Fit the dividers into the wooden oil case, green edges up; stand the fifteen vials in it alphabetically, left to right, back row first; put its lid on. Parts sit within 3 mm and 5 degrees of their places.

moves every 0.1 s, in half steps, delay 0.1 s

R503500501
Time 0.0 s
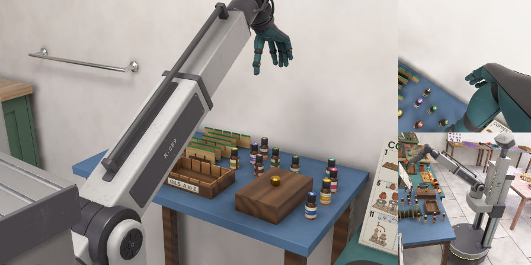C522 R546581575500600500563500578093t515490622i521603619m504605623r487605619l472601598e520544533

hold
Ri501500500r500493502l500498501
R502500499i502500500m501500500r500464501l501481507
Rm502500500r501442485l504457503
Rm502500500r503441464l509441481
Ri501500500r504464463l509454467
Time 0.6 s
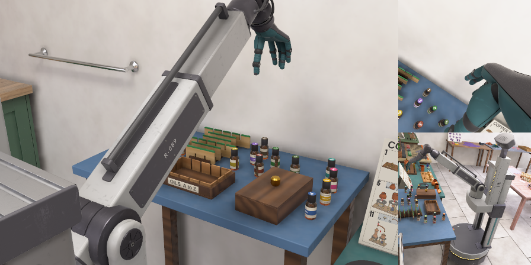C522 R546581575501600500563500578093t515490622i523603619m505605623r487568620l473580605e520544533

Rr503486474
Rl503494489
Rr500499495l501499498
Rl501499498 B499502500
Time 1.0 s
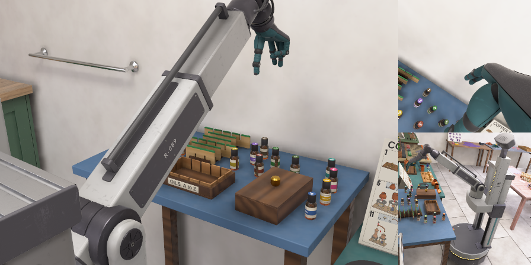C522 R546581575501600500563500578093t515490622i524603619m506605623r491532581l481533574e520544533

Rr500499498l501499497 B498508500
Rr500499498 B496517500
Rr500500498 B494527500
B492534500
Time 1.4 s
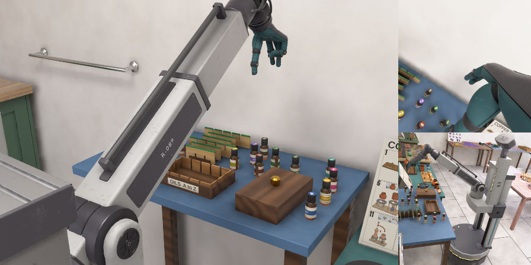C522 R544581576500600500563500578093t515490622i524603619m506605623r491531579l481532571e517544534

B491541500
B490548500
B488553500
B487557500
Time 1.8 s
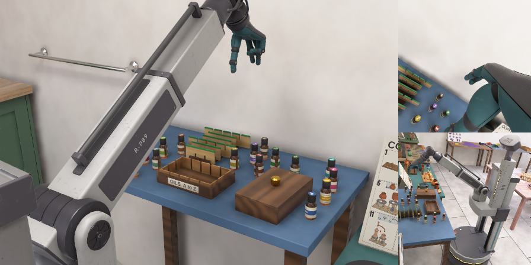C522 R529581583500600500563500578093t515490622i524603619m506605623r491532578l481532571e502544542

B486560500
B486562500
B486562500
B486561500
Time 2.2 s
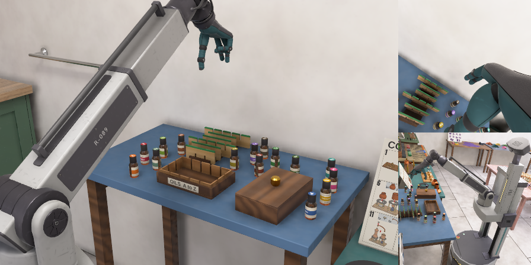C522 R505581594500600500563500578093t515490622i524603619m506605623r491532578l481532571e479544552

B487559500
B488554500
B489549499
B490544499
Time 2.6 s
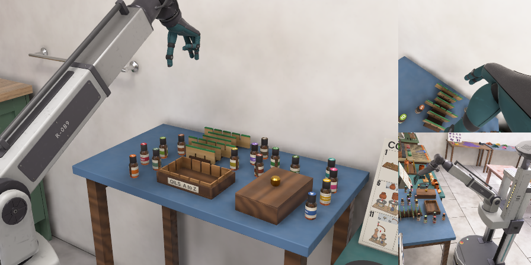C522 R485581604501600500563500578093t515490622i524603619m506605623r491532578l481532571e457544563

B491537500
B493529500
B495521500
B498511500
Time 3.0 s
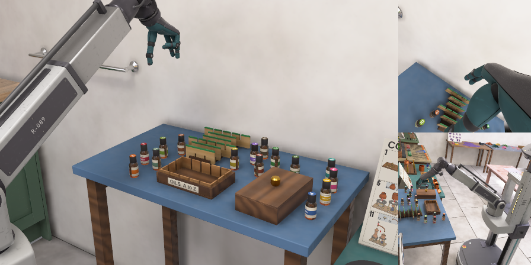C522 R468581612501600500563500578093t515490622i524603619m506605623r491532578l481532571e442544570

hold
hold
hold
hold
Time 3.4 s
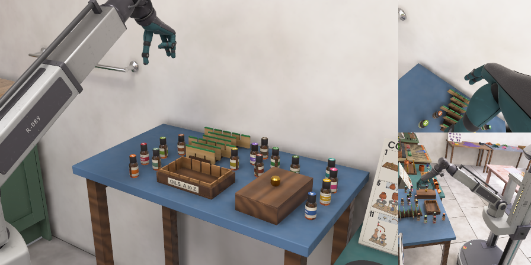C522 R466581613501600500563500578093t515490622i524603619m506605623r491532578l481532571e440544571

hold
hold
hold
R521526498t500503500i500498501m500497500
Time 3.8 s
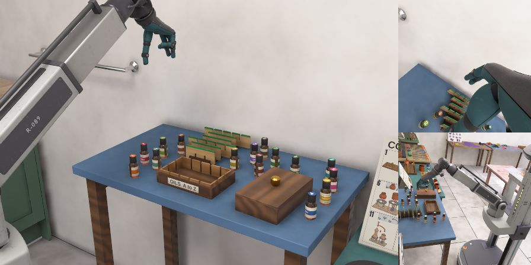C522 R466581613501600500563500578093t515490622i524603619m506605623r491532578l481532571e439544571

R540554495500498500500t500507500i500495502m500493500
R558580493500496500500t500509500i500492502m500491500
R563588494500496500500t500510500i500490503m500490500
R568592494500496500500t500511500i500491502m500489500
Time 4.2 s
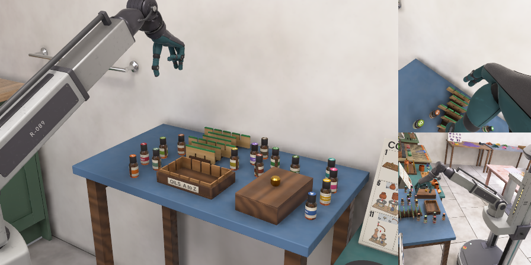C522 R473590612501600500562500579086t515497622i524598621m506599623r491532578l481532571e445553570

R568594494500496500500t500511500i500492501m500489500
R567594492500496500500t500510500i500492501m500489500
R567594492500496500500t500507500i500491500m500489500
R567592492502496499500t500506500i500490500m500489500
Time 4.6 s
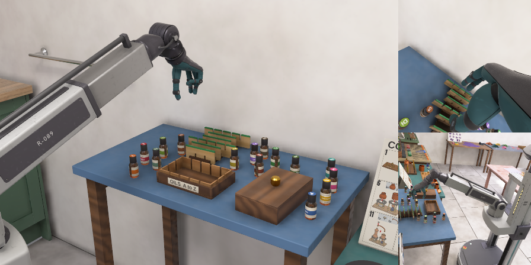C522 R488612611500600499559500581058t515511622i524585623m506583623r491532578l481532571e458569569

R567594492502496499500t500505500i500490500m500489500
R567594492500496500500t500506500i500490500m500490500
R562592493500496500500t500507500i500489500m500490500
R547582495t500507500i500489500m500494500
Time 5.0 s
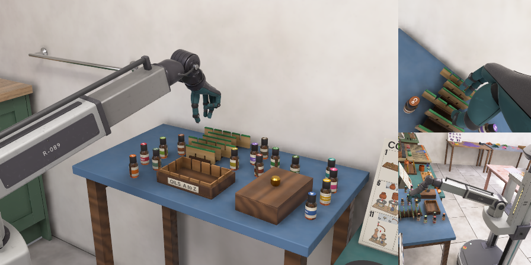C522 R502632609500600500556500583037t515518622i524572623m506569623r491532578l481532571e470586567

R531566496500498500500t500507500i500494500m500494500
R516540499t500508500i500495500
Rt500507500
Rt500506500
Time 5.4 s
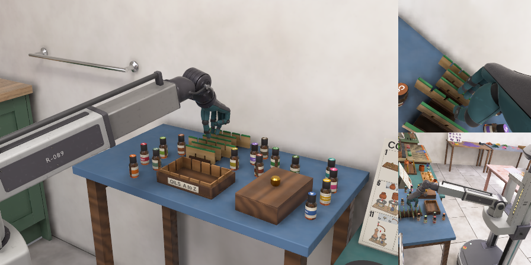C522 R507643609500600500555500584022t515526622i524564623m506562623r491532578l481532571e477598567

Rt500502500i500499500
R500504500t500506498i499497499m500497499r500499498l501500499
R498522501t500503500i499500500m501500500r500500499l501501500
R497538502i500501500m500501500
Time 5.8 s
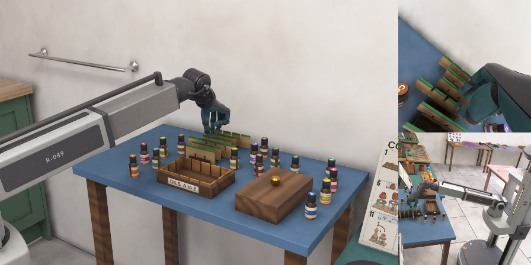C522 R507644609500600500555500584012t515533622i523560622m506560623r491531578l482532570e477598567

R497540502
R500532500
R503518501
hold
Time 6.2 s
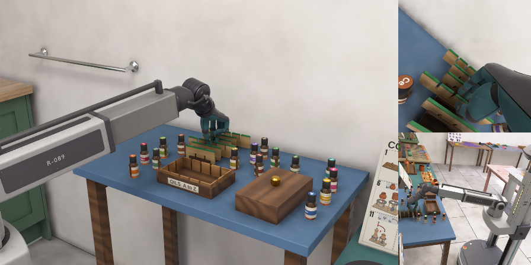C522 R507651609500600500555500584013t515534622i524562622m506562623r491532578l482532571e476604567

R500500500
hold
Rt500503500i500501501m500498500
Rt500506500i500498500m500495500
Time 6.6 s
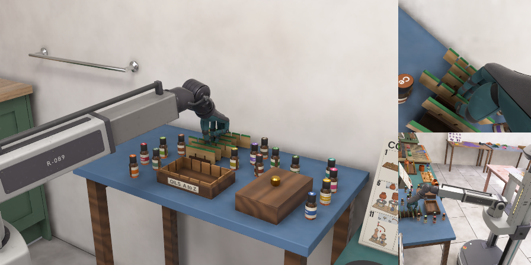C522 R507652609500600500555500584013t515534622i524562623m506562623r491532578l482533571e476605567

Rm500495500
Rt500506499i500496499m500495500
Rt499505500i500496499m500495500
Rt499500500m500499500
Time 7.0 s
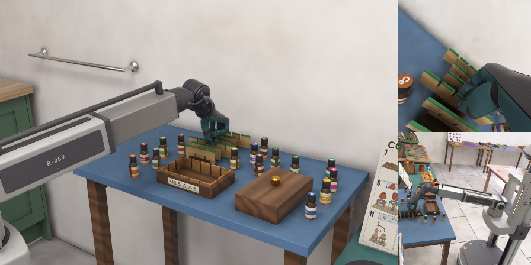C522 R507652609500600500555500584002t515540622i524559622m506556623r491532578l482533571e476605567

Ri500501500m500500499
Rt500500499
hold
Ri500501501
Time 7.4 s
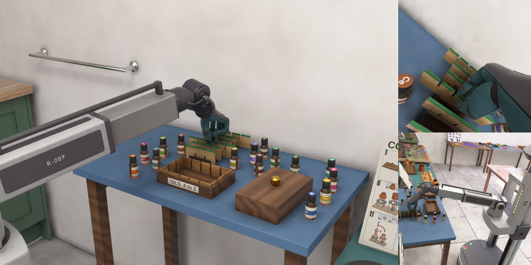C522 R507652609500600500555500584003t515539623i524558622m506557623r491532578l482533571e476605567

Rt500501499i500504501
Rt501508497i500502500m500496498r500499499l501500499
Rt502514494i499497499m500493497r500499496l501499496
Rt502518492i499494498m499491496l502499496
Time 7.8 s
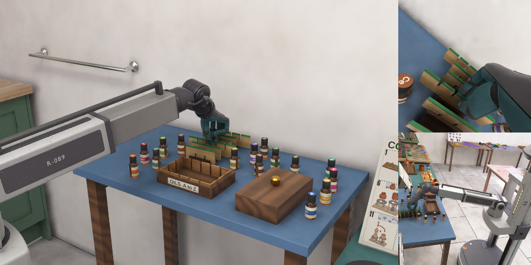C522 R507652609500600500555500584002t515541621i524561622m506556623r491531578l482532570e476605567

R500496500t502516493m499490495r500499496l502499496
R501484502t501514494m499489495r500499496l502500496
R501466502r500499496l501499496
R502446499r500499496l501499496
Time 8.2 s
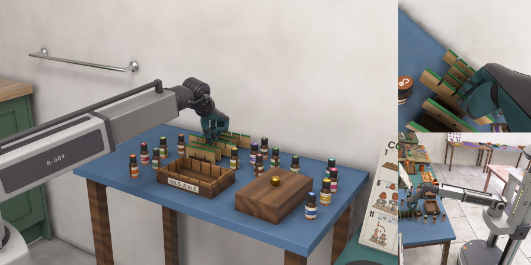C522 R507650609500600500555500584000t515543621i523558621m506557623r492530573l483531564e476604567

R501428497i499496499r500499496l501499496
R499422484495500503500m499491496r500499496
R496428469488500508500r500499496l500500498
R492454441484502513500r500500496l500501498
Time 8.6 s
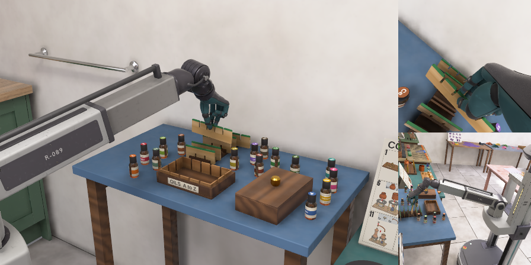C522 R506635607499600498555503584000t516543621i523559622m506555623r492529568l484530559e477592566

R487482415481502515500
R484498403479502516500r500500496
R483502401477502515500
R484502403477502515500
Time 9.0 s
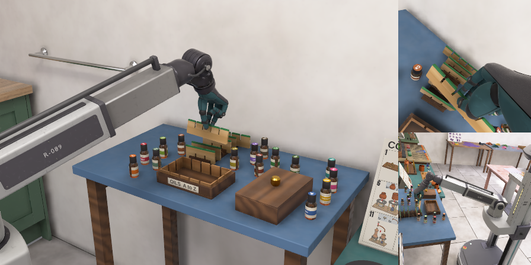C522 R503631589489598485555519581000t516543621i523559622m505555623r492529565l483531557e477584558

R485506405478502514500
R488520417478502514500t499513494i500494498
R491538439480502513500
R496548464487502509500
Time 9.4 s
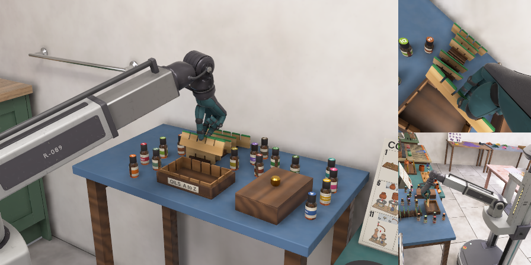C522 R499634571479593471554536576000t516543621i523559622m505555623r492529565l483531557e478583548

R500544488
R500528500
R501510502
hold
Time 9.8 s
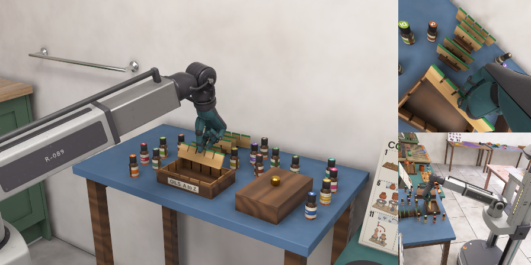C522 R499641568476592468553540574000t516543621i523559622m505555623r492529565l483531557e479590547

hold
R499502498506488501500
R498502497513478501500
R499504496516474502500
R499504496514476500500
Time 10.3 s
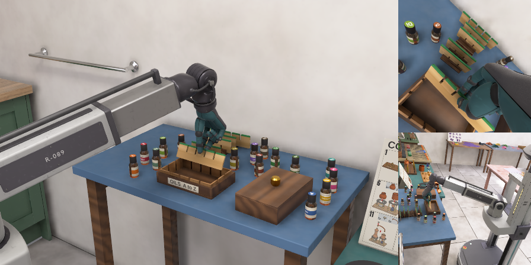C522 R498641568478592469549538578000t516543621i523559622m505555623r492529565l483531557e479590544

R501506497510486501500t499512495i499495499m500491495
R502508499
R503510501
R501510502
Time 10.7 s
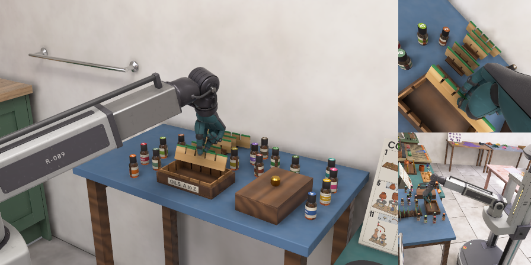C522 R498642567481595474538531587000t516543621i523559622m506555622r492529565l483531557e480592541

R501508502
R501506502
R504506502
R503506505
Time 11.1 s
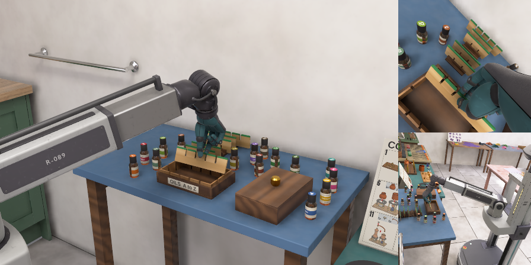C522 R498644567481595474538531587000t516542621i523559622m506555622r492529565l483531557e480594541

hold
hold
hold
R501496502
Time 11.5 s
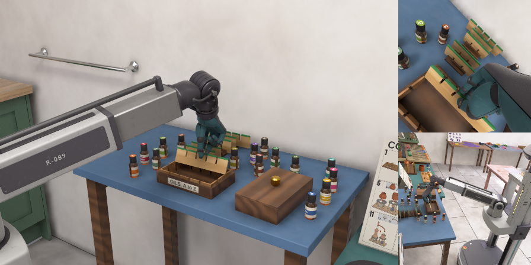C522 R499645568481595474538531587000t515542621i523559622m506555622r492529565l483531557e481594541

R501492502
R504488502
R504486502
R504488502t498512494m500492496
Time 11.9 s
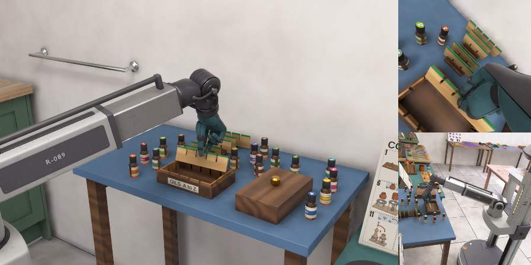C522 R499643568481595474538531587000t515542621i523559622m506555622r492529565l483531557e481593542

hold
hold
hold
R498500497499502503500
R496500493501502504500
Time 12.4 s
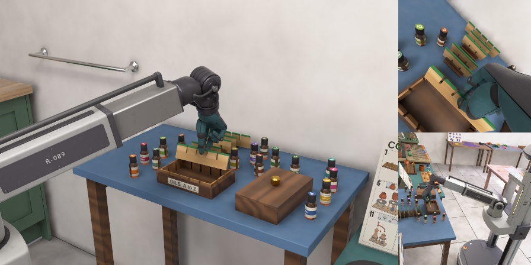C522 R499642568481595474538531587000t515542621i523558622m507555622r492529565l483531557e481592542

R496504493501502504500
R498508497
R500510500
R503510501
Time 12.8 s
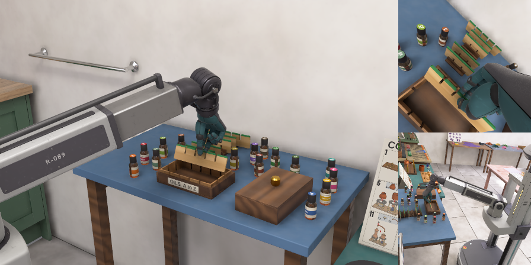C522 R498643567478594475538532587000t515542621i523558622m507555622r492529565l483531557e481593541

R504508502
R502506503
R503506505
R503506505
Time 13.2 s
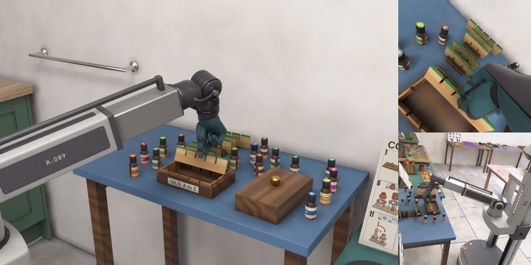C522 R499644567478594475538532587000t515542621i523558622m507555622r492529565l483531557e482594541

hold
Rt498512495i499495498
hold
hold
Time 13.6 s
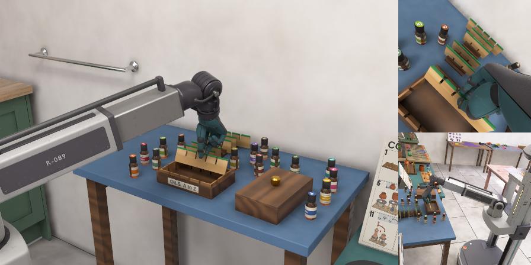C522 R499645568478594474538532587000t515542621i523558622m507555622r492529565l483531557e482595541

R498500497508500494500
R496500493517500489500
R493498490520500487500
R493498490520500487500
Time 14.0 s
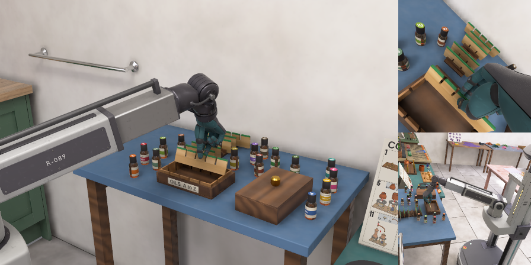C522 R498645567483597482540524589000t515542621i522558621m507555622r492529565l483531557e479595538

R492500488526500485500
R491502487532500484500
R492504484534500482500
R495506484533502485500
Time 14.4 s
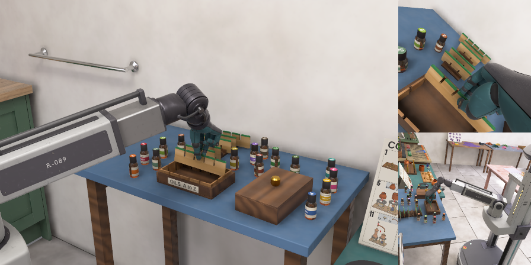C522 R497645565494600501541502591000t515542621i522558621m507555622r492529565l483531557e472599527

R500506488522502490500
R502508496
R503514501499500498500
R499520503495500496500
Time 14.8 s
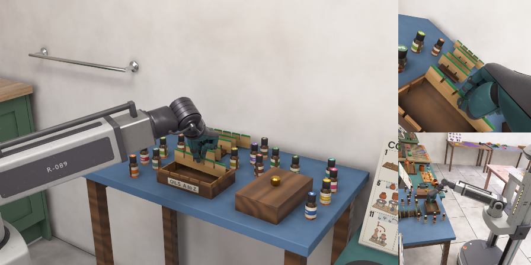C522 R497647564500599514541487590000t515542621i522558621m507555622r492529565l483531557e466605519

R498524504497500495500
R499526503498500497500
R500524500
R501518502499500498500
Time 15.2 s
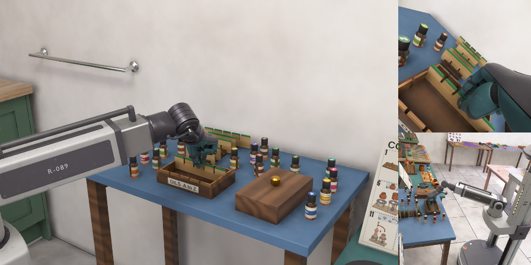C522 R496651564503599512541488591000t515542621i522558621m507555622r492529565l483531557e465608520

hold
hold
R500502500
hold
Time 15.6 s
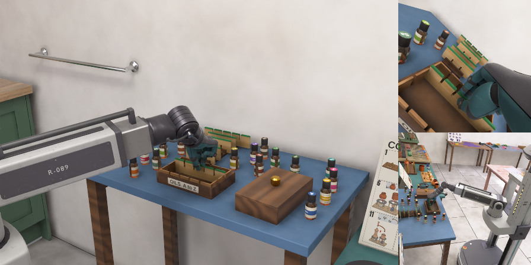C522 R496653564504599511541488591000t515542621i522558621m507555622r492529565l483531557e465610520

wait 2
Rt499506498i500497499m499496498r500500499
Rt500499500i500499500m500501500r500500499l500500499
Ri500501500r499500500l500500499
Rr499500500l500500501
Rt500499500i500501500m500501500r500500501l500500501
Ri500502500r501500500
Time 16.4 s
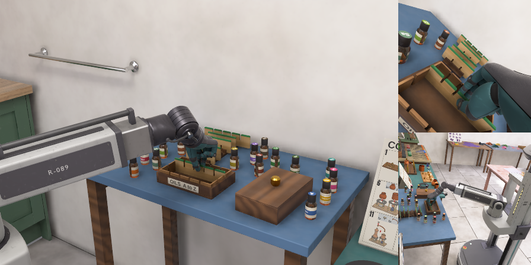C522 R496653564504599511541488591002t515540621i523560621m507557622r492528565l483531556e465610520

Rt500499500m500502500
R501496502m500501500r500500499
R501478502t500496500i500502501m500503500r499500503l500500504
R503456508498500501500t500495500i501503501m500503500r499499505
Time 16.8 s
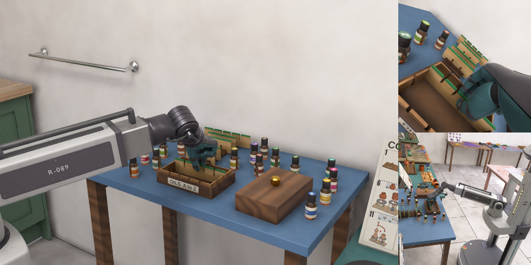C522 R496652564503599511541488591006t515539621i523562622m507558622r492528565l483531557e465610520

R512444533497502502500i501503501r499502509l500501507
R524446561497506502500l500500507
R533462586497506502500t500499500m499501500r500503506l500501508
R537482600496506501500i500499500r500501503l500501506
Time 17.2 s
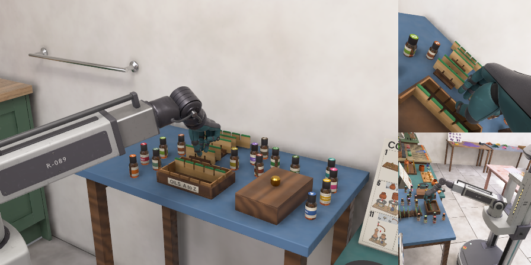C522 R498643570503600509543490590013t515535621i524565623m507561622r491530574l482531564e467601526

R539498603496506501500i500498500r500501502
R539502606497506502500t500499501i500497500r500500501l500501502
R538502604497506502500l500501502
R538500604496508501500
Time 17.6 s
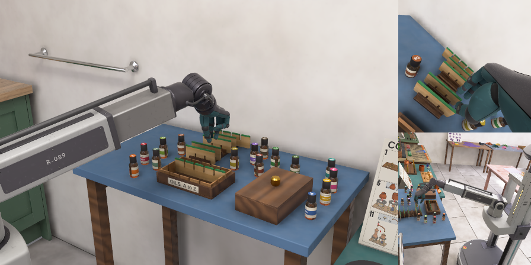C522 R506640591501600506546494588013t515534622i524563623m506562622r491531578l482532569e476597547

R538500604497508499500
R539502603497506499500
R539502603498506501500
R537506600497506502500
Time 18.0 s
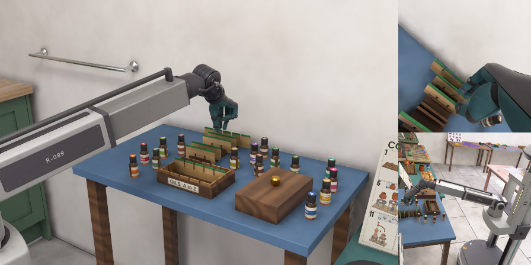C522 R515640615501600502551498586013t515533622i524562623m506562622r491531578l482532570e484596569

R530516581497506499500
R521526558497504499500
R512520528
hold
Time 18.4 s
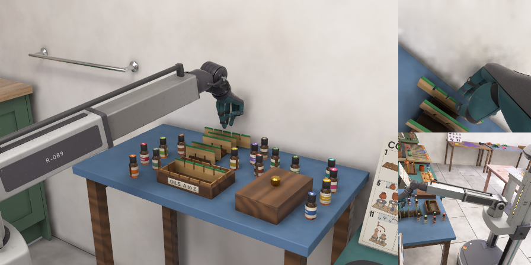C522 R520644630500600499554501584013t515533622i524562623m506562622r491531578l482532570e490597587

hold
hold
R501518497
R502534496
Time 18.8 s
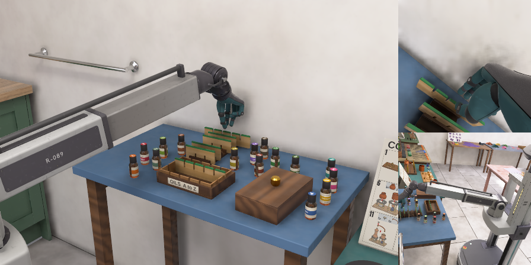C522 R520644631500600500554500584013t515533622i524562623m506562622r491531578l482532570e491598588

R502538499
R502528499500502500500
R500516500
hold
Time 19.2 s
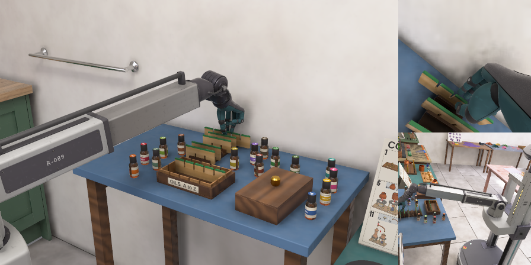C522 R521651631500600500555500584013t515533622i524562623m506562622r491531578l482532570e491604587

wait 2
Rt500504499i500496499m500498500
Rt500506500i500495499m500496501
Rt500505500
Rt500504500i500499500m500495500
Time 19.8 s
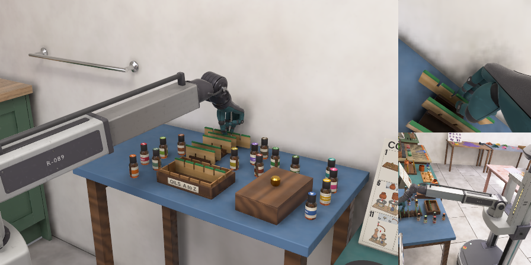C522 R520652631500600500555500584007t515537622i524559622m506560623r491531578l482532570e491605587

Rt500505500i500498500m500494500
Ri500496499m500494500
Rt500499500i500496499m500500499
Rt500504498i500499500m500497498
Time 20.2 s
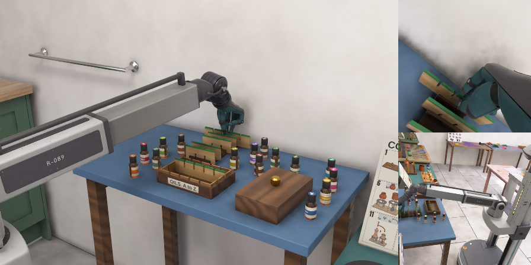C522 R520651630500600500555500584001t515539623i524556621m506555624r491531578l482532570e491604587

Rt501511495i499498499m500494497r500500498l501500499
Rt502518492i499495498m499491496r500499496l501499496
Rt502520491i498492497m499489495
Rr500499496l502499496
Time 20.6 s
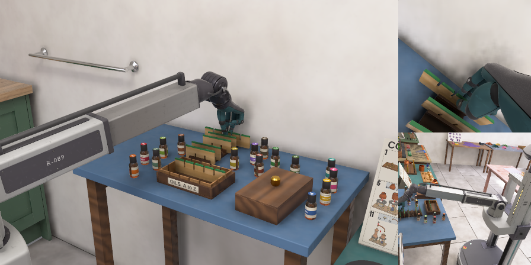C522 R520652630500600500555500584000t515540622i524556621m507555623r491531578l482532569e491605587

R502490499r500499496l502500496
R502474499r500499496l501500496
R500450500r500499496l501499496
R500424500r500499496l500499496
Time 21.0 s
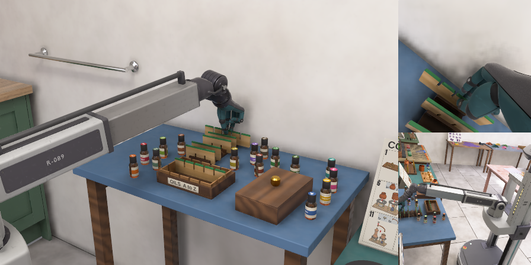C522 R521649630500600500555500584000t515541622i523555621m507555623r492530572l484531563e491603587

R495418484498500501500r500499496l500500496
R485434455492500506500r500499496
R473458427488500508500r500500496
R467480407488502510500
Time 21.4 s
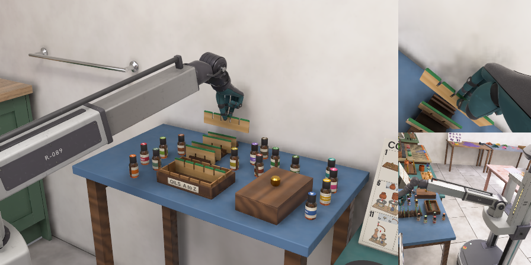C522 R519635626499600498555503583000t515541622i523555621m507554623r492528568l483531558e490589585

R464496399486502512500r500500497l500500499
R463502397485502510500
R462502396485500510500
R461502394485500510500
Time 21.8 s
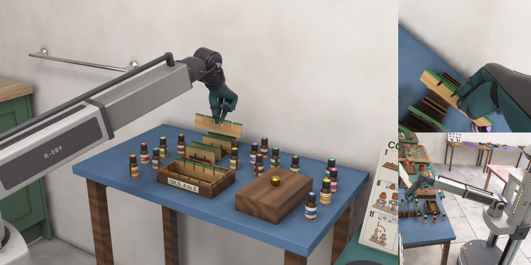C522 R511632607492599489556514582000t515541622i523555621m507554623r492528565l483531556e485585571

R462502396483502511500
R462502396483502511500
R462502396485502510500
R462502396485500510500
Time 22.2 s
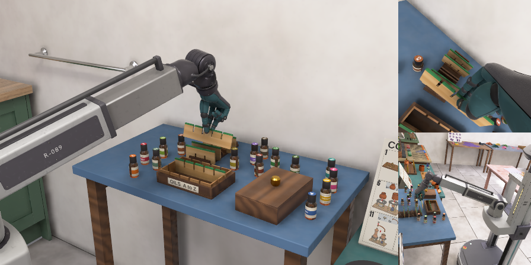C522 R503632585485597479555525579000t515541622i523555621m507554623r492528565l483531556e479584556

R465510403485500510500
R469526413485500510500
R479542439487502509500
R491548472
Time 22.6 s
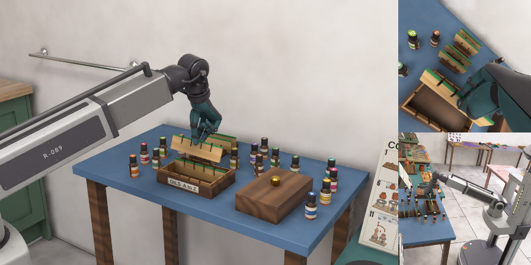C522 R496634566480594472554535577000t515541622i523555621m507554623r492528565l483531556e474585542

R500540493
R502522499498500501500
hold
R501500502
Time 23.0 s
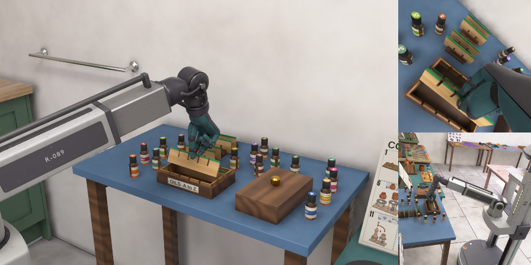C522 R494642560477592468553540575000t515541622i523555621m507554623r492528565l483531556e473591540

hold
hold
R500502500502494499500
R499504498503490498500
R499506498503492498500
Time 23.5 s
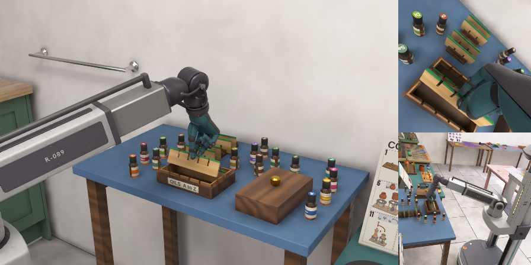C522 R493642561478592467551539576000t515541622i523555621m507554623r492528565l483531556e473591540

R502508499
R503508501
R504508502
R503506505
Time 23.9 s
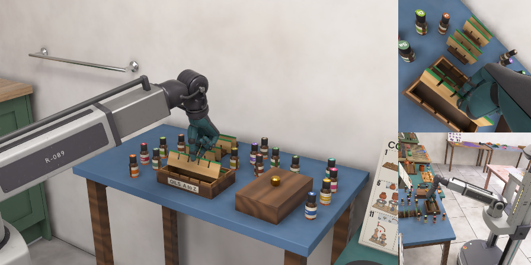C522 R494644560480593468550538578000t515541622i523555621m507554623r492528565l483531556e473593539

R503506505
hold
hold
hold
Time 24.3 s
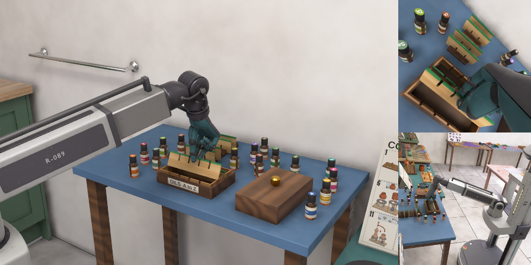C522 R494645561479592468550538578000t515541622i523555621m507554623r492528565l483531556e473594539

R499498498508500494500
R496498493517500489500
R493498490520500487500
R493498490520500487500
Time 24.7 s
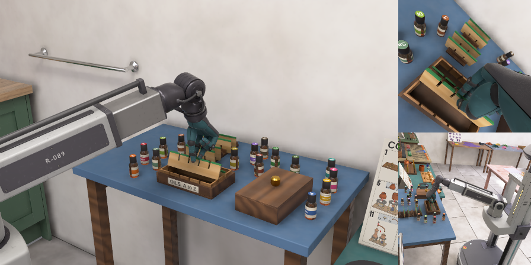C522 R494645561483595473551532580000t515541622i523555621m507554623r492528565l483531556e471594536

R492500488523500485500
R490502485529500483500
R490504485535502484500
R495504484535502484500
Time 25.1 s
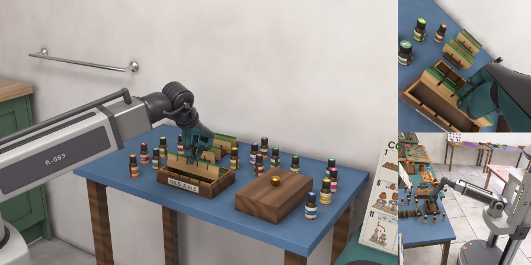C522 R492645558495600493553508584000t515541622i523555621m507554623r492528565l483531556e463597526

R500504488522500490500
R503506493
R503514501499500498500
R499520503497500495500
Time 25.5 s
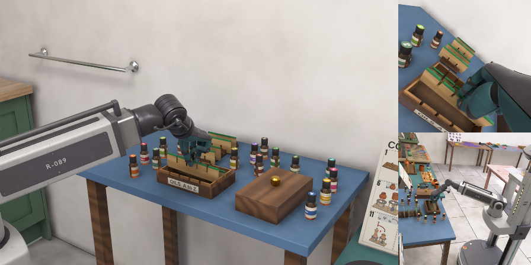C522 R492646557501600506554494584000t515541622i523555621m507554623r492528565l483531556e458602516

R498526504497500495500
R499526503498500497500
R501524502
R501516502499500498500
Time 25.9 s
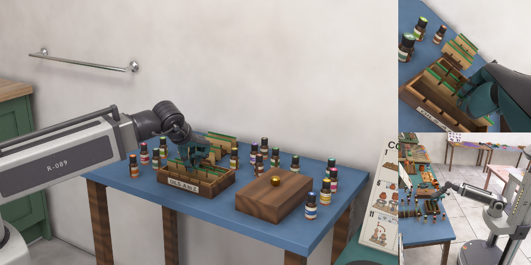C522 R491651557504600504554494584000t515541622i523555621m507554623r492528565l483531556e456606517

R500510500
hold
hold
Rt502518492r500501498l501500501
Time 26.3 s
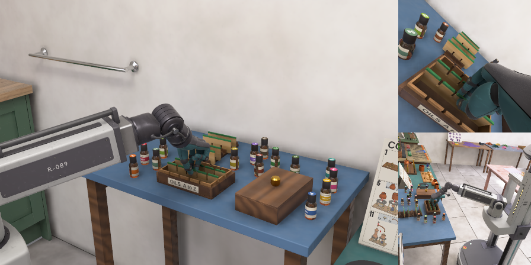C522 R491652557505600504553494584000t515541622i523555621m507554623r492529564l483531556e456608517

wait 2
Rt501509497i499496499m499495498r500500499
R501500502500502500500t500501500i500501500m500501500r500499500l499500500
Rt500499500l499500500
hold
R503502501t500499500i500501500m500500499l501500500
Rm500501500l501500500
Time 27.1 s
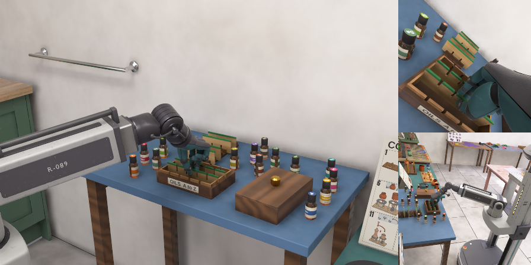C522 R491652557505600504554494584002t515539622i523557621m507556623r492528565l482531556e455608517

Rt500497499i500503500m500504500
R501496502i500502500
R501478502t500496500i500503501m500503500r500500503l500500503
R503456508498498501500i500504501m500503499r499501506l500500505
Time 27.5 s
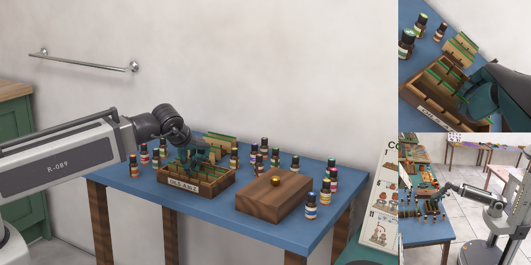C522 R491652557505600504554494584008t515536622i523559621m507560623r492528565l483531556e455608517

R507442536i500504501l500500509
R512446569498500504500t500499500m500501500r499503507l500500505
R515466595i500501501r500502506l500501508
R518486608498500504500i500499500r500502504
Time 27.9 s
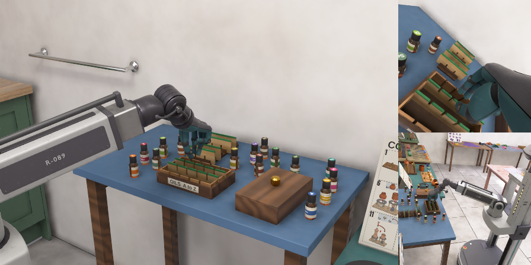C522 R493641566503600503554496584013t515534622i524564623m507562623r491530573l483531564e458599524

R519498612498500504500i500498500r500501503l500501505
R519504609498502504500i500498500
R515516588r500500501l500501502
R511526564498500501500
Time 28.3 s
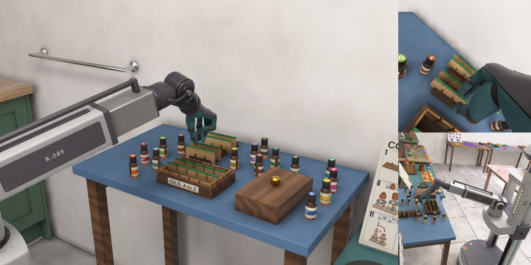C522 R496641589501600501555499584013t515534622i524562623m507562623r491532578l482532569e465596545

R505520533
hold
R500500500l500500501
hold
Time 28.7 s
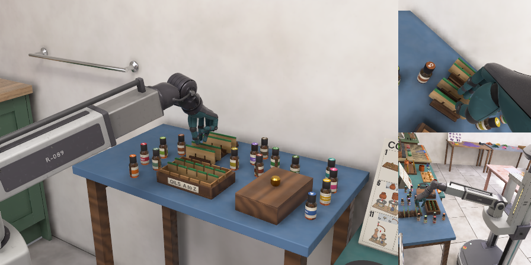C522 R497644595500600500554500584013t515534622i524562623m507562623r491532579l482532570e467598554

R502504499
R503520498
R503534498
R503536498
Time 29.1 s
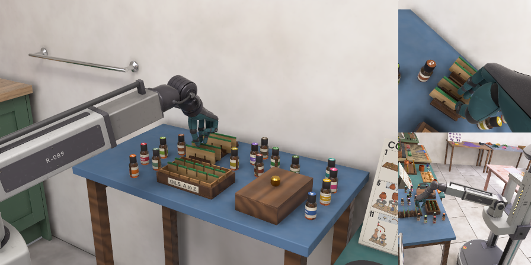C522 R497646595500600500554500584013t515534622i524562623m507562623r491532579l482532570e467600553

R502530499
hold
R501506502
hold
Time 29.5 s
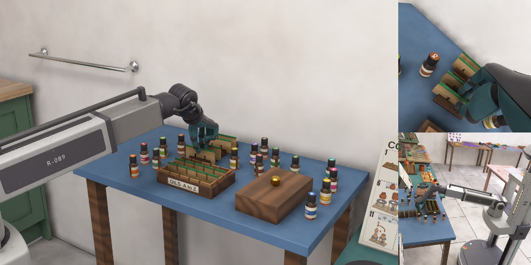C522 R498651595500600500554500584013t515534622i524562623m507562623r491532579l482532570e467605553

hold
Rt500501500i500498500m500498500
Rt500505500i500495499m500494500
hold
Rt500504500i500496499m500494500
Rt500504500i500496499m500494500
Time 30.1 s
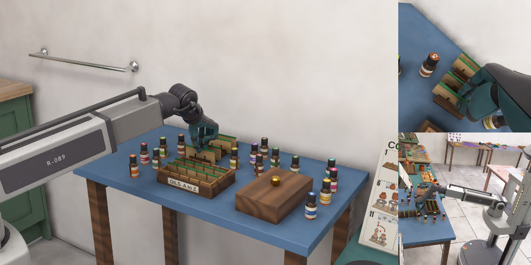C522 R498651595500600500554500584006t515537622i524558622m507558623r491532579l482532570e467605553

Rt500500499i500496499m500497500
Rt500500499m500500499
Rt501506498i499500500m499496498
Rt502514496i499498500m499493497r500499496l501500498
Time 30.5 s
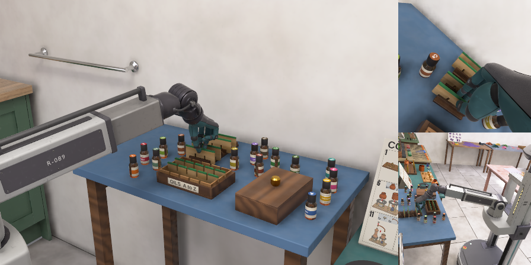C522 R498651595500600500554500584002t515537622i524554621m507554624r491532579l482532570e467605553

Rt502519492i499494498m499490495l501499496
R500498500t502519492i499492498m499489495r500499496l502499496
R500484500r500499496l502499496
R502464499r500499496l501499496
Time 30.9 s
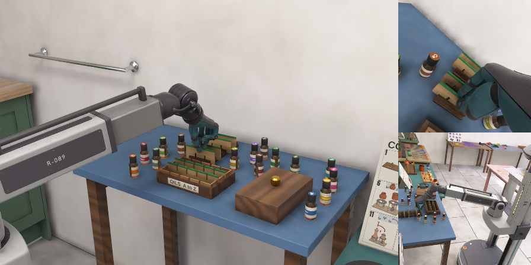C522 R498651595500600500554500584000t515540622i524554621m507554623r492531575l483531567e467605553

R503440501r500499496l501499496
R502424499501504502500r500499496l501499496
R502430496503514505500r500499496
R503448491504526507500r500499496l500500498
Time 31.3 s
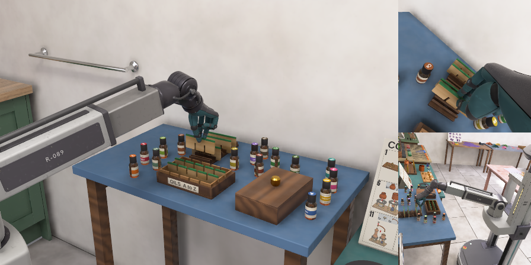C522 R498642595500600500555500584000t515540622i524554621m507553623r492530572l484530562e467595553

R507470481503534508500r500499496
R509484470504536509500
R512494463504538509500r500500496l500501499
R512498461504538509500
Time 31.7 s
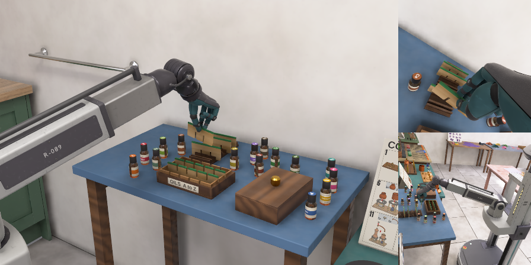C522 R498632591495600504572501569000t515540622i524554621m507553623r492528568l483530559e465589551

R512500461501536509500
R512502461501536509500
R512502461500536512500r500500497l501501500
R512500461500536512500
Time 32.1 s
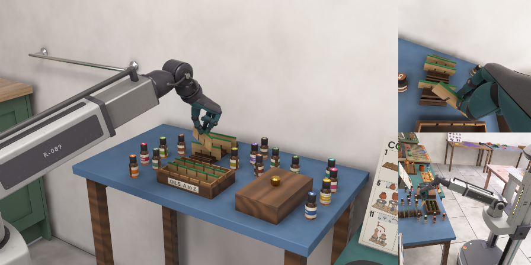C522 R500632583490599508588505548000t515540622i524554621m507553623r492528565l483530557e464588547

R512500461500536512500
R511500462499536513500
R511500462499536513500
R512500461498536511500
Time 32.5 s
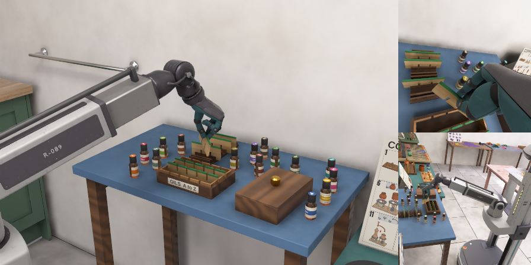C522 R502632575484598513596513524000t515540622i524554621m507553623r492528564l483531556e465587543

R512502461496536512500
R512502461497536514500
R512502463497534514500
R511500462497534514500
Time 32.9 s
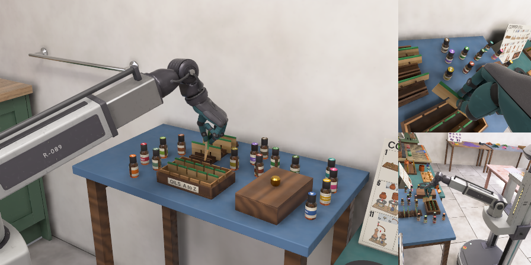C522 R504632566479596517598522498000t515540622i524554621m507553623r492528564l483531556e468586541

R511500462495534515500
R512500461495534515500
R513502462494534516500
R512504463494534516500
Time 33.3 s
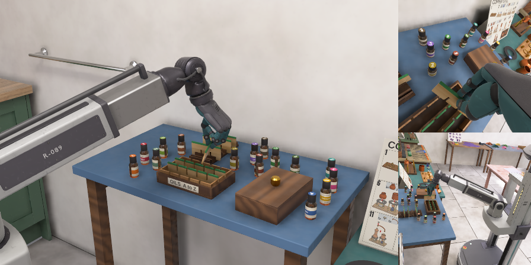C522 R506632558474594521591531473000t515540622i524554621m507553623r492528564l483531556e473584538

R510514467494534516500
R510526475494532516500
R506536487495520511500
R502538496496510505500
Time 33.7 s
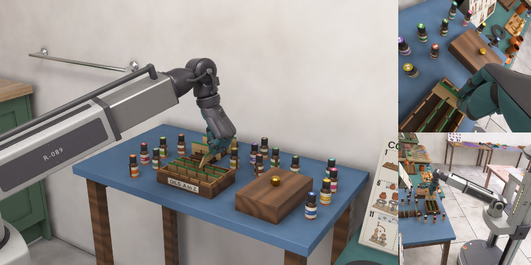C522 R508634552470592524580538454000t515540622i524554621m507553623r492528564l483531556e479585537

R500526500
R501510502500500500500
hold
hold
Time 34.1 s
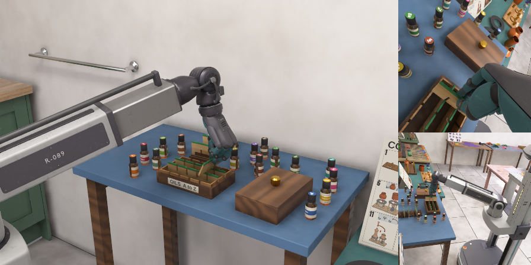C522 R508640551468592524575540447000t515540622i524554621m507553623r492528564l483531556e481590537

R500502500497496499500
R502504499494494499500
R502508499494496499500
R501512502
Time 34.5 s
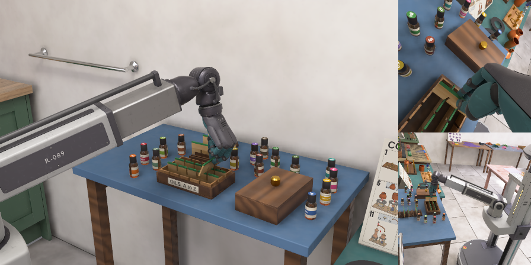C522 R508640551468592522576539448000t515540622i524554621m507553623r492528564l483531556e480590538

R501514502t501517492l500500501
R500512500
R502510499
R502508499
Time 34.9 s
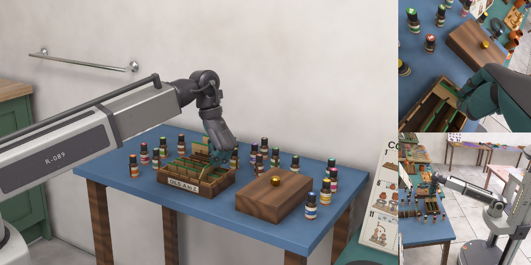C522 R508643551468592521577538448000t515539622i524553621m507553623r492528564l483531556e480592538

R504506499
R506504498
R505502497
hold
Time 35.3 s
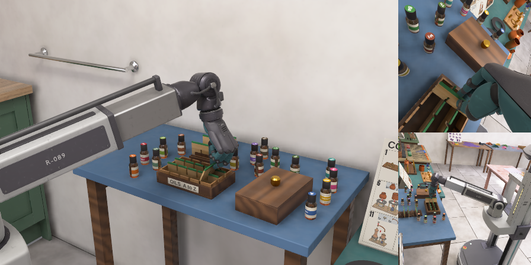C522 R509644550468592521577538448000t515539622i524553621m507553623r492528564l483531557e481593538

hold
R501500502
hold
hold
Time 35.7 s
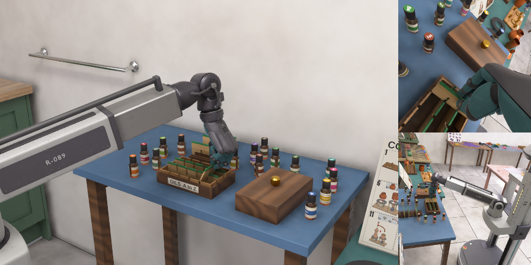C522 R509644550468592521577538448000t515539622i524553621m507553623r492528564l483531557e481593538

R498500504494500492500
R493498507487500484500
R491498508485500481500
R491498508487500480500
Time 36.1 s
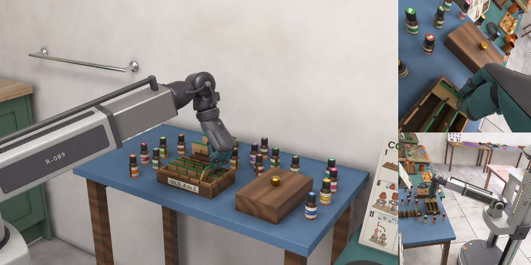C522 R508644551474595516579530447000t515539622i524553621m507553623r492528564l483531557e478593540

R488500508485500474500
R485502510482500469500
R482504509484500465500
R484506508487500466500
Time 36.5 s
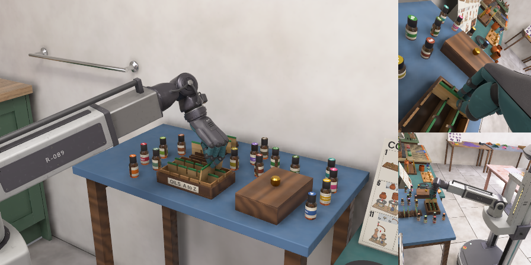C522 R506644552494600505583508444000t515539622i524553621m507553623r492528564l483531557e467596546

R489506502492502477500
R496506501
R501514502497500502500
R504520502493500507500
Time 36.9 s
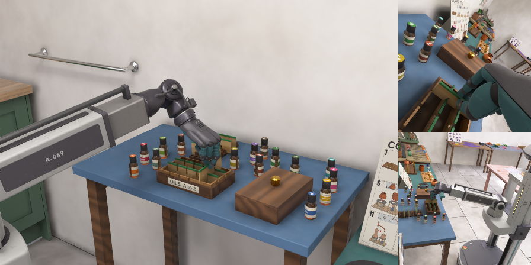C522 R505645552508600500582494444000t515539622i524553621m507553623r492528564l483531557e457602548

R505524504492500506500
R504526502
R501522502498500501500
R501518502498500501500
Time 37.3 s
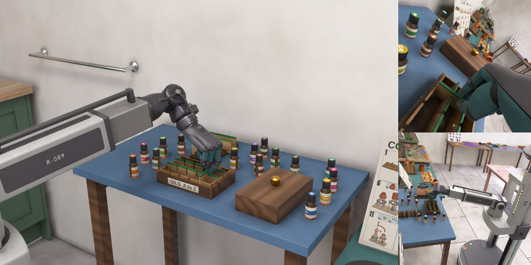C522 R505650553505600496583494444000t515539622i524553621m507553623r492528564l483531557e459605550

hold
R503504501
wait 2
Rt501513495i498495498m499492496
Rt500505499i499498500m500497499r500500499
Rt500499500i501500500m500501500r500500501l501500500
Ri501501500r499500500l500500499
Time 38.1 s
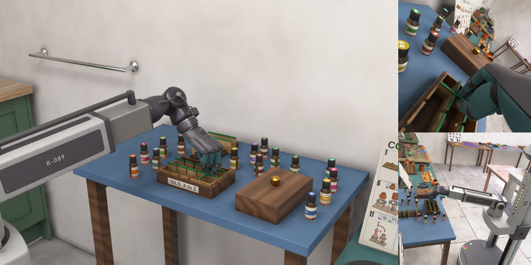C522 R505652553504600495583494444000t515538622i523553621m507553624r492528564l483531557e460607551

Rt500500499r500500499l499500500
Rt500500499i500501501m500501500r500500499l500500501
Rt500498500i500503501m500503500l500500501
R500496500t500494500i499507502m500508500r500500503l501500504
R501480502501496502500m500507499r500501506l500501505
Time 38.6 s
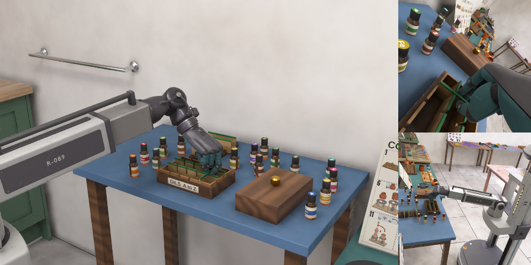C522 R505652553504600495583494444004t515536622i524556621m507555624r492528564l482531557e460607551

R501464502501488502500t500498500i500504501l500501507
R501456509499478503500t500501500r499502508l500501509
R500460519499468503500
R501468531501462502500m499500500r499502506l500500503
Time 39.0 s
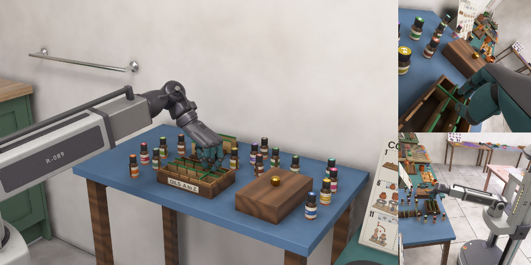C522 R505646553503600495587495451014t515532622i524562623m507562623r492529572l482532564e459602549

R500476536501460502500l500501502
R500486543501460502500l500501502
R499494546501462502500l500500503
R498498547501462502500l500500501
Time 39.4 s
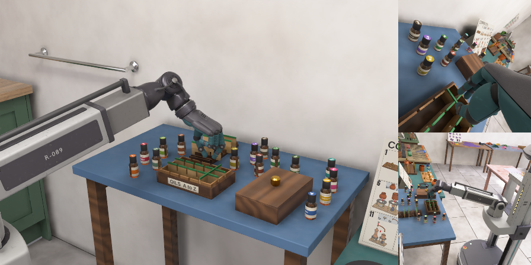C522 R505640561503600496597496477014t515533622i524562623m506562623r491531578l482532568e457597549

R498498547501460502500l500500501
R498500547501460502500l500500501
R499500546501462502500
R499500546502462503500
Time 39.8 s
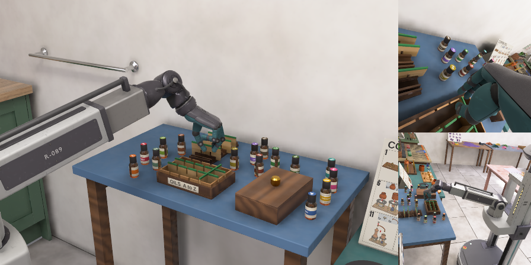C522 R504640571503600497600498505014t515533622i524562623m506562623r491532578l482532570e457596550

R499500546502460503500
R499500546501460502500
R499500546501462502500
R498500547504462502500
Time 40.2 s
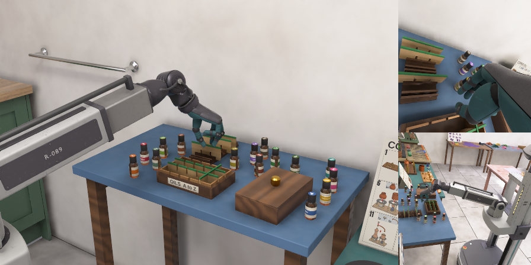C522 R504640580502600497594499533014t515533622i524562623m506562623r491532578l482532570e460596552

R499500546504462502500
R499500546501462502500
R499500546501462502500
R498504547504460502500
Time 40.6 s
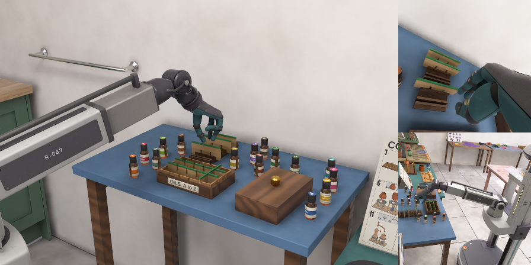C522 R503640590501600498582500558014t515533622i524562623m506562623r491532578l482532570e464595555

R498508544504460502500
R499516539503462501500
R500522529501466502500
R501516516501478502500
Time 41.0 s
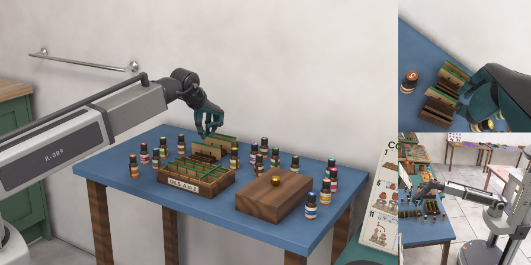C522 R502641599501600500562500578014t515533622i524562623m506562623r491532578l482532570e469596559

R502506506
hold
hold
R500520500
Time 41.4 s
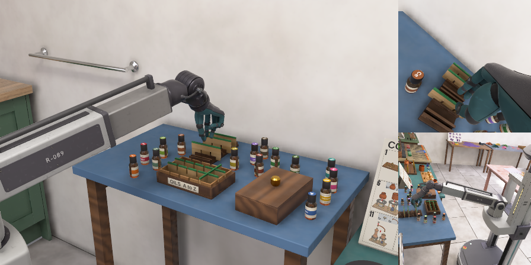C522 R502644602500600500554500584014t515533622i524562623m506562623r491532578l482532570e472598560

R498538501
R498540501
R501528502
R501516502
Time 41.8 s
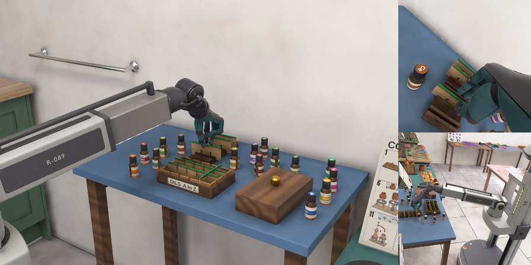C522 R502650602500600500554500584014t515533622i524562623m506562623r491532578l482532570e471603560

hold
hold
R502500499
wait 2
Rt500503500i500496499m500497500
Rt500505500i500495499m500496500
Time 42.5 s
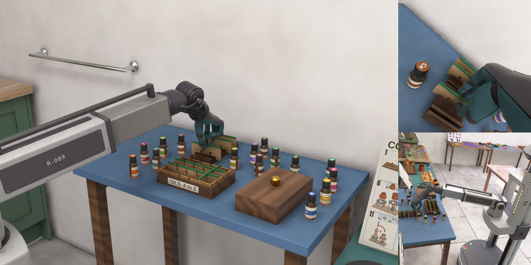C522 R502651602500600500554500584014t515533622i524562623m506562623r491532578l482532570e471605560

Rm500496500
Rt500504500i500499500m500496500
Rt500504500i500497499m500496500
Rt500504500i500495499m500496500
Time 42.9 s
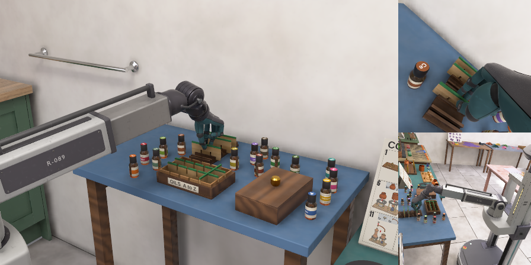C522 R502651602500600500555500584004t515538622i524557622m506557623r491532578l482532570e471605560

Rt500499500
Rt501505498i499500500m500499499
Rt502513494i498498499m500496497r500499496l501500498
Rt503519491i498495498m500493496l502499496
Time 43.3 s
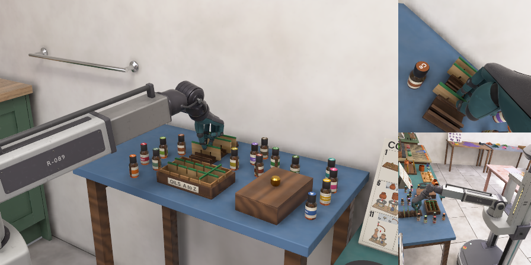C522 R502651602500600500555500584001t515538622i524555621m506555623r491532578l482532570e471605560

R500490500t502517493i498492498m500492496r500499496
R500474500t502515494m499491496r500499496l502500496
R503450501r500499496l502500496
R503428501t502515493r500499496l501499496
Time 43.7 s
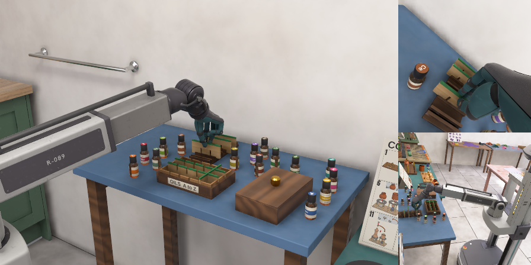C522 R502649602500600500554500584000t515541621i523555621m507555622r491530574l483531565e471603560

R501424497501508502500r500499496l501499496
R500438493503522505500t502516493i499493498m500492496r500499496l500499496
R502458484504532507500r500499496l500500497
R501476473504536509500r500499496
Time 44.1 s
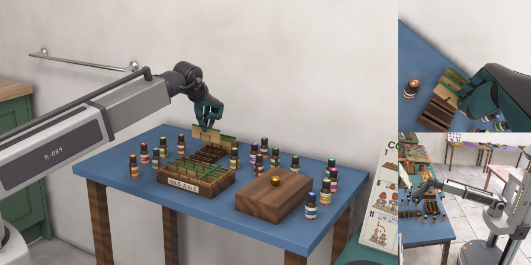C522 R502635601499600501560500580000t515541621i523555621m506555622r492529570l484530560e471591560

R502490463504536509500r500500496l500501499
R502496460504536509500
R502500460502536511500
R500502460500536512500r500500497l501500500
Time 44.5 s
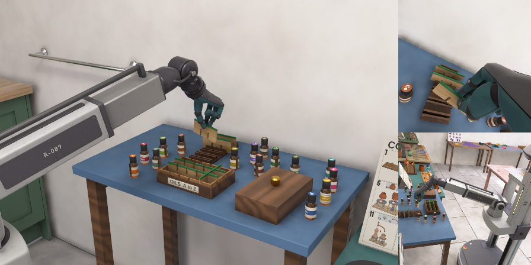C522 R502632596494600505577501564000t515541621i523555621m507555622r492528566l483531557e468588555

R500502460499538510500
R501500458499536510500
R502500460500536512500
R501500458500536512500
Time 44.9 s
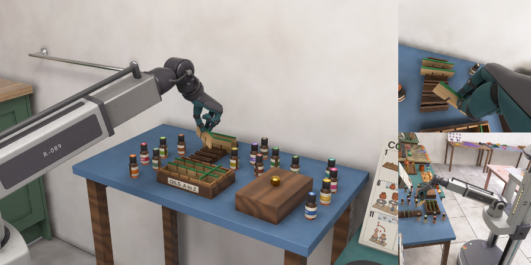C522 R501632586488599510592508539000t515541621i523555621m507555622r492528565l483531556e465587551

R501500461499536513500
R501500458499536513500
R502502460496536512500
R501502461496534512500
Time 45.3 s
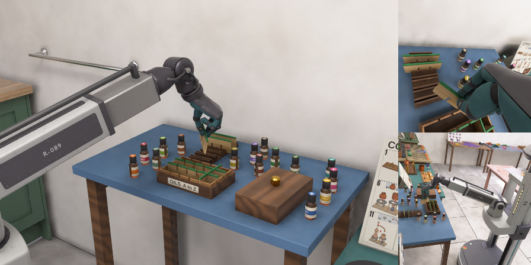C522 R501632578482597514598516514000t515541621i523555621m507555622r492528565l483531556e465586548

R501500461497534514500
R501500458497534514500
R501500458495536515500
R501502458495536515500
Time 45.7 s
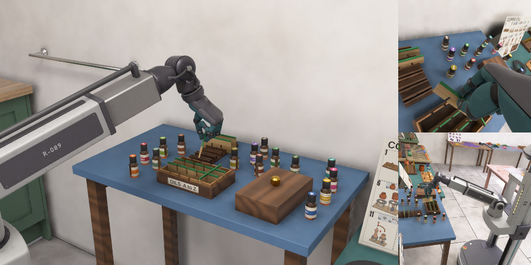C522 R501632569477596518596525489000t515541621i523555621m507555622r492528565l483531556e466585545

R502502460494534516500
R502502460494534516500
R502508463494534516500
R501518468494534516500
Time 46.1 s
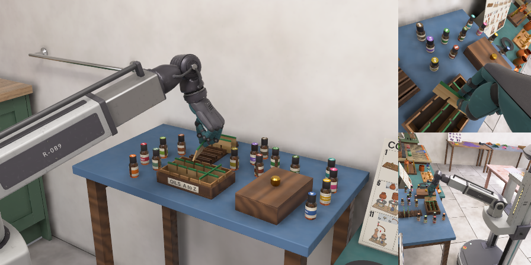C522 R501632561472593522587534464000t515541621i523555621m507555622r492528565l483531556e470584542

R501530480494526513500
R502540492496514508500t501515493i499494498
R502534499498506504500
R501518502
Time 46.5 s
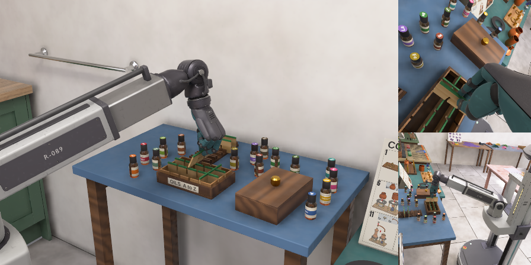C522 R501637556468592524575540448000t515541621i523555621m507555622r492528565l483531556e474587541

hold
hold
hold
R500502500498498497500
R500506500497498492500
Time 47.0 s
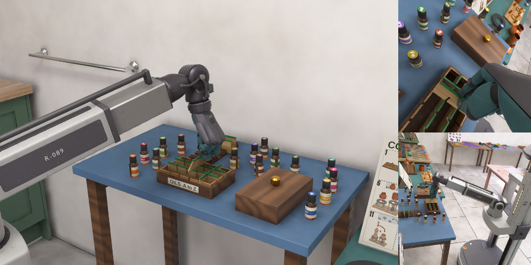C522 R501640556468591524575540447000t515541621i523555621m507555622r492528565l483531556e474589542

R498512501
R500514500498500497500
R501512502
R501510502
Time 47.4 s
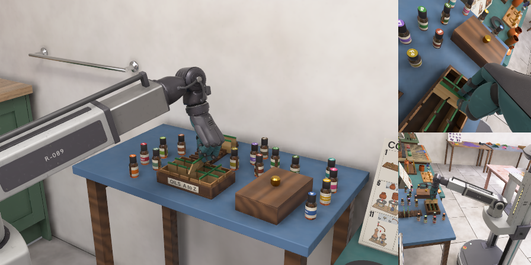C522 R501642556471593523577537447000t515541621i523555621m507555622r492528565l483531556e472591542

R503510501
R503508498
R505506497
R505506497
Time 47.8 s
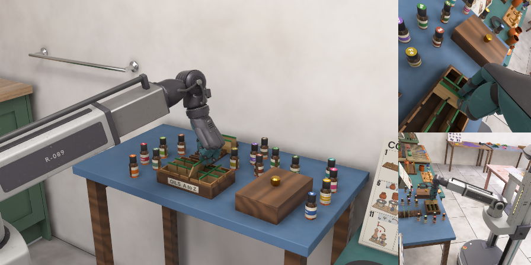C522 R501644556471593522577536447000t515541621i523555621m507555622r492528565l483531556e472593542

hold
hold
hold
R498498504494500492500
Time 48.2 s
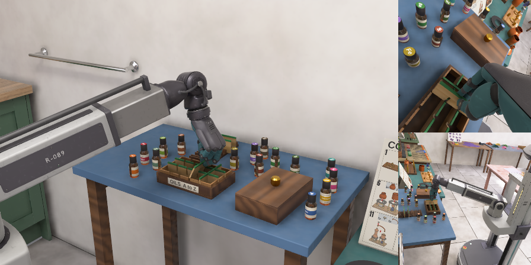C522 R501644555471593522577536447000t515541621i523555621m507555622r492528565l483531556e472594542

R493498507489500483500
R489498509487500480500
R490500507486500478500
R488500508485500474500
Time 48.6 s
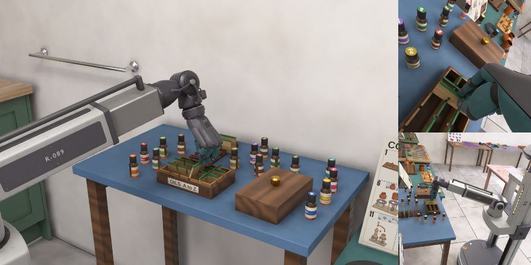C522 R500644556478596518579528445000t515541621i523555621m507555622r492528565l483531556e467594545

R485502510482500469500
R483504511484502465500
R484506508487502466500
R489506502492500477500
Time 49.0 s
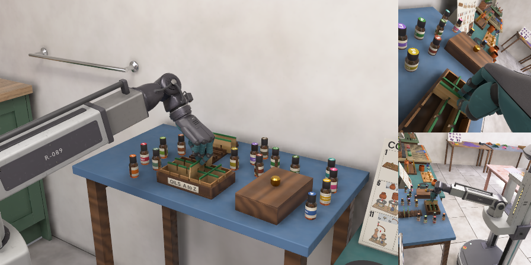C522 R498644558501600505582502443000t515541621i523555621m507555622r492528565l483531556e455599551

R496506498
R502514499497500502500
R505520504493500507500
R503526505492500506500
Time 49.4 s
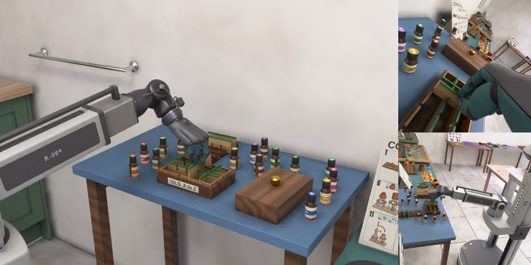C522 R497646558511599501582491443000t515541621i523555621m507555622r492528565l483531556e449603552

R502526503
R503522501498500501500
R503518501
hold
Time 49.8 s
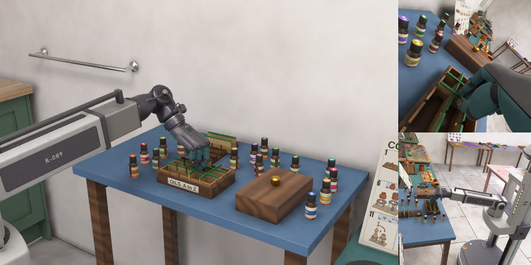C522 R497651558509600497582491444000t515541621i523555621m507555622r492528565l483531556e451607554

hold
hold
Rt500511496i500496499m499493497
R503502501498502501500t500504499i500499500m499498499r500500499
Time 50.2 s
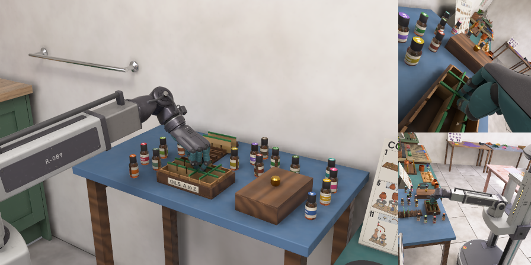C522 R497652558508600497582491444000t515541621i523555621m507555622r492528565l483531556e451608554

Rt500499500i500501500m500501500r500500499l500500499
Rr499500500l499500500
Ri500501500r499500500l500500501
Rt500499500m500501500r501500500l501500501
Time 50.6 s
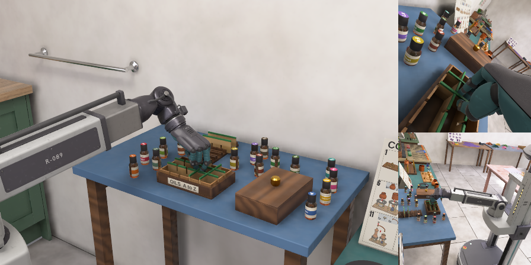C522 R497652558508600496582491443002t515539622i524556622m507556623r492528565l483531556e451608555

Rt500497500i500503501m500503500r501500500l501500500
R500498500t500496500i499504501m500505500
R501480502500494500500i500503501r499500502l500500502
R502460503501488502500i500502500m500502500r499501505l500499505
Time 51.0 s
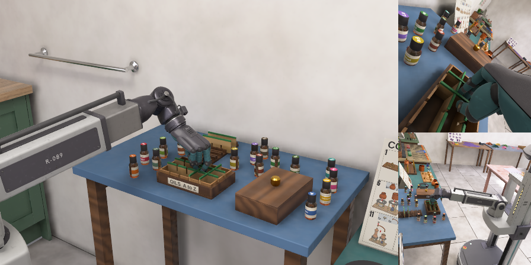C522 R497652558508600496582491443008t515536622i523559622m507559623r492528565l483531556e451608555

R505452511499476503500r499501506l500500508
R508456523499466503500t500499500r500501506l500500506
R511468538499462503500i500501500r500502506l499502506
R512478547499462503500r500501503l499502507
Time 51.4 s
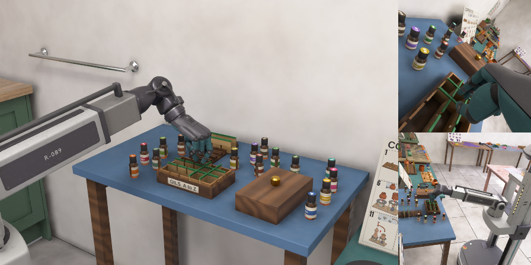C522 R498643561507600497590493457011t514535622i523561623m507561623r491529572l483530563e451600553

R514488553498462501500r500501503
R515494555498460501500r500501502l500501502
R516498554499460503500l500501502
R515500552501460504500r500500501
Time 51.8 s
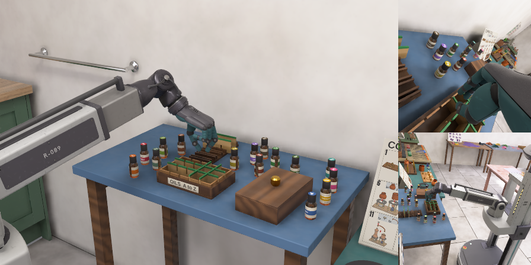C522 R500640570506600497598493480012t514534622i523562623m507561623r492531577l482532569e453597556

R515502555499460503500
R515502555501462502500
R515500555501462502500
R514500553502460503500
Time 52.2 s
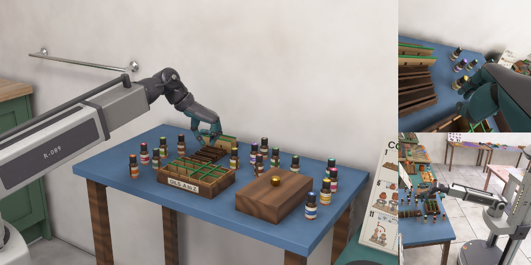C522 R503640583504600497599496512012t514534622i523562623m507561623r492531578l482533570e457596559

R514502553502460503500
R516502554501460502500
R516500554501460502500
R516500554502462503500
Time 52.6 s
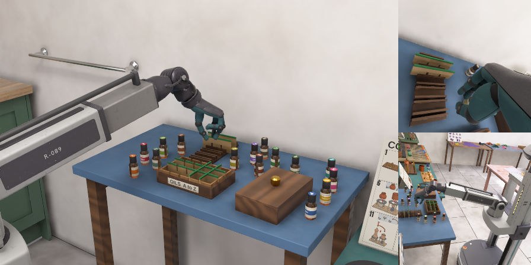C522 R506640594503600498592498539012t514534622i523562623m507561623r492531578l482533570e463596563

R515502552502462503500
R514502553501462502500
R515502555501460502500
R515506552502460503500
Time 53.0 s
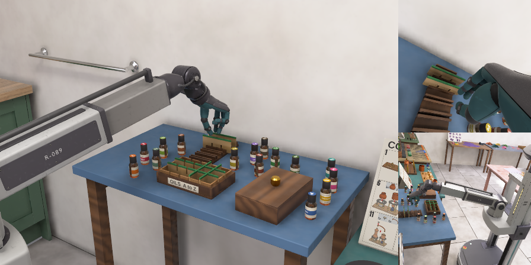C522 R509640605502600499577499563012t514534622i523562623m507561623r492531578l482533570e471595568

R514516546502462503500
R510522537501466502500
R506518520501478502500
R503508505
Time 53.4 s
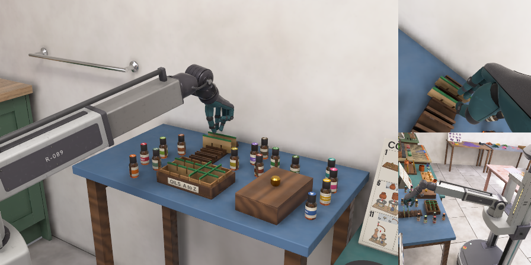C522 R511642614501600500560500580012t514534622i523562623m507561623r492531578l482533570e480597573

hold
hold
R501518502
R501536502
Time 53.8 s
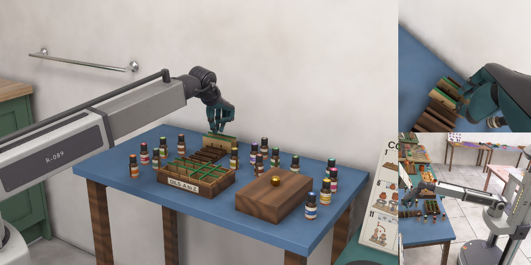C522 R511644616500600500554500584012t514534622i523562623m507561623r492531578l482533570e481598573

R501538502
R500528500
R500516500
R500506500
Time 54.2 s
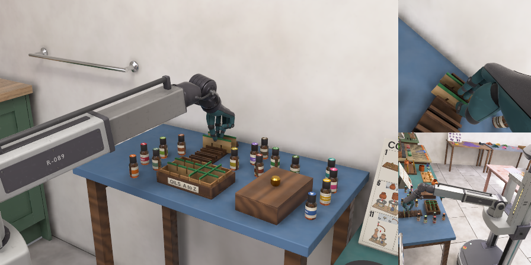C522 R511650616500600500554500584012t514534622i523562623m507561623r492531578l482533570e481604574

hold
hold
Rt501503500i500496499m499497500
Rt501504500i500495499m499496500
Rt500504500i500497499m500496500
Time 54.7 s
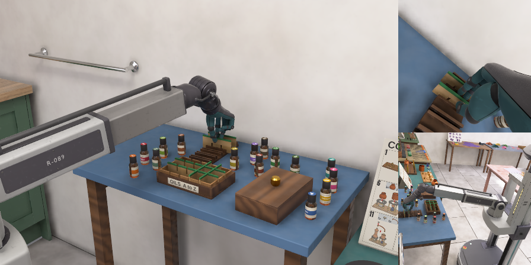C522 R511651616500600500554500584009t515535622i523559622m506559623r492531578l482533570e481604574

Rt500504500m500496500
Rm500496500
Rt500504500i500502501m500495500
Rt500499500m500501500
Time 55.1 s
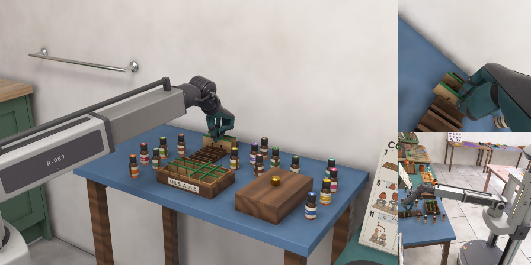C522 R511651616500600500554500584002t515539622i523557621m506555623r492531578l482533570e481604574

hold
Ri500498500
Ri500496499
hold
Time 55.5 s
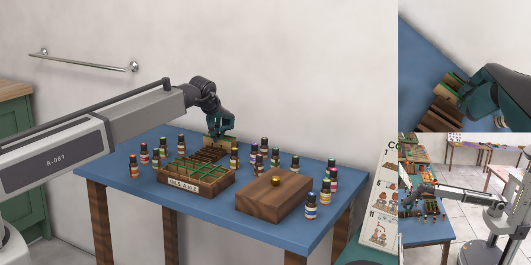C522 R511651616500600500554500584004t515538622i523558622m506557623r492531578l482533570e481604574

Ri500496499
hold
Ri500497499
Rt501505498i499500500m500497499r500500499
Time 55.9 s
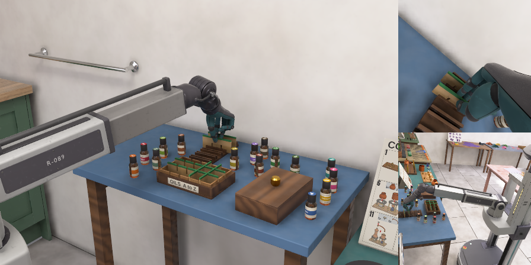C522 R511651616500600500554500584003t515537622i524554621m506557623r492531578l482533570e481604574

Rt502512495i499497499m500494497r500499496l501499498
Rt502518493i498494498m499492496l501499496
Ri499491497m499492496r500499496l502499496
R502490499r500499496l502500496
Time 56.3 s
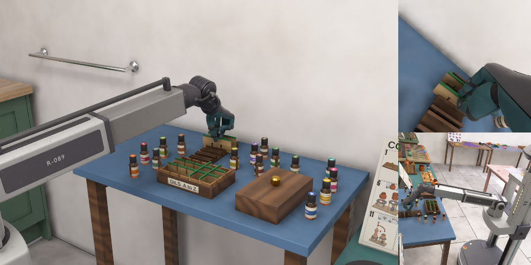C522 R511651616500600500554500584000t515541621i523555621m506555622r492530575l482532567e481604574

R502474499t502514494r500499496l501500496
R500450500r500499496l501499496
R501428502t502515493r500499496l501499496
R501422497501508502500r500499496l501500496
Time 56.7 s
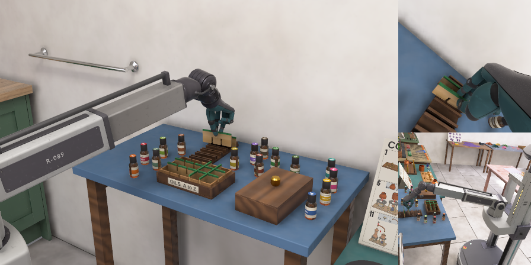C522 R511644616500600500555500584000t515540621i524554621m506555622r492529571l483531562e481600573

R500434488503522505500r500499496l500500497
R495458477504532507500r500499496l500500498
R491478465504536507500
R487492456504536509500i497492497r500500497l500500499
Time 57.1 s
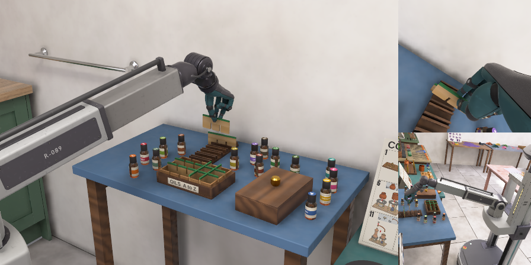C522 R511632614497600502565500576000t515540621i524554621m506555622r492528567l483531558e479588572

R485498452502536511500
R485500452502536511500
R485500452502536511500
R487502451502536511500
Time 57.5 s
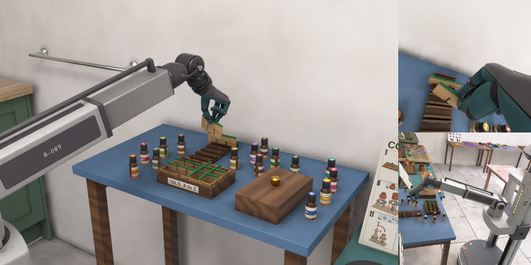C522 R507631603491599507584504554000t515540621i523555621m506555622r492528565l483531557e473587566

R487500451499538510500r500501498
R488500453498536511500
R486500454499536513500
R485502452499536513500
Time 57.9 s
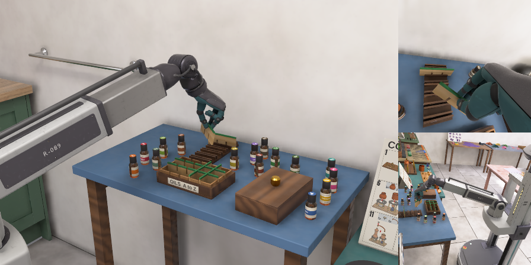C522 R504631593486598511595510530000t515540621i523555621m506555622r492529564l483531556e468587560

R485502452499536513500t501514494
R487500451499536513500
R488500453497534514500
R487500451495534515500
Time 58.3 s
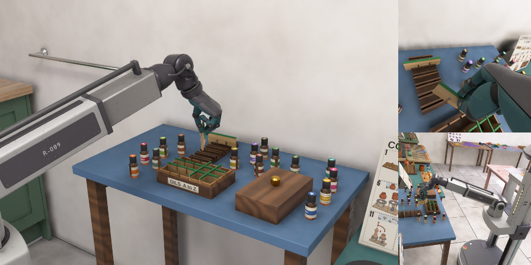C522 R500631583481597516598519504000t515540621i523554621m506555622r492529564l483531556e465586555

R487500451495536515500
R486500454495536515500
R486502454495534515500
R488502453495534515500
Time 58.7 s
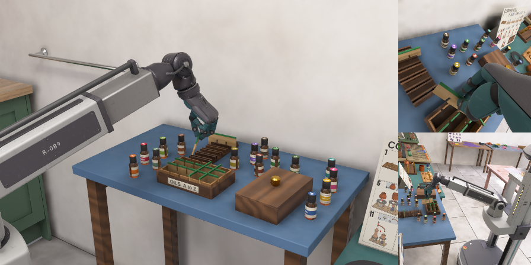C522 R497631573475595520593529479000t515540621i523554621m506555622r492529564l483531556e464584551

R487500451494534516500
R487506456494534516500
R489518462494534516500
R493532476494526513500
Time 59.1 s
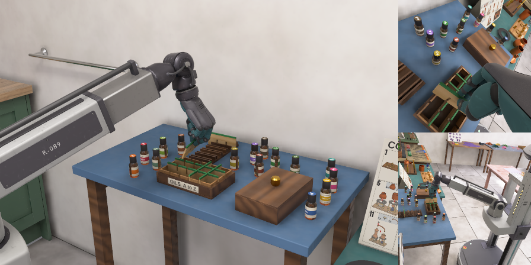C522 R494632564471593524582537456000t515540621i523554621m506555622r492529564l483531556e465583546

R498542489497514509500
R501536497498506504500
R502518499
hold
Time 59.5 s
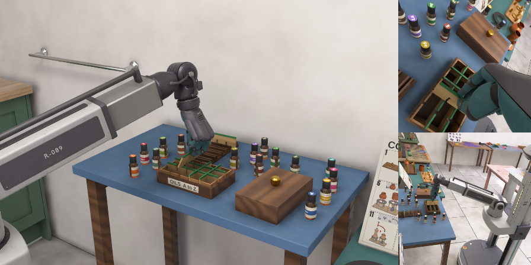C522 R493639561468592525575540447000t515540621i523554621m506555622r492529564l483531556e467589545

hold
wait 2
R501504502499500498500
R503510501497502495500
R503514501
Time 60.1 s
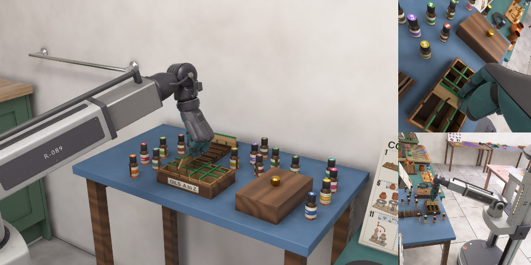C522 R493640561469592524575539447000t515540621i523554621m506555622r492529564l483531556e467590546

R500514500
R500512500
R502510499
R503508501
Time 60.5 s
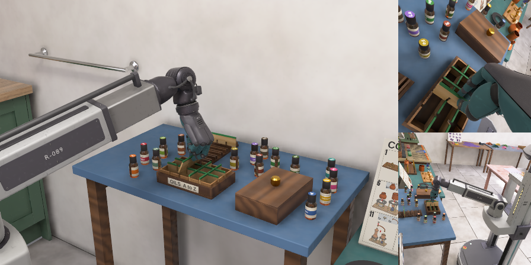C522 R493643561471593524575538446000t515540621i523554621m506555622r492529564l483531556e466592546

R503508501
R504506499
R505506497t500513494m500493497
R505504497
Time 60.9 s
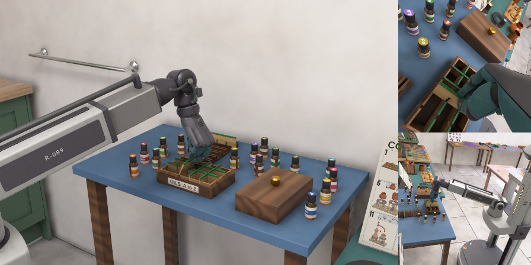C522 R494644561471593524575538446000t515540621i523554621m506555622r492529564l483531556e466593546

hold
hold
hold
R498498504494500492500
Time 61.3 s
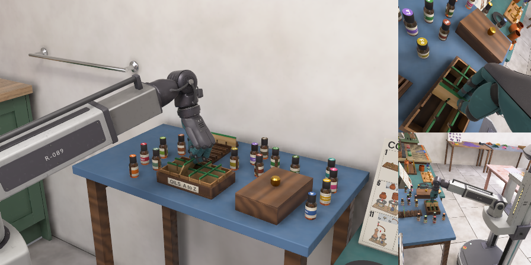C522 R494645561471593524575538446000t514540621i523554621m507554622r492529564l483531556e467594546

R493498507489500483500
R489498509487500480500
R491500508486500478500
R489500509485500474500
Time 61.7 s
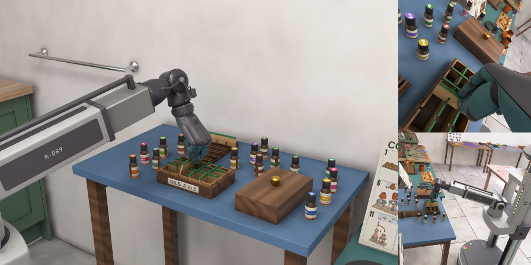C522 R493644562481597517579525443000t514540621i523554621m507554622r492529564l483531556e461594549

R485502510482500469500
R482504509483500463500
R484506508487502466500
R489506502493502478500
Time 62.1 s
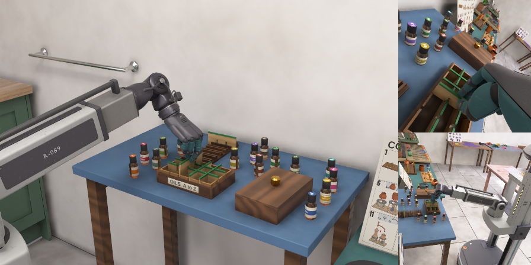C522 R490645563504600505581499442000t514540621i523554621m507554622r492529564l483531556e449599555

R496506498
R502514499496500501500
R505520504492500506500
R506526506
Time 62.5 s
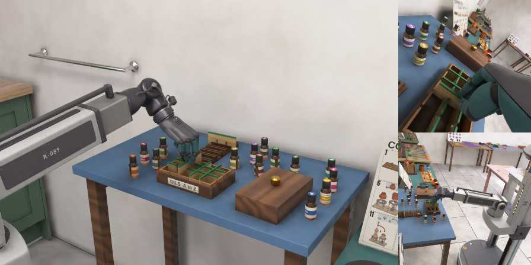C522 R490647563510599501581492441000t514540621i523554621m507554622r492529564l483531556e444603556

R505526504496500505500
R503522501
R501516502
R501510502
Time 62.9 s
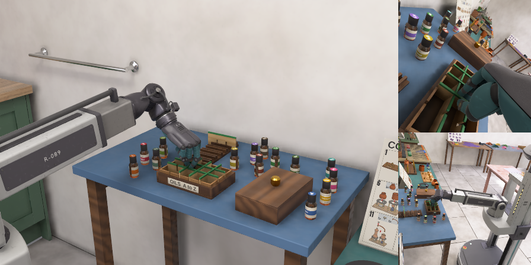C522 R490652564507600498581493442000t514540621i523554621m507554622r492529564l483531556e446607558

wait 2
Rt501507498i500496499m499496499
Rt501500500i500501500m500499500r500500499
Rt500499500m500501500r500500499
Rr499500500
Rt500500499i500501500m500501499r499500500
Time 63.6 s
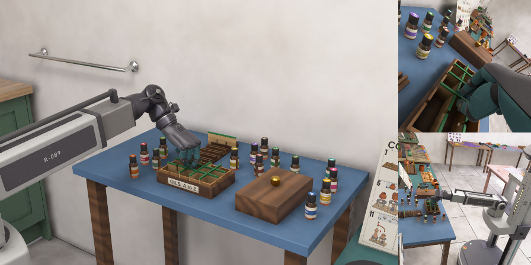C522 R490652564507600498581493442002t514539621i523555621m507555623r492529564l483531556e446608559

R502500499t500499499i500501500m500501499r500500499
Rt500497500i500503501m500503500r501500500
R503496501
R501478502498496501500m500503501r500500503l500500503
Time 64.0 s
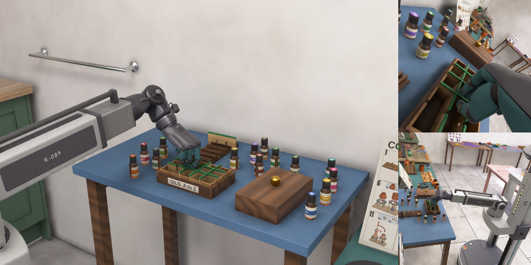C522 R490652564507600498581493442005t514537621i523557622m507557622r493529564l483531556e446608558

R502458503498488501500t500498501i500502501m500503501r499499505l500500505
R507450514498476501500t501498501r499502509l499501509
R513454527498466501500i501502501r499502507l500500506
R519468540498462501500r499501504
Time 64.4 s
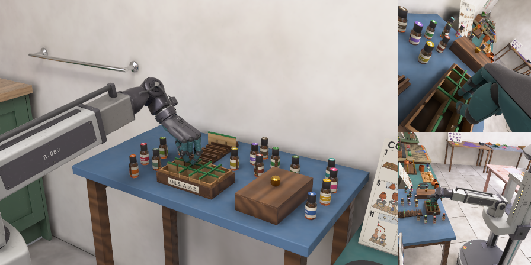C522 R490647564507600498584493446010t514535621i523559622m507561623r492528569l483531560e446602558

R525480548499460503500r500501503l500500505
R526490554499460503500i500501500r500501503
R525496556499460503500l500501502
R525500556499460503500r500501501l500501502
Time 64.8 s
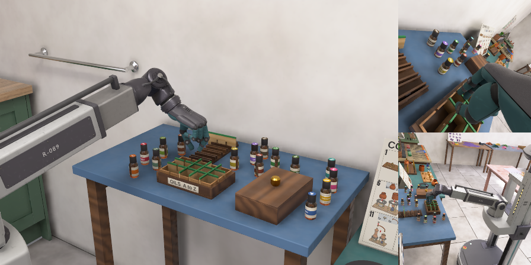C522 R495640574505600498597494475012t515534622i524561623m507561623r492531577l482531568e448597560

R527502556501460502500
R526502554501460502500l500501502
R525502556501460502500
R526502557501460502500
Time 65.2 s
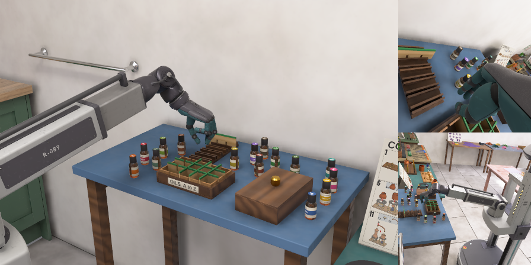C522 R500640586504600498600496504013t515534622i524562623m507561623r492532578l482532570e454596563

R526502557501460502500
R527500556501460502500
R526500554501460502500
R527502556501460502500
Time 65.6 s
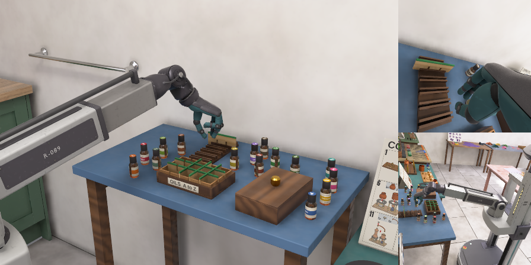C522 R505640598503600499595497532013t515534622i524562623m507561623r492532578l482532570e461596568

R526502557501460502500
R526502557502460503500
R525502556502460503500
R526502554501460502500
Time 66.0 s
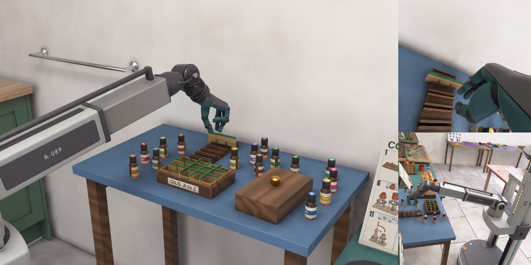C522 R510640609502600499582499557013t515534622i524562623m507561623r492532578l482532570e471595573

R525506553501462502500
R522516548501462502500
R518524538502466503500
R512520521501478502500
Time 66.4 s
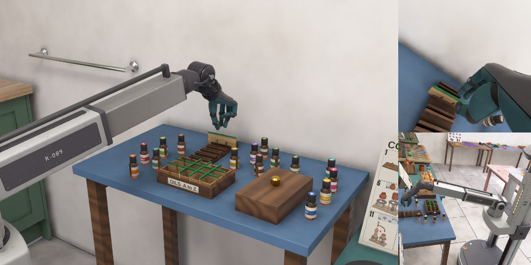C522 R515641620501600499562500578013t515534622i524562623m507561623r492532578l482532570e482596579

R504508507
R500500500
hold
R500502500
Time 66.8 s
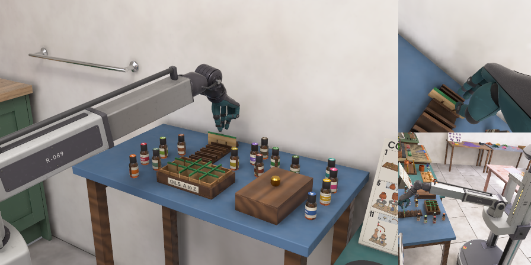C522 R516644623500600500554500584013t515534622i524562623m507561623r492532578l482532570e486598581

R500518500
R500532500
R500536500
R500530500
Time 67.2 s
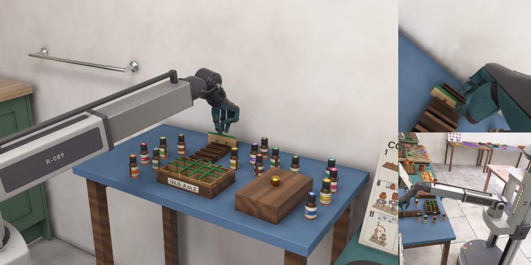C522 R516648623500600500555500584013t515534622i524562623m507561623r492532578l482532570e486601581

R500516500
hold
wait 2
Rt500504500i500496499m500496500
Rt500505500i500495499m500494500
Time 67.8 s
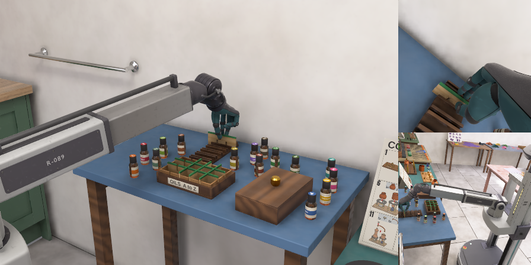C522 R516651623500600500555500584012t515534622i524561623m507561623r492532578l482532570e486604581

Rt500505500i500497499m500494499
Rt500504500m500494500
Rt500504500m500495500
Rt500499500i500502501m499500500
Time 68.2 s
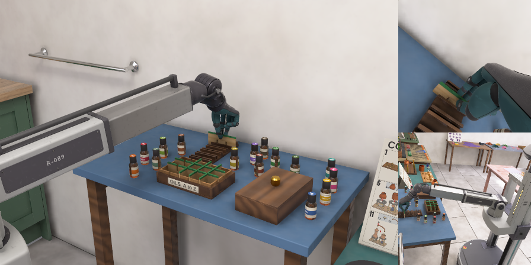C522 R516651623500600500555500584002t515538622i524557621m507555624r492532578l482532570e486604581

hold
hold
Ri500498499m500500499
Ri500496499
Ri500499500
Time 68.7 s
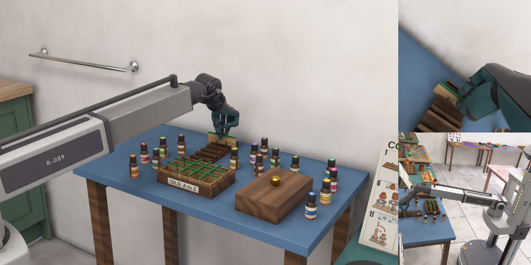C522 R516651623500600500555500584004t515537622i524558622m506556623r492532578l482532570e486604581

Ri500502501
Ri500501500
Ri500497499
Ri500497499
Ri500502501
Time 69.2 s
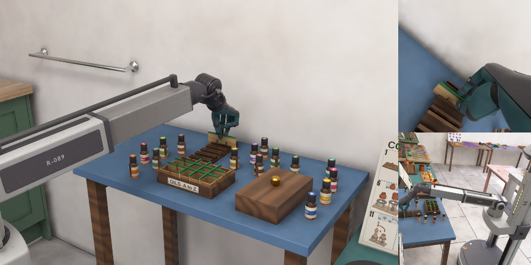C522 R516651623500600500555500584004t515537622i524558622m506556623r492532578l482532570e486604581

hold
hold
Ri500498500
Ri500496499
Ri500495499
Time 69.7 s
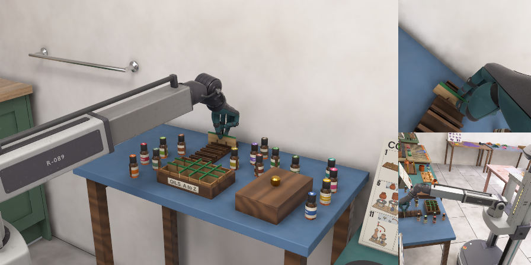C522 R516651623500600500555500584004t515537622i524558622m506556623r492532578l482532570e486604581

Ri500496499
Rt500504499i500499500m500499500
Rt501511496i499497499m500495498r500499497l501500498
Rt502518493i498494498m500492496r500499496l501499496
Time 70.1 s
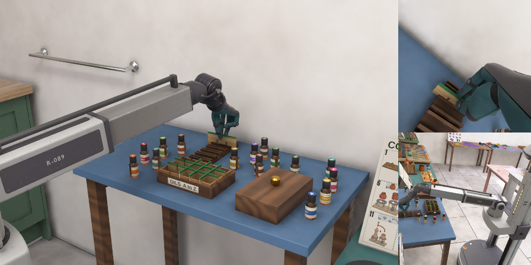C522 R516651623500600500555500584002t515537622i524554621m506555623r492532578l482532570e486604581

Rt502517492i498492497m499491495r500499496l502499496
R500490500t502517493i498491497m499491496r500499496l502499496
R500474500r500499496l502500496
R502450499r500499496l501499496
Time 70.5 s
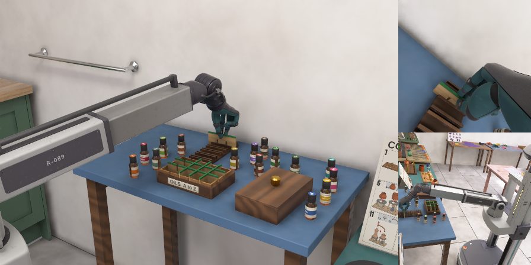C522 R516650623500600500555500584000t515540621i524554621m506554622r492531574l483531565e486604581

R502426499501500502500i498493497r500499496l501499496
R499420496502508503500m499492496r500499496l500500497
R495432489503522505500r500499496l500500498
R489456476504532507500i499492497r500499496l500500498
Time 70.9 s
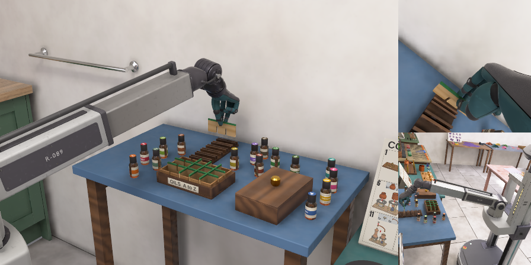C522 R516637623499600501556500583000t515540622i523554621m506554622r492529569l484530560e486592580

R482480462503534508500r500500496l500501498
R478492452504536509500
R476498449504538509500r500500497
R477500451502536511500
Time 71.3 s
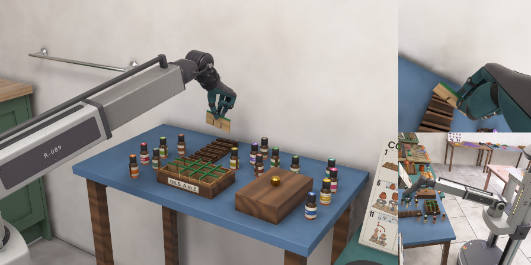C522 R513631617495600504572501569000t515540622i524554621m506554622r492529566l483531557e479587575

R477502451500536512500
R477502451499536510500
R475500452499536510500
R475500452500536512500
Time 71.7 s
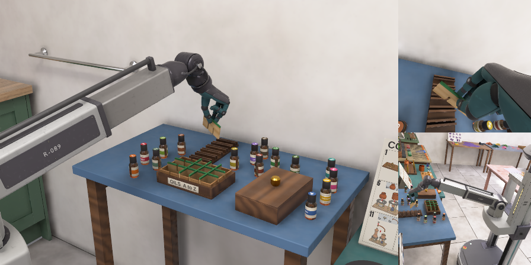C522 R507631606489599509589506545000t515540622i524554621m506554622r492529565l483531557e472587568

R477500451499536513500
R477500451499536513500
R477500451499536513500
R477502451497534514500
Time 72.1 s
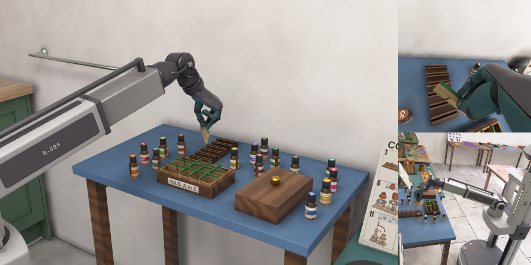C522 R501631596484598513597513520000t515540622i524554621m506554622r492529565l483531557e466586563

R477502451495534515500
R476500453495536515500
R476500453497536514500
R477500451495534515500
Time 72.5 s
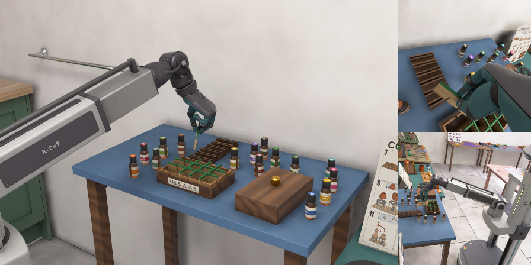C522 R496631585478596517597523494000t515540622i524554621m506554622r492529565l483531557e462585558

R477500451495532515500
R478500452494534516500
R478502452494534516500
R479508454494534516500
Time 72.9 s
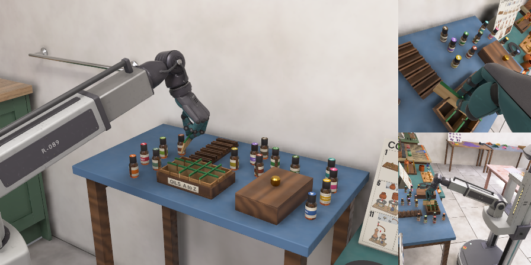C522 R490631575473594521590532470000t515540622i524554621m506554622r492529565l483531557e460584553

R481520460492534517500
R487532473493526514500
R497540488497514509500
R501536497
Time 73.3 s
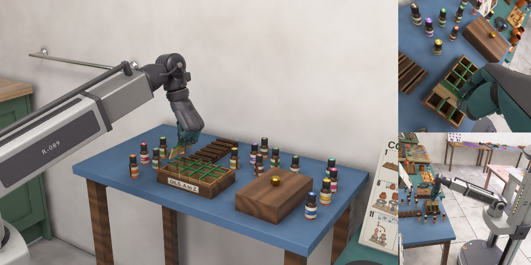C522 R486635567469592524577539449000t515540622i524554621m506554622r492529565l483531557e460586550

R503518501
hold
hold
hold
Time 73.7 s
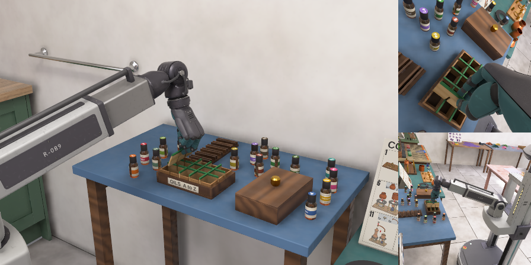C522 R486639567468591525575541448000t515540622i524554621m506554622r492529565l483531557e461589550

R502506499498498501500t501516493r499500498
R502510499498494501500
R503512501
R503512501
R503512501
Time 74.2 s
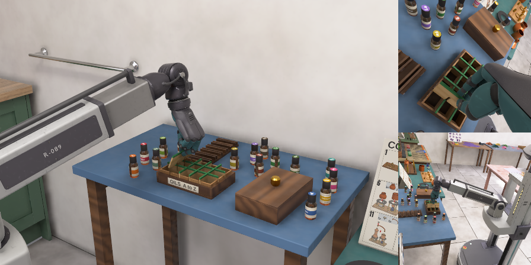C522 R486641566467591523576541449000t515540622i524554621m506554622r492528564l483531557e461591550

R502510499
R502508499
R503508501
R504508499
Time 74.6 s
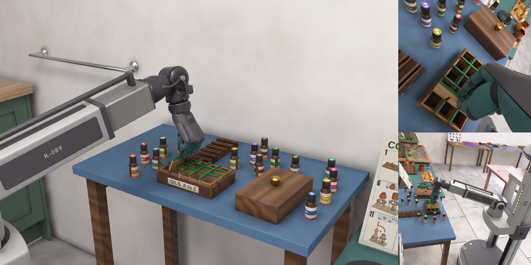C522 R486643566467591523576541449000t515540622i524554621m506554622r492528564l483531557e461592549

R505506497
R505504497
hold
hold
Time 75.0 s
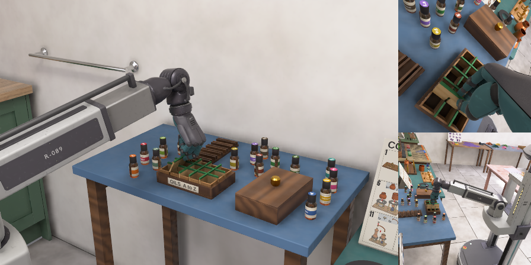C522 R487644566467591523576541449000t515540622i524554621m506554622r492528564l483531557e462593549

hold
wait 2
R499500503496500493500
R496498505490500485500
R491498508483500478500
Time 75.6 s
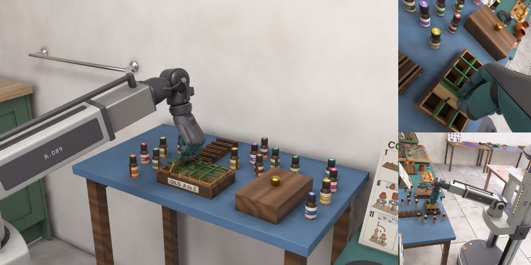C522 R487644566468592522577539449000t515540622i524554621m506554622r492528564l483531557e461593550

R488500510480500473500
R484500513481500467500
R483502511481500464500
R482504509483502463500
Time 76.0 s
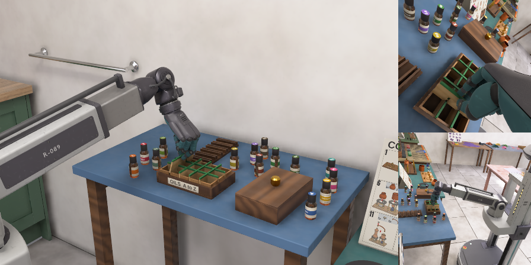C522 R485644567486598510582517445000t515540622i524554621m506554622r492528564l483531557e451596556

R486506507487502466500
R489506502492500477500
R496506498
R502512499497500502500
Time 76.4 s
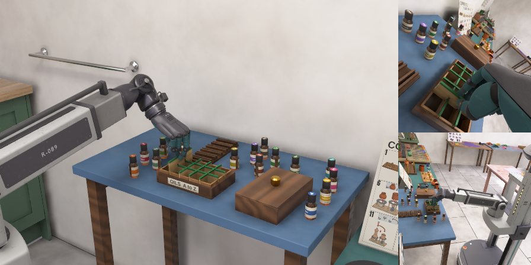C522 R482645568509600500583493444000t515540622i524554621m506554622r492528564l483531557e438602561

R505520504493500507500
R506526506
R504526502495500503500
R503522501
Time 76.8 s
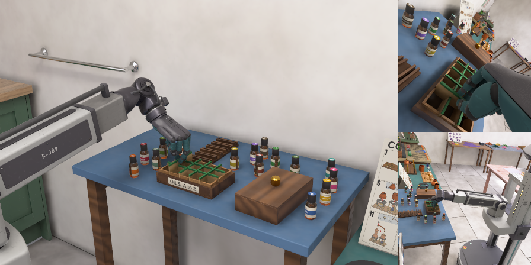C522 R483649569507600497583493445000t515540622i524554621m506554622r492528564l483531557e439605562

R503516501
R503510501
hold
hold
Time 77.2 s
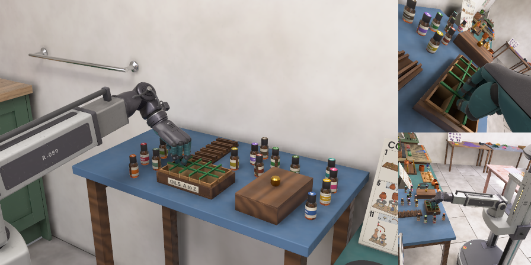C522 R483652569506600496583492445000t515540622i524554621m506554622r492528564l483531557e440607563

R503504501500502500500t501508497i499495499m500496498r500500499
Rt500500501i500501500m500501500r500500501l499500500
Rt500499500r499500500l499500500
Ri500501500r500500499l501500500
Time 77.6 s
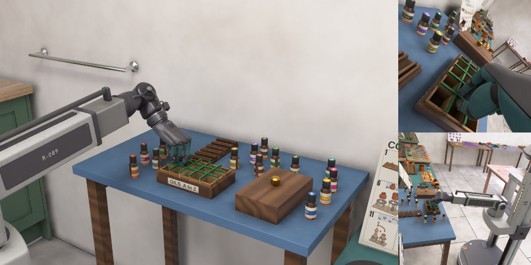C522 R483652569506600496582492444001t515538622i524555621m506555623r492528565l482531557e440607563

Rt500500499i500502500m500501500r500500499l501500500
Rt500500499i501503500
Rt500495500i501507501m500505500r500500501l500500501
R501496502t500489500i500512501m500511500r500501505l500500505
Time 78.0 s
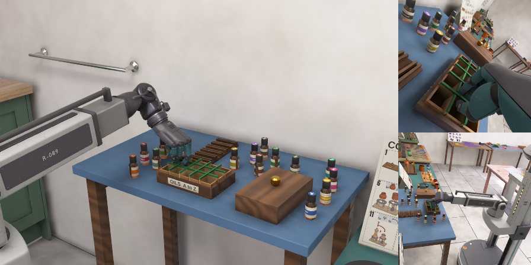C522 R483652569506600496582492444004t515537622i525558621m506556623r492528564l482531556e440608563

R501482502i499512501m500510500r500501505l500500509
R500462500t500495500i499512500l500501510
R502440499i499507500r499502507l500501505
R503426501i500502500m500501500r499502507l500502504
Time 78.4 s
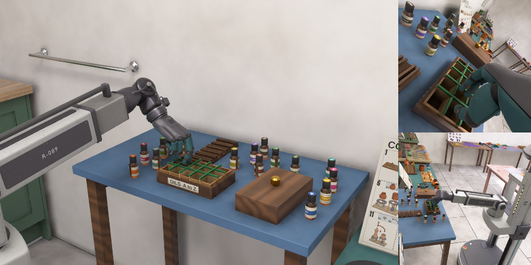C522 R483647569506600496583492444027t515528622i524573623m506567623r492530571l482531565e440604563

R503430501i500498500r500500504l500501502
R503442501i500497500r500501502l500501502
R503468501498498501500i500497500r500500502l501500503
Ri500497500
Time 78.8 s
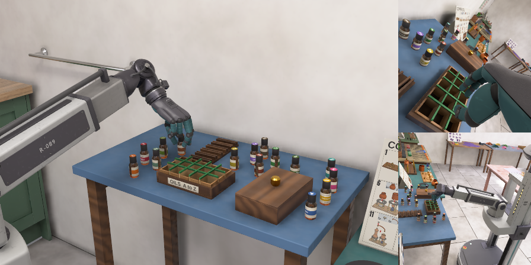C522 R483633569506600496583492444027t515528622i524571623m506567623r491531577l482533568e440593564

R500500500500500500500r500500501
Ri500498500l500500501
hold
hold
hold
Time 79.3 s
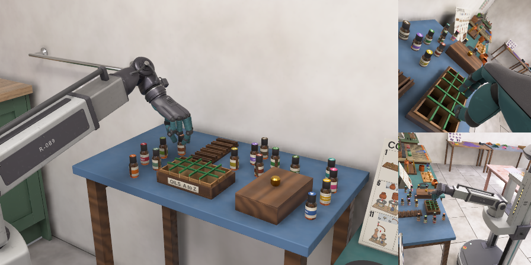C522 R483633569506600495583492444025t515528622i524568623m506567623r491531579l482532570e440591564

R503502501
R506502501
hold
R503500501
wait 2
B500497500
B500488500
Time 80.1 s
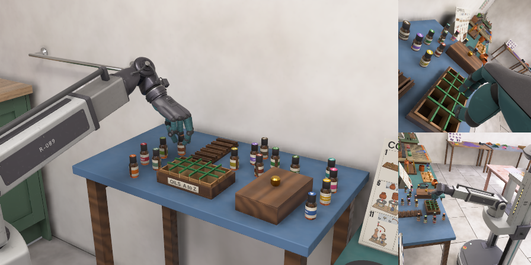C522 R483633569506600495583492444025t515528622i524568623m506567623r491531579l482532570e441592564

B499475500
B498461500
B498450500
B498442500
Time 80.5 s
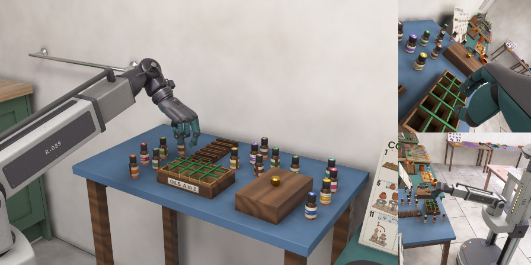C522 R488633565506600495583492444025t515528622i524568623m506567623r491531579l482532570e448592558

B498436500
B498434500
B498437501
B498439501
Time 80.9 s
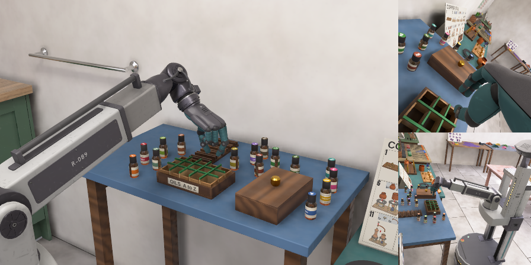C522 R510633546506600495583492444025t515528622i524568623m506567623r491531579l482532570e467592541

B498447500
B498457500
B499468500
B499482500
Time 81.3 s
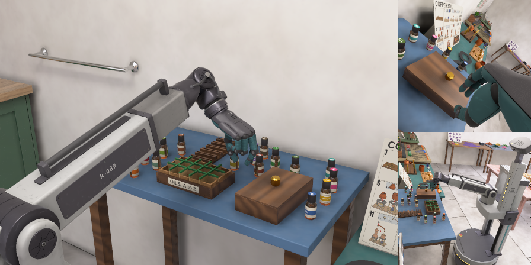C522 R527633532506600496583493444025t515528622i524568623m506567623r491531579l482532570e484592527

hold
hold
hold
hold
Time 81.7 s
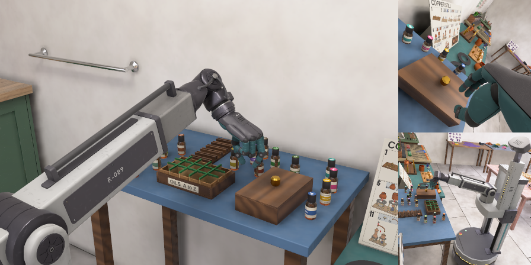C522 R530633529506600495583492444025t515528622i524568623m506567623r491531579l482532570e487592524

hold
R515502526501496502500t500497500i500502500m500503500
R528504553501490502500
R541506576502486503500
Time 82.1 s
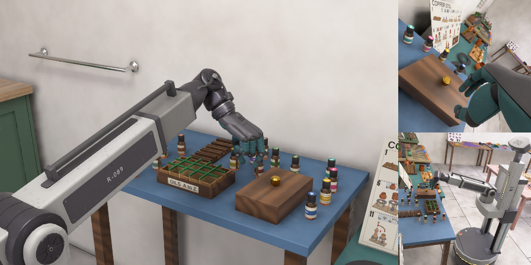C522 R531633531506600496583493445026t514527622i524569623m506568623r491531579l482532570e488592525

R548506588502484503500
R550508594502482503500
R550508594502482503500
R550508594502482503500
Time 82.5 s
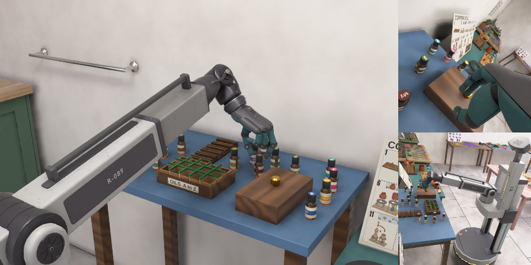C522 R538634545504600497588495453030t514525622i524570623m506570623r491531579l482532570e497591539

R549506592504484502500
R549506592504482502500
R549510590504482502500
R541518573504486502500
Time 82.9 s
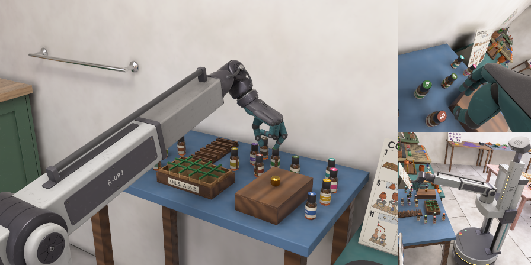C522 R548635565502600498593498464030t514525622i524570623m506570623r491531579l482532570e507591554

R529524551504490502500
R515518526503494501500
hold
hold
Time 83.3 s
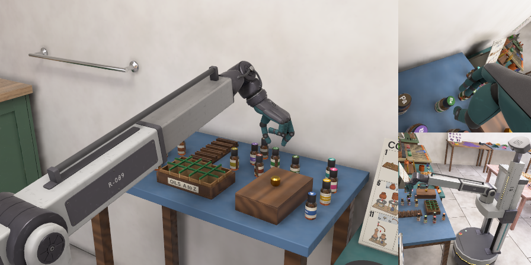C522 R556639579500600500596500473030t514525622i524570623m506570623r491531579l482532570e513594563

hold
hold
hold
R502520506
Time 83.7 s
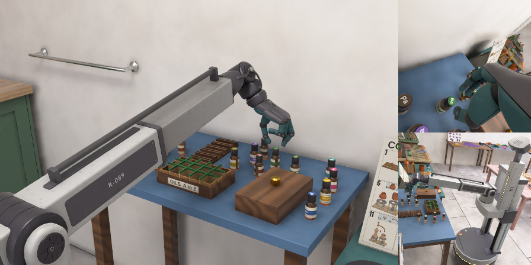C522 R556640579500600500596500474030t514525622i524570623m506570623r491531579l482532570e513594563

R503540512
R503544512
R502534506
R500520500
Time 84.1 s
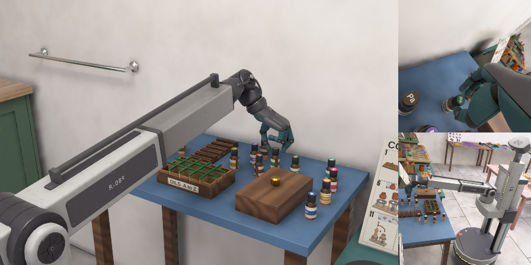C522 R556647581500600500596500474030t514525622i524570623m506570623r491531579l482532570e514599564

hold
hold
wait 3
R502498499
hold
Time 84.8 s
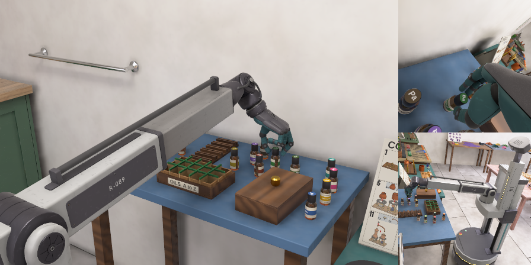C522 R556648581500600500596500474030t514525622i524570623m506570623r491531579l482532570e513602564

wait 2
Rt501504500i500499500m500497500
Rt501506500i500498500m500495500
hold
Rt500505500i500498500m500495500
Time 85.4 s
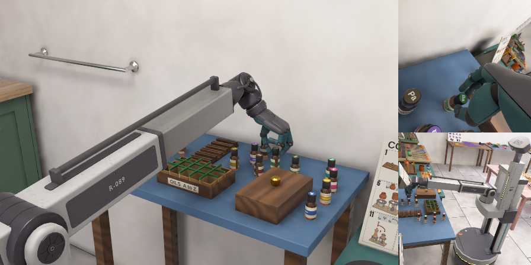C522 R556648581500600500596500474024t515529622i524569623m506567623r491531579l482532570e514602564

Rt500504500i500498500m500495500
Rt500504500m500495500
Rt500502500i500498500m500495500
Rt500499500i500498501m500501500
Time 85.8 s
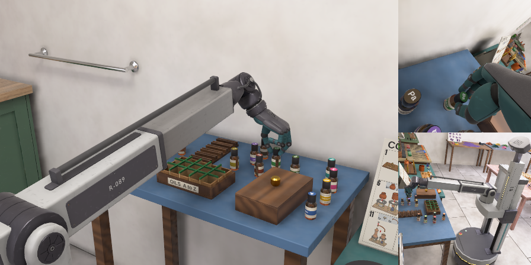C522 R556648581500600500596500474017t515532622i524567623m506562623r491531579l482532570e514602564

Ri500498501
Ri500496500
Ri500493499
Rt500502500i500498500m500499500
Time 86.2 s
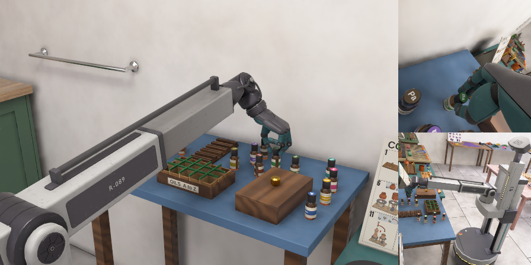C522 R556648581500600500596500474017t515531622i524564623m506563623r491531579l482532570e514602564

Rt501509498i499498500m500496499r500500498l500500499
Rt501514495i499496499m500494498r500499496l501499497
Rt502515494i499493498m500494497r500499496l502499496
Rt501511496m500496498r500499496l502499496
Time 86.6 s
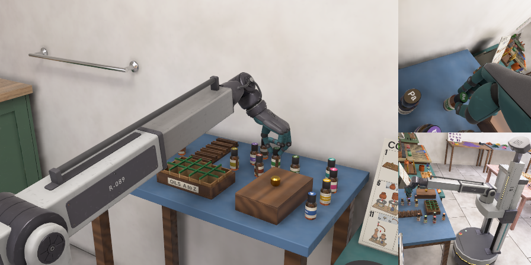C522 R556648581500600500596500474014t515533622i524564623m506561623r491531576l482532568e514602564

R500484500t501509497r500499496l502499496
R500458500i499493499r500499496l501499496
R502428499500498500500r500499496l501499496
R502406499500496500500r500499496l501500497
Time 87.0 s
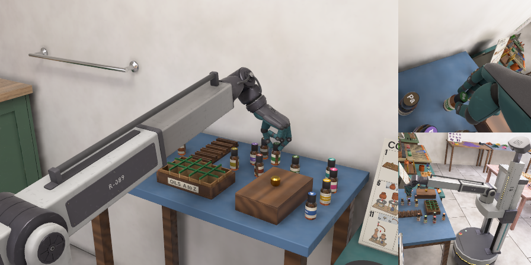C522 R556643581500600500596500474014t515533622i524564623m506561622r492529572l484530562e513598564

R484404498500496500500t501510496m500495498r500499496l500500497
R453420497498496501500t501512496i498493498r500499496
R421450497500494500500t502514495i498492498m500494498r500499496l500500498
R400478497500494500500t502515495r500500496l500501499
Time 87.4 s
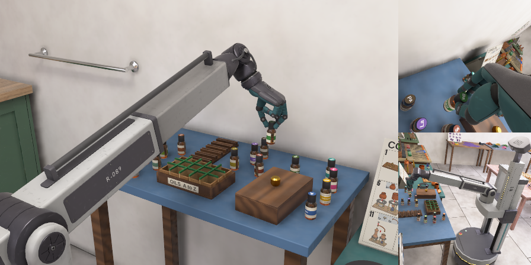C522 R549625581500600500597500477014t515533622i524563623m506561622r492528568l484530559e510583564

R391494495l500501499
R389500494498496501500
R390500496499496503500i499491498r500501497
R389500494499494503500
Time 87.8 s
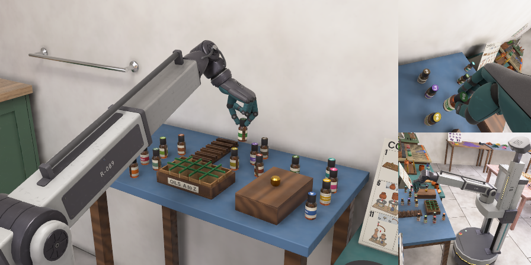C522 R527623580501600500598499480013t515533622i524563623m507561622r492528565l483531557e490580561

R390500496
R390500496500496500500
R390500496500496500500
R389502494499494503500
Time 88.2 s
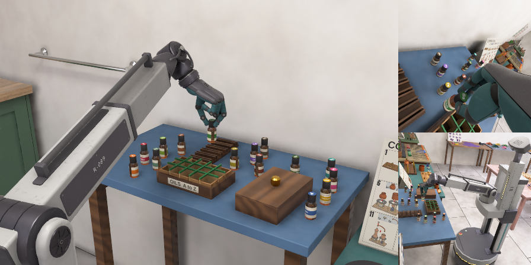C522 R506623579501600500598499483013t515534622i524563623m507561623r492529564l483531556e469581558

R404512496499496503500
R430528498
R461530499498498501500
R486516500t501512496i498492498
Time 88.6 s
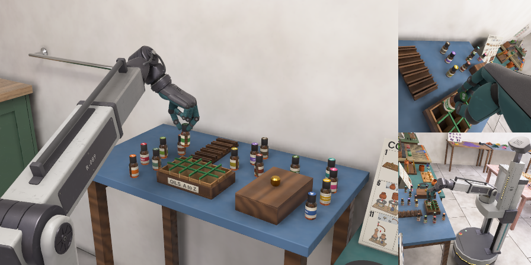C522 R485627579500600500599500485013t515534622i524563623m507561623r492529564l483531556e452583555

Rt501509497i499493498m499496498
R503500501501500502500
hold
R503510498
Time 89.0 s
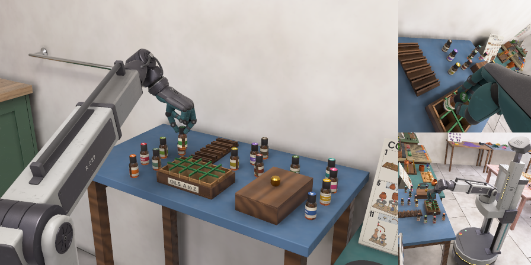C522 R484628579500600500599500486014t515533622i524563623m506561622r492529564l483531556e450585555

R502528496502500496500
R502544496
R502552499
R503552501
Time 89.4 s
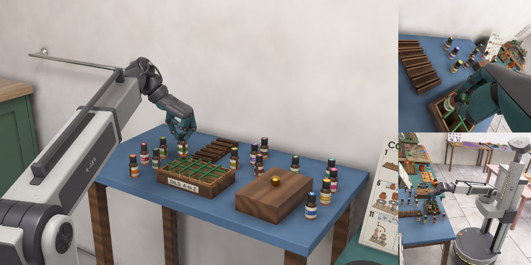C522 R484635578502600501599498486014t515533622i524563623m506561622r492529564l483531556e449590554

R502552499
R502544499t502511497i498493499
R502534499t501510497
R504520499t501511496
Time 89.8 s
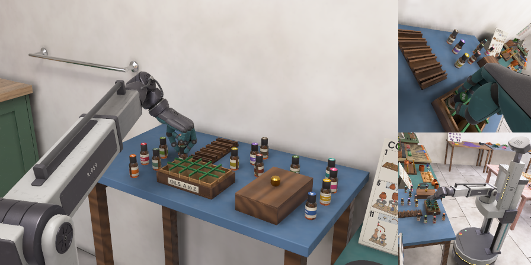C522 R484645578502600501599498486014t516533622i524563623m506561622r492529564l483531556e449599554

Rt501510497
hold
hold
R502500499t501506498i500496499m500498499r500500499
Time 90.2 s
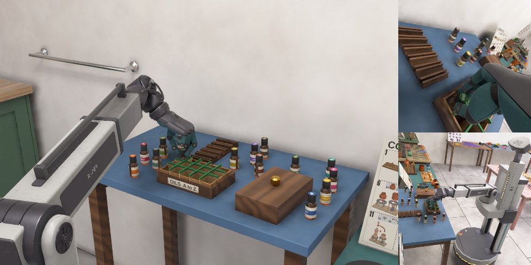C522 R484647578502600501599498486014t515533622i523563623m506561622r492529564l483531556e449601554

R502500499500502500500t500501500i500499500m500499500r500500499
Rt500499500i500501500m500501500r499500500l500500499
Rr499500500l500500499
Ri500501500m500502500r500500499l500500501
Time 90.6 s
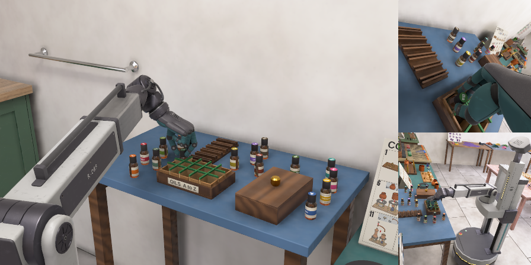C522 R484647578502600501599498485016t515531622i524564623m506561622r492529564l483531556e449601554

R503496501t500499500i500502500r501500500l500500501
R503480501500498500500t500498500i500503500m500503500
R502462503500496500500m500502500
R500450526500492500500
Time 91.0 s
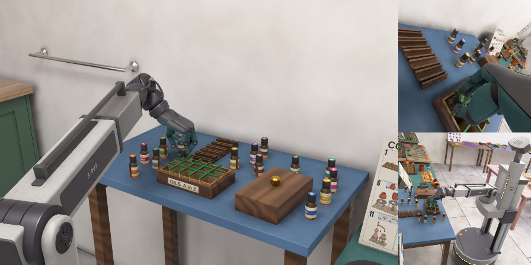C522 R484644579502600501599498486020t515530622i524566623m506564622r493529565l483531556e449600554

R497450554498488501500r499500503l500499504
R496468582499484503500i500499500l500500504
R496486596499482503500m500501501r499501509l500501507
R496500603501482502500l500501505
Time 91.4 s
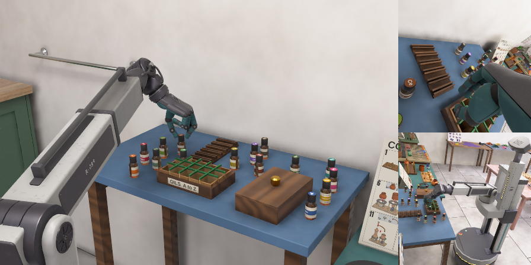C522 R483636591501600500600499495021t515529622i524567623m506565622r492529568l482531560e449592562

R496506599501482502500l500501508
R497518579501484502500r500502505l500501507
R499526553501488502500r500501503l500500504
R501522523r500501502l500501502
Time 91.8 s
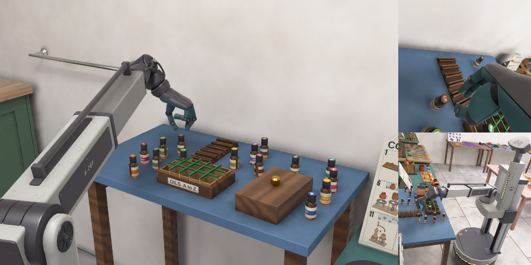C522 R482638609500600500600500507022t515529622i524566623m506566623r492531577l482532568e450592578

Rl500501502
R502500499
hold
R501502502i500501500m500501500
R500518507t500496500i500504500m500504500
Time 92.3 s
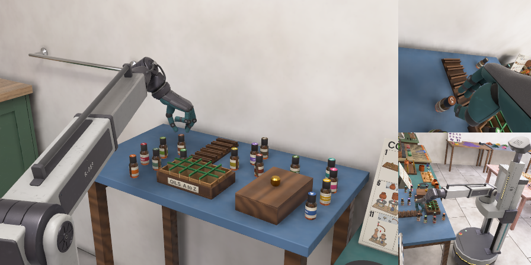C522 R482640611500600500600500509022t515529622i524566623m506566623r492531578l482532570e450594581

R497534514
R499538513
R501532504
R502518499
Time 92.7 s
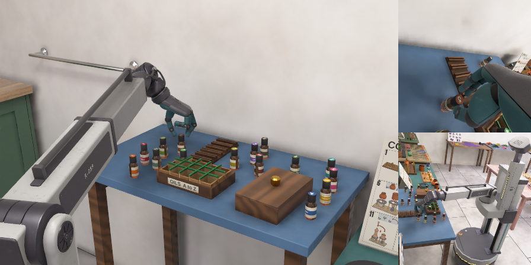C522 R481645614500600500600500509029t515525622i524570623m506569623r492531578l482532570e449599583

hold
hold
hold
Rt500505500i500495500m500495500
Rt500507500i500494500m500494500
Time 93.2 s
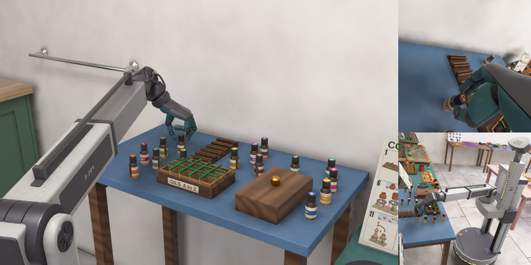C522 R481648614500600500600500509029t515525622i524570623m506569623r492531578l482532570e449601583

Ri500493500m500494500
Rt500506500i500493499m500494500
Rt500505500i500494499m500494500
Rt500500499i499500500m500496499
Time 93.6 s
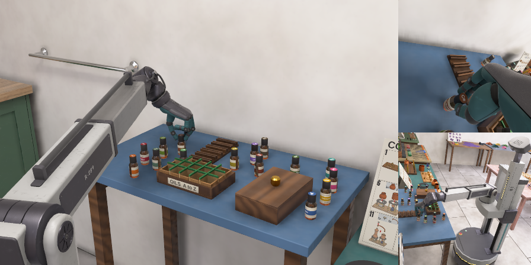C522 R481648614500600500600500509016t515531623i524563623m506563623r492531578l482532570e449601583

Rt501508497i499497499r500500499
Rt502514495i499495499m500496497r500499496l501499497
Ri499494499l501499496
Rt501512496m500495497r500499496l502499496
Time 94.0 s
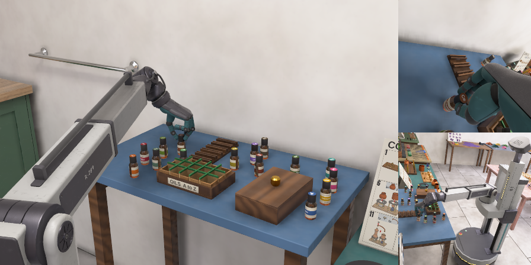C522 R481648614500600500600500509014t515532622i524562623m506561623r492531576l482532568e449601583

R503488501t501510497m500494498r500499496l502499496
R503466501r500499496l501499496
R502438499r500499496l501499496
R502414499500498500500t502511496r500499496l501499496
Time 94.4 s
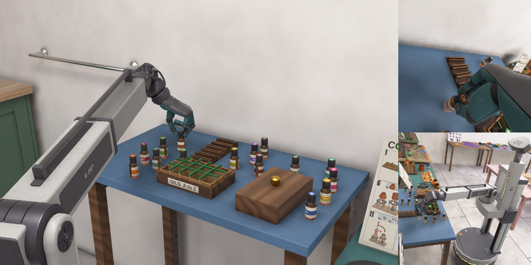C522 R481643614500600500600500509014t514532622i524562623m506561623r492530572l484530563e449599583

R505408489500496500500r500499496
R510414472500494500500t502513496i499493499r500499496l500500498
R515438447t502514495m500493497r500499496
R523468422500496500500t503516494i499492498r500500496l500501499
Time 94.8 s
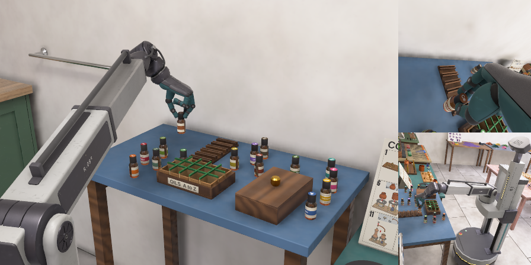C522 R482625610500600500599500512014t514532622i524561623m506561623r492528568l484530559e450583580

R527492406500496500500l500501499
R528498400500496500500r500500497l500501499
R528500400499496498500t502515495r500500497
R528502400499494498500
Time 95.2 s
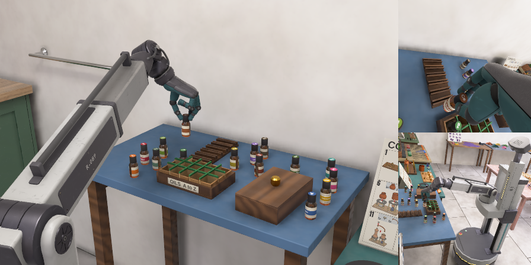C522 R486623593500600501599500514013t515533622i524562623m507561623r492528565l483531557e454580562

R525510414
R520522439498498501500
R513524465498498501500
R507514486t502513495i498493498m499494497
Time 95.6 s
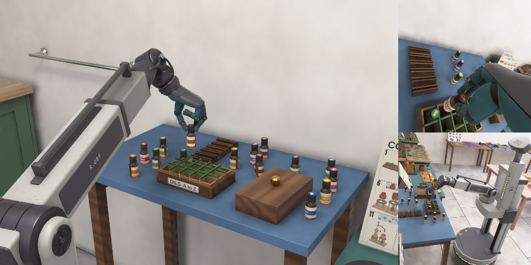C522 R491625576500600500599500517013t515532622i524562623m507561623r492528564l483531556e457583544

Rt502511497i498494499m499495498
hold
hold
R502500499
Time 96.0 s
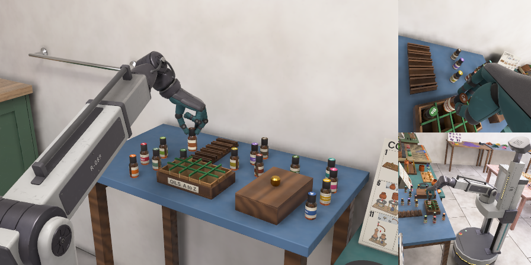C522 R491627574500600500598500518014t515532622i524562623m506561623r492528564l483531556e457585542

R502504499
R503520498503500501500
R505538497505500504500
R505550497
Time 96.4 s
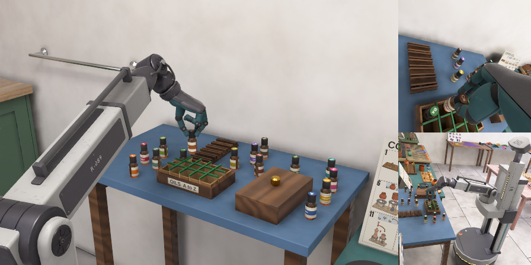C522 R491629574500600501598500518014t515532622i523562623m506561623r492528564l483531556e457586542

R502552499
R500554500t502513496
R503550501502500499500t502514495i499493498m500494498
R503542501t502515494i499492498
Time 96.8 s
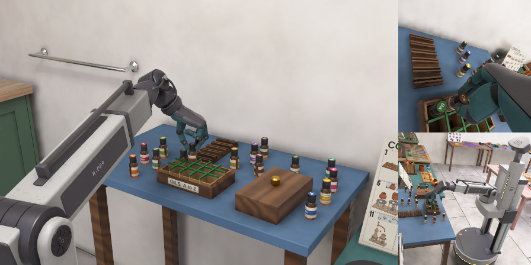C522 R492641574499600502598501518014t515532622i524562623m506561623r492528564l483531556e458595541

R502528499t502515494i499491498m500493497
R502514499
Rt502514495
hold
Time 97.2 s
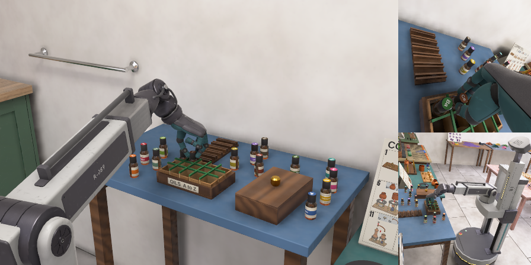C522 R492646574499600503598500518013t514532622i524561623m506561623r492528564l483531556e457601540

hold
Rt501508498i499496499m500497499
R502500499500502500500t500501500i500501500m500501500r500500501
Rt500499500r500500501
Ri500501500r500500499
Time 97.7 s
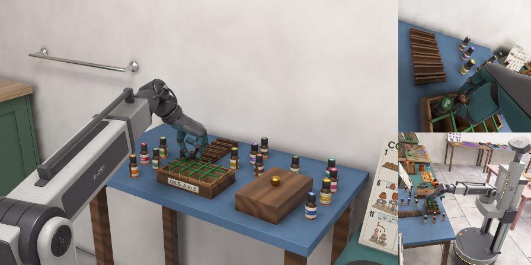C522 R492646573499600503598500517015t514531622i524562623m506561623r492528564l483531556e457601540

Rt500499500m500501500r500500499
R503496501i500501500
R503482501t500497499i500503500m500503499
R499466503
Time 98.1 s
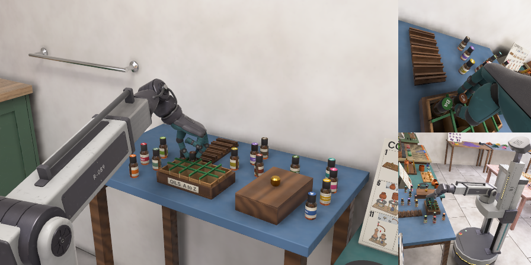C522 R492646573499600503599500517018t514530622i524563623m506563623r492528565l483531557e457601540

R488454518498498501500t501499500i500503500m500502500r500500502l500500502
R473452539i500501500r500500503l500500506
R457468559t501501500r499502509l500499507
R446488571499500498500i499500500l499501506
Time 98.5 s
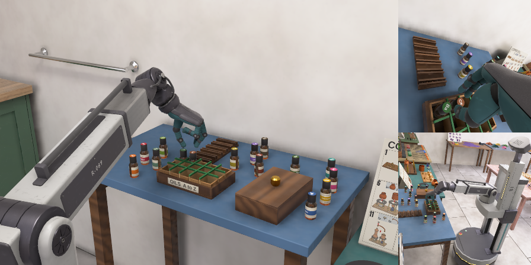C522 R489637577499600502598501518023t514528622i524567623m506566623r492528567l483531559e455593544

R442500576t500501500r499501505l500501504
R442500579497500499500r500501505l500502507
R442502576
R447506573r500501502l500501502
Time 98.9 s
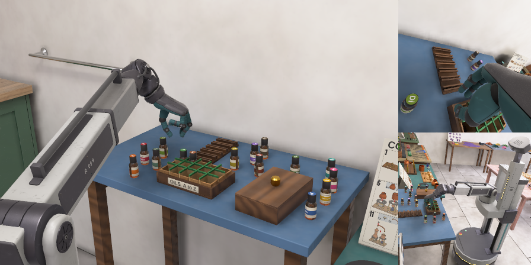C522 R477636593500600501598500517022t515529622i523567623m506566623r491530575l482532566e445592560

R458518556500500500500l500500502
R472524538
R488518518
R497508507
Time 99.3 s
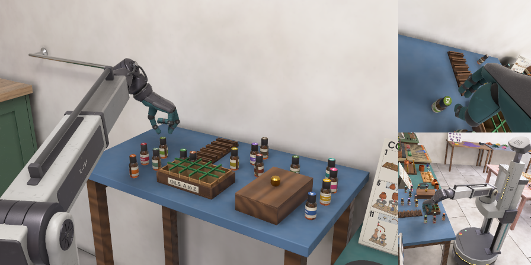C522 R467639605500600500599500517022t515529622i523567623m506566623r492531578l482532570e437594572

hold
hold
R500516507t500498500i500502500m500503500
R499534513t500496500i500503500m500504500
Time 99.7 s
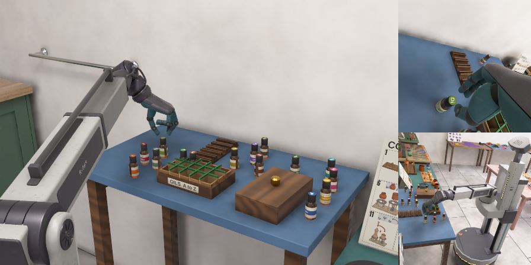C522 R467640606500600500598500517022t515529622i523567623m506566623r492531578l482532570e437595572

R498538511m500504500
R501532504
R503518501i500501500
hold
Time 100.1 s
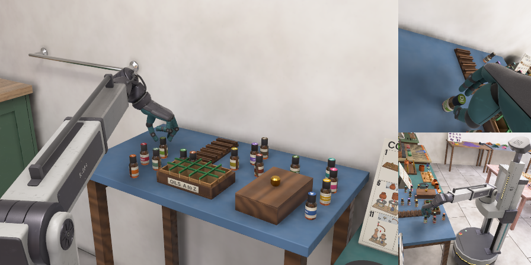C522 R466647608500600500598500517029t515525622i523569623m506570623r492531578l482532570e436601574

R502500499
hold
Rt500502500i500499500m500498500
Rt500505500i500496500m500495500
Ri500496500
Rt500504500i500495500m500495500
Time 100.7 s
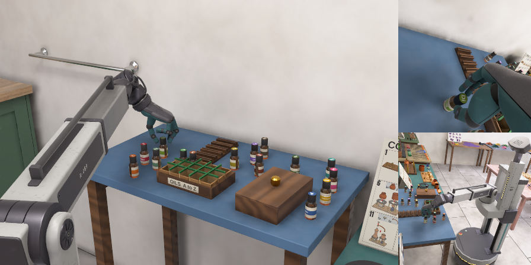C522 R466648608500600500598500517026t515527622i523569623m506568623r492531578l482532570e436601574

Rt500504500i500495500m500495500
Rt500504500i500495500m500495500
Rt500499500i500499500m500495500
Rt501503499i500498500m500499499
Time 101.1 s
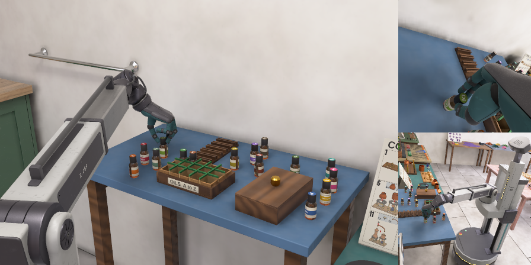C522 R466648608500600500598500517017t515531622i524564623m506563623r492531578l482532570e436601574

Rt501509497i499496499m500497498r500499497l501500498
Rt501513496i499495499m500497498r500499496l501499496
R503496501t501511497r500499496l502499496
R503476501i499494499m500495498r500499496l502499496
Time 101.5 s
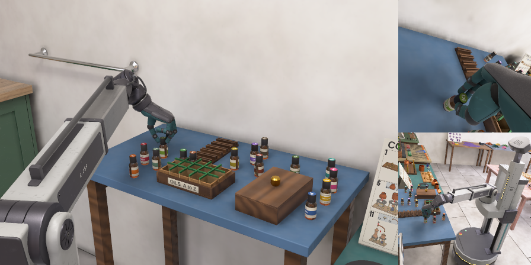C522 R466648608500600500598500517015t515532622i523563623m506561623r492531576l482532568e436601574

R502452499i499493498r500499496l502500496
R502426499r500499496l501499496
R503410498t501511496r500499496l501499496
R515410486t501513496i499493499m500494498r500499496l500500497
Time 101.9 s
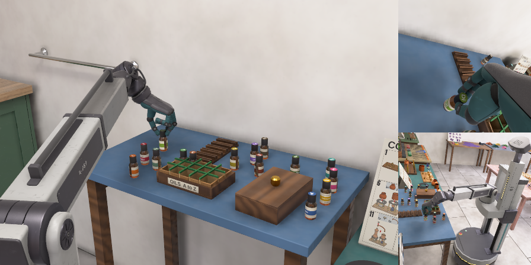C522 R466639608500600500598500517014t515532622i524563623m506561622r492529572l484530563e436594574

R528422470t501514495i499492498m500493497r500499496
R545454449r500499496l500501498
R560480432r500500496
R566496423
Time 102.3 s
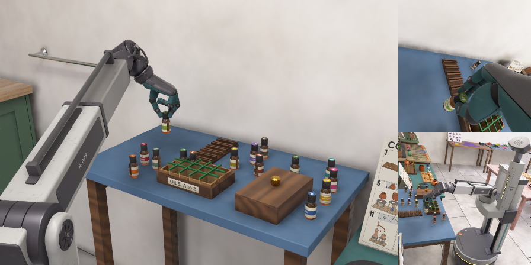C522 R470624604500600500598500517014t515533622i524563623m507561622r492528568l484530559e441581569

R568500422
R566502423r500500497l500500499
R568500422
R568500422
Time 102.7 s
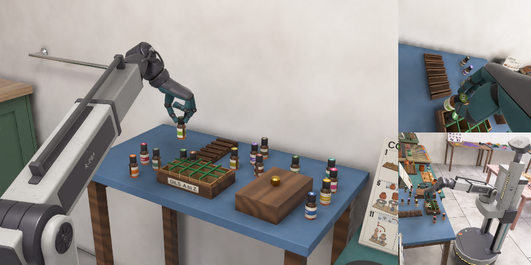C522 R484623586500600500598500517014t515533622i524563623m507561622r492528566l483531557e452581554

R564504427
R550516441
R534526461
R517520482
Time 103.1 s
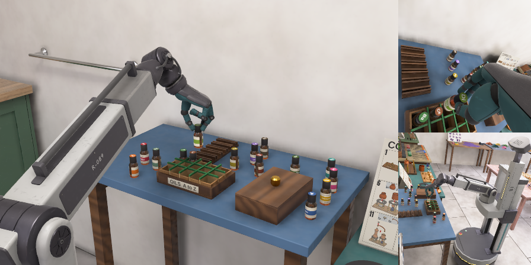C522 R497625571500600500598500517014t515533622i524563623m507561622r492528564l483531556e462583540

hold
hold
R503500501
hold
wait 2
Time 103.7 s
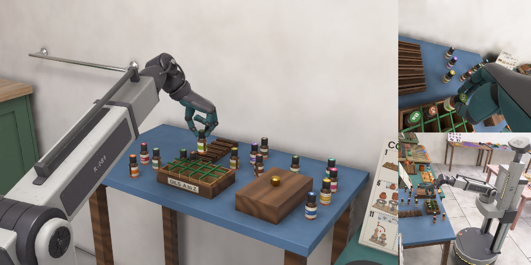C522 R499627568500600500598500517014t515533622i524563623m507561622r492528564l483531556e463585538

R504500499
hold
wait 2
R502520499501500502500
R502542496502500503500
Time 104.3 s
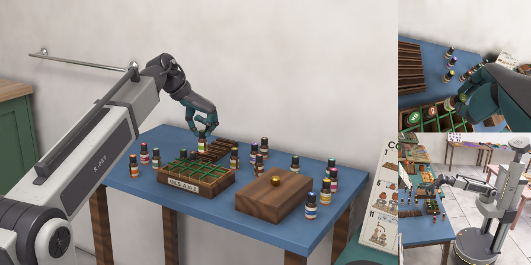C522 R499627568500600500598500517014t515533622i524563623m507561622r492528564l483531556e463585538

R503554498
R502552499
R502552499
R502550499
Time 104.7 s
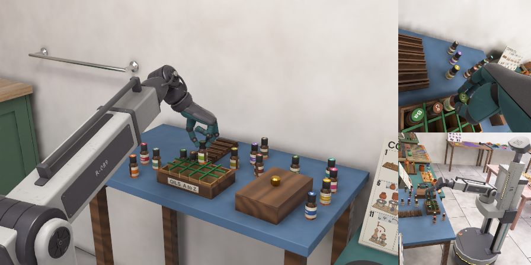C522 R499637568499600501598501517014t515533622i524563623m507561622r492528564l483531556e464593537

R503540501
R502528499
R502514499
hold
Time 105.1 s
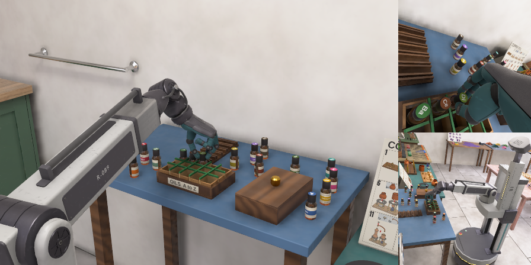C522 R499646568499600501598501517014t515533622i524563623m507561622r492528564l483531556e463600536

hold
hold
R503500501t501510496i499494499m499495498
Rt500504499i500498500m500498500
R503500501500502500500t500499500i500500499m500501500r500500499
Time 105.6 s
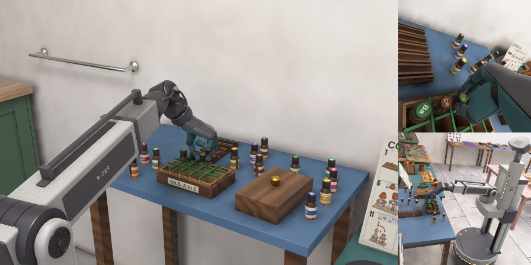C522 R499646568499600501598501517014t515533622i524563623m506561622r492528564l483531556e463601536

R502500499i500501500r500500499
Rt500499500r499500500
R502496499i500501500m500501500r499500500
R503476501t500499500i500501500m500502500r501500500
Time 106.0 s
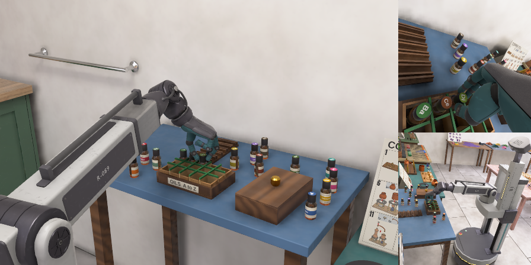C522 R499646568499600501599501517017t515531622i524565623m506563623r492528564l483531556e463601536

R509456503500498500500r501500500
R538452518
R570460533t500499500m500501500r499500503l500499505
R592476545499500498500m500501500r499502509l500500509
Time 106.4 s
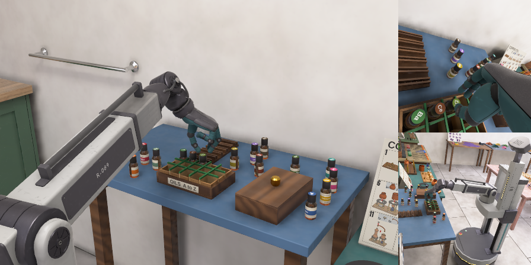C522 R502639569499600501598501517020t515530622i524565623m506564623r493528565l483531556e466595538

R599496545m500501500l500500506
R585516538499500498500m500501500r499501504l499502509
R562526529r500501503
R534520516r500501503
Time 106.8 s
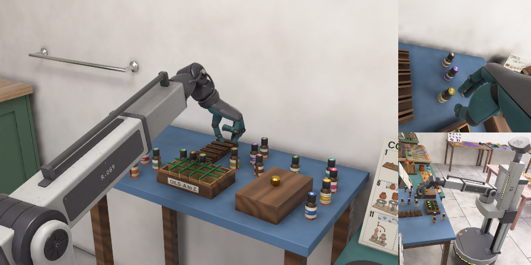C522 R520637578499600500598501517021t515529622i524565623m507566623r492530574l483531565e482593548

Rr500501503
Rl500501502
hold
hold
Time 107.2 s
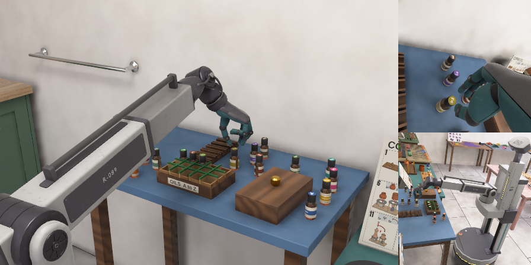C522 R524640580500600500598500517021t515529622i524565623m507566623r492531578l482532570e486595550

hold
R500520507t500496500i499504500m500504500
R499538513
R499542513i500504500
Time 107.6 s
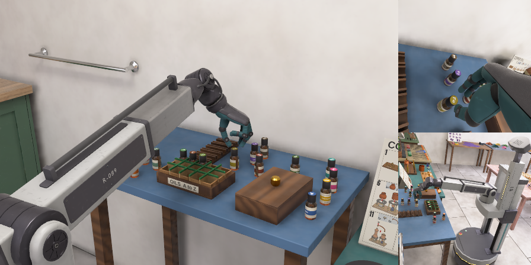C522 R524642581500600500598500517025t515527622i524568623m507568623r492531578l481532570e486596550

R501534504
R502520499
hold
hold
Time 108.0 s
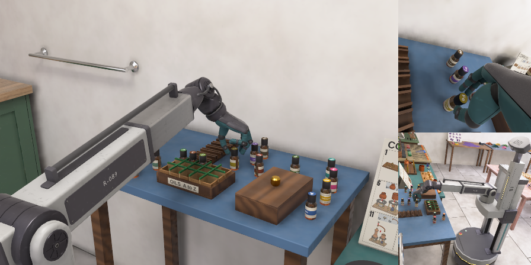C522 R524648582500600500598500517029t515526622i524570623m507570623r492531578l481532570e485602552

hold
Rt500504500i500497500m500497500
Rt500505500i500495500m500495500
Rt500505500i500495500
Rt500504500i500495500m500495500
Rt500504500i500495499m500495500
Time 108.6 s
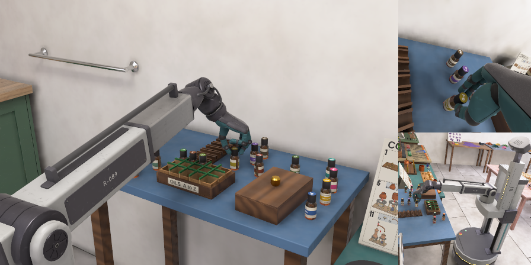C522 R524648582500600500598500517020t515530622i524565623m507565623r492531578l481532570e485602552

Rt500504500i500495499m500495500
Rt500499500i499500500m500495500
Rt501504498i499500500m500499499l501500500
Rt501511496i499497499m499497498r500500497l501500498
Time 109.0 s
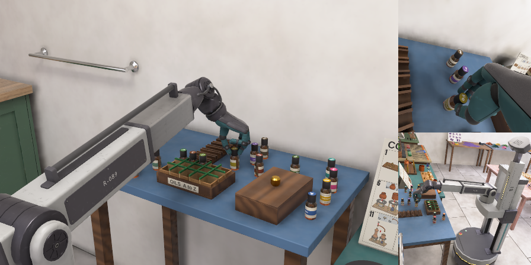C522 R524648582500600500598500517017t515530622i524563623m507561623r492531578l481532570e485602552

Rt501513496i499495499m499497498r500499496l502499496
R501486502t501510497m500495498r500499496
R501460502i499494499r500499496l502499496
R502428499r500499496l501499496
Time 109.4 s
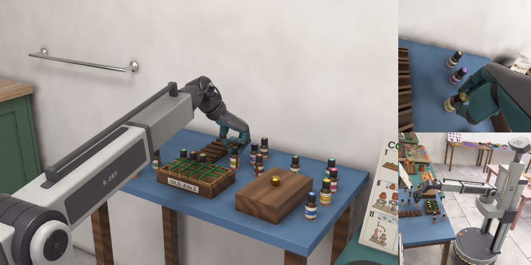C522 R524646582500600500598500517014t515533621i523564623m506561623r492530574l483531566e485601552

R502402499r500499496l501499496
R491404487t500510497i499493499m499494498r500499496l501500496
R468422466t501512496r500499496l501500496
R447452441t501514495i499492498m499493497r500499496
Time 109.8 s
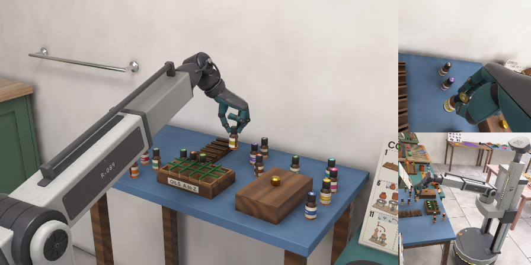C522 R523630581500600500598500517014t515533622i523564623m506561623r492529570l483530562e485586551

R432478425r500499496l500500498
R434504426r500500496l500500498
R448524443
R470526465
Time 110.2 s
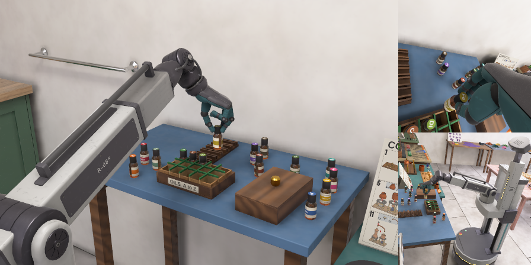C522 R509624566500600500598499517013t515533622i524563623m505560622r492528566l483530557e473582538

R487516484r499501498
hold
R503500501
hold
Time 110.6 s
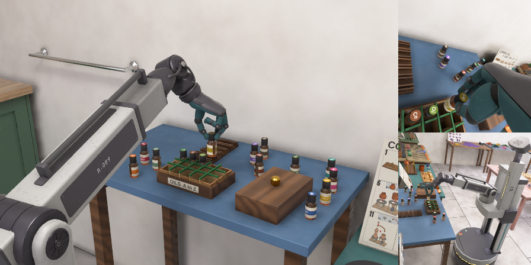C522 R506627563500600500598500517013t515533622i524563623m505560622r492529565l483530557e469585533

R503510498502500499500
R505530497504500499500
R505548497506500498500
R503554498t500513495r500500498
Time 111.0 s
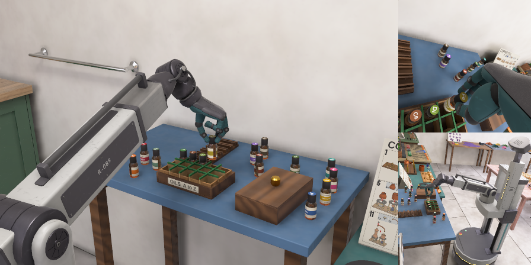C522 R506630563501600501598499517013t515533622i524563623m505560622r492529565l483530557e469588532

R502552499
R502554499
R502546499
R502534499t501512497m501495498
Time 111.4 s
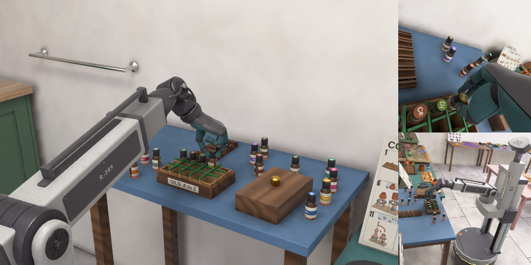C522 R506643563501600503598498517013t514533621i524563623m505560622r492529564l483530556e468597531

R502520499t501510497i499494499
R503510501t500509498i499495499m500496499
R503502501t500509497
Rm500496498
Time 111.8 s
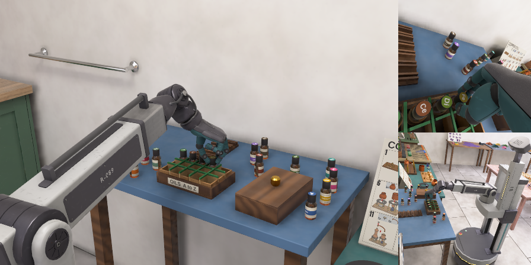C522 R507647563501600503598498517014t514533622i523563623m506561623r492529564l483530556e468602531

Rt501509497
Rt501505499i500497500m500498499r500500499
Rt500500501i501500500m499500500r500500501
R502500499501502502500t500499500i500501500r499500500
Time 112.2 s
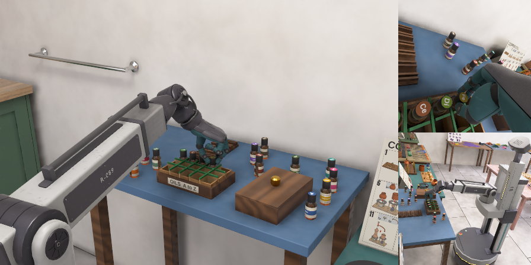C522 R507646563501600503598498517015t514532622i524563623m506561623r492529564l483530557e468602531

Rm500501500r500500499
Rt500499499i499501500m500501500r500500499
R501500502i500502500m500502500
R501488502t500497500i500504500m500503500
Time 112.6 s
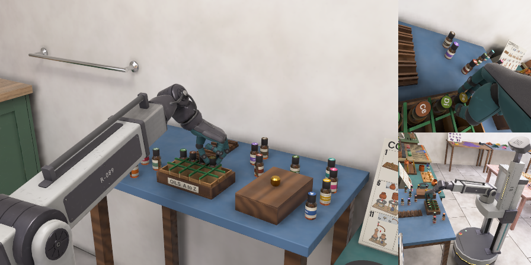C522 R506646563501600504599499516018t514531622i523565623m506563623r492529565l483530557e468602530

R503466501500498500500t500498500i500503500
R523452495i500501500r500500501l500500501
R557452484t501500500i500499500m500501500r500500504l500500506
R587464479498500501500r499502509l500499507
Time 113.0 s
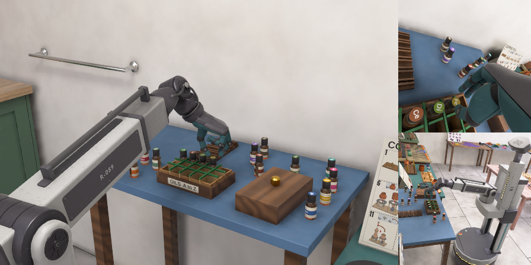C522 R509639562501600504598499517023t514529622i524568623m506565623r492529566l483530557e470597530

R605484474l500501508
R611496472i500499500r499502506
R612500470499500498500l500501504
R610500471r500501503
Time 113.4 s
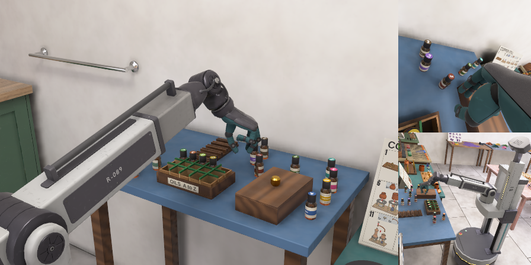C522 R530636557500600503598500518022t514529622i524566623m506566623r491531575l482531566e487592527

R613502471l500501502
R613502471499502498500l500501502
R611500472r500500501l500501503
R613500471497500499500
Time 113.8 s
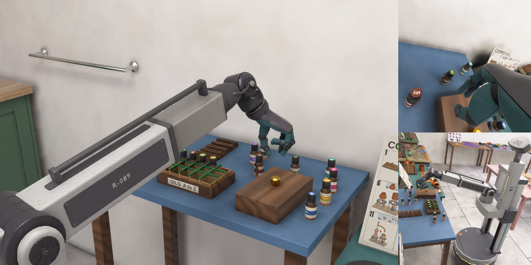C522 R553636550500600502599500517022t514529622i524566623m506566623r491532578l482532569e507592524

R612500470l500501502
R610500471
R613502471
R599508476
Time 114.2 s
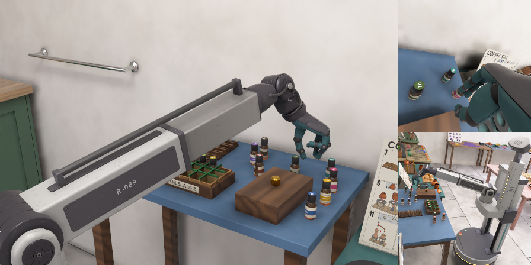C522 R577636544500600500598500517022t514529622i524566623m506566623r491532579l482532570e528591520

R578518480
R549522487
R523514495499500498500
hold
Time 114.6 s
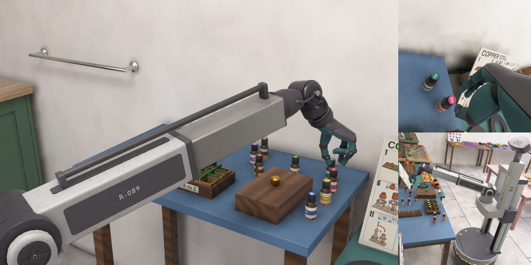C522 R590639541500600500598500517022t514529622i524566623m506566623r491532579l482532570e543594517

hold
hold
hold
R498498501
hold
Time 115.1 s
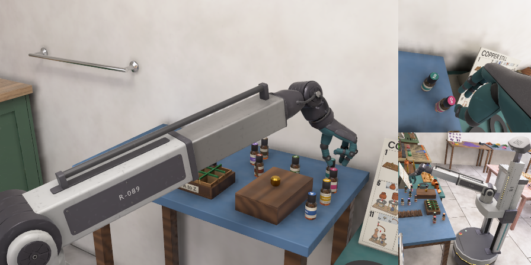C522 R591639540500600500598500517022t514529622i524566623m506566623r491532579l482532570e544594518

R498500501
hold
R500500500
hold
R501510504t501497500i500503500m501503500
R499530513t501496500i500504500m501504500
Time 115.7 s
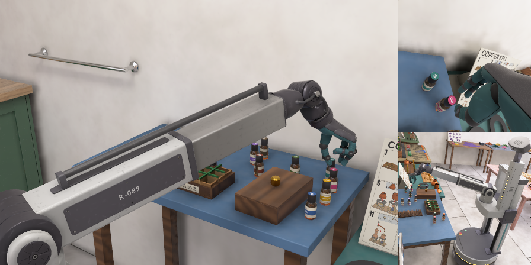C522 R590639540500600500598500517022t514529622i524566623m506566623r491532579l482532570e543594518

R499542513m500503500
R500542507
R499528503
hold
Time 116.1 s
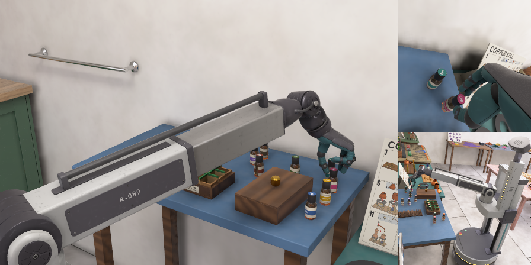C522 R590647542500600500598500517029t515525622i524570623m506570623r491532579l482532570e543600519

R500504500
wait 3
Rt500503500i500496500m500498500
Rt500506500i500493500m500495500
Ri500492499m500495500
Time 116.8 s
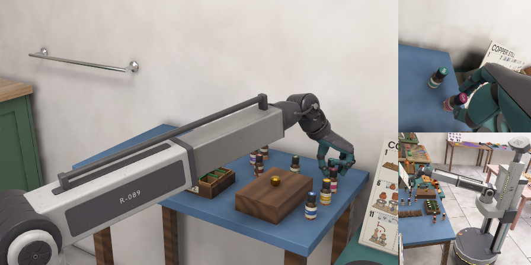C522 R590648542500600500598500517029t515525622i524570623m506570623r491532579l482532570e543602519

Rt500505500i500493499m500495500
Rt500504500i500495499m500495500
Rt500499500i500501500m500495500
Rm500495500
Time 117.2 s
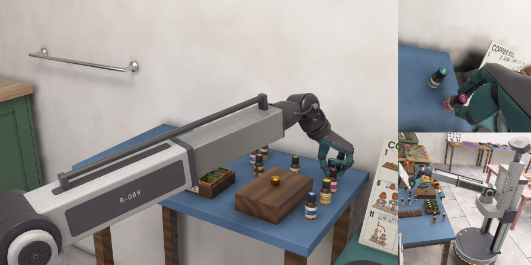C522 R590648542500600500598500517017t515530622i524562623m506563623r491532579l482532570e543602519

hold
Rt501508498i499498500m500498499r500499498l501500500
Rt501513496i499496499m500498498r500499496l501499496
R501496502t500510497i500497499
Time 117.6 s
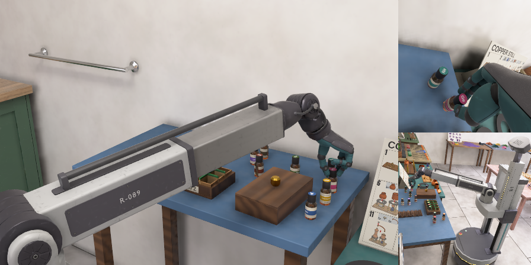C522 R590648542500600500598500517017t515529622i524563623m506559623r491532578l482532570e543602519

R501474502i500496499m500496498r500499496l502499496
R500448500t500509498i499494499m500494498r500499496l502500496
R500422500r500499496l502500496
R498404501t501510497r500499496l501499496
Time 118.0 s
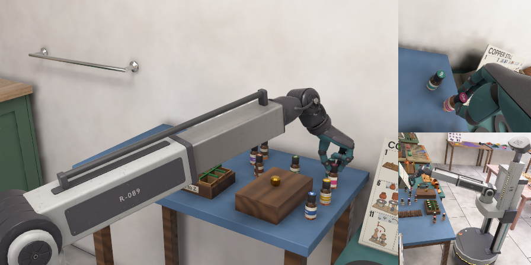C522 R590643543500600500598500517014t515532622i524563623m506560623r492530574l483531565e543597519

R477408505t501512496m500494497r500499496l500499496
R450428511t501513496i499494499m499493497r500499496
R422460516t501515495i499492498r500499496l500500498
R405486519r500499496l500501498
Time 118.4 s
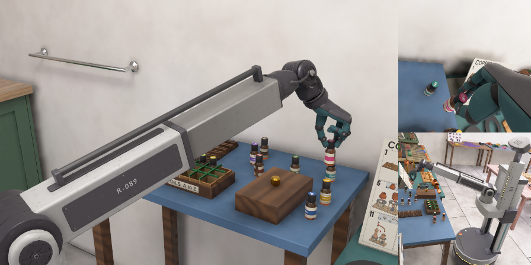C522 R585625544500600500598500517014t515532622i524563623m506560623r492529569l483530560e539582520

R396498520t501514495r500500496
R394500522m500493497
R397500522499500503500
R396500523r500500497l501500500
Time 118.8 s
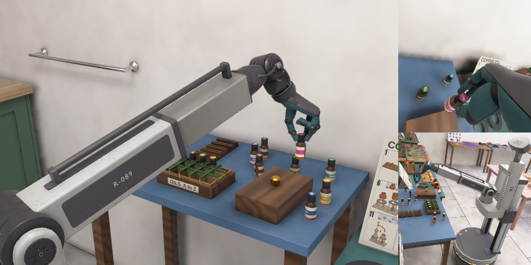C522 R565623548501600500598499517013t515532622i524562623m506560623r492528566l483531557e520581523

R397500522
R396500520
R396500520
R397500522
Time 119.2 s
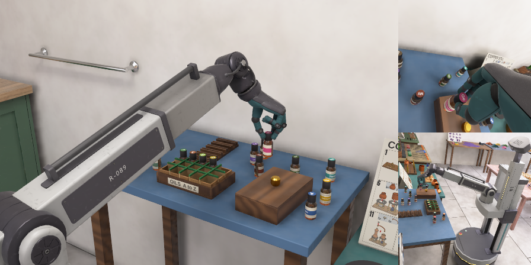C522 R542623552500600500599500517013t515532622i524562623m506560623r492528565l483531556e500581525

R399502521
R401504520
R420516517
R447526511
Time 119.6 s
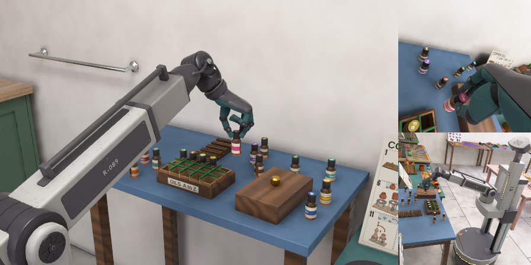C522 R521624557500600500599500517013t515532622i524562623m506560623r492528565l483531556e481582528

R476522507
Rt500509497i499495499m500495498
R503500501
hold
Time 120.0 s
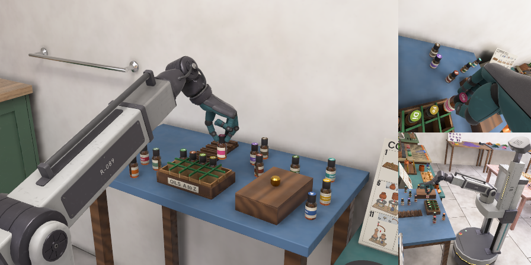C522 R513627558500600500599500517014t515532622i524563623m506560623r492528565l483531556e475585529

hold
hold
R504500499
hold
hold
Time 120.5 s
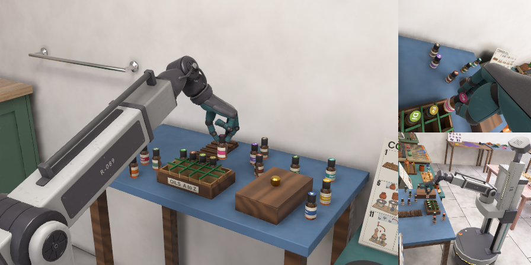C522 R514627558500600500599500517014t515532622i524563623m506560623r492528565l483531556e475585529

hold
R504520495504500499500
R504542492510500501500
R504554495
R502554499
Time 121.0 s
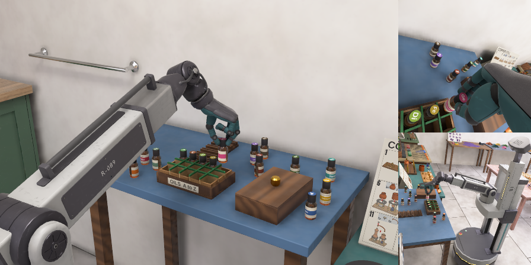C522 R514631558500600503598500517014t515532622i524563623m506560623r492528565l483531556e475589527

R500552500t500511496i499493498m500494497
R502552499t499509497i499494499m500495498
R502542499i499495499
R502530499t500510497
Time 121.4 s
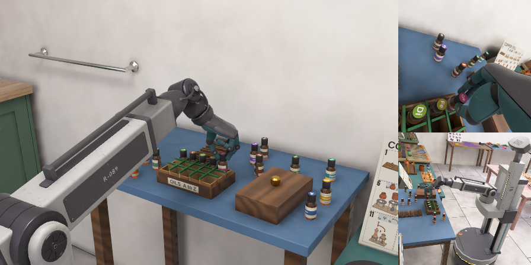C522 R514643557500600505598500517014t515532622i524562623m506560623r492528565l483531556e475598525

hold
R503504501
hold
hold
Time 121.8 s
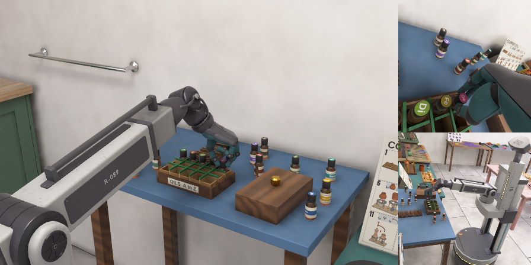C522 R514646557500600505598500517014t514532622i523562623m506560623r492528565l483531556e475601525

Rt501507498i499496499m500496498
R502500499500502500500t500502500i500499500m500499500r500500499
Rt500499500i500501500m500501500r500500501l501500500
Rr499500500l499500500
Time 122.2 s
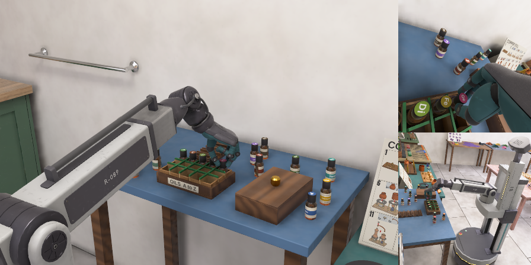C522 R514646557500600505599499517015t514531622i523562623m506560623r492528565l483531556e475601525

Ri500501500r500500499l499500500
R501498502t500499500i500501500m500501500r500500499l500500501
R503478501t500497500i500503500m500503500l501500500
R508456497
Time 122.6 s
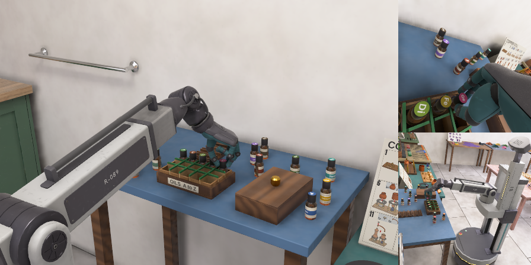C522 R514646557500600505599499516018t514530622i524564623m506562623r492528565l483531556e475601525

R537450483500504500500t500499500m500504500r500500503l500500503
R567458468498508501500t501501500r500501506l500499506
R591476457498510501500r500500506l500500506
R601492453497510499500r499502508l499501509
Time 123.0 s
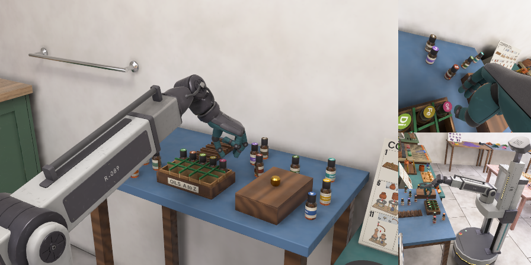C522 R521637554500600504599500514023t514528622i524566623m506566623r492528568l483531559e481594524

R604500451497512499500t500501500r499502505
R606500450497512499500r499502505l500501505
R603500449497510499500l500501504
R601500450497510499500
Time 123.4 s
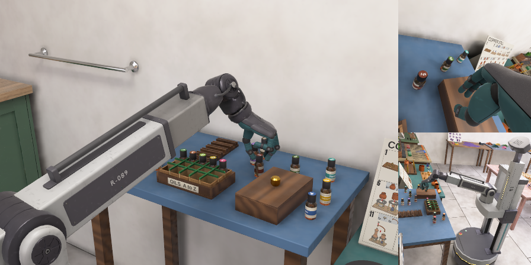C522 R542636544499600503600501506022t515529622i524566623m506566623r491531576l482531567e498592519

R601500450499512498500
R602502452499512498500
R602502452497510499500
R600504451497510499500
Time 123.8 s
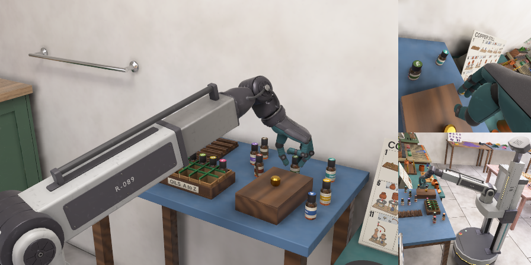C522 R563636533499600502600501498022t515529622i524566623m506566623r491531578l482532570e517592513

R583512459498510497500
R558520472498508497500
R532516486
R511508495
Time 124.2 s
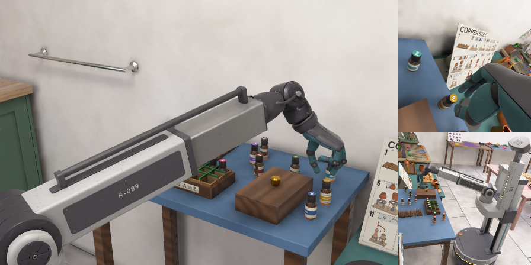C522 R580638524500600500600500492022t515529622i524566623m506566623r491531578l482532570e532594509

hold
hold
hold
hold
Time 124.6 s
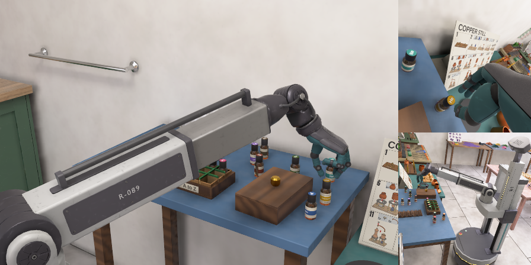C522 R581639524500600500600500491022t515529622i524566623m506566623r491531578l482532570e533595508

R499500503
hold
hold
R500500500
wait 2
R501520509t500497500i500503500m500503500
R504540517t500496500i500504500m500504500
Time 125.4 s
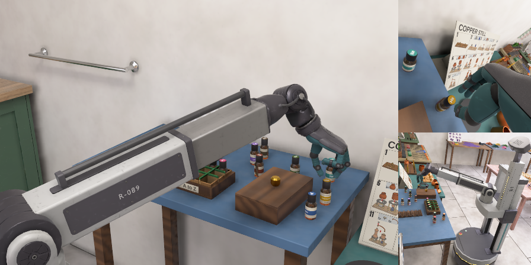C522 R581639524500600500600500491022t515529622i524566623m506566623r491531578l482532570e533595509

R503546515
R502536506
R500520500
hold
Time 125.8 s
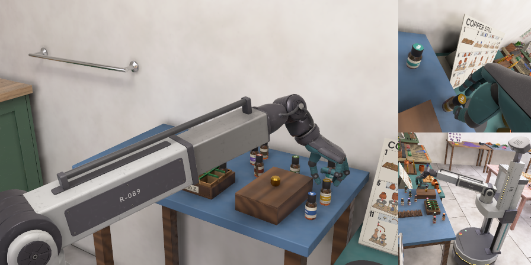C522 R581647526500600500600500491030t515525622i524570623m506570623r491531578l482532570e533601511

hold
hold
Rt500505500i500495500m500496500
Rt500507500i500494500m500495500
Ri500493500m500495500
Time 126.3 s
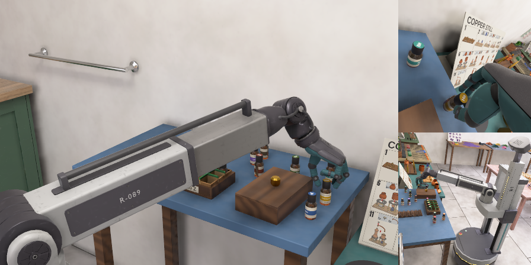C522 R581648526500600500600500491025t515528622i524568623m506568623r491531578l482532570e533602510

Rt500505500i500493499m500495500
Rt500502500i500494499m500495500
Rt500500499i500499500m500495500
Rm500495500
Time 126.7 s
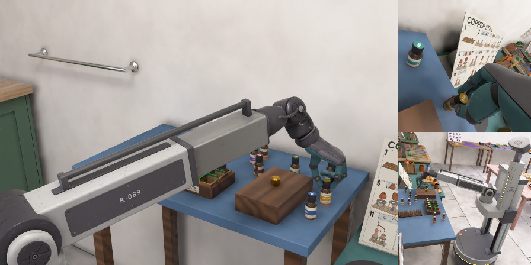C522 R581648526500600500600500491016t514530623i524562623m506562623r491531578l482532570e533602510

Rt501503499i500499500m500499500
Rt501509498i499496499m500498499r500500499
Rt501512497i499494499m500497498r501499496l501500497
R501486502t501512497m500495498l502499496
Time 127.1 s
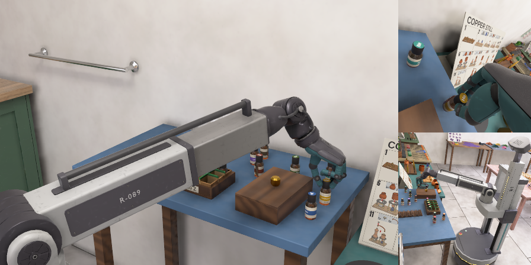C522 R581648526500600500600500491015t515531622i524562623m506560623r491531578l482532569e533602510

R501462502i499493498m500494497r500499496
R500434500r500499496l501499496
R500410500t501511496r500499496l501499496
R489406505t501513496r500499496l501500496
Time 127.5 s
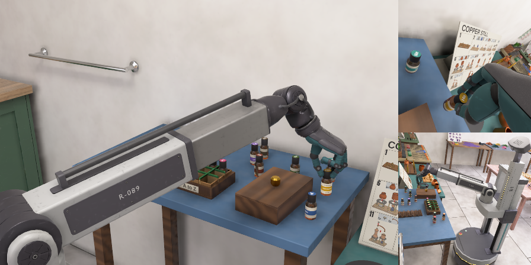C522 R581638526500600500600500491014t515531622i524562622m506560623r492530573l483531564e533596511

R466418518501502502500t501515495i498492499r500499496l501500496
R440444530t501516494i498491498m500493497r500499496
R417474538498502501500r500499496l500500498
R408494542r500499496l500500498
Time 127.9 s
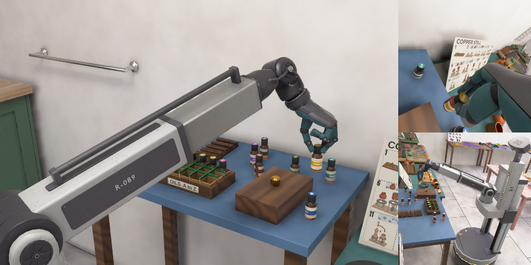C522 R573624530500600500600500490013t515532622i524562623m507560623r492528569l484530559e527582513

R402502543r500500496
R403502542
R404500544501502502500
R403500545
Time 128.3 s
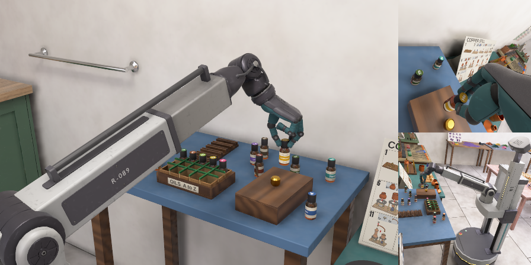C522 R552623539500600500599500490013t515532622i524562623m507560623r492528566l484530557e509581520

R403500545
R403500545
R406500543498502501500
R406500543
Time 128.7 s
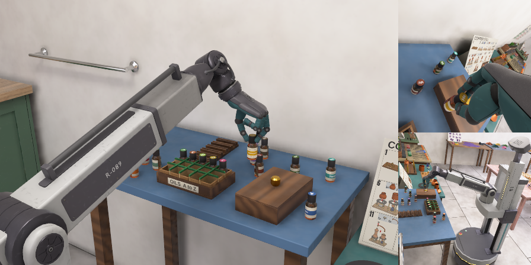C522 R531623548500600500599500489013t515532622i524562623m507560623r492528566l484530557e491582527

R403500545
R404500544
R406502543
R403502542501502502500
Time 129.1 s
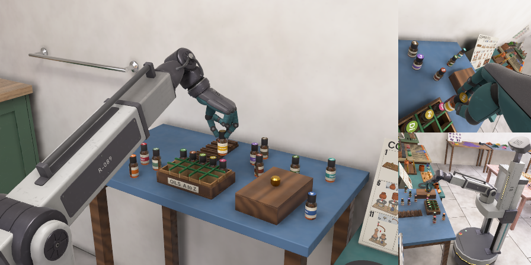C522 R511623557501600500599499488013t515532622i524562623m507560623r492528566l484530557e474582535

R403500542
R406500543
R405502545
R417510538499502503500
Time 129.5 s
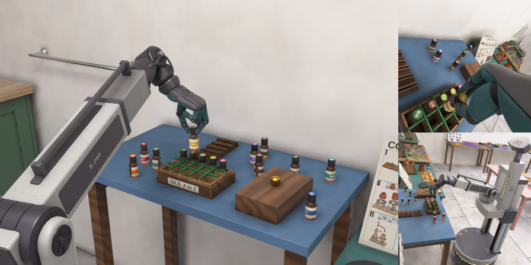C522 R490624566501600500599499487013t515532622i524562623m507560623r492528566l484530557e457582543

R441524527
R468526516
Rt501512496i499492498m499494497r500501498l500501500
R500504500t501510497i499493499m499495498
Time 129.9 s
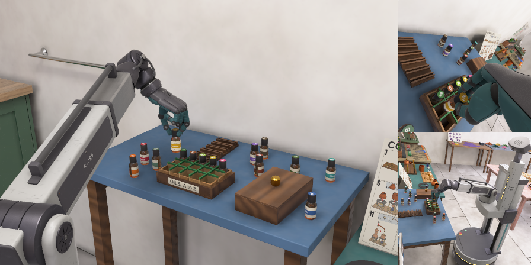C522 R479628572500600500599500486013t515532622i524562623m507560623r492528565l483530557e446585548

Rr500501497
hold
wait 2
R504498499
R506498498
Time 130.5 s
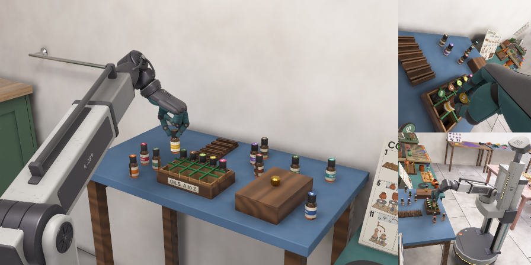C522 R479628572500600500599500486014t514532622i524561623m506560622r492529564l483531556e446585548

Rt501512496
hold
hold
R503520498503500501500t501513496m500495498
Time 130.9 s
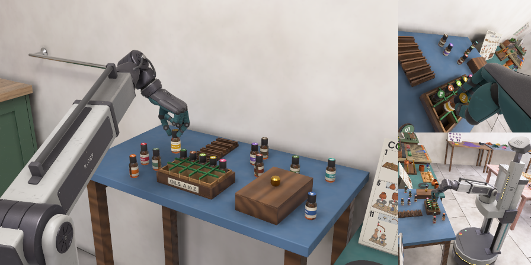C522 R479628571500600500599500486014t514532622i524561623m506560622r492529564l483531556e446585548

R502542496507500503500
R502554496
R502552499503500501500t502514495i499492498m500494497
R502552499t502515494m500493497
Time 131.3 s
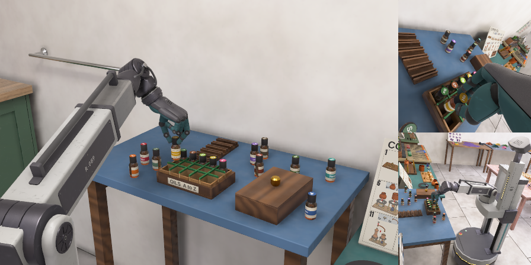C522 R479635571499600503599502486014t514532622i524561623m506560623r492529564l483531556e446591546

R502548499t502515495i498492498
R503540498
R504528499t501513496i498493498m500495498
R503514501t501510497i499494499m500496499
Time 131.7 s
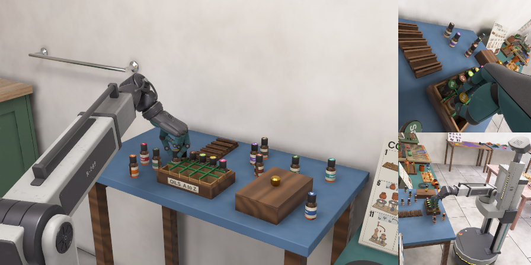C522 R479645571499600503599501486013t514532622i524561623m506560622r492529564l483531556e446599546

hold
hold
hold
Rt501508498i499495499m500496499r500500499
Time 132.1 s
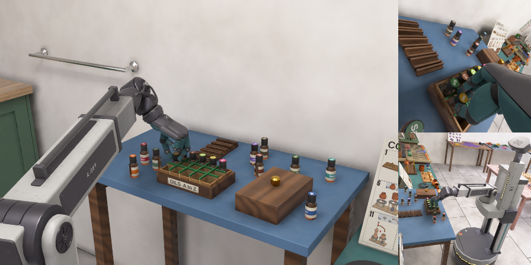C522 R479647571499600503599501486014t514531622i524561623m506560623r492529564l483531556e446601546

Rt500503499i500499499m500499499
Rt500500499i500501500m500501500r499500500l500500499
Rt500499500r499500500l500500499
Ri500501500m500501500r500500499l500500501
R504496499t500499500m500501500r501500500l500500501
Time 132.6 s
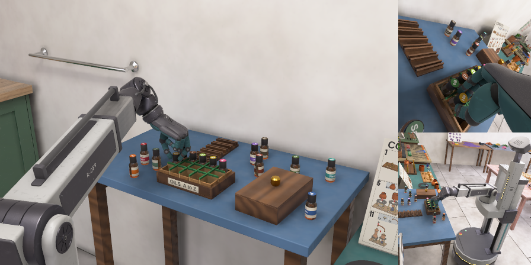C522 R479647571499600503599501486017t514530622i524563623m506561623r492529564l483531555e446601546

R504478499t500498500i500503501m500504500r500500501
R508456495t500497500
R531448477i500502500
R559456459500498500500t501500500m500502500r500500503l500500502
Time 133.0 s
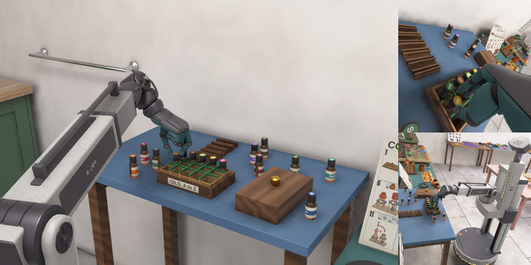C522 R480641570499600503599501486023t514527622i525566623m506565623r492529565l483531556e446597545

R581472444t501502500i499500500r500499506l500500505
R590490436r499501509l500500507
R593498434497498499500r499502508l500500510
R593500434r499502506l500501509
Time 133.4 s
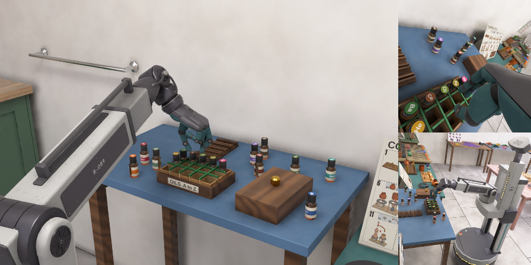C522 R497636558499600503599502487022t515529622i524566623m507566623r492529572l482531562e458592536

R593500434r500501503
R591502435r500501502
R593502434499498498500l500501502
R595500433
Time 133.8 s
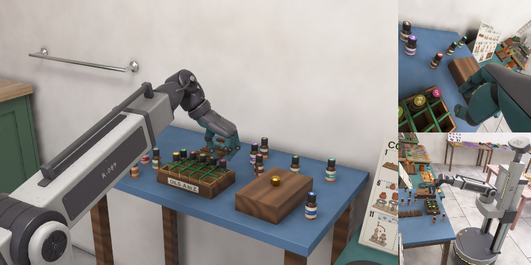C522 R515636545498600502599502488022t515529622i524566623m507566623r491531578l482532569e474592524

R593500434
R593500434
R593500434499498498500
R591500435
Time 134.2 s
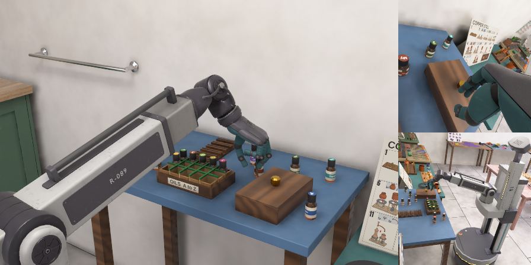C522 R534636531499600502599502489022t515529622i524566623m507566623r491532579l482532570e489592512

R593502434
R593502434498500497500
R593502434
R588504437499498498500
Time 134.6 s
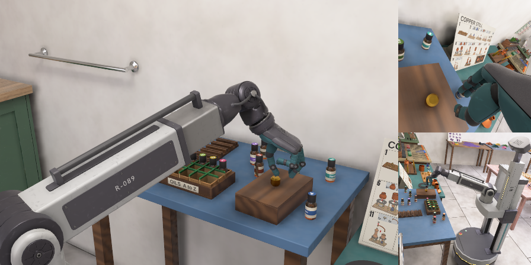C522 R551636518499600501599501490022t515529622i524566623m507566623r491532579l482532570e505592501

R574514449
R552522463
R528518481
R510508493
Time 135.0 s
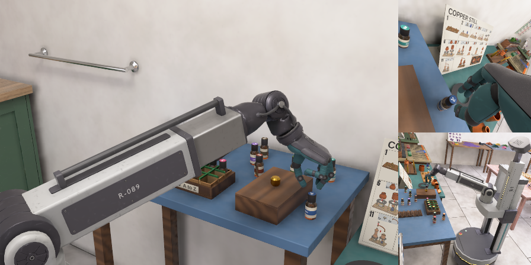C522 R567639506499600500600501491022t515529622i524566623m507566623r491532579l482532570e518594493

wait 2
R501500502
hold
R499500503
hold
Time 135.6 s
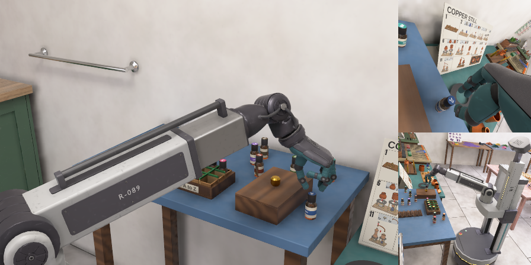C522 R568639506500600500600500491022t515529622i524566623m507566623r491532579l482532570e519595492

hold
hold
R503520508t500498500i500503500m500502500
R503540515t500496500i500504500m500504500
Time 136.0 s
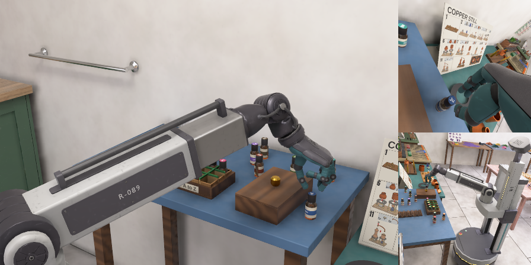C522 R567639506500600500600500491022t515529622i524566623m507566623r491532579l482532570e519595492

R503544512i500503500
R502536506
R501520502
hold
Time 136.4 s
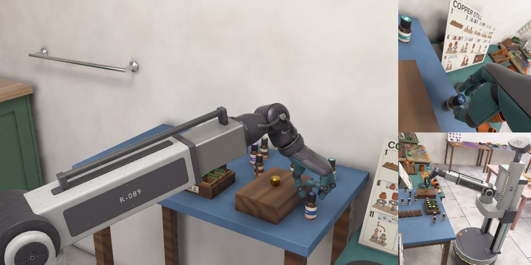C522 R568647509500600500600500491029t515525622i524569624m507570623r491532579l482532570e519601494

hold
R502500499
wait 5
Rt500505500i500493500m500496500
Rt500507500i500492499m500494500
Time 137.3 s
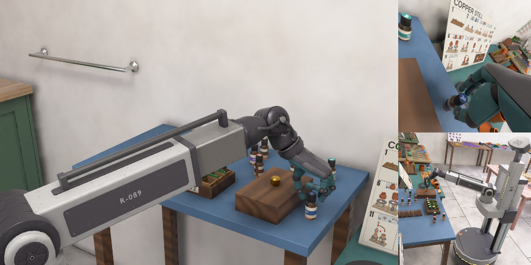C522 R568648508500600500600500491030t515525622i524570623m507570623r491532579l482532570e519602494

Ri500492499
Rt500506500i500495499m500494500
Rt500501500i500501500m500494500
Rm500494500
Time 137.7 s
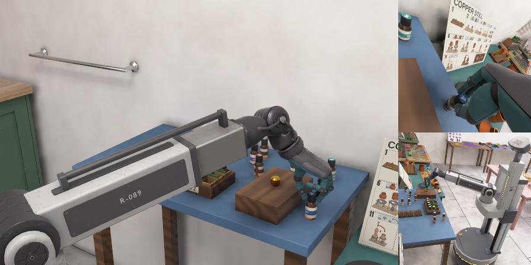C522 R568648508500600500600500491016t514531623i524562623m507562623r491532579l482532570e519602494

Rt501504498i499499500m500499499
Rt501511496i499496499m499497498r500499497l500500499
Rt501512496r500499496l501499496
Rt501511497i499495499m500495498r500499496
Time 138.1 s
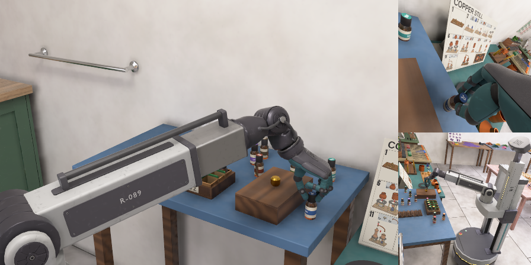C522 R568648508500600500600500491015t515532622i524563623m506561623r491531577l482532569e519602494

R502488499i499494499m500494498r500499496l502499496
R502464499r500499496l501500496
R501436502r500499496l501500496
R501412502500498500500r500499496l501500496
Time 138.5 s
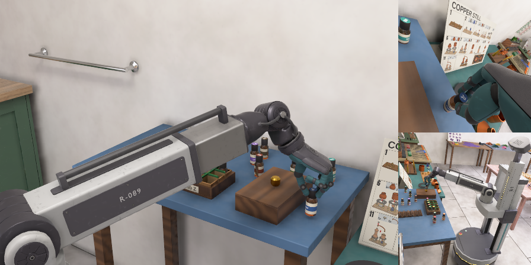C522 R568643508500600500600500491014t515533622i523563623m506561623r491530573l483531563e519600494

R489408509t501512496i499494499m500494497r500499496l501500496
R471418521500496500500t501514495i499493498m500493497r500499496l500500496
R449444539t501515494i499492498r500499496
R429474552498496501500t501515495r500500496
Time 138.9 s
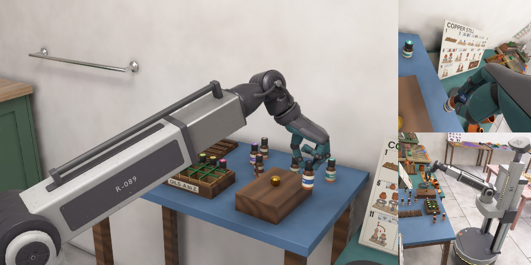C522 R564625511500600500600500493014t515533622i523563623m506561623r492529568l484531558e517585495

R417494559r500500496
R414502562500496500500
R414502562
R416500562501496502500
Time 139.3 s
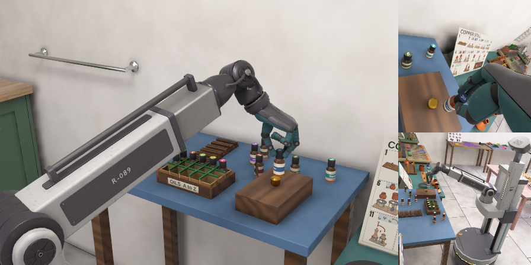C522 R546624523501600500600499495014t515533622i524563623m506561623r492528565l483531557e503582504

R416500562
R414500562498496501500
R412500563
R416500562501496502500
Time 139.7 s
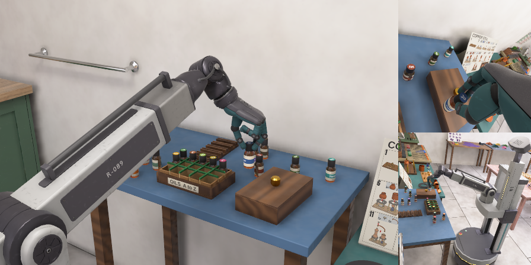C522 R530624535501600500600499497014t515533622i524563623m506561623r492528565l483531557e487582514

R415502563501496502500
R415502561501496502500
R415500561
R415500561501496502500t500514495r500501498
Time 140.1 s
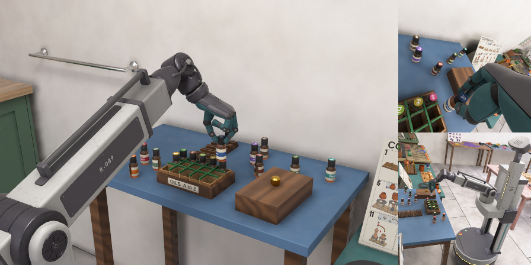C522 R510624549501600500600499500014t515533622i524563623m506561623r492528565l483531557e472583524

R416500562
R416502562499496503500
R425510554
R446524538501496502500
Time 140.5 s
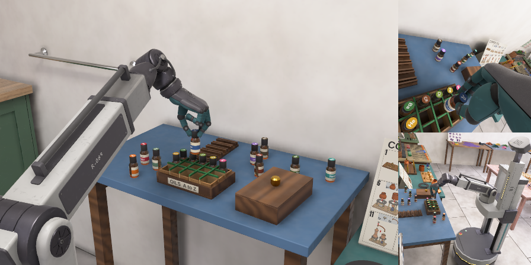C522 R492624562501600500600499502014t514533622i524563623m506561623r492529565l483531556e458582534

R469526523
Rt500512496i499494498r500500498
R501502502t500509497i499495499m500495498
hold
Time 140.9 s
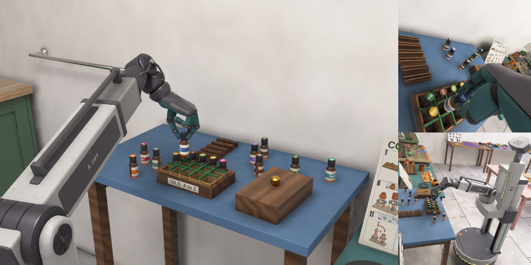C522 R486628566500600500600500503014t514533622i524563623m506561623r492529564l483531556e451586539

hold
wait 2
R504500499
hold
hold
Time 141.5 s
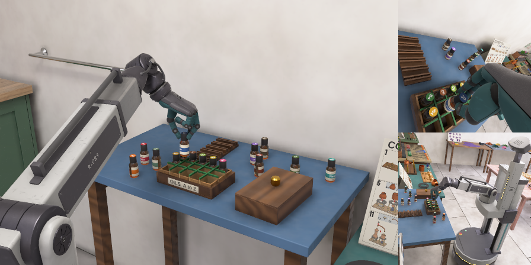C522 R486628566500600500600500503014t514532622i523563623m507561623r492529564l483531556e451586538

hold
R504520499503500498500
R505540497506500498500
R503552498
R503552498t500511497i499494499m499494497
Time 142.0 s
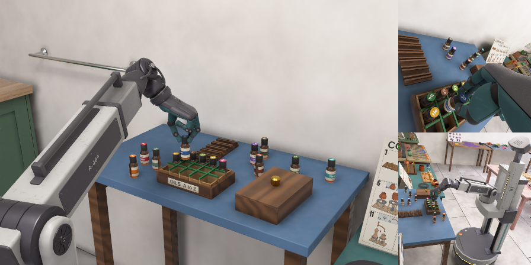C522 R486632566501600502600499503014t514532622i523563623m507561623r492529564l483531556e451589537

R502552499t500513496i499493498m499493497
R502550499t501514495i499492498m499492496
R503540501
R503526501m500493497
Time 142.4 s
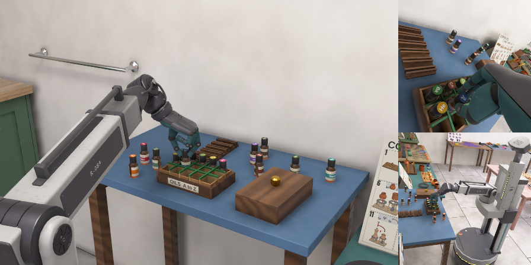C522 R486643566501600503600499503014t514532622i523562623m506561623r492529564l483531556e451598536

R502514499t501512496i499494499m500494498
Rt501509497i499495499m500495498
hold
hold
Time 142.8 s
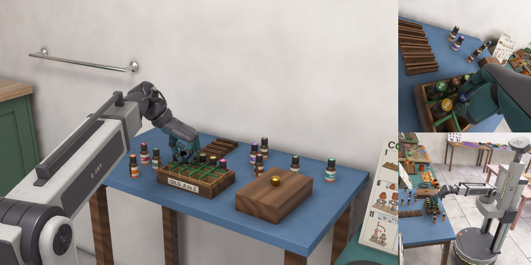C522 R486646566501600503600499503014t514532622i524562623m506561623r492529564l483531556e451601536

R503500501500502500500t500505499i500498500m500497499r500500499
Rt500501500i500501500m500501500r500500499l500500499
Rt500500499r499500500l500500499
Rt500500499i500501500m500501500r499500500l500500501
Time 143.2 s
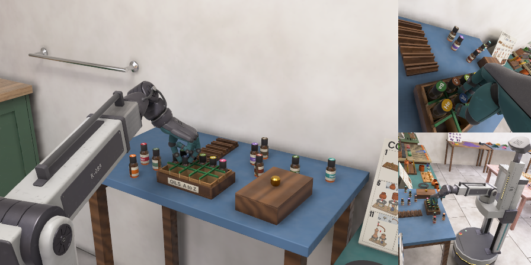C522 R486646566501600503600499502015t513531622i524562623m506561623r492529564l483531556e451601536

Rt500499500i500501500m500501500r500500501l500500501
R503496501i500502500m500501500r501500500
R503478501t500497500i500503500m500503500
R508460502r500500499
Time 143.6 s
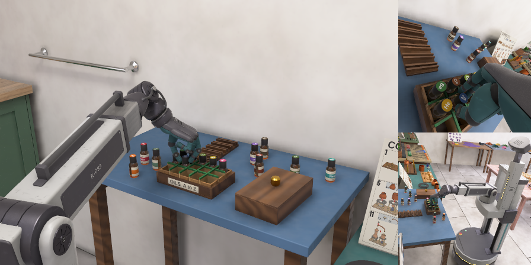C522 R486646566501600503600499502018t513530622i524564623m506563623r492529565l482531556e451601536

R532452512t500499500
R561456524t501500500m500501500r499501506l500500502
R586470537498500501500t501501500l500500505
R598490541t501501500l500500508
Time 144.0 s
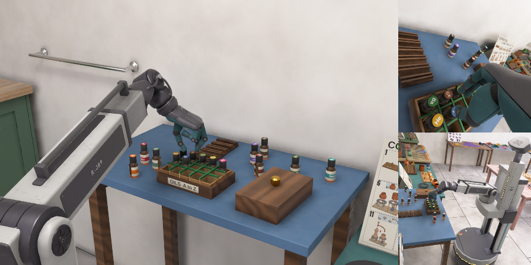C522 R492637568501600503600499502023t513528622i524567623m506565623r492529566l483531557e456594539

R602500543500502500500t501501500r500501508l500500510
R602502543499502498500i500499500r500501503l500500506
R602502543499502498500r500501503
R601502541r500501503l500501502
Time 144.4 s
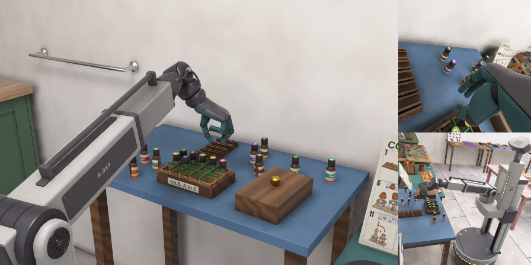C522 R513636577500600501600500501022t514529622i524566623m506566623r492530575l482531567e475592550

R602502543500502500500
R597504542498502501500l500501502
R581516533l500501503
R558524522
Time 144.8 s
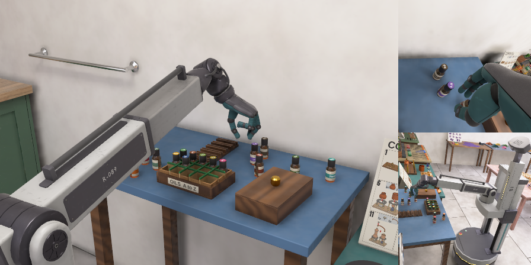C522 R533636586499600500600501500022t515529622i524566623m506566623r492531578l482532569e494591561

R529520512
R509508503
hold
hold
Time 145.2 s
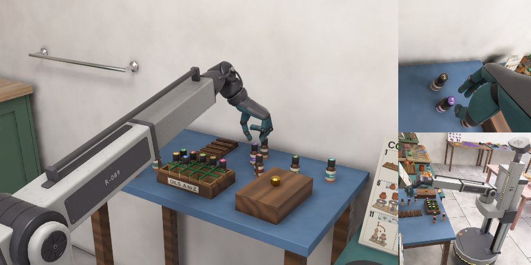C522 R541640589500600500600500500022t515529622i524566623m506566623r492532579l482532571e501594564

hold
hold
R500498500
hold
R500500500
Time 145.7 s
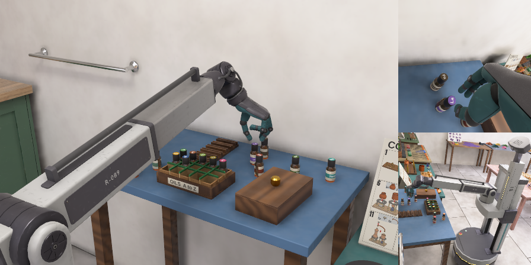C522 R541640589500600500600500500022t515529622i524566623m506566623r492532579l482532571e500594564

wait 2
R500518507t500499500i500502500m500502500
R500536514500502500500t500496500i500504500m500504500
R500542512i500504500
R501534504
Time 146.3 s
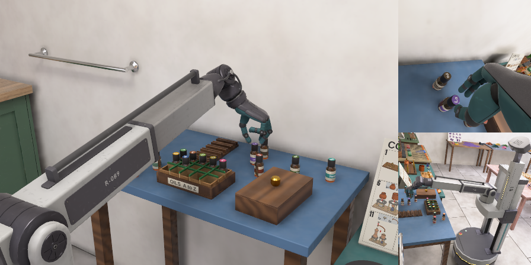C522 R540643590500600500600500500025t514528622i524568623m506568623r492532579l482532571e500597565

R502520499m500501500
hold
hold
hold
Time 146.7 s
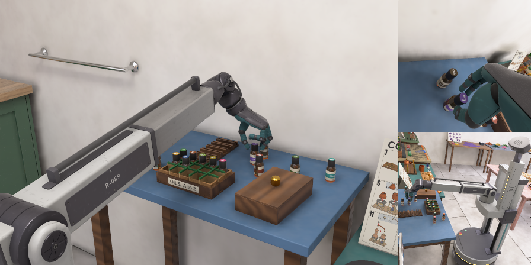C522 R540648591500600500600500499030t514525622i524570623m506570623r492532579l482532571e500602566

Rt501504500i500496500m500497500
Rt501505500i500494500m500495500
Rt500505500i500494500m500495500
Rt500504500i500494499m500495500
Rt500504500i500494499m500495500
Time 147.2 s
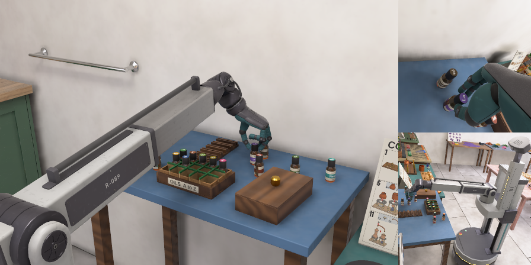C522 R540648591500600500600500499020t515530622i524565623m506566623r492532579l482532571e500601566

Rt500499500i499500500m500495500
Rt500499500i500501500m500495500
Rt500503499i499500500m500499500
Rt501510497i500496499m500498498r500499498l500500499
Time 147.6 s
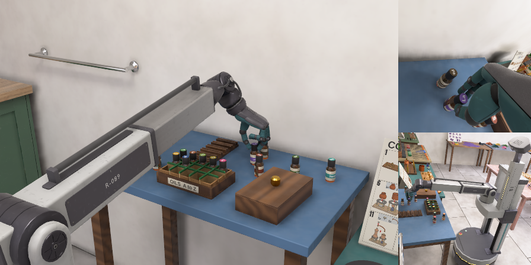C522 R540648591500600500600500499017t515529622i524563623m506560623r492532579l482532571e500601566

Rt501514496i499494499m500496498r500499496l501499496
R500486500t501510497i499495499l502499496
R502462499t501510497i499494499m500495498r500499496l502499496
R503434501r500499496l501499496
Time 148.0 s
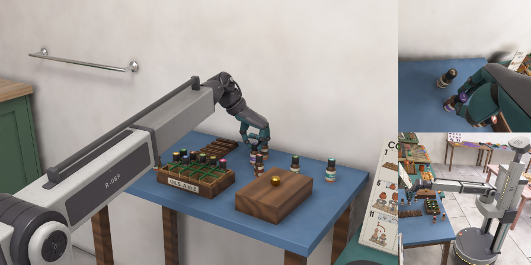C522 R540647591500600500600500499014t515532622i524563623m506561623r492531576l483531567e500601566

R503412501500498500500t501511497r500499496l501499496
R490404492t501512496i499494499m499494498r500499496l501499496
R470416479t502514495i499493498m499493497r500499496l501500496
R445442464500498500500t502515495r500499496
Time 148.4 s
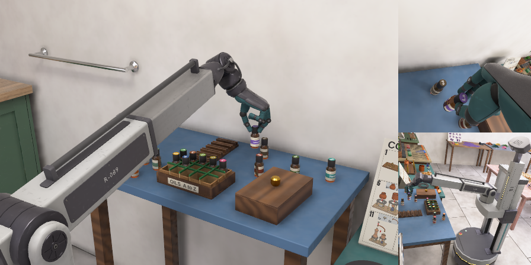C522 R540631591500600500600500500014t515532622i524562623m506560623r492529571l484530562e500587565

R425474451i499492498r500499496l500500498
R415494443r500499496l500500498
R411500441t501514495r500500496
R411500441498498501500
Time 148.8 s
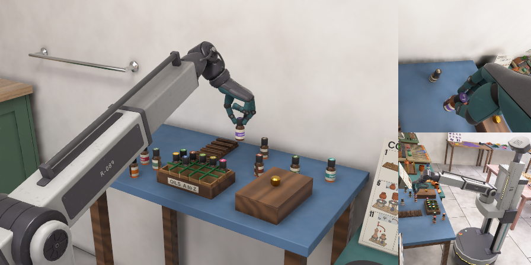C522 R525623582500600500600500501013t515533622i524563623m506560623r492528567l484530558e486581556

R411500441
R412502443498498501500
R412502443r499500497l500501500
R424510450
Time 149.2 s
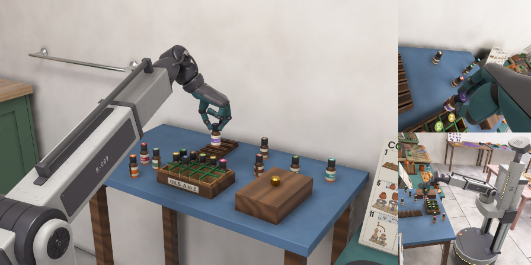C522 R509623571501600500600499502013t515533622i524563623m506560623r492528565l483530557e469582543

R441524462
R469526478498498501500
R489514491
R499504498
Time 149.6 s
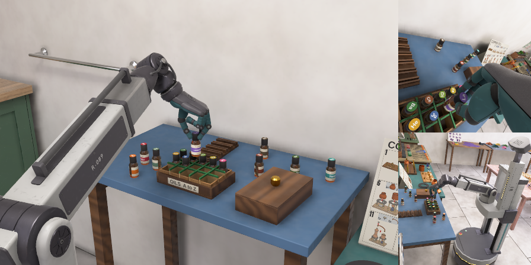C522 R494627561501600500600499503013t515533622i524563623m506560623r492528564l483531556e458585534

hold
hold
R505520497503500501500
R506540494506500501500
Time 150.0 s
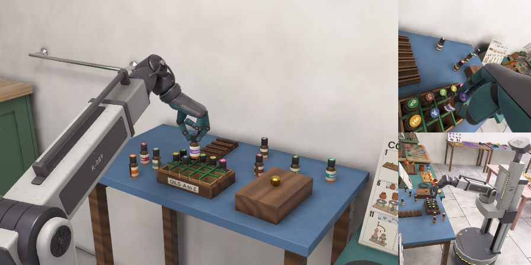C522 R493628561501600500600499503013t515533622i524563623m506560623r492528564l483531556e457586534

R504552495
R503554498
R503554501
R503552501
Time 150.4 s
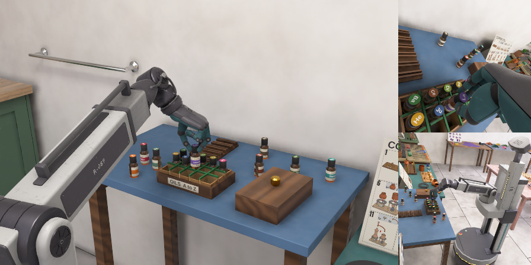C522 R494637561500600502600500503013t515533622i524563623m506560623r492528564l483531556e457594532

R502542499
R502528499
R502514499
hold
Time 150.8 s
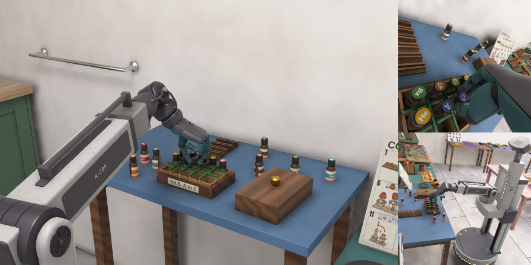C522 R494646561500600502600500503013t515533622i524563623m506560623r492528564l483531556e457601532

Ri498491498
hold
R503500501t501510497i498493498m500495498
R503500501500502500500t500503499i500498499m500498499r500500499
Rt500499500i501500500m500501500r500500501l501500500
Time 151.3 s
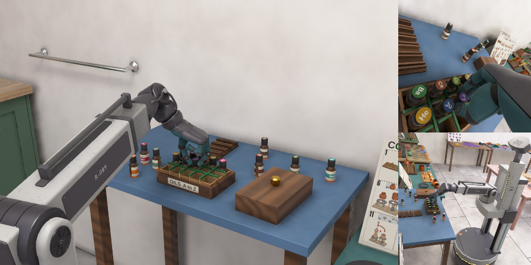C522 R494647561500600502600500503013t515533622i524563623m506560623r492528564l483531556e457601532

Ri501501500r499500500l500500499
Ri500501500m500501500r500500499l499500500
Rt500499500i500501500m500501500r500500499l500500501
R503496501t500498500i500502500m500502500l500500501
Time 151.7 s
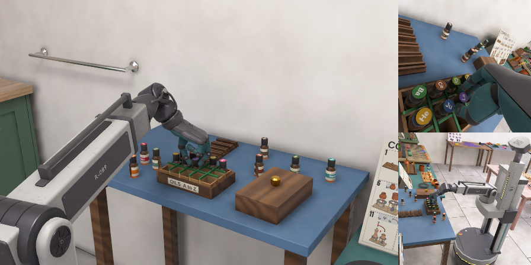C522 R494647561500600502600500503017t515531622i525564623m506561623r491528565l482531555e457602532

R503478501
R507460500m500503500r500500503l500500502
R534452504i499500500r500500505l500500508
R567454511r500502508l500501510
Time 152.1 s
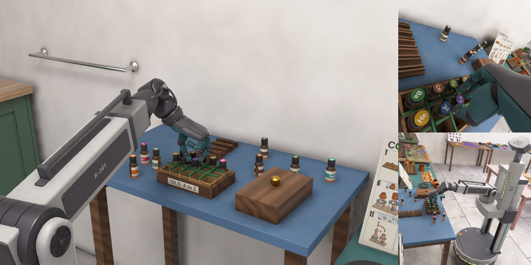C522 R494642561500600502600500503021t515529622i525566623m506564623r492528565l482531556e458598532

R594470515r500501506l500500505
R605490514500502500500m501501500l500500505
R610500514499502498500r500501503l500500505
R613502515497502499500r500502504l500501506
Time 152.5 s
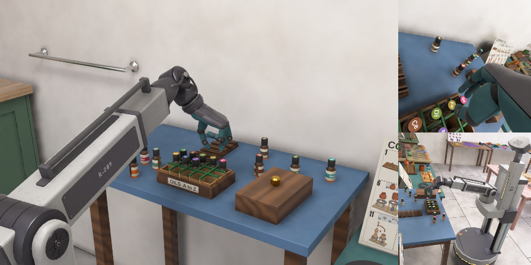C522 R511636563500600502600500502021t515529622i524566623m506566623r492529573l482531565e472592536

R612502517r500501503l500501502
R606504516500502500500r499501502l500501502
R589514511
R565524508499502498500
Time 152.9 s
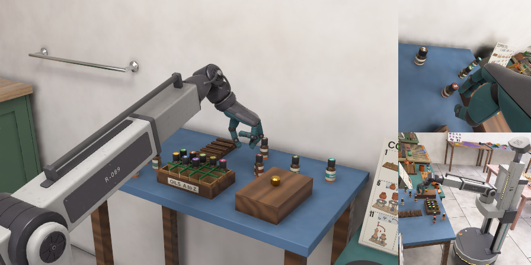C522 R533636566499600500600501501022t515529622i524566623m507566623r492531577l482532569e493592542

R534520504
hold
hold
hold
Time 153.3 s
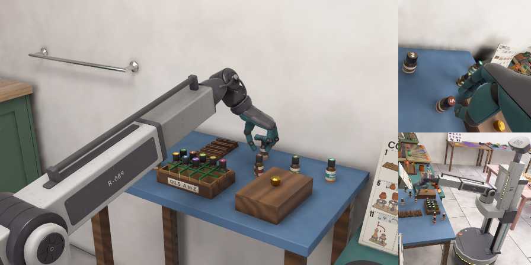C522 R542639567500600499600500500022t515529622i524566623m507566623r491531578l481532570e500594544

R498520508t500498500i500502500m500502500
R498540516t500496500i500504500m500504500
R500544512
R502534503
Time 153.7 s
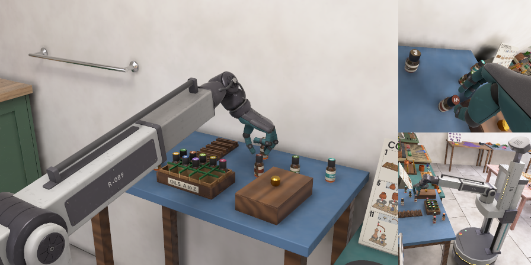C522 R542643569500600500600500500026t515527622i524568623m507568623r491531578l481532570e500598545

R502520499
hold
hold
R501500502
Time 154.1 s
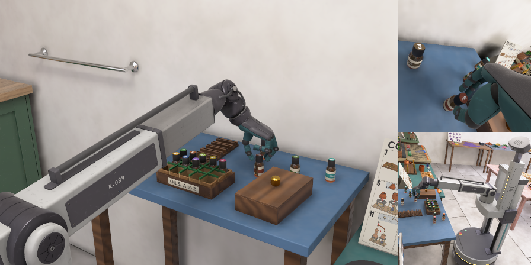C522 R542648569500600500600500500030t515525622i524570623m507570623r491531578l481532570e500602545

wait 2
Rt500504500i500497500m500497500
Rt500506500i500496500m500495500
Ri500496500m500495500
Rt500505500i500495500m500495500
Rt500504500i500496500m500495500
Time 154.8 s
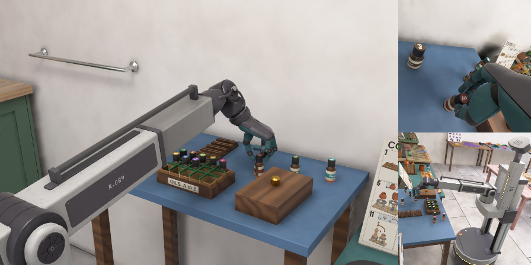C522 R542648570500600500600500500021t515530622i524566623m507566623r491531578l481532570e500602545

Rt500504500i500495499m500495500
Rt501502499i500499499m500499499
R502500499t501508497i499497499m499497498r500499498l501500499
Rt502514495i499494499m499494497r501499496l502499496
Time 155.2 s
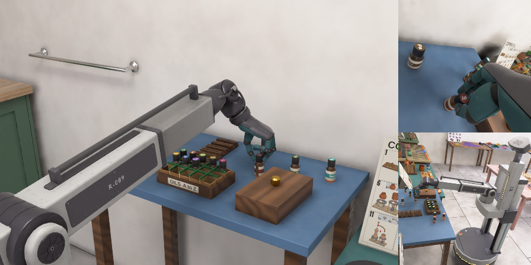C522 R542648570500600500600500500016t515531623i524563623m507562623r491531578l481532570e500602545

Rt502515494i499492498m499493497
R502486499t501514495i499492498r500499496l502500496
R500464500m500493497r500499496l502500496
R501436502i498492498r500499496l501499496
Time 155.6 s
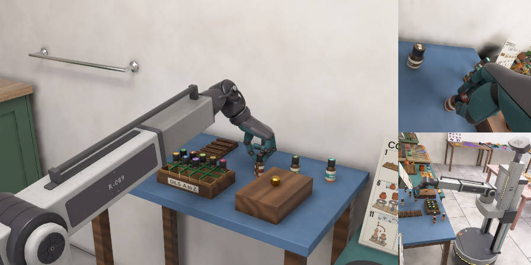C522 R542647569500600500600500500013t515534621i524563623m506562622r492530575l483531566e500601545

R503412501r500499496l501499496
R491408497r500499496l500499496
R469418489500498500500r500499496
R444442480r500499496l500500498
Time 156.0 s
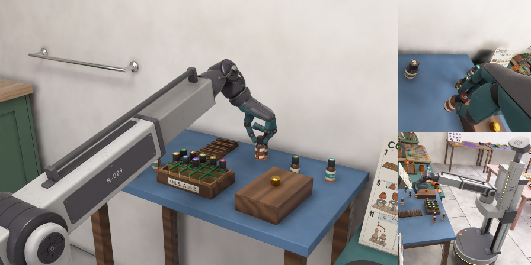C522 R541631569500600500600500500014t515534621i524563623m506562622r492529570l484530560e499587546

R422472472500498500500r500500496
R407492468500498500500
R401500467r500500497l500501499
R401502467500498500500
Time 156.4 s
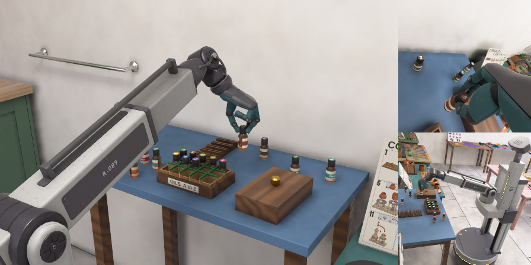C522 R526623564501600500600499502014t515534621i524563623m506562622r492528566l483530558e485581539

R401502467
R415510472499498503500r500501498
R438524479
R466526489
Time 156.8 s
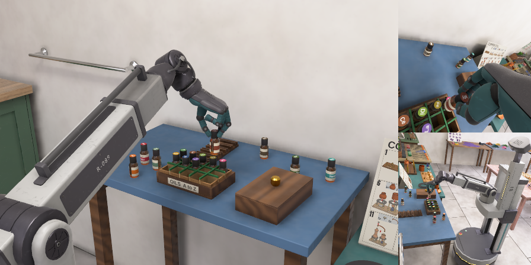C522 R506624558501600500600499503014t515534621i524563623m506562622r492529565l483531557e467583531

R488516496
R500504500
R503500501
hold
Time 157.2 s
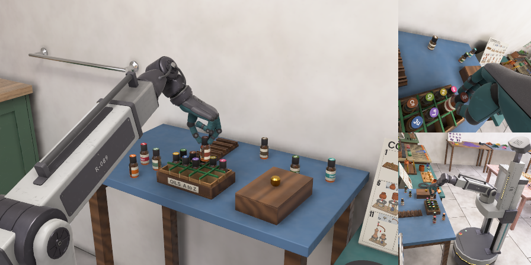C522 R501628556500600500600500503014t515534621i524563623m506562622r492529564l483531557e463586530

R502510499
R502530499503500498500
R503548498
R502554499
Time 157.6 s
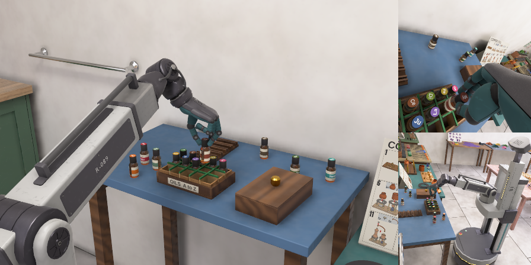C522 R501630556501600501600499503014t515534621i524563623m506562622r492529564l483531557e463588529

R502552499
R502552499
R502546499
R502536499
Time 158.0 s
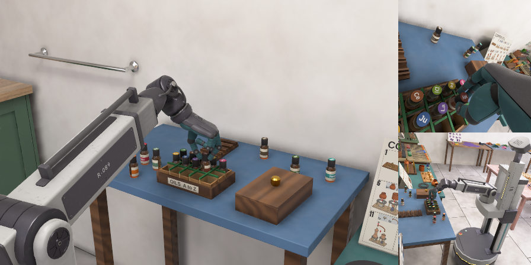C522 R501642556501600502600499503014t515534621i524563623m506562622r492529564l483531557e463598528

R503522501
hold
hold
hold
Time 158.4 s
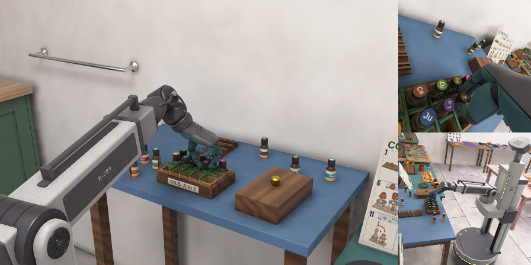C522 R501647556501600502600499503014t514534621i524563623m506562622r492529564l483531557e463602528

R502500499
Rt501510497i499493499m500495499
Rt500503499i500498500m500498500
Rt500499500i500501500m500500499r500500499
Ri500502500m500501499r500500499
Ri500501500r499500500
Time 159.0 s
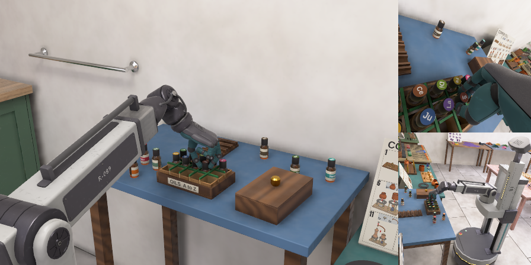C522 R501647556501600502600499503015t514532622i524563623m506562623r492529564l483531557e463602528

Rt500499500i500501500m500501500r499500500
R503496501m500501500r500500499
R503478501r501500500
R507460500500498500500
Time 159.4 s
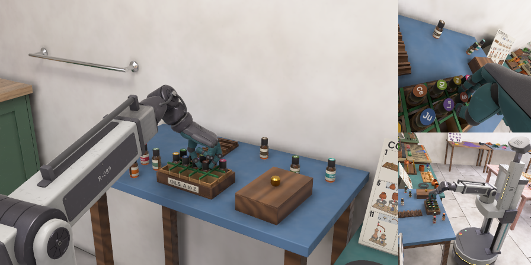C522 R501646556501600502600499503018t514531622i524565623m506564622r492529564l483531557e463602528

R534452501500496500500i500499500
R568454501500494500500t501499500m500501500r499500503l500500505
R592470502500494500500i500500499r499501507
R604490501500492500500i500501500r499500505l500501509
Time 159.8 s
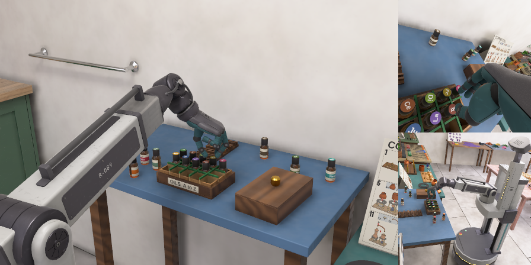C522 R508637556501600502600499506019t514531622i524565623m506565622r493529566l483531558e469594528

R611500501500492500500t500499500m500501501r499500503l500501506
R611500501500492500500r499501503l500500503
R609500502500494500500r500501503l500501502
R609502502501494497500r500501503l500501502
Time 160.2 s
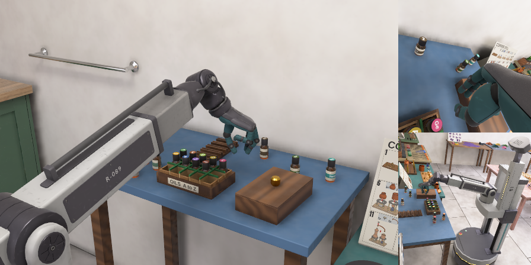C522 R529636556500600501599500511021t515529622i524566623m506566623r492530573l482531565e488592529

R609502502501494497500r500501503l500501502
R609502502500492500500r500501503l500501502
R611500501500492500500l500500504
R609500502499492498500
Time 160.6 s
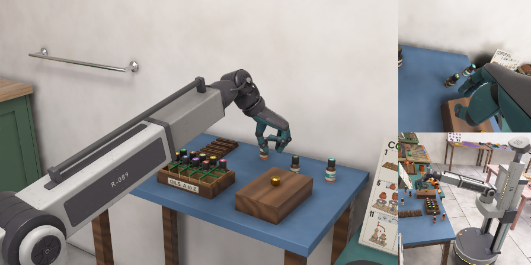C522 R552636557500600501599500516021t515529622i524566623m506566623r492531577l482532567e509592530

R609500502499494498500
R609502502502494499500
R611502501502494499500
R604504501500492500500
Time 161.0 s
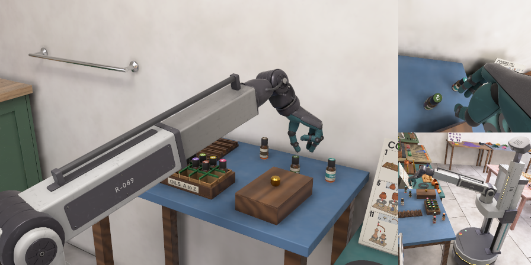C522 R575636557500600500598500521021t515529622i524566623m506566623r492531578l482532570e530591530

R587514501
R563522501500496500500
R533518502501498497500
hold
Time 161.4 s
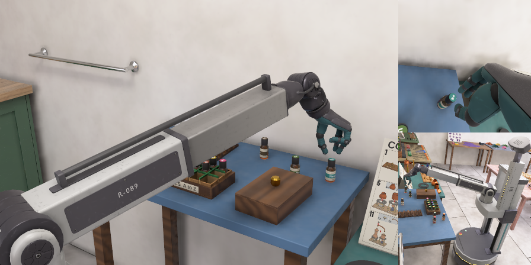C522 R593638557499600500597501525021t515529622i524566623m506566623r492531578l482532570e548593531

hold
hold
hold
hold
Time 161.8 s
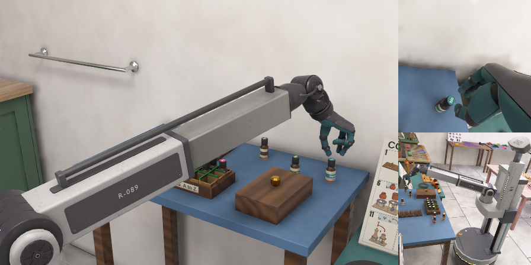C522 R594639557500600500597500525021t515529622i524566623m506566623r492531578l482532570e548594531

R498520508t500496501i500504500m500503500
R495540515m500504500
R496544512t500496500
R499532506
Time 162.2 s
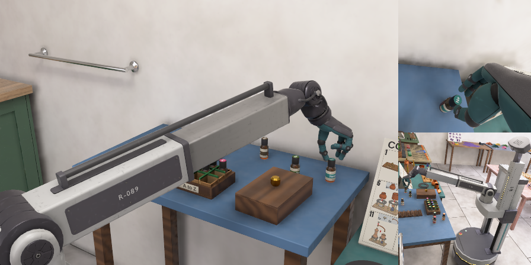C522 R593645559500600500597500525028t515526622i524569623m506569623r492531578l482532570e548598532

R500520500
R500508500
hold
hold
Rt500504500i500495500m500496500
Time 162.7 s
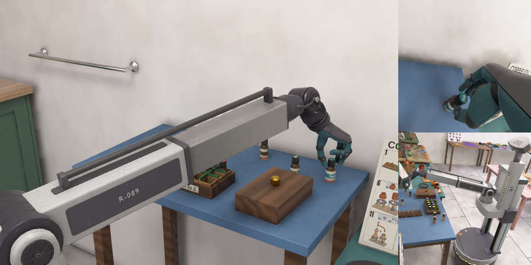C522 R593648559500600500597500525030t515525622i524570623m506570623r492531578l482532570e548602533

Rt500505500i500494500m500494500
Rt500505500i500493499m500494499
Rt500504500i500493499m500494500
Rt500504500m500495500
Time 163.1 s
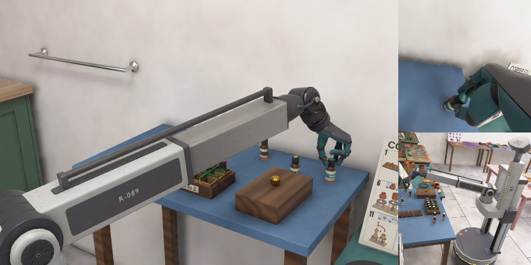C522 R593648559500600500597500525019t515529622i524563623m506564623r492531578l482532570e548602533

Rt500499500i499502500m500495500
Rm500494500
Rt501505498i499497499m500498499
Rt501512497i500493499m500498498r500499497l501500498
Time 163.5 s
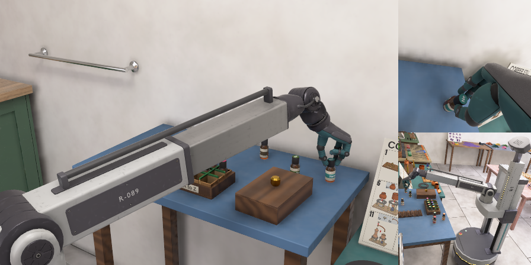C522 R593648559500600500597500525017t515528622i523563623m506559624r492531578l482532570e548601533

Rt501511497r500499496l502499496
R500484500m500496498r500499496
R500458500t501510497i498494498m500495498r500499496l502499496
R500426500t502511497i498494499r500499496l501499496
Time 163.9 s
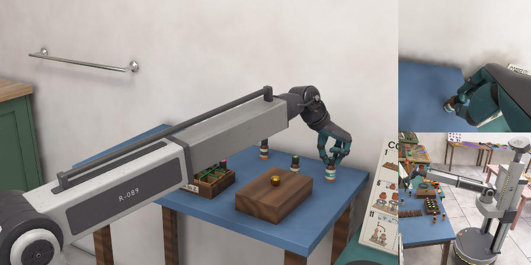C522 R593646559500600500597500525014t515531622i524561623m507560623r492530575l483531566e548601533

R503404501500502500500r500499496l501499496
R484402498500506500500t502513496i499492498m499494498r500499496l501499496
R451422494500508500500t502514495r500499496l501500497
R418452492498508501500t502515495i499491498m499493497r500499496
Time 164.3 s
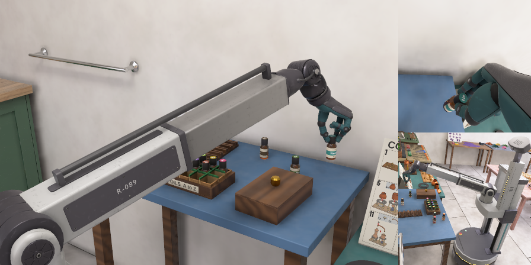C522 R591628559500600500597499523014t515531622i524561623m506559623r492529570l484530561e547585533

R398480490498506501500r500499496l500501498
R390494489500506500500r500499496
R387502488501508502500l500501499
R385502489499508503500
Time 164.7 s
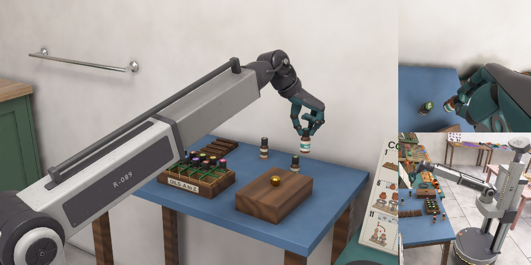C522 R570623557501600500598499518013t515532622i524561623m506559622r492528566l483530558e528580532

R385502489498508501500m500494498r499501498l500500499
R387500488498506501500
R387502488498506501500
R387502488499508503500i498491498r500501498
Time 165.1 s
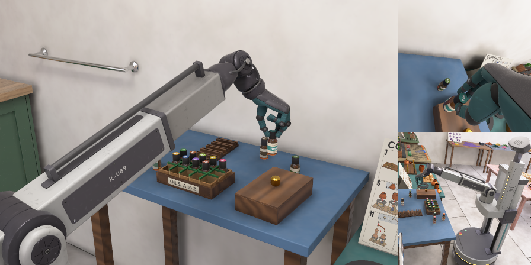C522 R546623554501600500599499513013t515532622i524561623m506559623r492528565l483531557e506581529

R387502488499508503500
R387500488499506503500
R387502488498506501500
R401510491498506501500
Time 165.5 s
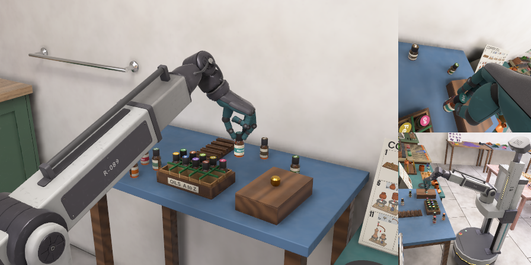C522 R522623552501600500600499507013t515531622i524560622m506559623r492529564l483531556e484582526

R426524493499506503500
R455528496499504503500
R483516499
hold
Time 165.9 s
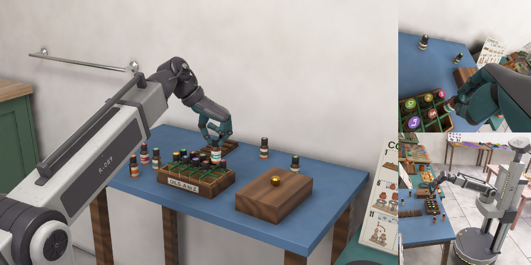C522 R508627551500600500600500504013t515531622i524560622m506559623r492529564l483531556e470585525

R503500501
hold
R503512498501500502500
R505532497504500502500
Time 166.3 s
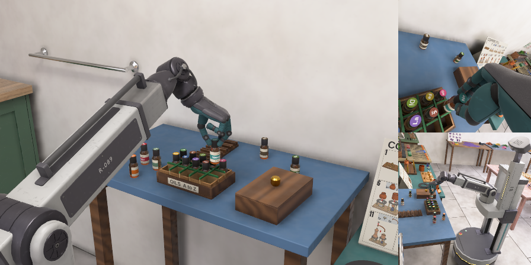C522 R508627551500600500600500504013t515531622i524560622m506559623r492529564l483531556e469585525

R508548497504500499500
R506552498
R502554499
R500554500
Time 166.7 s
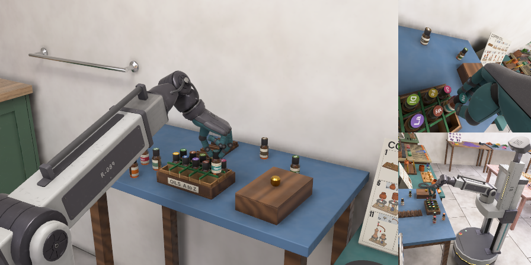C522 R509637550500600502600500504013t515531622i524560622m506559623r492529564l483531556e470593523

R502548499
R503536501501500502500
R502522499
hold
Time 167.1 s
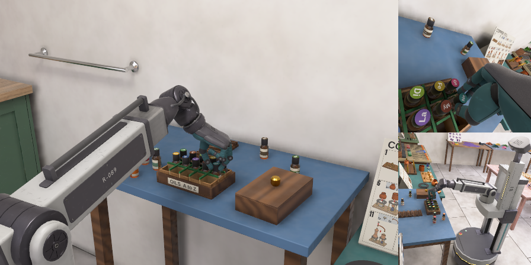C522 R509646550499600503600500504013t515531622i524560622m506559623r492529564l483531556e470601523

hold
hold
R503502501500502500500t501511496i498493498m500496498r500500499
Rt500504499i499498499m500499499
Rt501500500i500501500m500501500r499500500
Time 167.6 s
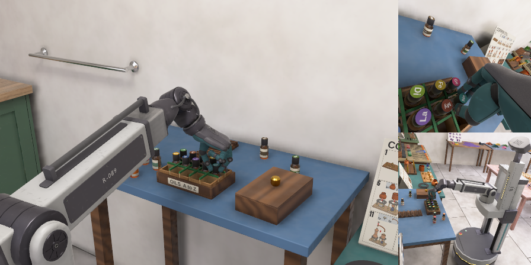C522 R509647550500600503600500503013t514531622i524560622m506558623r492529564l483531556e470602522

Rt501500500r499500500
Rt500499500i500501500m500501500r500500499
R503498501i500501500m500501500r500500499
R503480501t500497499i500503500m500504500
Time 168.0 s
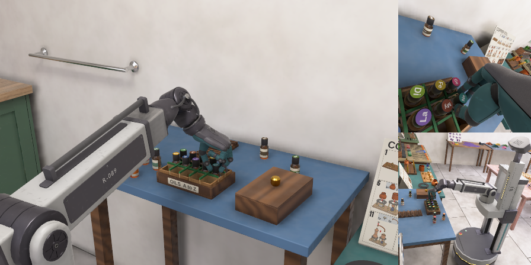C522 R509647550500600503600500503017t515529622i524562623m506560623r492529564l483531556e470602523

R497462502t500497499i500503500
R473452510t500498500m500503500r500500501l500500501
R447454518t500501500i500502500m500503500r500501507l500501505
R423470524497500499500r500501506l500500505
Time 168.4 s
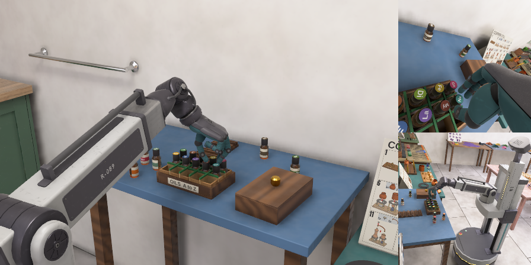C522 R505639552500600503600500503023t515526622i524565623m506564623r492529565l482531557e468596523

R411490528t500502500l500501509
R404500532498502501500r499501507l500501507
R404502532r499501503l500501504
R404502532498502501500r499501503l500501502
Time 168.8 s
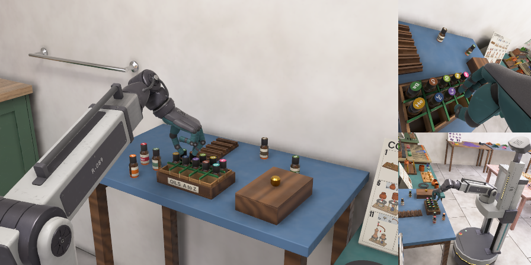C522 R486636558500600502600500502022t515528622i524566623m506566623r492530574l482531566e453593528

R404502532r500501503l500501502
R404500532l500501502
R406500531498502501500l500501502
R406502531r500500501l500500503
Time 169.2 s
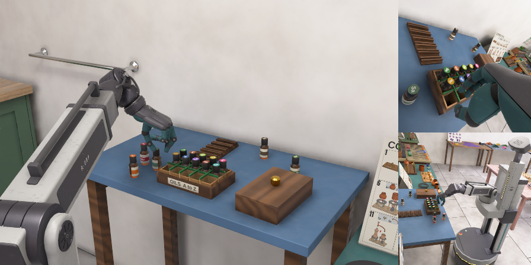C522 R466636564501600501600499501022t515529622i524567623m506566623r491531577l482533568e436593535

R410506531
R427516524499500503500l500500501
R451522516
R475518509
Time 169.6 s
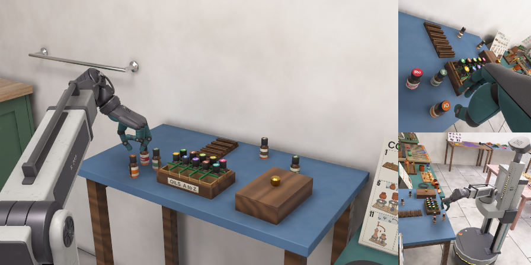C522 R448639570501600500600499500022t515529622i524567623m506566623r491531578l481532570e421594541

Rl501500501
hold
hold
hold
hold
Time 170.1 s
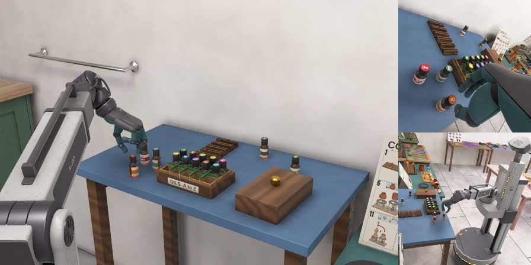C522 R446640570500600500600500500022t515529622i524567623m506566623r491531579l482532571e418596542

R506500501
hold
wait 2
R502518506t500496500i500504500m501504500
R502534513
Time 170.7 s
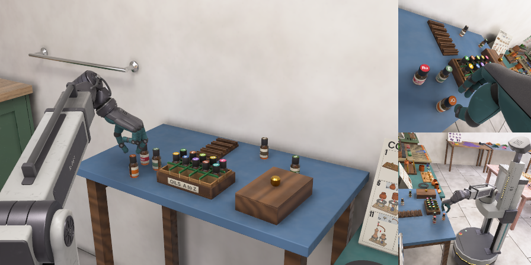C522 R446640571500600500600500500022t515529622i524567623m506566623r491531579l482532571e419596542

R500538512m500503500
R502532506500502500500
R503518501
hold
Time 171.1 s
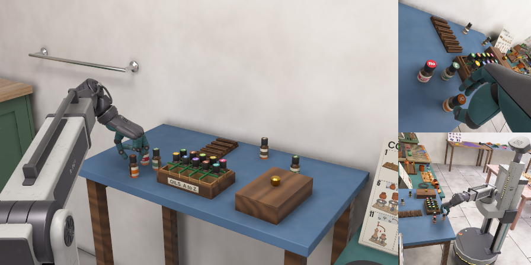C522 R446647573500600500600500500030t515525622i524570623m506570623r491531579l482532571e418602544

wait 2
Rt500503500i500498500m500497500
Rt500504500i500496500m500495500
Rt500504500
Rt500504500i500496500m500495500
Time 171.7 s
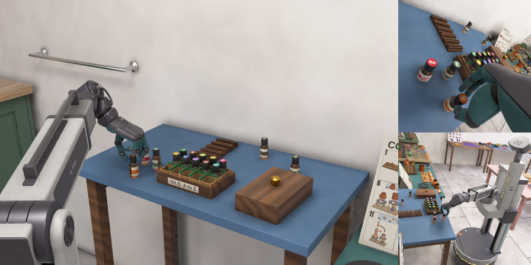C522 R446648573500600500600500500025t515527622i524568623m506567623r491531579l482532571e418602544

Rt500503500i500496500m500495500
Rt500503500i500496500m500495500
Rt500504500i500496499m500495500
Rt500499500i500496499m501500500
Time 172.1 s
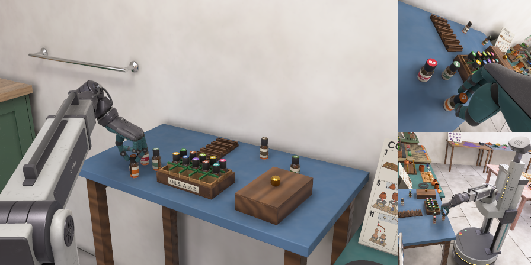C522 R446648573500600500600500500017t515530622i524564623m506561623r491531579l482532571e418602544

Rt500503499i499499500m500499499
Rt501509497i499498500m500496498r500499497l501500498
Rt502514495i499495499m499493497r500499496l501499496
Rt501510497i499495499m500494498r500499496l502499496
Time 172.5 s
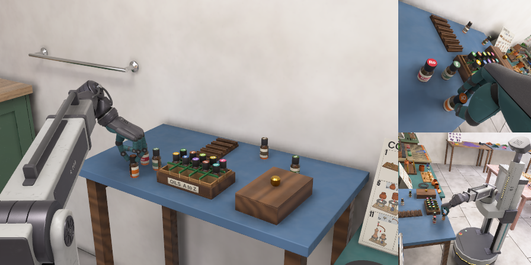C522 R446648573500600500600500499015t515531622i524563623m506561623r491531578l482532570e418602544

R503488501t501510497i499494499r500499496l502499496
R503466501r500499496l502499496
R503440501r500499496l501499496
R503418501500504500500i499495499r500499496l501499496
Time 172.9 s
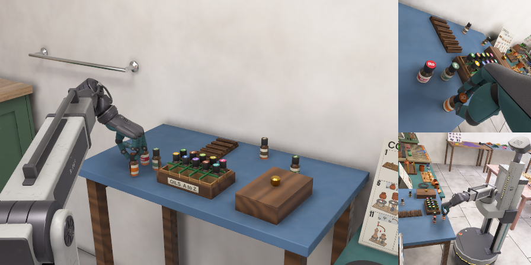C522 R446645573500600500600500499014t515532621i524562623m507560623r492530573l484531564e418600544

R511410498498508501500t501512497m499494498r500499496l500500497
R527414494498508501500t501513496i499494499m499493497r500499496l500500498
R553436486500508500500t501515495i499493498m499492497r500499496l500500498
R578468477500508500500r500499496l500501498
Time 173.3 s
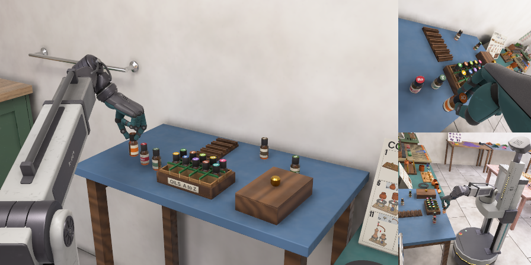C522 R448628572500600500600500495014t515532622i524562623m506560623r492529569l484530560e420585545

R592492473500508500500t501514495m500493497r500500496
R597502472500508500500
R584512476499508498500
R560526482499508498500
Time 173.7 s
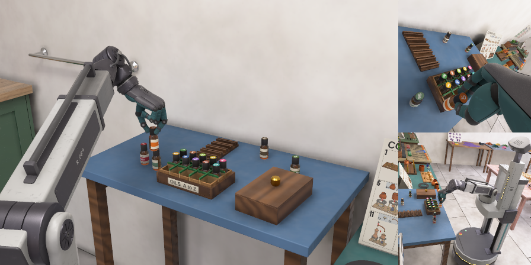C522 R466624567499600500599501490013t515532622i524562623m506559623r492528566l483531557e435582542

R535528491r500501498l501500500
R515516497
R506504498
hold
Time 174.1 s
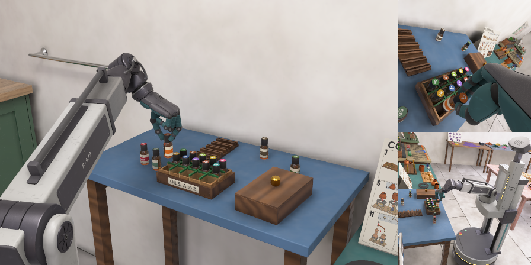C522 R474628564500600500599500486013t515532622i524562623m506559623r492529565l483531557e441586541

hold
R502520499
R502540496498500501500
R502552496
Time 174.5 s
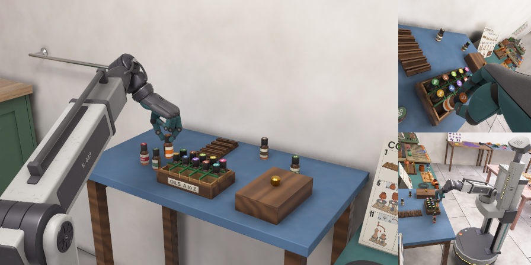C522 R474629564500600500599500486013t515532622i524562623m506559623r492529565l483531556e441587541

R503552498
R503552501
R503548501
R503538501
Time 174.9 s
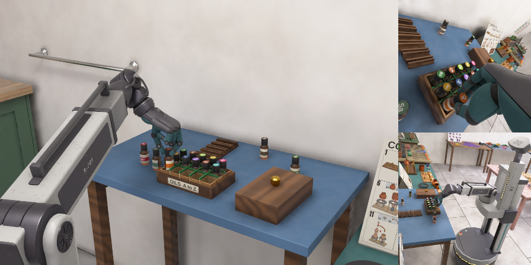C522 R474639564500600499599500486013t515532622i524562623m506559623r492529565l483531556e441596540

R502526499t500514495r499500498
R502514499
hold
hold
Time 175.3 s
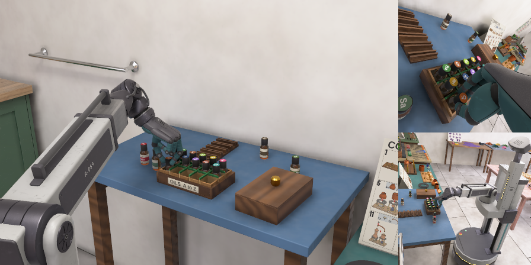C522 R474647564500600499599500486013t515532622i524562623m506559623r492529564l483531556e441601540

Rt500507498i499497500m500496499r500500499
R504502499500502500500t501500500i500499500m500499500r501500500
Rt500499500i500501500m500501500r500501500
Ri500501500r499500500
Rt500500499i500503500m500502499r499500500
R503496501t500499500i500504501m500502500
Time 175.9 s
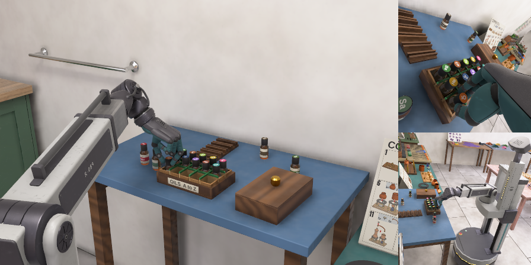C522 R474647564500600499599500485017t515530622i524563623m506561623r492529565l483531557e441601540

R503478501500498500500t500498500i500503500m500502500r500500499
R508458502500496500500i500500499
R534448516501490502500t500499500i500497499
R565452529501484502500i500498500m500503500r500500503l499501504
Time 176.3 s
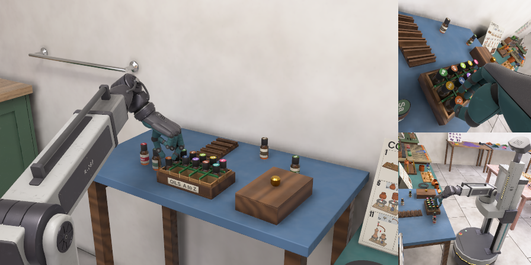C522 R475641564500600499599500487021t515528622i524566623m506563623r492529565l483531557e441598540

R590470542500480500500t500501500i500500501l499500505
R598490548500480500500i500501500r499502509l499500509
R604500549502478499500i500501500m500501500l500500505
R604502549502478499500r500502506l501500506
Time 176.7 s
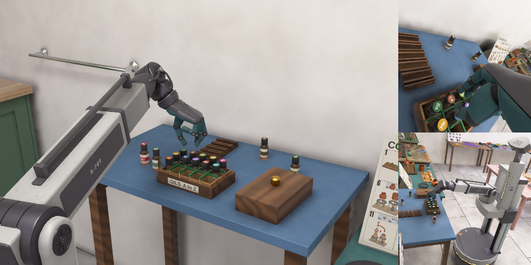C522 R490636571499600499600501499021t515529622i524565623m506566623r492529570l482531562e456592545

R606502548502480499500r500501503l500500505
R604502549502480499500r500501503l500501502
R606502548502478499500l500501502
R603502547502480499500l500501502
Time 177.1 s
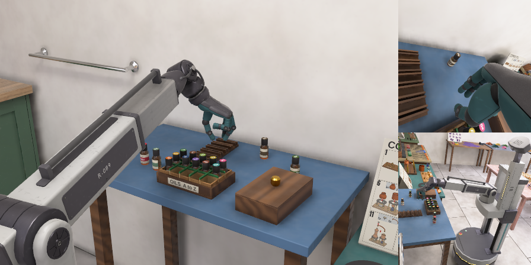C522 R514636583499600498599501516021t515529622i524566623m506566623r491531577l482531568e475591552

R603500547503480501500l500501503
R604500549504478499500l500501502
R604502549503478498500
R601506548502480499500
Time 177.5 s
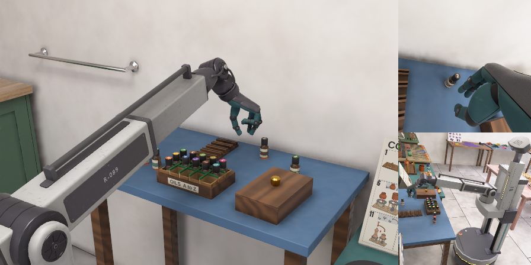C522 R535636593499600499595501531021t515529622i524566623m506566623r491532579l482532570e495591559

R583518539502482499500
R559526528502486499500
R530520514
R511508505502498499500
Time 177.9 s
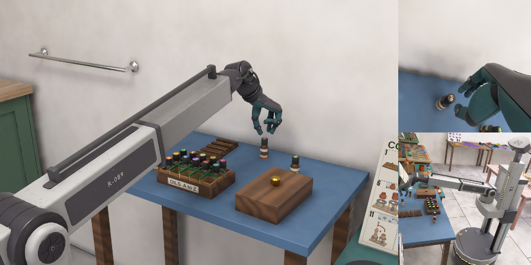C522 R551639600500600499591501542021t515529622i524566623m506566623r491532579l482532570e512593564

hold
hold
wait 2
R500500500
hold
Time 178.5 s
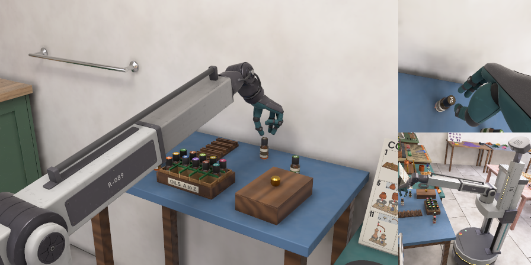C522 R551640600500600500591500542021t515529622i524566623m506566623r491532579l482532570e513594565

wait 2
R497520507t500497500i500504500m500503500
R494538513t500496500i500506500m500504500
R496542512i500503499
R498532504
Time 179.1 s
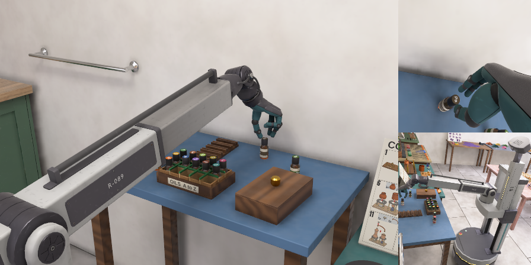C522 R550644602500600500591500542026t515527622i524569623m506568623r491532579l482532570e512598566

R500520500
hold
hold
hold
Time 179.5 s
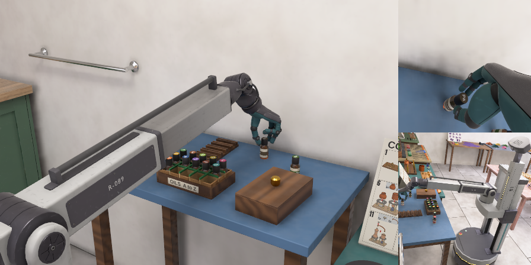C522 R550648602500600500591500542029t515525622i524569622m506570623r491532579l482532570e512602566

hold
Rt500502500i500502500m500498500
Rt500505500i500499500m500495500
Rm500495500
Rt500504500m500495500
Rt500504500m500495500
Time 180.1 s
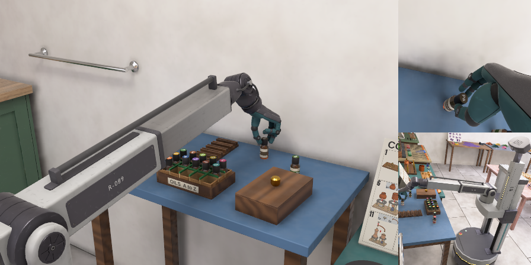C522 R550648602500600500591500542022t515530622i524569622m506565623r491532579l482532570e512601566

Ri500499500m500495500
Rt500501500m500497500
Rt500499500i500499501m500500499
Ri500498501
Ri500497500
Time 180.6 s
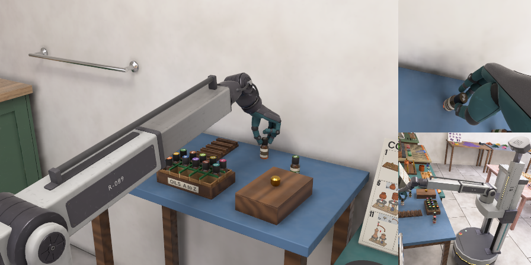C522 R550648602500600500591500542019t515531622i524568623m506562623r491532579l482532570e512601566

Ri500494499
Ri500493499m500501500
Ri500496500
Rt500504499i499501500m500499500
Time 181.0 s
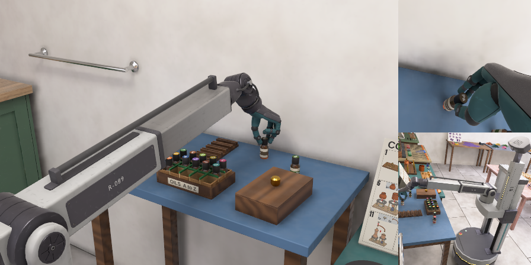C522 R550648602500600500591500542017t515530622i524563623m506563622r491532579l482532570e512601566

Rt501509497i499500499m500497499r500499496l501500498
Rt501508498l501499496
R502496499i499496499m500497499r500499496
R502474499t501506498i499495499m500496499r500499496l501499496
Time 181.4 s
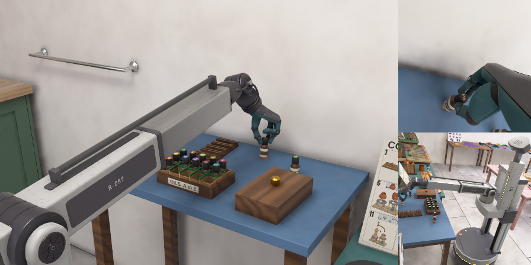C522 R550648602500600500591500542015t515533621i524564623m506562622r491531576l482532568e512601566

R502446499t501508497i499494499m500495498r500499496l502500496
R500418500500504500500r500499496l502500496
R496402498500510500500t501509497r500499496l501500496
R477410484500512500500t501511497i499494499r500499496l500499496
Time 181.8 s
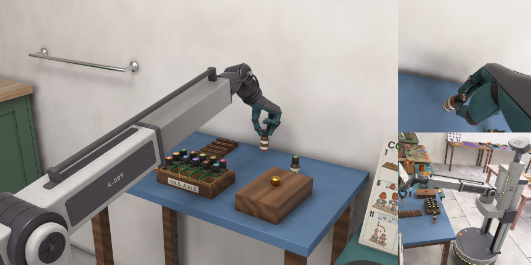C522 R550638602500600500591500541014t515533621i523563623m506561622r492530572l484531563e512593567

R453430469500512500500t501512496i499493498m500495498r500499496l500500497
R430462452500512500500t501513496i499492498m499494498r500499496l500500497
R416486445498514501500r500500496
R409498442498514501500r500500496
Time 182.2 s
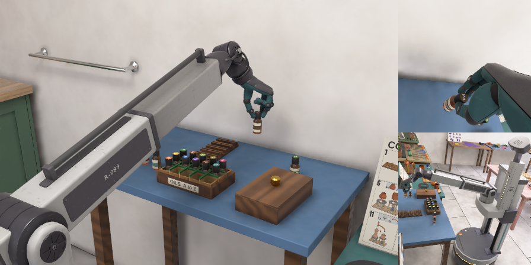C522 R541624597500600501595499533014t515533621i523563623m506561622r492529567l483531558e503580563

R408500441498512501500
R407502439498512501500
R407502439498514501500
R407502439498514501500
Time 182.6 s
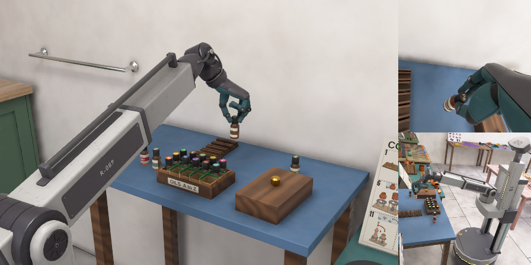C522 R522623584501600500597499524013t515533621i523563623m505561622r492529565l483531557e484581553

R407500442498512501500
R408500441499512503500
R408500441498514501500
R408502441498514501500
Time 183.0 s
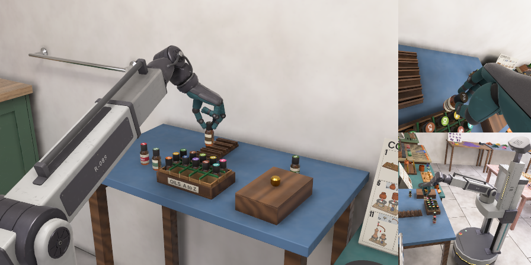C522 R502623572501600501599499514013t515533621i523563623m505561622r492529565l483531557e466581542

R412506443498512501500
R431518454499510503500
R453530469498508501500
R478524485
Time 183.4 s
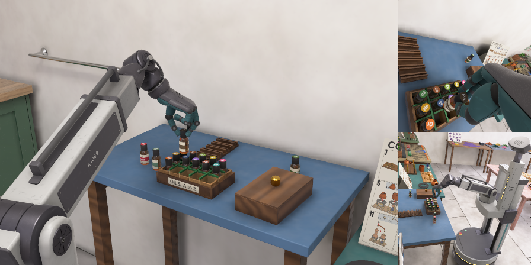C522 R484625561501600501600499505013t515533621i523563623m505561622r492529565l483531557e449583532

R492510496498502501500
hold
R503500501499500503500
hold
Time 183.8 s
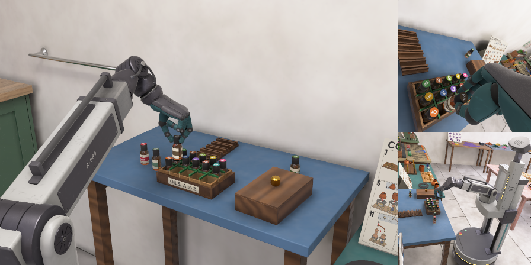C522 R481628559501600500600499503013t515533621i523563623m505561622r492529565l483531557e446586531

hold
Rt500512496r500500498
hold
R504500499
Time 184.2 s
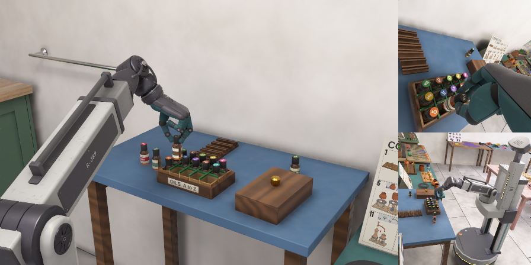C522 R481628559500600500600500503013t515533621i523563623m505561622r492529565l483531557e447586531

hold
hold
R503500501
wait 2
R503520501501500497500
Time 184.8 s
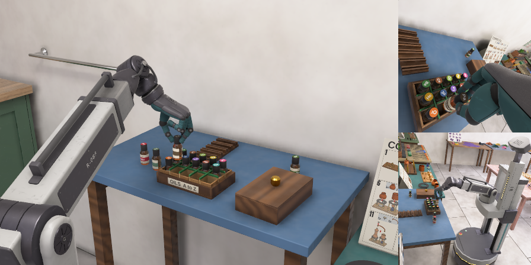C522 R481628559500600500600500503013t514533621i523563623m505561622r492528564l483531556e447586531

R502542499
R502554499
R504554499
R504554499
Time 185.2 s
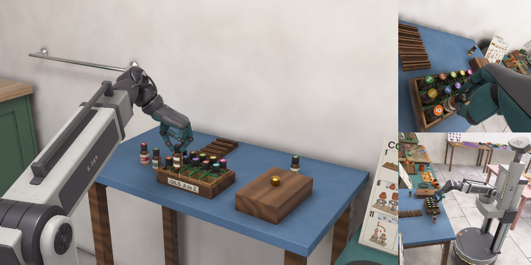C522 R481636559501600500600499503013t514533621i523563623m505561622r492528564l483531556e446592531

R502550499
R502542499
R503528501
R503514498
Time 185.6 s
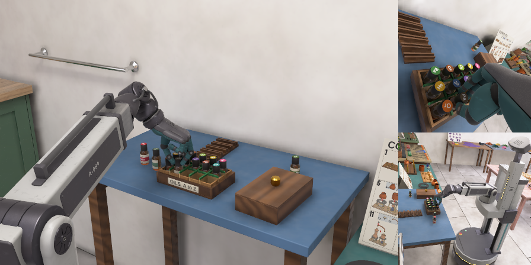C522 R481645559501600500600499503013t514533621i523563623m505561622r492528564l483531556e446601530

R502504499
Rt502512496
R503502501
Rt502509497i499494499m500495498
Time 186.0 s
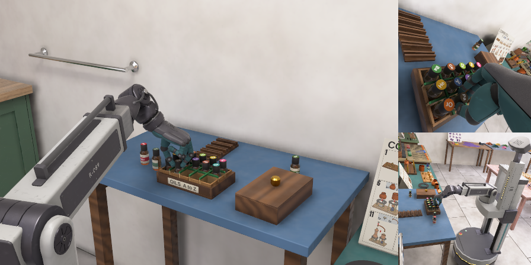C522 R481647559501600500600499503013t514533621i523563623m505561622r492528564l483531556e446602530

Rt500503499i500498499m500499499r500500499
R503502501500502500500t499500500i500501500m500501500r500499500
Rt500499500r499500500
Ri500501500m500501500r500500499
Rt500499500i500501500m500501500r500501500
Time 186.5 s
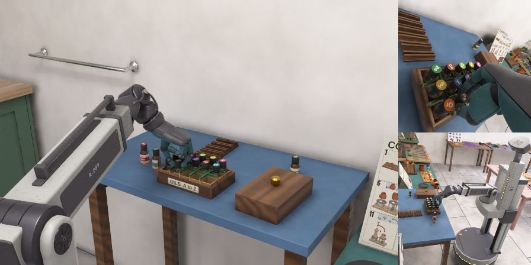C522 R481647559501600500600499503017t514531622i524564623m505562622r492528565l483531557e446602530

R503496501i500502500m500502500
R503480501t500499500i500501500
R499460503r500500499
R484450523i500499500m500501500r500500503l500500502
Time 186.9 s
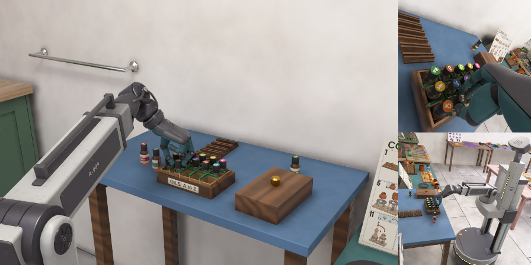C522 R481646559501600500600499503019t514530622i524566623m505564622r492529565l483531557e446601530

R465450545t501499500m500502500l500500509
R449468565i500501500r499502509l500500506
R440486576498502501500i500501500l500500506
R436500581499502503500m501500500r499502506l500502507
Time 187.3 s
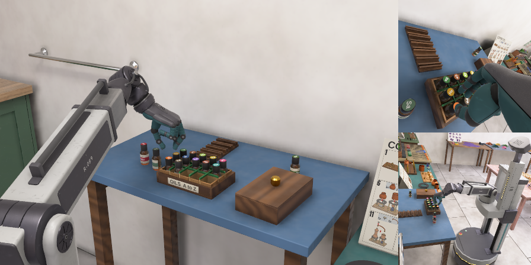C522 R473636569502600500600498502021t515529622i524566623m505566622r492530572l483531563e441593538

R434502582501502502500r500501504
R433502580501502502500
R437504575r500500501l500501502
R450516562499502503500l500500502
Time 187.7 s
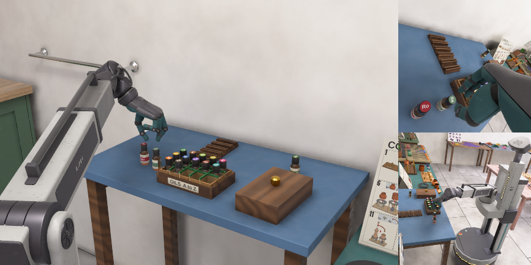C522 R459636586501600500600499500021t515529622i524566623m506566622r492531578l482532569e430592555

R466526544
R485520522
R497508507
hold
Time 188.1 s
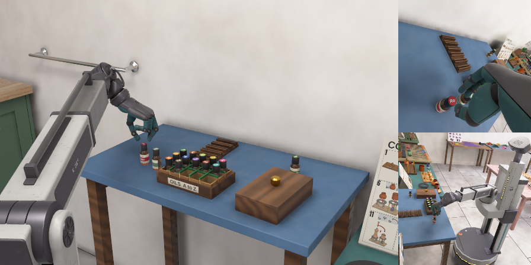C522 R452640594500600499600500500021t515529622i524566623m506566622r491531579l482532570e424595565

hold
R502516506t500497500i500503500m500503500
R500534512t500496500i500504500m500504500
R500540512
R501532504
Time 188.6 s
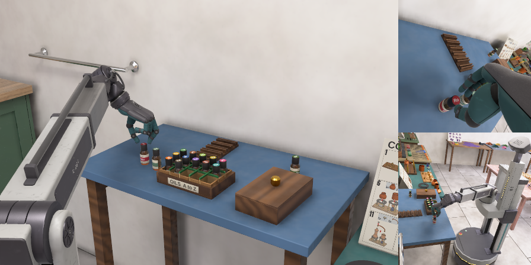C522 R452643595500600500600500500026t515527622i524568623m506568622r491531579l482532570e423598566

R503518501
hold
hold
hold
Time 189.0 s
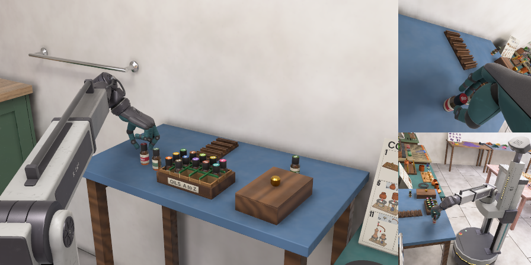C522 R452648596500600500600500500029t515526622i524570623m506570622r491531579l482532570e423602567

Rt500503500i500498500m500498500
R502500499t500504500i500497500m500497500
Rt500504500i500497500m500497500
Rt500504500i500497500m500497500
Rt500503500i500497500m500497500
Rt500503500i500497500m500497500
Rt500503501i500496500m500497501
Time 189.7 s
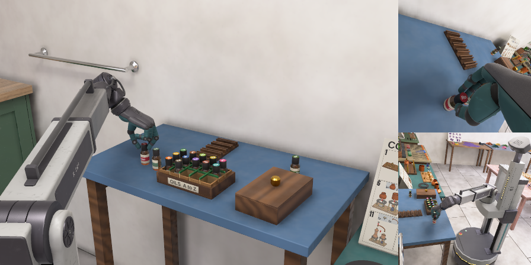C522 R452648595500600500600500500019t515531622i524565623m506565622r491531579l482532570e423602567

Rt500499500i500499500m500497501
Ri500501500m500496500
Rt501504499i500498500m500499500
Rt501511497i499495499m500498498r500499497l500500498
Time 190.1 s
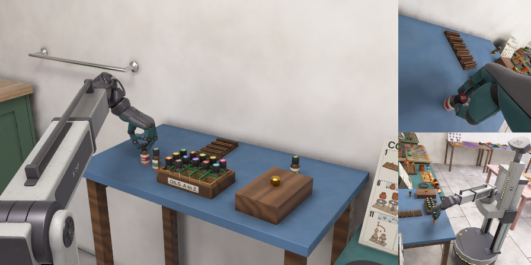C522 R452648595500600500600500500017t515530622i524564623m506562623r491531579l482532570e423602567

Rt501511497m500498498r500499496l501499496
R503486501t501510497i499494499m499495498r500499496l502499496
R503462501t501510497r500499496l502500496
R503434501r500499496l501500496
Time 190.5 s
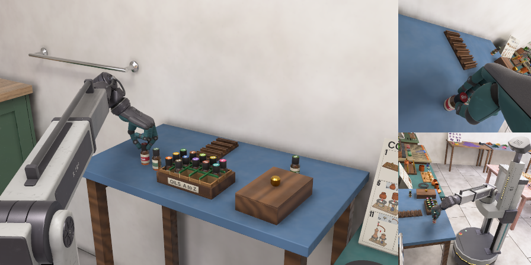C522 R452647595500600500600500500015t515533622i524564623m506562622r492530575l483531567e423601567

R503412501t501511496r500499496l501499496
R511406491500498500500t501513496i499493499m500495498r500499496l501499496
R527416472t501514495m500494497r500499496l501500496
R546442450t502515495i499492498r500499496
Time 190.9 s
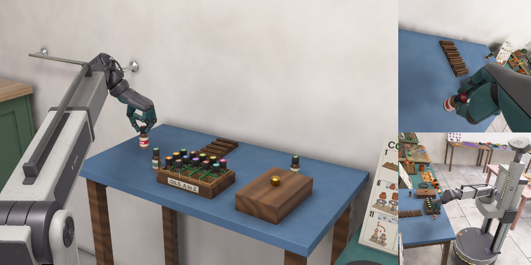C522 R452631595500600500600500500014t515533622i524563623m506561623r492529571l484530561e424587567

R563474432500498500500r500499496l500500498
R571494422r500500496l500500498
R573500421
R574500420
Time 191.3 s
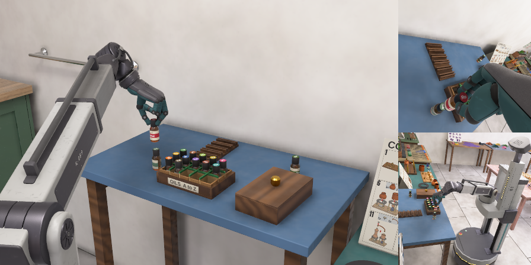C522 R464623582500600500600500502013t515534622i524563623m506561622r492528567l484531557e433581554

R573502418500498500500r500500497
R573502421
R573500421
R563508432
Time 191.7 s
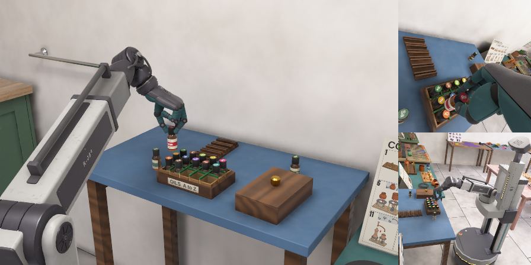C522 R478624565499600500600501503013t515534622i524563623m506561622r492528565l484531556e445582537

R546524450
R530528469499498498500
R513516487
R503504498500500500500
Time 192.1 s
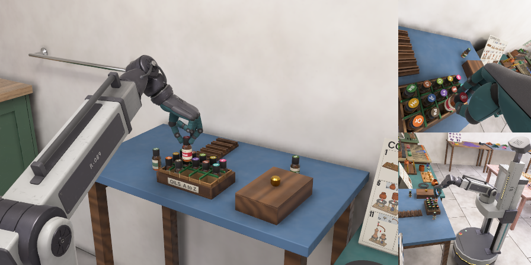C522 R488627554500600500600500503013t515534622i524563623m506561622r492528565l484531556e453586527

hold
hold
R504520499503500501500
R503542498504500502500
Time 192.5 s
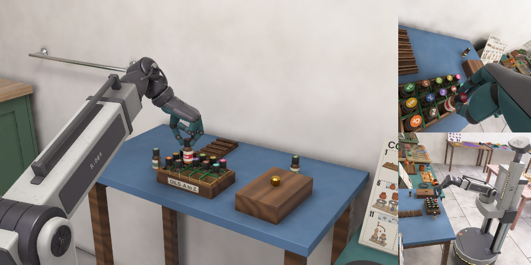C522 R488628554500600500600500503013t515534622i524563623m506561622r492528565l484531556e453586527

R503554498504500502500
R502552499
R502552499
R502550499
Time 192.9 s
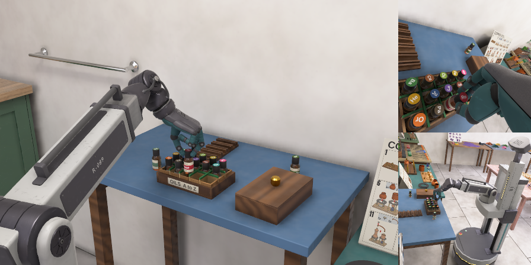C522 R489637554499600503600501503013t515534622i524563623m506561622r492528565l484531556e453594525

R503540501
R503528501
R503514501
hold
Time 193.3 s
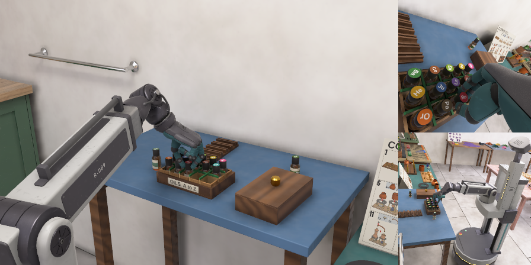C522 R489646554499600502600501503013t515534622i524563623m506561622r492528565l484531556e453601524

hold
Rt501510497i499493499m500496499
R502502499501502502500t500504499i500498500m500499500r500500499
Rt500499500i500501500m500501500r500500501l499500500
Rr499500500l500500499
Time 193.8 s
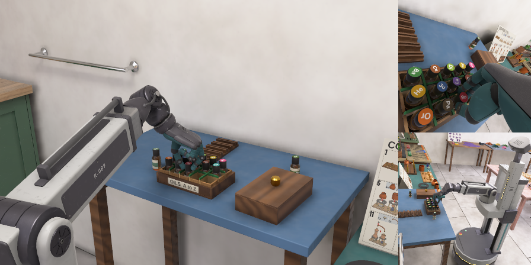C522 R489647554499600503600501503014t514533622i524563623m506562623r492528565l484531556e453601524

Rt500499500i500502500r500500499l501500500
R503498501i500501500m500501500r500500499l501500500
R503478501t500498500i500502500m500502500
R499456506
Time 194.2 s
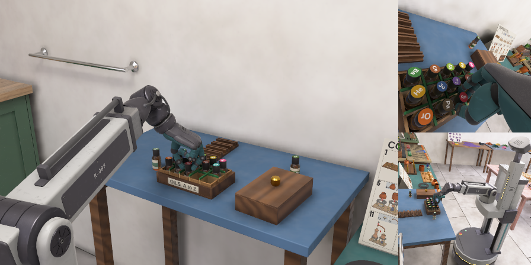C522 R489646554498600503600502503018t514531622i524565623m506563622r492528565l484531555e453601524

R478448529497500499500i500501500r500500501l500500502
R454454554t501499500i500499500r500500504l499500505
R437472575497502499500i499499500m500501500r500502508l499501511
R431492581l499501507
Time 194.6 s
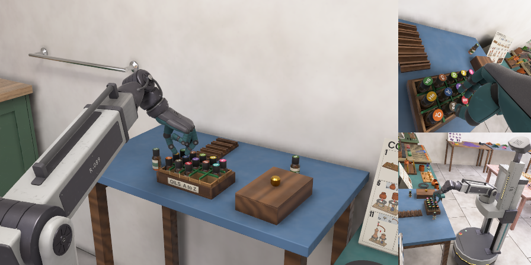C522 R482636561499600502600501502020t515530622i524566623m506565622r492528568l483531559e449594530

R427502586499502498500r500501505
R428504583499502498500r499501503l500500505
R441514567r499501504l500501506
R460524548498502501500l500501502
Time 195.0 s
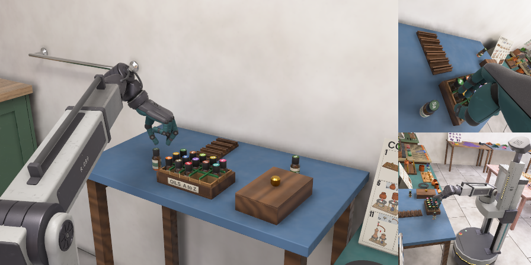C522 R467637578501600501600499500021t515529622i523566623m506566622r492530575l482531567e437593548

R482520524l500501502
Rl500501502
R503500501
hold
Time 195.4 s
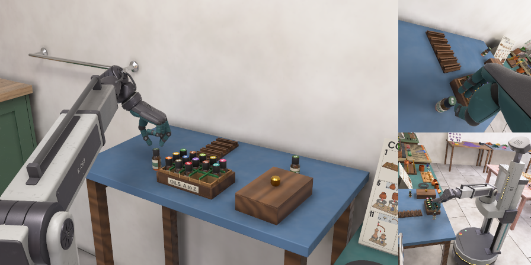C522 R463640583500600500600500500021t515529622i523566623m506566622r491531578l482532569e432595555

R503504501t500498500i500501500m500502501l500500501
R502520506t500496500i500504500m500504501
R502536513t500496500
R502540511
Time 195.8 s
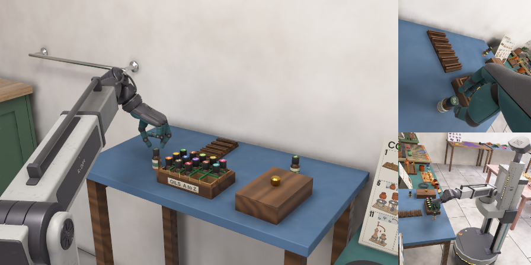C522 R463642584500600500600500500026t515527622i523568623m506568623r491531578l482532570e432596555

R502532503
R502518499
hold
R503500501
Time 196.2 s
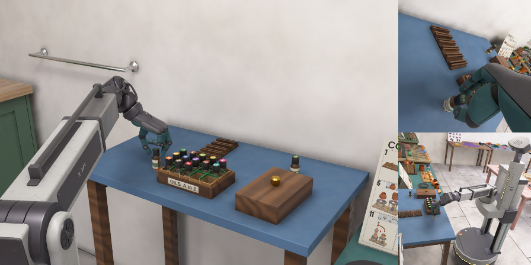C522 R463648585500600500600500500029t515525622i523570623m506570623r491531578l482532570e432602556

hold
Rt500503500i500496500m500497500
Rt500506500i500493500m500494500
Rt500506500i500493500m500494500
Rt500505500i500493499m500494499
Rt500505500i500495499m500494499
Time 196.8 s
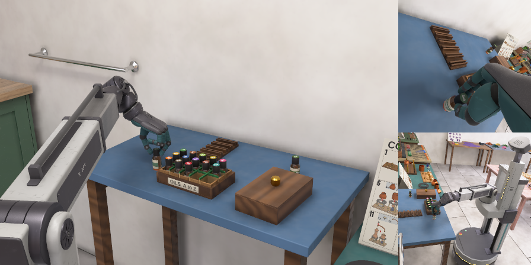C522 R463648585500600500600500500018t515530622i524563623m506564623r491531578l482532570e432602556

Rt500500499i500499500m500494500
Rt500503499i500499500m501500500
Rt501509497i499496499m500498498r500500498l501500500
Rt502514496i499494499m500496498r500499496l501499496
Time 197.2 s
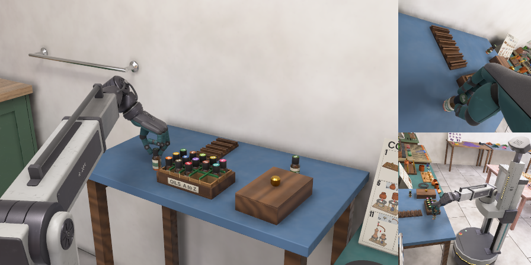C522 R463648585500600500600500500016t515530622i524562623m506561623r491531578l482532570e432602556

Rm500495497l502499496
R502494499t501511497i499493499m500495498r500499496l502499496
R502472499r500499496l502500496
R503444501t501511496r500499496l501499496
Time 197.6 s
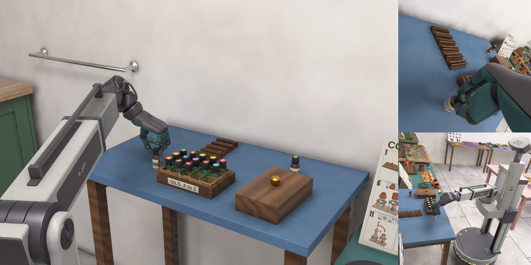C522 R463647585500600500600500500014t515532622i524561623m507561623r491530574l483531565e432602556

R503416501t501512496r500499496l501499496
R507400496t502513496m499495498r500499496l500499496
R525412476500498500500t502514495i499493498m499494497r500499496
R547434452t502516494i498492498m499493497r500499496
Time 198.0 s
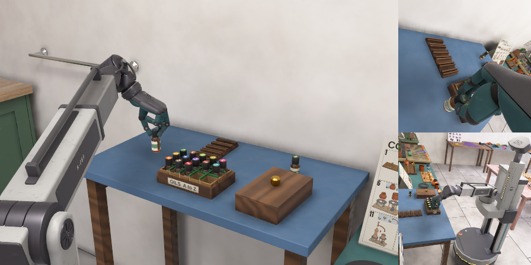C522 R463630584500600500600500500014t515532622i524561623m506560623r492529570l484530559e433589556

R565466431500498500500r500500496l500501499
R574490423500498500500t502515495l500501499
R579500417500498500500
R579502417500498500500i499491498r500500497
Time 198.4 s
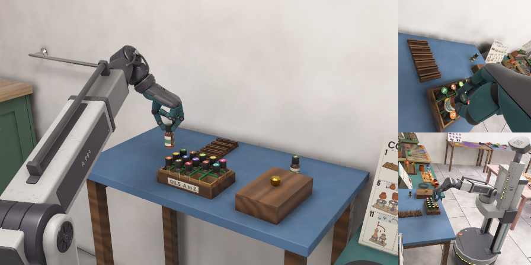C522 R477623570500600500600500502013t515532622i523562623m505560622r492528566l483531557e442582544

R579500417
R577504421
R562516438
R542528455499498498500
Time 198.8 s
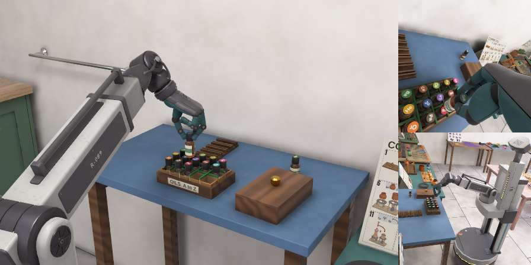C522 R492624553500600501600500502013t515532622i524561623m505560622r492528565l483531557e455583528

R522524479
hold
hold
hold
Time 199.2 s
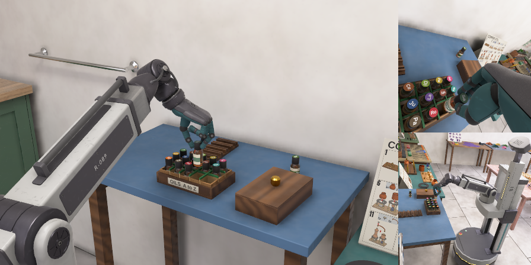C522 R496628549500600500600500504013t515532622i524561623m505560622r492528565l483531557e459586522

R502520499503502501500
R503540498507502503500
R503554498
R504552499
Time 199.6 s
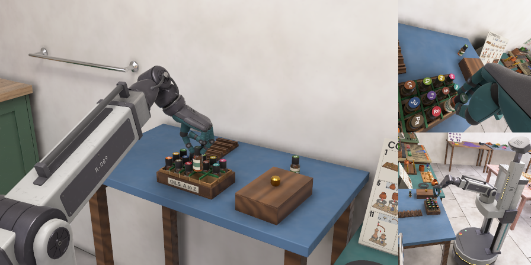C522 R496633548499600503600501503013t515532622i524561623m505560622r492528565l483531557e459590521

R503554501
R503550501
R502540499
R502528499
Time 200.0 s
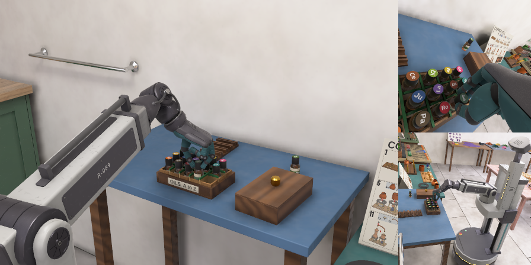C522 R496644549499600503600501503013t515532622i524561623m505560622r492528565l483531557e459599520

R503514501
hold
hold
Rt501511496i499494498m500496498
Rt500504499i500498500m500499500r500500499
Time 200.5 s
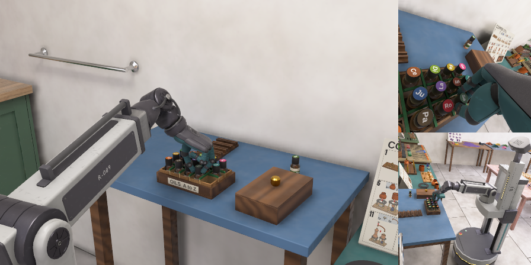C522 R496647549499600503600501503013t515532622i524561623m505560622r492528565l483531557e459602520

Rt500499500i500501500m500501500r500501500l501500500
Rr499500500l500500499
Ri500501500m500501500r500500499l499500500
R502498499t501500500i500501500m500501500l500500501
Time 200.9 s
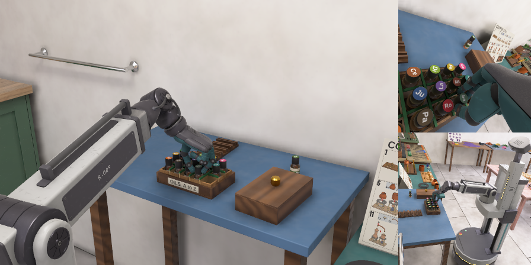C522 R496647549499600503600501503017t514530622i524562623m505561622r491528566l483531556e459602520

R502480499t500497500i500503500m500503500l500500501
R508458502i500503500
R537448509
R570452516t500501500i500502500m500501500r500501506l500501504
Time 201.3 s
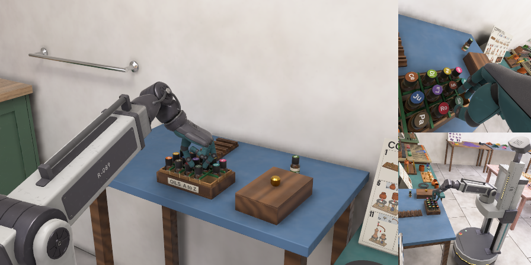C522 R497641549499600503600501503022t514527622i524565623m505564622r492528565l483531557e459598520

R595472521m501501500l500500508
R608490522499502498500m501501500l500501510
R612500522r500501504l500500507
R612502522499502498500m500501500l500500505
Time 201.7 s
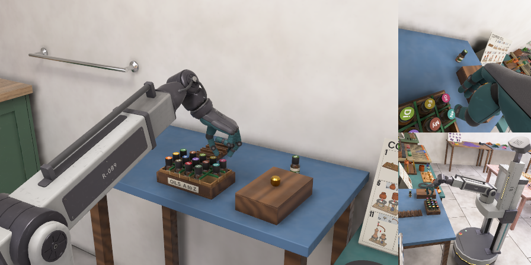C522 R517636553499600502600501502022t515529622i524566623m506565622r492529572l482531565e475592526

R611502523r499501503l500501504
R612502525499502498500r499501503
R614502523r500501503l500501502
R611502523l500501502
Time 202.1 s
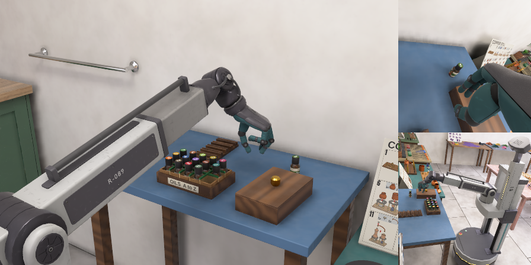C522 R540636557499600501600501501022t515529622i524566623m506566623r491531577l482532569e495592532

R611502523499502498500r500500501
R608504522
R589514518
R564522513
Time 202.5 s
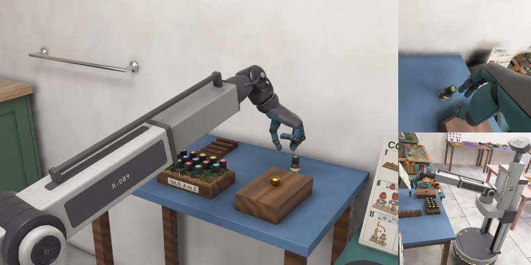C522 R562636562499600500600501500022t515529622i524566623m506566623r491531578l481533570e516591539

R533518507l501500500
R514508503
hold
hold
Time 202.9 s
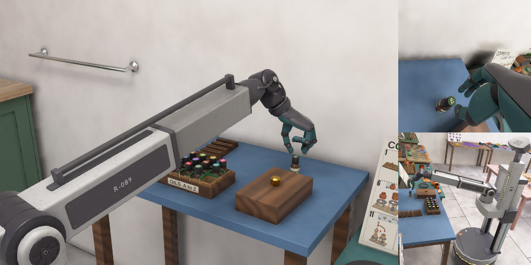C522 R569639563500600500600500500022t515529622i524566623m506566623r491531578l482532570e524594541

hold
hold
R498500501
hold
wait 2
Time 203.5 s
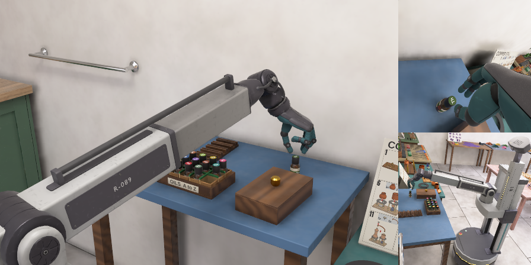C522 R568639563500600500600500500022t515529622i524566623m506566623r491531578l482532570e524594541

R500520507t500497500i500503500m500503500
R500538512t500496500i500504500m500504500
R499544510
R501534504
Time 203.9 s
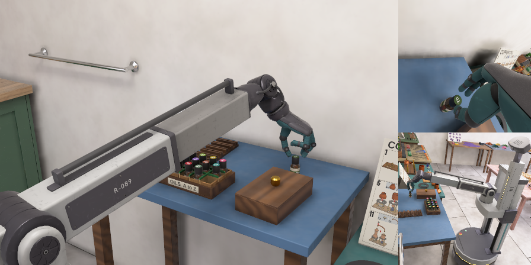C522 R568644565500600500600500500028t514526622i524569623m506569623r491531578l482532570e523597542

R500520500
hold
R502500499
hold
hold
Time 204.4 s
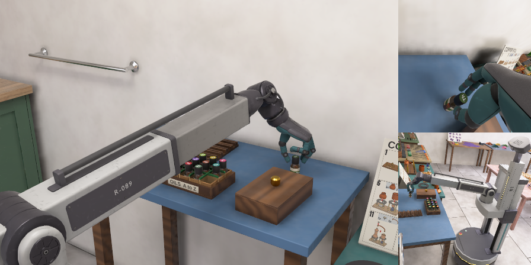C522 R568648565500600500600500500030t514525622i524570623m506570623r491531578l482532570e523601543

hold
Rt501505500i500495500m500497500
Rt501507500i500494500m500496500
Ri500493500m500496501
Rt500505500i499493499m500496500
Rt500505500i499494499m500495500
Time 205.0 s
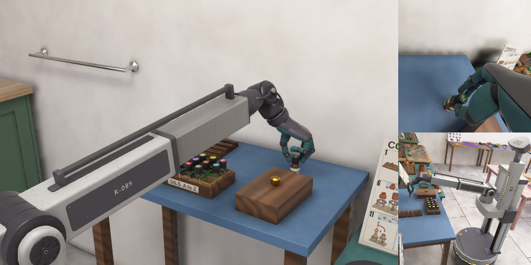C522 R568648565500600500600500500020t515531622i524564623m506566623r491531578l482532570e523601543

Rt500500499i499500500m500494500
Rt500500499m500495500
Rt501505499i500498500m500499500
Rt501512497i500495499m500498498r500500497l501500499
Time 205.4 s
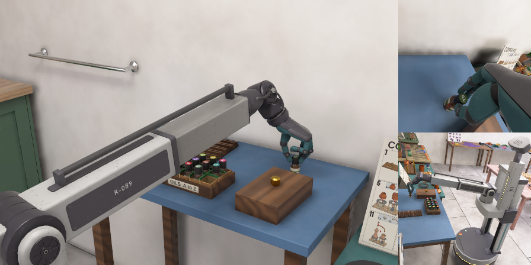C522 R568648565500600500600500500017t515530622i523563623m506561623r491531578l482532570e523601543

Ri500495499r500499496l501499496
R500488500t501512497i499494499m500495498r500499496l502499496
R500462500t501511496i499493498r500499496l502499496
R503432501r500499496l502499496
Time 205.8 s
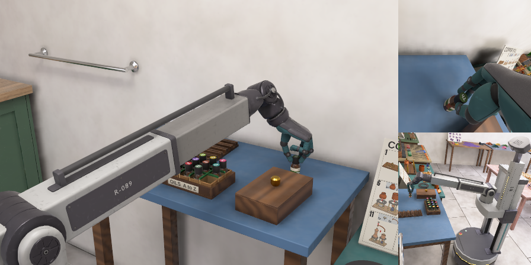C522 R568647565500600500600500500014t515533622i524563623m506562623r492530575l483532567e523601543

R503410501r500499496l501499496
R488406496t502512496m499494497r500499496l501499496
R462418486t502513495i498492498r500499496l500500497
R435444478497498499500t503515495i498491498m500493497r500499496l500500497
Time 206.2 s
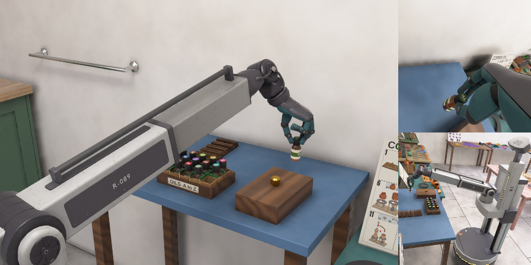C522 R567631565500600501600500500014t514533622i524562623m506561623r492529571l484530562e523586543

R414474471r500499496
R401496467500498500500r500500496l500501498
R398500464r500500496
R398500464
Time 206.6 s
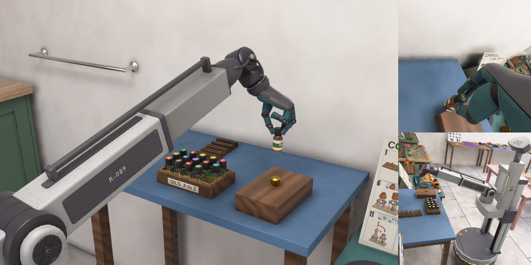C522 R551623559501600500600499501013t515533622i524562623m507561622r492528567l483530558e507581537

R398502464
R396502466498498501500
R397500467i498490498r500501498
R398500464499498503500
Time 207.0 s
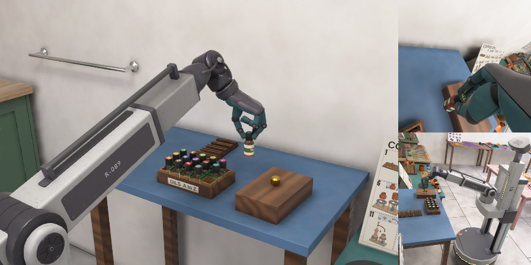C522 R529623552501600500600499502013t515533622i524562623m507561622r492528565l483531557e487582528

R400502465
R414512471
R436526480
R463530488
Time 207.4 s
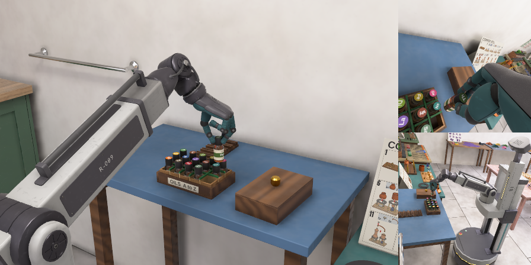C522 R510623546501600501600499502013t515532622i524561623m507560622r492529564l483531557e469583520

R485516495
R499504498
R503500501
hold
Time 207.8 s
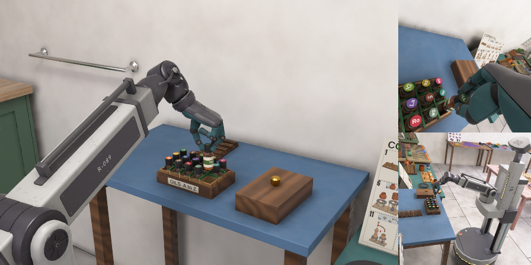C522 R503628543500600500600500502013t515532622i524561623m507560622r492529564l483531557e464586518

hold
hold
R504500499
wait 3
R503520498504498502500
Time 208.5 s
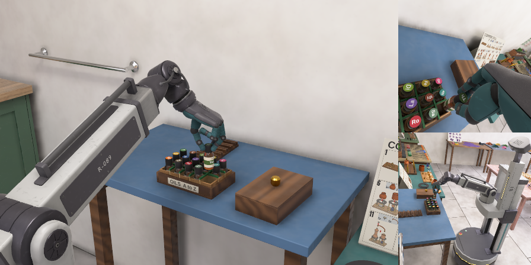C522 R503628543500600500600500502013t515532622i524561623m507560622r492529564l483531557e465586518

R505542497507498503500
R505554497
R502552499
R502552499501500502500
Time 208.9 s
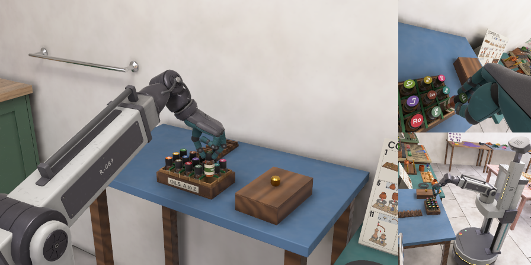C522 R504635543499600503600501503013t515532622i524561623m507560622r492529564l483531557e465592516

R502550499
R503540501
R501528502
R500516500
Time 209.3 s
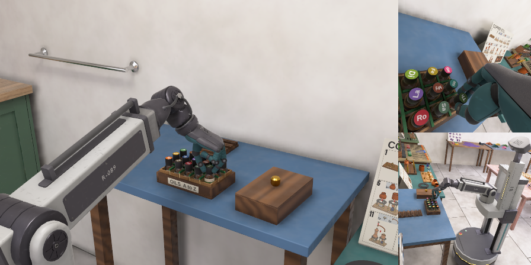C522 R504645543498600503600502503013t515532622i524561623m507560622r492529564l483531557e465600515

R502506499
hold
hold
R503502501500502500500t502512496i499493498m499496498
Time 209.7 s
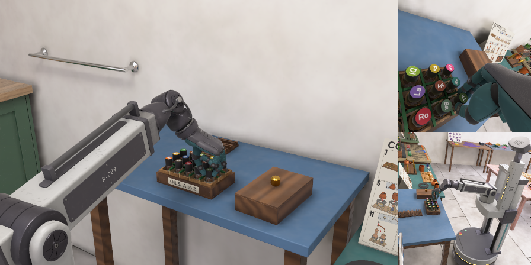C522 R504647543498600504600502503013t515532622i524561623m507560622r492529564l483531557e465602515

Rt501504499i500498500m500499500r500500499
Rt500499500i500501500m500501500r500501500
Rr499500500
Ri500501500m500501500r500500499
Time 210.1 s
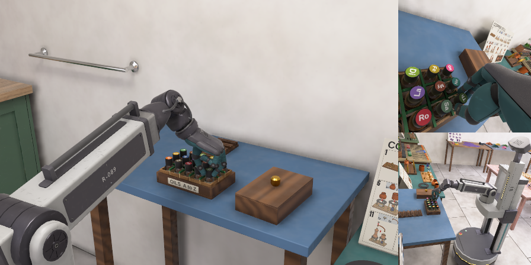C522 R504647543499600504600501503016t515530622i524562623m506561622r492529565l483531557e465602515

R502498499t500499500i500501500m500501500r500500499
R502480499t500497500i500503500m500504500
R506462498i499504500
R531452492i500503500m500502500r500500501l500500501
R559454485497500499500t500500499i500501500m500501500r500499505l500499505
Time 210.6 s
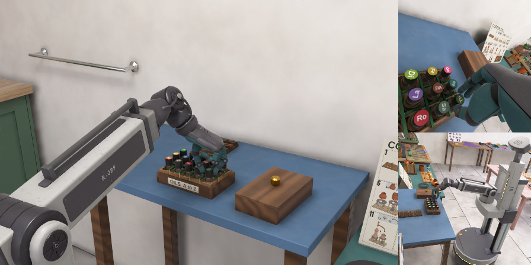C522 R504643543498600504600501503022t515528622i524565623m506565622r492529565l483531557e465598515

R583470477497502499500t500501500r500499506l500500509
R595490473497502499500r499502508l500500505
R603498471499502498500t500501500l500500505
R603500471498502497500r499502505l500500505
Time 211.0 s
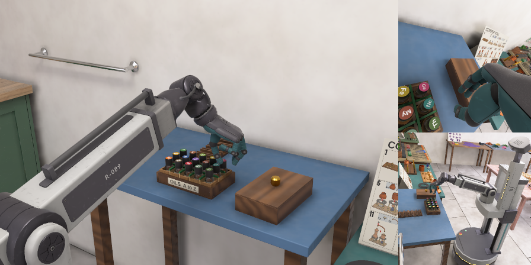C522 R519636538498600502600502502023t515528622i524566623m507566622r492529572l483531564e478593513

R602502469498504497500l500502506
R600504470r500501503
R582512475499502498500l500501502
R560518482499502498500l500501501
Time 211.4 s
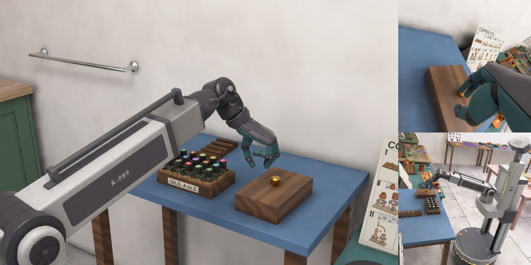C522 R540636532499600501600501500022t515529622i524566623m507566622r491531578l482532569e496593510

R532514491l500500501
R512506497499500498500
hold
hold
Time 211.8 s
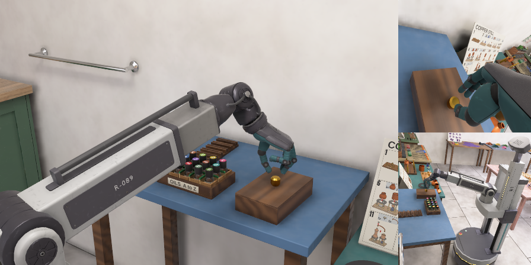C522 R548639529500600500600500499022t515529622i524566623m507566622r491532579l482532570e502595509

hold
hold
R501522502t500497500i500503500m500504501
R501542502t500493500i500507500m500508501
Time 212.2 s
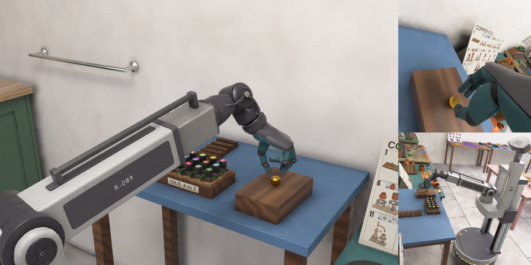C522 R548639529500600500600500499022t515529622i524567623m507566622r491532579l482532570e502595509

R501544502t500493500m500507500
R501534502
R501520502
hold
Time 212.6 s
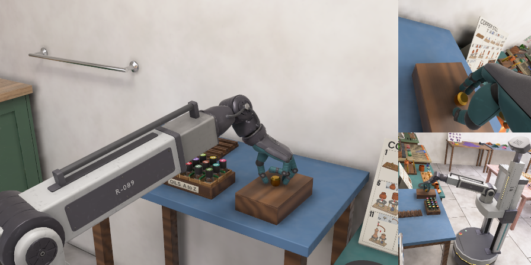C522 R548647529500600500600500499036t515522622i524573623m507573623r491532579l482532570e502601509

hold
R502500499
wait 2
Rt500505500i500495500m500497500
Rt500506500i500494500m500496500
Rt500506500i500494500m500496500
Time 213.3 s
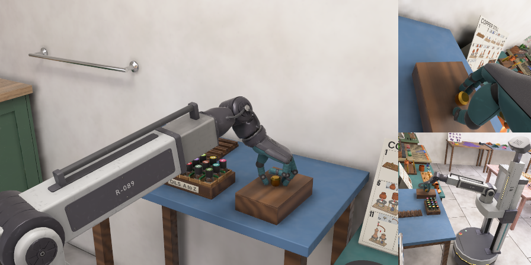C522 R548648529500600500600500499032t515524622i524571623m507572623r491532579l482532570e502602509

Rt500505500i500494500m500496500
Rt500504500i500494499m500496500
Rt500499500i500494499m500496500
Rt500499500i500499500m500496500
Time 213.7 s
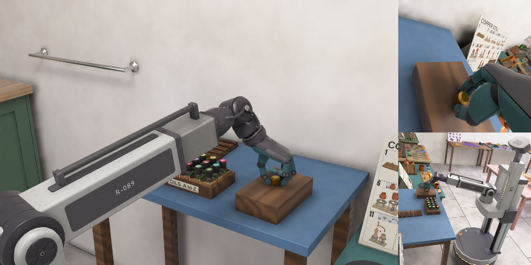C522 R548648529500600500600500499022t515528622i524565623m507567623r491532579l482532570e502602509

Rm500496500
Rm500496500
Rt500503499i499498500m499500500
Rt501510497i499495499m500498499r500499498l500500499
Rt502515496i499493499m500495498r500499496l501499496
R501488502t502515495i499492498m500493497l502499496
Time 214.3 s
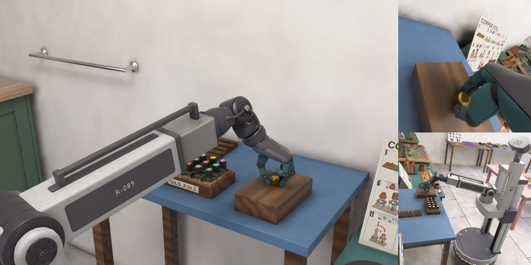C522 R548648529500600500600500499020t515528622i524564623m506563623r492531578l482532569e502602509

R503468501r500499496l502500496
R503444501t501515495i498491498m499492497r500499496l502500496
R502420499t501514496m499493497r500499496l501499496
R501416502500494500500t501516495i498490498m500492497r500499496l501499496
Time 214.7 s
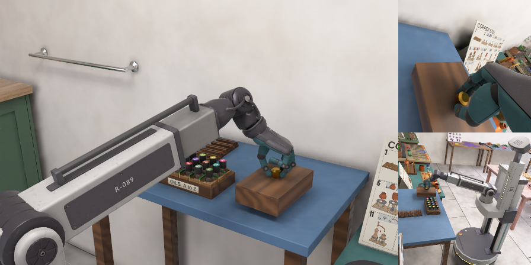C522 R548640529500600500600500499018t515529622i524563623m506563623r492530573l484531564e502597509

R499422503500484500500t502518494i499489497r500499496l500499496
R490440507500474500500t502520493i499489497m500491496r500499496
R475458516500466500500t503520493r500499496l500500498
R463476524500462500500r500499496
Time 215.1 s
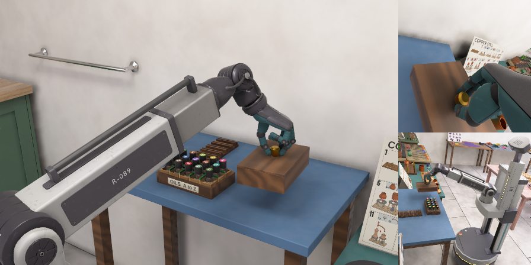C522 R546625530500600500599500513018t514529622i524562623m507563622r492529569l484530559e502584507

R457490529500462500500r500500496l500501499
R455498530500462500500
R455500530500462500500
R455500530501460502500r500500497
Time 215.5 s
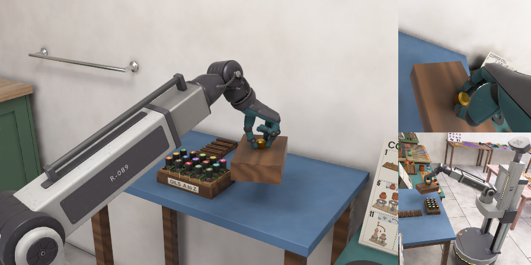C522 R537623536501600499592500539018t514529622i524562623m506562622r492528566l483531557e497582506

R455498530503460501500
R455498530502462499500
R454500528500462500500
R455500530501462502500
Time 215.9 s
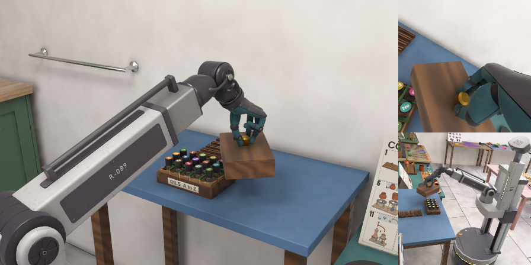C522 R527623542501600500577499563018t514529622i524562623m506562622r492528564l483531557e492582505

R453498531501460502500
R455498530500462500500
R455498530500462500500
R455500530501462502500
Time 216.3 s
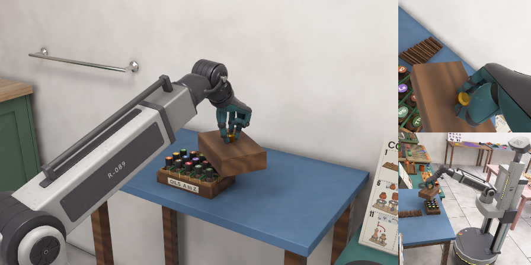C522 R517623549502600500557499582018t514529622i524562623m506562622r492528564l483531557e488582506

R455500530501460502500
R455500530501460502500
R455498530500462500500
R455498530500462500500
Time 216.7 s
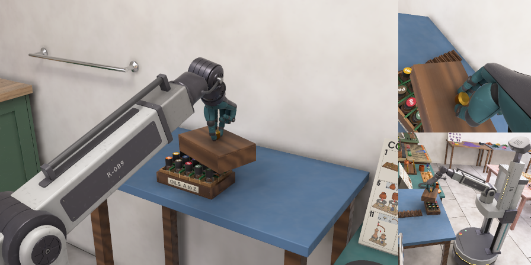C522 R508623555501600500531499595018t514529622i524562623m506562622r492528564l483531557e487582509

R455498530498462501500
R457502529499462503500
R462510525501464502500
R472510519501472502500
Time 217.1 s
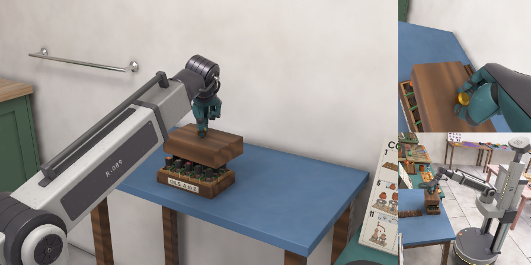C522 R498624561501600500504500600018t514529622i524562623m506562622r492528564l483531557e485582514

R487504509
R498500501500496500500
hold
hold
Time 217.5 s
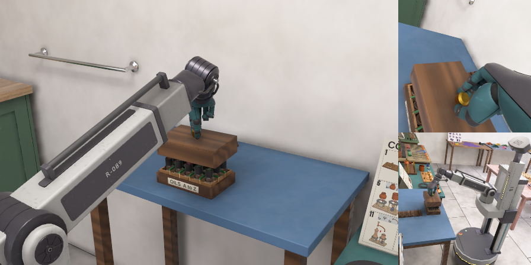C522 R495625563502600500495500600018t514529622i524562623m506562622r492528564l483531557e485583516

R498510494501506502500
R494522487501508504500
R494530487499506503500
R498530494
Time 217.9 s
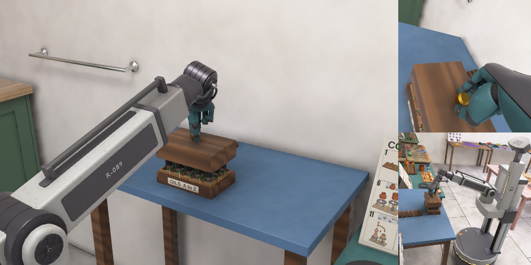C522 R494628561500600500498500600018t514529622i524562623m506562622r492528564l483531557e484586515

R500526500t504520493l501500500
R501520502
R503512501
hold
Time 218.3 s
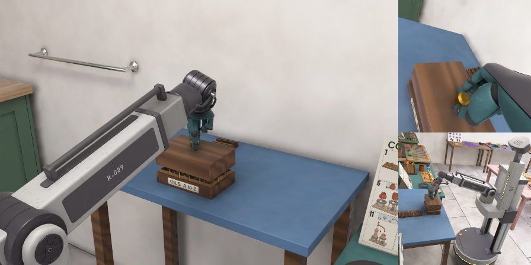C522 R494634561500600500499500600018t515529622i524563623m506562622r492528564l483531556e483590514

hold
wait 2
R503502501500498500500
R503506501501496502500
R503510501
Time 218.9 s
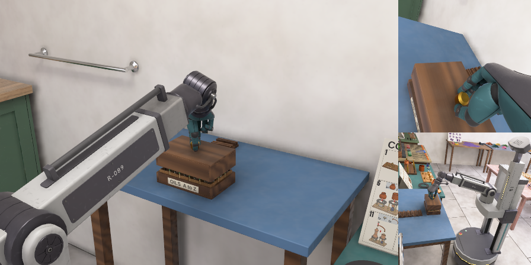C522 R494634561500600500498500600018t515529622i524563623m506562622r492528564l483531556e483591514

R502510499500498500500
R500510500
R501510502
R503510501
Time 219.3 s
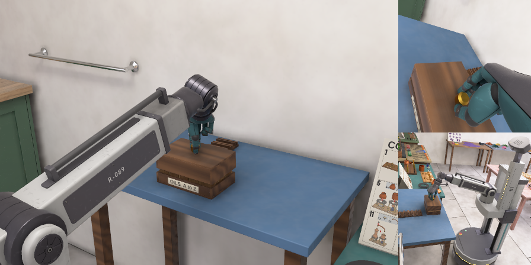C522 R494636561500600500496500600018t515529622i524563623m506562622r492528564l483531556e484593514

R503510501
hold
hold
R502498499
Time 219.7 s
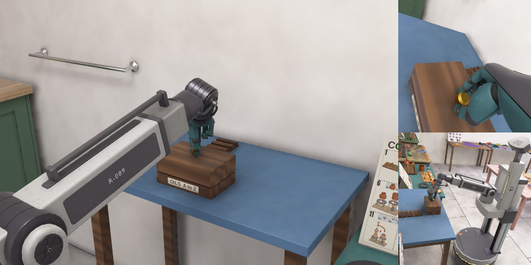C522 R494639561500600500496500600018t515529622i524563623m506562622r492528564l483531556e484595514

hold
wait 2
R503504501
R503508501
hold
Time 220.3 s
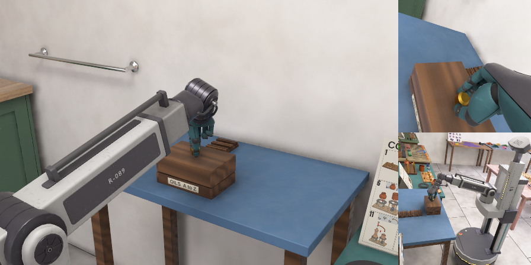C522 R494639561500600500496500600018t515529622i524563623m506562622r492528564l483531556e484595514

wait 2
R502500499t501510497i499494499m500495498r500500499
Rt500501500i500501500m500501500r500500501
Rt500499500r499500500
Ri500501500r500500499
Rt500499500i500501500m500500499r500500499
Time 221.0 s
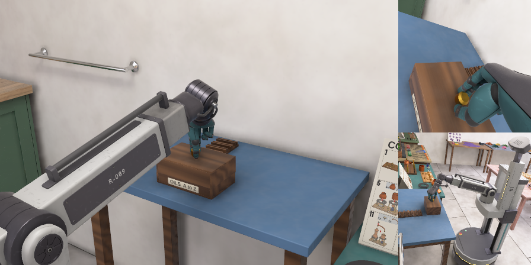C522 R494640561500600500496500600022t515528622i525565623m507564623r492528565l483531556e484596514

Rt500499500i500501500m500501500
Rt500495500i500504500m500505500r500500501l500500501
R503498501t500492500i500508500m500509501r499501506l499500505
R503484501t500491500i499511500m500512501l500499507
R503468501t500490500i499512500m500512500r499502509l499501507
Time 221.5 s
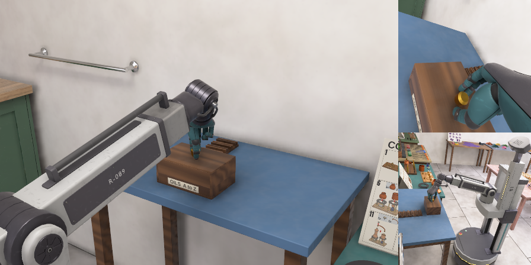C522 R494639561500600500496500600035t515521622i525571623m507571623r492529568l483531559e484596514

R500448500t500490500i499511500m500511500l500501504
R500432500i500508500m500508500r500502504
R503418501r500501503l500501506
R503412501
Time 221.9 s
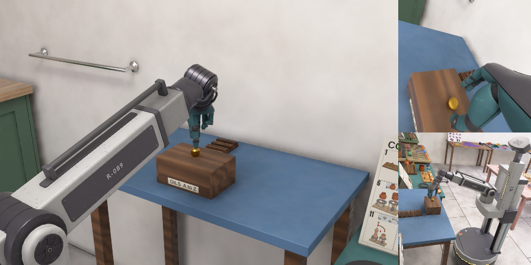C522 R494627561500600500497500600058t515511622i524584623m507584623r491531576l482531565e484587514

R503424501
R503440501l500501502
R503468501
hold
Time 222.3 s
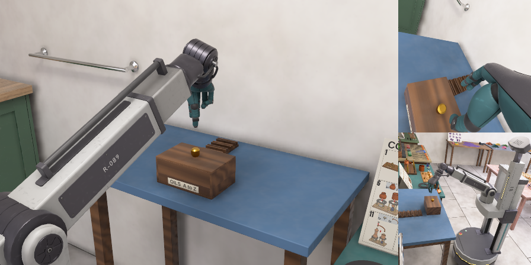C522 R494613561500600500497500600060t515510622i524585623m507585623r491531578l482532570e485574515

Rl500500501
hold
hold
hold
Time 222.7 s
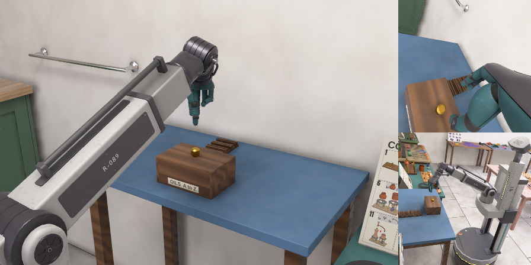C522 R494612561500600500497500600060t515510622i524585623m507585623r491531578l482532570e485573515

hold
hold
hold
hold
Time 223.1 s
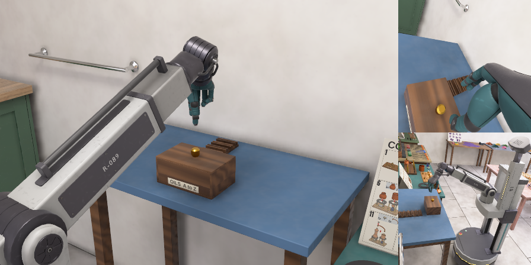C522 R494612561500600500497500600060t515510622i524585623m507585623r491531578l482532570e485573515

done
